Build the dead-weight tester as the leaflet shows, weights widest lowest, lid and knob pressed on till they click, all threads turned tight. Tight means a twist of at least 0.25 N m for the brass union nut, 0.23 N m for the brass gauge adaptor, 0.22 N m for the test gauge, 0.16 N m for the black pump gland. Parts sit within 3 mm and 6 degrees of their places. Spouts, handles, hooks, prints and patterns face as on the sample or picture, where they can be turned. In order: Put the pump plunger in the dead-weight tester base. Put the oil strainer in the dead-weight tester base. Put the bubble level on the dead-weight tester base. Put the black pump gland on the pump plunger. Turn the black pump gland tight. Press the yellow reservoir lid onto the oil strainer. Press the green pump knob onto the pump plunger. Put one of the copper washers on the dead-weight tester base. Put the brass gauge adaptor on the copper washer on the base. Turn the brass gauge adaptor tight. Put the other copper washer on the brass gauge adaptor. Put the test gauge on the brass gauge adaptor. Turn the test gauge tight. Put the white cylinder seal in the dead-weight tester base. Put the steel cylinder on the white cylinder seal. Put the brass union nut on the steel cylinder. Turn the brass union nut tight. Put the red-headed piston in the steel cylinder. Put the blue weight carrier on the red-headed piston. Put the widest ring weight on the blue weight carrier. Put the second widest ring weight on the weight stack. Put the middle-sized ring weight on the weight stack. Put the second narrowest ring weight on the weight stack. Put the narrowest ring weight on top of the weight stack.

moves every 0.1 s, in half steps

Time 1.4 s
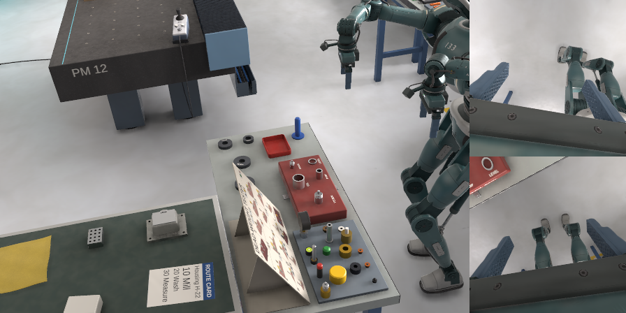C536 R587751696500600501502499600110e620707763 L636747603499600500502500600110e701693565

hold
B503501501
B511503504
B522506508
B533509512
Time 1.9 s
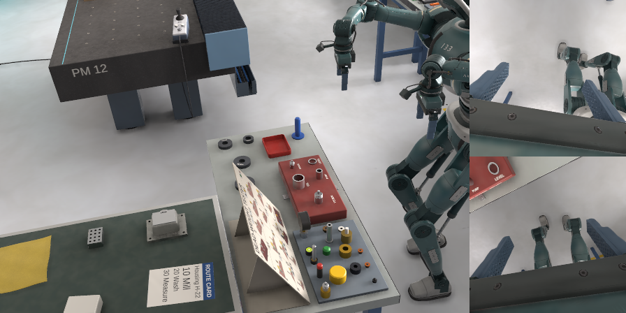C536 R580751692500600501500499600110e615707760 L631747600499600500501500600110e698693564

B543512516
B550515519
B556517521
B561518523
B563519524
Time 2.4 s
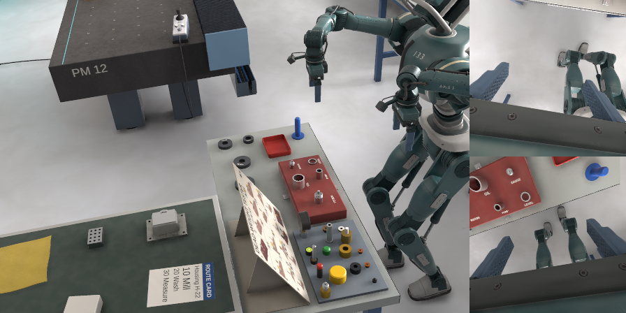C536 R551751674500600501493499600110e582707746 L609747586499600500493500600110e680693556

B563519524
B561518523
B557517521
B552515519
B545513517
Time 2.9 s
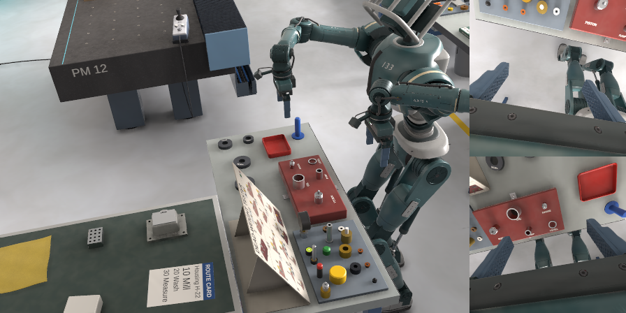C536 R521751652500600501485499599110e545707726 L586747570499600500485500599110e659693545

B536510514
B526507510
B515504506
hold
hold
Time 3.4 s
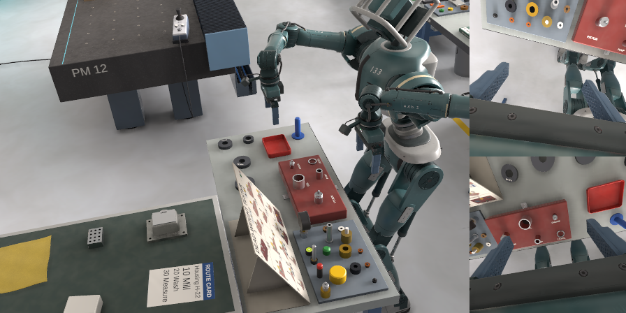C536 R513751645500600501482499598110e532707717 L579747564499600500482500598110e651693540

hold
hold
hold
hold
hold
hold
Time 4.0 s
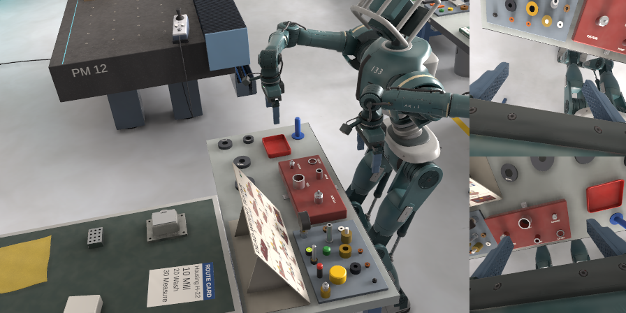C536 R513751645500600501482499598110e532707717 L580747564499600500482500598110e651693540

L496502498499502501500
L490504495498504504500
L484506491498506507500e500498500
L475508485494510511500e500494503
L467510478491514514500e499496501
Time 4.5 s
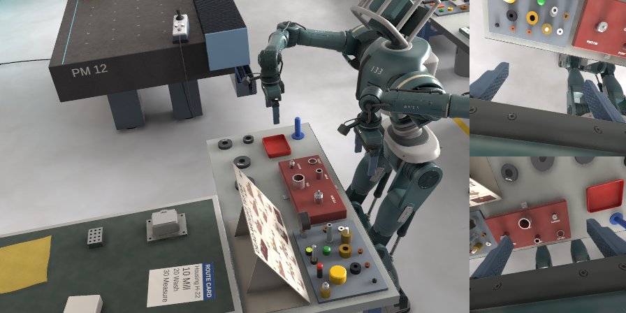C536 R513751645500600501482499598110e532707717 L576749562494600498487502599110e651693540

L460510474489518518500e499498501
L453510469486524521500e499496501
L448512463482528522500e497496500
L443510460479532524500e496496501
L438506458475538526500e496494501
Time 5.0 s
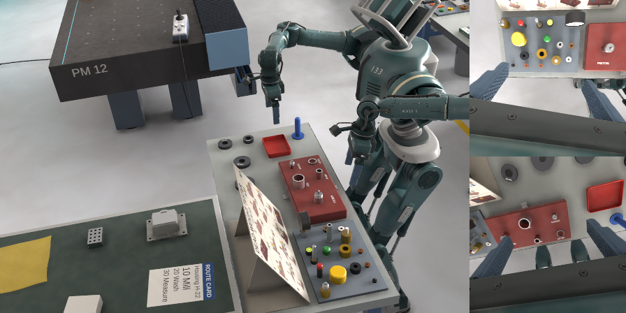C536 R513751645500600501482499598110e532707717 L563752553474596487509516598110e650692540

L436504456469544525500e496494501
L433502455465550526500e494494503
L433498461460556525500e494494503
L435496467453562523500e494492503
L438494473448568523500e494492503
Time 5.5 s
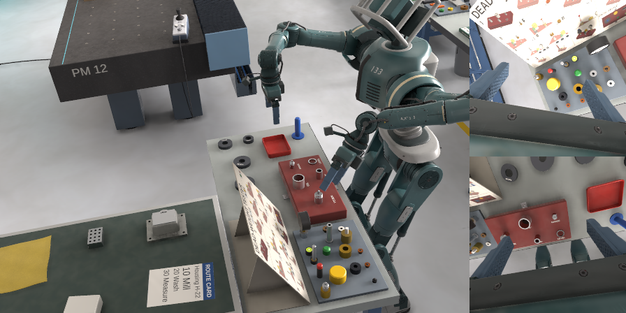C536 R513751645500600501482499598110e532707717 L546752542444580476545553572110e648691541

L443494484442572520500e493492501
L449496497438578518500e491492502
L457500512435584515500e491494502
L462482523434582522500
L463448533433580533500
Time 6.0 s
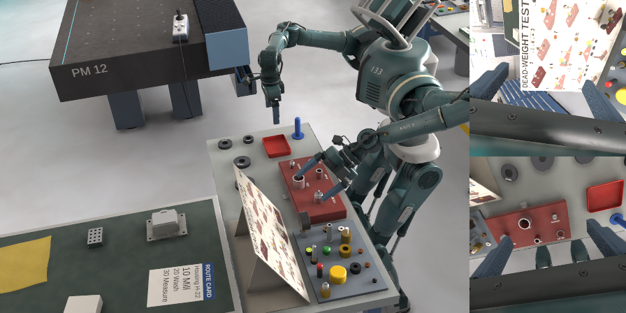C536 R513751645500600501482499598110e532707717 L532750542418556488557581489110e647690541

L471428542431578543500
L483430553427578544500
L497444562423576543500
L511460569420574542500
L522478572418574544500
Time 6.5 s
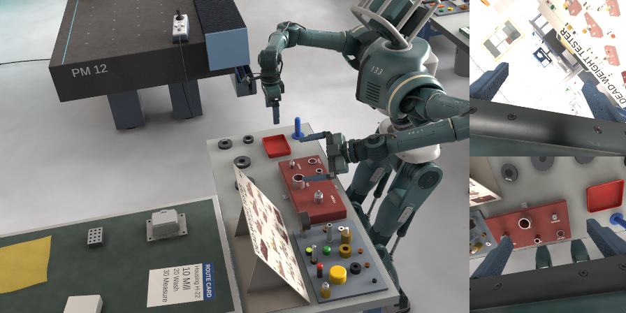C536 R513751645500600501482499598110e532707717 L529734558407525527490553416110e653700538

L533498573417574542500
L542516567416574541500e502544487
L548532559416572541500e498544489
L551548548419570538500e493540490
L553562535420570534500e491540490
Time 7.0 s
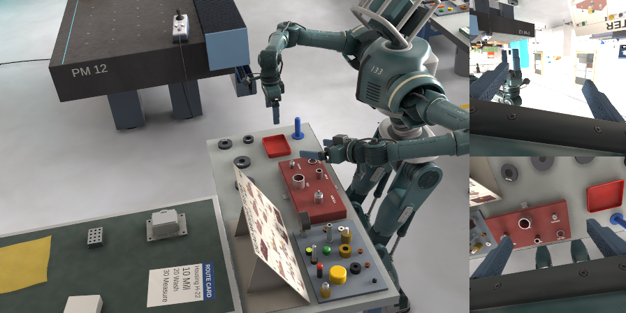C536 R513751645500600501482499598110e532707717 L541740575430531564429471436110e654712535

L551568518422570530500e485536489
L549574504424568526500e485534489
L547576490428566522500e484530491
L542572475432564518500e479520492
L537568461436560512500e479518492
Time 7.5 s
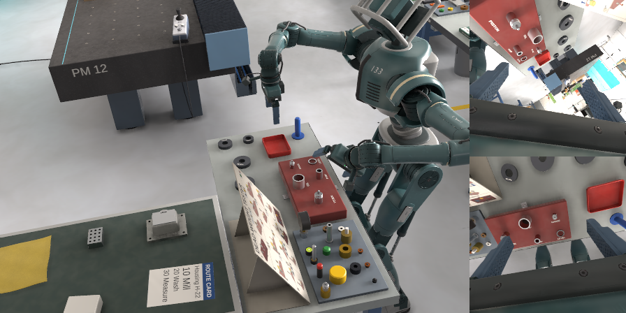C536 R513751645500600501482499598110e532707717 L554759575462566565426437522110e650720532

L532558452439558509500e479518492
L528550445443554505500e479518492
L524542440448548501500e479514492
L520532439452544497500e482508495
L517522441456540496500e479504495
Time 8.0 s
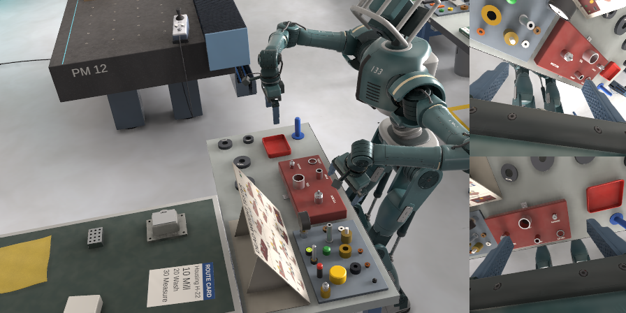C536 R513751645500600501482499598110e532707717 L561772560485592536454461580110e644724531

L514516444461534495500e482504495
L511510447465528494500e483504496
L510504454472524493500e486504496
L508500461475520493500e487502498
L506498468479516495500e490502498
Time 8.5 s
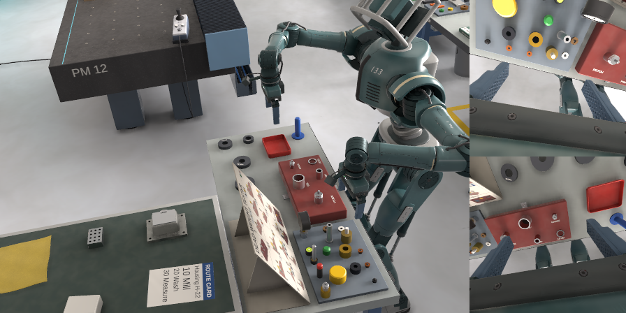C536 R513751645500600501482499598110e532707717 L564774546497600508477491597110e640725530

L504498475485512495500
L502498482492506497500
L502500490496504498500
L501500499497502500500
hold
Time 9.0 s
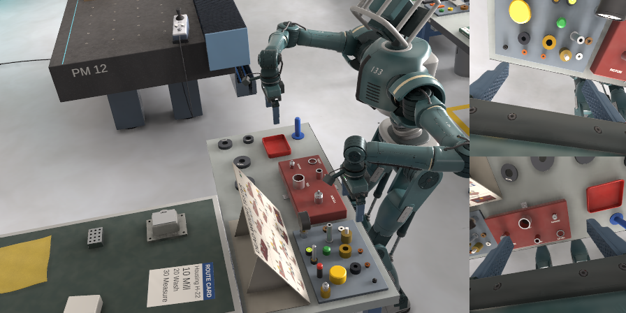C536 R513751645500600501482499598110e532707717 L565774542500600500483500599110e639725530

L500500500
hold
R500500503 L499502499500500500492
R502502514 L490506498
R505504530499502499500 L480512496500498500473
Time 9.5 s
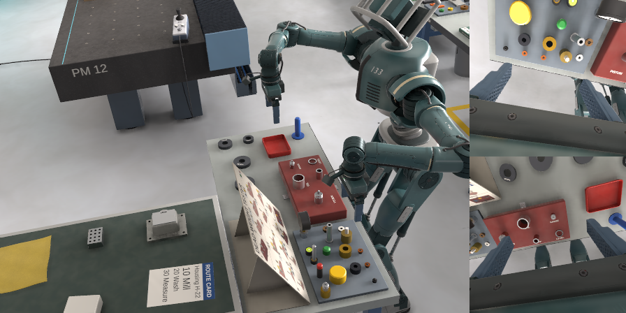C536 R513751647500600501482499598110e532707719 L563775542500600500483500599097e639725530

R508510557499504499500 L464528492500496500500
R513516583500506500500 L448544490500494500460
R514522606500508500500 L433560488499494499462
R516526620501510499500 L424568485500494500460
R519530626501512499500 L426572486499492501460
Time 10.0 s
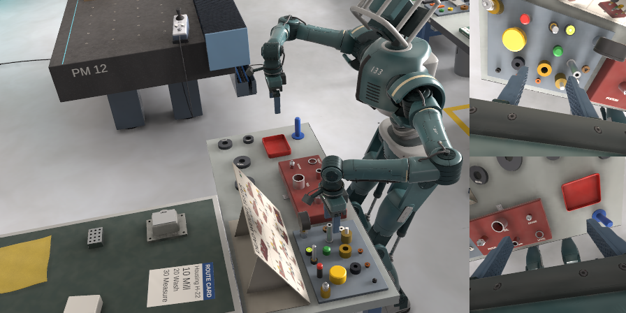C536 R516756673500600500490500599110e535711743 L547789538501600500477500597052e624729529

R519530626501510499500e548520616 L434568487499492501467
R519530626500510500500e559520611 L444556489499494501500
R519530626500510500500e568522603 L459544491
R519532626501512499500 L473530494499498501500
R520532624501510499500 L486518496
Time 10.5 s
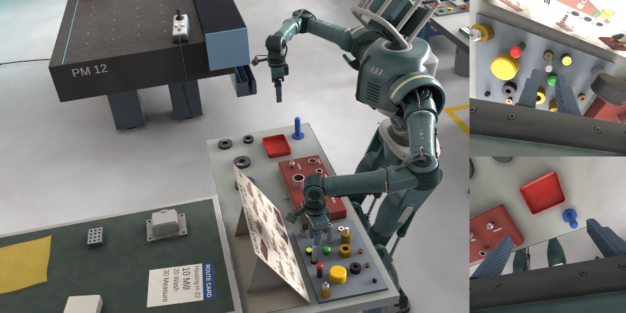C536 R521765707500600500500500600110e552717773 L536802536500600499473501596024e611735531

R520534624501510499500 L494508500
R519532623501510499500
R516532620503510500500 L500500500
R517532611501510501500
R513528593500508500500
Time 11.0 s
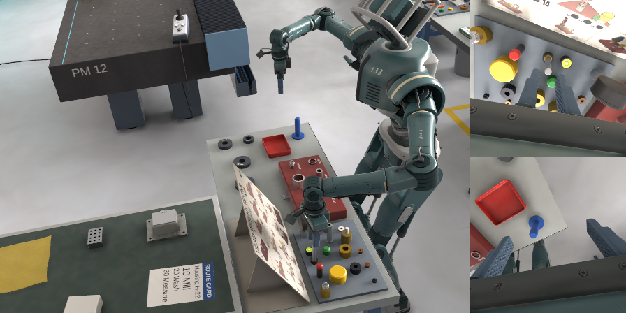C536 R526774739500600500509500600110e578725791 L535802536500600499473501596024e610735531

R510522571501506499500
R507516547501504499500
R503512527
R501506513500502500500
hold
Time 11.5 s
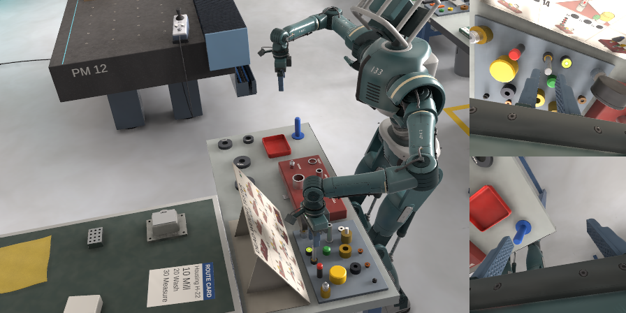C536 R527777748500600500511500599110e587726794 L535802536500600499473501596024e610735531

hold
L500502500
L500518500
L500536500
L500542500
L500536500
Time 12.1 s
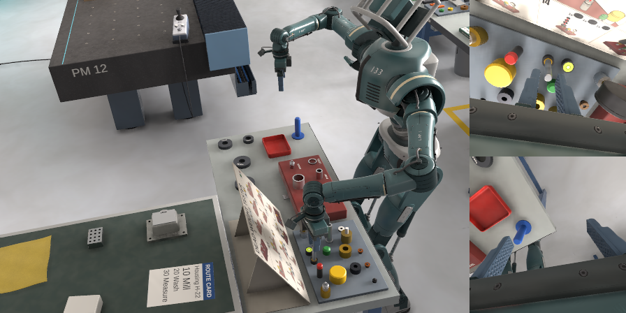C536 R527777748500600500512500599110e587726794 L535808536500600499473501596024e609737532

L500526500
L499518501
L499510501
L500504500
hold
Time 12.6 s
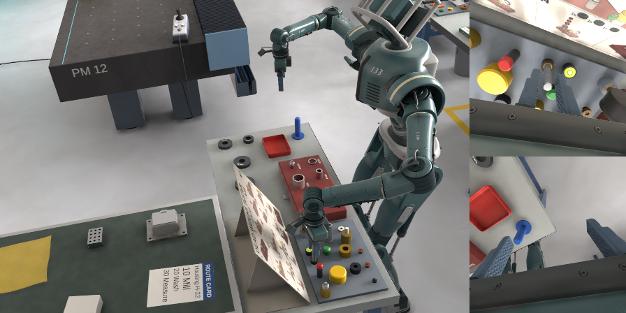C536 R527777748500600500512500599110e587726794 L535813536500600499474501596024e608738532

L500500500500500500483
hold
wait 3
L500500500500500500496
hold
hold
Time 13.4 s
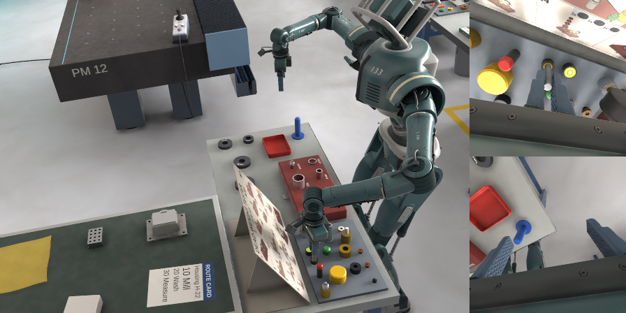C536 R527777748500600500512500599110e587726794 L535813536500600499474501596011e608738532

L500486500
L500472500
L501458501
L502450509
L505452530
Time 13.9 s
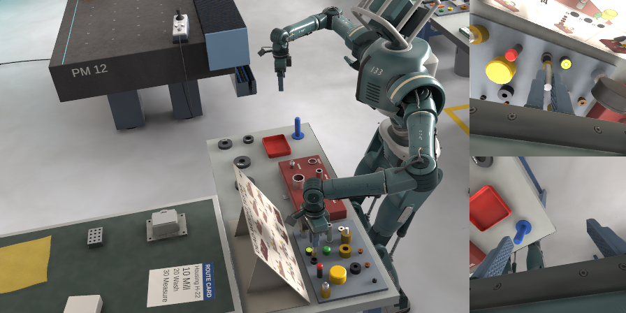C536 R527777748500600500512500599110e587726794 L535803538500600499473501596011e610736531

L508458557503498500500
L514462587e501488499
L518464610e494486500
L520468621
L520472624
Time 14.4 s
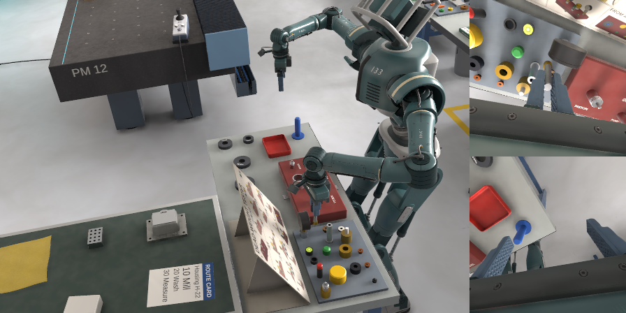C536 R527777748501600500512500599110e587726794 L540794564499600500473500596011e609733531

L522476626500498500500
L522480626
L520482627
L520486627501498499500
L521490629e417506542
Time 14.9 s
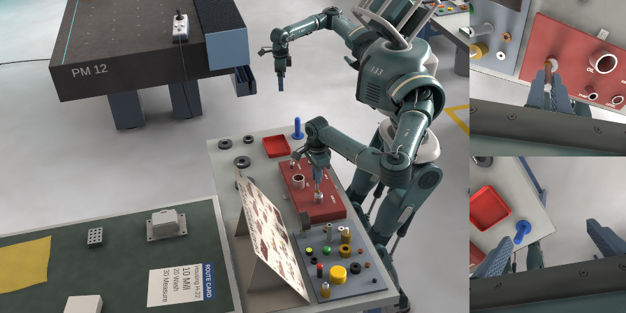C536 R527777748500600500512500599110e587726794 L545789599499600499471500596010e593736537

L523492627
L522498623
L519506614501498499500
L516514596
L512518573
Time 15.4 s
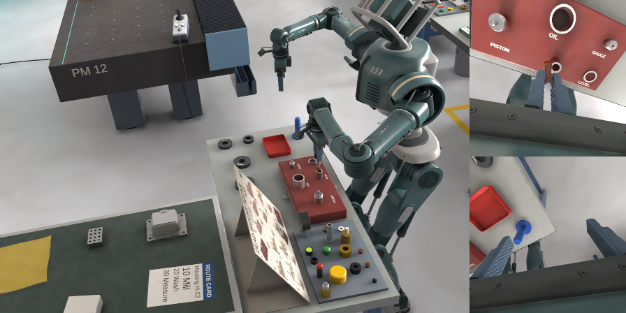C536 R527777748500600500512500599110e587726794 L550790629500600500470500595010e571739555

L509522543
L505520520
L500512506
hold
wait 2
L501502499
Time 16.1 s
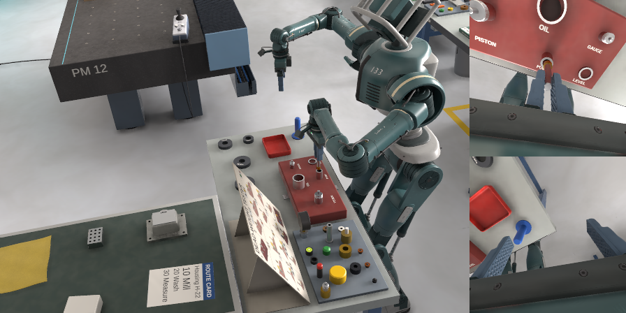C536 R527777748500600500512500599110e587726794 L551794633500600500470500595010e568742559

L503506497
L504510499
L501510499
L500510500
L500510500
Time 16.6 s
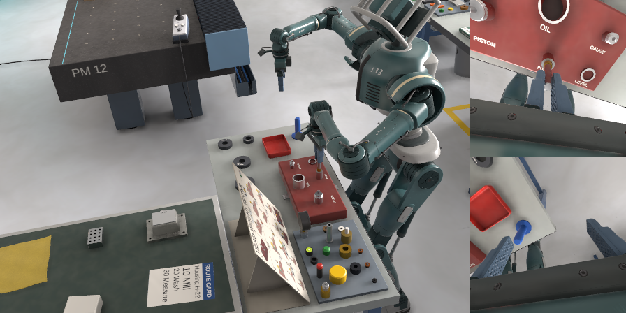C536 R527777748500600500512500599110e587726794 L551796633499600500470500595010e568743559

L500510500
L500510500
L500512500
L500512500
L500514500
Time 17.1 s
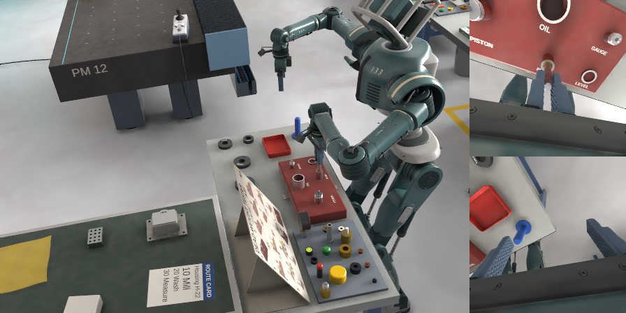C536 R527777748500600500512500599110e587726794 L551798633499600500470500595010e569744559

L500514500
L500514500
L500514500
L500516500
L500514500
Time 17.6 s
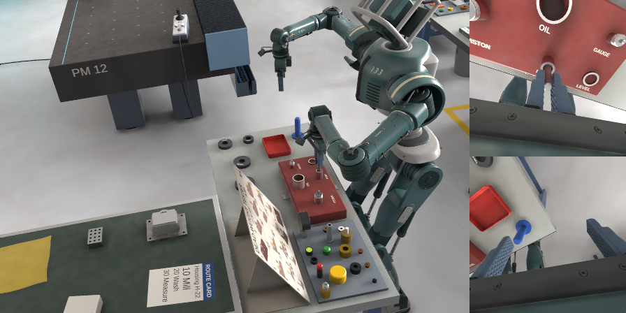C536 R527777748500600500512500599110e587726794 L551801633499600500470500595010e569746559

L500514500
L500514500
L500514500
L500514500
L500514500
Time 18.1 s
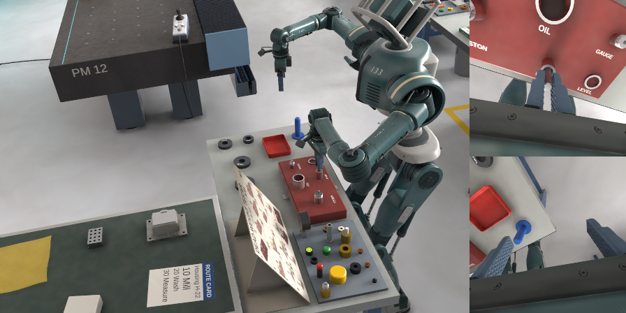C536 R527777748500600500512500599110e587726794 L551804633499600500470500595010e569747559

hold
hold
hold
L500500500
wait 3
L500500500500500500510
L500500500500500500508
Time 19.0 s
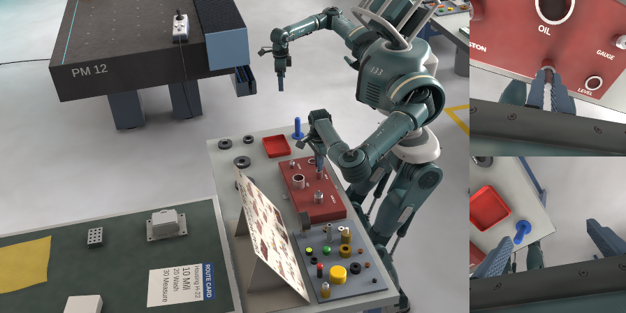C536 R527777748500600500512500599110e587726794 L551805633499600500470500595014e569747559

hold
hold
L500498500
L500488500
L500476500
L501462499
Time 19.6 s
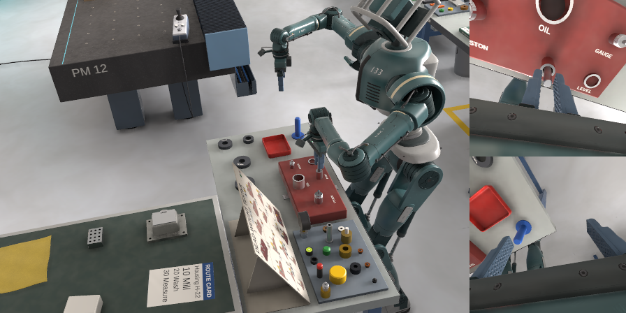C536 R527777748500600500512500599110e587726794 L551802633499600500470500595018e569746559

L502456493
L504462475
L507474448
L513486419
L518494398500500500503
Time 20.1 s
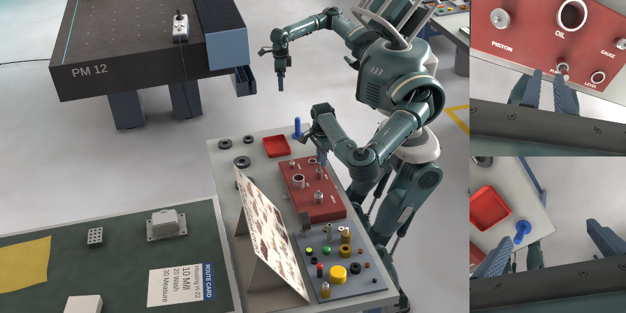C536 R527777748501600500512500599110e587726794 L553794622499600500470500595018e576741550

L522502386
L520508382500500500504
L520514382
L521516379
L521520379
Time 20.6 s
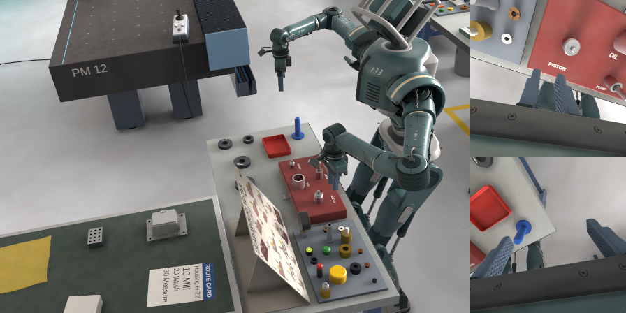C536 R527777748500600500512500599110e587726794 L559796590499600501470499595022e608736532

L519522383
L517524390
L517526402
L514526420
L512524441
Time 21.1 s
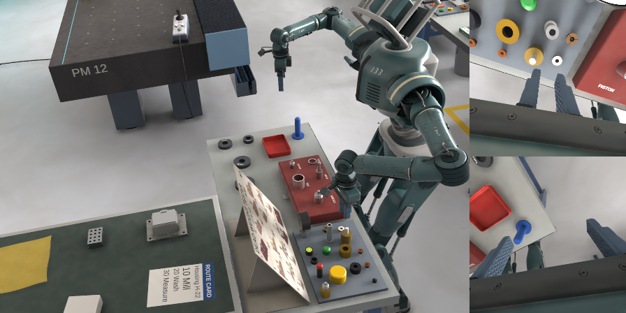C536 R527777748500600500512500599110e587726794 L564803562500600501470499595022e630730529

L506522465
L501516483
L500508494
hold
hold
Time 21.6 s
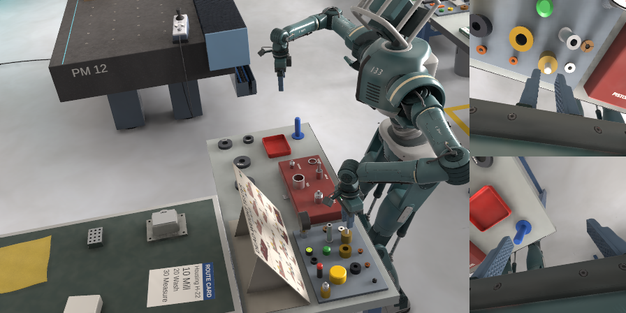C536 R527777748500600500512500599110e587726794 L565806557500600500470500595022e632730529

L499516501
L499530501
L500534500
L500530500
L500522500
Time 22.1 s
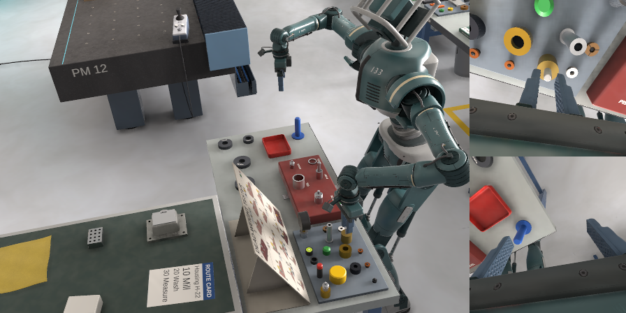C536 R527777748500600500512500599110e587726794 L565813557500600500470500595022e630732529

L500514500
hold
L500502500
L500502500499500501484
hold
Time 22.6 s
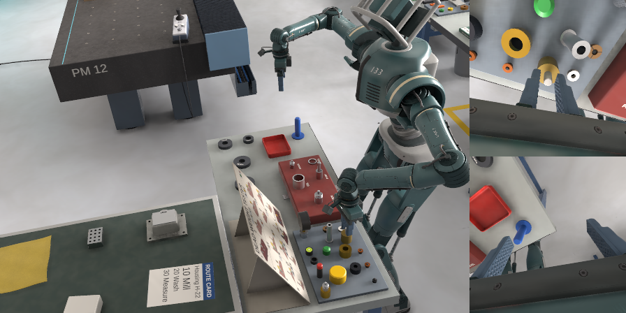C536 R527777748500600500512500599110e587726794 L565815557499600500470500595020e630732529

hold
hold
hold
hold
L499488501500500500504
L498474504
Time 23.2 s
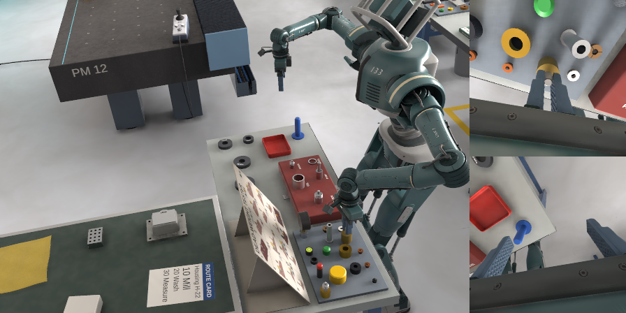C536 R527777748500600500512500599110e587726794 L565814558499600500470500595010e630732529

L495452512
L487436525
L473430551
L462432577e430506503
L453446594
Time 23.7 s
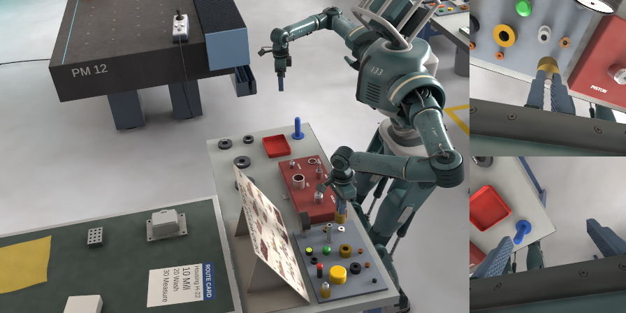C536 R527777748500600500512500599110e587726794 L559798568499600500470500595010e623732529

L448462601
L448476606501502499500
L446484608
L446494608
L445500606e389510562
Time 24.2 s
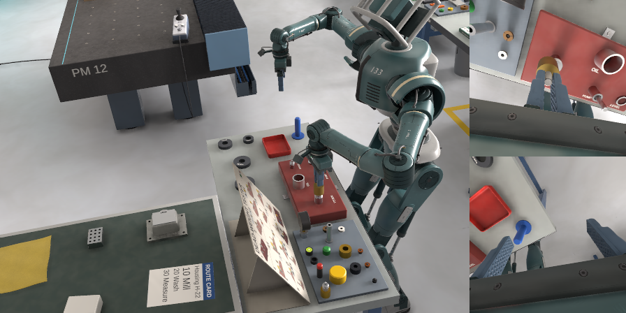C536 R527777748500600500512500599110e587726794 L545791597500600499471500596010e592737538

L448504603
L454508595501502501500
L460510579
L470510559
L481510539
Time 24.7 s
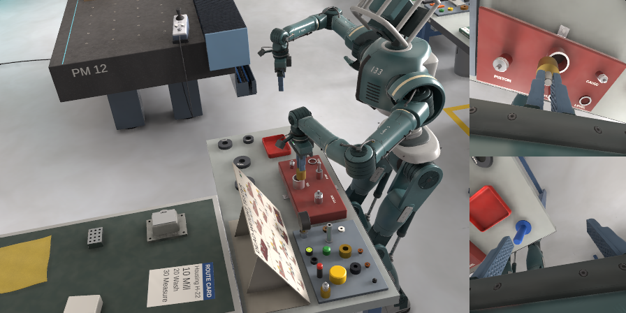C536 R527777748500600500512500599110e587726794 L533793620499600500472500596010e571739555

L489510523
L494506511
hold
hold
hold
L500502500
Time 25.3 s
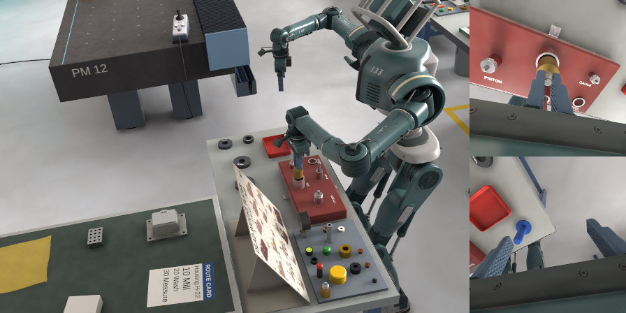C536 R527777748500600500512500599110e587726794 L531795623499600500472500596010e569740557

L500506500
L500510500
L501510499
L501510499
L500510500
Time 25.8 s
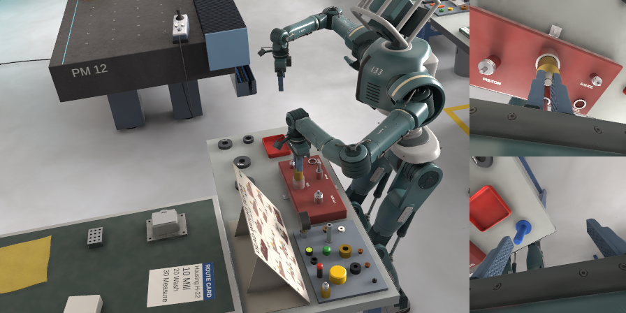C536 R527777748500600500512500599110e587726794 L531797623499600500472500596010e569741557

L499512499
L500512500
L500510500
L500510500
L500510500
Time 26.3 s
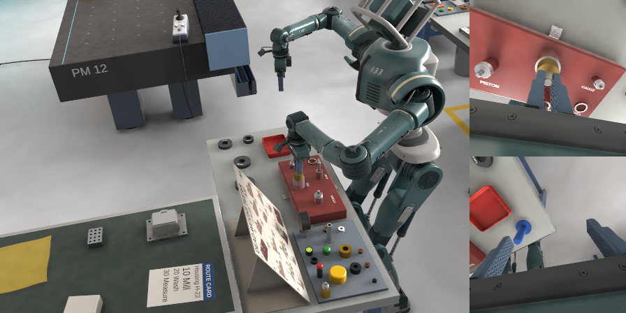C536 R527777748500600500512500599110e587726794 L531800623499600500472500596010e569743557

L500512500
L500510500
L500510500
L500510500
L500510500
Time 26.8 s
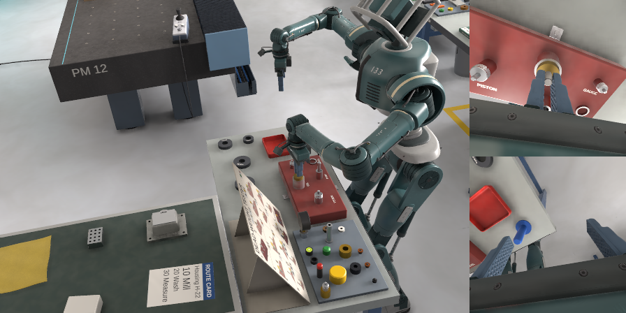C536 R527777748500600500512500599110e587726794 L531803623499600500472500596010e570744558

L500510500
L500510500
L501512501
L500512500
L500508500
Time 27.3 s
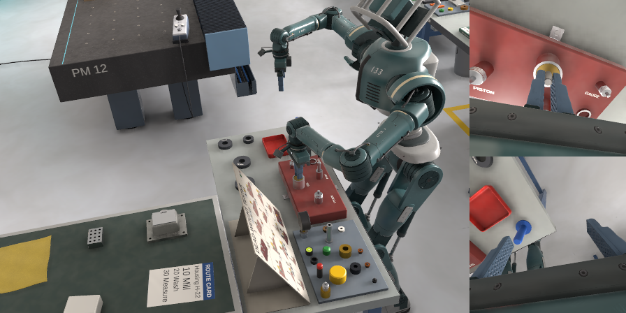C536 R527777748500600500512500599110e587726794 L531806623499600500472500596010e570745558

hold
hold
hold
L500500500500500500510
L500500500500500500508
hold
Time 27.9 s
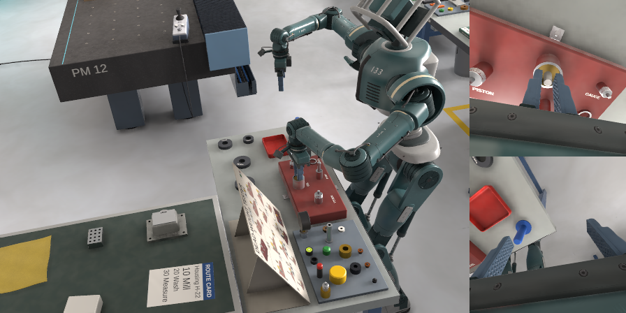C536 R527777748500600500512500599110e587726794 L531806623499600500472500596018e570746558

hold
L500494500
L500482500
L499468499
L499460499
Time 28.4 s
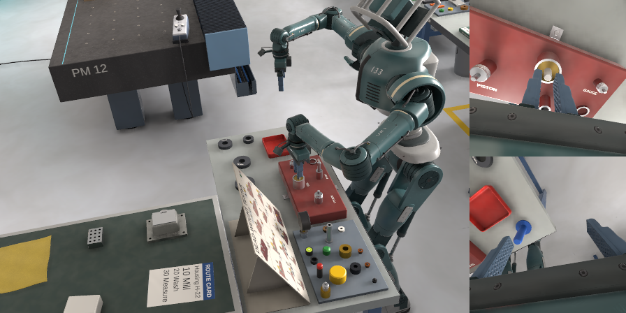C536 R527777748500600500512500599110e587726794 L531802623499600500472500596018e570744558

L501462486500494500503
L501474462500486500500
L501484432499474499503
L501486405500464500500
L500486390500456500504
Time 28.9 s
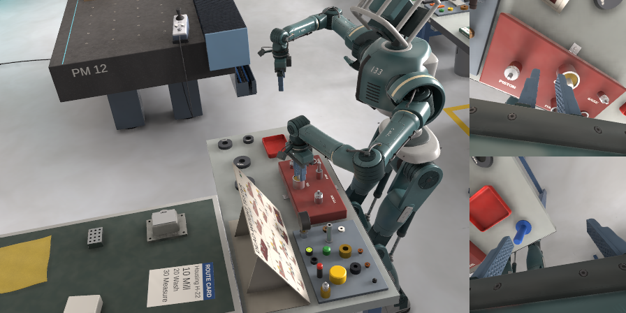C536 R527777748500600500512500599110e587726794 L531795606499600500451500587028e577740549

L501490381500454500500
L501494378500452500504
L501498375499452499500
L501502375499452499504
L501506375500452500500
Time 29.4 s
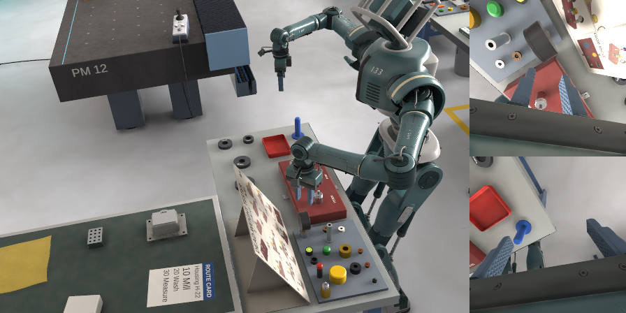C536 R527777748500600500512500599110e587726794 L532795573500600500418500557036e596737536

L501514378500454500500
L501524384500454500500
L501540402499460501500
L501554426499472501500
L501564456499484499500e499508501
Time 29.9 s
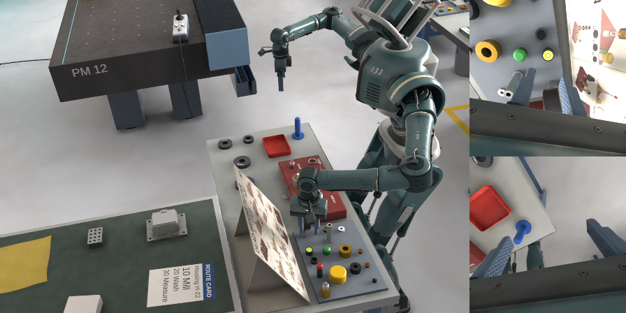C536 R527777748500600500512500599110e587726794 L533805547500600500403500525036e606737533

L500566482
L497556497499498501500
L500538500
L500520500
L501508501
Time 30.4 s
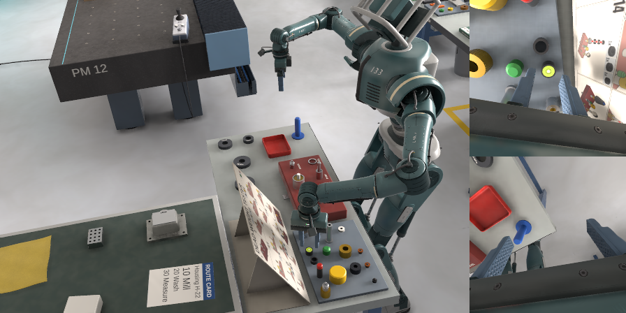C536 R527777748500600500512500599110e587726794 L533816545500600499403500523036e605740533

L500502503
hold
hold
L499514501
L497530500
L499532499
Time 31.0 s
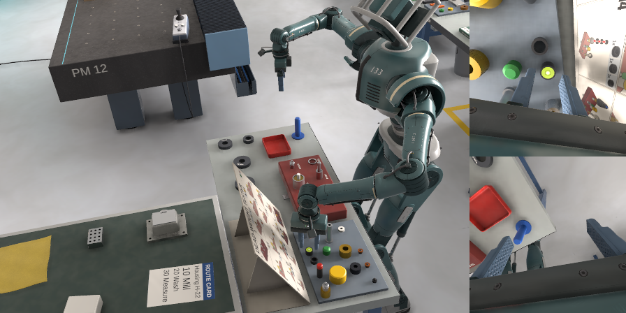C536 R527777748500600500512500599110e587726794 L532819546500600499403500524036e604741534

L500526500
L500516500
L500508500
hold
hold
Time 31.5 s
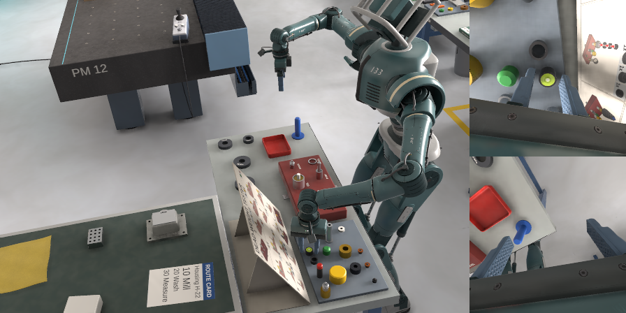C536 R527777748500600500512500599110e587726794 L532823546500600499403500524036e603743535

L500500500500500500480
hold
hold
hold
hold
hold
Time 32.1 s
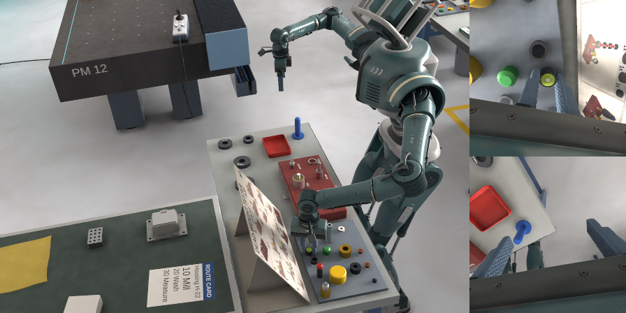C536 R527777748500600500512500599110e587726794 L532823546500600499403500524023e603743535

L500486500500500500492
L500470500
L500442500
L500420500
L500410500
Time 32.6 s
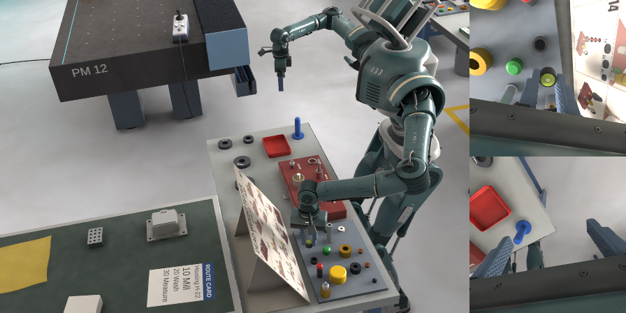C536 R527777748500600500512500599110e587726794 L532811546499600499403500524023e605739533

L500414503
L503434506
L503456519
L508474544
L510484571
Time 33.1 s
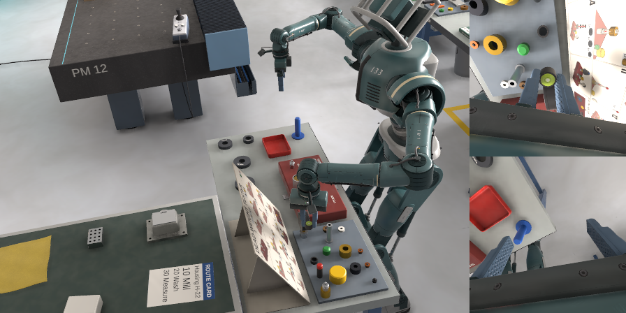C536 R527777748500600500512500599110e587726794 L533795551499600499403500523023e607735532

L513488601
L516488620
L519490628501498499500e460504515
L520492630e445502523
L520494630
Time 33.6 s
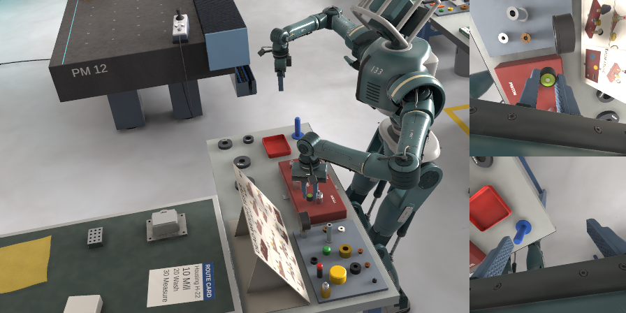C536 R527777748500600500512500599110e587726794 L537792582499600499403500523023e597736536

L520498630
L518500631500498500500
L520504630
L520506630
L519510628503498500500
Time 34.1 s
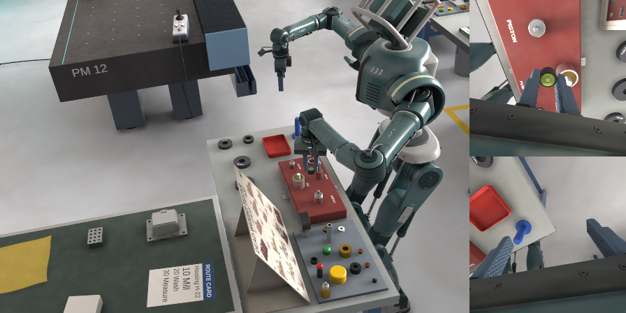C536 R527777748500600500512500599110e587726794 L542793618499600499402499522023e576741550

L520518627
L519526626
L516536620500498500500
L516546607
L513554580
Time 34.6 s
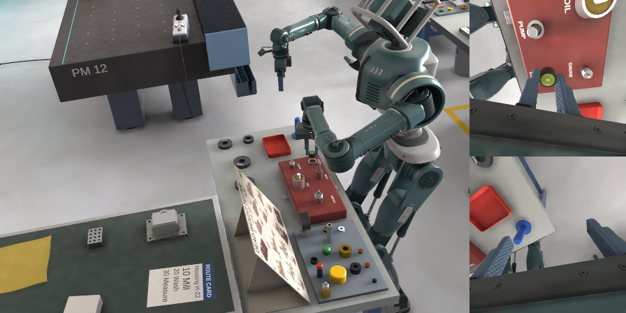C536 R527777748500600500512500599110e587726794 L547801651499600499402500520023e559749576

L509556551
L503546524
L500532508
L499514501
hold
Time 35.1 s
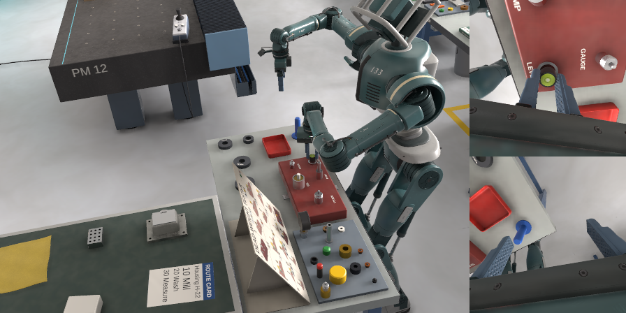C536 R527777748500600500511500599110e587726794 L548811658499600500402499520023e559755583

L501500499
hold
hold
L500504500
L500508500
L500510500
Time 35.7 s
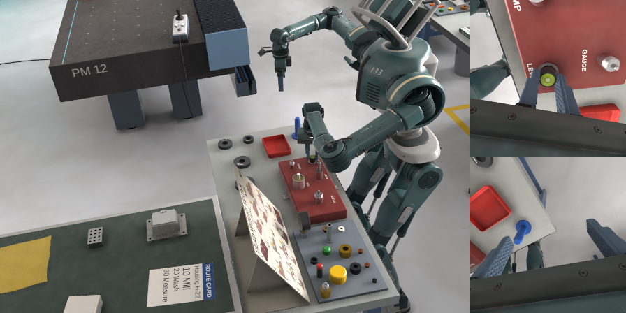C536 R527777748500600500512500599110e587726794 L548812658499600500402499520023e559755583

L500510500
L500510500
L500510500
hold
L500502500
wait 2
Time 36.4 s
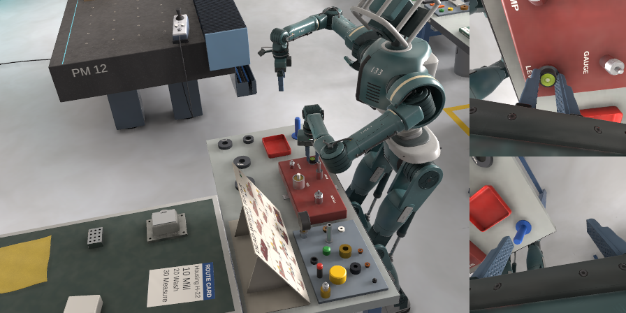C536 R527777748500600500512500599110e587726794 L548815658499600500402499520023e559756583

L500502500500500500510
L500502500500500500508
hold
hold
L500492500
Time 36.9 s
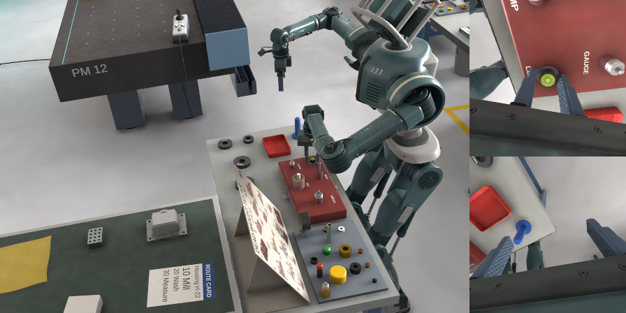C536 R527777748500600500512500599110e587726794 L548815658499600500402499520031e559756583

L500482497
L502466485500496500500
L503448465500488500500
L506444435500480500503
L512452406500472500500
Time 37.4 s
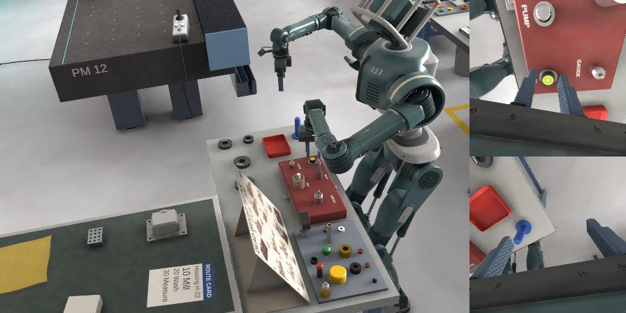C536 R527777748500600500512500599110e587726794 L549804650499600500401499512032e561751575

L516466386500468500504
L515478379500466500500
L516486378499464499500
L516494378499462499500
L516500378499464499504
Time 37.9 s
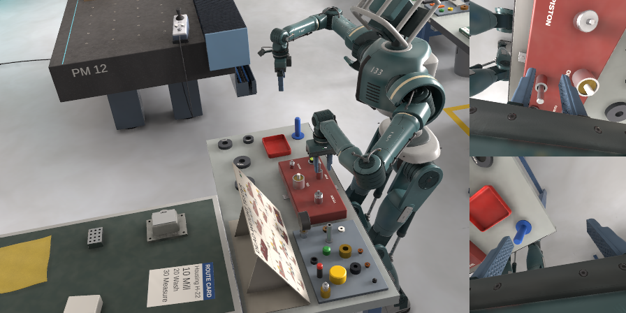C536 R527777748500600500512500599110e587726794 L553799618499600500402499479036e581746547

L515504376500464500500
L515508376500464500500
L515510376499464499500
L515514376499464499504
L516516378500464500500
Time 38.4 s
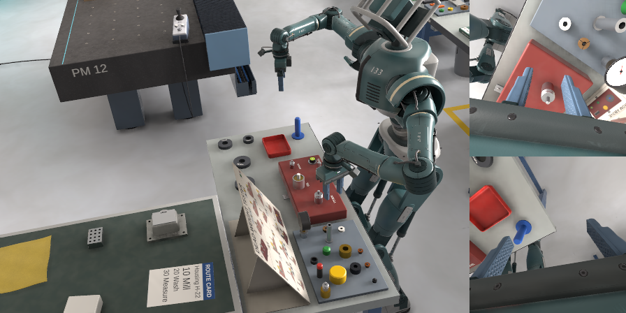C536 R527777748500600500512500599110e587726794 L558801584500600500415500448044e612738531

L516516378500464500500
L515518376497464500500
L515522376497464500500
L515524379500464500500
L515526382500466500500
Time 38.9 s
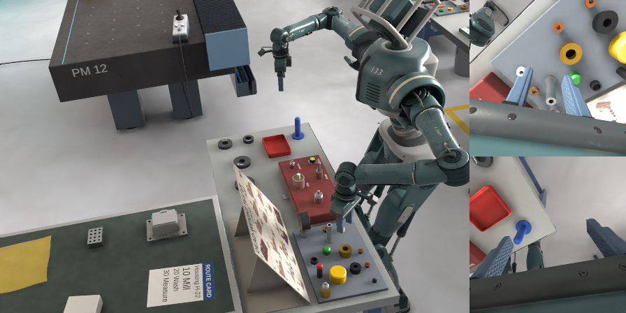C536 R527777748500600500512500599110e587726794 L563806550500600500437500422044e632730529

L514528387500468500500
L512528403500470500500
L510526421499476501500
L507524445497484500500
L504520469499490499500
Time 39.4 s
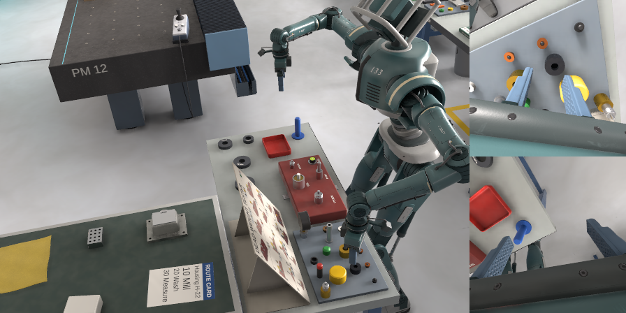C536 R527777748500600500512500599110e587726794 L566814527500600500458500409044e636729529

L501512486500496500500
L500504494
hold
L500500500
hold
L500510500
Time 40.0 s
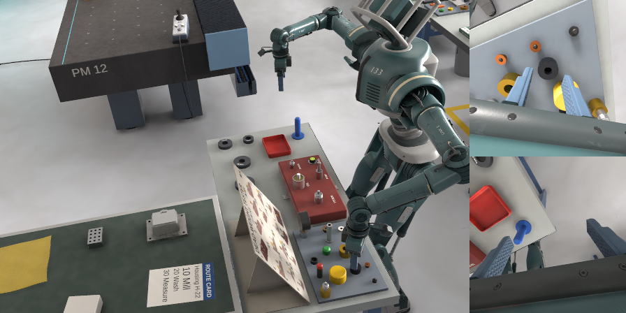C536 R527777748500600500512500599110e587726794 L566815525500600500460500409044e635729529

L500524500
L500534500
L500534500
L500528500
L500518500
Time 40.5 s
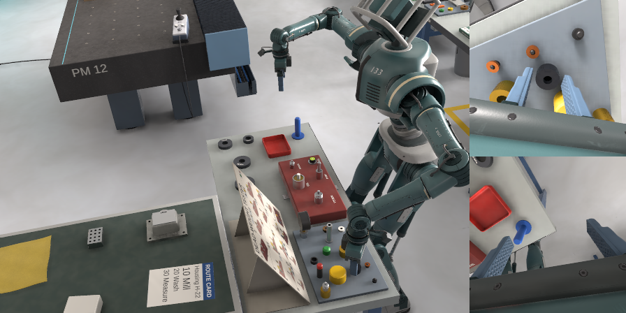C536 R527777748500600500512500599110e587726794 L566823524500600500459500409044e633732529

L499510501
L500506500
hold
L500500500
L500500500500500500480
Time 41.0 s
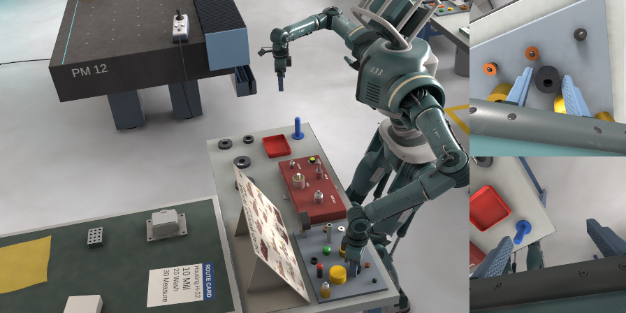C536 R527777748500600500512500599110e587726794 L566825525500600500459500409044e632732529

hold
hold
hold
hold
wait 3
L500486500
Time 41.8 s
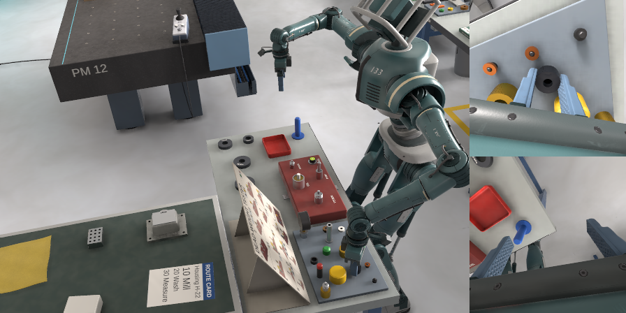C536 R527777748500600500512500599110e587726794 L566825525500600500459500409032e632732529

L500472506500498500500
L496458525500488500500
L492448551500474500500
L490448579500460500500
L486452604500448500500
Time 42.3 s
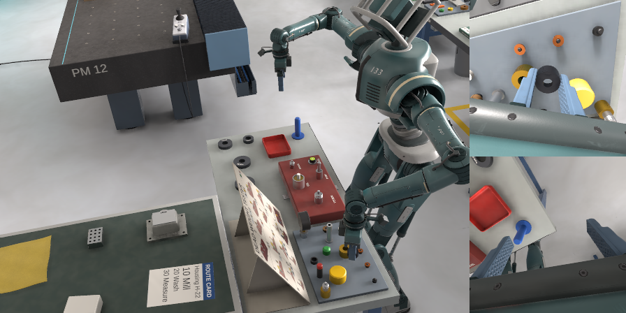C536 R527777748500600500512500599110e587726794 L565814535500600499477499403032e635730529

L484460617500442500500
L485466621500440500500
L485470621501438499500e448514499
L484472622503438500500
L484474622501436501500
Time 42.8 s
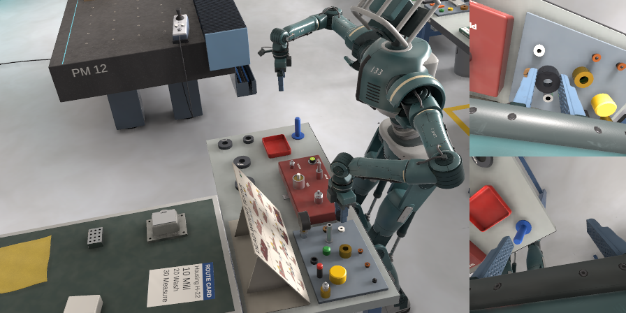C536 R527777748500600500512500599110e587726794 L560804567499600499532500405032e624733529

L485478624501436499500
L485478624501436499500
L485480624500436500500
L485482624500436500500
L482484624500438500500
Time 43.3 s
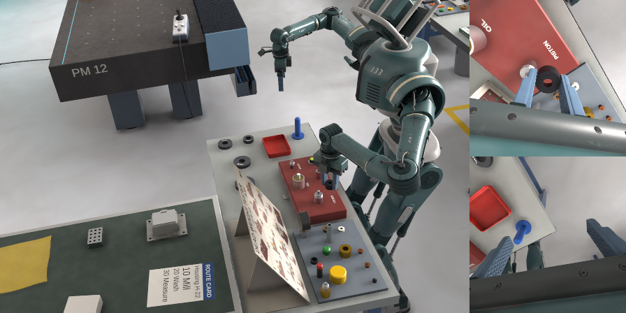C536 R527777748500600500512500599110e587726794 L556798601499600499579500439032e596743537

L484486620501438499500e391528574
L486488613503442500500e404522578
L489492596501450501500
L492496577500460500500
L493498552500474500500
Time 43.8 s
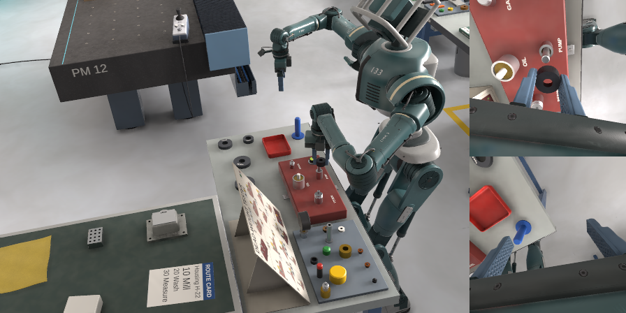C536 R527777748500600500512500599110e587726794 L552795629499600499599501483032e572750557

L497500530500484500500
L499502511
hold
L500500500
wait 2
L500504500
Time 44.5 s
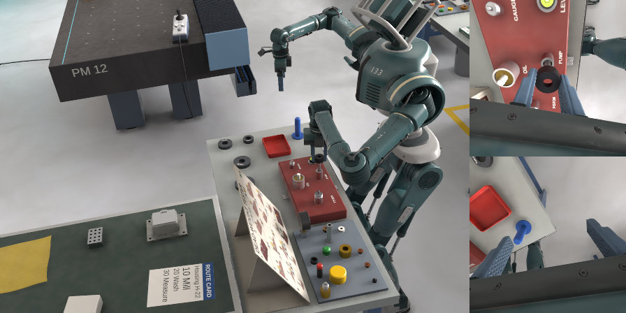C536 R527777748500600500512500599110e587726794 L552796633499600499599501490032e570751561

L500508500
L500510500
L500510500
L500510500
L500510500
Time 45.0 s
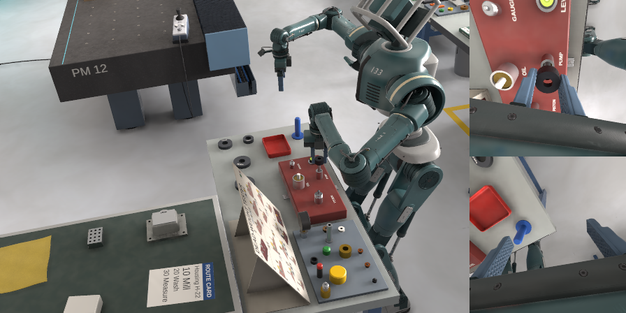C536 R527777748500600500512500599110e587726794 L552798633499600499599501490032e570752561

L500510500
L500510500
L500510500
L500510500
L500510500
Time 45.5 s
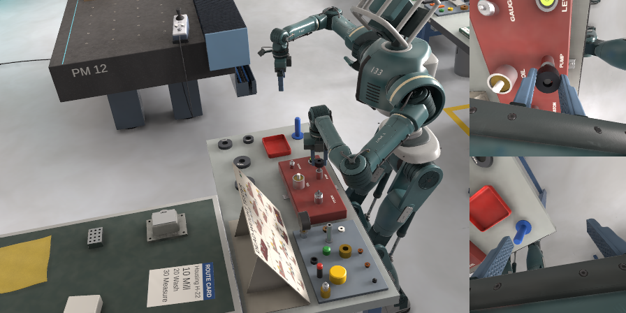C536 R527777748500600500512500599110e587726794 L552801633499600499599501490032e571754561

L500510500
L500510500
L500510500
L500510500
L500510500
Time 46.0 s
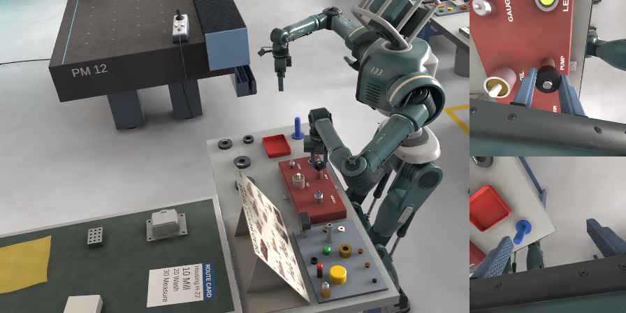C536 R527777748500600500512500599110e587726794 L552804633499600499599501490032e571755561

L500510500
L500508500
L500508500
L500510500
L500510500
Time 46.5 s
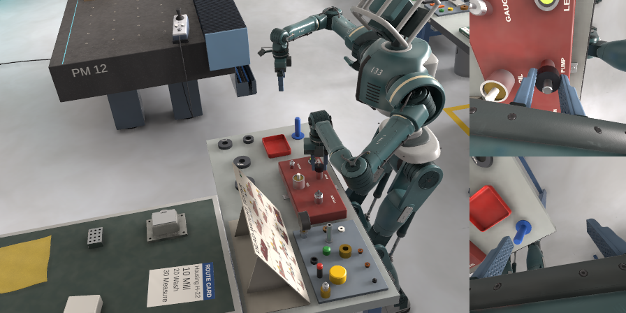C536 R527777748500600500512500599110e587726794 L552807633499600499599501490032e572756561

L500510500
L500510500
L500508500
L500506500
hold
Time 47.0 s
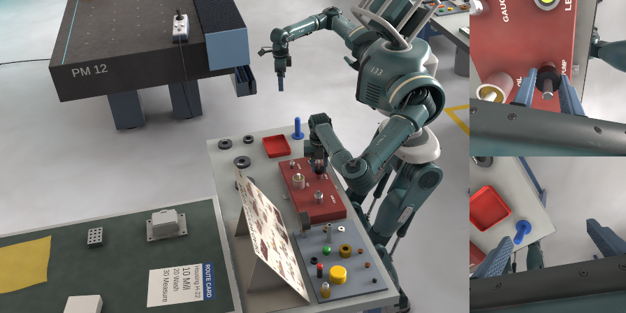C536 R527777748500600500512500599110e587726794 L552809633499600499599501490032e573757561

hold
L500500500500544500504
L500502500500590500500
L500502500500608500500e489472497
L501502501501610499500
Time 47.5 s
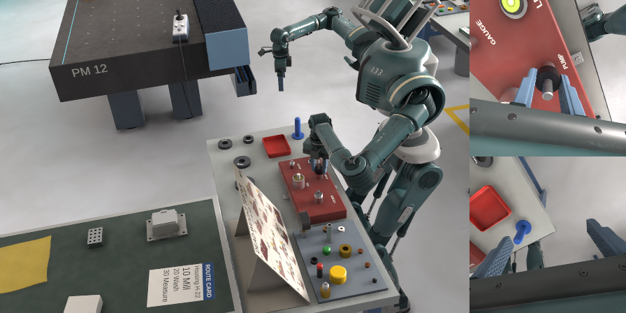C536 R527777748500600500512500599110e587726794 L551809633499600499581500441032e571754560

L501502501500610500500
L501502501500608500500
L501502501500608500500e490474501
L501502501501610499500
L501502501501610499500
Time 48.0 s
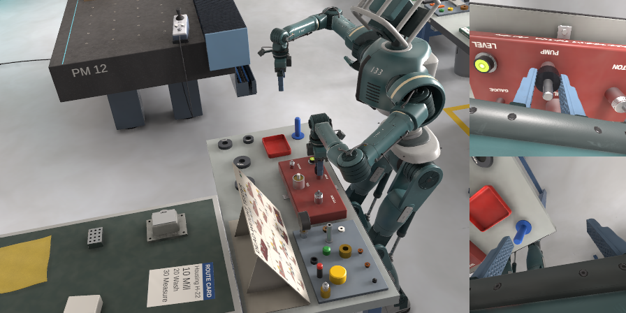C536 R527777748500600500512500599110e587726794 L551809633499600500492499400032e569747560

L501502501500610500500
L501502501500610500500
L501502501500610500500e491476502
L501502501500610500500
L501502501500610500500
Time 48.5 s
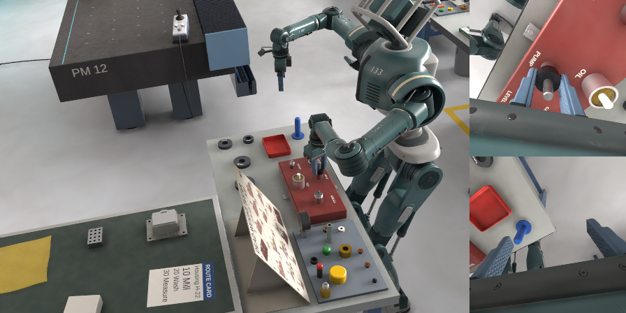C536 R527777748500600500512500599110e587726794 L551809633499600500411499455032e567741560

L501502501500610500500
L501502501500610500500
L501502501500608500500e493478504
L501502501500610500500
L501502501500610500500
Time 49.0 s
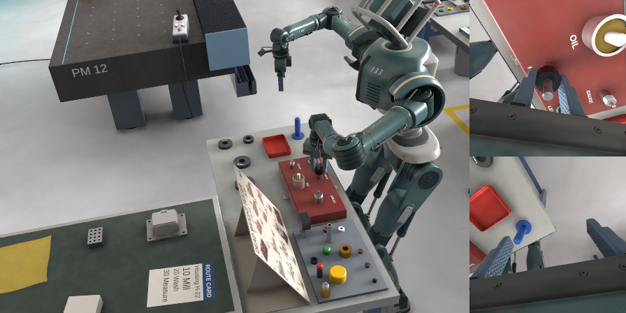C536 R527777748500600500512500599110e587726794 L551809633499600499415499553032e565736561

L501502501500610500500
L501502501500610500500
L501502501500610500500e492480510
L500502503500608500500
L500502503500610500500
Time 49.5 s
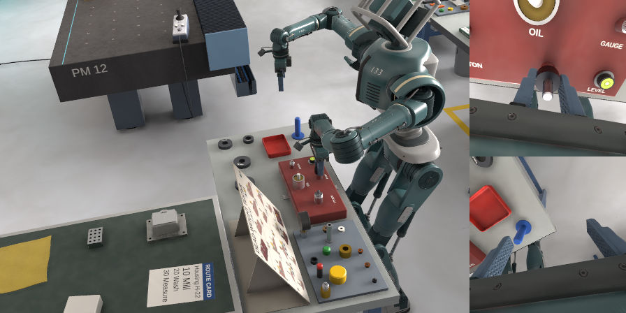C536 R527777748500600500512500599110e587726794 L551809633499600499501501600032e564731562

L500502503500610500500
L500502503500610500500
L500502503500610500500e494480505
L500502503500602500500
R500500500 L500502503500564500500
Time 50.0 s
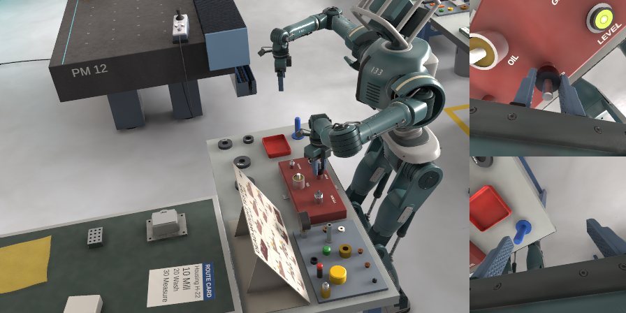C536 R527777748500600500512500599110e587726794 L551810633499600499585501553032e562726564

hold
hold
hold
L500500500500500500500
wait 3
L500500503500496500510
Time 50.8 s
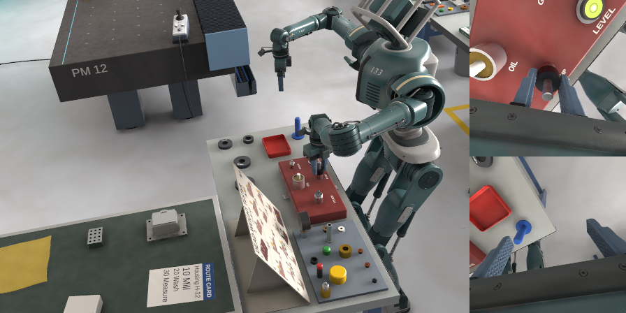C536 R527777748500600500512500599110e587726794 L551810633499600499590501545032e562726564

L500502503500488500509
L500502503500452500500
L500500500500414500500
L500500500500396500500
L500500500500394500500
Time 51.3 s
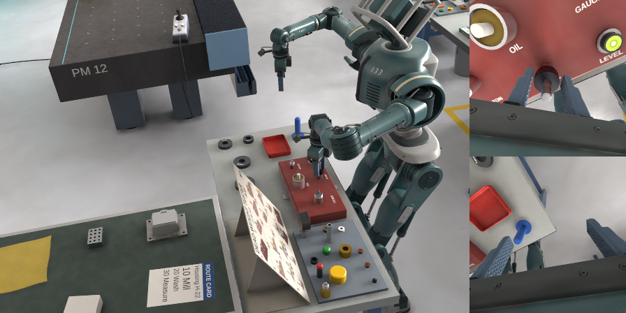C536 R527777748500600500512500599110e587726794 L552810633499600499545501589041e563729563

L500500500500394500500
L500500500500394500500
L500500500500392500500e505512493
L500500500500392500500
L500500500500394500500
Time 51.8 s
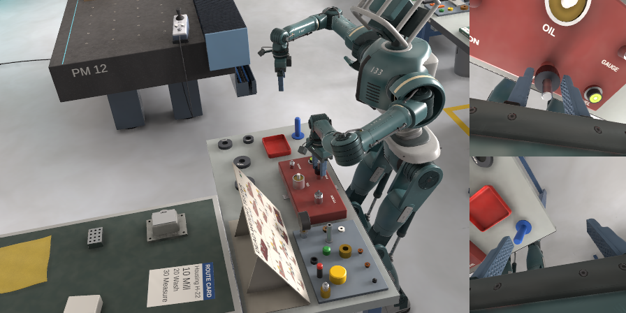C536 R527777748500600500512500599110e587726794 L552810633499600500449500586041e564733562

L500500500500394500500
L500500500500394500500
L499500499500392500500
L500502500500392500500
L500502500500394500500e504514499
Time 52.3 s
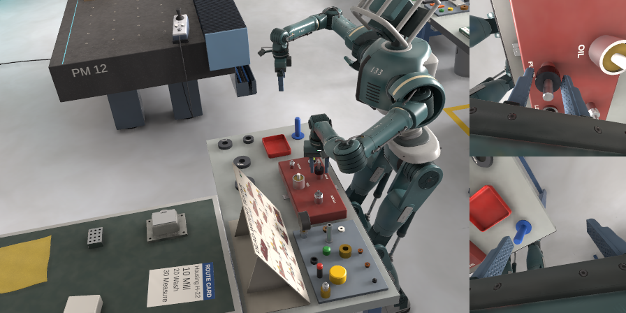C536 R527777748500600500512500599110e587726794 L552810633499600500400499504041e566739561

L500500500500394500500
L499500499500394500500
L500500500500392500500
L500500500500392500500
L500500500500394500500
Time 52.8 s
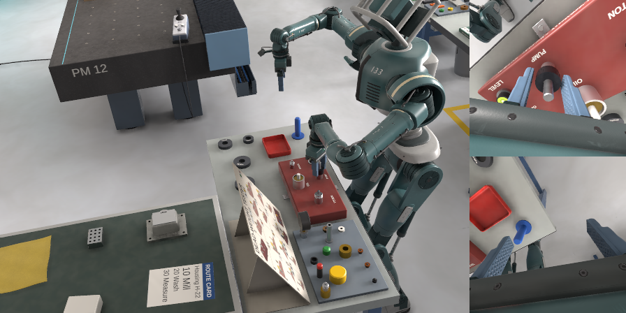C536 R527777748500600500512500599110e587726794 L551810633499600500443499418041e568744560

L500500500499394499500
L500500500500394500500e504516502
L500500500500394500500
L500500500500394500500
L500500500500392500500
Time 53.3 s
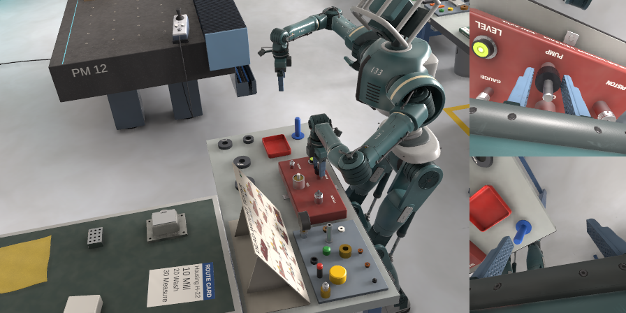C536 R527777748500600500512500599110e587726794 L551810633499600500538500407041e570750560

L500500500500392500500
L501500499500394500500
L500502500500394500500e508520503
L500502500500400500485
L500500500500434500500
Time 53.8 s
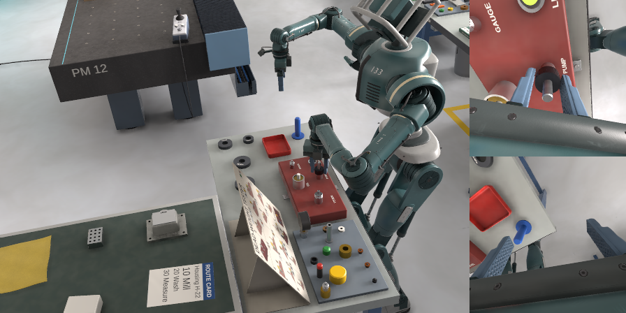C536 R527777748500600500512500599110e587726794 L552810633499600500597501477034e572756560

L500500500500480500500
L500500500500540500500
L500500500500586500500
L500500500500606500492
L500500500500610500500e487470498
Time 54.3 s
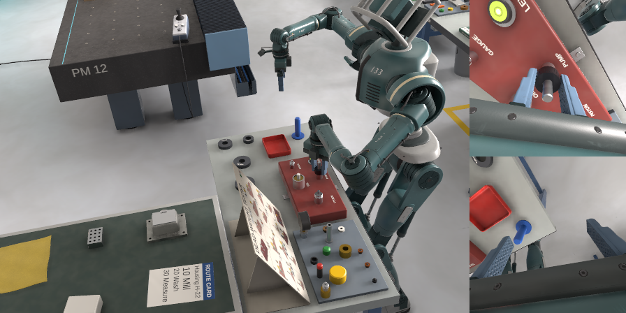C536 R527777748500600500512500599110e587726794 L552810633499600500569501427033e572754560

L500500500500612500500
L500500500500612500500
L500500500500610500500
L500500500500610500500
L500500500500612500500e490476504
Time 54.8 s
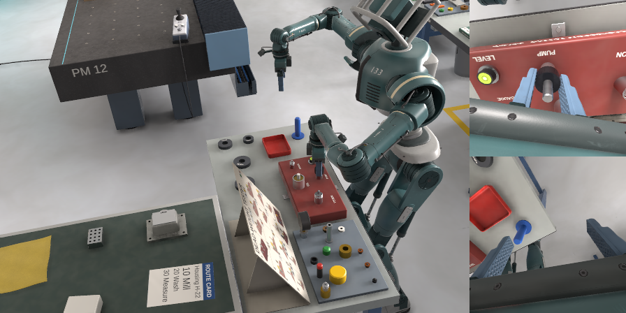C536 R527777748500600500512500599110e587726794 L551810633499600500472500404033e569747560

L501500501500612500500
L501500501500610500500
L501500501500610500500e490474504
L501500501501612501500
L501500501501612501500
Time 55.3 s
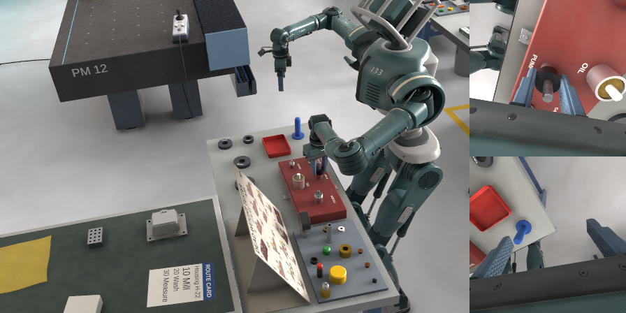C536 R527777748500600500512500599110e587726794 L551810633499600500403499475033e566741560

L501500501500610500500
L501500501500610500500
L501500501501612501500
L501500501500612500500e493476504
L501500501500610500500
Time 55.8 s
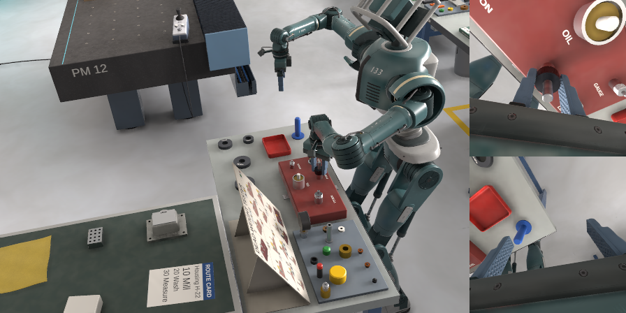C536 R527777748500600500512500599110e587726794 L551810633499600499429500570033e565736561

L501500501501610501500
L501500501500612500500
L501500501500612500500
L501500501501610499500e494476505
L501500501501610499500
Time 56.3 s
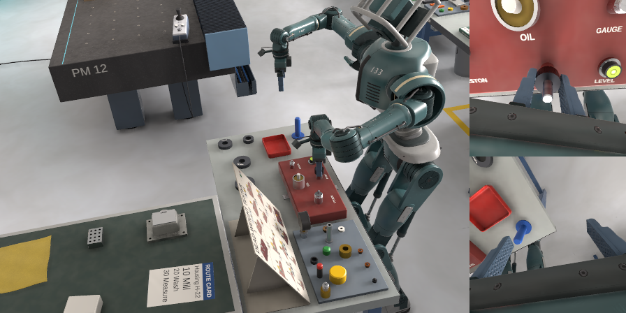C536 R527777748501600500512500599110e587726794 L551810633499600499524501597033e563730563

L501500501500610500500
L501500501500610500500
L501500501501612499500
L501500501501604499500
L500498503500566500500
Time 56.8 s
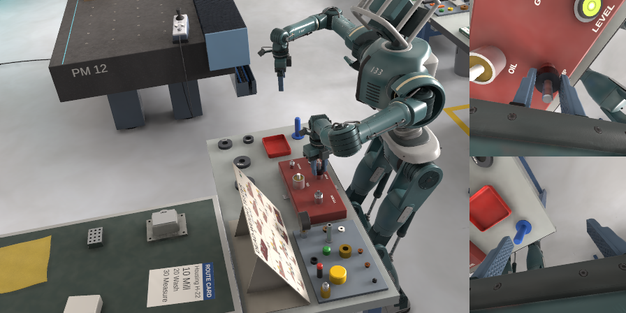C536 R527777748500600500512500599110e587726794 L551810633499600499594501535033e562726564

hold
hold
hold
L500500500500500500500
hold
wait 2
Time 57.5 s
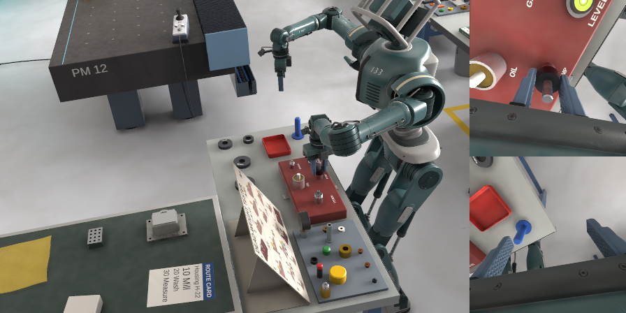C536 R527777748500600500512500599110e587726794 L551810633499600499595501530033e562726564

L501500501500496500510
L500498503501486499508
L500498503501450499500
L500500500500412500500
L500500500500394500500
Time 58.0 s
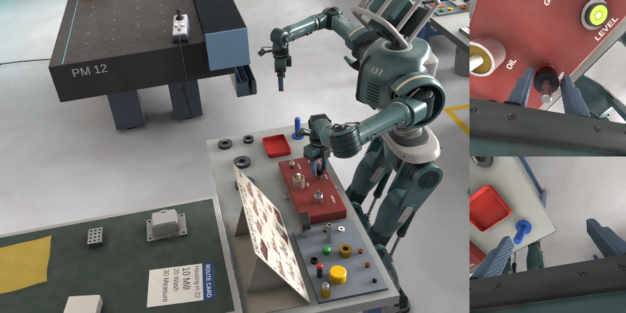C536 R527777748500600500512500599110e587726794 L552810633499600500579501562041e563728564

L500500500500390500500
L499500499500390500500
L500500500500390500500
L500500500500390500500
L500502500500390500500e503512497
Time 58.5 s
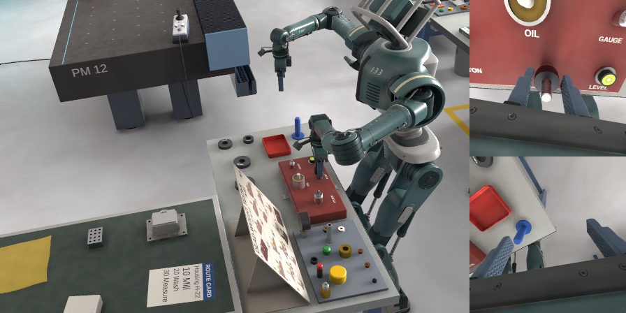C536 R527777748500600500512500599110e587726794 L552810633499600500488500599041e564733562

L499500499499390499500
L500500500499390499500
L500500500500390500500
L500500500500390500500
L500500500500392500500
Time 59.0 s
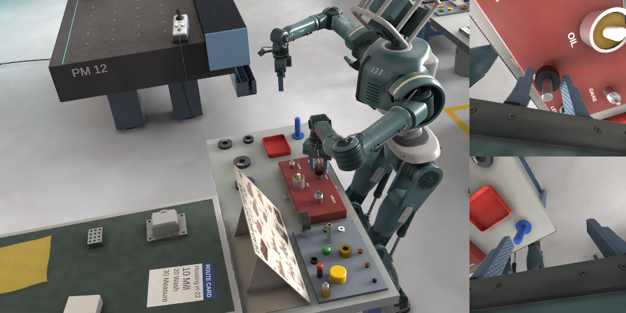C536 R527777748500600500512500599110e587726794 L552810633500600500409500541041e565738561

L500500500500392500500
L500500500500390500500
L501502499500390500500
L499500499500390500500e506514497
L500500500500390500500
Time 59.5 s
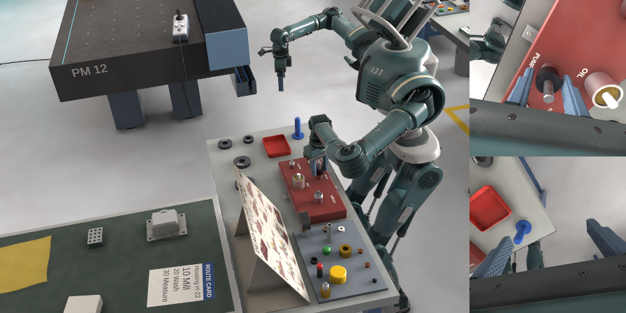C536 R527777748500600500512500599110e587726794 L552810633499600500418499443041e568743560

L500500500500392500500
L500500500500392500500
L500500500499390499500
L500500500499390499500
L500500500500390500500
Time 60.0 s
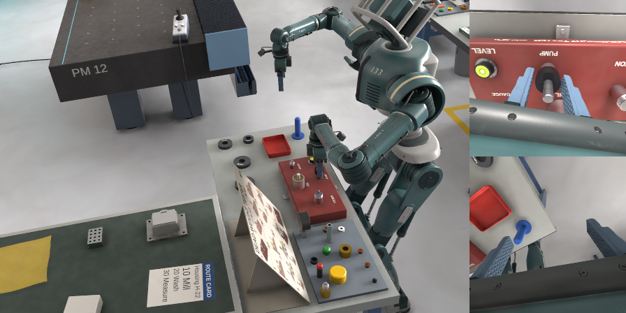C536 R527777748500600500512500599110e587726794 L552810633500600500505500400041e570750560

L500500500500390500500
L500502500500390500500
L500502500500390500500e508520503
L500500500500390500500
L500500500500398500485
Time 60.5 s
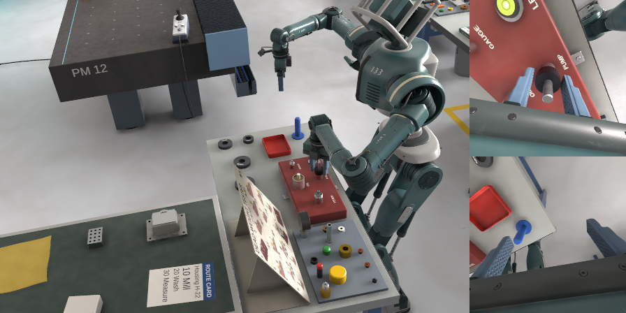C536 R527777748500600500512500599110e587726794 L551810633499600500588501453041e573756560

L500500500499434499500
L500500500499480499500
L500500500500538500500
L500500500500586500500
L500500500500608500492e486470496
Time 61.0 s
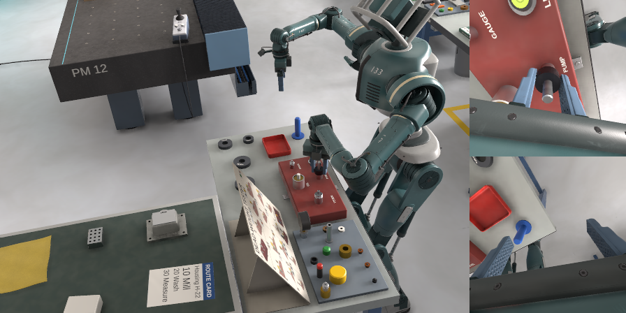C536 R527777748500600500512500599110e587726794 L552810633499600500587500451033e572756560

L500500500500610500500
L500500500500610500500
L500500500500612500500
L500500500500612500500
L500500500501610501500e490472501
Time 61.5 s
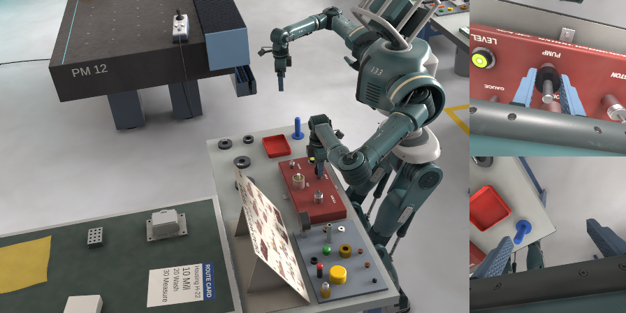C536 R527777748500600500512500599110e587726794 L552810633499600500502500400033e570750560

L499500501501610501500
L499500501500612500500
L499500501500610500500
L500500503500610500500
L500500503500610500500e491476502
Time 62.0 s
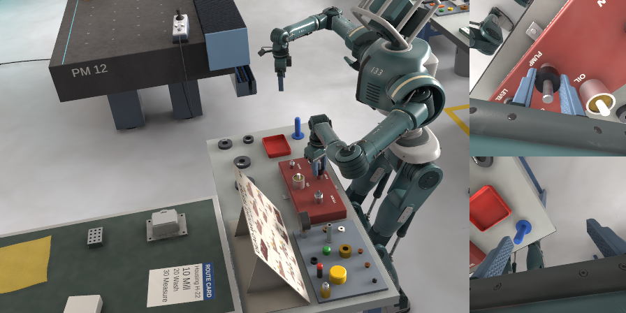C536 R527777748500600500512500599110e587726794 L552810633499600499416499446033e567743560

L500500503500612500500
L500500503500612500500
L500500503501610499500
L500500503501610499500e493478504
L500500503501612499500
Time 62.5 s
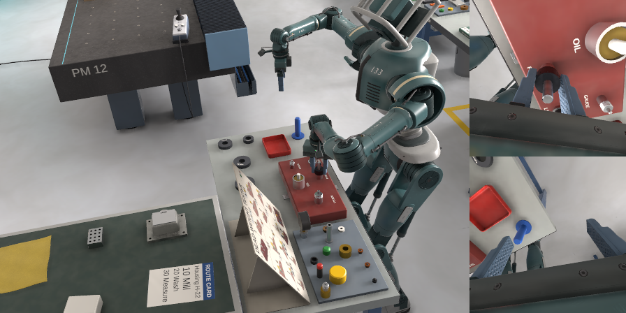C536 R527777748500600500511500599110e587726794 L551810633499600499411499545033e565737561

L500500503501612499500
L501500501501610499500
L501500501500610500500e494478503
L501500501500612500500
L503500503500612500500
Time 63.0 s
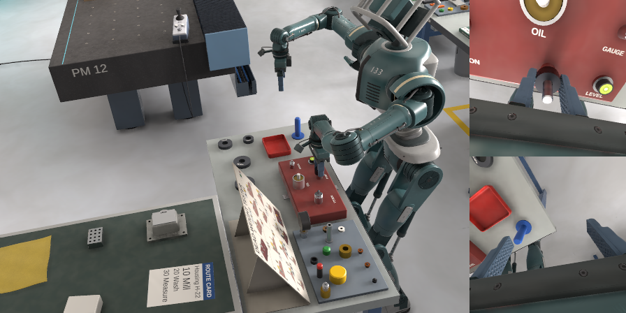C536 R527777748500600500512500599110e587726794 L551811633499600499494501600033e564732562

L501500501500610500500
L501500501501610499500
L501500501500610500500e494476505
L501500501500612500500
L501500501501604499500
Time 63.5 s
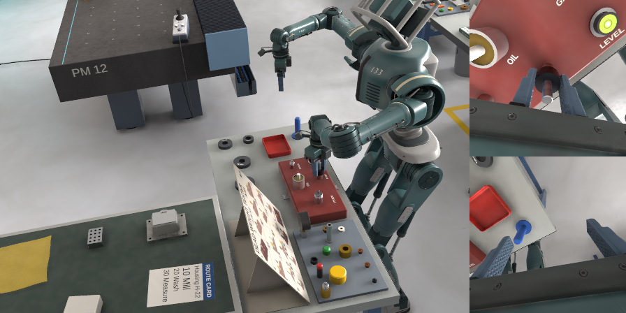C536 R527777748501600500512500599110e587726794 L551811633499600499582501557033e562727564

L501500501501564499500
L501498501500524500500
hold
hold
L501498501501496499510
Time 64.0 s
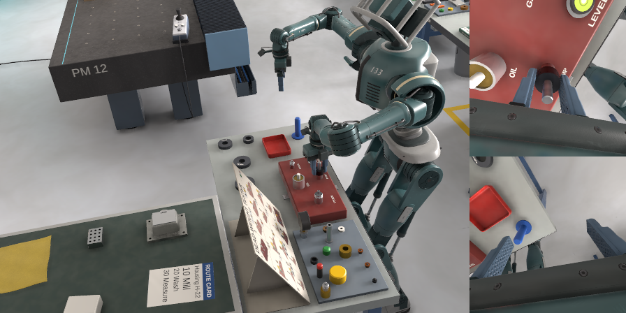C536 R527777748501600500512500599110e587726794 L551811633499600499595501530033e562726564

L501498501501486499508
L500500500500448500500
L500502500500410500500
L500500500500394500500
L500500500500390500500
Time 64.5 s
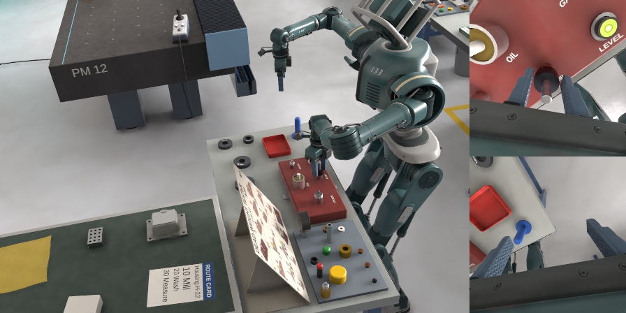C536 R527777748500600500512500599110e587726794 L552810633499600500564501576041e563729563

L499500499499390499500
L499500499499390499500e503514497
L500500500500390500500
L500500500500390500500
L500500500500390500500
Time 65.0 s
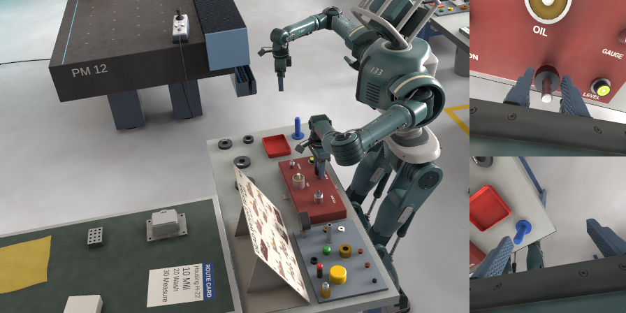C536 R527777748500600500512500599110e587726794 L552811633499600500468500595041e564734562

L500500500500390500500
L500500500500390500500
L500500500500390500500e504512496
L500500500500388500500
L500500500500396500483
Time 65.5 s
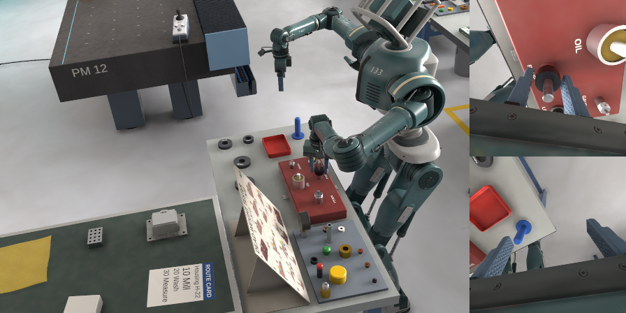C536 R527777748500600500512500599110e587726794 L551810633499600500402499521041e566738561

L500502500500432500500
L500500500500480500500
L500500500500538500500
L500500500500584500500
L500500500500604500500
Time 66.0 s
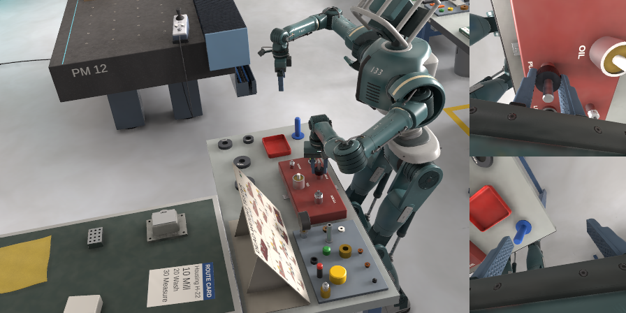C536 R527777748500600500512500599110e587726794 L552810633499600500402499521032e566739561

L500500500500608500500
L500500500500608500500e493476504
L500500500500608500500
L499500501500608500500
L499500501500604500500
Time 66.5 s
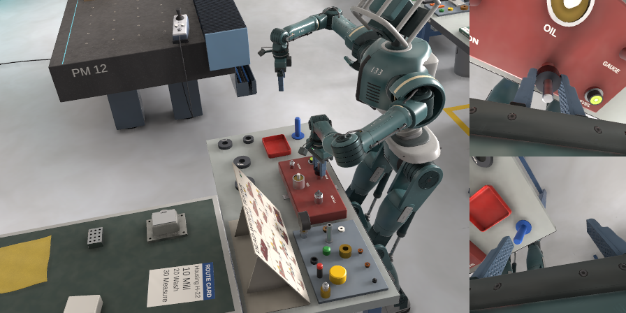C536 R527777748500600500512500599110e587726794 L552811633500600500466500594032e564734562

L499500501501586501500
L499500501501568501500e495484507
L499500501500560500500
L500500503500560500500
L500500503501560501500
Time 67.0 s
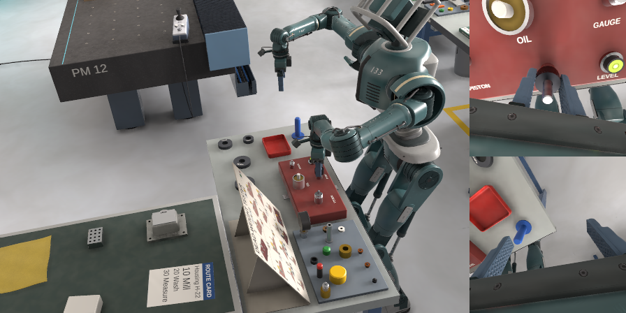C536 R527777748500600500512500599110e587726794 L551811633499600499529501596034e563730563

L501500501501556501500
L501500501500536500500
hold
hold
L500500503501502499510
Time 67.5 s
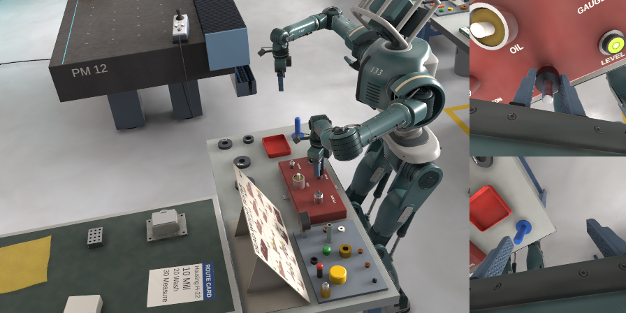C536 R527777748500600500512500599110e587726794 L551811633499600499552501585033e563729563

L500500503501502499508
hold
hold
L501498499
L501488499499500501500
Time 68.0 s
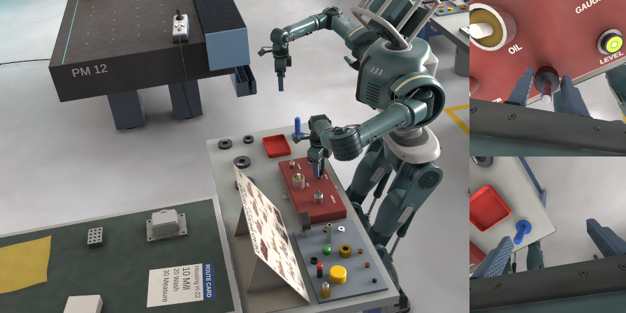C536 R527777748500600500512500599110e587726794 L552810633499600500553500585041e563729563

L500472500
L499450501
L500436500
L500442494500498500500
L499458484500496500503
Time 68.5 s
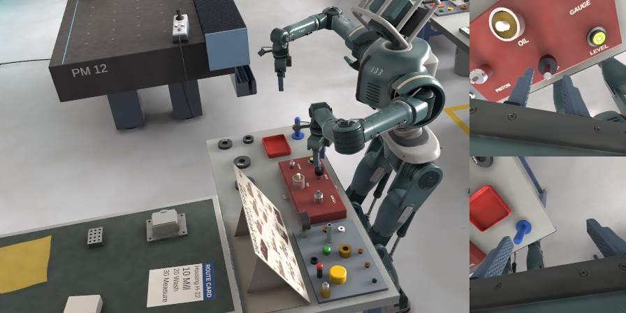C536 R527777748500600500512500599110e587726794 L552797632499600499552501585041e564722561

L499476460500490500500
L499490431500482500503e550488442
L500502401500474500500e573494423
L498506384500470500504e589500420
L498510375500468500500
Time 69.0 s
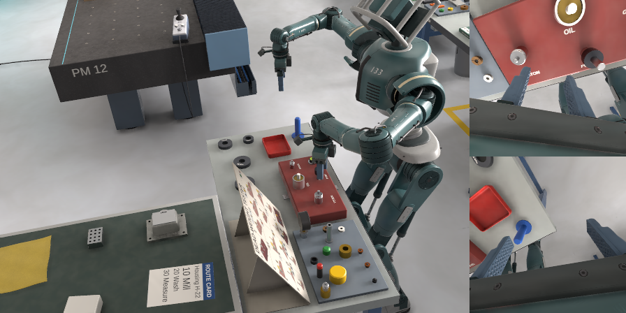C536 R527777748500600500512500599110e587726794 L551795609499600500533501594051e580720545

L498512372499466499503
L500514371499466499500
L498514372500466500504
L498516372500468500500
L498518372497468500504
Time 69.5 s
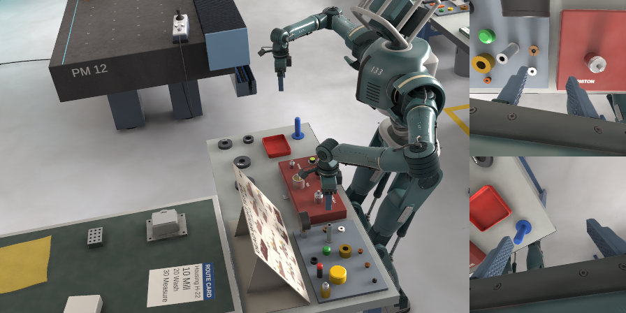C536 R527777748500600500512500599110e587726794 L551799573499600500502500600062e609724531

L498518372497466500500
L498518372500466500500
L498520372500466500500
L498522375497468500500
L499524380497468500500
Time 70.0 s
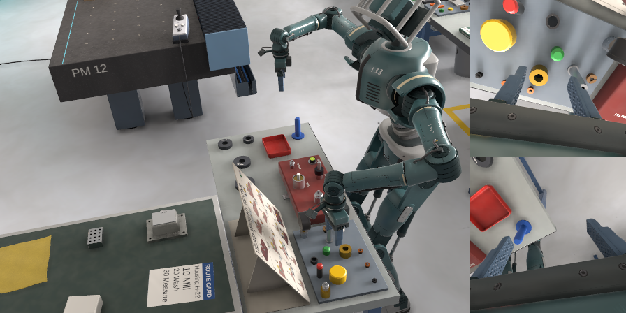C536 R527777748500600500512500599110e587726794 L551805539500600499471501596062e622727529

Re500502500 L498526387500470500503e500498500
L498526405500476500500
L497522425499480501500
L500520455499488501500
L500516476499494501500
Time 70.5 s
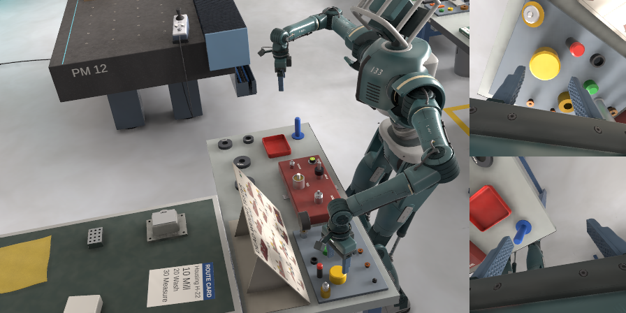C536 R527777748501600500512500599110e587726794 L551811519500600499454500589065e621727529

L499508490
hold
L500500500
hold
L500504500
L500520500
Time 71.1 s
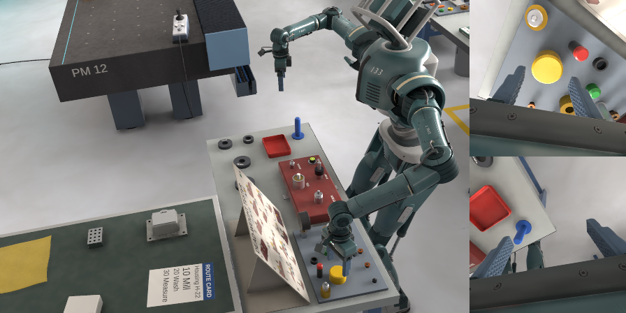C536 R527777748500600500512500599110e587726794 L551812518500600499454501589065e620728529

L500538500
L500544500
L500540500
L500528500
L500518500
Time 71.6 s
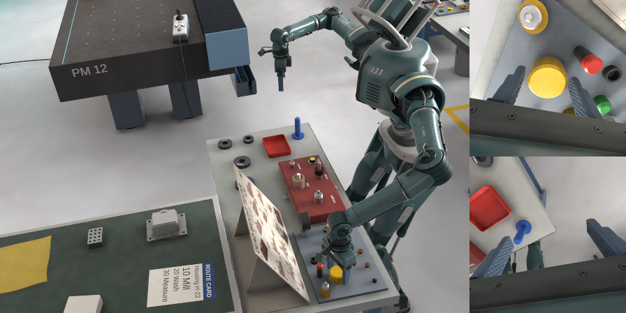C536 R527777748500600500512500599110e587726794 L551822518500600499454501589065e617730530

L500508500
L500504500
hold
hold
L500500500500500500477
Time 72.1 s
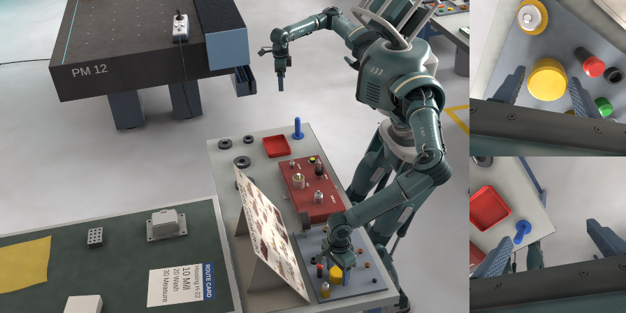C536 R527777748500600500512500599110e587726794 L551823518500600499454501589065e616730530

hold
hold
hold
hold
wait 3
L500486500
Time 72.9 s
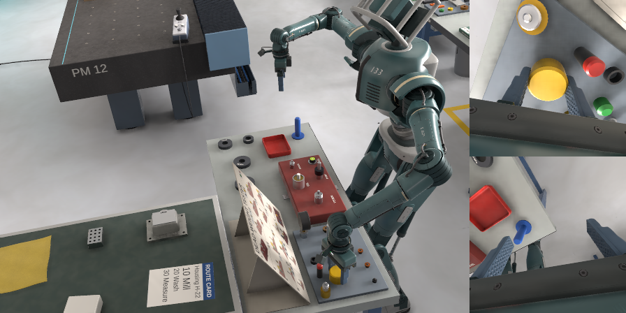C536 R527777748500600500512500599110e587726794 L551823518500600499454501589050e616730530

L500470503
L496448520
L492432545
L486428574
Re501500499 L481432598e496482501
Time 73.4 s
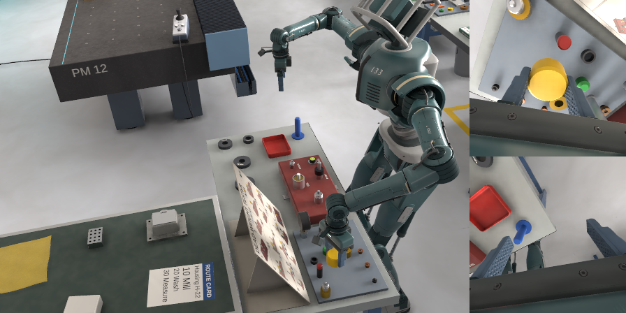C536 R527777748500600500512500599110e587726794 L550809527499600499454501589050e621727529

L478440614500502497500
L478448619
L478458622
L478462625501502501500
L478466625e432480518
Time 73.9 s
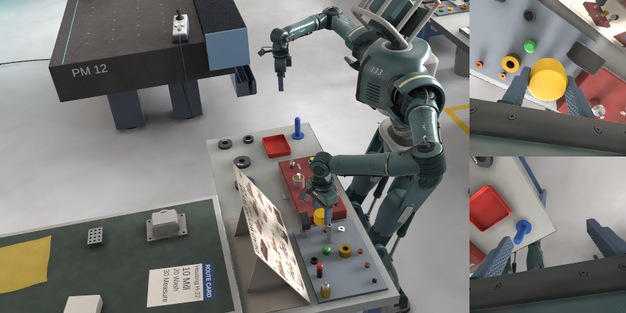C536 R527777748500600500512500599110e587726794 L543795559500600498455502589050e611723531

L478468625e421476526
L476472626501502499500e413478532
L476476626e410480541
L478480628e410482549
L476480626501502501500e409482560
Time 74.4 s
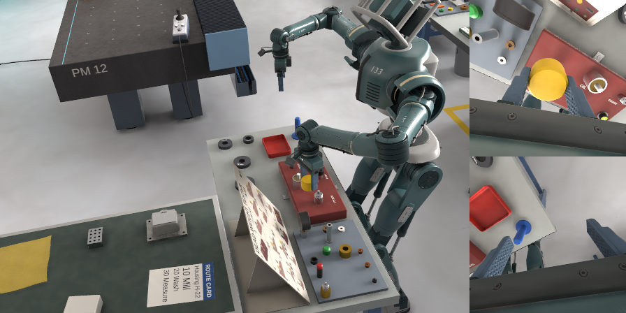C536 R527777748501600500512500599110e587726794 L537788594499600498456501590050e588717540

L477484621e414484566
L479490611e423488570
L484500593
L486508569
L492526539
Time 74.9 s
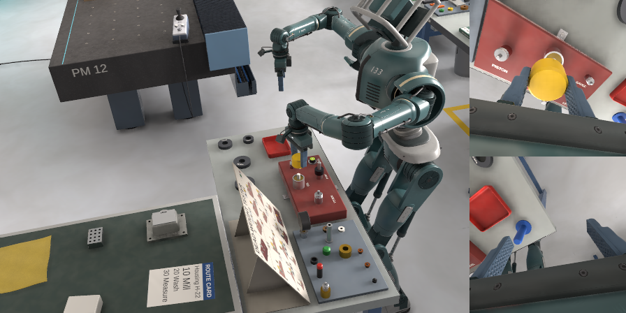C536 R527777748500600500512500599110e587726794 L532787621499600499456501590050e568715557

L498542515
L500558503
L500564500500502500500
L500552500
L500532500
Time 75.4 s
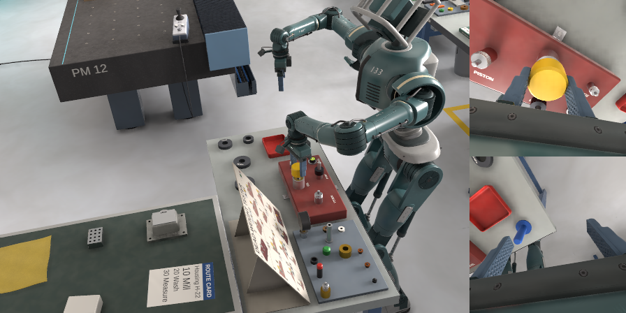C536 R527777748500600500512500599110e587726794 L531801623499600499457501590050e565723560

L500514500
hold
L500500500
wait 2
L500504497
L500508497
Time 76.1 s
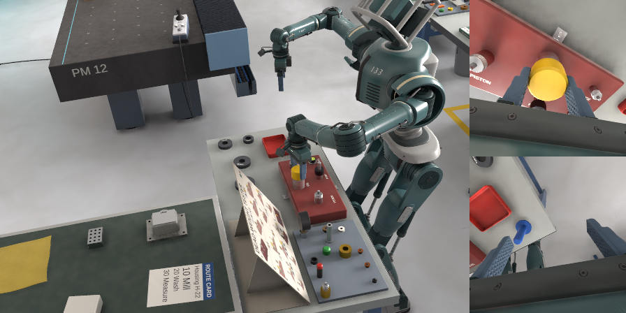C536 R527777748500600500512500599110e587726794 L531803623499600499457501590050e565724560

L499510499
L500508500
L500508500
L500508500
L500500500
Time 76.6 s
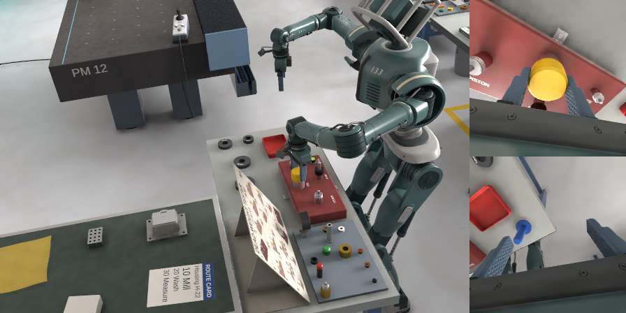C536 R527777748500600500512500599110e587726794 L531805623499600499458500591050e565725560

hold
hold
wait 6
L500502503
L500506503
L500508500
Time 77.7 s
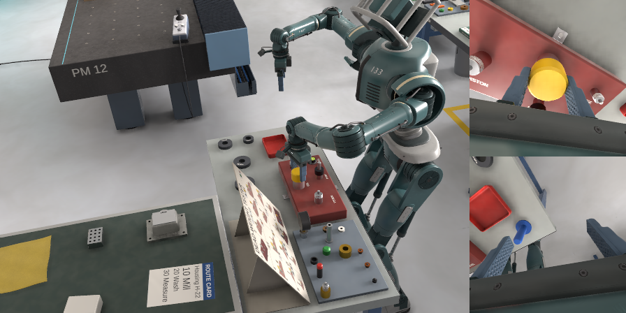C536 R527777748500600500512500599110e587726794 L531806623499600499457501590050e565725561

L500508500
hold
L500502500
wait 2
L500506500
L500510500
L500514500
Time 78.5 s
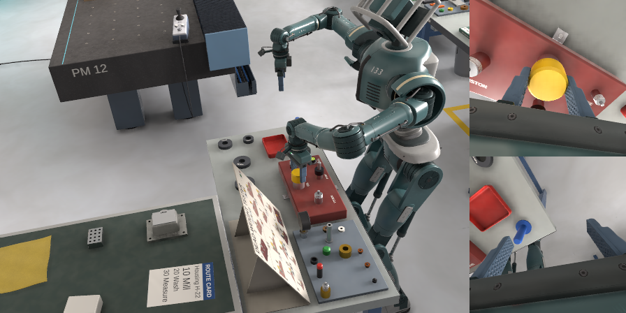C536 R527777748500600500512500599110e587726794 L531807623499600499457500590050e565726561

L500518500
hold
hold
L500516500
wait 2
L500508500
L500502500
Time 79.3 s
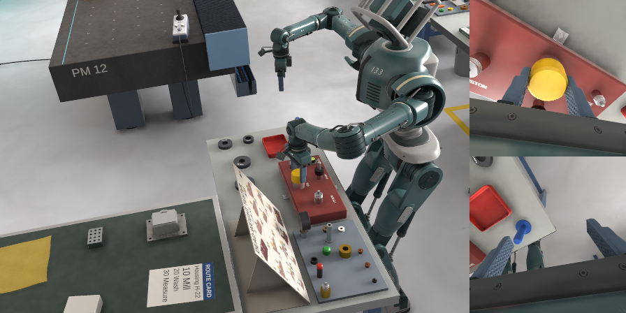C536 R527777748500600500512500599110e587726794 L531807623499600499457500590050e565726561

hold
L500500500501500499510
L500500500501500499509
hold
hold
L500498500
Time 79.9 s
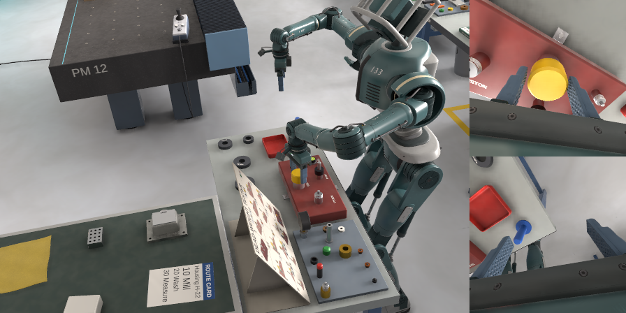C536 R527777748500600500512500599110e587726794 L531807623499600500457500590059e565726560

L500488500
L500476500
L500464500
L502458496500498500497
L504462478500486500500
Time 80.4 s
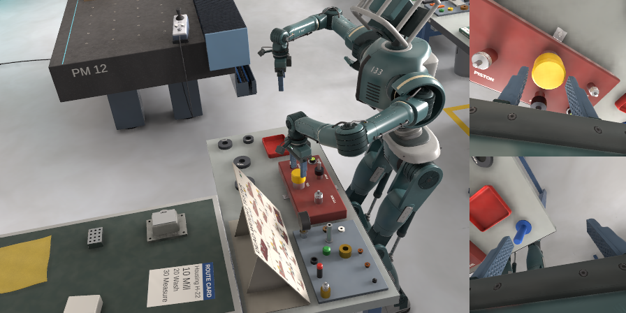C536 R527777748500600500512500599110e587726794 L531799622499600500456500590056e566723559

L508472455500472500497
L514476426500458500500
L518478403499444499495
L521482389499436499500e579486435
L522488384500434500496
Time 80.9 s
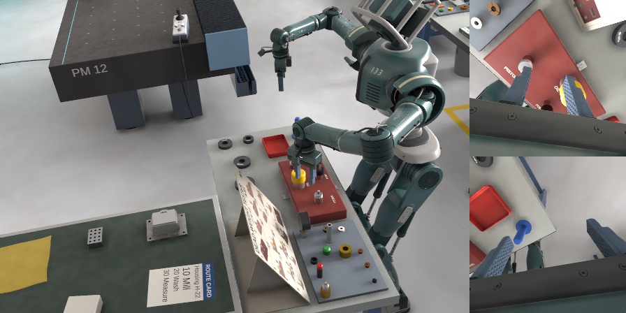C536 R527777748501600500512500599110e587726794 L536793598499600499419500559044e581719545

L522492381500432500500
L522496381499430499495
L523504382499430499500
L522510384500432500500
L522522384500434500500e572508478
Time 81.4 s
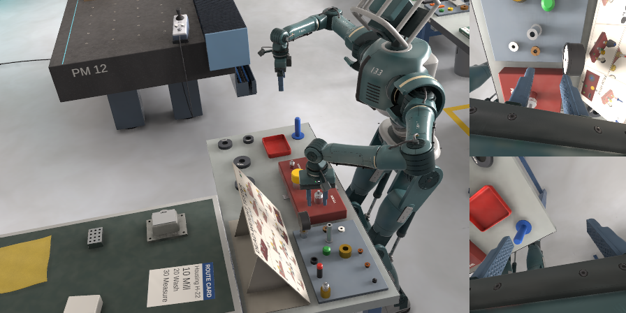C536 R527777748500600500512500599110e587726794 L542793566499600500400499498039e606722532

L520534388499436499500
L518552403497444500500
L516568422499454501500
L510570451500472500500
L504564478500488500500
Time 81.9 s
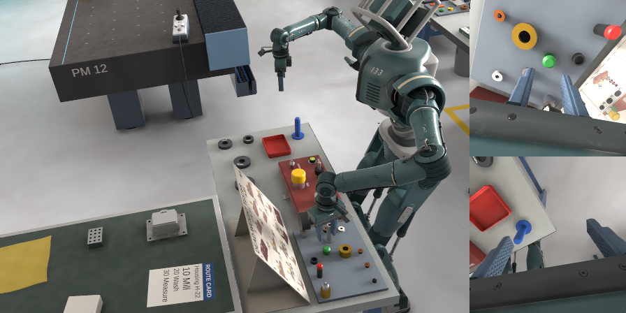C536 R527777748500600500512500599110e587726794 L546809545500600500409500458039e616726530

L500546494
L499528499
L500512500
L499504501
hold
hold
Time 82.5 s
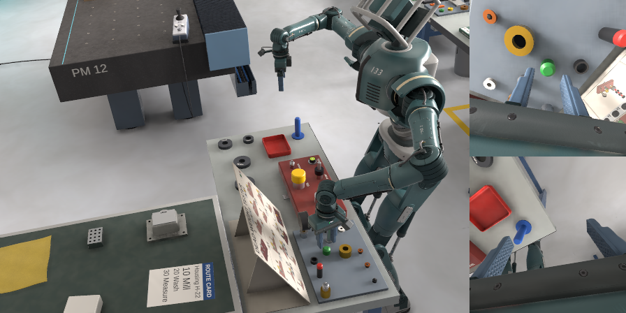C536 R527777748500600500512500599110e587726794 L546815545500600499409499458039e613728530

L500518500
L500534500
L500540500
L500534500
L500526500
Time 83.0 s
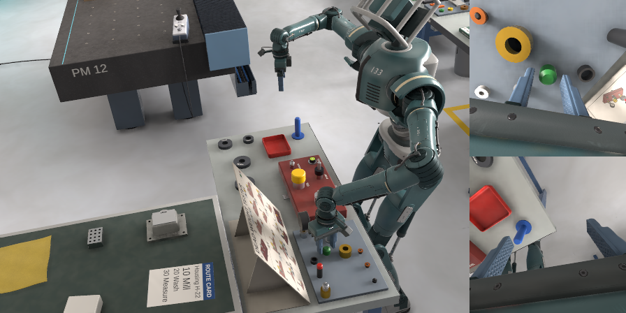C536 R527777748500600500512500599110e587726794 L546822545500600499409500458039e611730531

L500518500
L500510500
hold
hold
L500500500500498500477
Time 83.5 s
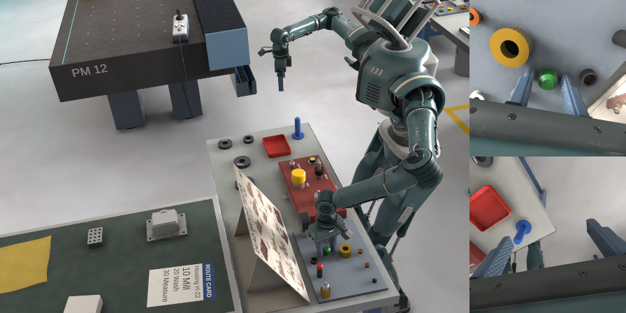C536 R527777748500600500512500599110e587726794 L546825545500600499409499458039e610731531

hold
hold
hold
hold
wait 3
L500488500
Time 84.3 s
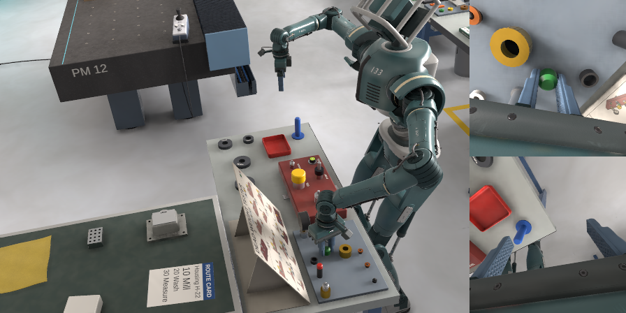C536 R527777748500600500512500599110e587726794 L546825545500600499410499457024e610731531

L500474500
L500450500
L500432500
L500428500500502500500e519480494
L500436503e517482498
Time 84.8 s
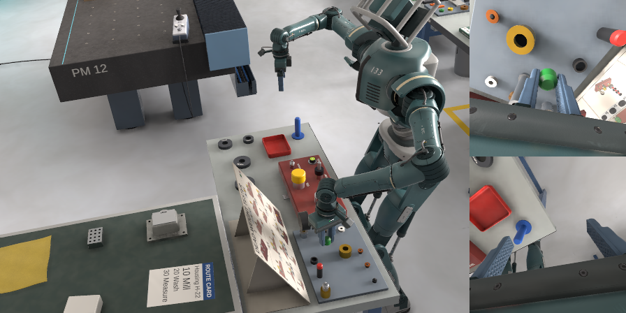C536 R527777748500600500512500599110e587726794 L546811545499600499410499457024e615727530

L501454513e508488500
L501470528
L504482555
L504484582
L507486604
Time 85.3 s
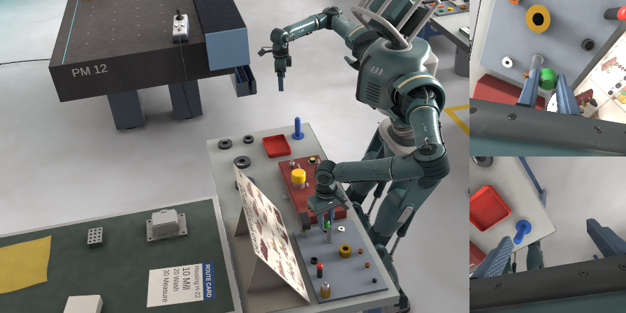C536 R527777748501600500512500599110e587726794 L547802557499600499410499457024e614725530

L508486617
L509486621500500497500e435484518
L508486622
L508486622
L509488621
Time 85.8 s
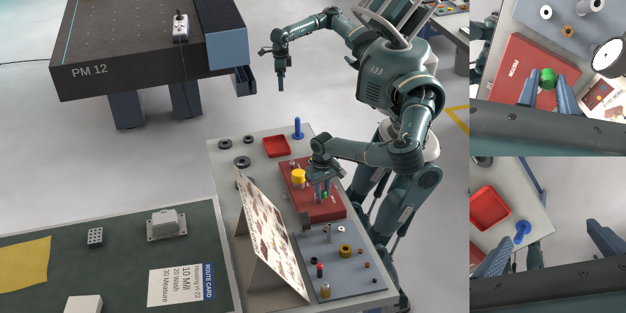C536 R527777748500600500512500599110e587726794 L549798589500600498409499458024e596722535

L509488621
L508488622e405488564
L508490617
L507492607
L507496588
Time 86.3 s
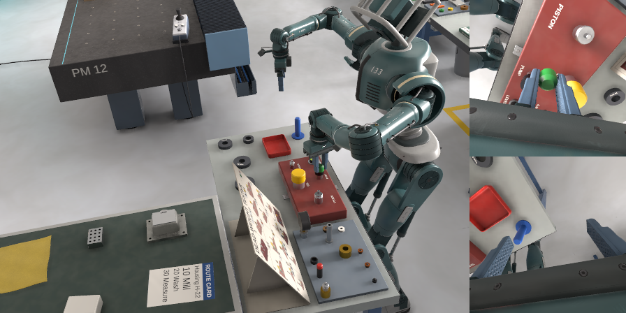C536 R527777748500600500512500599110e587726794 L551796621500600499409499458024e572721552

L505498568
L503500545
L501502528500500500500
L501502513
L500500503
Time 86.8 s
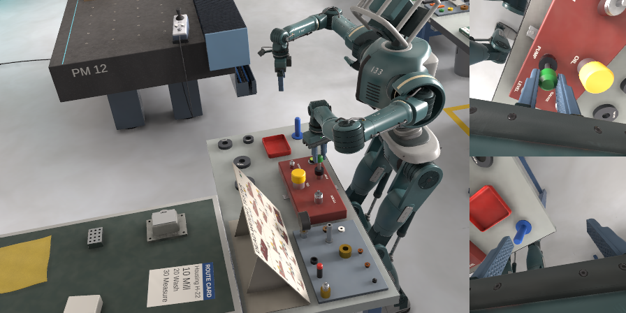C536 R527777748500600500511500599110e587726794 L552796633500600499410499457024e564722561

hold
hold
L500502500
L497506500
L497510500
L500512500
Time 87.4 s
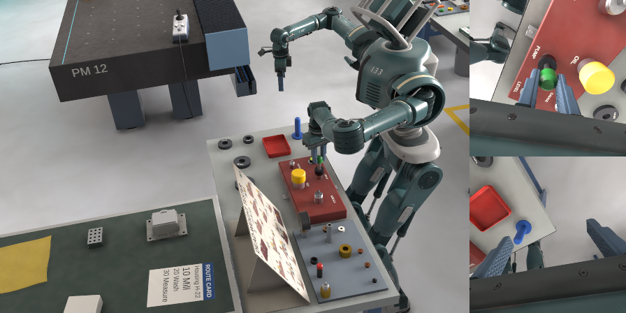C536 R527777748500600500512500599110e587726794 L551797633500600499410499457024e564722562

L500512500
L500510500
L500500500
hold
hold
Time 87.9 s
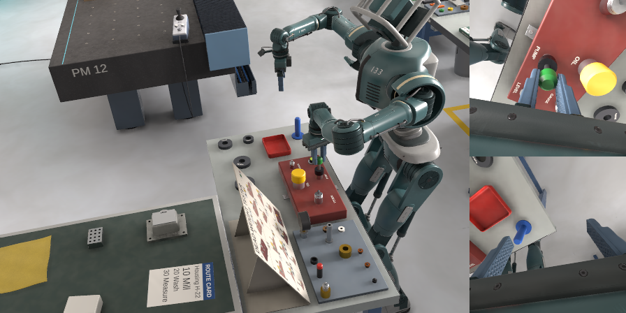C536 R527777748500600500512500599110e587726794 L551798633500600499410499457024e564723562

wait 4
L501500499
hold
L501504499
L501506499
L500500500
hold
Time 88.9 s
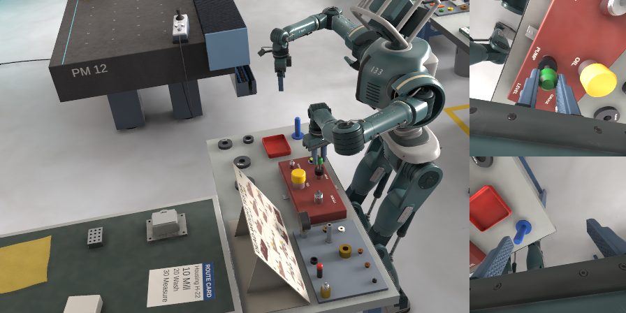C536 R527777748500600500512500599110e587726794 L551798633500600499410499457024e564723561

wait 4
L501500499
hold
L501502499
L501504499
L501506499
L501508499
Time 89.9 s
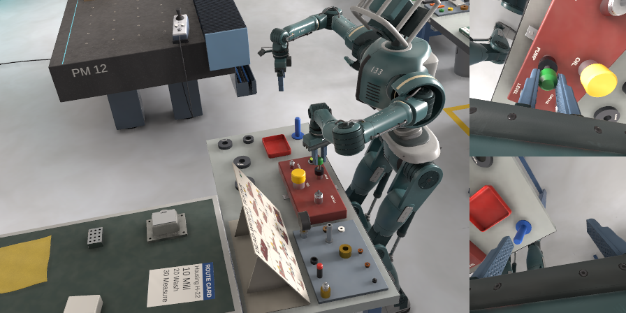C536 R527777748500600500512500599110e587726794 L552799633500600499409499457024e564723561

L501508499
L500500500500500500500
hold
hold
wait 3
L501502499
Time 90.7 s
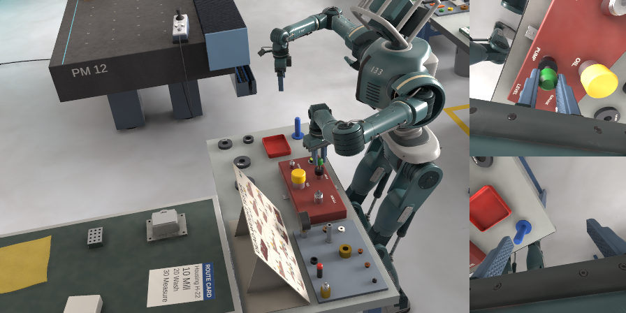C536 R527777748500600500512500599110e587726794 L552799633500600499410499457024e564724561

L501512499499500499500
L501520499
L501520499
L501518499
L501518499
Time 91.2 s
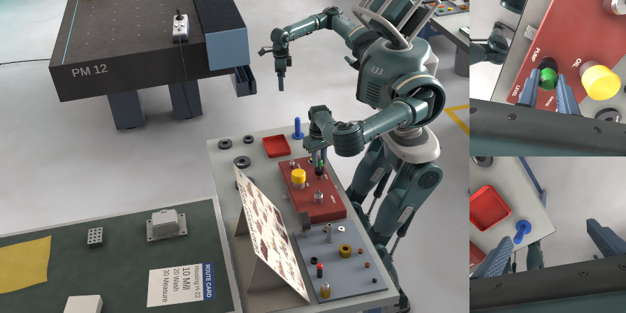C536 R527777748500600500512500599110e587726794 L551801633499600499409499458024e564725562

hold
hold
L503508497
L501502499
L501500499
L501500499500500500510
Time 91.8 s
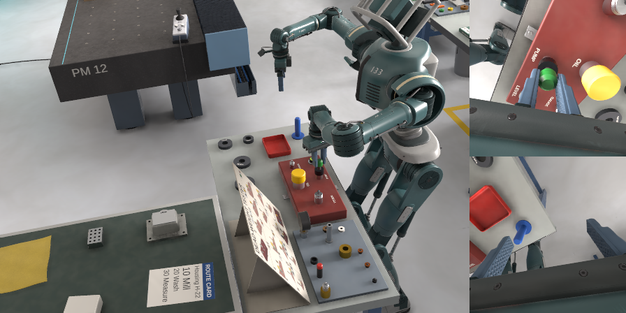C536 R527777748501600500512500599110e587726794 L551801633500600499409499458024e564725562

L501500499500500500509
hold
hold
L499498501
L500486500
L501472499
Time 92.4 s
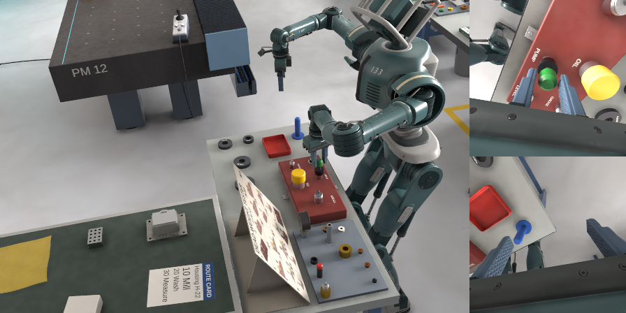C536 R527777748500600500512500599110e587726794 L552800633500600499409499457033e564724561

L503462489
L506460473
L512472441
L520488409500500500497
L526504385e600498410
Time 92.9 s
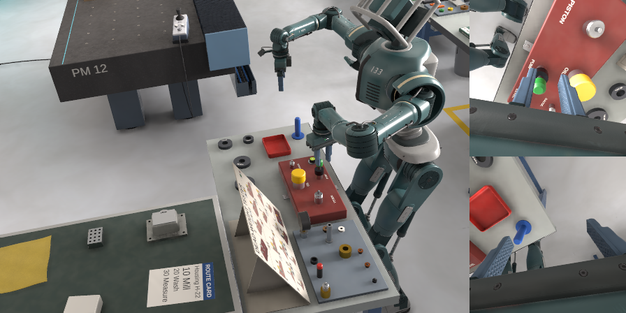C536 R527777748501600499512500599110e587726794 L554792620500600499410499457033e575720550

L528514375e616506414
L529522374e630514421
L529526374e635520438
L528530373e639520451
L528530373e633520469
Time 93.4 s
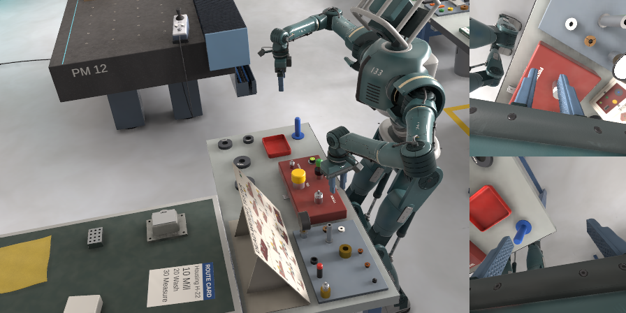C536 R527777748501600499512500599110e587726794 L562797586500600499410500457030e610724531

L529534374
L528536375499500501500
L528536375
L528538375
L526538380
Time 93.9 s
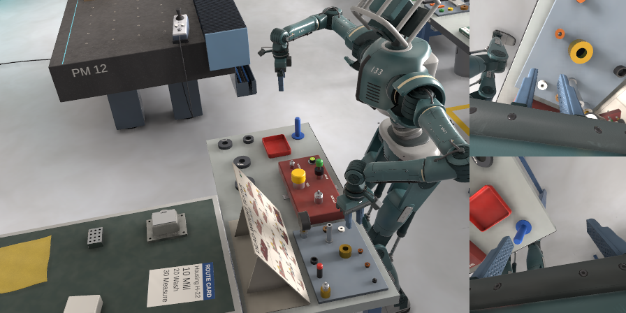C536 R527777748500600500512500599110e587726794 L571807552500600499410499457030e639728530

L524538387
L521534403
L517528426
L511520450
L506514471
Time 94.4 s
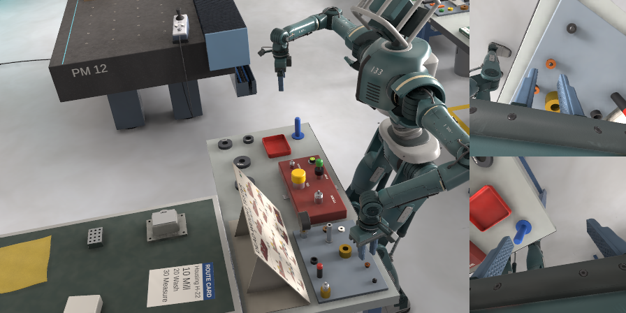C536 R527777748500600500512500599110e587726794 L576816529500600499409500458030e645729531

L502506487
hold
L500500500
hold
L500502500
L500514500
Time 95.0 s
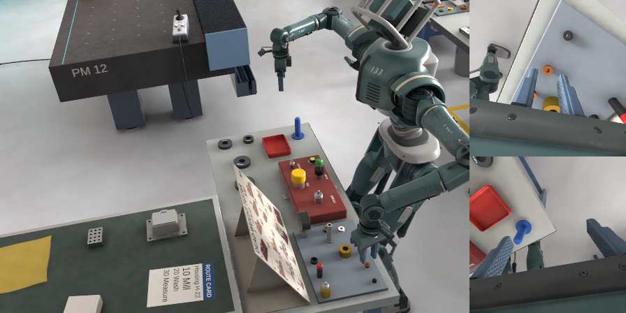C536 R527777748500600500512500599110e587726794 L576817527500600499409499458030e645729531

L500526500
L499530501
L499524501
L500514500
L500508500
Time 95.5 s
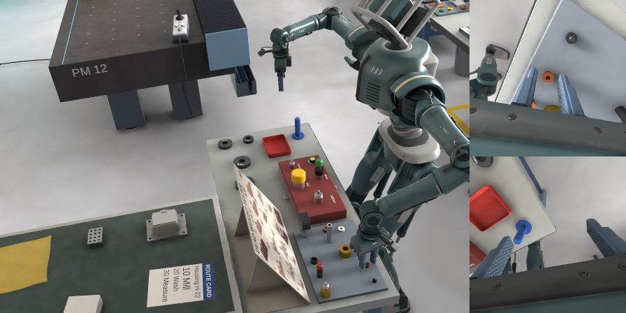C536 R527777748500600500512500599110e587726794 L576823527500600499409499458030e641729530

hold
hold
L500500500500498500479
hold
hold
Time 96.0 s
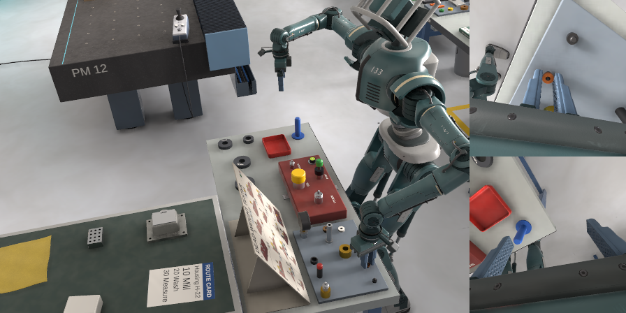C536 R527777748500600500512500599110e587726794 L576823527500600499410500457015e641729530

hold
hold
hold
L500488500
L500474500
L500462500
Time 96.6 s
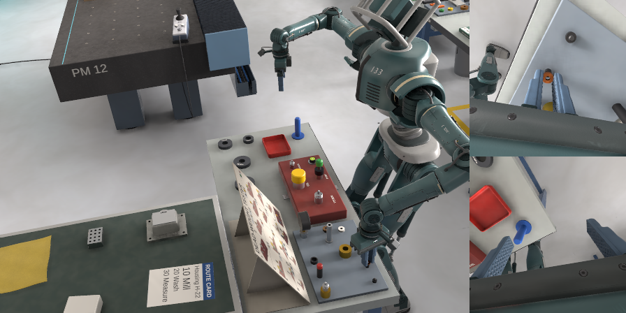C536 R527777748500600500512500599110e587726794 L576820527500600499410499457015e642729530

L497456505
L490462525
L483472547
L472474574500502500500
L462474596
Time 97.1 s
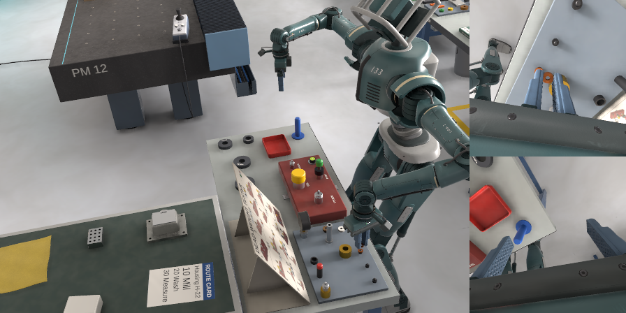C536 R527777748500600500512500599110e587726794 L571810540500600498410499457015e643728530

L457474608
L457474614
Re499500499 L456476615e411486497
L456478615
L454478614
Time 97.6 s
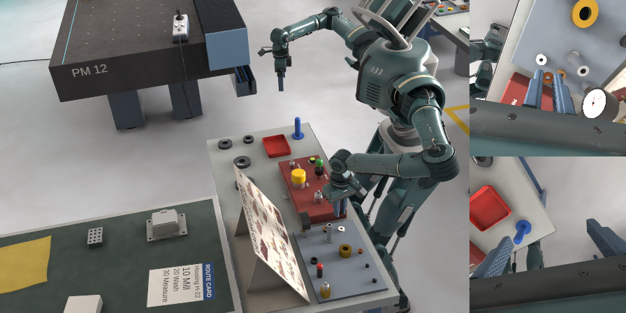C536 R527777748500600500512500599110e587726794 L559803570499600498409499458015e621726529

L458482618
L457482617e379482533
Re500500500 L454484617503502500500
L454486617e382490560
L457488617
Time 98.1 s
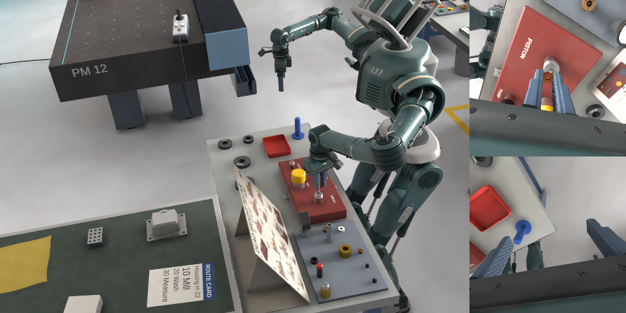C536 R527777748500600500512500599110e587726794 L547799602500600499409499458015e588723540

L454486617
L455492618
L454498617
L456502615
L457508611e435506601
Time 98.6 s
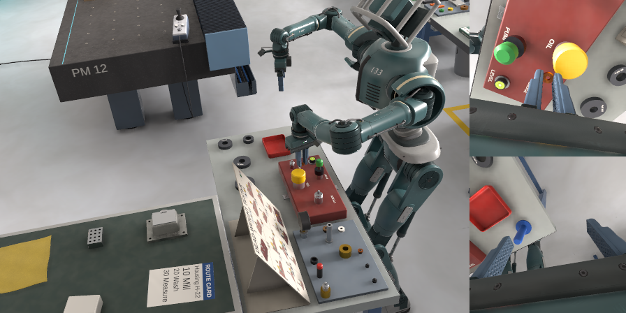C536 R527777748500600500512500599110e587726794 L534798634500600499409499458015e563724563

L462516604
L467524583
L476530560
L486530532
L494524511
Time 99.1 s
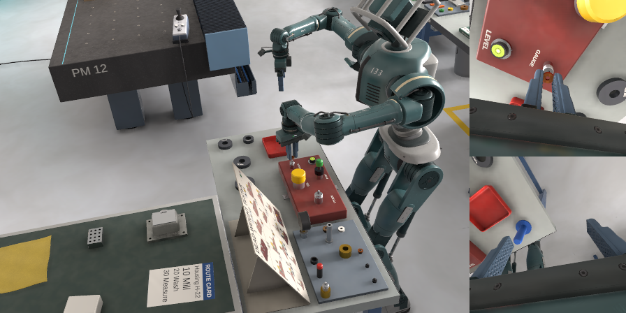C536 R527777748500600500511500599110e587727794 L528805651499600500409499458015e553728583

L499514501500502500500
hold
hold
L500500500
L499504501
L499508501
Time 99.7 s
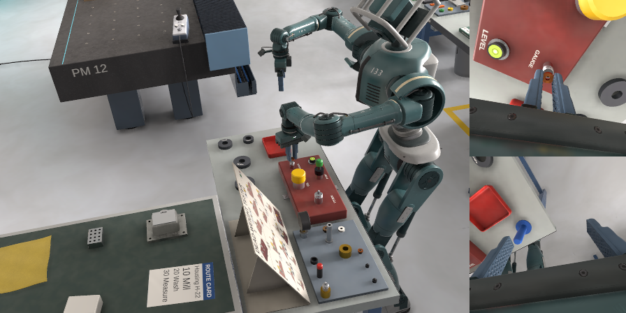C536 R527777748500600500512500599110e587727794 L528807652499600499409499459015e553730584

L499508501
L500508500
L500508500
L500510500
L500510500
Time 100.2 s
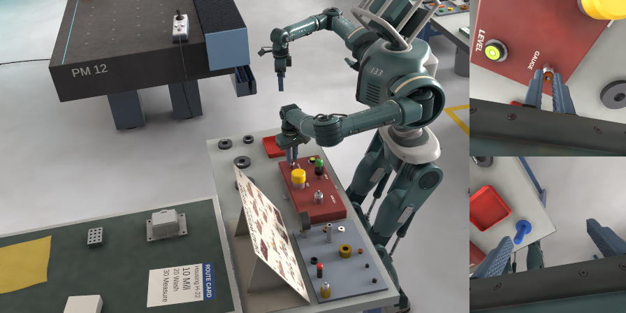C536 R527777748500600500512500599110e587727794 L528809652499600499409499459015e553731584

L500508500
hold
hold
hold
L499500499500500500510
L499500499500500500509
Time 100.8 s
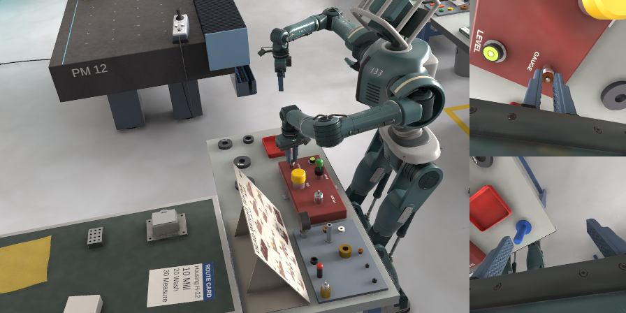C536 R527777748500600500512500599110e587727794 L527810652499600499409499459021e553731584

hold
hold
L501494499
L500484497500498500500
L501466486500496500500
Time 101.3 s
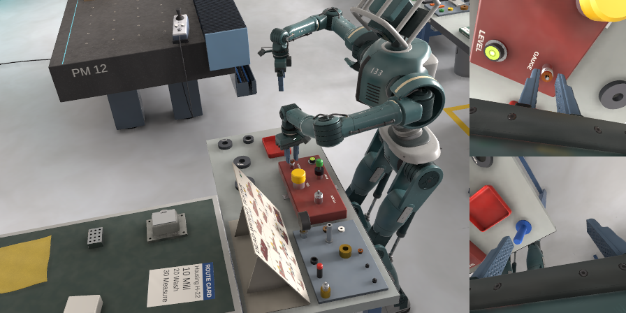C536 R527777748500600500512500599110e587727794 L528807651499600499409499458024e553731584

L502450463500492500500
L505446434500486500503
L508454404500478500500
L509466387500474500500
L509476379499474499500
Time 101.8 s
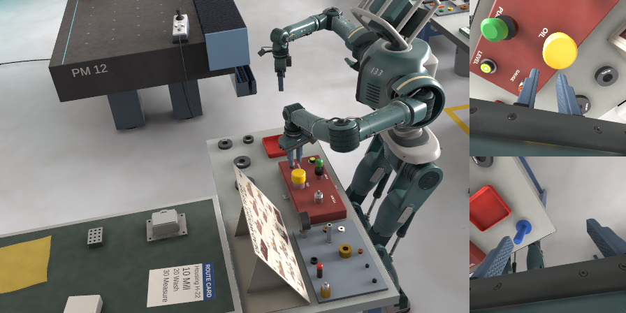C536 R527777748500600499512500599110e587727794 L529795628499600500418499443027e562723565

L511486377499474499504e565482414
L509492376500472500500
L509498376500472500500
L509500376499472499500
L508502377499472499505
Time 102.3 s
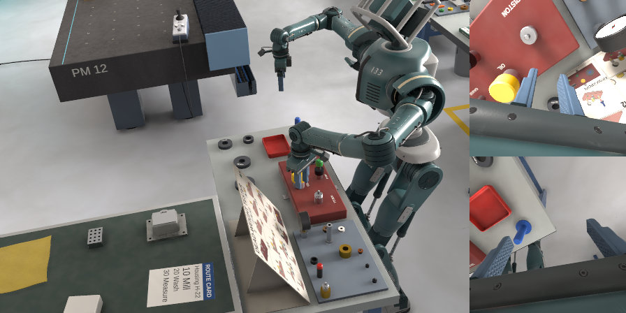C536 R527777748501600500512500599110e587726794 L532794594499600499436499423035e582721543

L508506377500472500500
L509510376500472500500e574504460
L509510376499474499500e564502469
L508510377497474500504e561506475
L509514376497472500500e555508480
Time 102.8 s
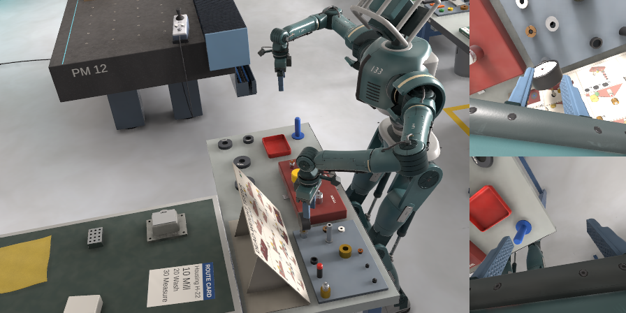C536 R527777748501600500512500599110e587726794 L535797560500600499457499410040e602723533

L509516376500472500500e546508485
L508514377500472500500
L508516377499472501500
L509518379499474501500
L509520382499474499503
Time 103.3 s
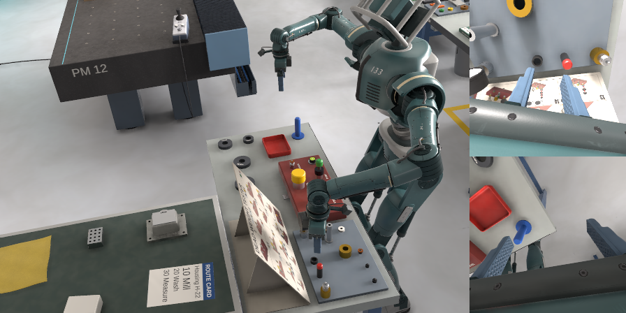C536 R527777748500600500512500599110e587726794 L538801527500600499482499402040e611726531

L508520386499474499500
L507520400499478501500
L506516420499482501500
L504512442499488501500
L502510463500492500500
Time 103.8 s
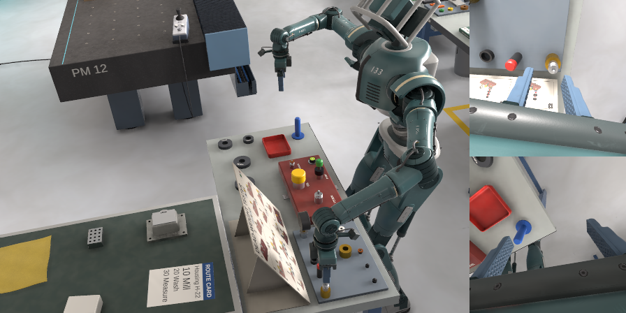C536 R527777748500600500512500599110e587726794 L540805504500600499499499400043e608729531

L500508482
L499504493
hold
hold
hold
L500516500
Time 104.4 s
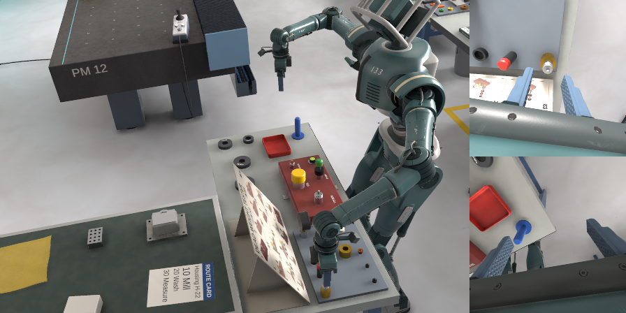C536 R527777748500600500512500599110e587726794 L540806503500600499500499400043e606729532

L500536500
L500550500e484514506
L500554500e480512507
L500550500e483516508
L500544500499498501500
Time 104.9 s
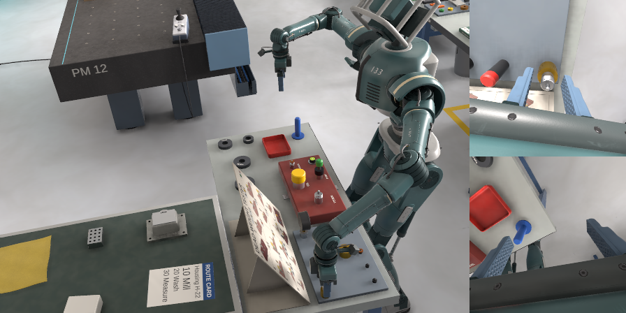C536 R527777748501600500512500599110e587726794 L540820503500600499500499400043e602733533

L500534500
L500522500
L499512501
hold
hold
L501500499500500500477
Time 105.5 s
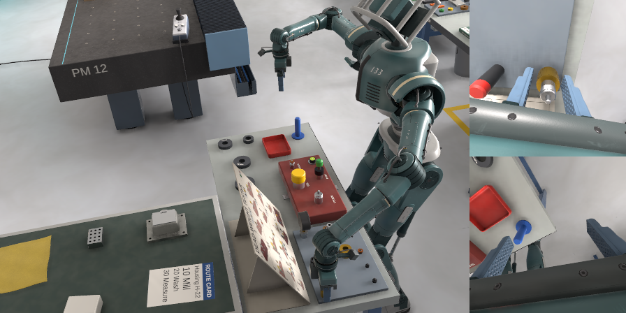C536 R527777748500600500512500599110e587726794 L540824503500600499501499400043e600736534

hold
hold
L500500500
hold
hold
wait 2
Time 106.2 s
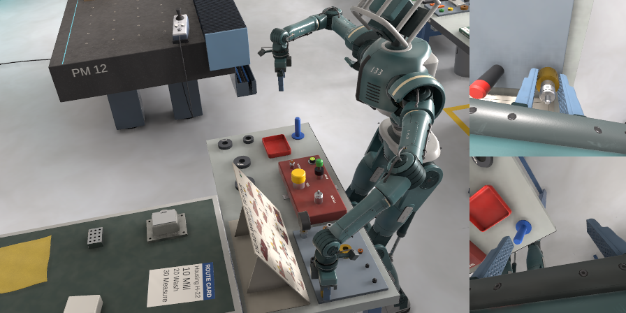C536 R527777748500600500512500599110e587726794 L540824503500600499501499400029e600736534

L499486501
L500470506
L499446520500494500500
L497426538500488500500
L494418565501480499500
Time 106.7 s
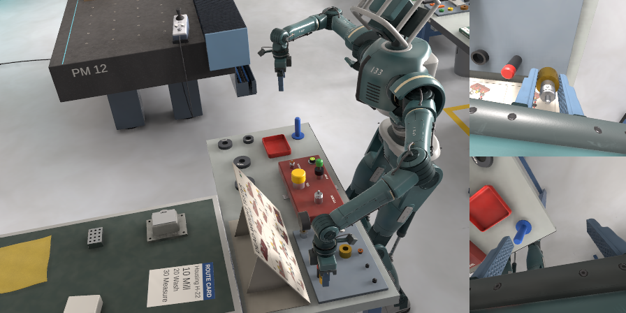C536 R527777748501600500512500599110e587726794 L539811509500600499507499400029e605730532

L494422592501472499500
L491434610500468500500
L491448618500464500500
L491462624501462499500
L490470627501462499500e478484506
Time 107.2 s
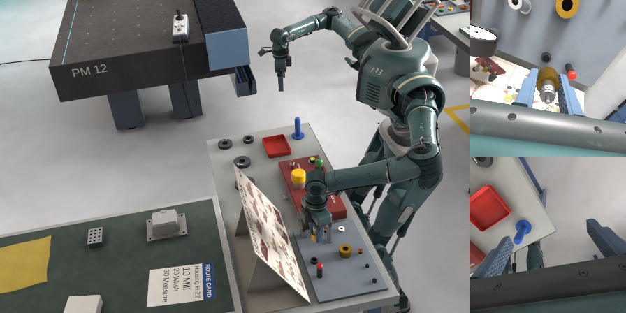C536 R527777748501600500512500599110e587726794 L537796539500600498538499408029e611725531

L490478630501462499500e470482508
L490482630500460500500e460486512
L490488630500460500500e448492517
L490490630501460499500e438490524
L490494630503460500500e429490532
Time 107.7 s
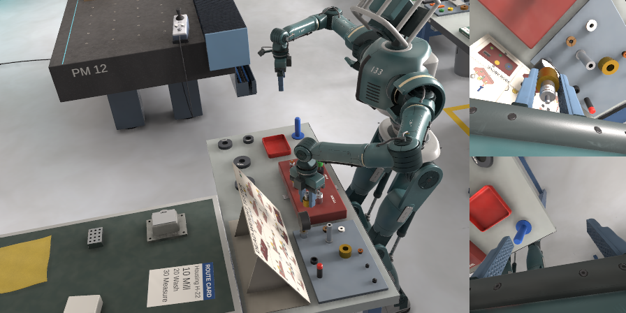C536 R527777748500600500512500599110e587726794 L534793575500600498569499428029e598721535

L490498630501460501500e426494537
L490502630500460500500e418494549
Re500502500 L490504630501460499500e415496558
L490504630501458499500e416498568
L490508630501458501500
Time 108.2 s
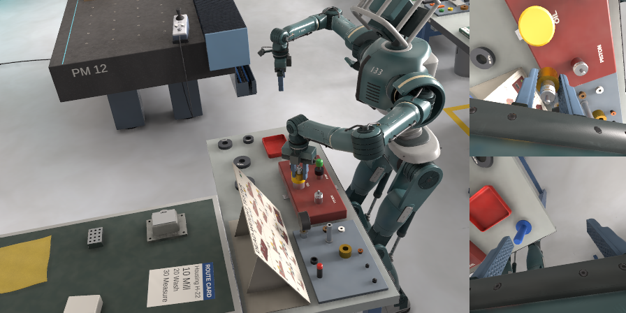C536 R527777748500600500512500599110e587726794 L531794610500600499591500458029e576720549

L490514627501460501500
L490516627500462500500
L492522623500462500500
L492526614501464501500
L494528595501470501500
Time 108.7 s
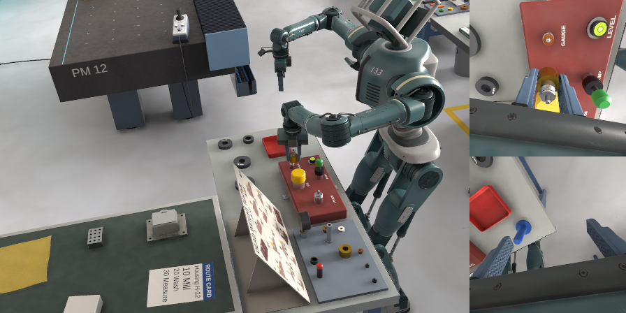C536 R527777748500600500512500599110e587726794 L528800643499600499600501491029e557724574

L495528572501478501500
L496526544501486501500
L497520521
L500512506501498499500
hold
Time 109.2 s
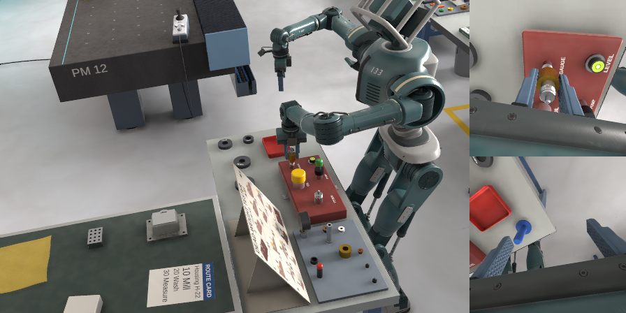C536 R527777748500600500511500599110e587726794 L528805652499600500600501500029e553729584

hold
L500498500
hold
L499502501
L499508501
L499510501
L500508500
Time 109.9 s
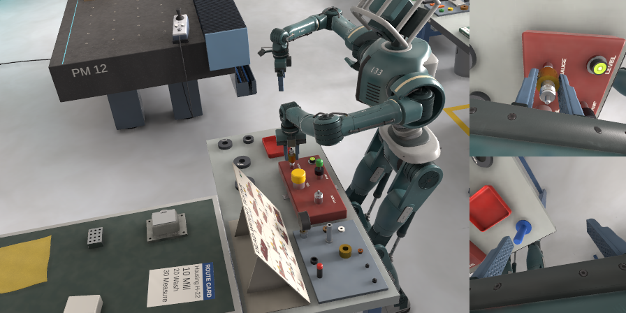C536 R527777748501600500512500599110e587726794 L527807652499600500600501500029e553730584

L500508500
L500508500
L500508500
L500508500
L500508500
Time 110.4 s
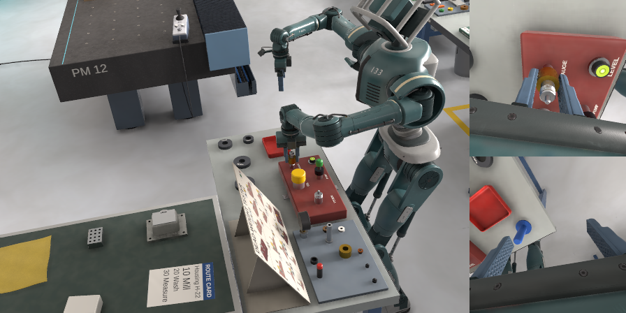C536 R527777748500600500512500599110e587726794 L527809652499600500600501500029e553731584

L500508500
hold
hold
hold
L499500501500544500500e498492504
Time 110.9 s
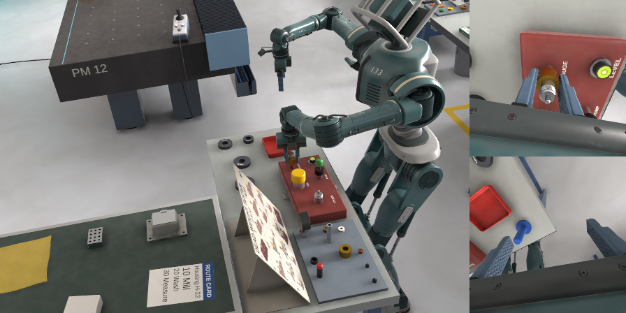C536 R527777748500600500512500599110e587726794 L528810652499600500600501496029e553732585

L499502501500590500500
L499502501500610500500
L499502501500610500500
L499502501500610500500
L499502501500612500500
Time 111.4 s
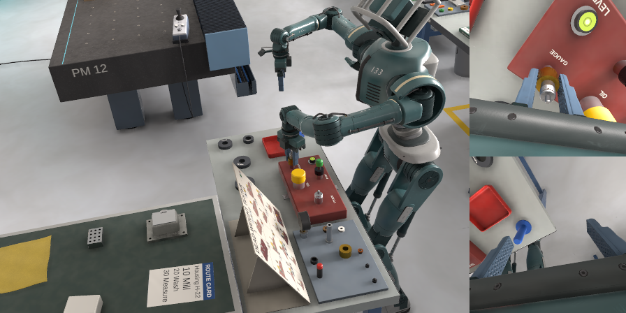C536 R527777748500600500512500599110e587726794 L528810652499600499551500414029e553731585

L499502501500612500500e498494504
L499502501501612501500
L499502501501612501500
L499502501500610500500
L499502501500610500500
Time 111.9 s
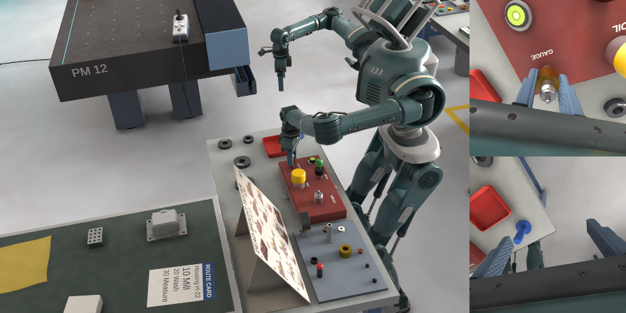C536 R527777748500600500512500599110e587726794 L528810652499600499452499412029e553730585

L499502501500612500500e498492504
L499502501500612500500
L500502503501612499500
L500502503501612499500
L500502503501610499500
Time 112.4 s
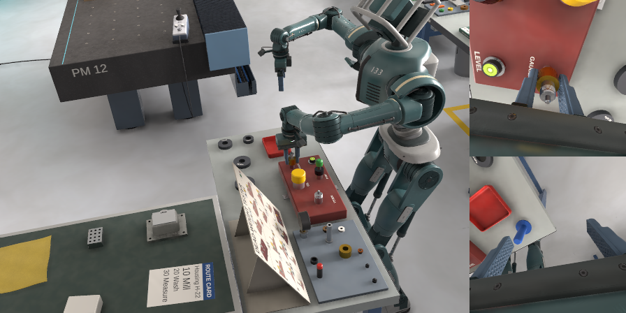C536 R527777748500600500512500599110e587726794 L527810652499600499400499496029e553729586

L500502503501610499500
L500502503501612499500
L500502503501612499500e498494504
L500502503500612500500
L500502503500610500500
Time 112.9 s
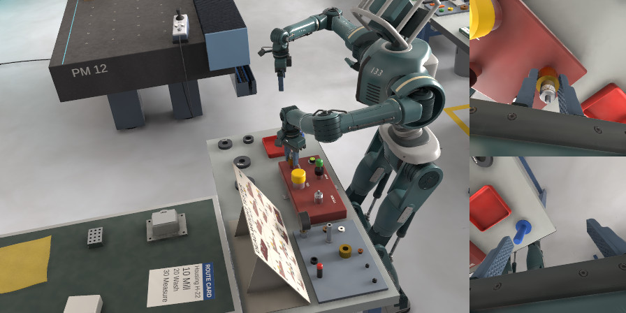C536 R527777748500600500512500599110e587727794 L527810652499600499445500583029e552728586

L500502503500610500500
L500502503500612500500
L500502503500612500500
L500502503500612500500
L500502503500610500500e498496507
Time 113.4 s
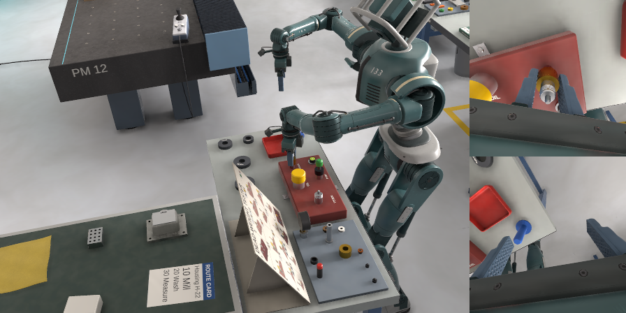C536 R527777748500600500512500599110e587727794 L527811652499600499543501590029e553728586

L500502503500610500500
L501502501500604500500
L501502501500566500500
L501502501500524500500
hold
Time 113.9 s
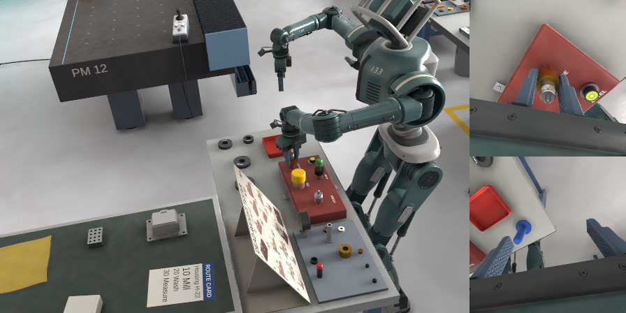C536 R527777748501600500511500599110e587726794 L527811652499600499586501551029e552728586

hold
L499502501500498500510
L499502501500488500507
L500502500500450500500
L501500499500412500500
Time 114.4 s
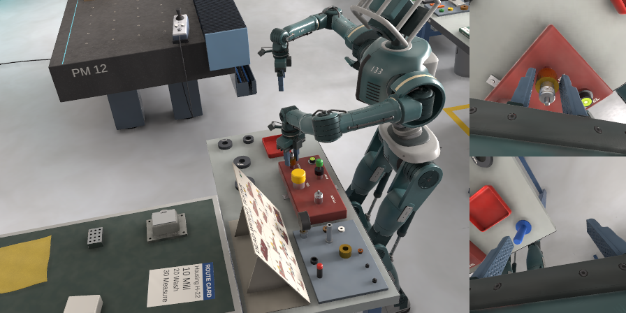C536 R527777748500600500512500599110e587726794 L527811652499600500571501571036e552728586

L501500499500394500500
L500500500500392500500
L500500500499390499500e500496500
L500500500500390500500
L499500501500390500500
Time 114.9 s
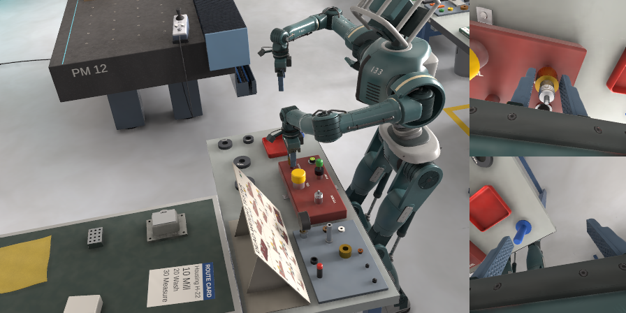C536 R527777748500600500512500599110e587726794 L527811652499600499477500597036e552728586

L500500500500392500500
L500500500500390500500
L500500500500390500500
L500500500500390500500
L500500500500390500500e500498500
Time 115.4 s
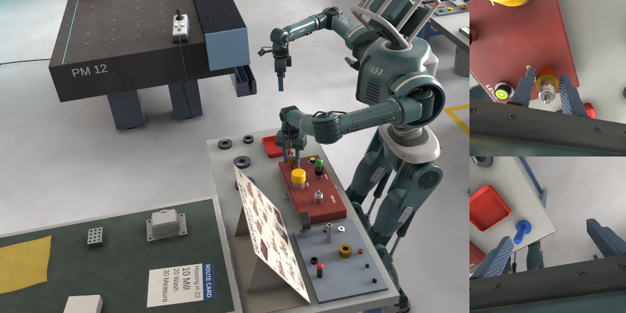C536 R527777748500600500512500599110e587726794 L527811652499600499405499530036e553729586

L500500500500392500500
L500500500500392500500
L500500500500390500500
L500500500500390500500
L500500500500390500500
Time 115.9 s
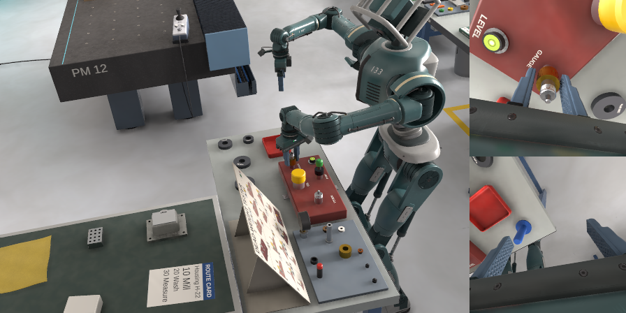C536 R527777748500600500512500599110e587726794 L527811652499600499424499435036e553730586

L500500500500392500500e500500500
L500500500500392500500
L500500500500390500500
L500500500500390500500
L500500500500390500500
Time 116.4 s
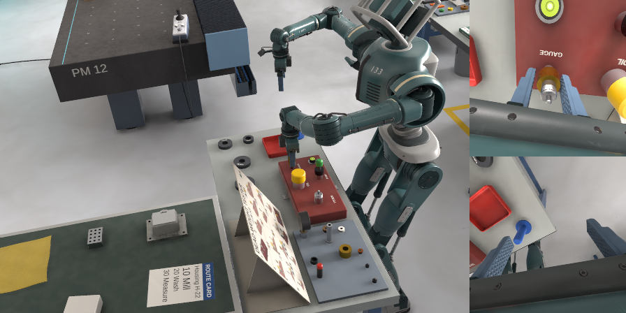C536 R527777748500600500512500599110e587726794 L527811652499600500516500401036e553731585

L500500500499390499500e500498500
L500500500499390499500
L500500500499392501500
L500500500500392500500
L500500500500390500500
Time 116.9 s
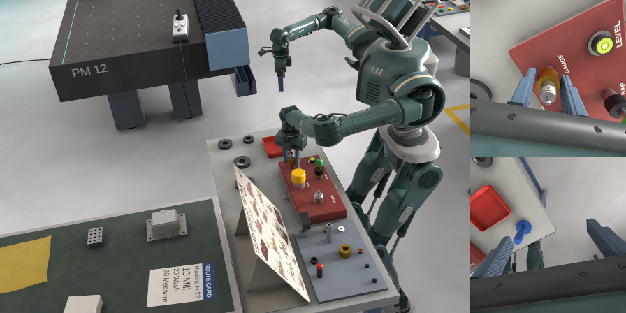C536 R527777748500600500512500599110e587726794 L527811652499600499593501462036e553731585

L500500500500396500486
L501500501500434500500
L500500500500480500500
L500500500500538500500
L500500500500586500500e498494504
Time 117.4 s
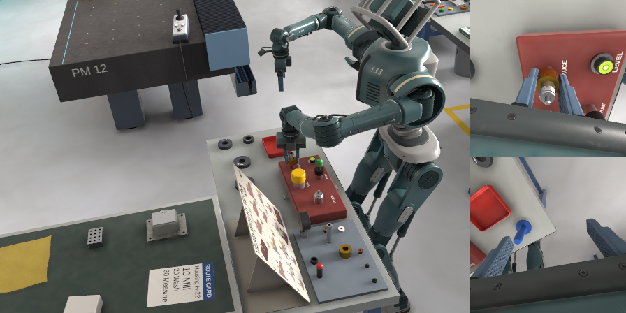C536 R527777748500600500512500599110e587726794 L528811652499600499598501480029e553732585

L500500500500608500492
L499500501500610500500
L497500500500610500500
L497500500500610500500
L497500500500612500500e498494504
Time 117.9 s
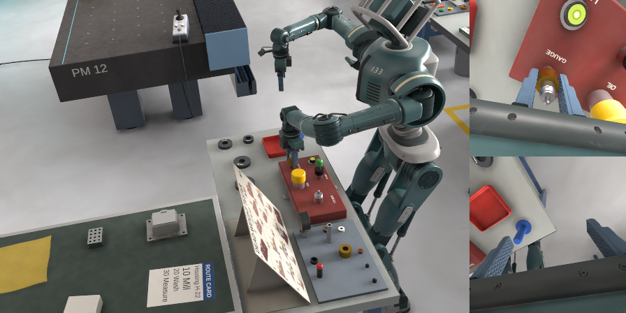C536 R527777748500600500511500599110e587726794 L528811652499600499533500406029e553731585

L499500501500612500500
L497500503500610500500
L497500503500610500500
L497500503500610500500
L497500503500612500500
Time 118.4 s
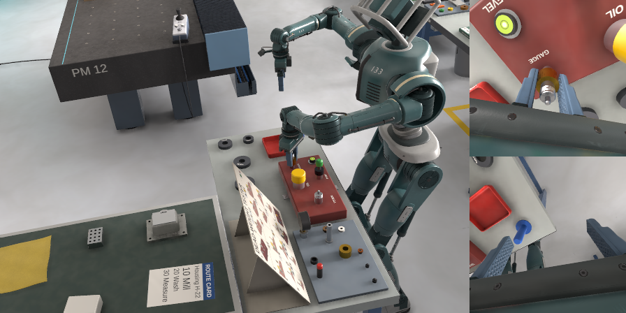C536 R527777748500600500512500599110e587726794 L528811652499600499436498423029e553730585

L497500503500612500500e498492504
L498500504501610499500
L498500504501610499500
L498500504501612499500
L498500504501612499500
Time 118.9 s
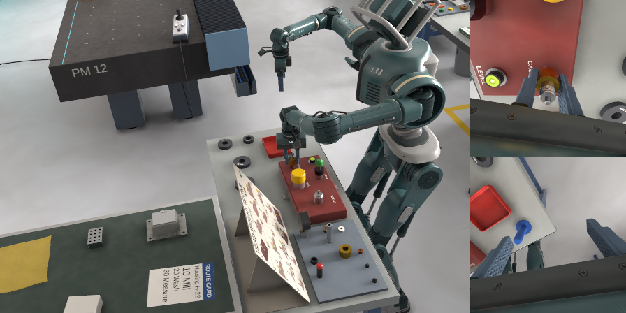C536 R527777748500600500512500599110e587726794 L527811651499600499401499516029e553729586

L498500504501610499500
L501500504501610499500e498492504
L501500504501610499500
L501500504501612499500
L501500504501612499500
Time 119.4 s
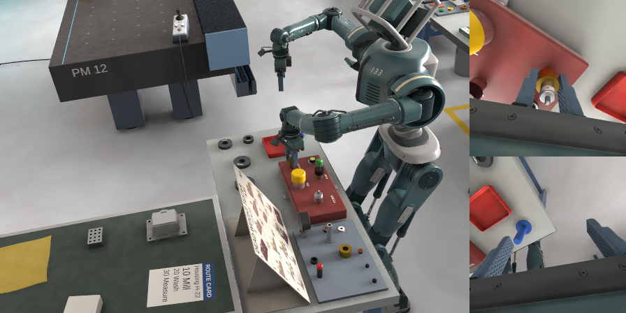C536 R527777748500600500512500599110e587727794 L527811652499600499463500593029e552728586

L501500504500612500500
L501500501500610500500
L501500501500610500500
L501500501500612500500e498494504
L501500501500612500500
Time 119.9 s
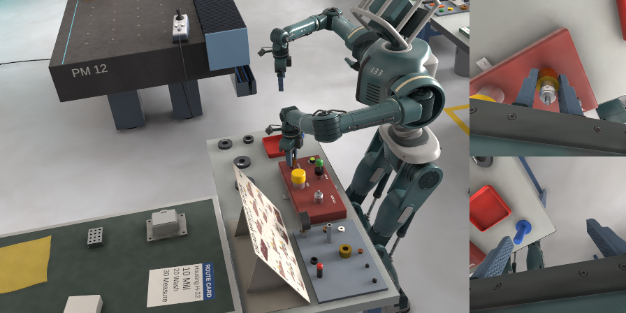C536 R527777748501600500512500599110e587727794 L527811652499600499561501579029e552728586

L501500501500604500500
L501500501500564500500
hold
L500500500500504500500
hold
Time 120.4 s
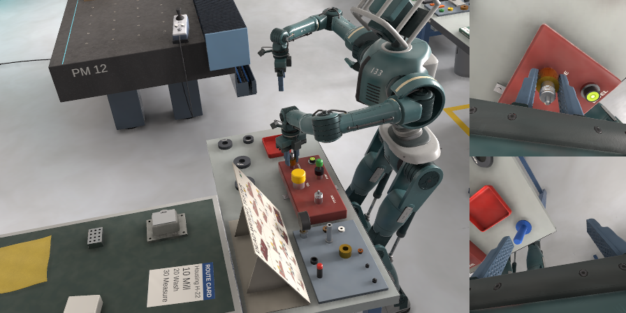C536 R527777748500600500512500599110e587727794 L527811652499600499587501549029e552728586

hold
L500500500500496500510
L500500500500486500508
L500500500500450500500
L500500500500412500500
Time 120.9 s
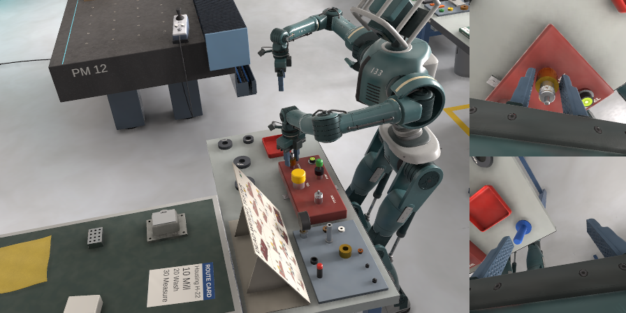C536 R527777748500600500512500599110e587727794 L527811652499600499571501570037e552728586

L500500500500394500500
L500500500500390500500
L500500500500390500500
L500500500500390500500e500496500
L500500500500390500500
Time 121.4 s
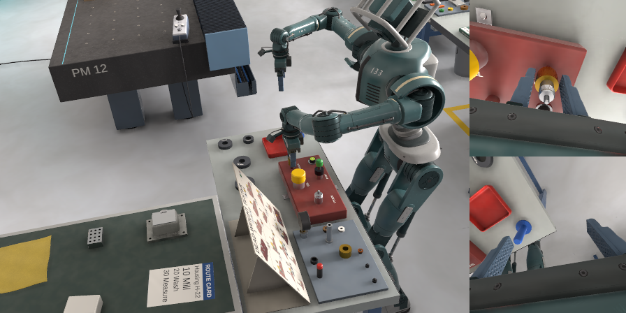C536 R527777748500600500512500599110e587727794 L527811652499600499477500597037e552729586

L500500500500392500500
L500502500500392500500
L499500499500390500500
L500500500500390500500
L500500500500390500500
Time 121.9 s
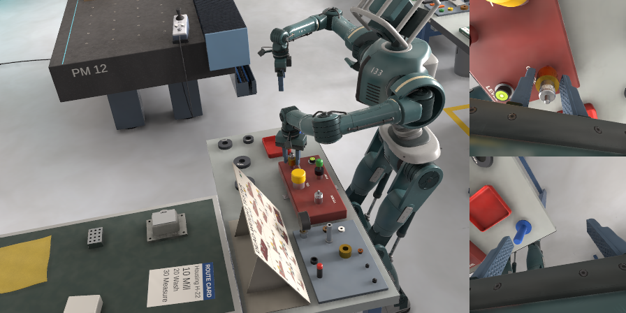C536 R527777748500600500512500599110e587727794 L527811652499600499405499532037e552729586

L500500500500390500500
L500500500500390500500e500494500
L500500500500390500500
L499498501500390500500
L500500500500390500500
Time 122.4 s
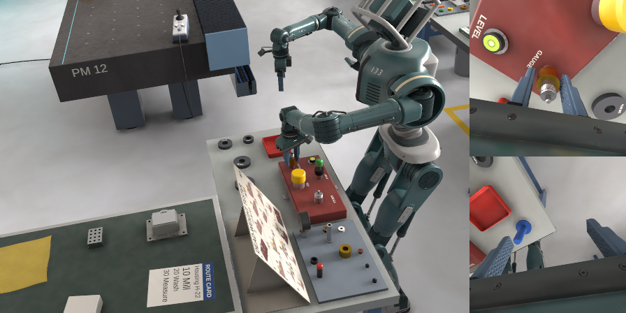C536 R527777748500600500512500599110e587726794 L527811652499600499424499435037e552729586

L500500500500390500500
L500500500500390500500
L500500500500390500500
L500500500500390500500
L500500500500392500500
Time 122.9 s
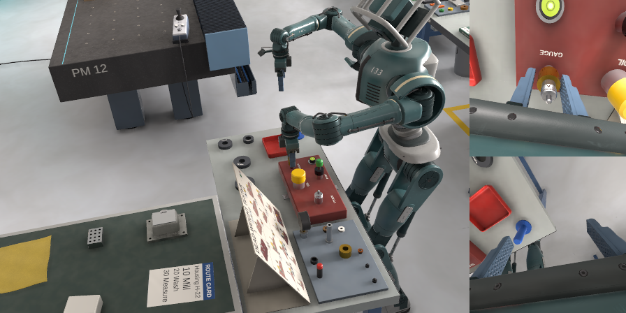C536 R527777748500600500512500599110e587726794 L527811652499600500516500401037e553730585

L501500499500392500500
L501500499499390499500
L500500500499390499500
L499500501500390500500
L499500501499390501500e500500503
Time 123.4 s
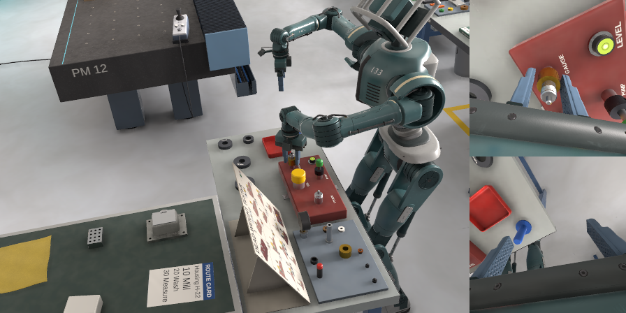C536 R527777748500600500512500599110e587726794 L527811652499600500593501463037e553732585

L500500500500396500485
L501502501500432500500
L501502499500480500500
L500500500500540500500
L500500500500586500500
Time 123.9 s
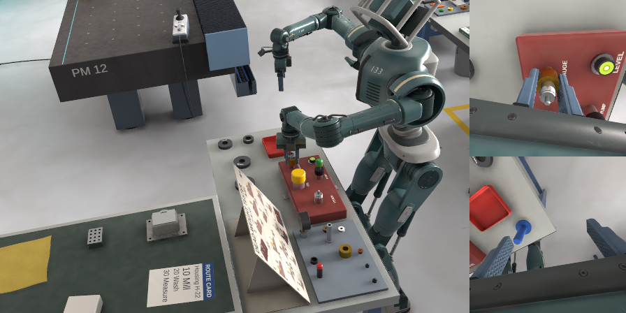C536 R527777748501600500512500599110e587726794 L528811652499600499598501480027e553732585

L500500500500606500494
L499500501500610500500e498492504
L499500501500612500500
L499500501500612500500
L499500501500610500500
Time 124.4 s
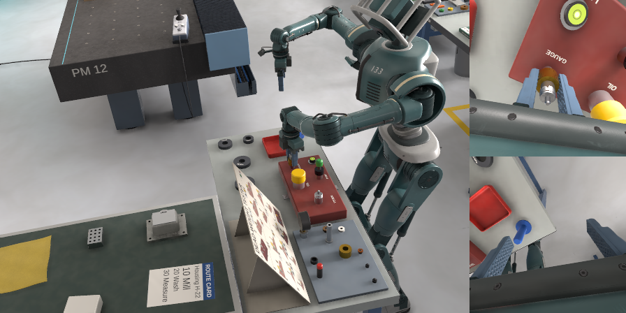C536 R527777748500600500512500599110e587725794 L528811652499600499534500406027e553731585

L499500501500610500500
L499500501500612500500
L497500503500612500500e498494504
L497500503500610500500
L497500503500610500500
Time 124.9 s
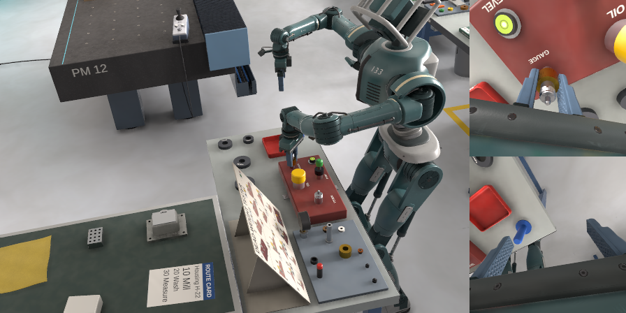C536 R527777748500600500512500599110e587726794 L528811652499600499436499423027e553730586

L497500503500610500500
L498500504500612500500
L498500504500612500500e498490504
L498500504500612500500
L498500504500610500500
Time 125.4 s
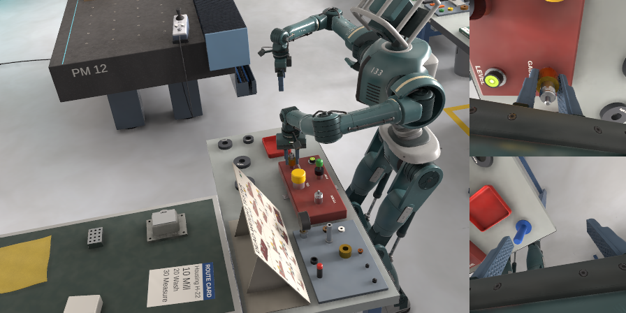C536 R527777748500600500512500599110e587727794 L527811651499600499401499516027e552729586

L498500504501610499500
L500500503501610499500
L500500503501612499500
L501500504501612499500
L501500504501612499500e498494507
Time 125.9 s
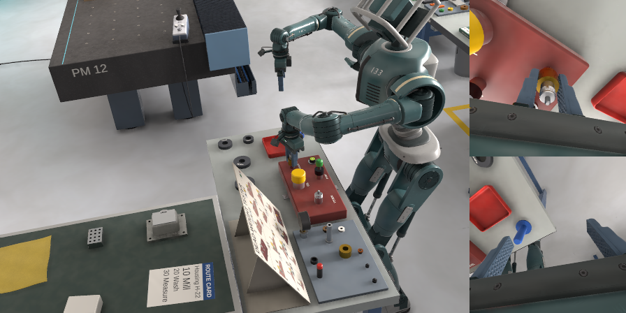C536 R527777748500600500512500599110e587727794 L527811652499600499463500593027e552729586

L501500504501610499500
L500500503500610500500
L501500501500612500500
L501500501500612500500
L501500501500610500500
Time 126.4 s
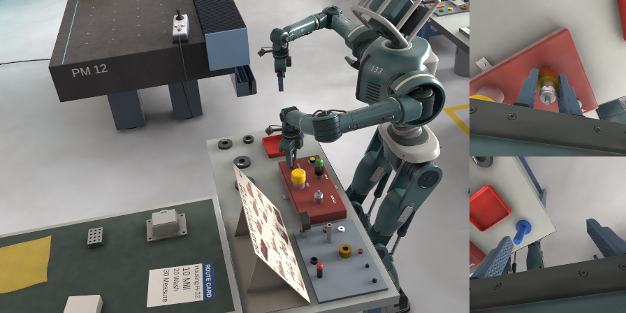C536 R527777748501600500512500599110e587725794 L527812652499600499561501579027e552728586

L501500501500604500500
L501500501500566500500
hold
hold
hold
L500500500500498500510
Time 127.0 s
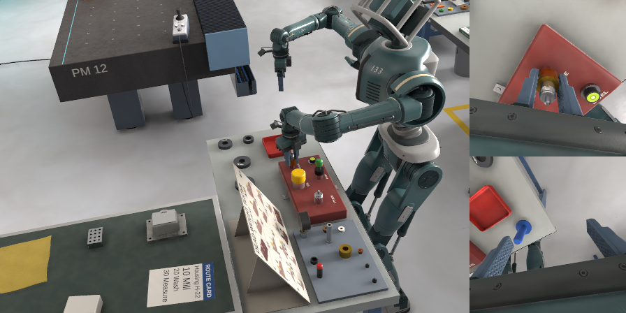C536 R527777748500600500512500599110e587725794 L527812652499600499587501550027e552728586

L500500500500488500500
L500500500500450500500
L500500500500412500500
L500500500500394500500e498496504
L500500500500392500500
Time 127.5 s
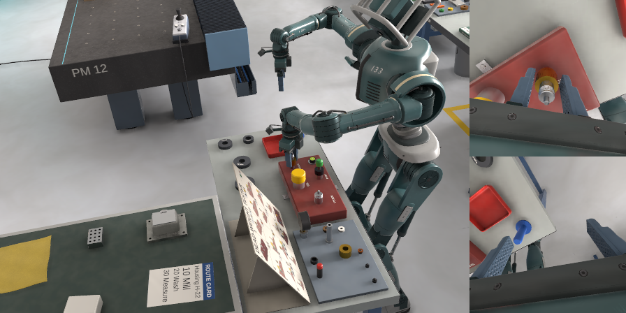C536 R527777748500600500512500599110e587725794 L527812652499600499547501588037e552728586

L500500500500392500500
L499500499500392500500
L499500499500390500500
L500500500500390500500
L500500500500392500500
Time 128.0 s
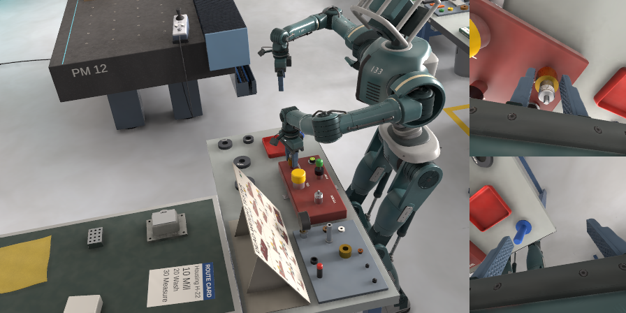C536 R527777748500600500512500599110e587726794 L527812652499600499450500586037e552729586

L500500500500392500500
L500500500500390500500e500500500
L500500500500390500500
L500500500500392500500
L500500500500398500483
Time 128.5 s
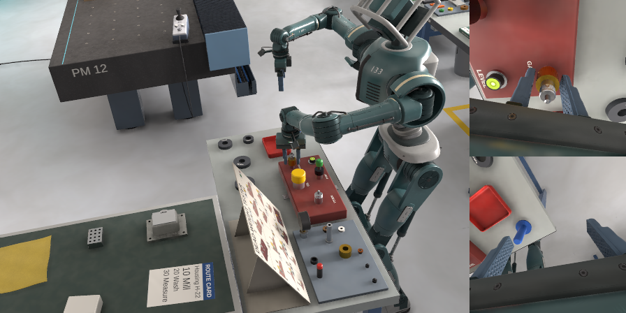C536 R527777748500600500512500599110e587726794 L527812652499600499400499503037e552730586

L500500500500434500500
L500500500500480500500
L500500500501536501500e498492504
L500500500501582501500
L500500500500602500500
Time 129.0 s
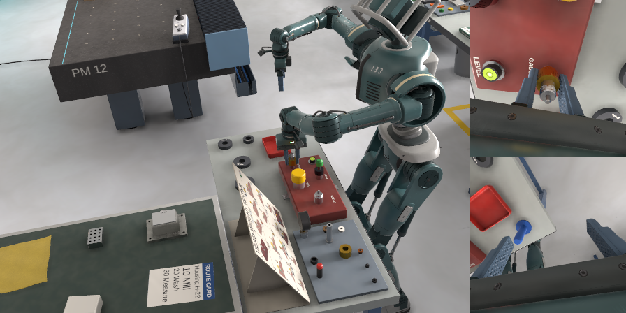C536 R527777748500600500512500599110e587725794 L527812652499600499400499503029e552729586

L500500500500606500500
L500500500500606500500
L499500501500606500500
L499500501500606500500
L499500501500602500500
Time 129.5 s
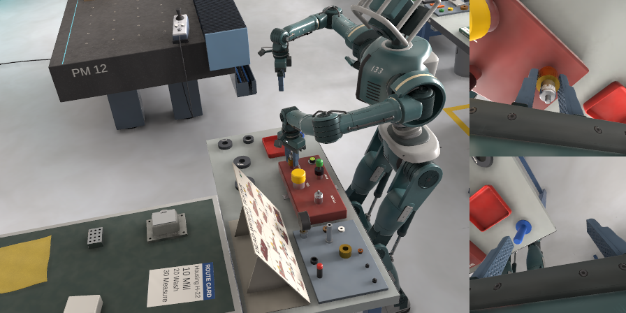C536 R527777748500600500511500599110e587725794 L528812652499600499448500585029e552729586

L499500501500584500500
L499500501500566500500
L499500501500560500500
L499500501500560500500
L500500503500558500500
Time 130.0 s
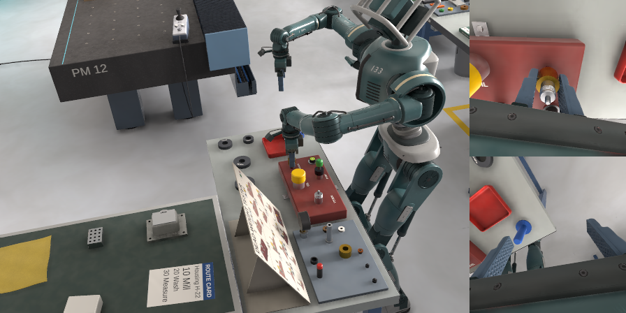C536 R527777748500600500512500599110e587725794 L527812652499600499509501600029e552729586

L500500503500554500500
L501500501500534500490
hold
hold
hold
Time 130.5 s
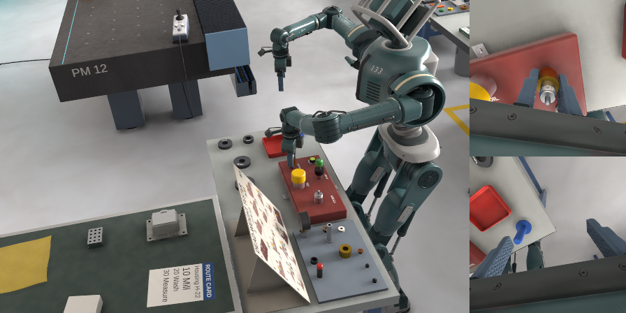C536 R527777748500600500512500599110e587725794 L527812652499600499533501594027e552729586

hold
L501500501500504500510
hold
hold
hold
L499494499
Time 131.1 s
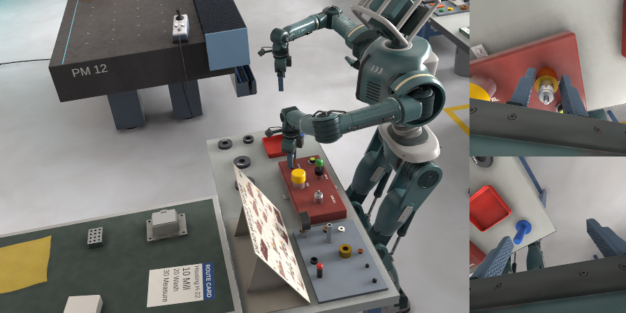C536 R527777748500600500512500599110e587725794 L528812652499600499535501594037e552729586

L499482499
L500462500
L500440500e502460496
L503432492500498500500
L510438475
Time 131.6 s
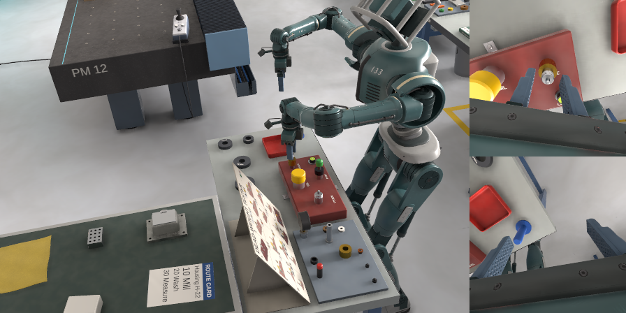C536 R527777748501600499512500599110e587726794 L528800651498600499534501594037e553721584

L521452449500494500497
L534470418500490497497
L542488397500488497500
L546500386500488500500
L547510385500488500500e572494400
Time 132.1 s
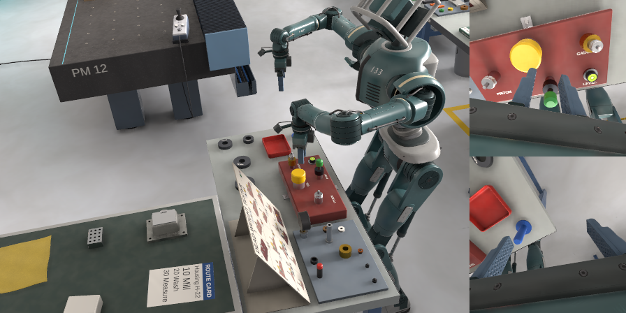C536 R527777748501600499512500599110e587726794 L537793629499600500526501597034e565716562

L547516385499488499500
L547520385499488499497
L549524386500486500500
L549526386500486500500
L549528386499488499500e611518441
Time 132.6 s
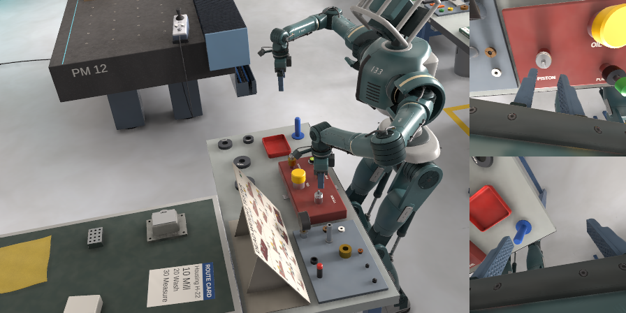C536 R527777748501600499512500599110e587726794 L550798597499600500514500599031e591719538

L547530388499488499500e616518450
L546530389497488500500e615522461
L546532386497488500497e618526472
L546536386499488499500e616530482
L546536389500488500500e607526493
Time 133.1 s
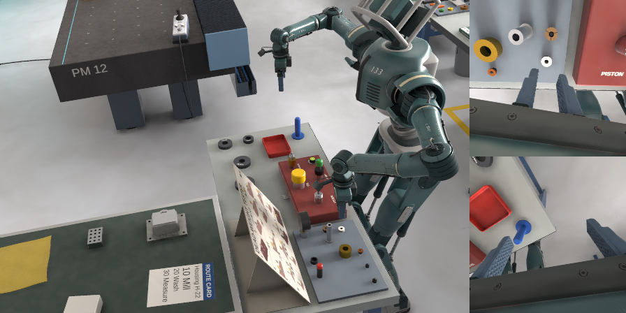C536 R527777748501600499512500599110e587726794 L563807567500600499503501600028e623726529

L542534395500488500500
L539532409499490499500
L531528427497492500500
L521520446497494500500
L513514467500496500500
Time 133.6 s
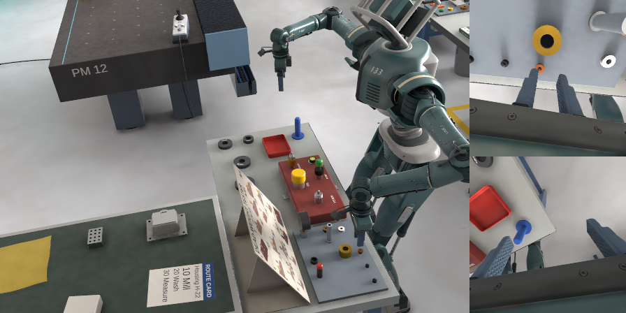C536 R527777748500600500512500599110e587726794 L573815544500600499495501600028e640729530

L507508483500498500500
hold
hold
hold
hold
L500516500
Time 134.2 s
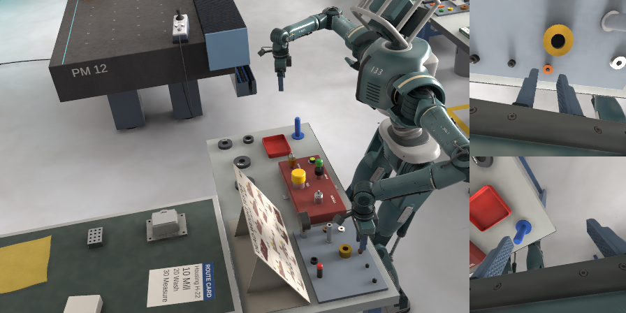C536 R527777748500600500512500599110e587726794 L574816542500600499494501600028e641729530

L499528499
L499530499
L500524500
L501514501
L500506500
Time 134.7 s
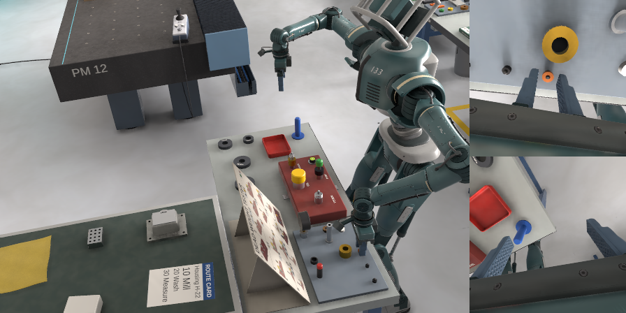C536 R527777748500600500512500599110e587726794 L574823542500600499494501600028e638729530

hold
L500502500
L500500500500500500481
hold
L500500500
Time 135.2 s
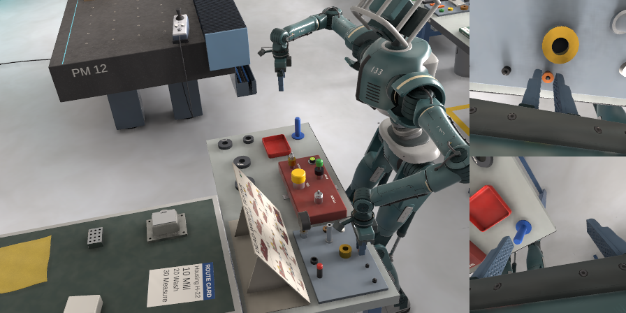C536 R527777748500600500512500599110e587726794 L574823542500600499494501600016e637729530

hold
hold
L500500500500500500494
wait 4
L500486500
L500472500
L500458503500498500500
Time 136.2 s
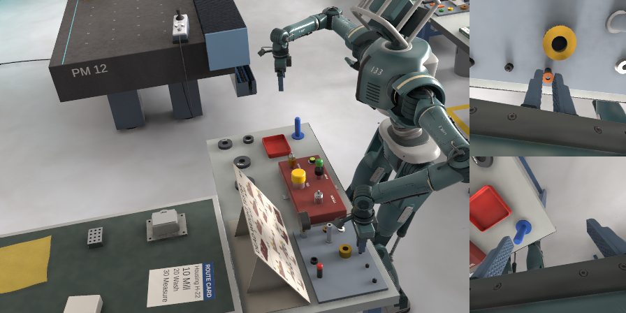C536 R527777748500600500512500599110e587726794 L574819542500600499494501600015e639729530

L497452508500496500500
L487456530500490500500
L474464558500482500500
L463468587500474500500
L456470607500468500500
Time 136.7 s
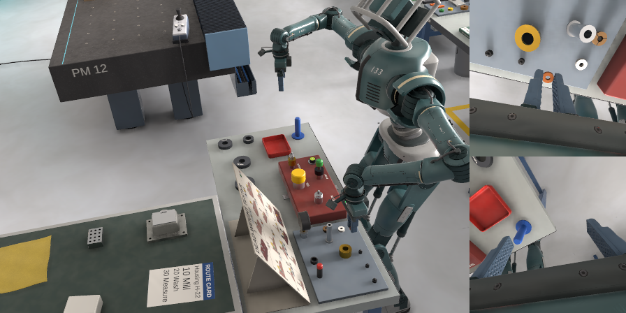C536 R527777748500600500512500599110e587726794 L567808557500600498477501597015e635728529

L453472618501464499500
L450476621501462499500
L450480621500460500500
L451480622501460501500
L451482622501460501500
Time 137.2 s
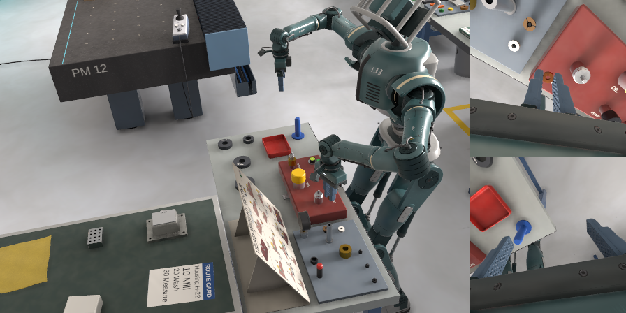C536 R527777748500600500512500599110e587726794 L553802590500600498445501583015e603726533

L448484622501462501500e374492560
L448484622501462501500e378490574
L448484622501460501500e389496583
L451486622503460500500e402502591
L450486621503462500500e413502597
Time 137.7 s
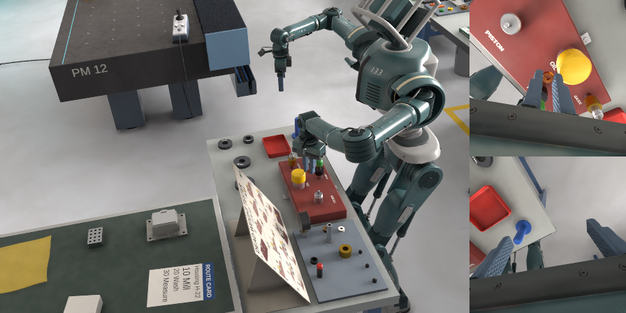C536 R527777748500600500512500599110e587726794 L539798623499600499419500558015e571725553

L450486618500464500500
L454490614500464500500
L461494597501470501500
L469498576501476501500
L479500548501484501500
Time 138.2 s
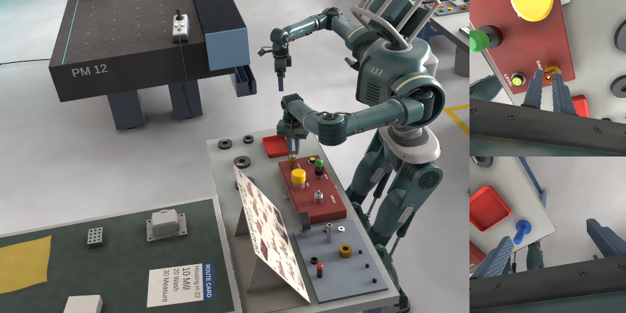C536 R527777748500600500512500599110e587726794 L529796649500600499406500533015e555726578

L487502528501490501500
L494502514
hold
hold
hold
L500502497
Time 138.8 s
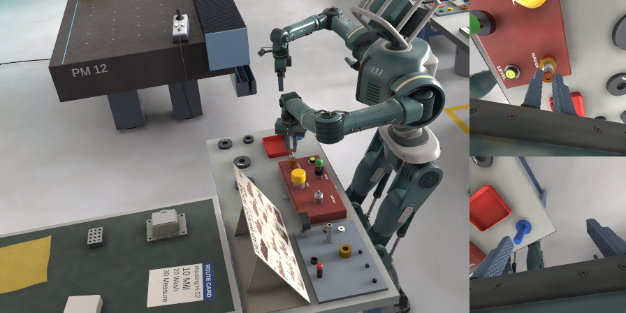C536 R527777748500600500512500599110e587726794 L528796652499600500405499531015e554726582

L500506497
L499508499
L499508499
L500510500
L500510500
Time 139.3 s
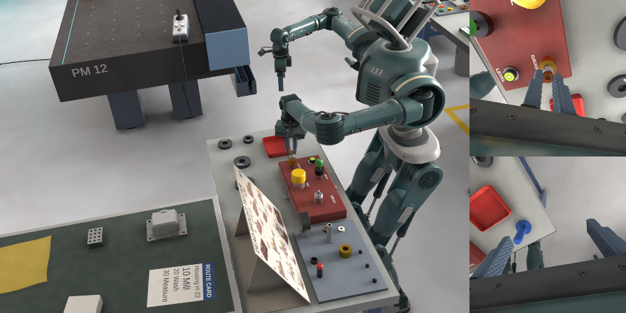C536 R527777748500600500512500599110e587726794 L528798652499600500405499531015e554727582

L500510500
L501510499
L500508497
hold
hold
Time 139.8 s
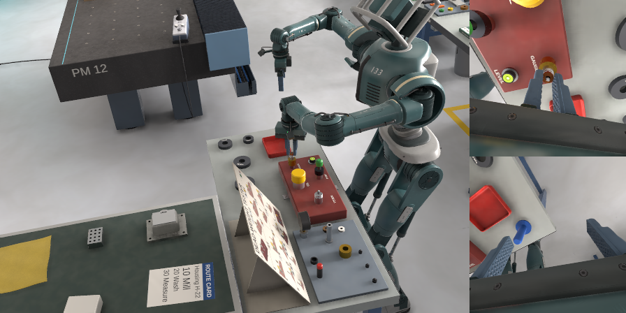C536 R527777748500600500512500599110e587726794 L528800652499600500405499531015e554729582

L500502497499500499510
L500502497499500499508
L500500500
hold
L500496500
L500488500
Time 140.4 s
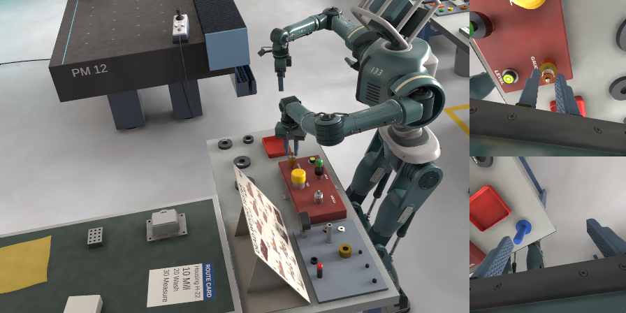C536 R527777748500600500512500599110e587726794 L528800651500600499405500531023e554729582

L500482497500498500504
L500480482500486500500
L501482459500470500509
L502486431500452500500
L502488409500438500510
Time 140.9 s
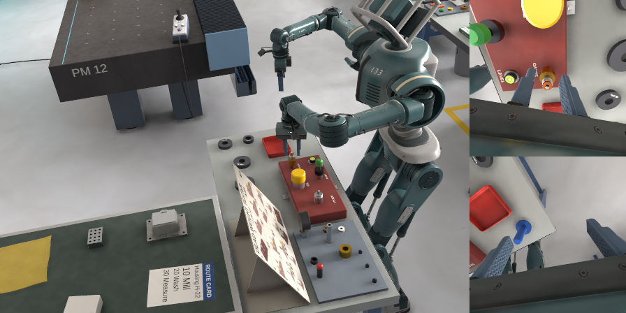C536 R527777748500600499511500599110e587726794 L528795643499600499401500510036e557726574

L501490397500428500500
L502494391500424500511e553486418
L502496388500422500500
L502496388499422499510
L502498388499424499500
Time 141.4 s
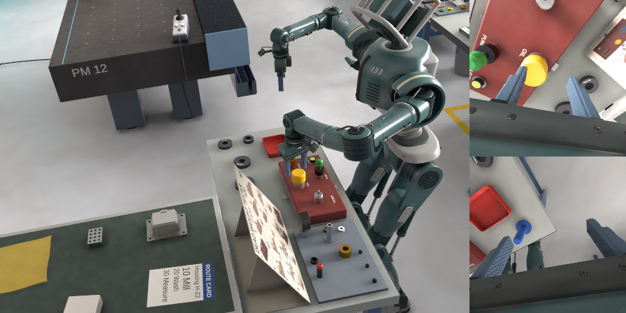C536 R527777748500600500512500599110e587726794 L528794613499600500418499443064e572723553

L503498390500424500510
L503500390499422501500
L502500391497422500500
L500502392499426499500
L501502397500430500500e555498469
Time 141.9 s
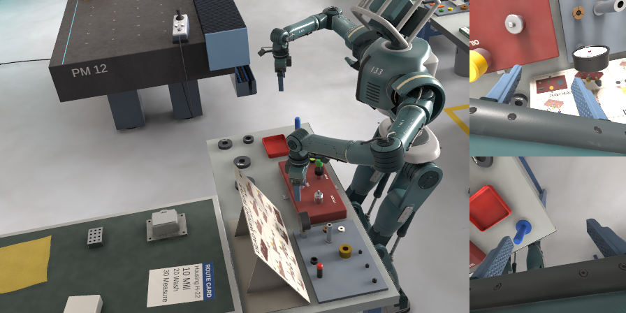C536 R527777748500600499512500599110e587726794 L529793583499600499477499403074e589724539

L502504412500440500500e544498477
L501504432499452499500e532498485
L501506456499468499500
L500506473500482500500
L499502487499492501500
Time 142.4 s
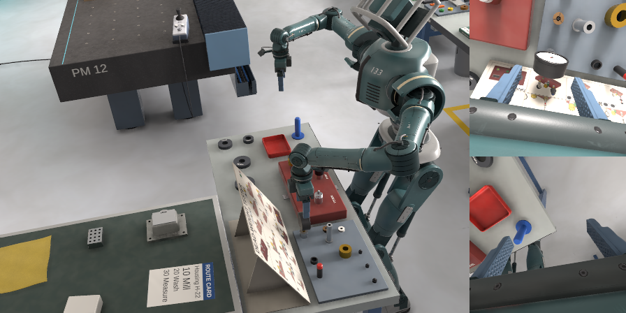C536 R527777748500600500512500599110e587726794 L530795567500600499516499401074e597724535

hold
hold
hold
hold
L500516500
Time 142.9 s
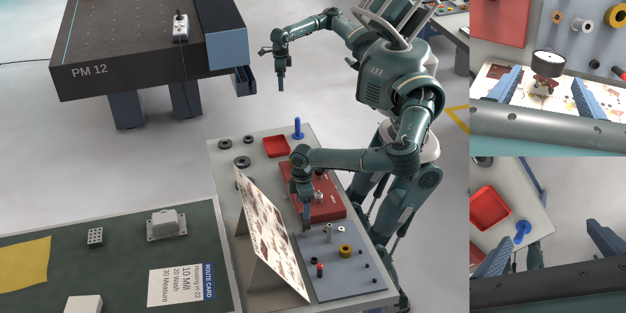C536 R527777748500600500512500599110e587726794 L530795566499600499517499401074e597724535

L500532500
L501542499
L500546500
L500544500
L500538500
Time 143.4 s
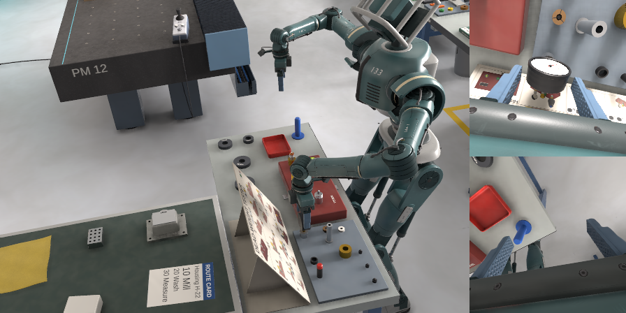C536 R527777748500600500512500599110e587726794 L530806566500600499517499401074e595728536

L500528500
L501518501
L500510500
L500506500
hold
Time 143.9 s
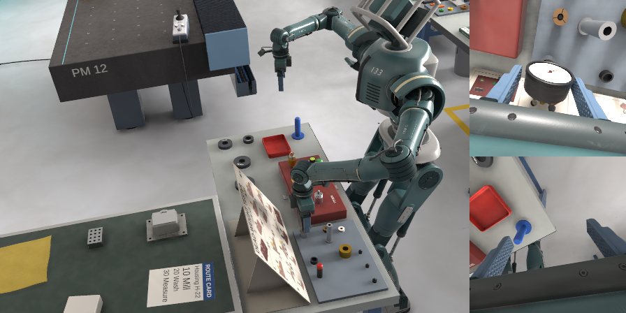C536 R527777748500600500512500599110e587726794 L530810566499600499517499401074e595730536

hold
L500500500500500500481
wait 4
L500500500500500500492
hold
hold
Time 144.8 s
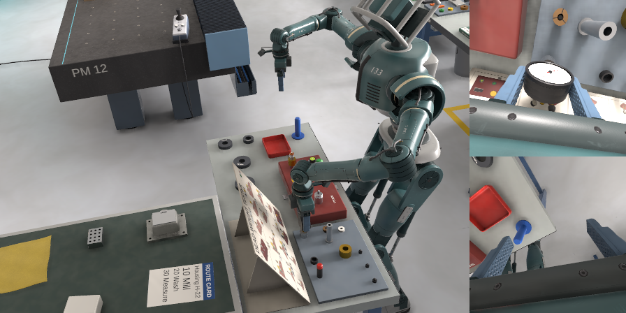C536 R527777748500600500512500599110e587726794 L530810566499600499517499401062e595730536

L500486500
L500472500
L500452503
L499438511501498499500
L497432538500496500500
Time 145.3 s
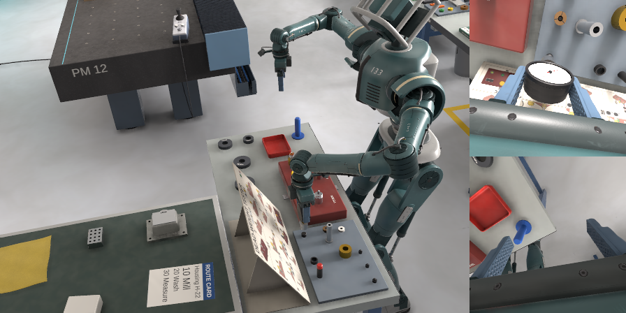C536 R527777748500600500512500599110e587726794 L530799568500600499518499402062e596727535

L499436568500496500500e474474513
L498444596500494500500e456474523
L497450613500490500500e442478534
L498460620500490500500e435482542
L496464622500490500500e431478552
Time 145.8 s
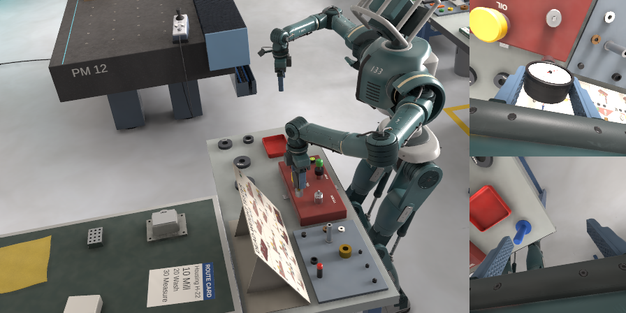C536 R527777748501600500512500599110e587726794 L529786596499600499525499403062e584721542

L498472623501490499500
L498474626501490499500
L498478626500490500500
L496482624501490501500
L498486623501490501500
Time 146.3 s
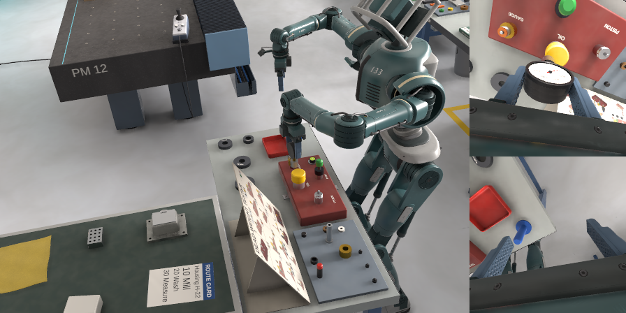C536 R527777748500600500512500599110e587726794 L528780630499600499535499406062e565717562

L498492615500490500500
L498498596500492500500e462492577
L499504574
L499508547501498501500
L499510525
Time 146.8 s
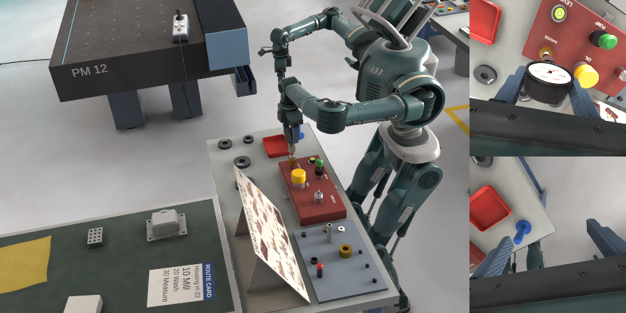C536 R527777748500600500511500599110e587726794 L527781651499600499539499408062e555716581

L500506508501498499500
L501502501
hold
hold
L500502500
L500506500
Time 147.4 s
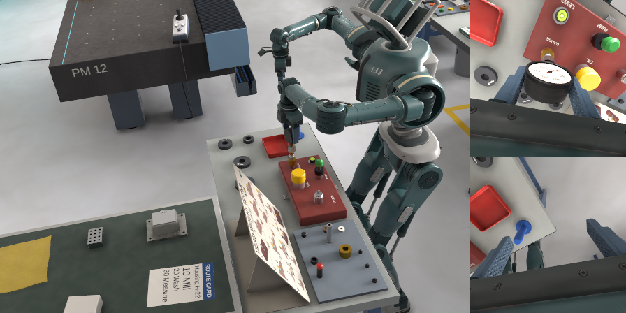C536 R527777748501600500512500599110e587726794 L528782652500600499540500408062e554717582

L500508500
L500508500
L500508500
L500510500
L500510500
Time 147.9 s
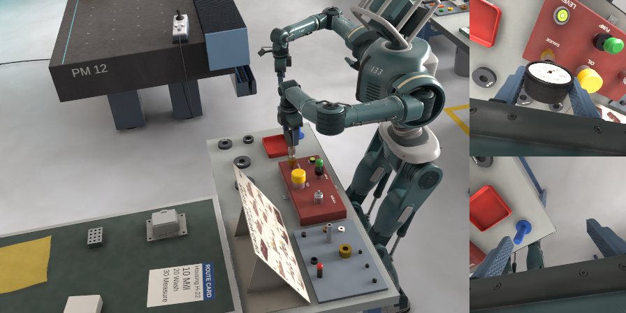C536 R527777748500600500512500599110e587726794 L528784652500600499540500408062e554719582

L500508500
L500508500
L500510500
L500508500
hold
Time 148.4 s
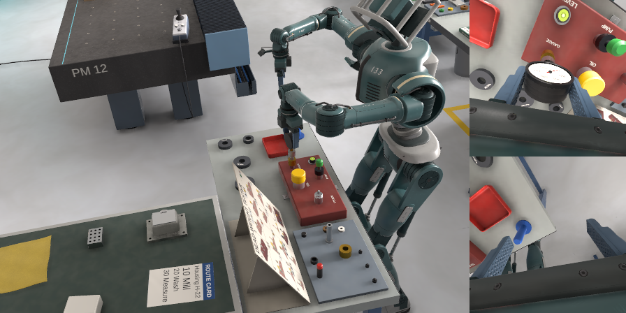C536 R527777748500600500512500599110e587726794 L528787652500600499540500408062e554720582

L500498500
hold
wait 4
L500500500500542500500
L500500500500586500500
L500500500501602501500
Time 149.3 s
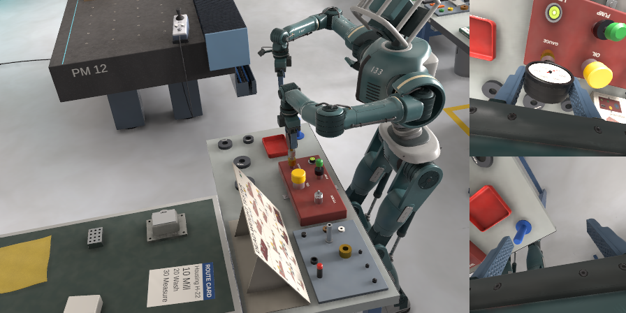C536 R527777748500600500512500599110e587726794 L528787652500600499510499401062e554721582

L500500500501602501500
L500500500500602500500
L500500500501602501500
L500500500501602501500
L500500500500602500500
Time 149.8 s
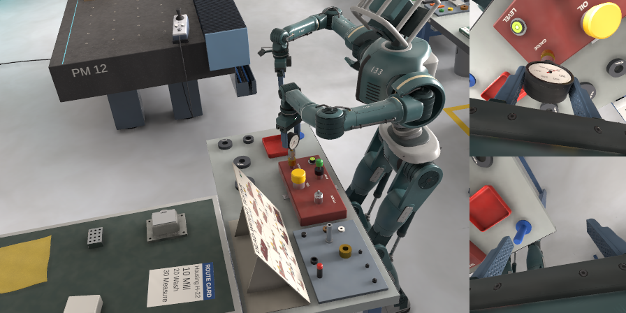C536 R527777748500600500512500599110e587726794 L528787652499600499425499434062e554722582

L500500500500602500500e500500500
L500500500500602500500
L500500500501602499500
L500500500501602499500
L500500500501602499500
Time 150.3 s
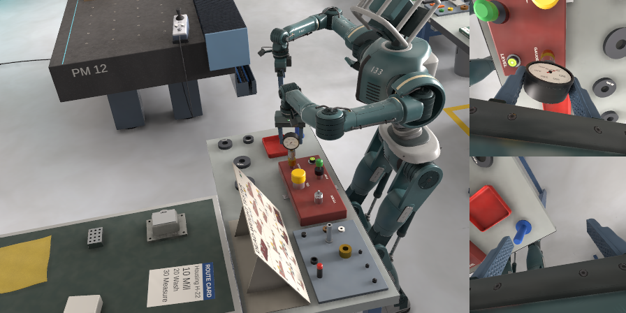C536 R527777748500600500512500599110e587726794 L528787652499600499403499523062e554723582

L500500500501602499500e500498500
L500500500501602499500
L500500500501602499500
L500500500501602499500
L500500500500602500500
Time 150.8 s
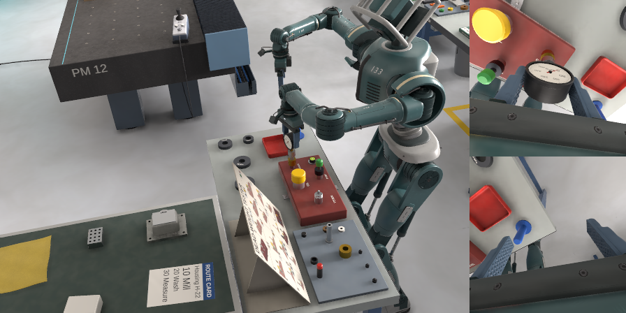C536 R527777748500600500512500599110e587726794 L528787652499600499463500593062e554723581

L500500500500602500500
L500500500499602499500
L500500500499602499500
L500500500500602500500
L500500500499602499500
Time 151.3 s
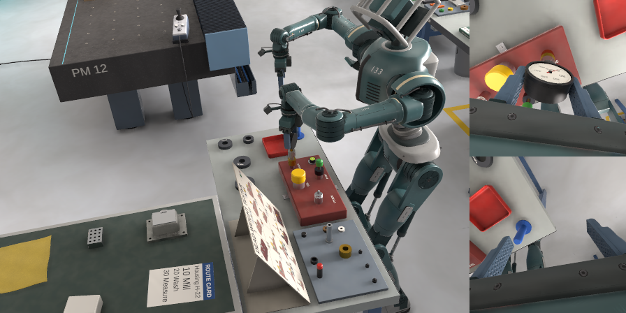C536 R527777748500600500512500599110e587726794 L528787652499600500554501584062e554724581

L500500500499596499500e500496500
L500500500500560500500
L500500500499522499500
hold
hold
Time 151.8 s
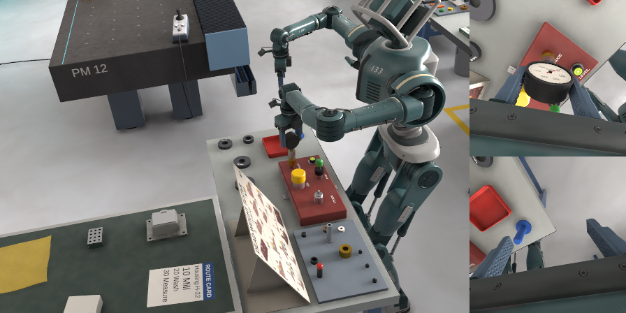C536 R527777748500600500512500599110e587725794 L528787652499600499586501551062e554724581

L500502500500500500515
hold
hold
hold
L500500500500494500500
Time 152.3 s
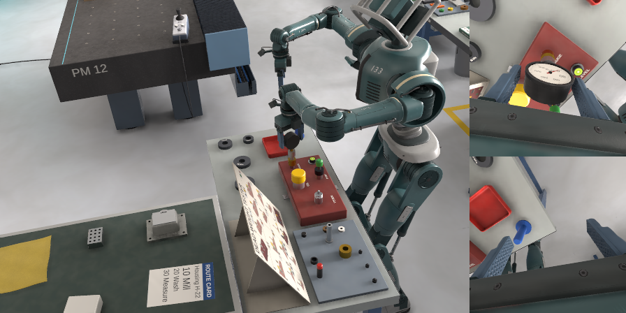C536 R527777748500600500512500599110e587725794 L528787652499600499586501551077e554724581

L500500500500456500500
L500500500500416500500
L500500500500398500500
L500500500500396500500
L500500500500396500500
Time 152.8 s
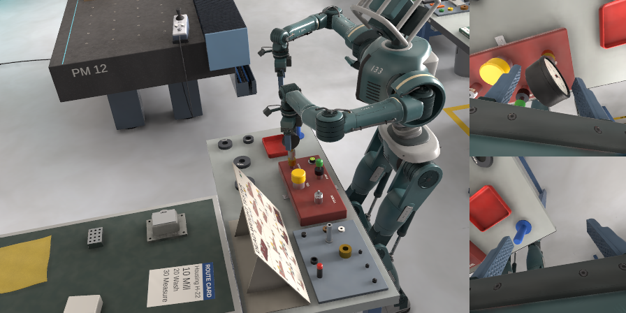C536 R527777748500600500512500599110e587725794 L528788652499600499523501597077e554724581

L500500500500396500500e500490503
L500500500500396500500
L500498500500396500500
L500498500500394500500
L500500500500394500500
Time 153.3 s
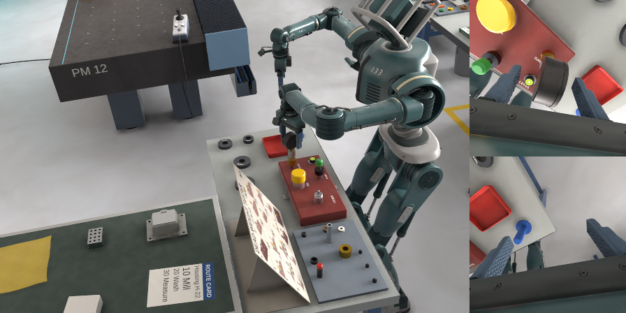C536 R527777748500600500512500599110e587726794 L528787652499600499432500573077e554723582

L500500500500396500500
L500500500500396500500
L500500500500394500500
L500500500500394500500
L500500500500396500500
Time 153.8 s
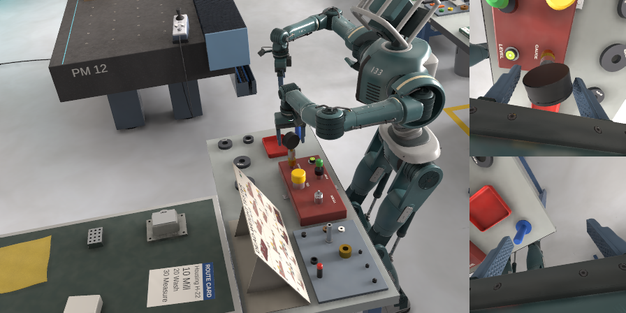C536 R527777748500600500512500599110e587726794 L528787652499600499401499484077e554722582

L500500500500396500500
L500500500500396500500
L500500500500394500500
L500500500500394500500
L500500500500396500500
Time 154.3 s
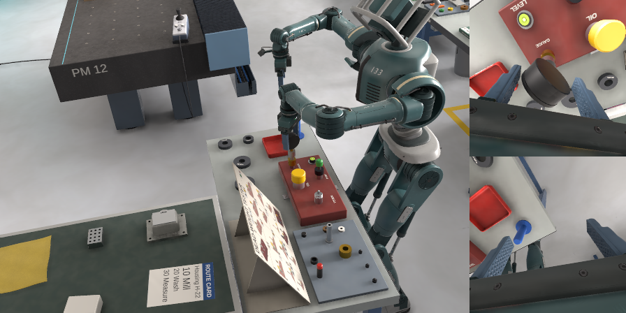C536 R527777748500600500512500599110e587726794 L527787652499600499459499409077e554722582

L500502500500396500500
L500502500500396500500
L500500500500394500500e500488503
L500500500500402500500
L500500500500438500500
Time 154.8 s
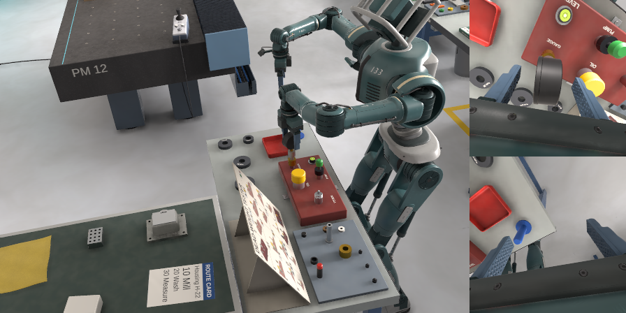C536 R527777748500600500512500599110e587726794 L527788652499600500547500412077e554720582

L500500500
hold
L500498500500500500460
L500500500500500500460
L500500500500500500460
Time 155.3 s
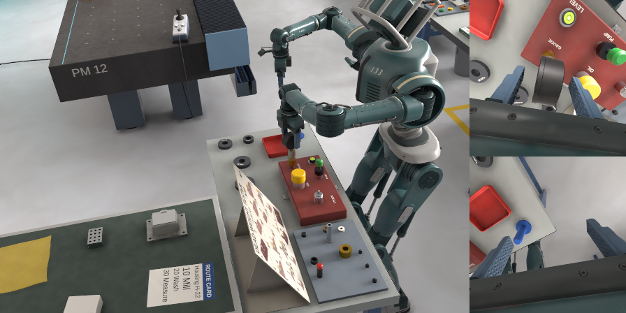C536 R527777748500600500512500599110e587726794 L527787652499600500551500414063e554720582

L500500500500500500460
L500500500500500500460
hold
hold
hold
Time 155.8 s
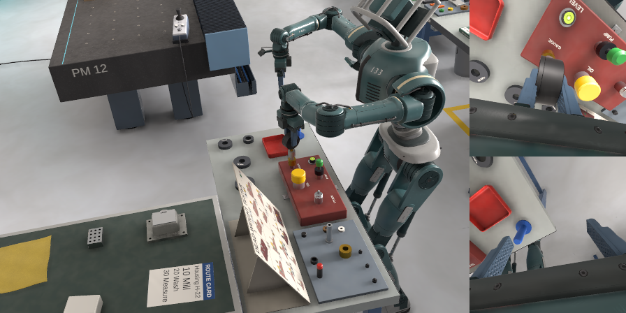C536 R527777748500600500512500599110e587726794 L528787652499600500551500414026e554720582

hold
hold
L500500500500508500492
L500500500500544500500
L500500500500584500500
L500500500500602500500
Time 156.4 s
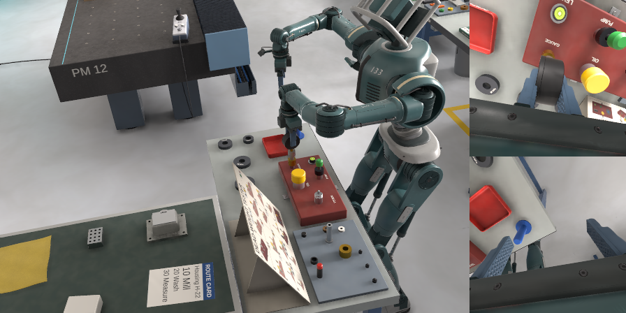C536 R527777748500600500512500599110e587726794 L528787652499600500521500402025e554721582

L500500500500604500500
L500500500500604500500
L500500500500606500500
L500500500500606500500
L500500500500606500500
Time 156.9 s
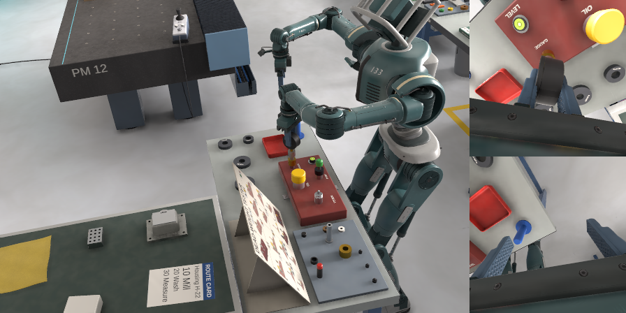C536 R527777748500600500512500599110e587726794 L528788652499600499431499428025e554722582

L500500500500604500500e500498500
L500500500500604500500
L500500500500606500500
L500500500500606500500
L499500499500606500500
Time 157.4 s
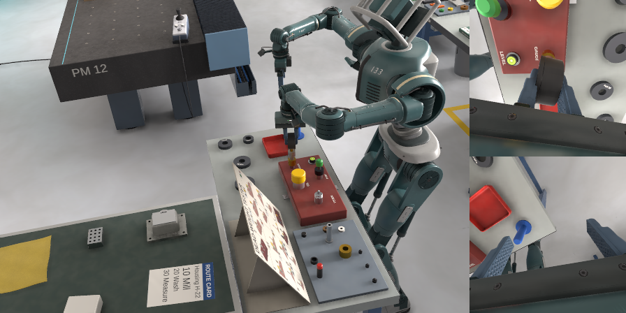C536 R527777748500600500511500599110e587726794 L528788652499600499402499518025e554723582

L499500499500606500500
L499500499500604500500
L500500500500604500500
L500500500500606500500e500498500
L500500500501606499500
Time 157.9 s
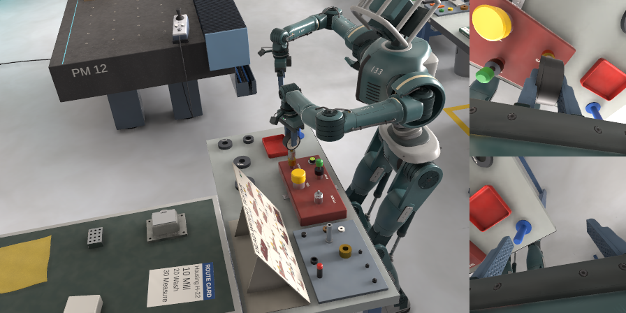C536 R527777748500600500512500599110e587726794 L528788652499600499460501592025e554723582

L500500500500604500500
L500500500500604500500
L499500499501606499500
L500500500500606500500
L500500500500606500500
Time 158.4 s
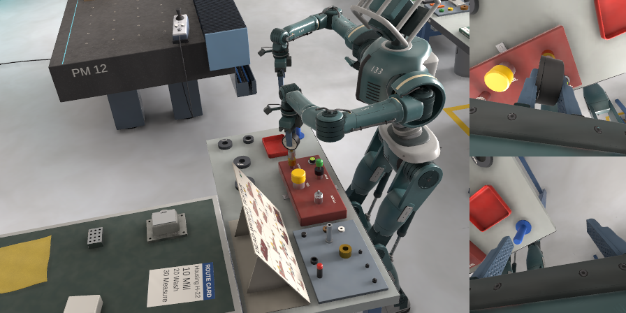C536 R527777748500600500512500599110e587726794 L528788652499600499554501584025e554724581

L500500500500598500500
L500500500500562500500
hold
hold
hold
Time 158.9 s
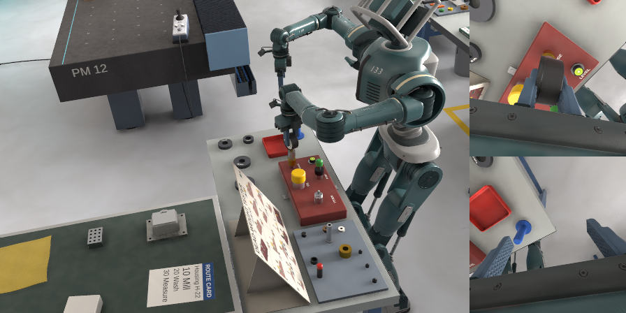C536 R527777748500600500512500599110e587726794 L528788652499600499587501550025e554725581

L500500500500500500540
L500500500500500500540
L500500500500500500540
L500500500500500500540
L499500501500500500532
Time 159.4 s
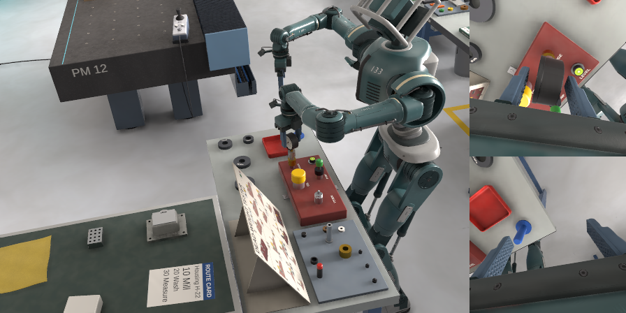C536 R527777748500600500512500599110e587726794 L528788652499600499587501550058e554725581

hold
L500500500
hold
L500500500500476500500
L500500500500434500500e500490503
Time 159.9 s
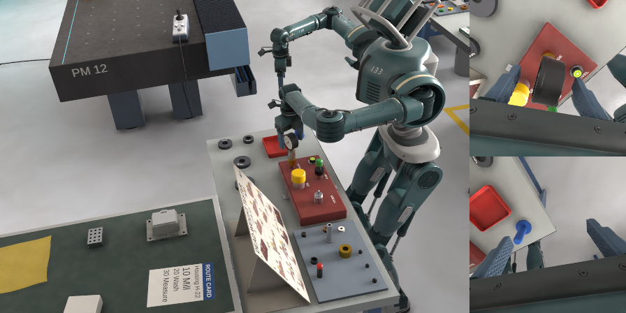C536 R527777748500600500512500599110e587726794 L527788652499600499579501561077e554725581

L500500500500406500500
L500500500500398500500
L500498500500396500500
L500500500500394500500
L500500500501394499500
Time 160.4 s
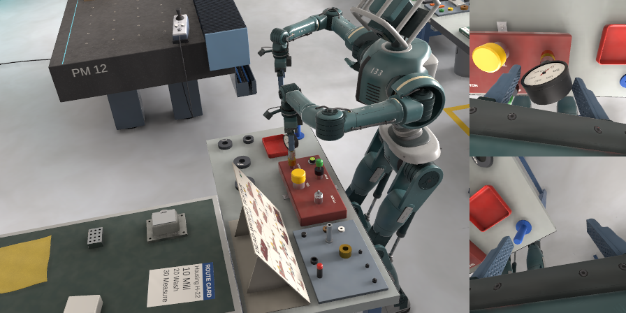C536 R527777748500600500512500599110e587727794 L527788652499600499495501600077e554723582

L500500500501394499500
L500500500500396500500
L500500500500396500500
L500500500500396500500
L500500500500394500500
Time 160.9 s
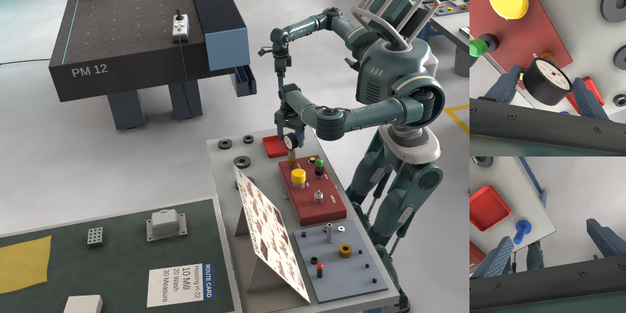C536 R527777748500600500512500599110e587727794 L527788652499600499414499551077e554723581

L500500500500394500500
L500500500500396500500
L500500500500396500500
L500500500500396500500
L500500500500396500500
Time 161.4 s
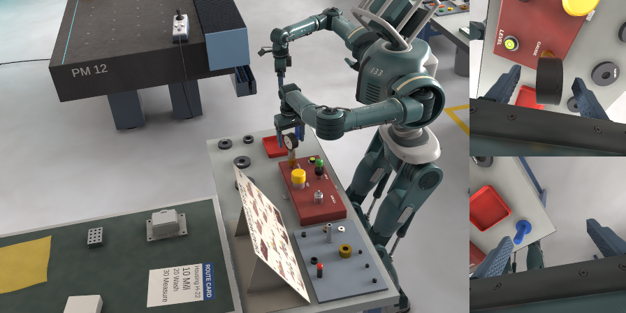C536 R527777748500600500512500599110e587727794 L527788652499600499410499457077e554723582

L500500500500396500500
L500500500500394500500
L500500500500394500500
L500500500500396500500e500490500
L500500500500396500500
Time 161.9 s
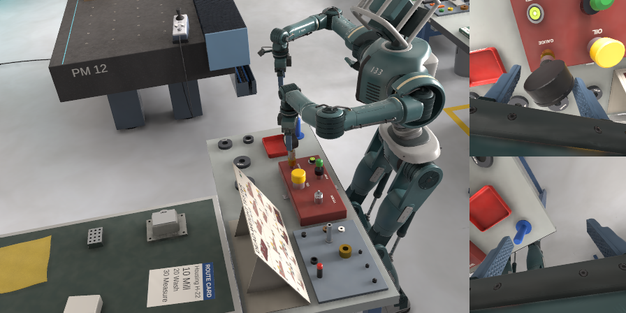C536 R527777748500600500512500599110e587726794 L527787652499600500485499401077e554722582

L500502500500394500500
L501502499499394499500
L500500500500418500500
L500500500500460500500
hold
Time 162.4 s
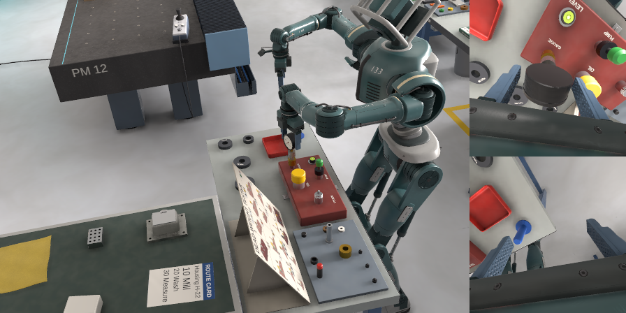C536 R527777748501600500512500599110e587726794 L527788652499600499551500414077e554721582

hold
L500500500500502500478
hold
hold
hold
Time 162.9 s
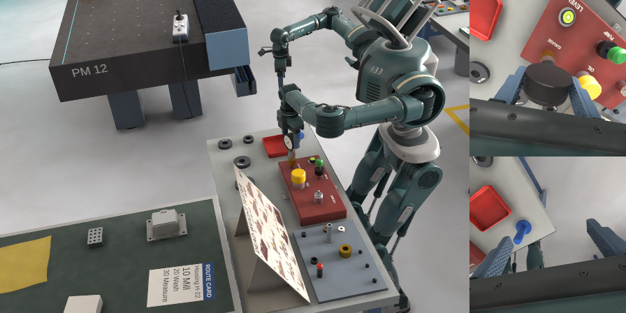C536 R527777748500600500512500599110e587726794 L527788652499600499550500413062e554721582

hold
hold
L500500500500524500492
L500500500500564500500
L500500500500594500500
L500500500500604500500
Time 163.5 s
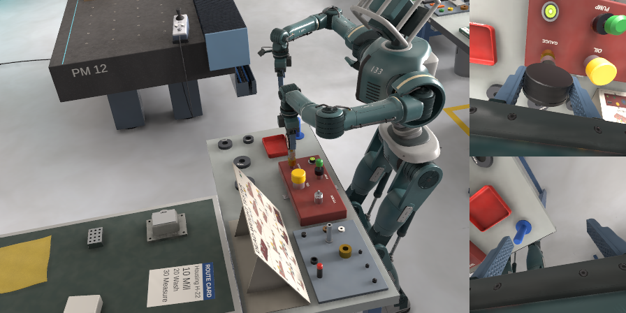C536 R527777748500600500512500599110e587726794 L527788652499600499501499400062e554722582

L500500500500606500500
L500500500500604500500
L500500500500604500500
L500500500500606500500e500498500
L500500500500606500500
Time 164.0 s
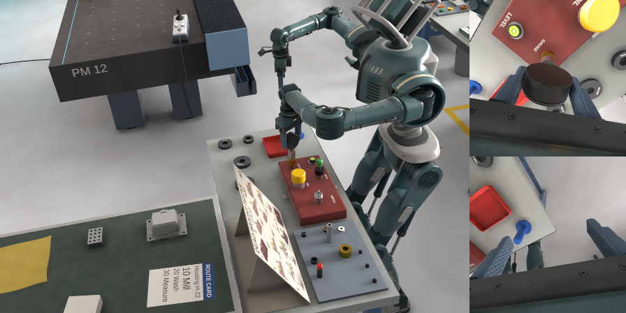C536 R527777748500600500512500599110e587725794 L528788652499600499417499444062e554722582

L500500500500604500500
L500500500500604500500
L499500499500606500500
L499500499500606500500
L499500499500604500500
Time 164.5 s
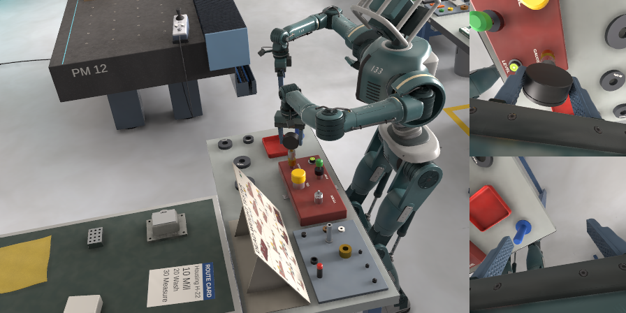C536 R527777748500600500512500599110e587725794 L528788652499600499407499537062e554723582

L499500499500604500500
L499500499500606500500
L499500499500606500500
L499500499500604500500
L499500499500604500500
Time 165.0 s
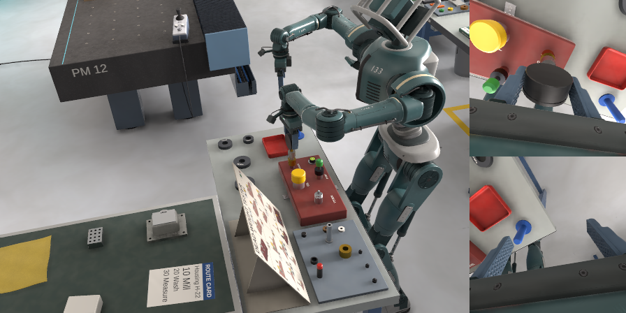C536 R527777748500600500512500599110e587725794 L528788652499600499479500598062e554724581

L497500500500606500500
L497500500500606500500e500492503
L497500500500604500500
L497500500500604500500
L497500500500606500500
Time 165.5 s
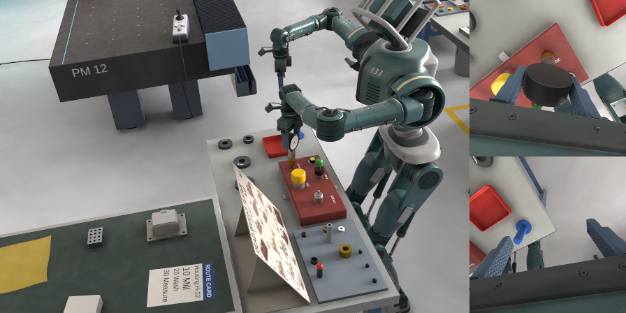C536 R527777748500600500512500599110e587727794 L528788652499600499570501572062e554724581

L499500501500582500500
L499500501500540500500
hold
hold
L499500501500498500515
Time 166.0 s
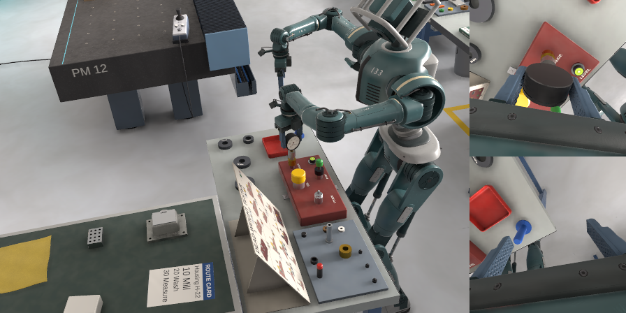C536 R527777748500600500512500599110e587727794 L528788652499600499587501549063e554724581

hold
L500500500
hold
L500500500500494500500
L500500500500458500500
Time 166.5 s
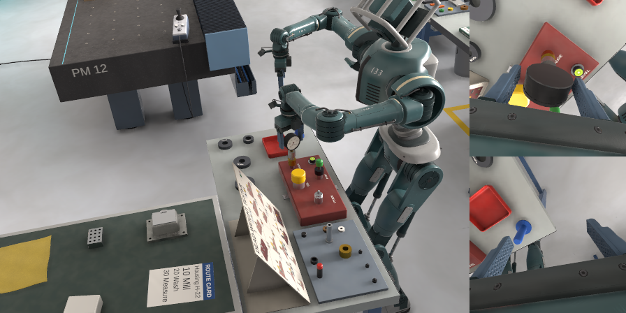C536 R527777748500600500512500599110e587727794 L527788652499600499584501555077e554724581

L500500500500418500500
L500500500500398500500
L500500500500394500500
L500500500500394500500
L500500500500396500500
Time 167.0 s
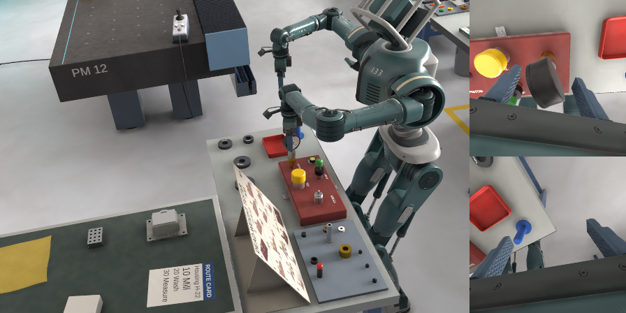C536 R527777748500600500512500599110e587727794 L527788652499600499504501600077e554724581

L500500500500396500500
L500500500500396500500
L500500500500394500500e500494500
L500500500500394500500
L500500500500396500500
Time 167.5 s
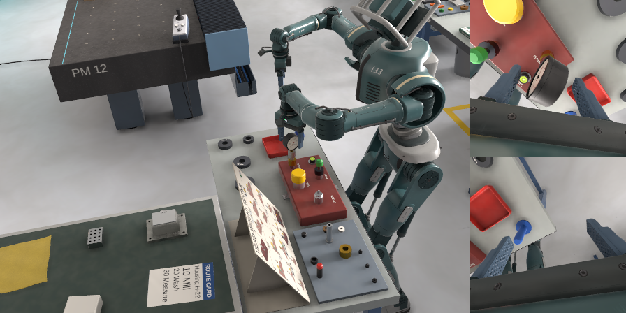C536 R527777748500600500512500599110e587726794 L527788652499600499419500559077e554723582

L501500501500396500500
L501500501500396500500
L500500500500394500500
L500500500500394500500
L500500500500396500500e502492496
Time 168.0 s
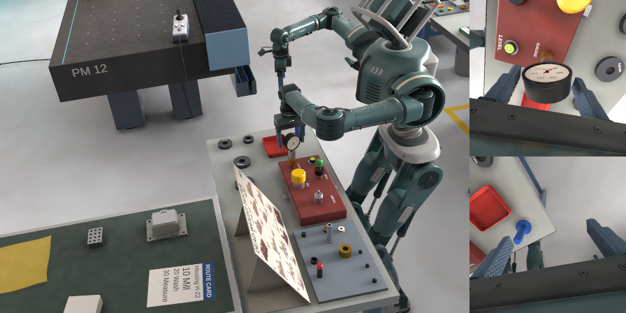C536 R527777748500600500512500599110e587726794 L527788652499600499406499466077e554723582

L500500500501396501500
L500500500500396500500
L500500500500394500500
L500500500500394500500
L500500500500396500500
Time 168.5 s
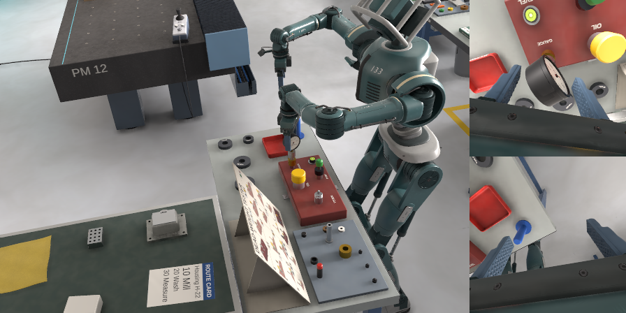C536 R527777748501600500512500599110e587726794 L527788652499600499476499403077e554722582

L500500500500396500500
L500500500500394500500
L500500500500402500500e500490503
L500500500500440500500
L500500500500478500500
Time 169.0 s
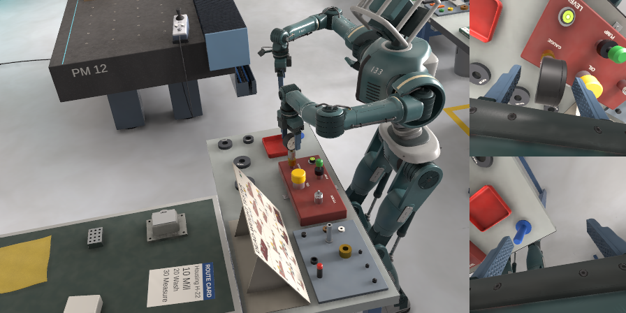C536 R527777748500600500512500599110e587726794 L528788652499600500549500413077e554721582

hold
L500500500500500500460
L500500500500500500460
L500500500500500500460
L500500500500500500460
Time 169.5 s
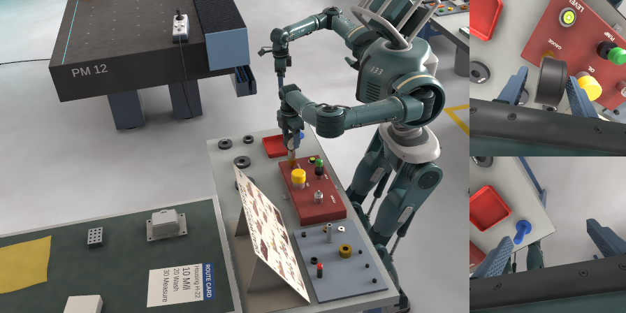C536 R527777748500600500512500599110e587726794 L527788652499600500550500414053e554721582

L500500500500500500461
hold
hold
hold
hold
hold
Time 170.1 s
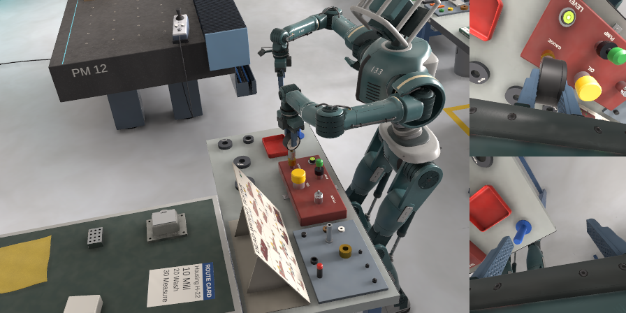C536 R527777748500600500512500599110e587726794 L528788652499600499550500414025e554721582

L500500500500508500492
L500500500500544500500
L500500500500582500500
L500500500500600500500
L500500500500604500500
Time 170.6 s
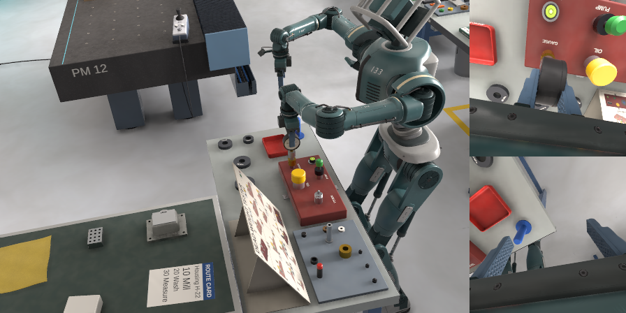C536 R527777748500600500512500599110e587726794 L528788652499600499502499400025e554722582

L500500500500604500500
L500500500500604500500
L500500500500604500500
L500500500500604500500
L500500500500604500500
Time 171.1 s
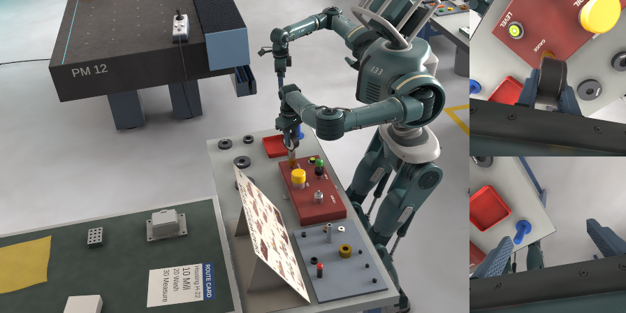C536 R527777748500600500512500599110e587726794 L528788652499600499418499442025e554723582

L500500500500604500500e500498500
L500500500500604500500
L500500500500604500500
L499500499500604500500
L499500499500604500500
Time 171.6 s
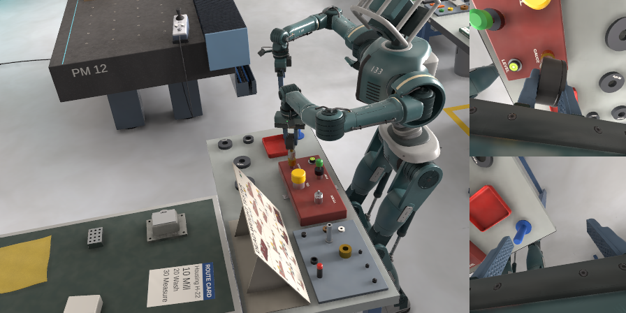C536 R527777748500600500512500599110e587726794 L528788652499600499406500535025e554723582

L499500499500604500500
L499500499500604500500
L499500499500604500500
L499500499500604500500
L499500499500604500500e500496500
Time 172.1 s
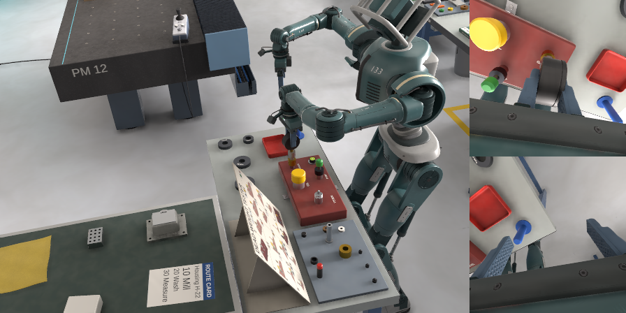C536 R527777748500600500512500599110e587726794 L528788652499600499476501597025e554724581

L500500500500604500500
L500500500500604500500
L500500500500604500500
L500500500500604500500
L500500500500598500500
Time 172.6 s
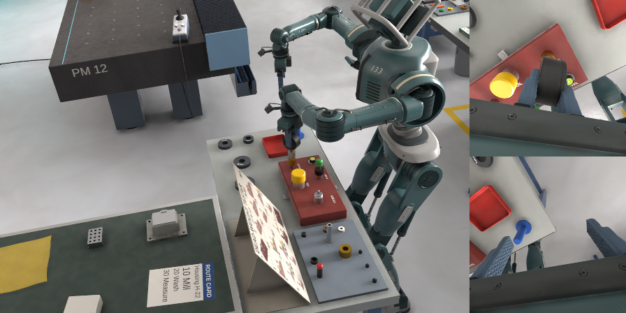C536 R527777748501600500512500599110e587725794 L528788652499600499567501574025e554724581

L500500500500566500500
L500500500500530500500
hold
hold
L500500500500500500540
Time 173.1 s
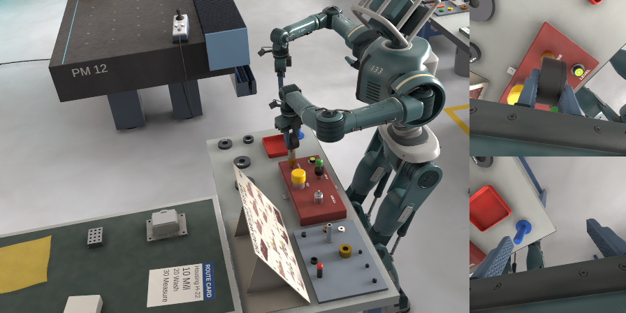C536 R527777748500600500512500599110e587725794 L528788652499600499586501550025e554724581

L500500500500500500540
L500500500500500500540
L500500500500500500539
hold
hold
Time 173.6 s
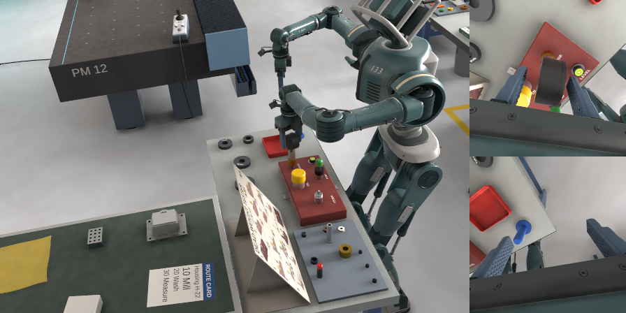C536 R527777748500600500512500599110e587725794 L528788652499600499586501550065e554724581

hold
hold
L500500500500492500500
L500500500500456500500
L500500500500418500500
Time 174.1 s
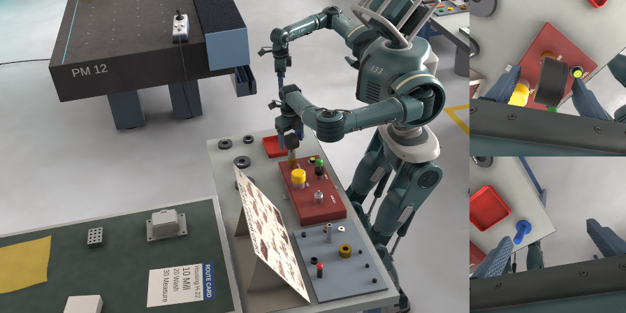C536 R527777748500600500512500599110e587725794 L528788652499600499579501562077e554724581

L500500500500398500500
L499500501500396500500e500492503
L499500501500396500500
L500498500500394500500
L500498500501394499500
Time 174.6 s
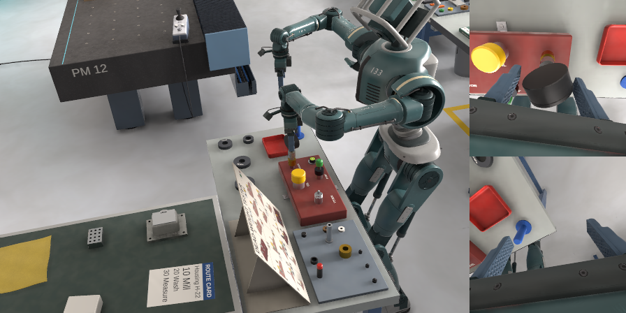C536 R527777748500600499512500599110e587727794 L527788652499600499494501600077e554723582

L501500499500402500500
L500500500500438500500
hold
hold
L500500500500500500476
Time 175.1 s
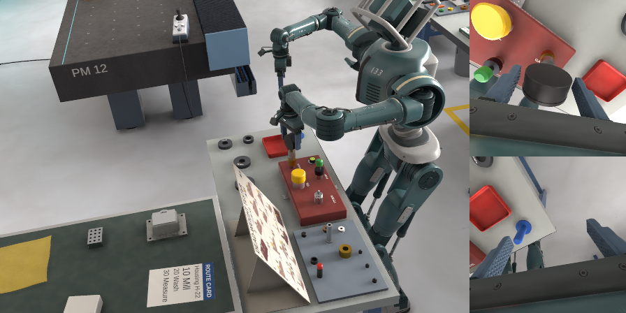C536 R527777748500600500512500599110e587727794 L527788652499600499449500586077e554723582

hold
hold
hold
hold
hold
L500500500500504500500
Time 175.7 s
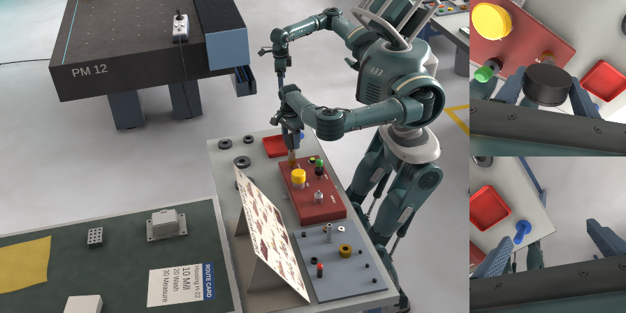C536 R527777748500600500512500599110e587727794 L528788652499600499449500586062e554723582

L500500500500522500500
L500500500500540500500
L500500500500550500500
L500500500500548500500
L500500500500532500500
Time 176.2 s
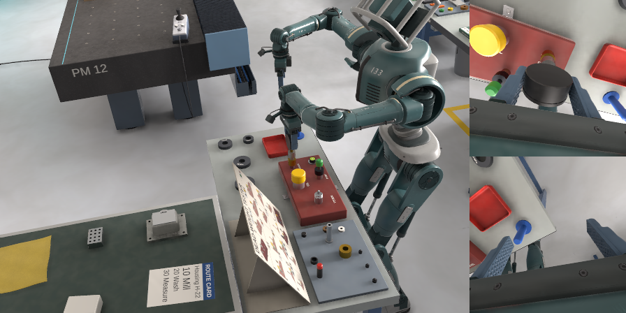C536 R527777748500600500512500599110e587727794 L528788652499600499479501598062e554724582

hold
hold
L500500500500504500510
L500500500500502500508
hold
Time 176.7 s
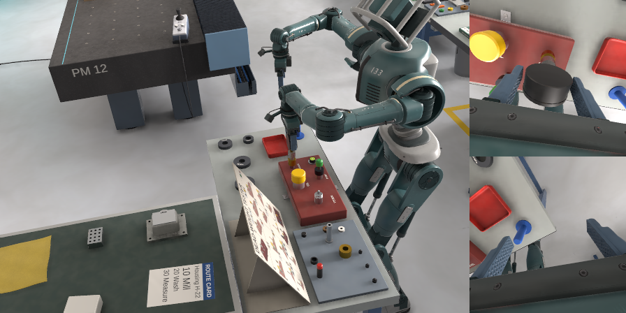C536 R527777748500600500512500599110e587727794 L527788652499600499485501599070e554724582

hold
L500498500
L500488500
L500472500
L500450500
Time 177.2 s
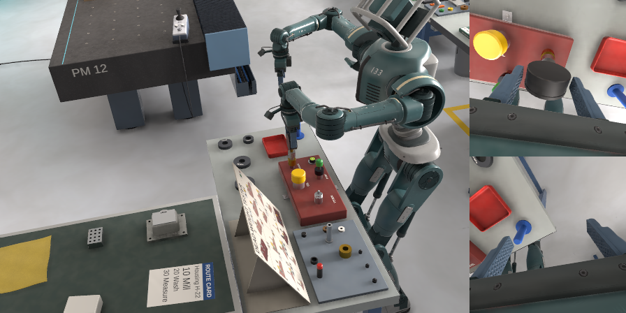C536 R527777748500600500512500599110e587727794 L528784652499600499485501599070e554722582

L500432500
L502434496
L506448486500500500495
L515472463
L525494438500500500493
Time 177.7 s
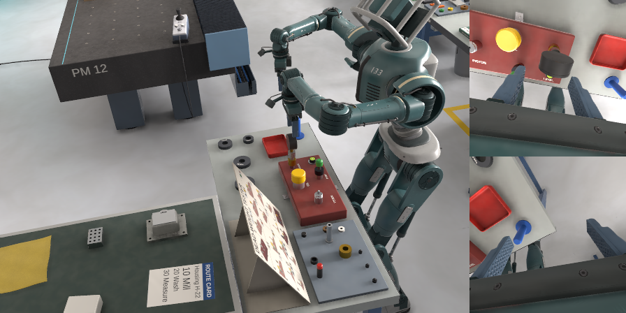C536 R527777748501600499512500599110e587727794 L530771646499600499485501599061e556715577

L534520413e540504416
L542538397500500500493
L547548393
L547554393500500500494
L545558395
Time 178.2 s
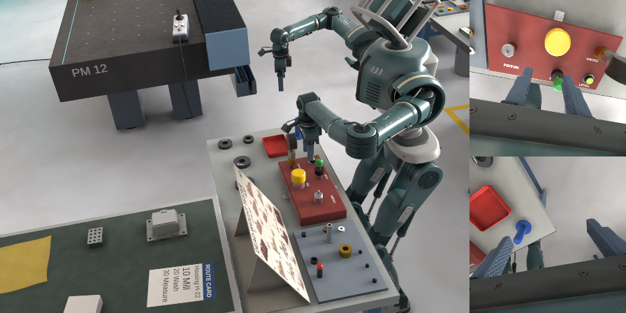C536 R527777748501600499512500599110e587726794 L542782618498600500485500599045e572720552

L544562396499500499494
L542562397
L542564397500500500495e598520439
L544566399
L542568400
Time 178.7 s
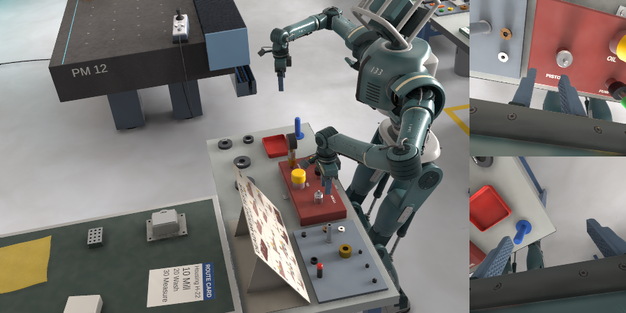C536 R527777748500600499512500599110e587726794 L553800591499600500485500599034e598728535

L539568406
L536566414
L531560429
L523550445
L513536467
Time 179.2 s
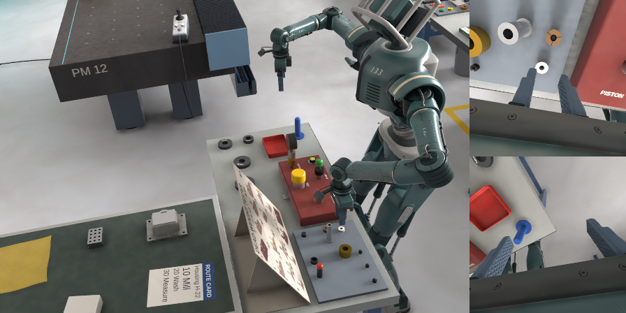C536 R527777748500600500512500599110e587726794 L562816571499600499485500599034e618731530

L507524483
L502512493
L500502497
hold
hold
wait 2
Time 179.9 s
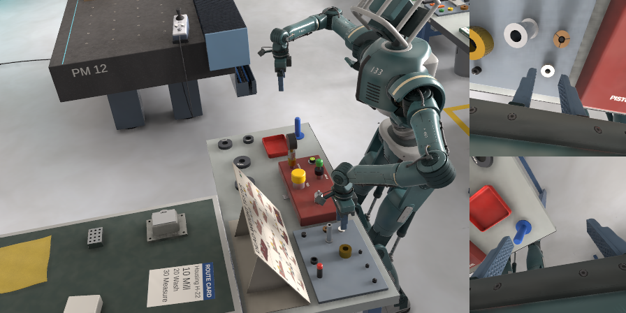C536 R527777748500600500512500599110e587726794 L562818570499600499485501599034e619732530

L500514500
L500526500
L500528500
L501524501
L500516500
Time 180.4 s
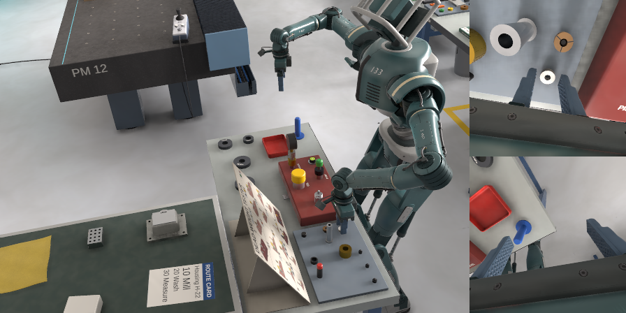C536 R527777748500600500512500599110e587726794 L563824570499600499486501599034e617734530

L500508500
hold
hold
L500500500500500500480
hold
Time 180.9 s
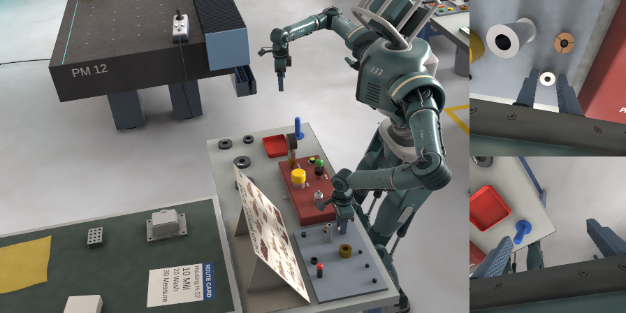C536 R527777748500600500512500599110e587726794 L562825570499600499485501599023e616734530

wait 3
L500500500500500500494
hold
hold
L500488500
L500474503
L492454515
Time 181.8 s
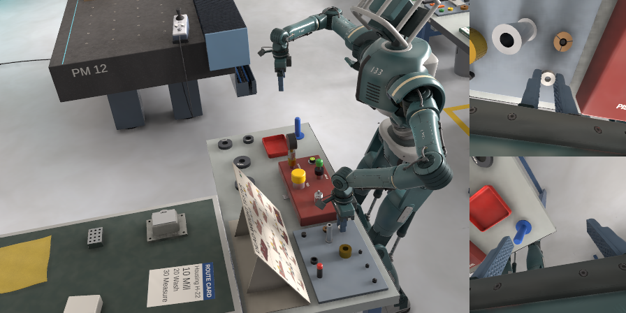C536 R527777748500600500512500599110e587726794 L562822570499600499485501599020e617733530

L481440533e480482502
L467430556
L459428574
L456438583
L456450583
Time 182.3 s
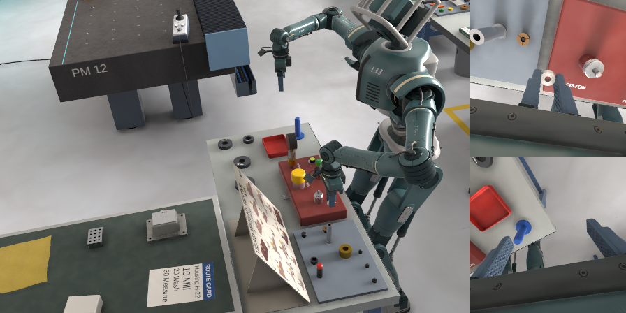C536 R527777748500600500512500599110e587726794 L554804586499600499485501599020e604729533

L462468572
L470482556
L481500536
L489510518
hold
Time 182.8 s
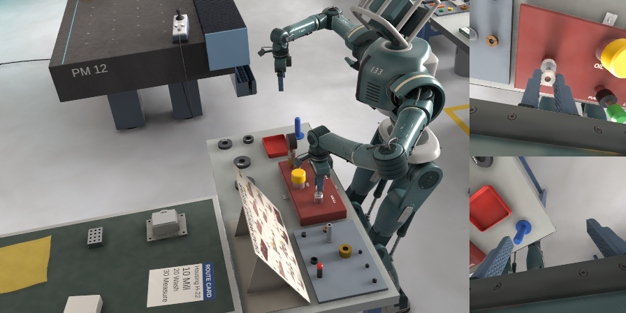C536 R527777748500600500511500599110e587726794 L547801599499600499485501599020e590729539

L499502501
hold
hold
L500502500
L500506500
L500508500
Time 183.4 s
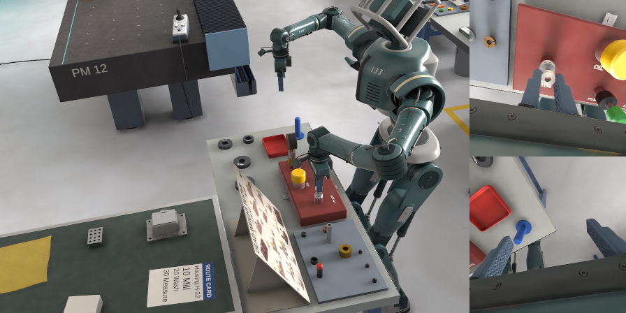C536 R527777748500600500512500599110e587726794 L546802599499600499485500599020e589730539

L500510500
L500510500
L500510500
L500510500
L500510500
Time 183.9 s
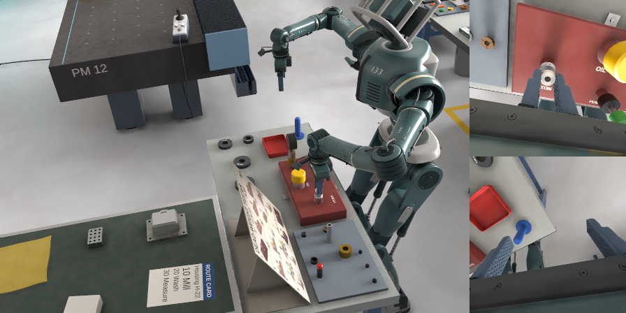C536 R527777748500600500512500599110e587726794 L546804599499600499485501599020e589731539

L500512500
L500514500
L500514500
L500514500
L500514500
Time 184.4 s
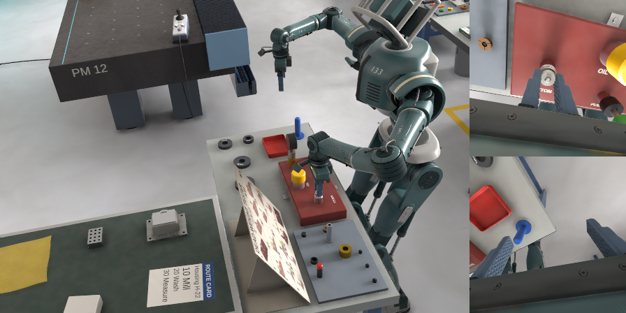C536 R527777748500600500512500599110e587726794 L546806599499600499485501599019e589732539

L500512500
hold
hold
L500502500e497496503
Le497490500
L500500500
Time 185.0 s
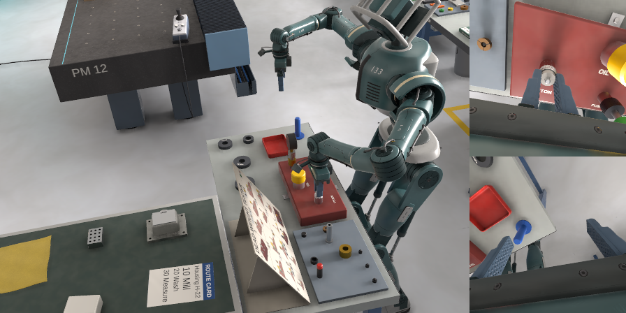C536 R527777748500600500512500599110e587726794 L546807599499600499485501599019e588731539

L500500500500500500510
hold
hold
hold
L500498500
L500490500
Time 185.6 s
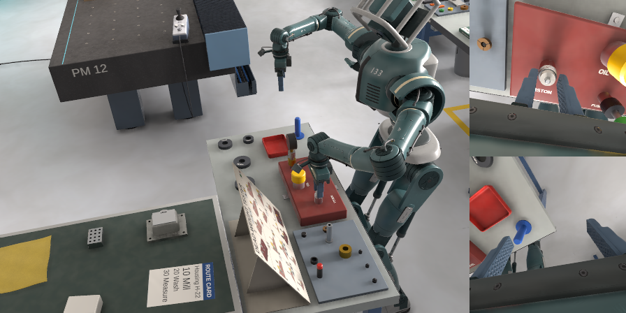C536 R527777748500600500512500599110e587727794 L546807599499600499485501599029e588731539

L500480500
L500474494
L502474485
L503482462
L505490437
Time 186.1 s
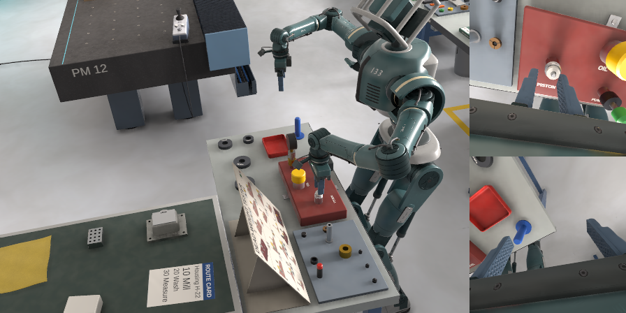C536 R527777748501600500512500599110e587727794 L547801595499600499485501599029e593728537

L506494411
L508496396
L510498394
L510500400
L507504418e550494490
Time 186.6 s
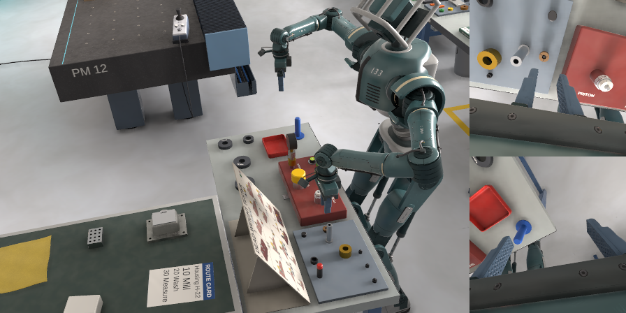C536 R527777748500600500512500599110e587727794 L549800569499600500485500599029e613728530

L506506435
L504506456
L503506476
L500504492
hold
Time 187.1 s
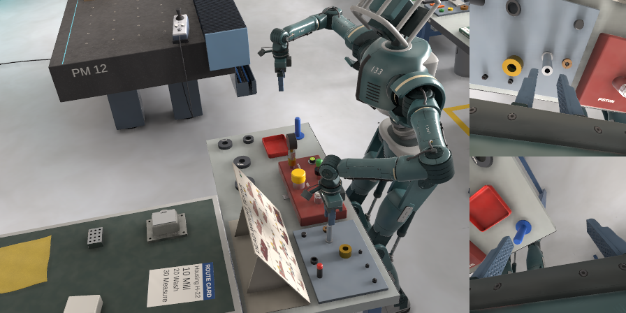C536 R527777748501600500512500599110e587726794 L550801558499600499485501599029e618728529

hold
L500500500
L500504500
L500520500
L500536500
L500542500
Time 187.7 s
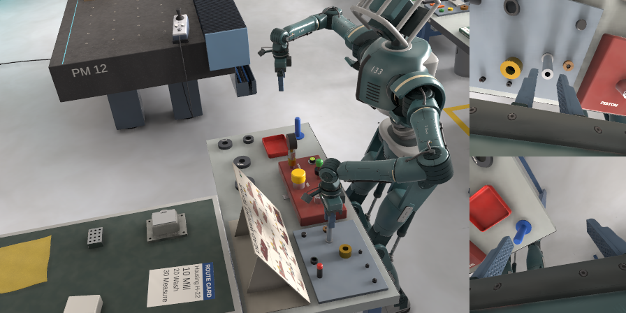C536 R527777748500600500512500599110e587726794 L550806558499600499485501599029e617729530

L500538500
L500530500
L500520500
L500510500
hold
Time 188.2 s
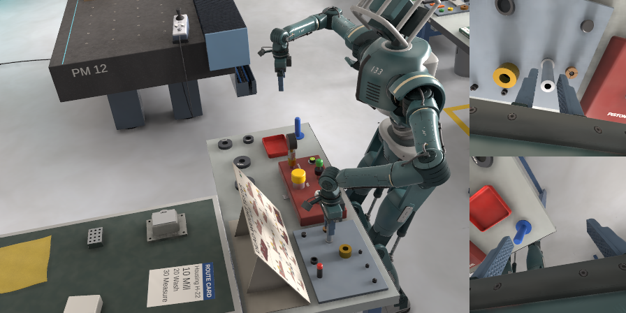C536 R527777748500600500512500599110e587726794 L550813558499600499485501599029e615730530

hold
L500500500500500500481
hold
hold
hold
hold
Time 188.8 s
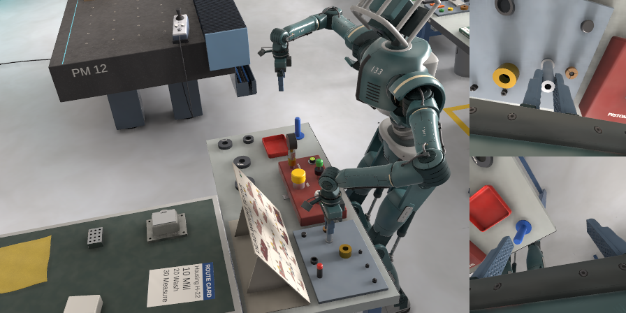C536 R527777748500600500512500599110e587726794 L550813558499600499485501599016e615730530

hold
L500500500500500500494
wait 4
L500490500
L500480503500498497500
L498468515500486497500
L497460530500470500500
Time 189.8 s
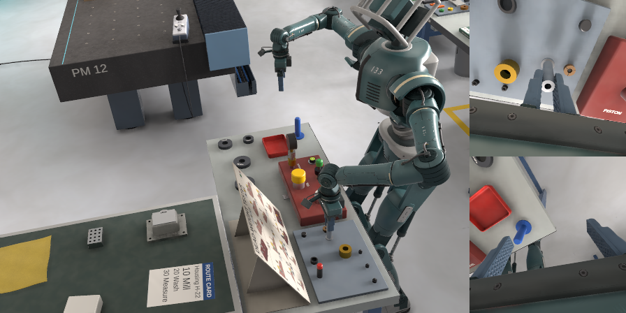C536 R527777748500600500512500599110e587726794 L550809559500600499481501598016e615730530

L496454547500454500500
L495454561500442500500
L492454569500436500500e464486505
L494458568500434500500e460484509
L494460568500432500500
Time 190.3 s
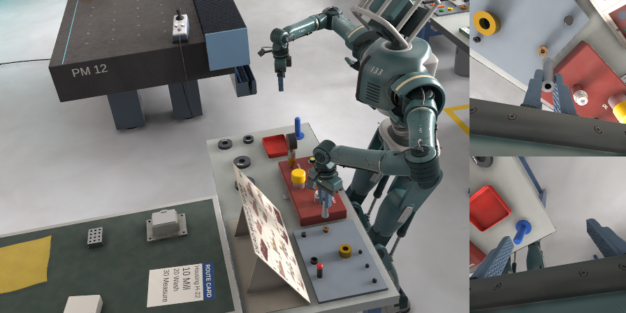C536 R527777748501600500512500599110e587726794 L549797575500600499434501575016e608727531

L494464568500432500500
L495466569500434500500
L494470568500434500500
L494478562500438500500
L496488555501446501500
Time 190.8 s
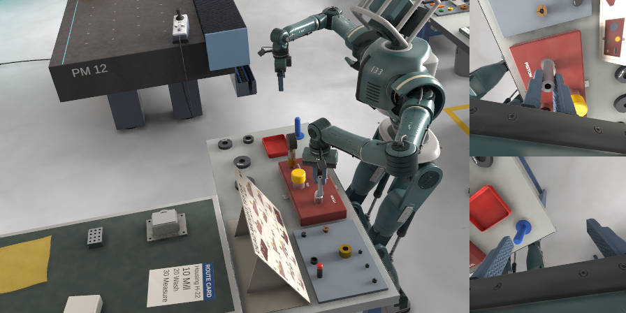C536 R527777748500600500512500599110e587726794 L547788593500600499403500524016e595725536

L498500537501462501500e472496514
L499508520500478500500e481496512
Re500502500 L498506507
hold
L500498500
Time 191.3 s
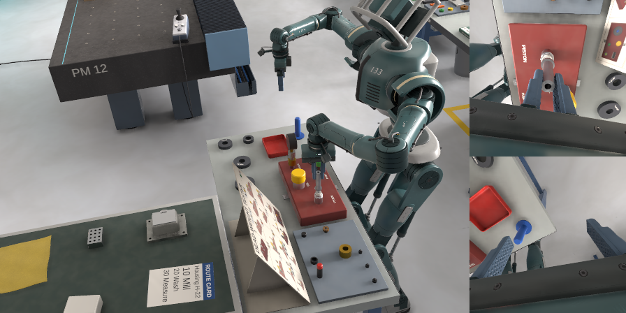C536 R527777748500600500512500599110e587726794 L546789599499600499400499505016e590723538

hold
L500500500
L501504501
L501506501
L501508501
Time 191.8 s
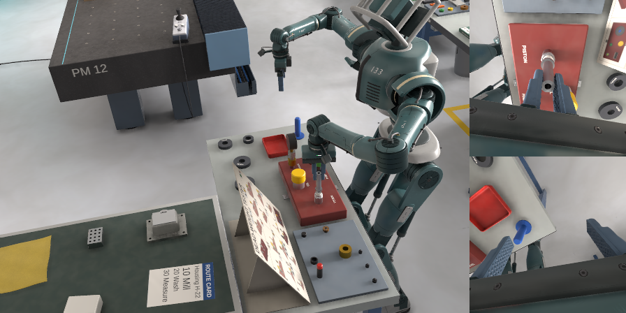C536 R527777748501600500512500599110e587726794 L547790599499600499400500505016e590724538

L500508500
L500508500
L500508500
L500508500
L500508500
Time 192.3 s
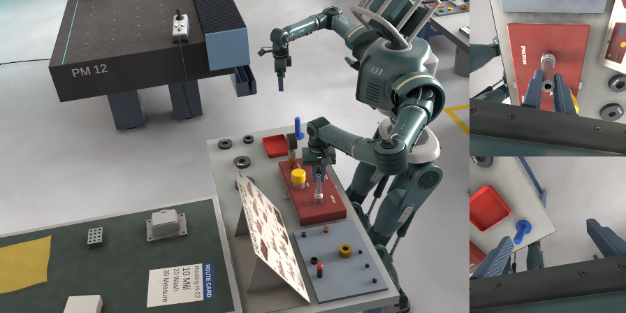C536 R527777748500600500512500599110e587726794 L547793599499600499400500505016e590725539

hold
hold
L500500500500500500510
L500500500500500500509
hold
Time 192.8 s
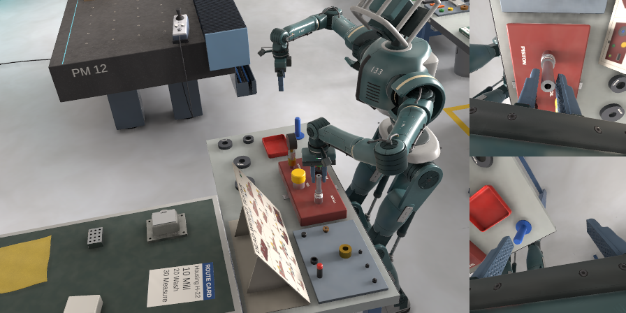C536 R527777748500600500512500599110e587726794 L547793599499600499400500505025e590725539

hold
L500498500
L500488500
L500474500
L501460499500498500500
L502454493500494500504
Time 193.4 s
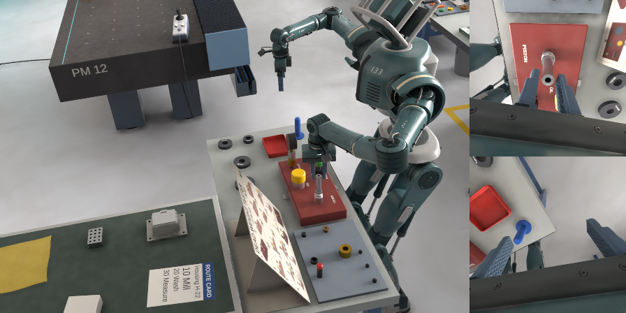C536 R527777748500600500512500599110e587726794 L547788599499600499400499504025e590723538

L507466472500476500500
L513486445500456500507
L520508420501438499500
L524524404500426500507
L527536398500420500500
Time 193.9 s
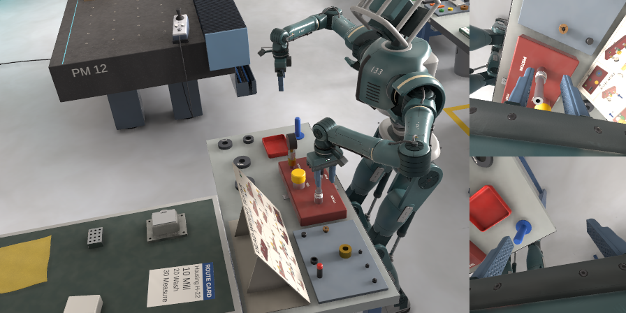C536 R527777748500600500511500599110e587726794 L551786583500600499408500461043e606724532

L525544397500418500507
L525550397499418499500
L524554398499418499500
L524562401499420501500
L523566409499426501500
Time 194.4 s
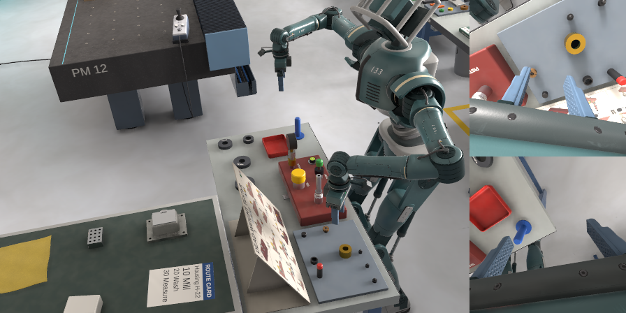C536 R527777748500600499512500599110e587726794 L558800555500600500462500408050e627728529

L518564427499442501500
L513556448500460500500
L507542469500478500500
L502528487499490501500
L500514497
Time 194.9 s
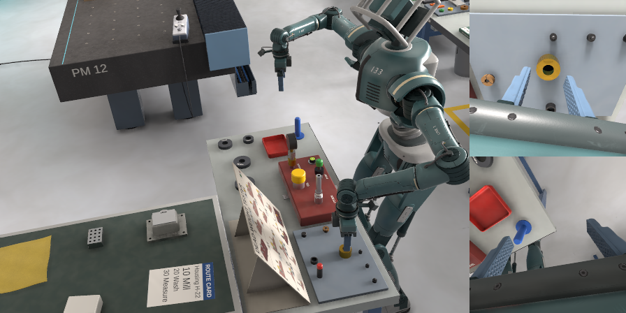C536 R527777748500600500512500599110e587726794 L561813542500600499495499400050e630729529

hold
hold
hold
hold
L500516500
L499532501
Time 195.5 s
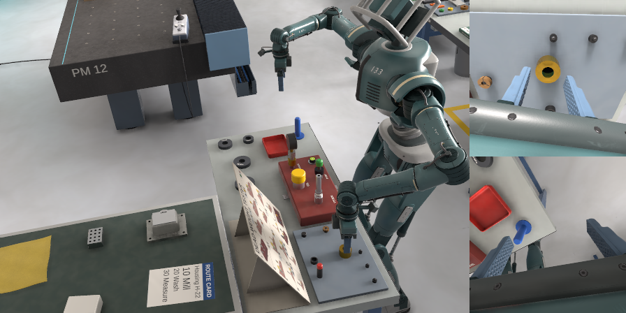C536 R527777748500600500512500599110e587726794 L561816542500600499495499400050e630730529

L500536500
L499532499
L500524500
L500516500
L500508500
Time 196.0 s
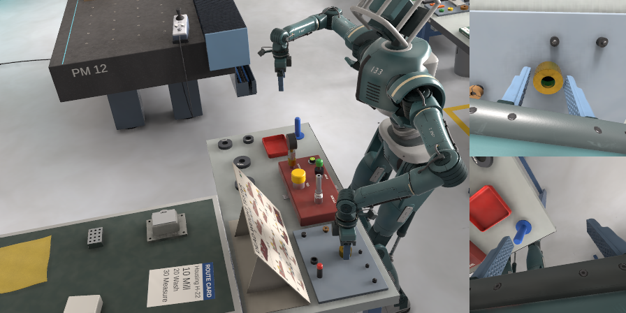C536 R527777748500600500512500599110e587726794 L561823542500600499495499400050e626731529

hold
hold
L500500500499500499480
hold
L500500500
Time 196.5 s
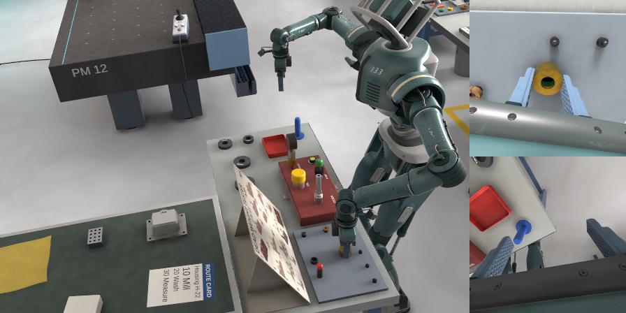C536 R527777748500600500512500599110e587726794 L561823542500600498495499400038e626731529

hold
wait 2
L500490500
L500478503503498500500
L496464514501486501500
L493454531500470500500
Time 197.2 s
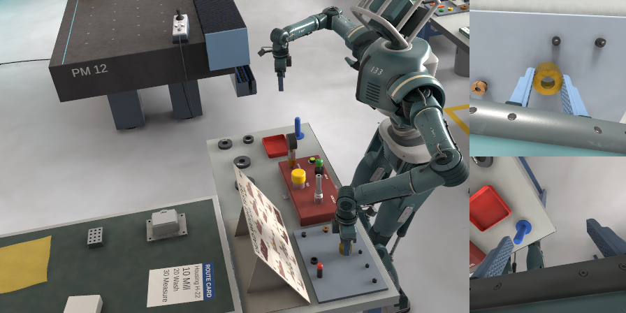C536 R527777748500600500512500599110e587726794 L561819543500600499499499400038e628731529

L486444550500454500500
L484440563500442500500
L482438570500434500500e473490500
L481440571501432499500e465488500
L482442570501432499500e460492504
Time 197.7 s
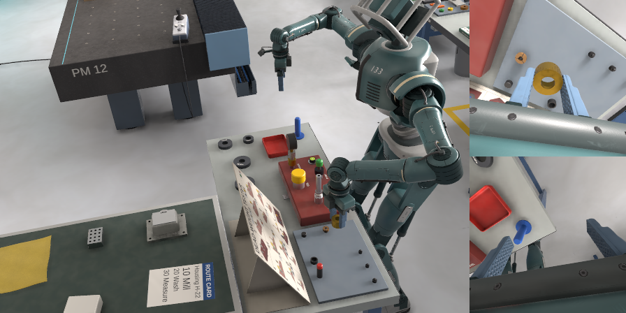C536 R527777748500600500512500599110e587726794 L556803560499600499551500414038e623728529

L483444571500432500500e456494505
L483444571500432500500e449488506
L483448571501432499500
L482452570501430499500
L481454571500430500500
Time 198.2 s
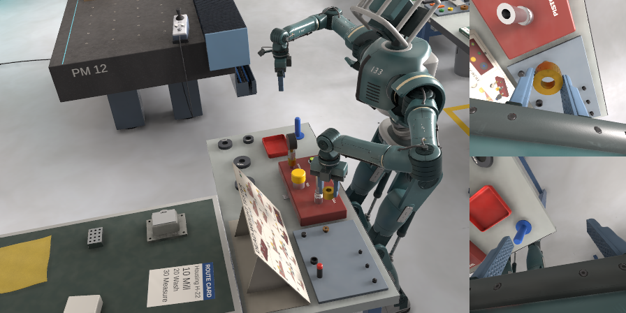C536 R527777748500600500512500599110e587726794 L552788579500600499592500461038e609726531

L483458571500432500500
L482464570500432500500
L484478563500438500500e442486522
Re500500500 L486492553500448500500e451486523
L493504534500468500500
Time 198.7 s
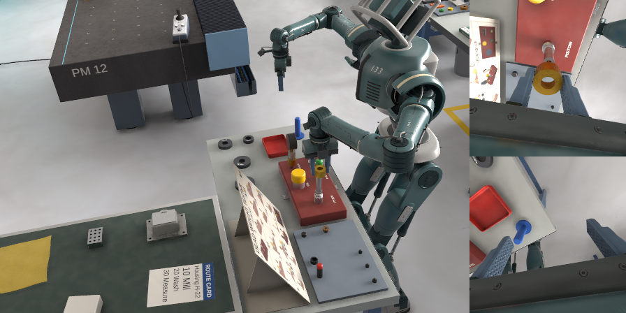C536 R527777748500600500512500599110e587725794 L547781597499600499598501518038e593722537

L498512515500484500500
L498510504
hold
hold
hold
L500500500503500500500
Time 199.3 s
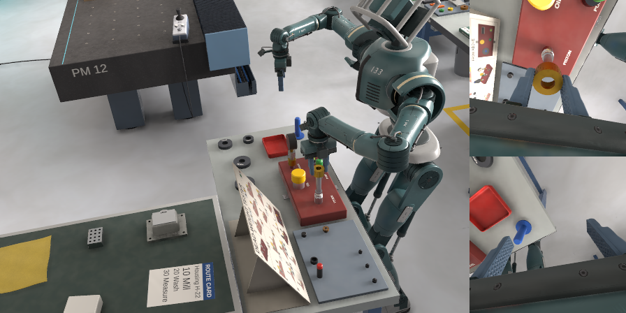C536 R527777748500600500512500599110e587726794 L547783599500600499597501525038e591723538

L500504500506500500500
L500508500507500502500
L500510500507500502500
L501508499507500502500
L500508500507500502500
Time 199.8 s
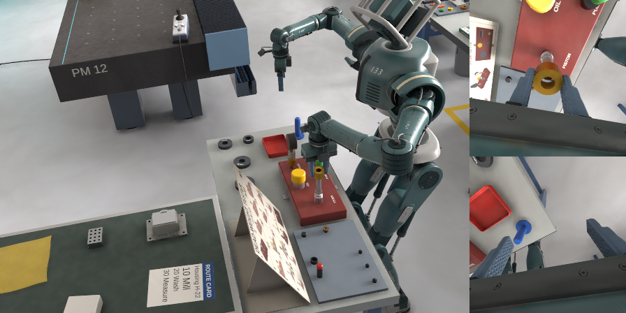C536 R527777748501600500512500599110e587726794 L547785599498600505597500525038e594724536

L500508500507500502500
L500508500507500502500
L501508501507500502500
L501510501508500503500
L500510500508500503500
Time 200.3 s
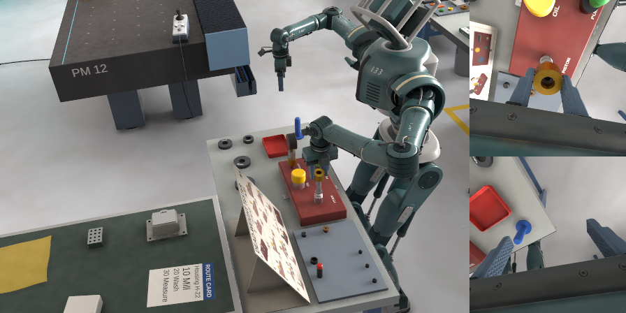C536 R527777748501600500512500599110e587726794 L547788599496599512597501525038e597726535

L500508500508500503500
L500506500507500502500
hold
L499500501
L498500504
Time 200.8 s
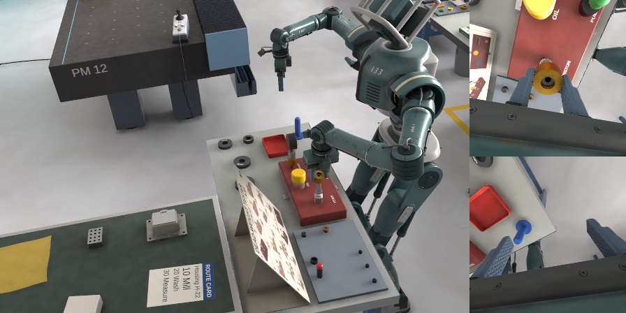C536 R527777748500600500512500599110e587726794 L547789599495599516597501525038e600727534

hold
L500500503
L500500503496500498500
L501502501489500497500
L500504497482500495500
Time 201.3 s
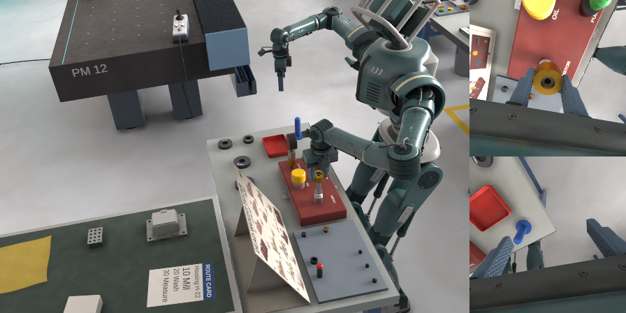C536 R527777748500600500512500599110e587726794 L547790600496599513597500525038e597727535

L500506497479500495500
L500508497482500495500
L500510497489500497500
L500510497494500500500
L501510499
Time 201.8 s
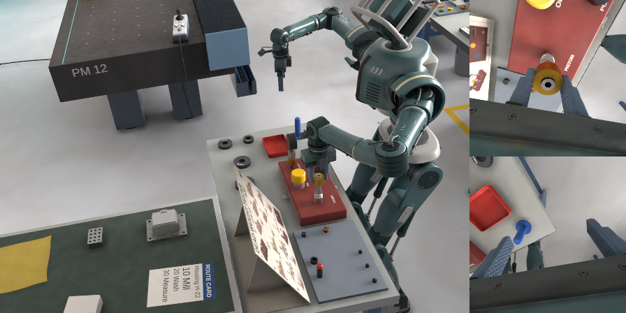C536 R527777748500600500512500599110e587726794 L546792599500600499597501525038e590727538

L500510500
L500510500
L500510500
L500508500
L500508500
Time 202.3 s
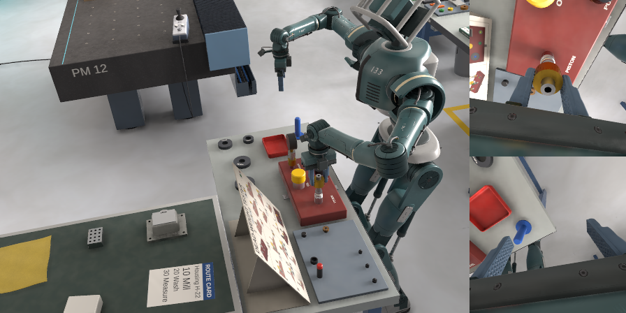C536 R527777748500600500512500599110e587726794 L547795599499600499597501525038e590728538

L500510500
L501510501
L501510501
L500510500
L499508499
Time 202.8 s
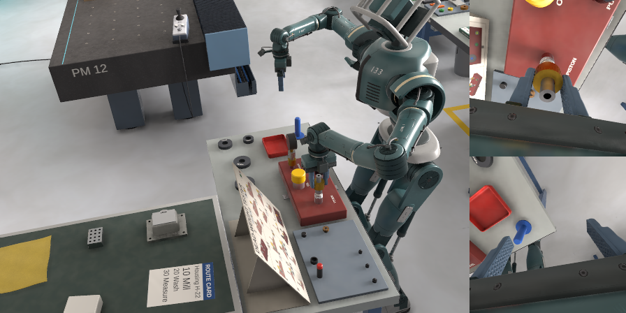C536 R527777748500600500512500599110e587726794 L547798599499600499597501525038e590729539

L500508500
L500510500
L500510500
L500510500
L500510500
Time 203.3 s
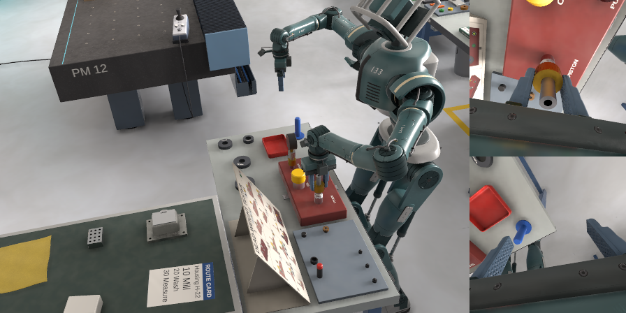C536 R527777748500600500512500599110e587726794 L547800599499600499597501525038e590731539

L500510500
L500508500
L500508500
L500510500
L500510500e496500504
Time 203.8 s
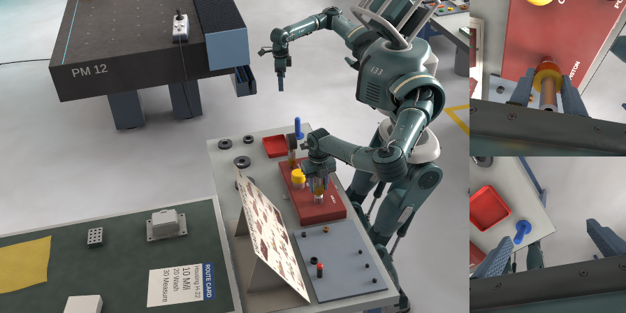C536 R527777748500600500512500599110e587726794 L547803599499600499597501525038e590732539

L500510500e496500504
L500508500e497500503
L501508501
hold
hold
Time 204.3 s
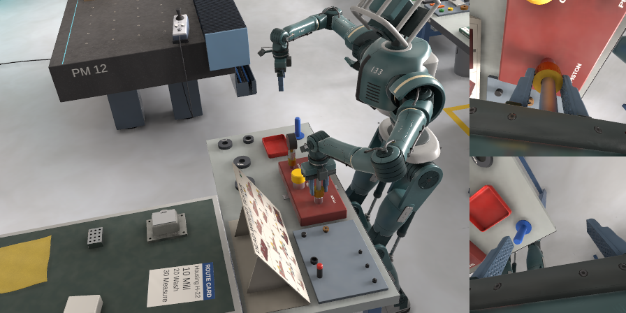C536 R527777748501600500512500599110e587726794 L547806599499600499597501525038e589732539

hold
L501500501501546499504
L501500501501592499500
L501500501500608500500e499488499
L501500501501608499500
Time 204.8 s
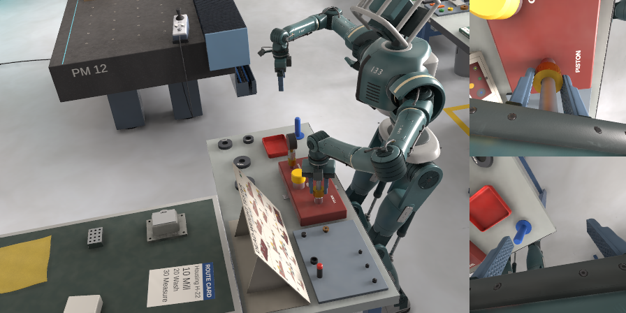C536 R527777748500600500512500599110e587726794 L546806599499600499596500472038e589731539

L501500501501610499500
L501500501500610500500
L501500501500610500500e497488500
L501500501500610500500
L501500501500610500500
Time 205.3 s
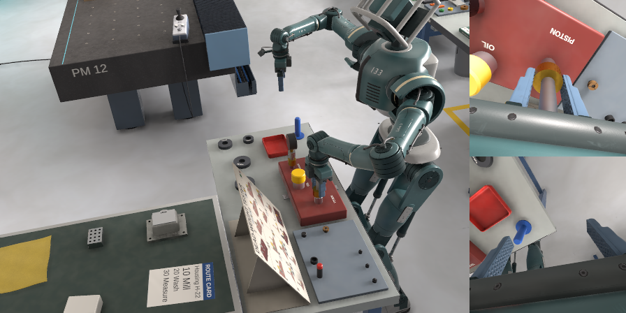C536 R527777748501600500512500599110e587727794 L546806599499600499526499404038e588729540

L501500501500612500500
L501502501500612500500e496488501
L503502500500610500500
L503502500500610500500
L503502500500610500500
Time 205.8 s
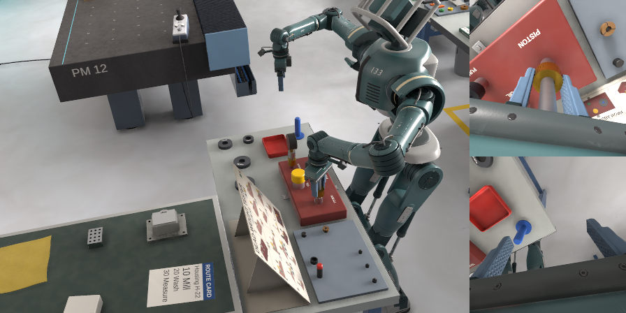C536 R527777748500600500512500599110e587727794 L546806599499600499431499428038e587727540

L501502501500610500500e497492503
L501502501500610500500
L501502501500610500500
L501502501500610500500e497494503
L500502500500610500500
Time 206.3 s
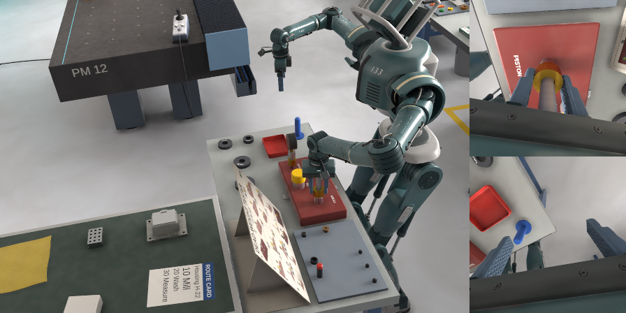C536 R527777748501600500511500599110e587726794 L547806599499600499402499522038e587725540

L500502500500610500500
L500502500500610500500e496492504
L500502500500610500500
L501502501500610500500
L501502501500610500500e496494504
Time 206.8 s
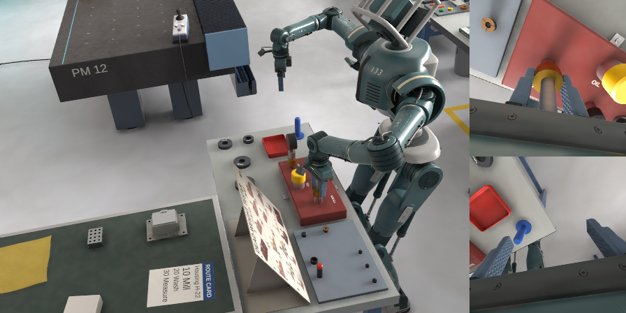C536 R527777748500600500512500599110e587726794 L547806599499600499468501595038e586724541

L501502501500612500500
L501502501500612500500
L501502501500610500500e494492505
L501502501500602500500
L501502501500566500500
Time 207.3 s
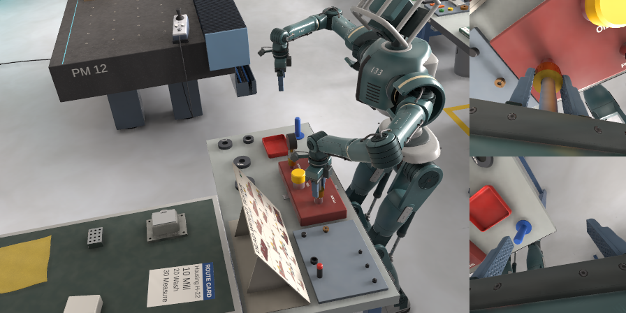C536 R527777748500600500512500599110e587726794 L547806599499600499563501577038e586721541

hold
hold
hold
L500500500500500500500
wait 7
L500500500500496500510
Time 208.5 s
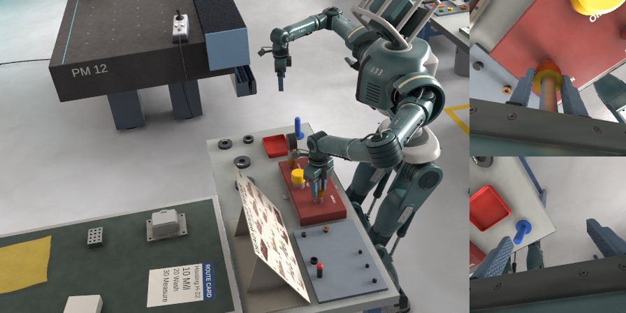C536 R527777748500600500512500599110e587726794 L547806599499600499571501570038e586721541

L501502501500486500509
L501502501500450500500
L500500500500414500500
L500500500500394500500
L500500500500390500500e501504499
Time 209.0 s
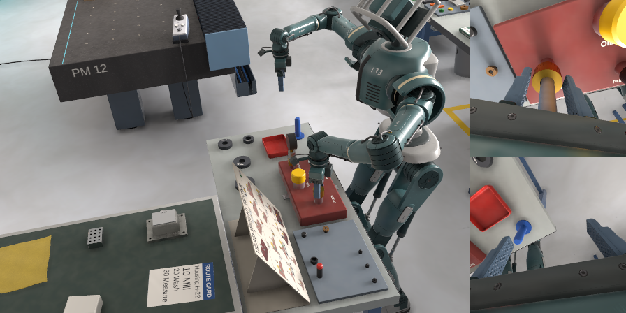C536 R527777748500600500512500599110e587726794 L547806599499600499523501597047e586723541

L500500500500392500500
L500500500500392500500
L500502500500390500500
L499500499500390500500e503500497
L500500500500392500500
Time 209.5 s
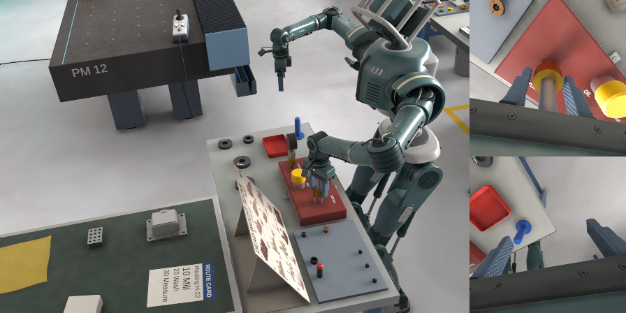C536 R527777748501600500512500599110e587726794 L547806599499600499429500570047e586725541

L500500500500392500500
L500500500500390500500
L500500500500390500500
L500500500500390500500e500504497
L500500500500390500500
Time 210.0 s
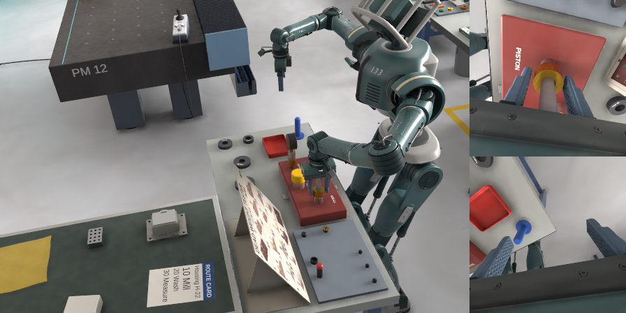C536 R527777748500600500512500599110e587726794 L547806599500600499403499476047e587727540

L500500500500392500500
L500500500500392500500
L500500500500390500500e501502499
L500500500500390500500
L500500500500392500500
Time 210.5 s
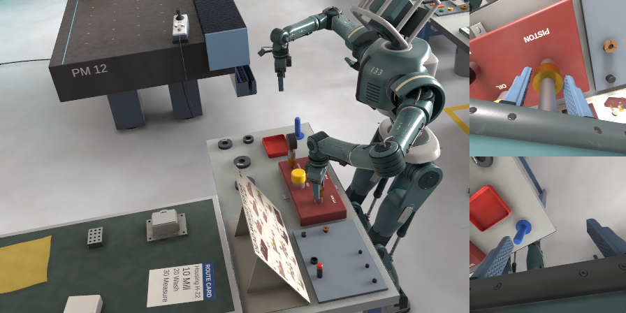C536 R527777748501600500512500599110e587726794 L547806599499600499469499405047e588728540

L500500500499392499500
L500500500499390499500e499506501
L500500500500390500500
L500500500500390500500
L500500500500392500500e503502497
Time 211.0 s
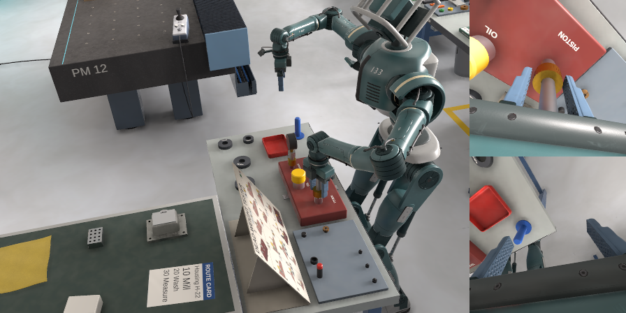C536 R527777748500600500512500599110e587726794 L547806599500600500565500424047e589731539

L500500500500392500500
L500500500500390500500
L501500499499390499500
L499500499499398499485
L499500501500434500500
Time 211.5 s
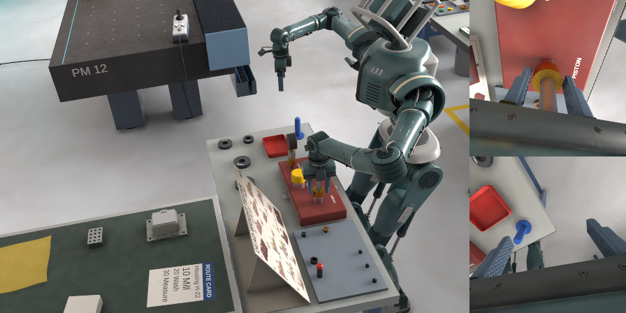C536 R527777748500600500512500599110e587726794 L547806599500600499599500514045e589733539

L500500500500480500500
L500500500500538500500e497488500
L500500500500586500500
L500500500500608500492
L500500500500610500500
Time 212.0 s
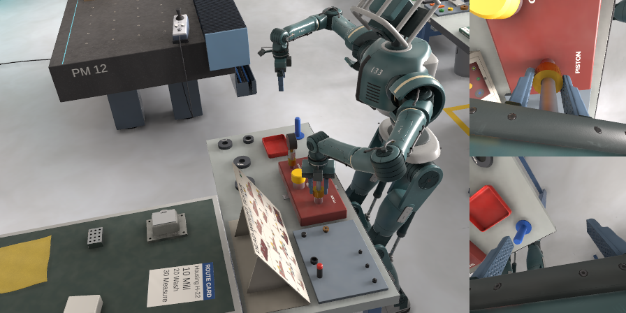C536 R527777748500600500512500599110e587726794 L547806599500600499596500473039e589732539

L500500500501610501500e497492503
L501500501501612501500
L501500501501612501500
L501500501501612501500e499492501
L501500501501610501500
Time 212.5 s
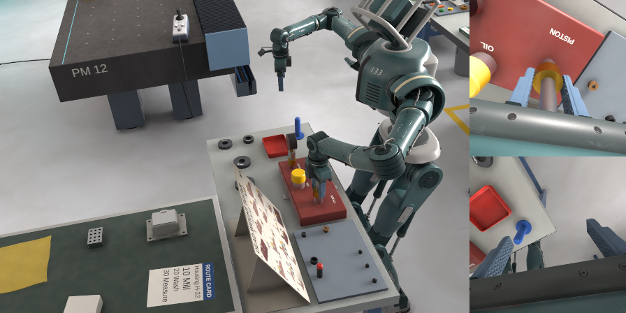C536 R527777748500600500512500599110e587726794 L546806599500600499526499403039e588730540

L501500501501610499500
L501500501501612499500e497488500
L501500501503612500500
L501500501503610500500
L501500501501610499500
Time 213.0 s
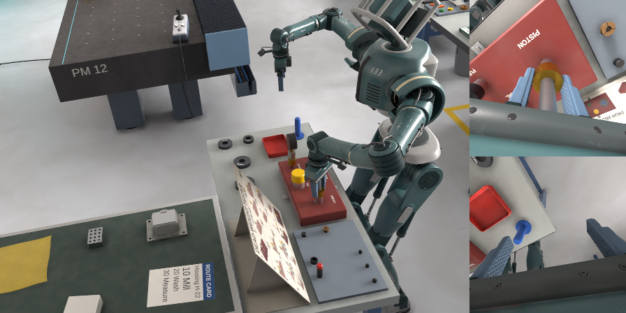C536 R527777748501600500512500599110e587727794 L546806599499600499430499428039e587728540

L501500501501610499500e497492500
L501500501501610499500
L501500501501612499500
L501500501501612499500e497488503
L501500501501610499500
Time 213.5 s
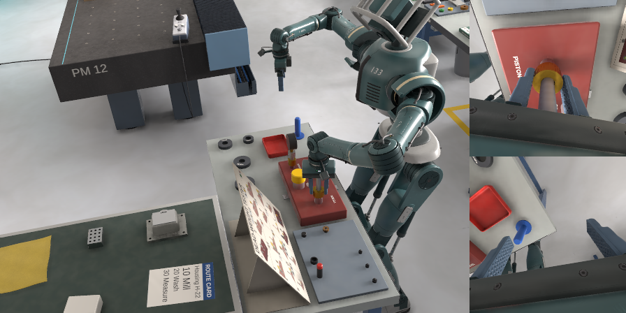C536 R527777748500600500512500599110e587726794 L546806599499600499403499523039e587726540

L501500501500610500500
L501500501500612500500
L501500501500612500500e494490505
L501500501500610500500
L501500501500610500500
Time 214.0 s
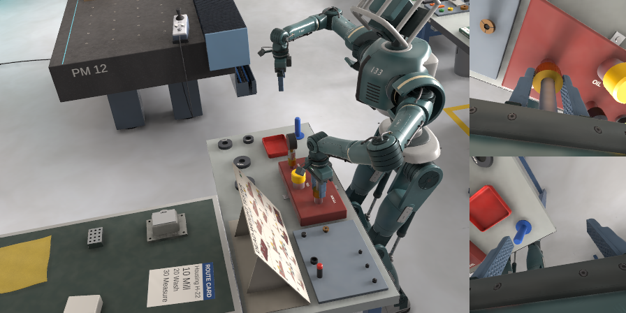C536 R527777748501600500512500599110e587726794 L547806599499600499470500595039e586723541

L501500501500612500500
L501500501500612500500e496494504
L501500501500610500500
L501500501500604500500
L501500501500566500500e496492504
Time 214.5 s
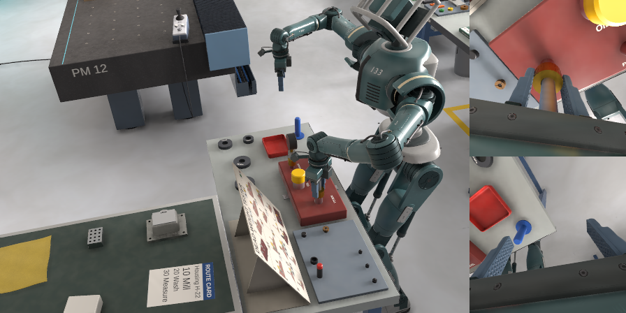C536 R527777748501600500512500599110e587726794 L547806599500600499565501576039e586722541

hold
hold
L501500501500500500500
hold
L501500501500498500510
L501500501500496500508
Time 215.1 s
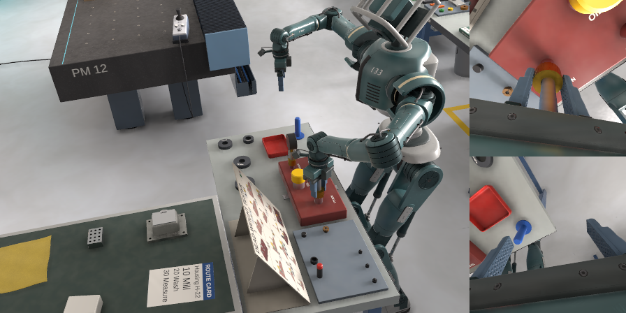C536 R527777748500600500512500599110e587726794 L547806599500600499573501568043e585721541

L500500500500486500500
L499500499500450500500
L499500499500412500500
L500500500500394500500
L500500500500390500500e501502499
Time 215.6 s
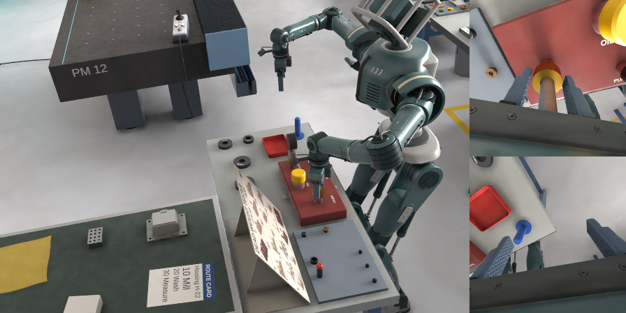C536 R527777748500600500512500599110e587726794 L547806599500600499526501597047e586723541

L500500500500390500500
L500500500499390499500
L500500500499390499500
L500500500500392500500
L500500500500392500500e504502496
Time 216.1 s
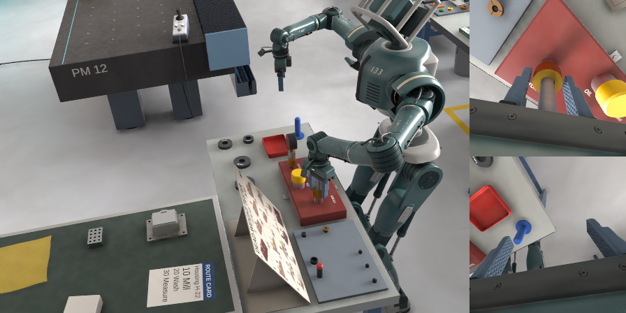C536 R527777748501600500512500599110e587726794 L547806599500600499431500572047e586725541

L500500500500390500500
L497500500500390500500
L500500500500390500500
L500500500500390500500e500506497
L500500500500390500500
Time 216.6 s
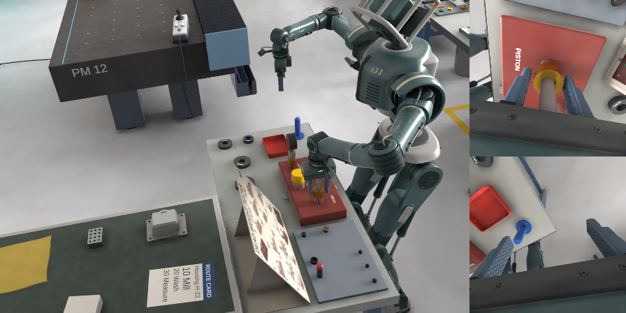C536 R527777748500600500512500599110e587726794 L547806599500600500402500478047e587727540

L500500500499390499500
L500500500499390499500
L500500500499390501500e500502500
L500500500499390501500
L500500500500392500500
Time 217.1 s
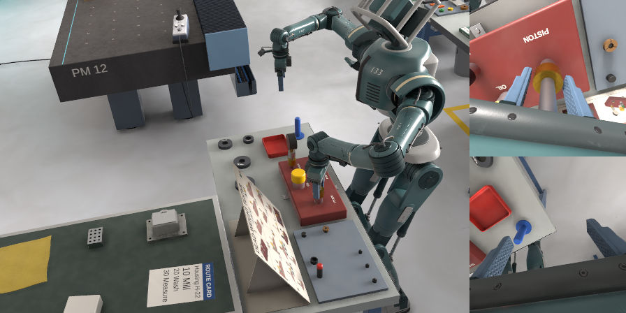C536 R527777748500600500512500599110e587726794 L547806599499600499469499405047e588728540

L500502500500392500500
L500500500500390500500e501502499
L501500499500390500500
L500500500500390500500
L500500500500390500500
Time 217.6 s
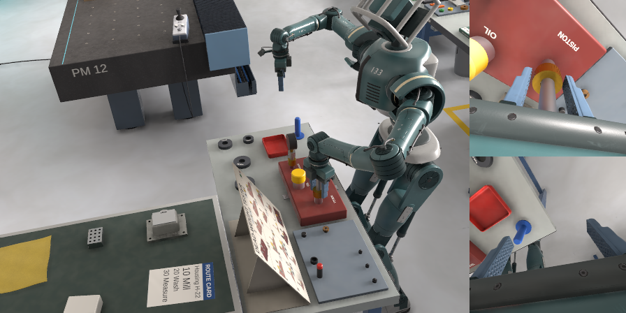C536 R527777748501600500512500599110e587726794 L547807599499600499565500424047e588731539

L499500499500390500500
L500500500499390499500e499506501
L500500500499390499500
L500500500500398500485
L500500500500434500500
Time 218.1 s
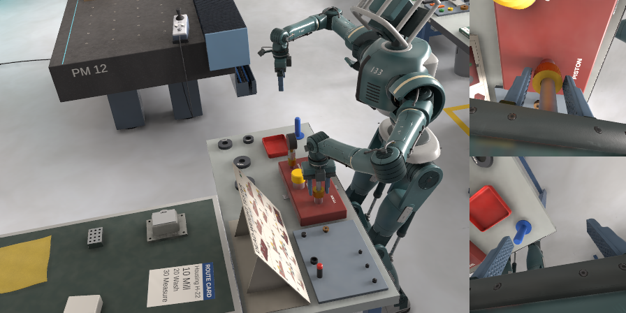C536 R527777748500600500512500599110e587726794 L547807599500600499599500514046e589733539

L500500500500480500500
L500500500500538500500e499490499
L500500500500586500500
L500500500500608500493
L501500501500612500504e497488500
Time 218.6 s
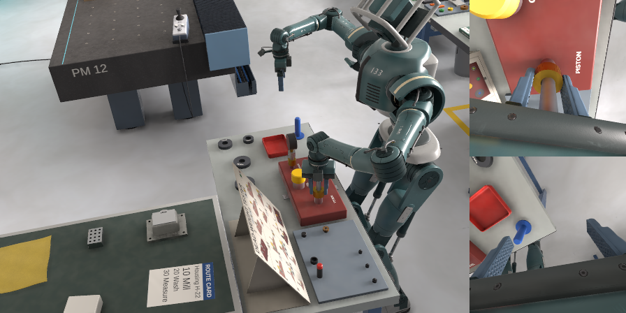C536 R527777748501600500512500599110e587727794 L546806599500600499596500473038e589732539

L501500501500610500500
L501500501500610500500
L501500501501612499500
L501500501501612499500e497488500
Re500496500 L501500501500610500500
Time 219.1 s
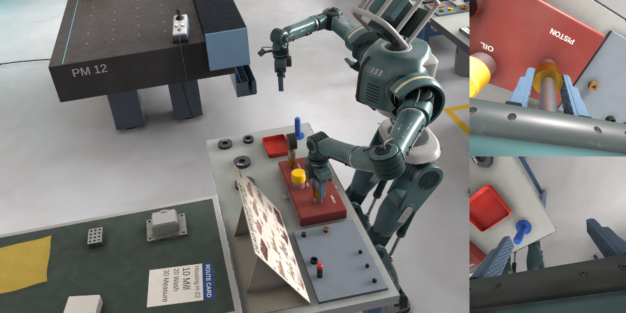C536 R527777748501600500512500599110e587727794 L546806599500600499526499403038e588730540

L501500501501610501500
L501500501500610500500
L501500501501612499500
L503500500501612499500
L503500500501610499500
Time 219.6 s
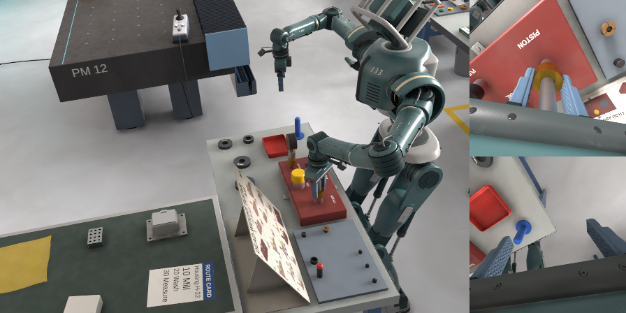C536 R527777748501600500512500599110e587726794 L546807599499600499430499429038e587728540

L501500501501610499500e496492501
L501500501500610500500
L501500501500612500500
L501500501500612500500e497490503
L500500500501610499500
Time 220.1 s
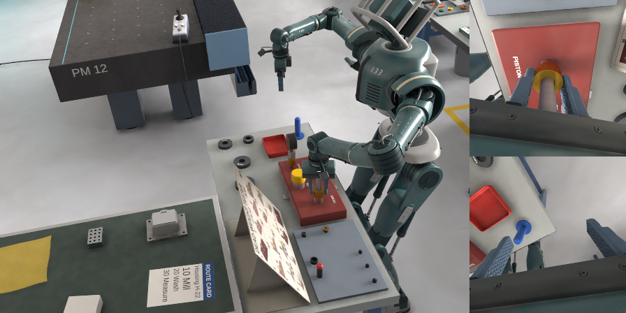C536 R527777748500600500512500599110e587726794 L547807599499600499403499524038e587726540

L500500500501610499500
L500500500500610500500e496492504
L500500500500612500500
L501500501500612500500
L501500501500610500500e496494504
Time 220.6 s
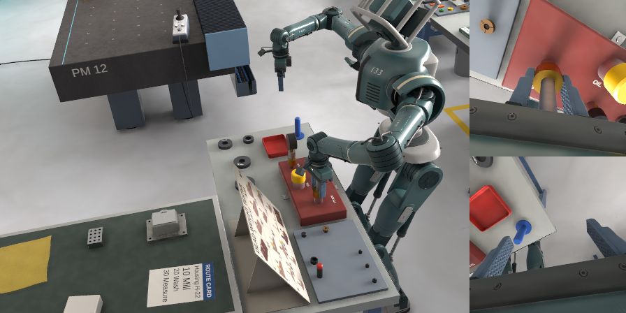C536 R527777748500600500512500599110e587726794 L547807599500600499471501596038e586724541

L501500501500610500500
L501500501500612500500e496492504
L501500501501612501500
L501500501501604501500
L501500501500564500500
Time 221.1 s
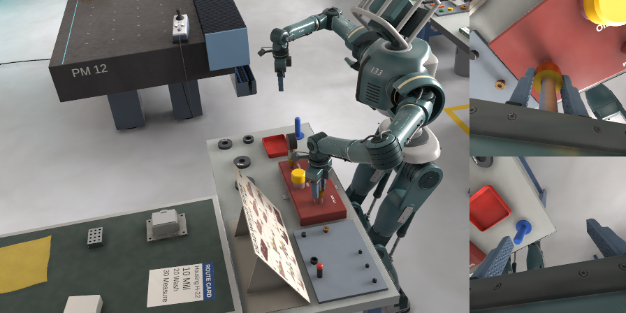C536 R527777748500600500512500599110e587726794 L547807599499600499566501576038e586722541

L501500501500524500500
hold
hold
L501500501500496500510
L501500501500486500508e497494503
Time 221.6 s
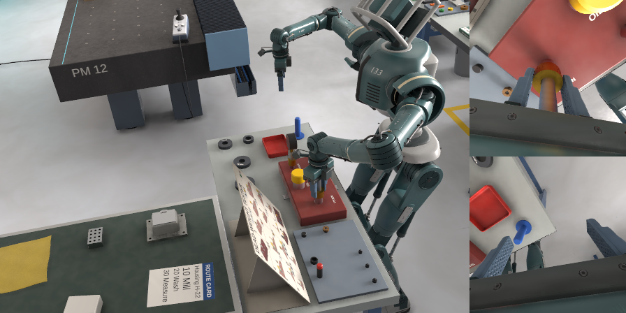C536 R527777748500600500512500599110e587726794 L547807599499600499573501569044e586722541

L500500500500450500500
L499500501500412500500
L499500499500394500500
L499500499500392500500
L500500500500392500500e500502500
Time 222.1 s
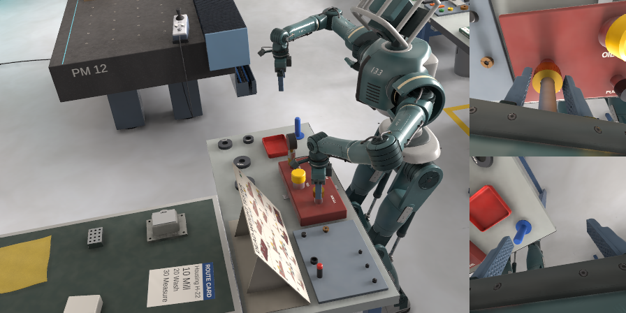C536 R527777748500600500512500599110e587726794 L547807599499600499506501600046e586724541

L500500500500390500500
L500500500500390500500
L501502499501392499500
L500500500500392500500e503504497
L500500500500390500500
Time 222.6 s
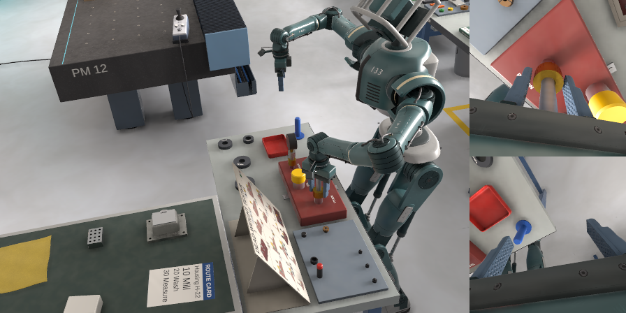C536 R527777748501600500511500599110e587726794 L547807599500600499418500557046e587725540

L500500500500390500500
L500500500500392500500
L500500500500392500500e499504499
L500500500500398500484
L500500500500434500500
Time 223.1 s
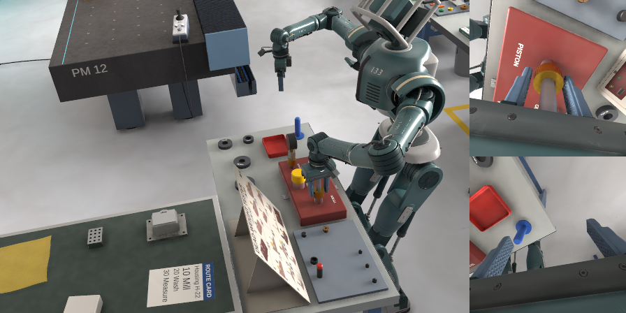C536 R527777748500600500512500599110e587726794 L547807599499600499407499462041e587727540

L500500500500480500500
L501500501500536500500
L501500501500582500500
L501500501500602500500e496490501
L501500501500604500500
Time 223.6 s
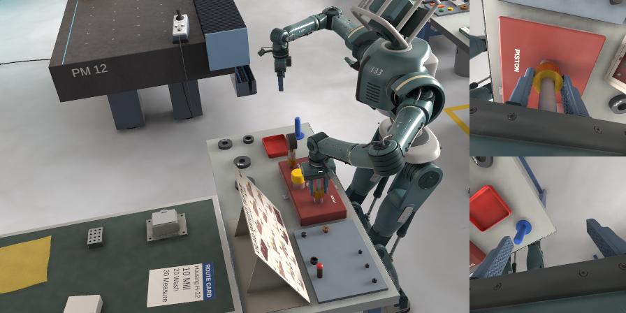C536 R527777748500600500512500599110e587726794 L546807599499600499400499500039e587726540

L501500501500606500500
L501500501500606500500e497490503
L501500501500606500500
L501500501500602500500
L501500501500584500500
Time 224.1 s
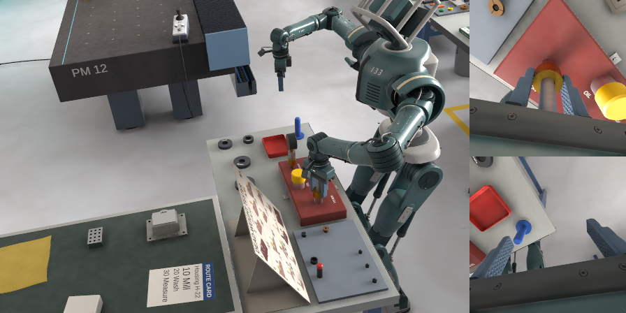C536 R527777748501600500512500599110e587726794 L547807599500600499443500582039e586725541

L500500500500568500500
L500500500500560500500e497494503
L499500501500558500490
L499500501500560500500
L500500500500558500500
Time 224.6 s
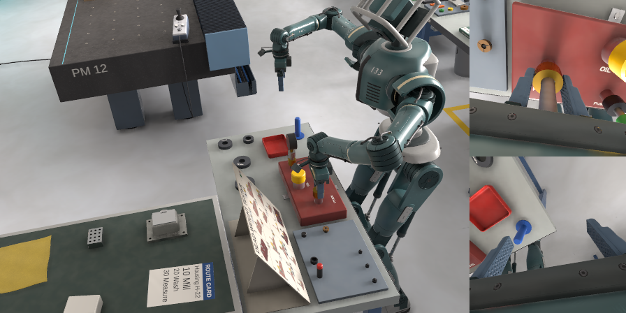C536 R527777748500600500512500599110e587726794 L547807599500600499495501600040e586724541

L500500500500538500500
hold
hold
hold
hold
R505504490500500500491 L501500501500502500510
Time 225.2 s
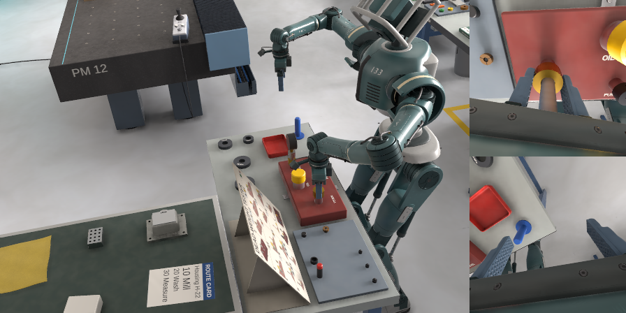C536 R527777748500600500512500599110e587726794 L547807599500600499511501599039e586724541

R513512475500500500464 L501498501500502500508
R522530453 L500488500
R530546435500500500460 L499472499e504480499
R537560421500500500460 L500446500
R540566416500500500460 L500424500
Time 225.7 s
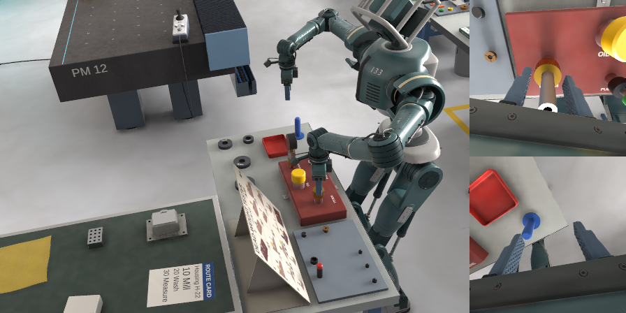C536 R533786734500600500512500599070e582728793 L547800599499600499511501599047e587720540

R536562427500500500467 L499418499
R529550442 L499426496500500500497
R519536461 L497442476500494500497
R510524478 L494462452500488500495
R505512490 L489484419500482500500
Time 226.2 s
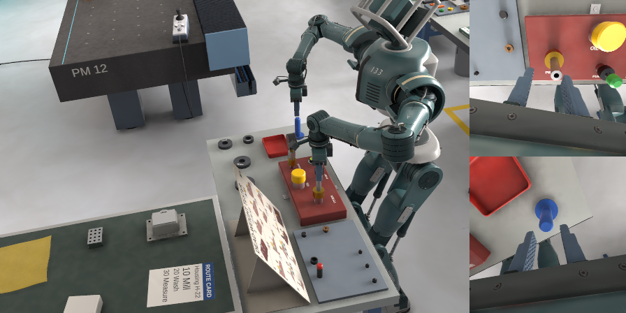C536 R541799721500600500512500599037e572732788 L546783594499600499507501600041e595714537

L487502393500476500496e562512474
L487518380500472500500e562514476
L484528377500472500496
L484534377499472499500
L485538379499472499497
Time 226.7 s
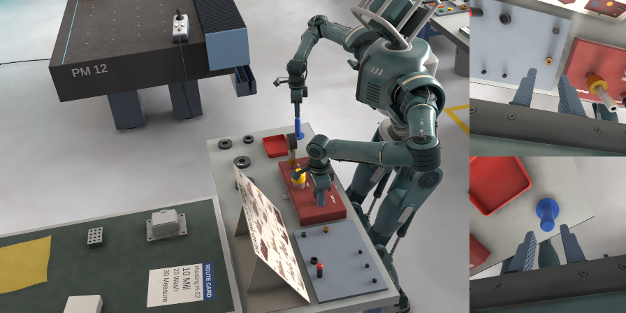C536 R541799720500600500512500599037e572732788 L542787562500600499482501598033e610719531

L487542380499472501500
L485544382499472501500
L485546387499474501500
L486548397497476500500
L489546416497480500500e476504506
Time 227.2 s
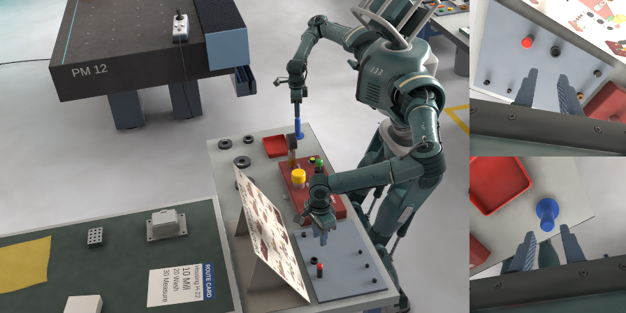C536 R541799720500600500512500599037e572732788 L539800531500600499458501591030e612724530

L491540436500484500500
L492530461499490501500
L497522481499496501500
L498510491
L499504499
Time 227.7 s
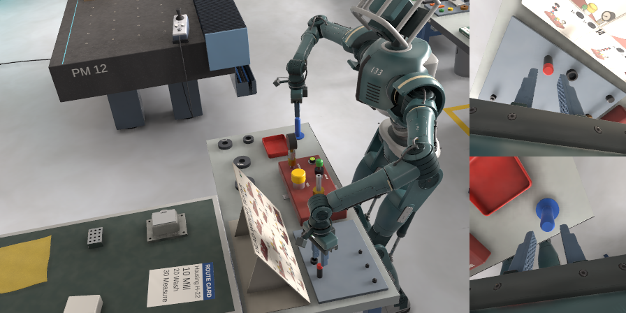C536 R541799720500600500512500599037e572732788 L538807521500600499451501587030e608725531

L499500501
hold
hold
hold
L500514500
L500528500
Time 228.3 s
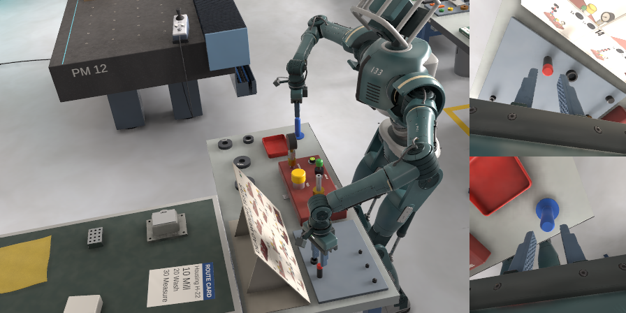C536 R541799720500600500512500599037e572732788 L538808521500600499451501587030e607725531

L500532500
L500526500
L500516500
L500508500
hold
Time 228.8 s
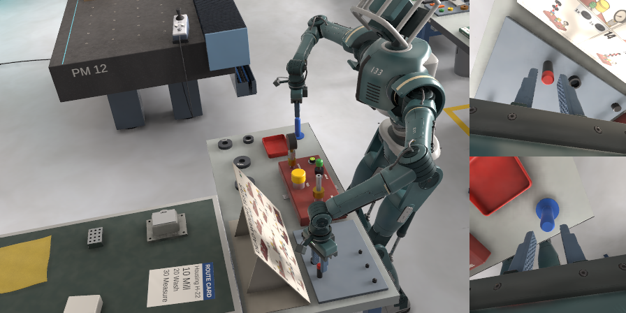C536 R541799720500600500512500599037e572732788 L538814521500600499451501587030e606727532

hold
L500500500500500500480
hold
hold
hold
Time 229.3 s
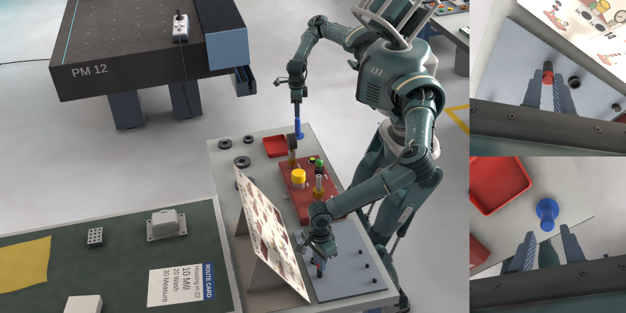C536 R541799720500600500512500599037e572732788 L538814521500600499451501587016e606727532

hold
hold
L500488500500500500493
L500472500500500500504
L500452500
L500438500
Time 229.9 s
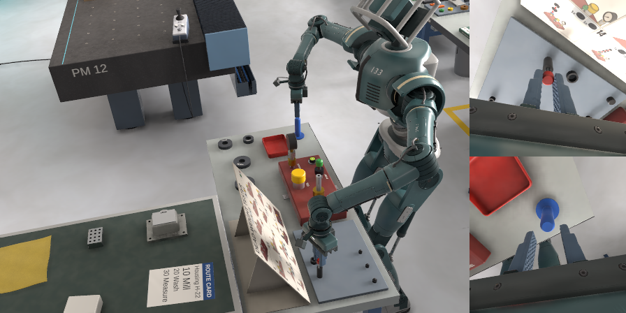C536 R541799720500600500512500599037e572732788 L538806521500600498451501587016e608726531

L500440503
L501452510
L505464530
L507468553
L508464581
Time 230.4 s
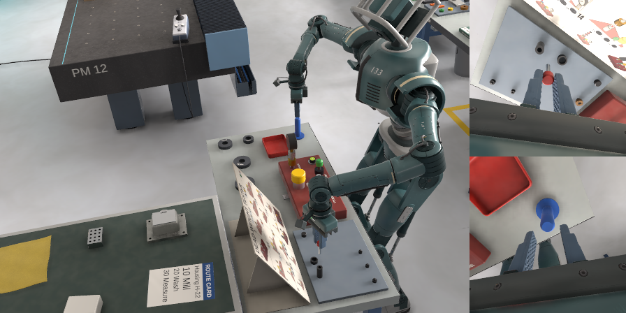C536 R541799720500600500512500599037e572732788 L539795529500600498451502587016e612723530

L512458600e510484499
L514456611501502499500
L514456614
L515458616501502499500
L514458617
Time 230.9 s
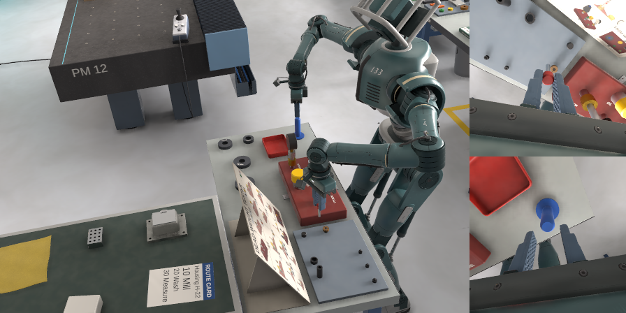C536 R541799720500600500512500599037e572732788 L542783560500600498452501588016e612719531

L515460618e463476512
L515462618501502499500e454468517
L512466613e446470521
L511472605e445470525
L511482590
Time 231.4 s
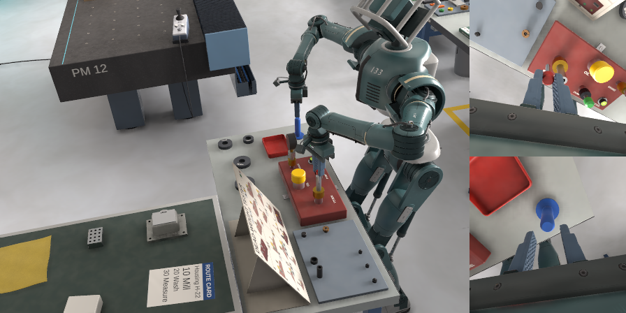C536 R541799720500600500512500599037e572732788 L546774590500600498453501588016e599712536

L509490570501502501500
L505500547
L504506526
L501506510
hold
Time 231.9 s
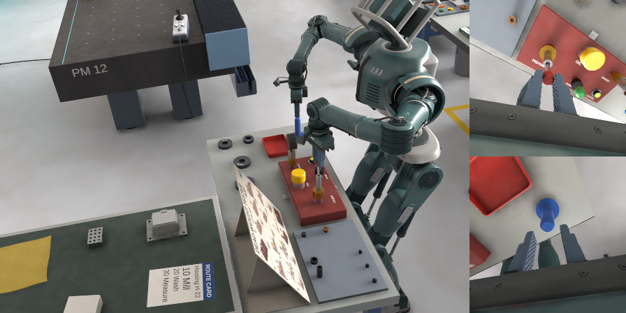C536 R541799720500600500511500599037e572732788 L547774599499600499454501589016e592709539

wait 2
L500502500
L500506500
L500510500
L500512500
L500512500
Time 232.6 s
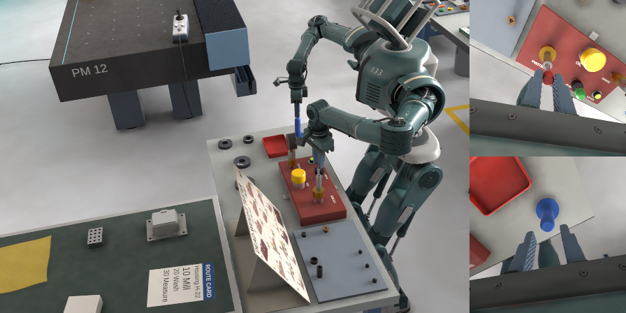C536 R541799720500600500512500599037e572732788 L546776599499600499454500589016e592710539

L500510500
L500510500
L500510500
L500510500
L500510500
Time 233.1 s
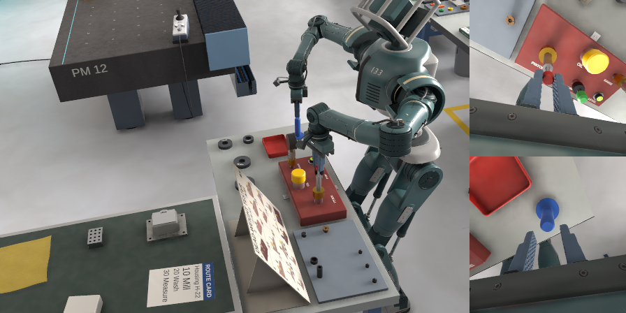C536 R541799720500600500512500599037e572732788 L547779599499600499454501589016e591711539

L500512500
L500512500
L500510500
L500510500
L500510500
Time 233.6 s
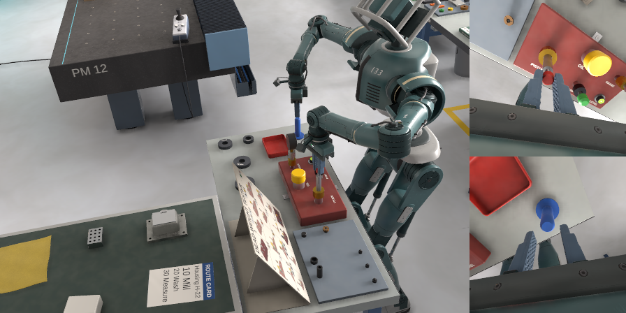C536 R541799720500600500512500599037e572732788 L547782599499600499454500589016e591713539

L500510500
L500512500
L500512500
L500510500
L500510500e497496503
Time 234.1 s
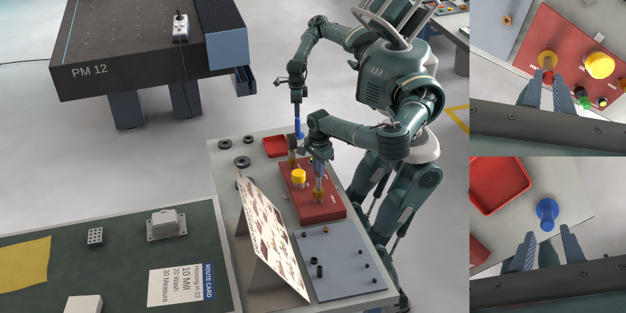C536 R541799720500600500512500599037e572732788 L547785599499600499454500589016e590714539

L500508500
hold
hold
hold
L500500500500500500510
L500500500500500500508
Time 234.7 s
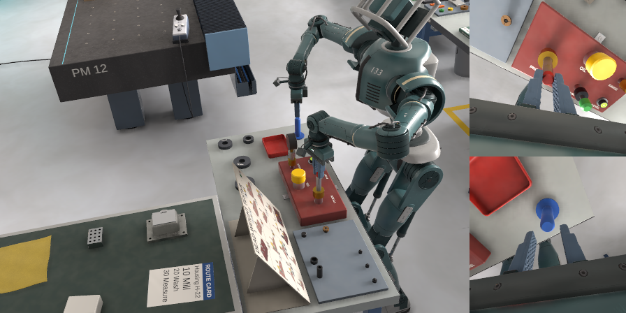C536 R541799720500600500512500599037e572732788 L547786599499600499454500589018e590713540

hold
hold
L500494500
L500482500
L500474494500500500503
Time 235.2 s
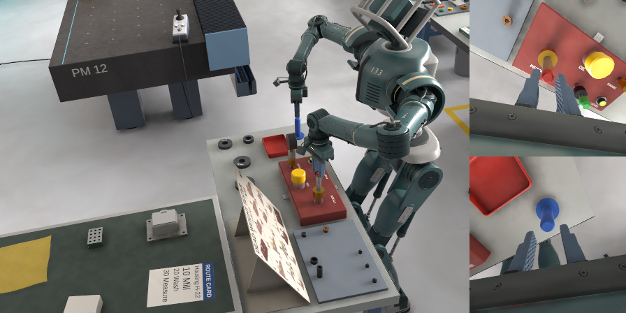C536 R541799720500600500512500599037e572732788 L547784599499600499454500589024e590713540

L504472486
L509476465500500500515
L517482439
L526486409500500500532
L530486390
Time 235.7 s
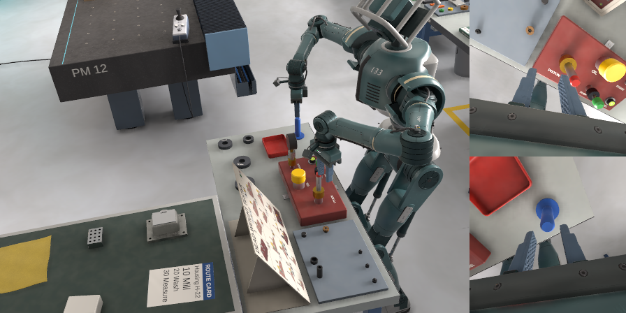C536 R541799720500600500511500599037e572732788 L551778582499600499454500589039e604715533

L532488383500500500536
L530492384
L528494397
L523496415
L516500437
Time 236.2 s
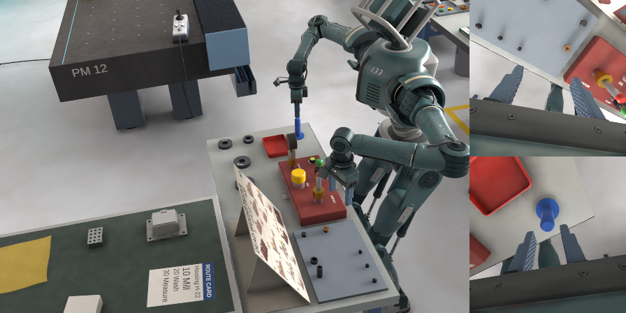C536 R541799720500600500512500599037e572732788 L559776555499600500454500589070e629723529

L511504461
L505504479
hold
hold
hold
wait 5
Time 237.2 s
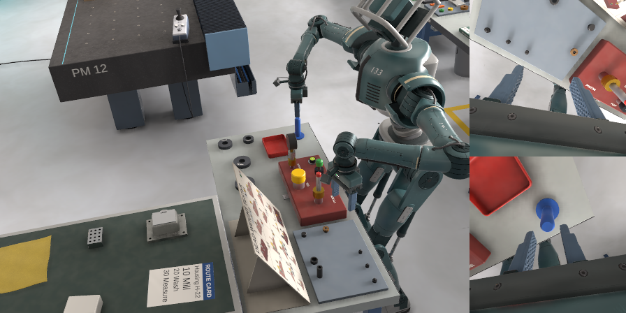C536 R541799720500600500512500599037e572732788 L560777551499600499454500589070e632725529

hold
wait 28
R500510500
R499530499
R499544499
R499544499
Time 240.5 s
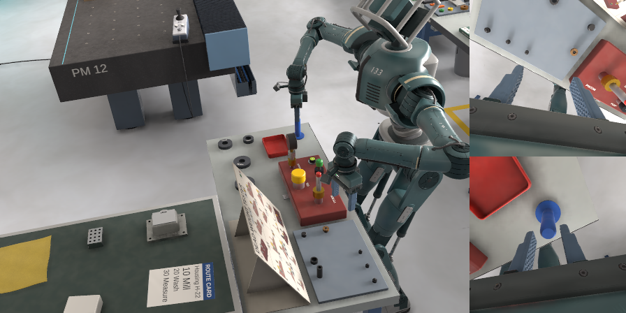C536 R541806720501600500512500599037e571734787 L560777551499600499454500589070e632725529

R500536500
R500526500
R500514500
R500506500
hold
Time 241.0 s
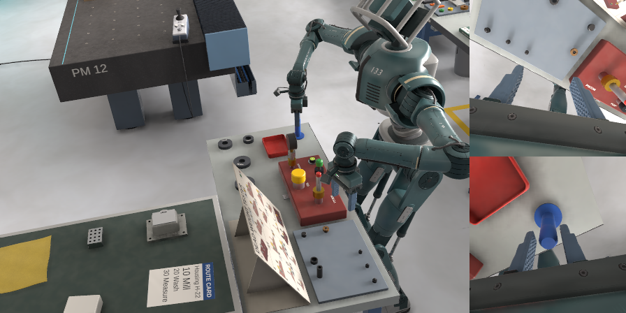C536 R541811720500600500512500599037e570735787 L560777551499600499454500589070e632725529

hold
hold
hold
R500500500500500500478
hold
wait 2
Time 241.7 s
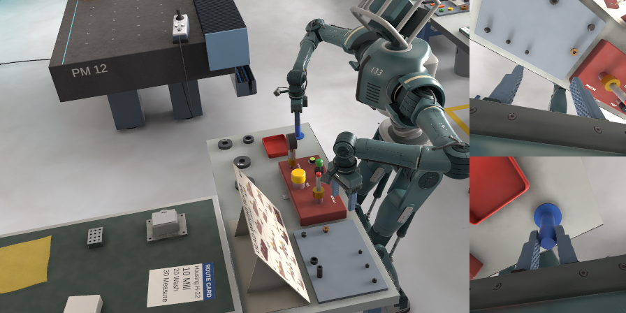C536 R541811720500600500512500599024e570735787 L560777551499600499454500589070e632725529

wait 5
R500490500
R502478496
R501470475e479490489
R501468448 L499502499
R503458419 L499502499
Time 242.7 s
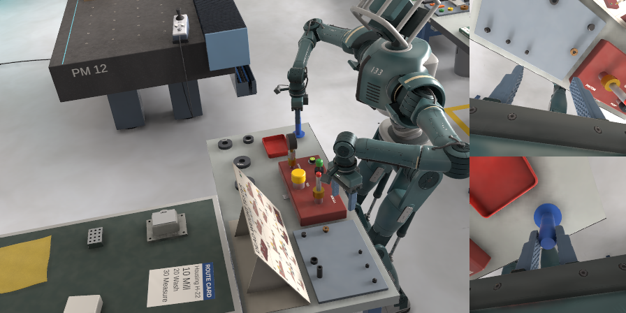C536 R541805714500600500511500599024e565734784 L560777551499600499454500589070e632725529

R505450398500502500500
R506446384
R505446380
R505446380499502499500e415486388
R506446379e426476381
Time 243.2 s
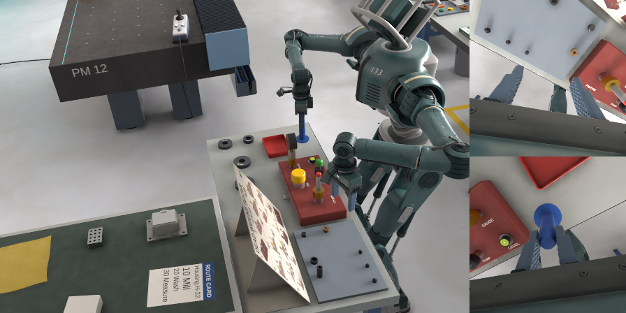C536 R543791684501600500513499599024e542734760 L560777551499600499454501589070e632725529

R506446379e439476378
R506448379
R507448376499502501500
R507450376
R508452377
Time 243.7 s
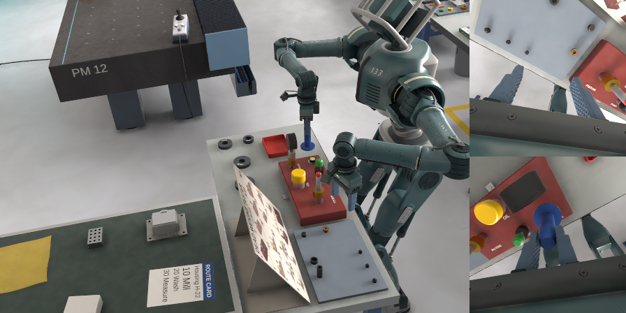C536 R545777651500600501514499599024e530727725 L560777551500600499454501589070e632725529

R507452376
R507454376
R507458376499502501500
R505462377
R505468383
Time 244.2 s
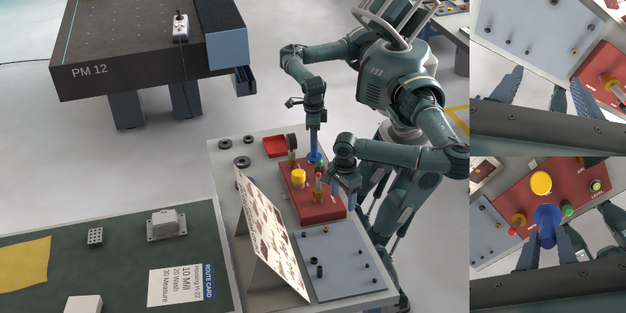C536 R547765618500600501516499599024e535719691 L560777551500600499454501589070e632725529

R504480400497500500500
R501492421
R500506449
R499514474
R498510491
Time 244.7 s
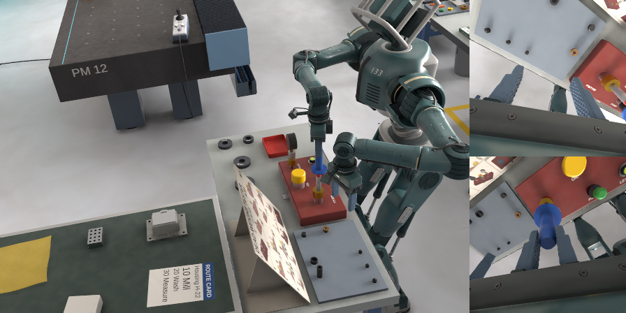C536 R549764599500600500516500599024e545718674 L560777551500600499454501589070e632725529

R499504499500500500500
hold
hold
hold
R497504500
R497508500
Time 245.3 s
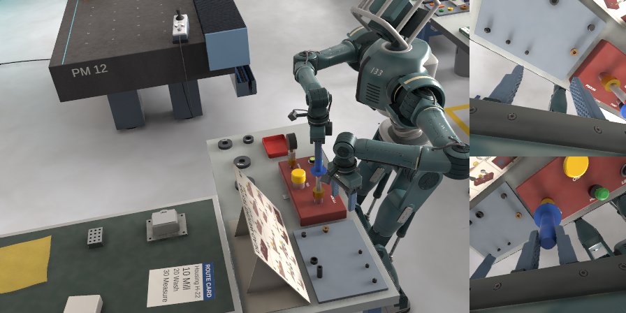C536 R548765599500600500516500599024e545718674 L560777551499600499454500589070e632725529

R497510500
R500510500
R500510500
R500510500
R500510500
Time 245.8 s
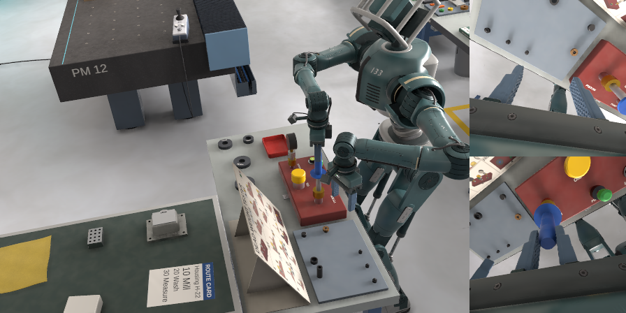C536 R548768599500600500516500599024e545720674 L560777551499600499454500589070e632725529

R500510500
R500510500
R500510500
R500510500
R500500500
hold
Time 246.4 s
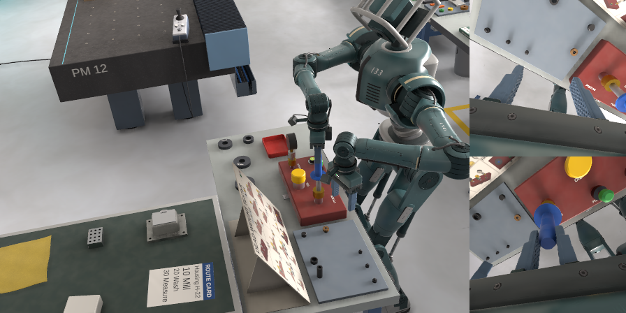C536 R548770599500600500516500599024e545721674 L560777551499600499454500589070e632725529

hold
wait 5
R501500501
R501502501
R500506500
R500508500
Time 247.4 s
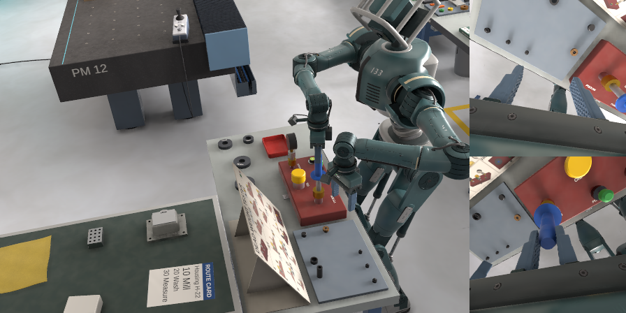C536 R548770599500600500516500599024e544721674 L560777551499600499454500589070e632725529

R500500500
hold
hold
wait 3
R501500499
hold
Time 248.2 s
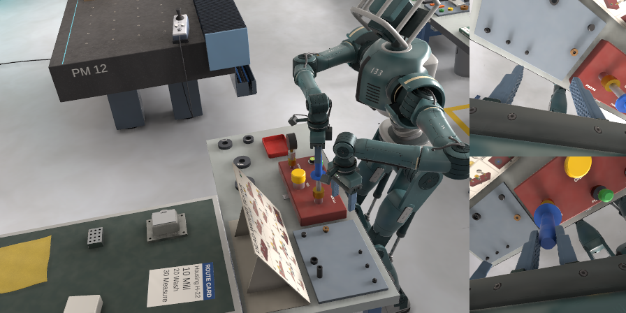C536 R548770599500600500516500599024e544721674 L560777551499600499454500589070e632725529

R501502499
R501504499
R501504499
R500506500
R500506500
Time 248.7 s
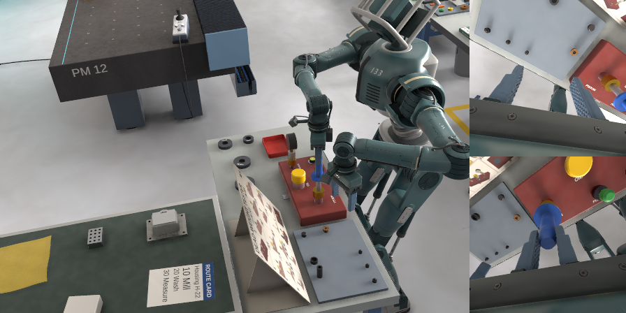C536 R549771599500600500516500599024e545721674 L560777551499600499454500589070e632725529

hold
hold
R500510500
R500522500
R500530500
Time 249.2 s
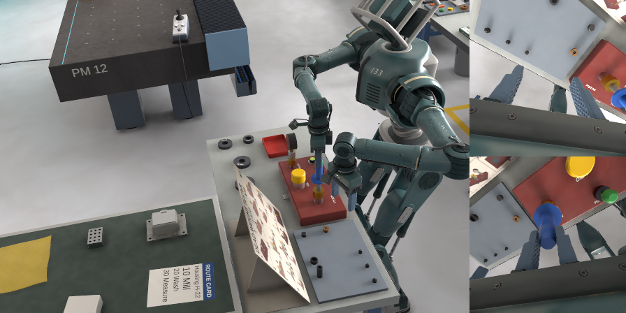C536 R549774599500600500516500599024e544723674 L560777551499600499454500589070e632725529

R500534500
R500534500
R500530500
R500522500
R500514500
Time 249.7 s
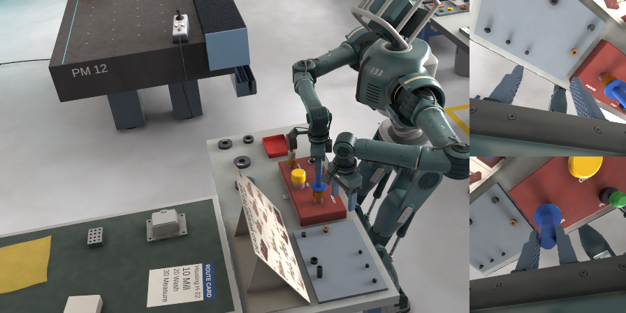C536 R549782599500600500516500599024e544727674 L560777551499600499454500589070e632725529

hold
R500502500
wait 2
R500502500500500500510
R500502500500500500508
hold
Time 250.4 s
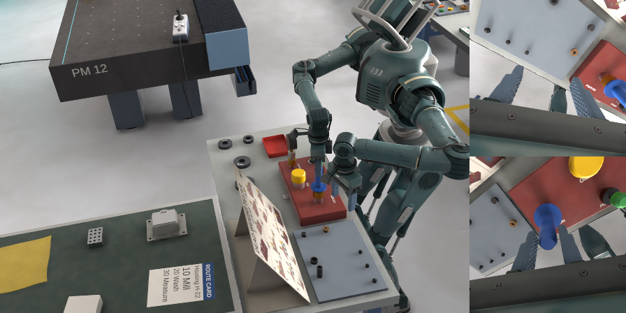C536 R549783599500600500516500599032e544727674 L560777551500600499454500589070e632725529

hold
R500494500
R500482500
R500466500
R500452500
R488456508501500501506
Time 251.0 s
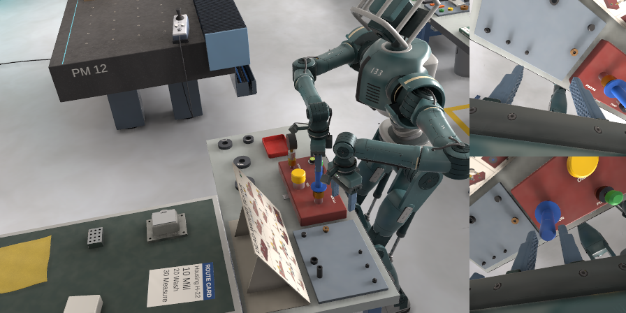C536 R548776599500600500516500599032e544724674 L560777551499600499454500589070e632725529

R474472518501500504500
R452496533501500507513
R430522547502500511500
R418542555504500513514
R410554559504500513500
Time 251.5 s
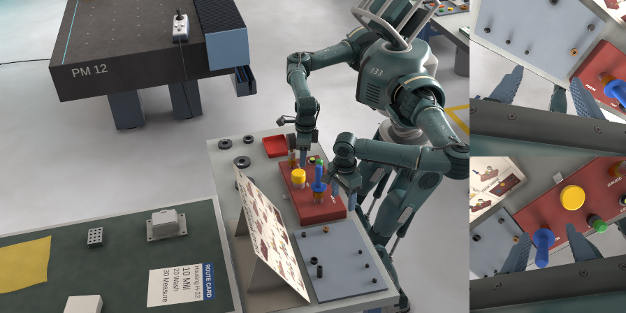C536 R534777608492600501516500599057e539723683 L560777551499600499454500589070e632725529

R409562560502500514514
R410564562502500514500
R413566559502500511513
R413568559502500511500
R413570559502500514512
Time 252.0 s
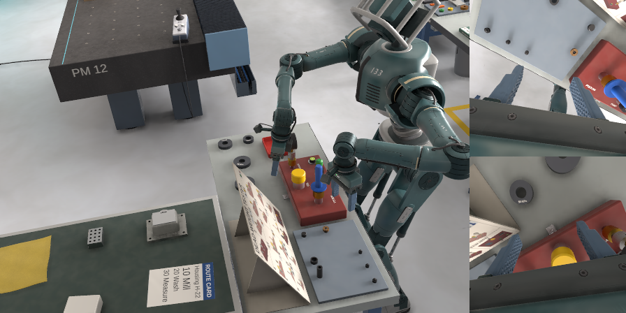C536 R509795624481598503516500599082e533730696 L560777551499600499454500589070e632725529

R415570558502500514500
R418570555502500514500
R422568551502500511500
R432560545501500510500
R446550538501502510500
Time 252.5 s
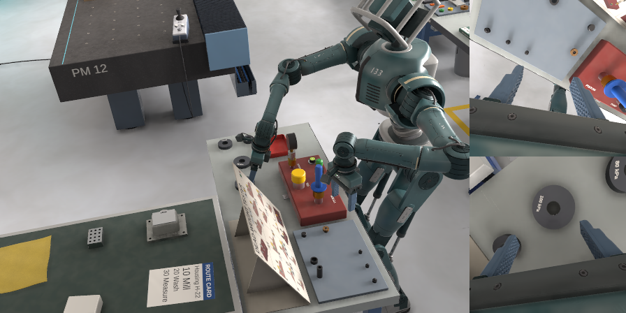C536 R488813638470595505516500599092e533739702 L560777551499600499454500589070e632725529

R462538526501502507500
R477526516501500504500
R488514508
hold
hold
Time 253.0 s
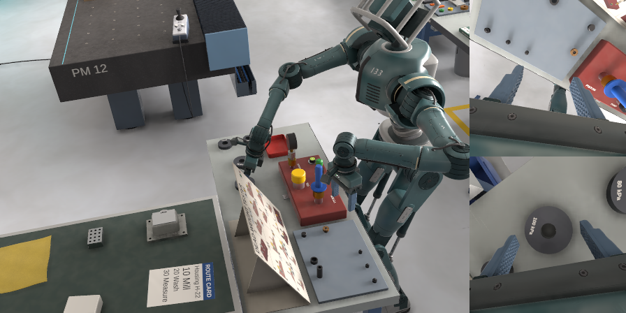C536 R482819642466594505516500599092e533743702 L560777551499600499454500589070e632725529

hold
R500502500
R500506500
R500512500
R499512499
R499512499
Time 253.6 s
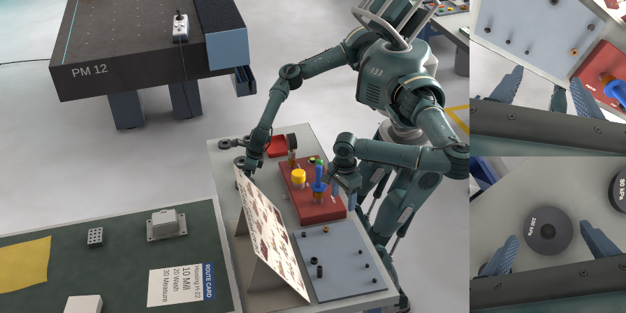C536 R481821642467594505516500599092e534744702 L560777551499600499454500589070e632725529

R500510500
R500512500
R500512500
R501512499
R500510500
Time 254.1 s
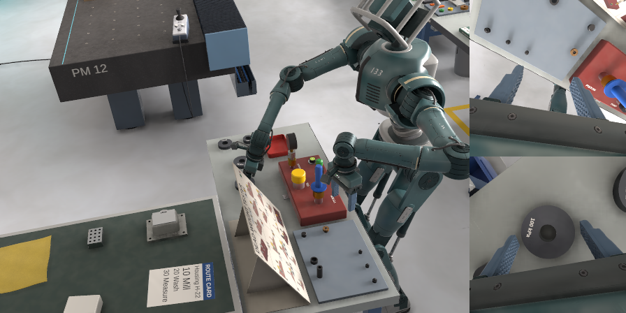C536 R481824642466594505516500599092e534746701 L560777551499600499454500589070e632725529

R500508500
R500506500
R500504500
hold
hold
R500500500500500500481
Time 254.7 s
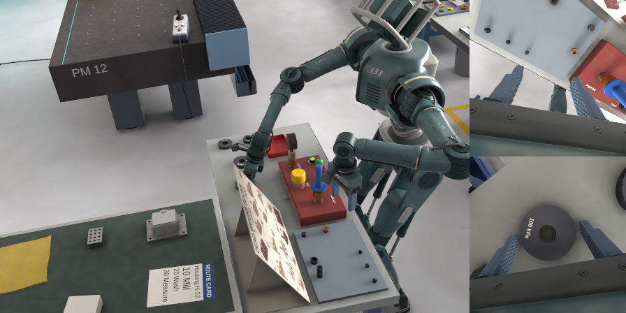C536 R481826642466594505516500599092e535747700 L560777551499600499454500589070e632725529

hold
hold
hold
hold
hold
R500488500500500500492
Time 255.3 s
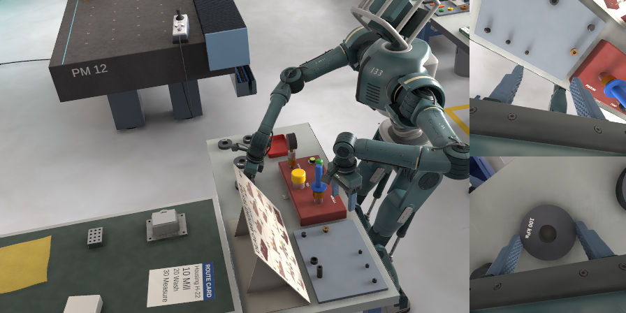C536 R482826642467594505516500599080e535747700 L560777551499600499454500589070e632725529

R501472499
R509442492
R525418483
R544404468
R562404458
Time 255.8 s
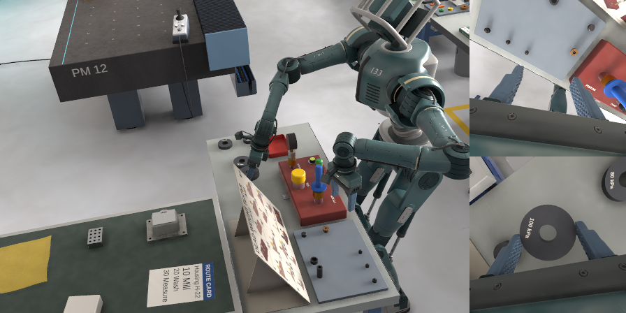C536 R488808638466594505516500599080e532737703 L560777551500600499454500589070e632725529

R575408449
R582414445
R587418441
R590424438
R593428438
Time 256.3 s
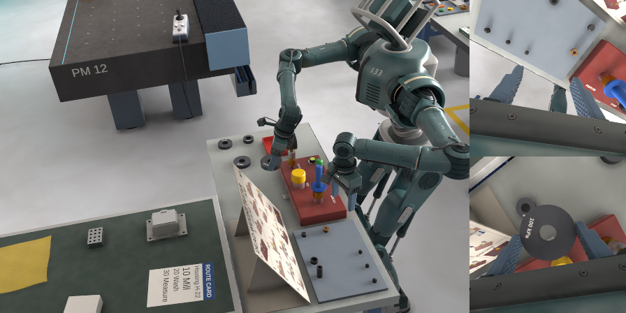C536 R511787623466594506516500599080e533725696 L560777551500600499454500589070e632725529

R594432437
R595436436
R595442436
R594450437
R591460440
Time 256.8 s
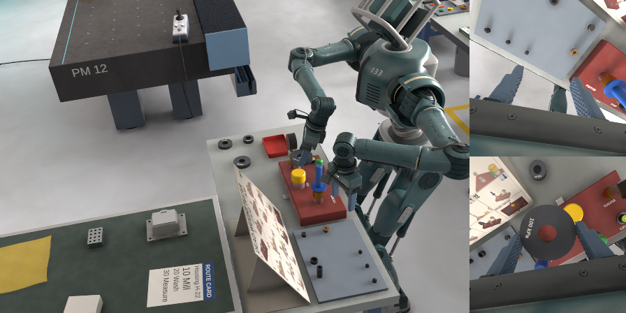C536 R537772606466594506516499599080e542717679 L560777551500600499454501589070e632725529

R569476454e532502452
R534492478
R504500496499500499500
hold
hold
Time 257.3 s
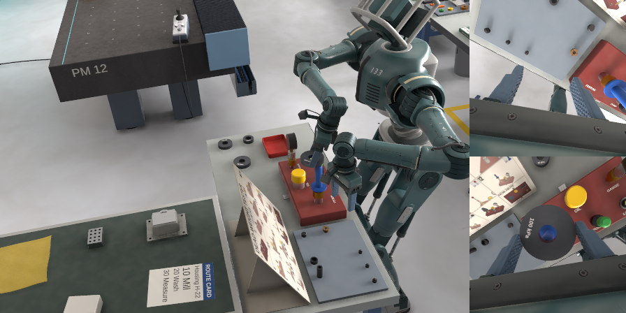C536 R544770602467594505516500599080e546717673 L560777551500600499454501589070e632725529

hold
R504492499501488501500
R507490496501472501500
R512492492500458500500
R515498489500448500500
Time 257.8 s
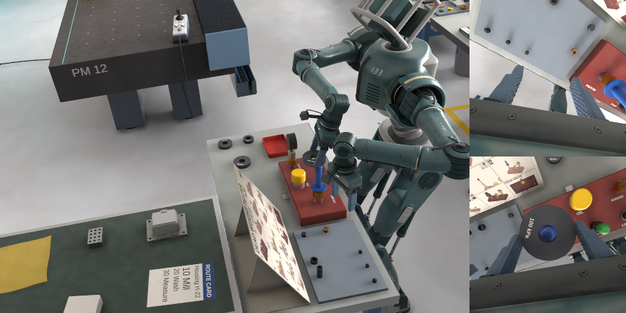C536 R545769601466594498492499600080e545716675 L560777551500600499454500589070e632725529

R518502490500444500500
R516506491500446500500
R513508494500458500500
R509510498500476500500
R504504499500490500500
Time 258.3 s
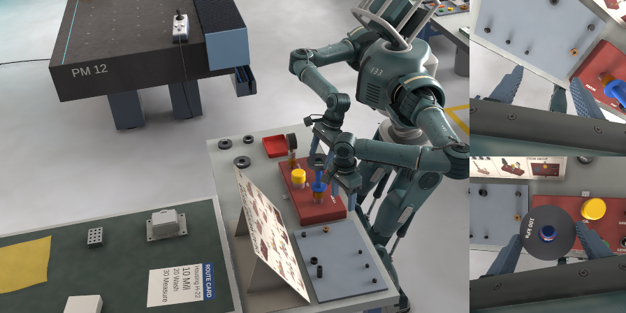C536 R549772599470594486457499590080e542717679 L560777551500600499454500589070e632725529

hold
hold
R500498500499500501500
hold
hold
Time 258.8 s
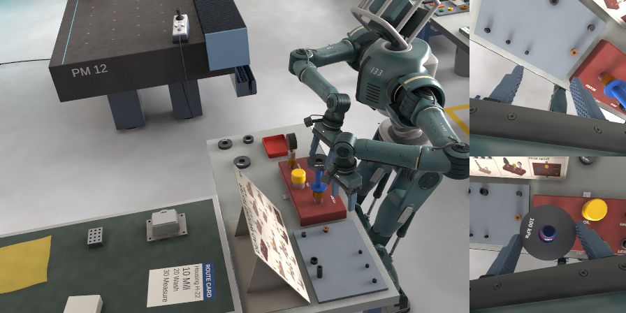C536 R549772599469594485456500590080e542718679 L560777551500600499454500589070e632725529

R501514501
R501532501
R500546500
R501554499
R501558499
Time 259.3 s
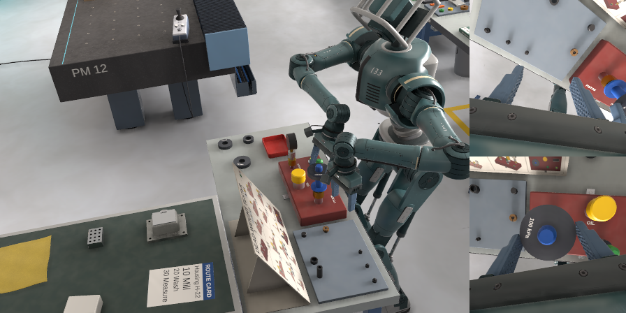C536 R549784599470594485456500590080e542722678 L560777551500600499454500589070e632725529

R500558500
R501552501
R501542501
R501528501
R500516500
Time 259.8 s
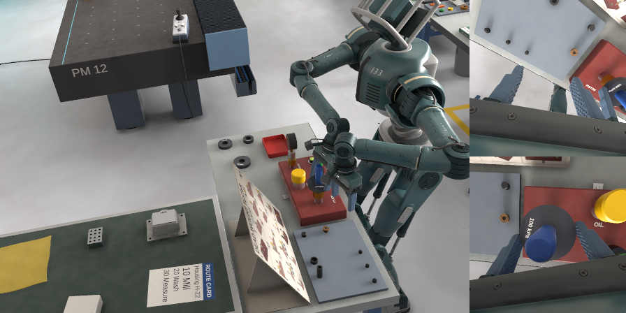C536 R549796599470594485456500590080e542729677 L560777551500600499454500589070e632725529

R500506500
hold
hold
R500502500500500500510
R500502500500500500507
hold
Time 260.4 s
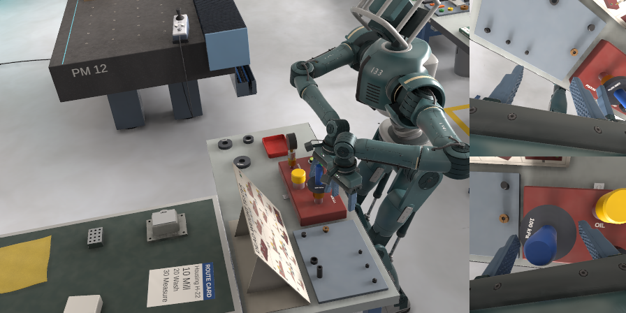C536 R549796599469594485456500590087e542730677 L560777551499600499454500589070e632725529

hold
R501492501e499504501
R501478501
R500456500
R499428499
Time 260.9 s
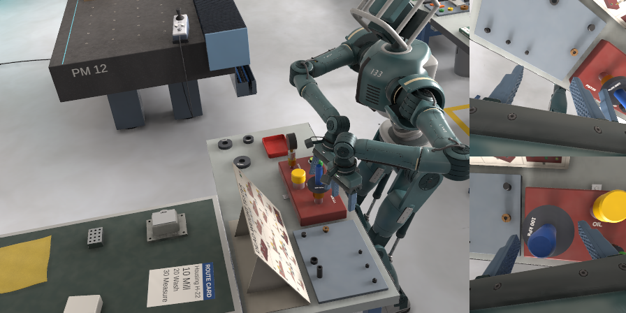C536 R549791599469594485456500590087e542728678 L560777551499600499454500589070e632726529

R499416501
R498414504
R488430516503500497500
R470454535504502496500
R447482558503502495500
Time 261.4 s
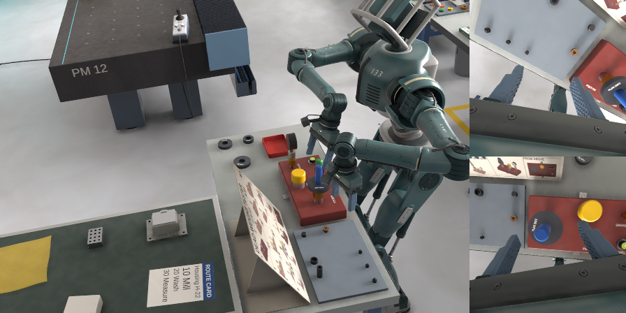C536 R546772602471595487456499590087e540718682 L560777551499600499454500589070e632726529

R429506580503502492500
R420526591503504489500
R418540595505504488500
R420546593506504489500
R421550592505504490500
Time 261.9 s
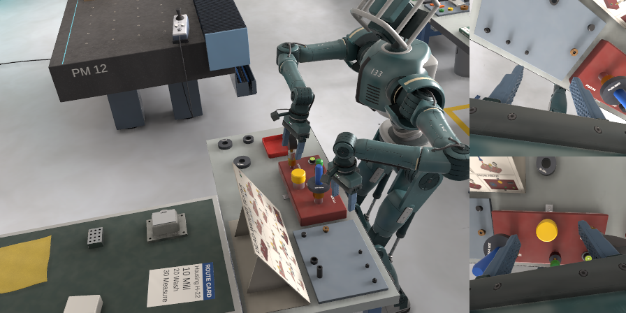C536 R525779626480598491459500591087e531723706 L560777551499600499454500589070e632726529

R421552592505504490497
R421556592505504490497
R422558589505504490500
R423560588505504490500
R425562587505504490500
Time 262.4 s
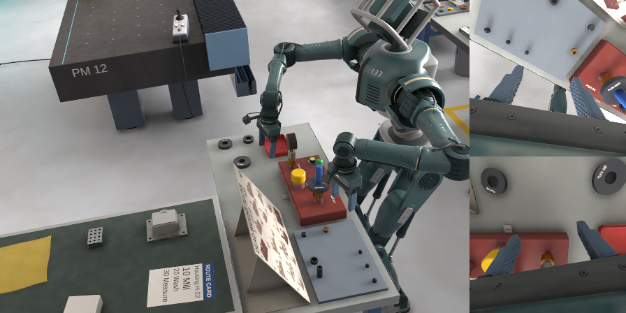C536 R503794650489599496462500593084e530731725 L560777551499600499454500589070e632726529

R425564587503504492500
R426566585503502492500
R431566581503502492500
R440562570503502492500
R452554557503502495500
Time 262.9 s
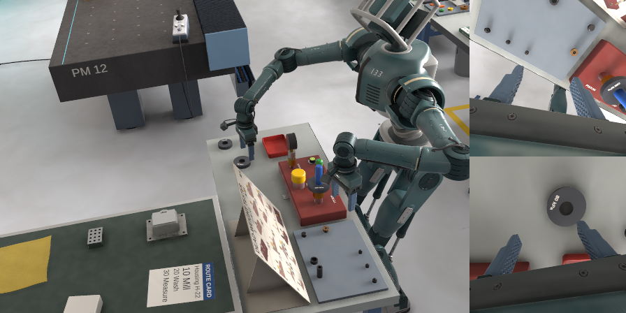C536 R484812672498600499465500594084e531740730 L560777551499600499454500589070e632726529

R467542538503502497500
R479530522
R490518509
R497506503500500500500
hold
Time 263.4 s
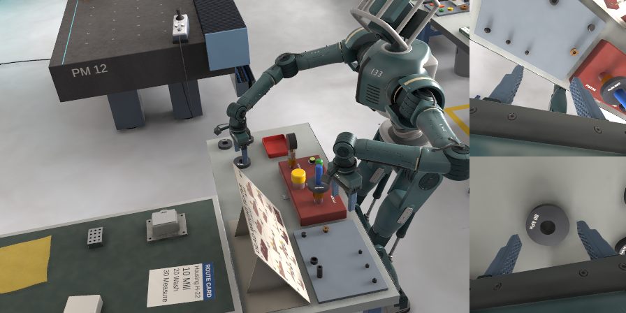C536 R478819678500600500465500594084e532744728 L560777551499600499454500589070e632726529

hold
hold
hold
R500514500
R500528500
R501534499
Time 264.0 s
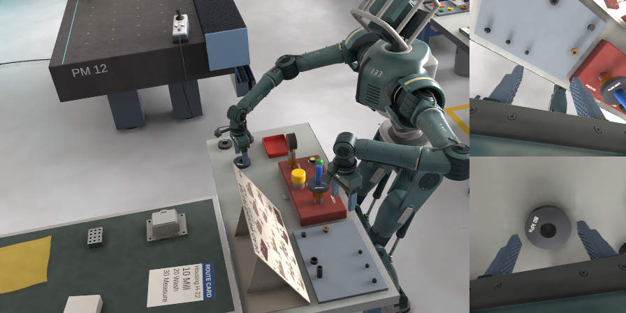C536 R479823677500600500465500594084e532746727 L560777551499600499454500589070e632726529

R500528500
R500522500
R500514500
R500508500
hold
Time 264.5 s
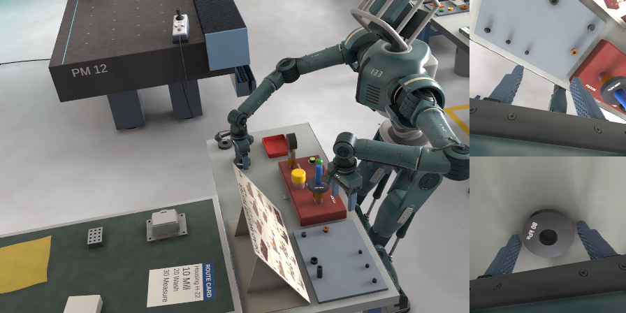C536 R478827677500600500465500594084e533748725 L560777551499600499454500589070e632726529

hold
R500500500500500500481
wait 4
R500500500500500500492
hold
hold
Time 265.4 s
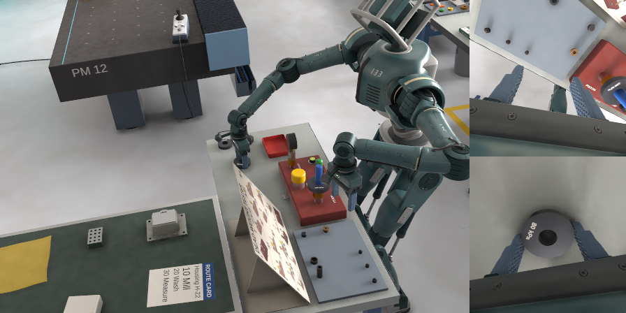C536 R478827677500600500465500594071e533749725 L560777551499600499454500589070e632726529

R500486500
R503470497
R515444481
R533426459
R550416439
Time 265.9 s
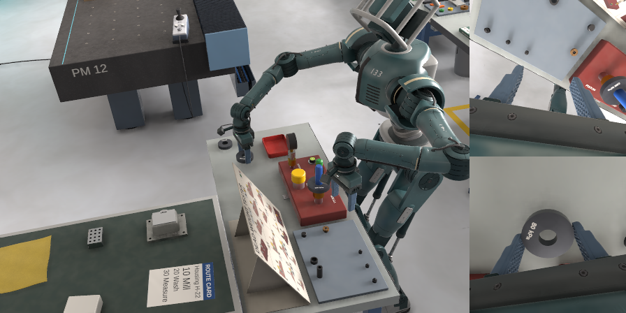C536 R484815672499600500466500594071e532743728 L560777551500600499454500589070e632726529

R564418424
R571422417
R574426415
R574432412
R577434409
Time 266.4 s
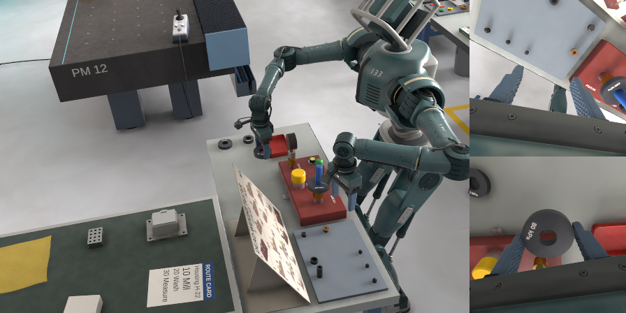C536 R503796650499600500466499594071e530734721 L560777551500600499454501589070e632726529

R577436409
R577440409
R579442408
R580444407
R580448407
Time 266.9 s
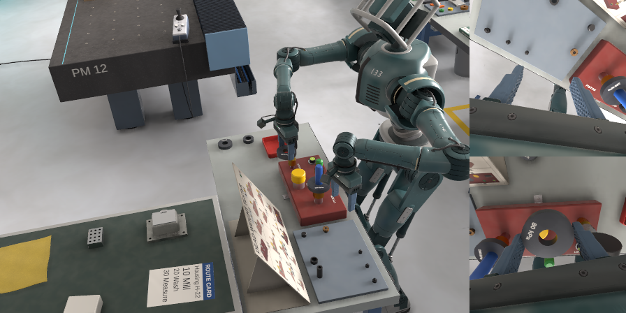C536 R525780625499600501466499594071e532726703 L560777551500600499454501589070e632726529

R580450407
R579456408
R577462412
R566476424
R551490440
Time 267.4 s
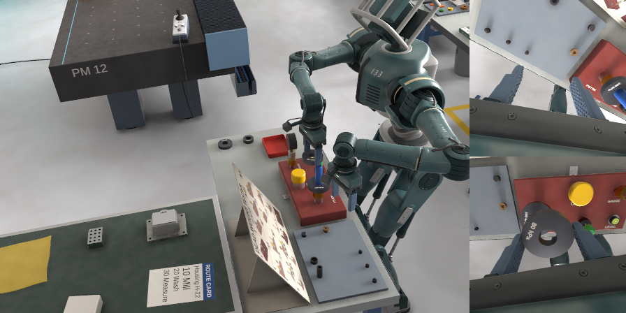C536 R545771602499600501466499594071e541720679 L560777551500600499454501589070e632726529

R533504462
R515512481
R505510493499500499500
hold
hold
hold
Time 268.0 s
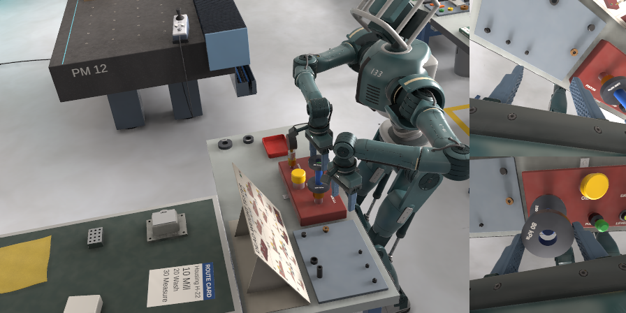C536 R549773598500600500466500594071e545722674 L560777551500600499454500589070e632726529

R499510501
R497526503
R498540504
R500548503
R500550500
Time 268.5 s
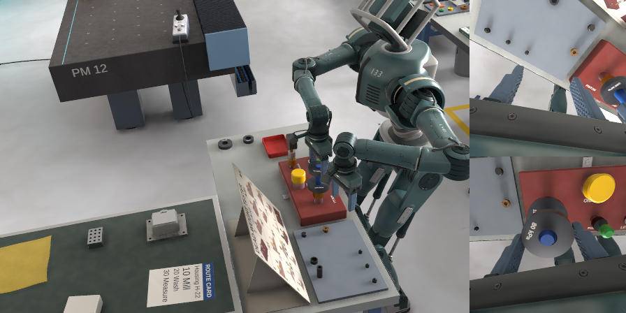C536 R548782599500600500465500594071e544726675 L560777551499600499454500589070e632726529

R500550500
R500544500
R500536500
R500524500
R500514500
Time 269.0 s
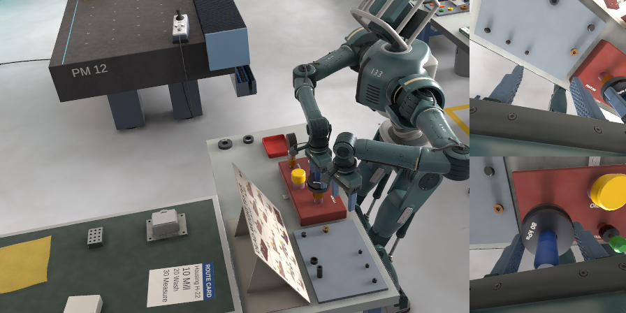C536 R548793599500600500465500594071e544732674 L560777551500600499454500589070e632726529

R500506500
hold
hold
R501500501500500500510
R501500501500500500508
hold
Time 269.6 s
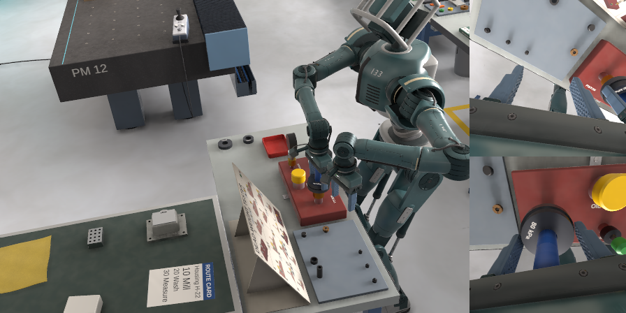C536 R548794599500600500465500594079e544732674 L560777551499600499454500589070e632726529

hold
R500494500
R500480500
R500458500
R500432500
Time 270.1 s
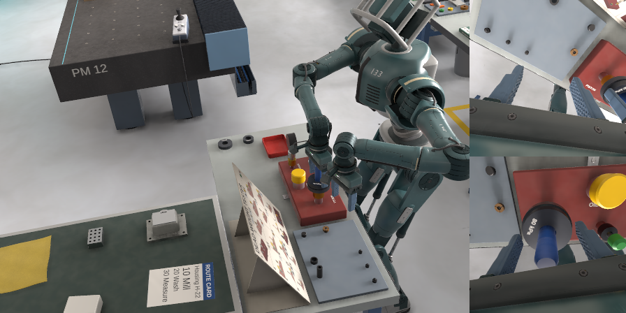C536 R548789599500600500465500594079e544730674 L560777551500600499454500589070e632726529

R496418504
R491420514501500501500
R474438534500502503500
R453460561498504504500
R435484586498504507500
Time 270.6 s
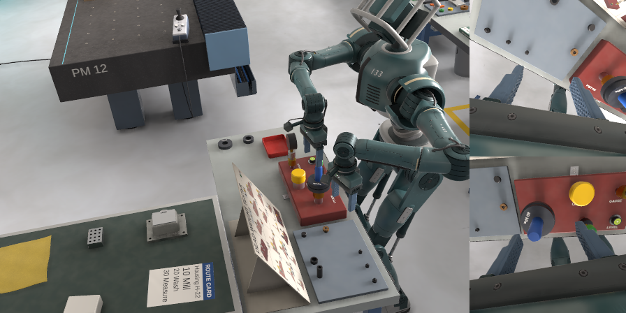C536 R543772606498600500467500594079e540720682 L560777551499600499454500589070e632726529

R425504599497506508500
R422518602497506508500
R422528602500506508500
R424534601500506508500
R424538601498504507500
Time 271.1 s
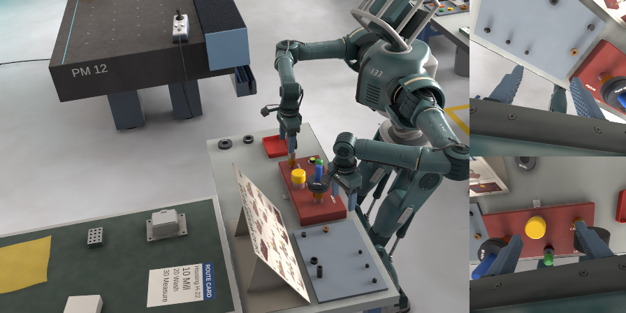C536 R521776633489599497472500596079e531722711 L560777551499600499454500589070e632726529

R424540601498504507500
R425544599498506510500
R427546598498506510497
R427546598500506508500
R427548598500506508500
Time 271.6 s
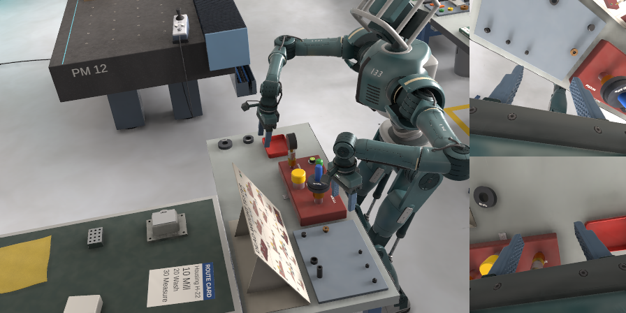C536 R501788660482598496476500597076e531728735 L560777551499600499454500589070e632726529

R424548598500506508500
R427550598500504508500
R428552597498504510500
R427554595498506510500
R427554595500506508500
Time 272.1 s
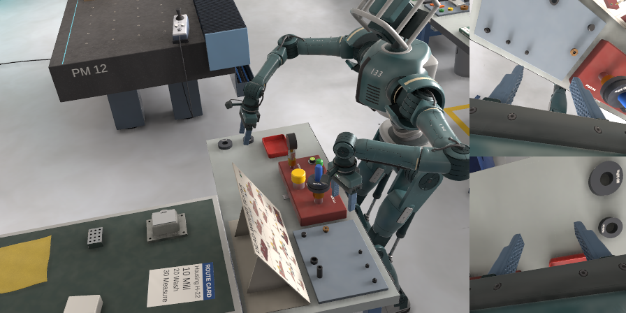C536 R480802686474596495481500598076e536735750 L560777551499600499454500589070e632726529

R428554594500504508500
R433554590498504507500
R440548580498504507500
R451540565498504507500
R465530548500504506500
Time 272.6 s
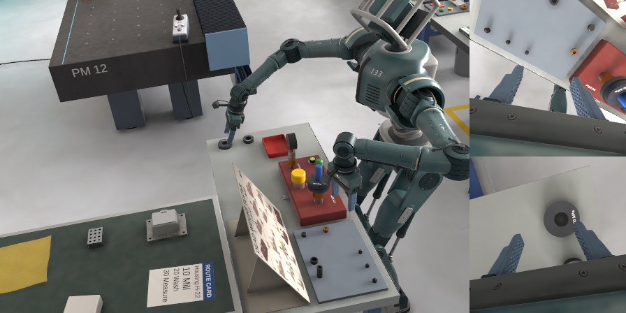C536 R463816708468595495485500599076e539742754 L560777551499600499454500589070e632726529

R479520527
R489512512
R496504504
hold
hold
hold
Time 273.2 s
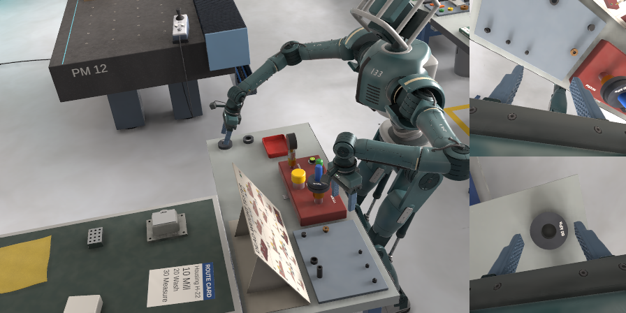C536 R460819712467594495486500599076e539743753 L560777551499600499454500589070e632726529

R500516500
R500532500
R500536500
R500528500
R500516500
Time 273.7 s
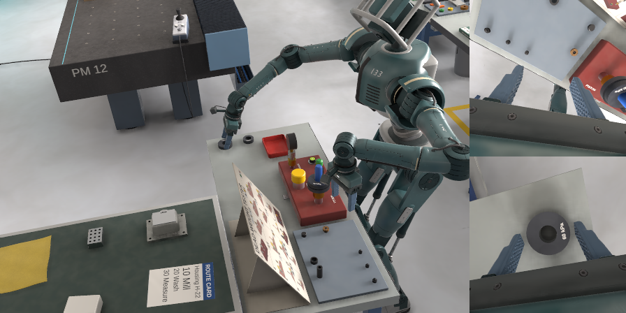C536 R460825712467594495486500599076e539747751 L560777551500600499454500589070e632726529

R500510500
hold
hold
R500500500500500503480
hold
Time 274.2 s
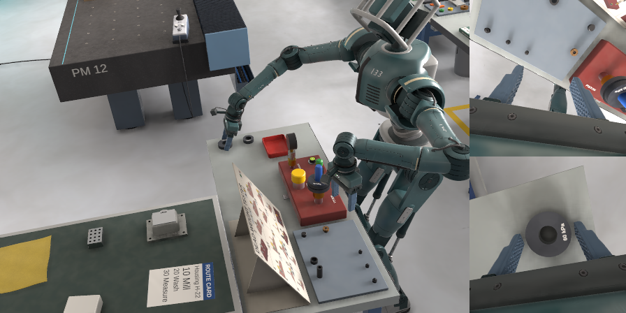C536 R460827712466594495486500599073e539747751 L560777551499600499454500589070e632726529

R501500501500500500500
hold
hold
R500500500500500500492
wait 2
R500488500
R502478496
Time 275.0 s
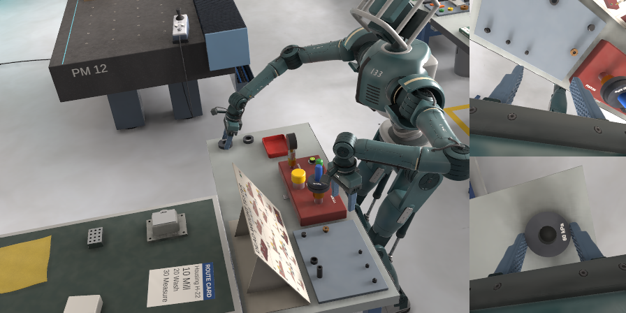C536 R460826712466594495486500599064e539747751 L560777551500600499454501589070e632726529

R511466482
R527462465500498500500
R544454441500494500500
R558448424499494499500e497464508
R566444411500494500500e492468497
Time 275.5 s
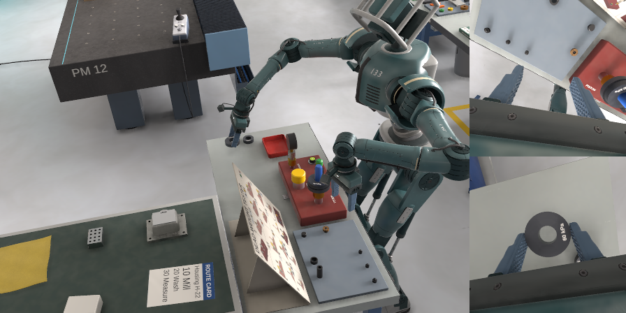C536 R471814698466594494482500598064e539741754 L560777551500600499454501589070e632726529

R570446407500492500500e489474488
R572446403500492500500
R572446403499492499500
R573446402499492499500
R573448402500492500500
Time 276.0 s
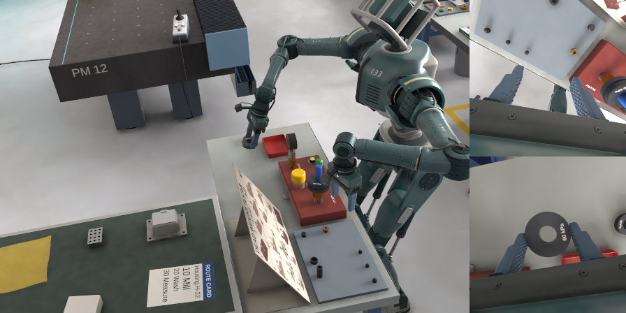C536 R491800673467594492475500597064e536734749 L560777551500600499454501589070e632726529

R572450403500492500500
R572450403500492500500
R573452402500492500500
R573452402500492500500
R573454402499492499500
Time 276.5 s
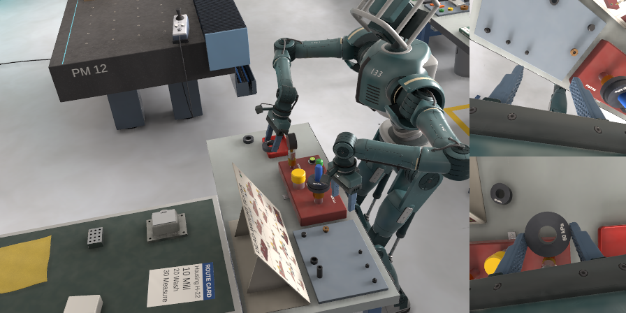C536 R511787647468594490468499595064e531729730 L560777551500600499454501589070e632726529

R573454405500492500500
R575456403500492500500
R573456402499490501500
R575458401497490500500
R573460402500492500500
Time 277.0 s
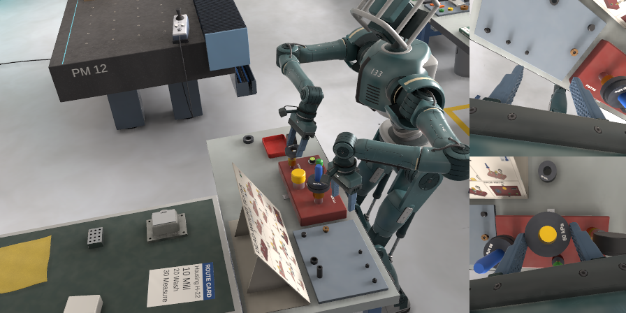C536 R531776621468594487460500592064e531723705 L560777551500600499454501589070e632726529

R573466405500492500500
R569472409499492501500
R559482422500494500500
R547492439500496500500
R530502462497496500500
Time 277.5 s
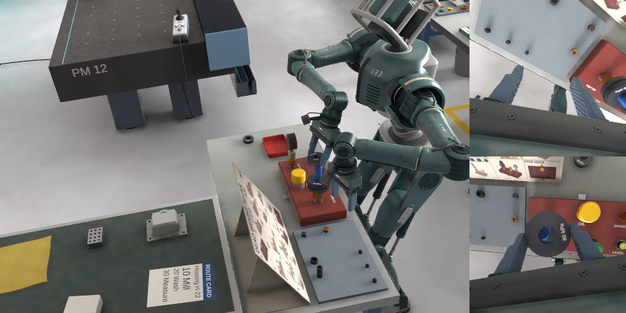C536 R548771600469594486456499590064e540719681 L560777551500600499454500589070e632726529

R515510481
hold
hold
R500498500
hold
R500502500
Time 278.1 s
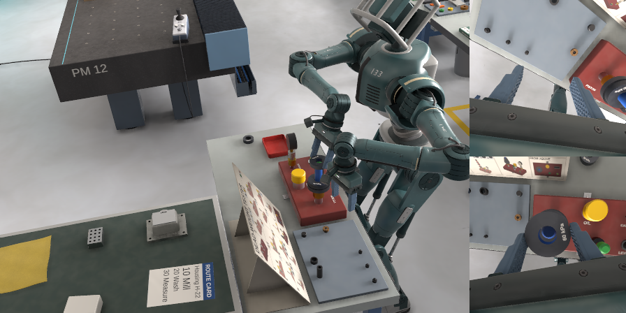C536 R549773599469594485455500589064e541720679 L560777551499600499454500589070e632726529

R499514499
R499530499
R500544500
R500552500
R500550500
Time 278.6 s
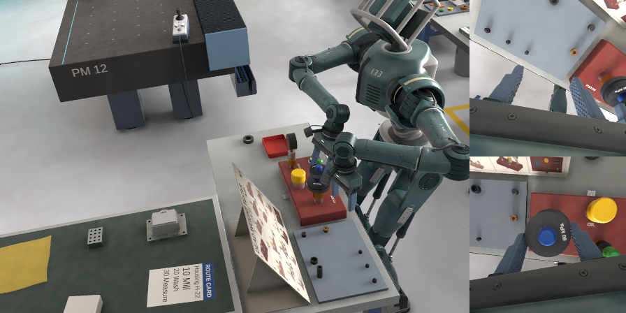C536 R548783598469594485455500589064e541725679 L560777551500600499454500589070e632726529

R500544500
R500532500
R500520500
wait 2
R500500500
hold
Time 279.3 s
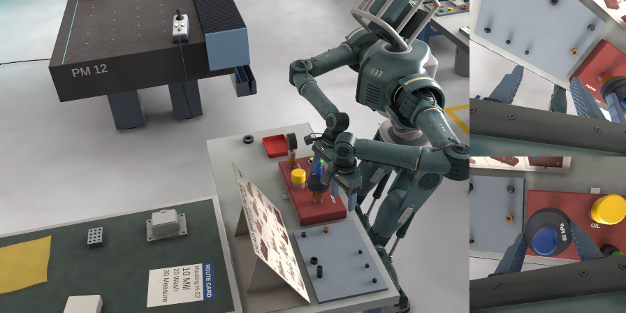C536 R548790598469594484455500589064e541729678 L560777551499600499454500589070e632726529

R500502500500500500510
R500502500500500500507
hold
hold
R501498501
R501486501
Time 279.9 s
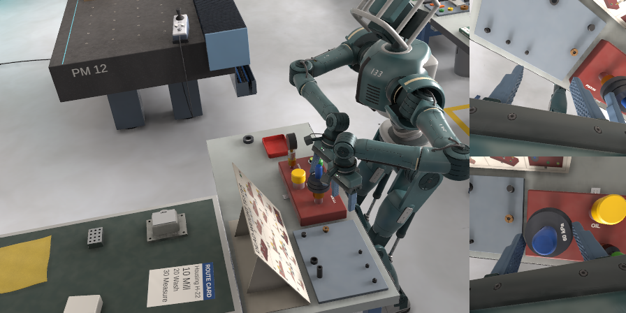C536 R548790598469594484455500589071e541729678 L560777551499600499454500589070e632726529

R500472500
R500450500
R497432503 L499500501
R490432519501502499500 L490498509500496500500
R479442543503502497500 L478498520499492501500
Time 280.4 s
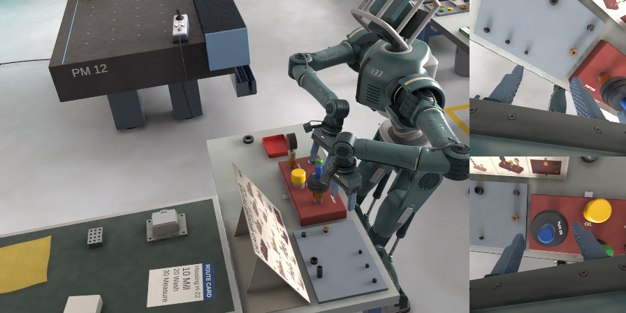C536 R548776600469594485455500589071e541721680 L559777552499600499453500588070e631726529

R462456572503502495500e468484569 L455502540497486503500
R450470596503504492497e461496594 L436508557497478503500
R442486612505506490500 L417514572497472505500
R442498614505506490497 L406520581495468507500
R443506616505506490500 L402522585495466507500
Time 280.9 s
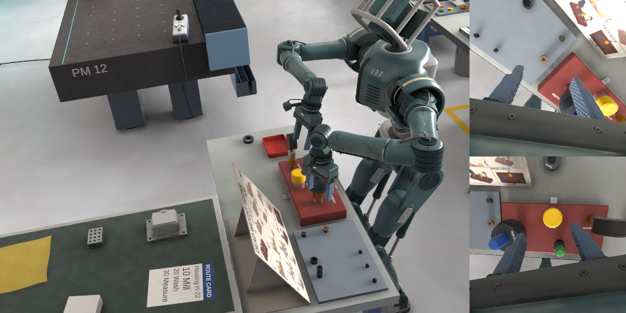C536 R534769625475596489459500591066e531720705 L540779568496600495435501576070e607719532

R443510616505506490500 L400526587494466508500e371480554
R442516614506506492500 L403530587494468508500e375488567
R442522614505506493497 L405534586493468507500e384494577
R443526613503506492500 L405540583494466505500
R444528612505506490500 L406542581494468505497
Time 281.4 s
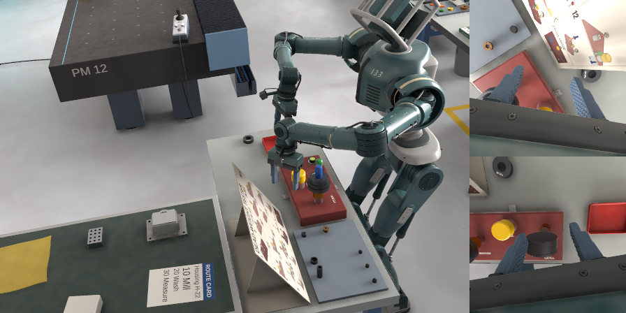C536 R518774656483598493464500593063e532724736 L514788591493599487415501552070e574717551

R443532610505506490500 L409550579494470505500
R445536609503506492497 L414560575493470504500
R445540609503506492500 L423574567493472504500
R445544609503506492500 L435584556494478505500
R446552605503506492500 L456582534496486504500
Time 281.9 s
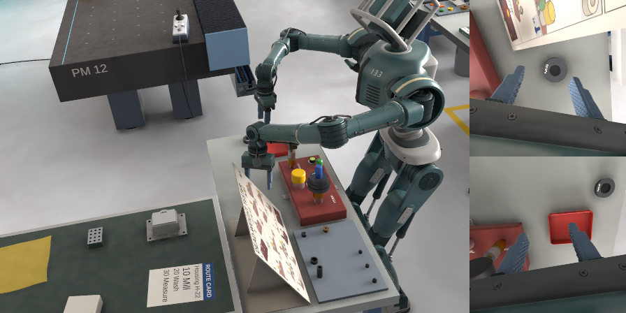C536 R503784686491600497469500595060e539730756 L493806611494598480404500528067e554729580

R448556601502506493500 L477574516499492501500
R451564598503504495500 L490554504
R454572592503504495500 L497534500
R460580581503504495500 L500516497
R467586568503504495500
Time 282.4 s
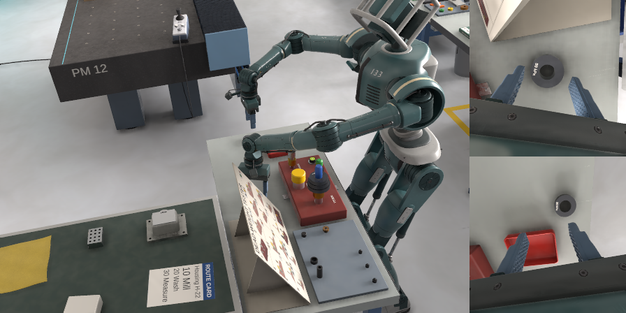C536 R489803711498600499473500596060e544737764 L490818613494598479403500525067e553738587

R476580545
R486568526500502500500
R492548512
R497530503500500500500
R500514500
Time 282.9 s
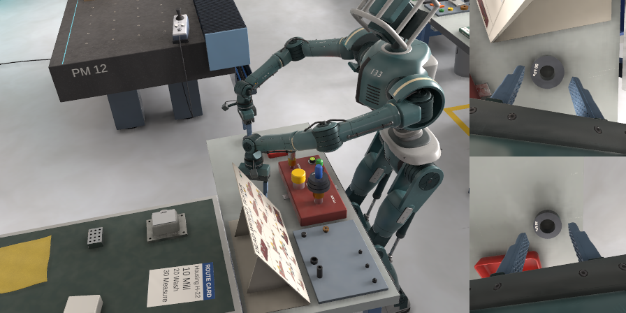C536 R486819718500600500474500597060e544743762 L490818613494598479403500525067e553738587

hold
R500500500
hold
L500502500
L499514501
L499528501
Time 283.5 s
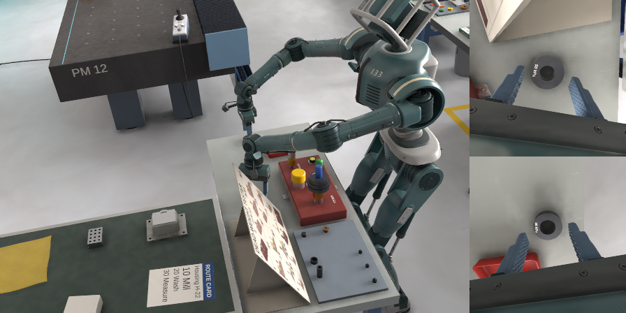C536 R486819718500600500474500597060e544744762 L489819613494598479403500525067e553739588

L500532500
L501530501
L500522500
L500514500
L500506500
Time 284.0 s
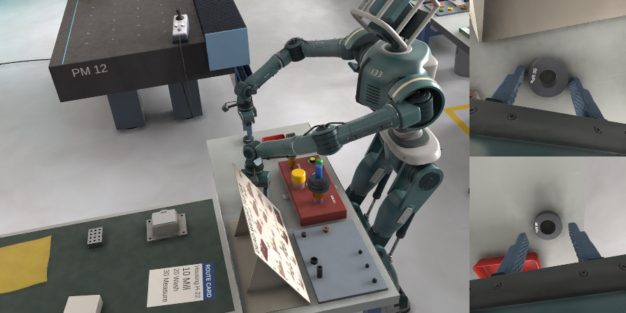C536 R486819718500600500474500597060e544744762 L489826613494598479403500525067e553743590

hold
L500500500500500500481
hold
hold
hold
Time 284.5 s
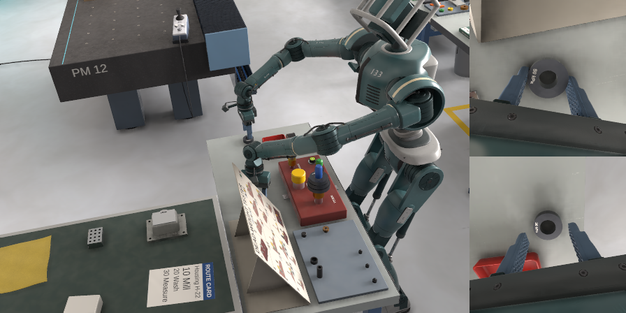C536 R486819718500600500474500597060e544744762 L489826613494598479403500525055e553743590

hold
L500500500500500500492
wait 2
L500488500
L503472500
L509444498
L520422495
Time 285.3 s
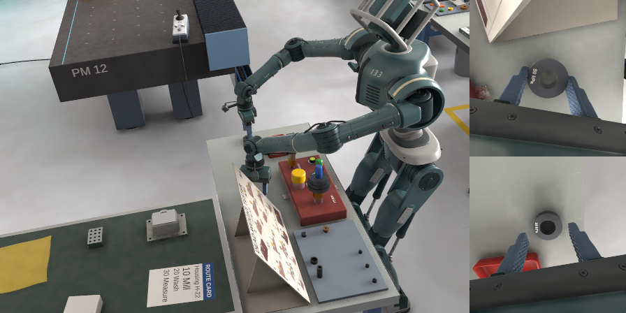C536 R485819718500600500474500597060e544744762 L491818613494598479403499525055e553739587

L537402491
L555394486
L568394482
L578398479e541426429
L586406476e544430436
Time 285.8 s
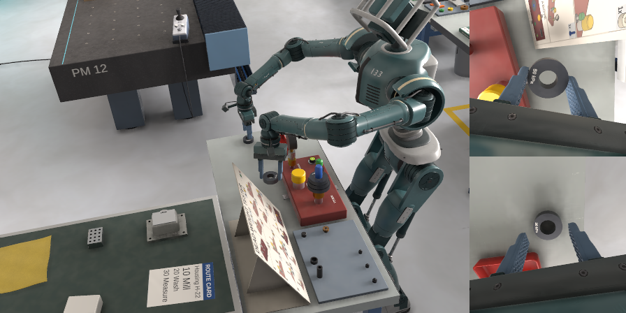C536 R485819718500600500474500597060e544744762 L508791608494598479403499525055e560720568

L592412477499500499500e551440438
L598422477
L601426474
L602438473
L598450474
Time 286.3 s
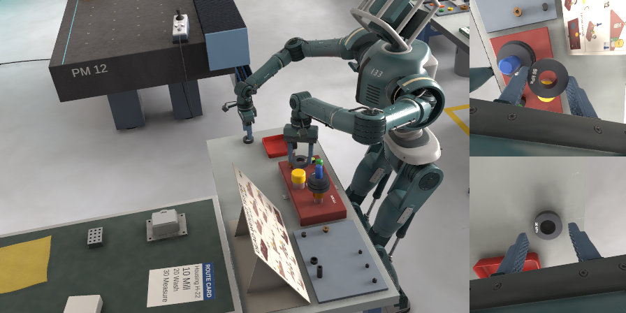C536 R486819718500600500474500597060e544744762 L534772602494598479403499525055e576708552

L583472479
L566492484
L540508491
L519514497
L507512499
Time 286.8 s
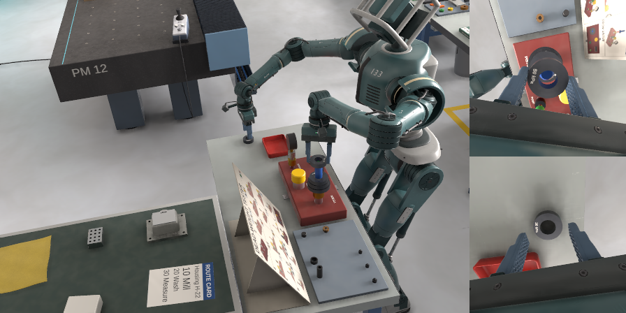C536 R486819718500600500474500597060e544744762 L547772599494598479403500525055e585708545

hold
hold
hold
L499510501
L499524501e494504503
L500536500e494508500
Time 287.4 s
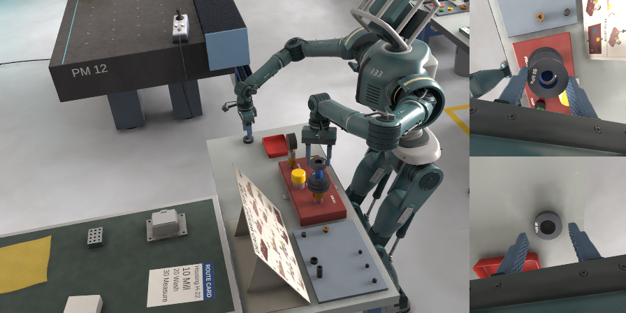C536 R486819718500600500474500597060e544744762 L546775599494598479403500525055e585709545

L500540500e491514502
L500538500
L500534500
L501524501
L501516501
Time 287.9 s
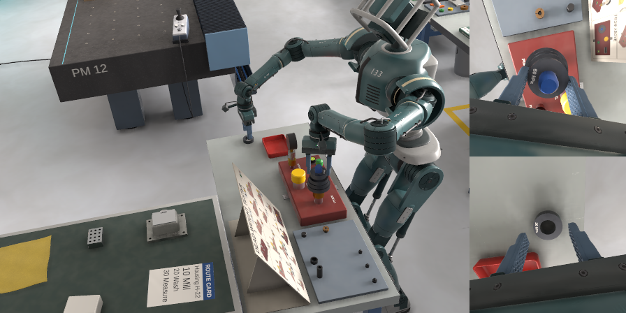C536 R486819718500600500474500597060e544744762 L546785599494598479403500525055e583713545

L500506500
hold
hold
L500500500500500500510
L500500500500500500508
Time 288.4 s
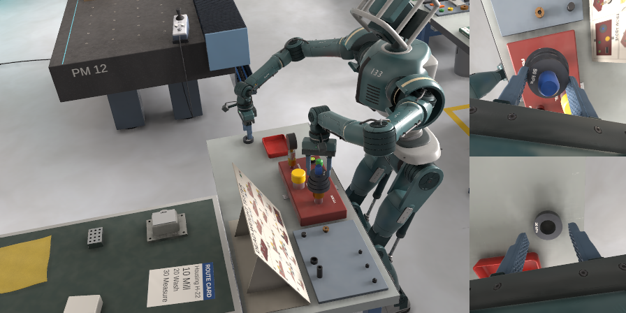C536 R486819718500600500474500597060e544744762 L546786599494598479403500525060e582714545

hold
hold
L500494500
L500482500
L502468496
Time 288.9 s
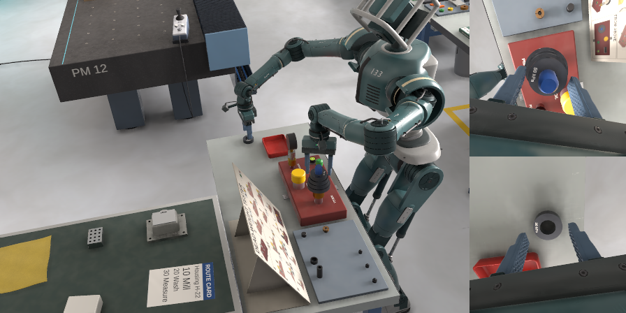C536 R486819718500600500474500597060e544744762 L546783599494598479403500525063e583713545

L504458486
L510460464504500499503
L519468432509500498500
L526478404513500496500
L529486388514500495500e630530445
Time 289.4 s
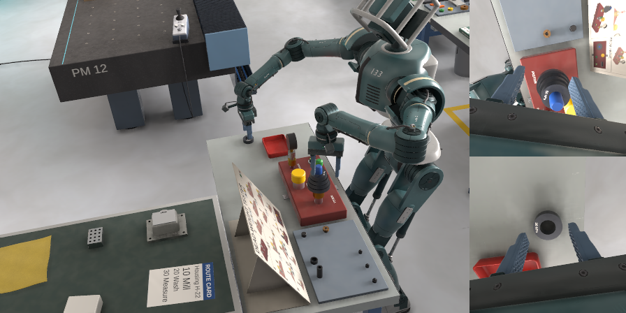C536 R486819718500600500474500597060e544744762 L551775582496599487403500525066e601714535

L530496384513500496503
L530502387513500496500
L528506400512500495500
L523508418510500496500
L516510440506500497500
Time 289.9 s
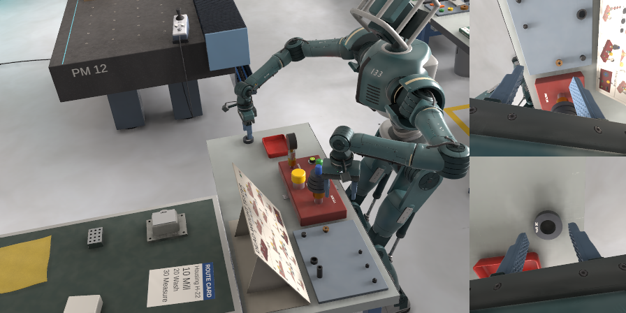C536 R486819718500600500474500597060e544744762 L559776555499600498403500525069e628724529

L509510462
L504506480500500500500
hold
hold
hold
hold
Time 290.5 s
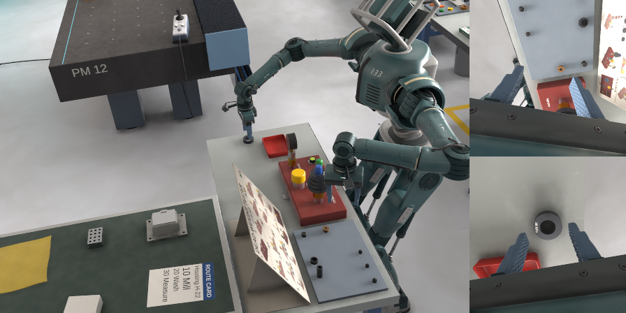C536 R486819718500600500474500597060e544744762 L560777551500600499403500525069e632726529

hold
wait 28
R500508500
R500522500
R500530500 L500502500
R500530500
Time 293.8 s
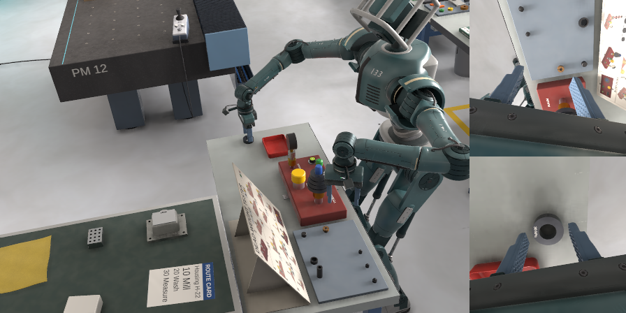C536 R486824718500600500474500597060e544745761 L560777551500600499403500525069e632726529

R500524500
R500518500
R500510500
R500504500
R500502500500500500480
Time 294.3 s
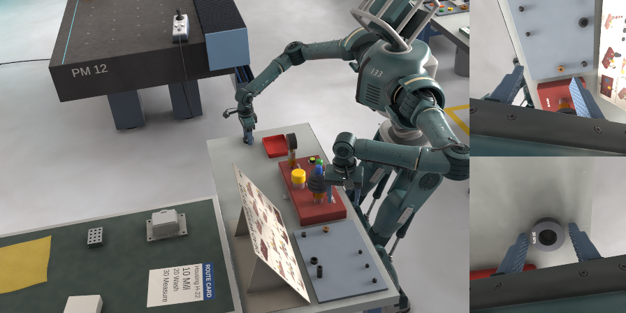C536 R486827718500600500474500597060e544747760 L560777551500600499403500525069e632726529

hold
hold
hold
hold
hold
hold
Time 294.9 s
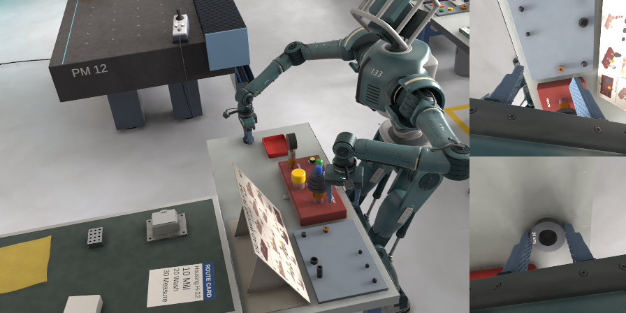C536 R486827718500600500474500597047e544747760 L560777551500600499403500525069e632726529

hold
hold
hold
R500500500500500500493
R500500500500500500504
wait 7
R500498500
R501486499
R502470496
R505444488e498470510
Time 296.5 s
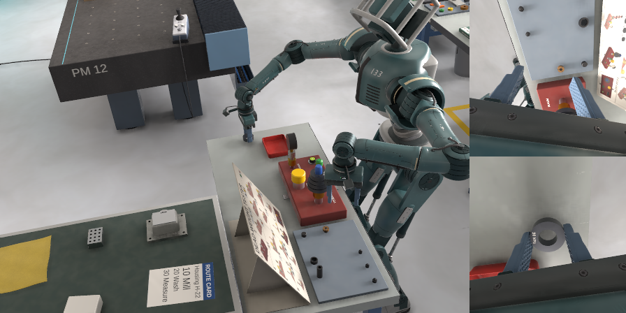C536 R486823717500600500474500597046e544746760 L560777551500600499403500525069e632726529

R513424475
R522408456
R533406435
R540410421
R544418412
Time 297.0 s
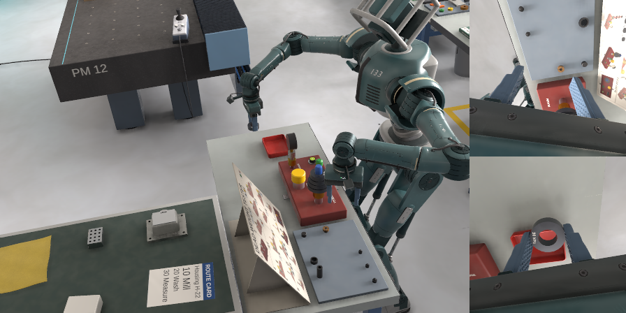C536 R494799702500600500474500597046e542736761 L560777551500600499403500525069e632726529

R547426406
R549432402
R552440399
R552444397e471472440
R554450395
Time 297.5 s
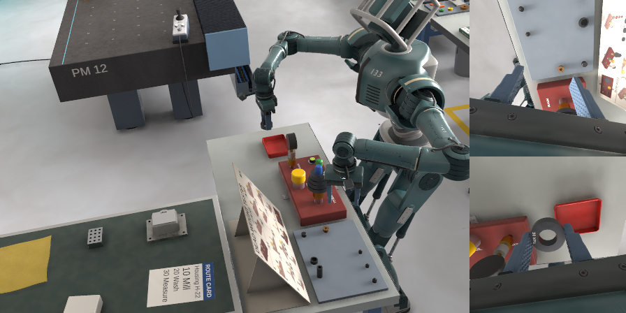C536 R508782675500600500474500597046e535729748 L560777551500600499403500525069e632726529

R554454392 L500498500
R555458391
R555460391
R555464391
R556468388
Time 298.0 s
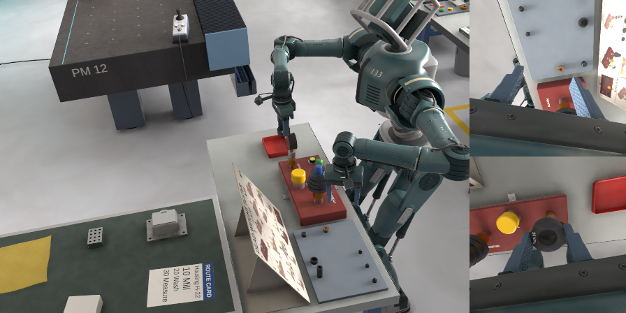C536 R524772646500600501474499597046e530724724 L560777552500600499403500525069e632726529

R556472388
R556474388
R557480387
R558488388
R555496391
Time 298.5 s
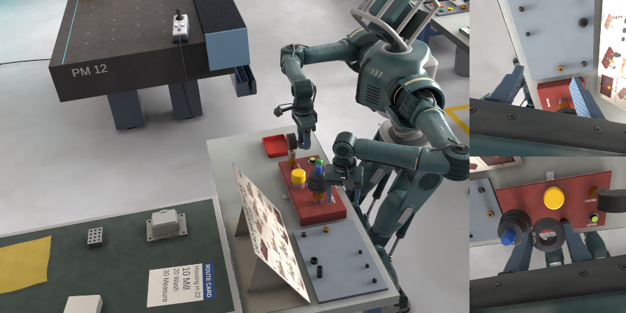C536 R540767616500600501474499597046e535720694 L560777551500600499403500525069e632726529

R551504398497500500500
R541518417
R530528441
R516528467
R505522485
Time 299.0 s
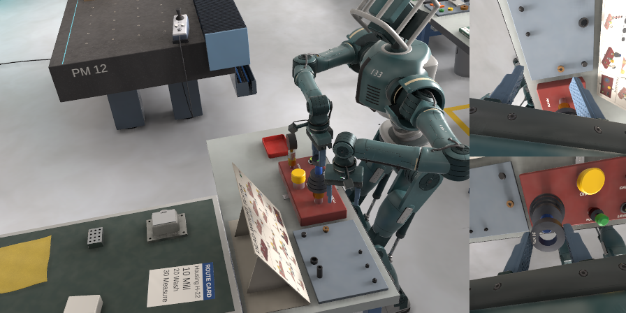C536 R549772599500600500474500597046e544721675 L560777551500600499403500525069e632726529

R500514497
R500504500
hold
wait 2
R500508500
R497518500
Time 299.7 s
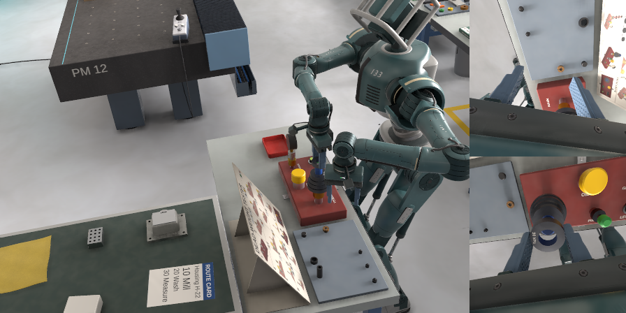C536 R549774599500600499474500597046e544723674 L560777551500600499403500525069e632726529

R497524500
R500526500
R501528501
R500526500
R500518500
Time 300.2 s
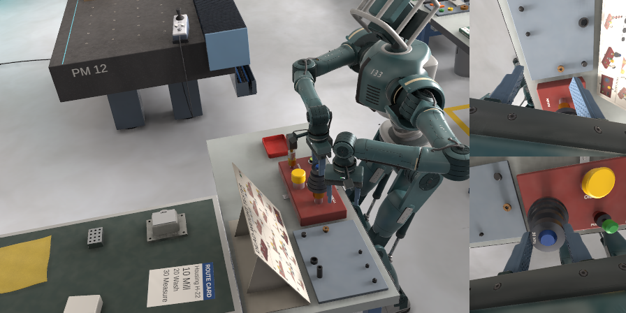C536 R548781599500600499474501597046e544726674 L560777551500600499403500525069e632726529

R500510500
R500504500
hold
hold
R500500500500500500510
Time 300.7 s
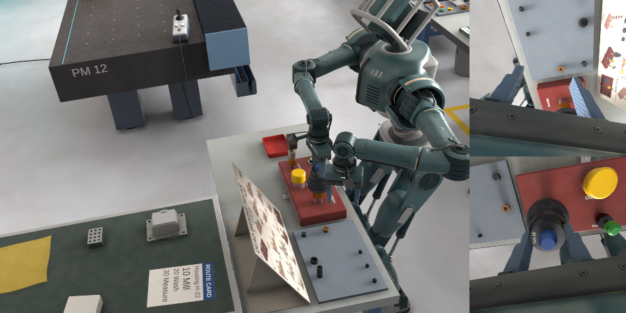C536 R548783599500600500474500597046e544727674 L560777551500600499403500525069e632726529

R500500500500500500509
hold
hold
R500494500
R500484500
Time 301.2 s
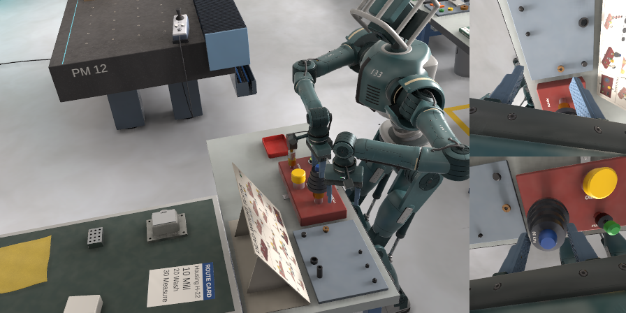C536 R548782598500600499474500597055e544727674 L560777551500600499403500525069e632726529

R500468503
R498454510
R496442531500500500507
R490440560
R486446583500500500513
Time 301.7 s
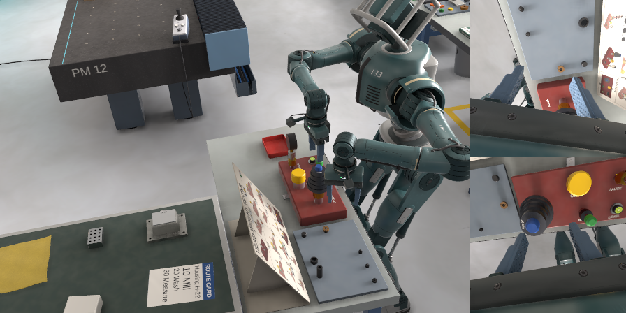C536 R547768608500600499474500597067e540720681 L560777551500600499403500525069e632726529

R484456593
R486468586
R489480572
R491490553
R495498534
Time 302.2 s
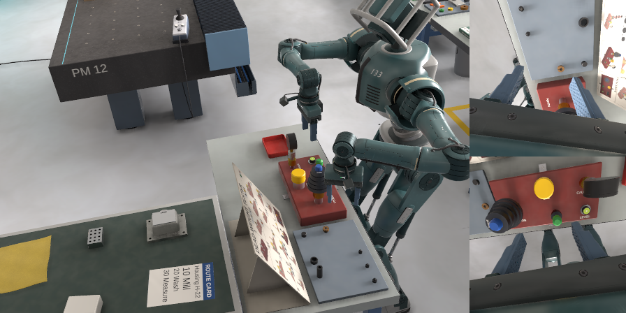C536 R543762627500600499474501597069e533717701 L560777552500600499403500525069e632726529

R498502518
hold
hold
hold
hold
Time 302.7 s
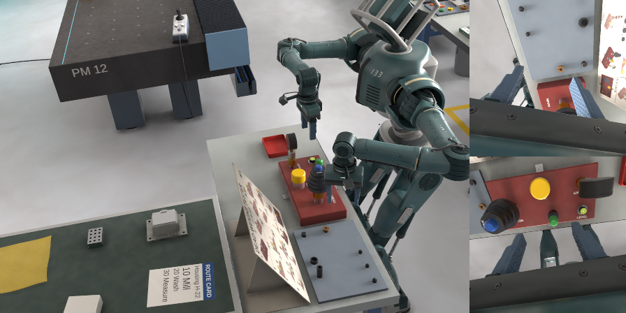C536 R543762628500600500474500597069e532717703 L560777551500600499403500525069e632726529

hold
hold
hold
hold
hold
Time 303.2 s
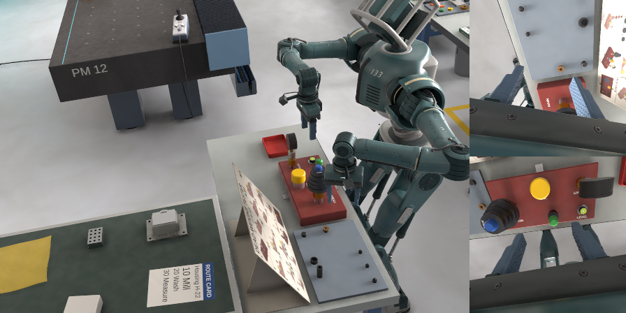C536 R543762628500600500474500597069e532717703 L560777551500600499403500525069e632726529

done
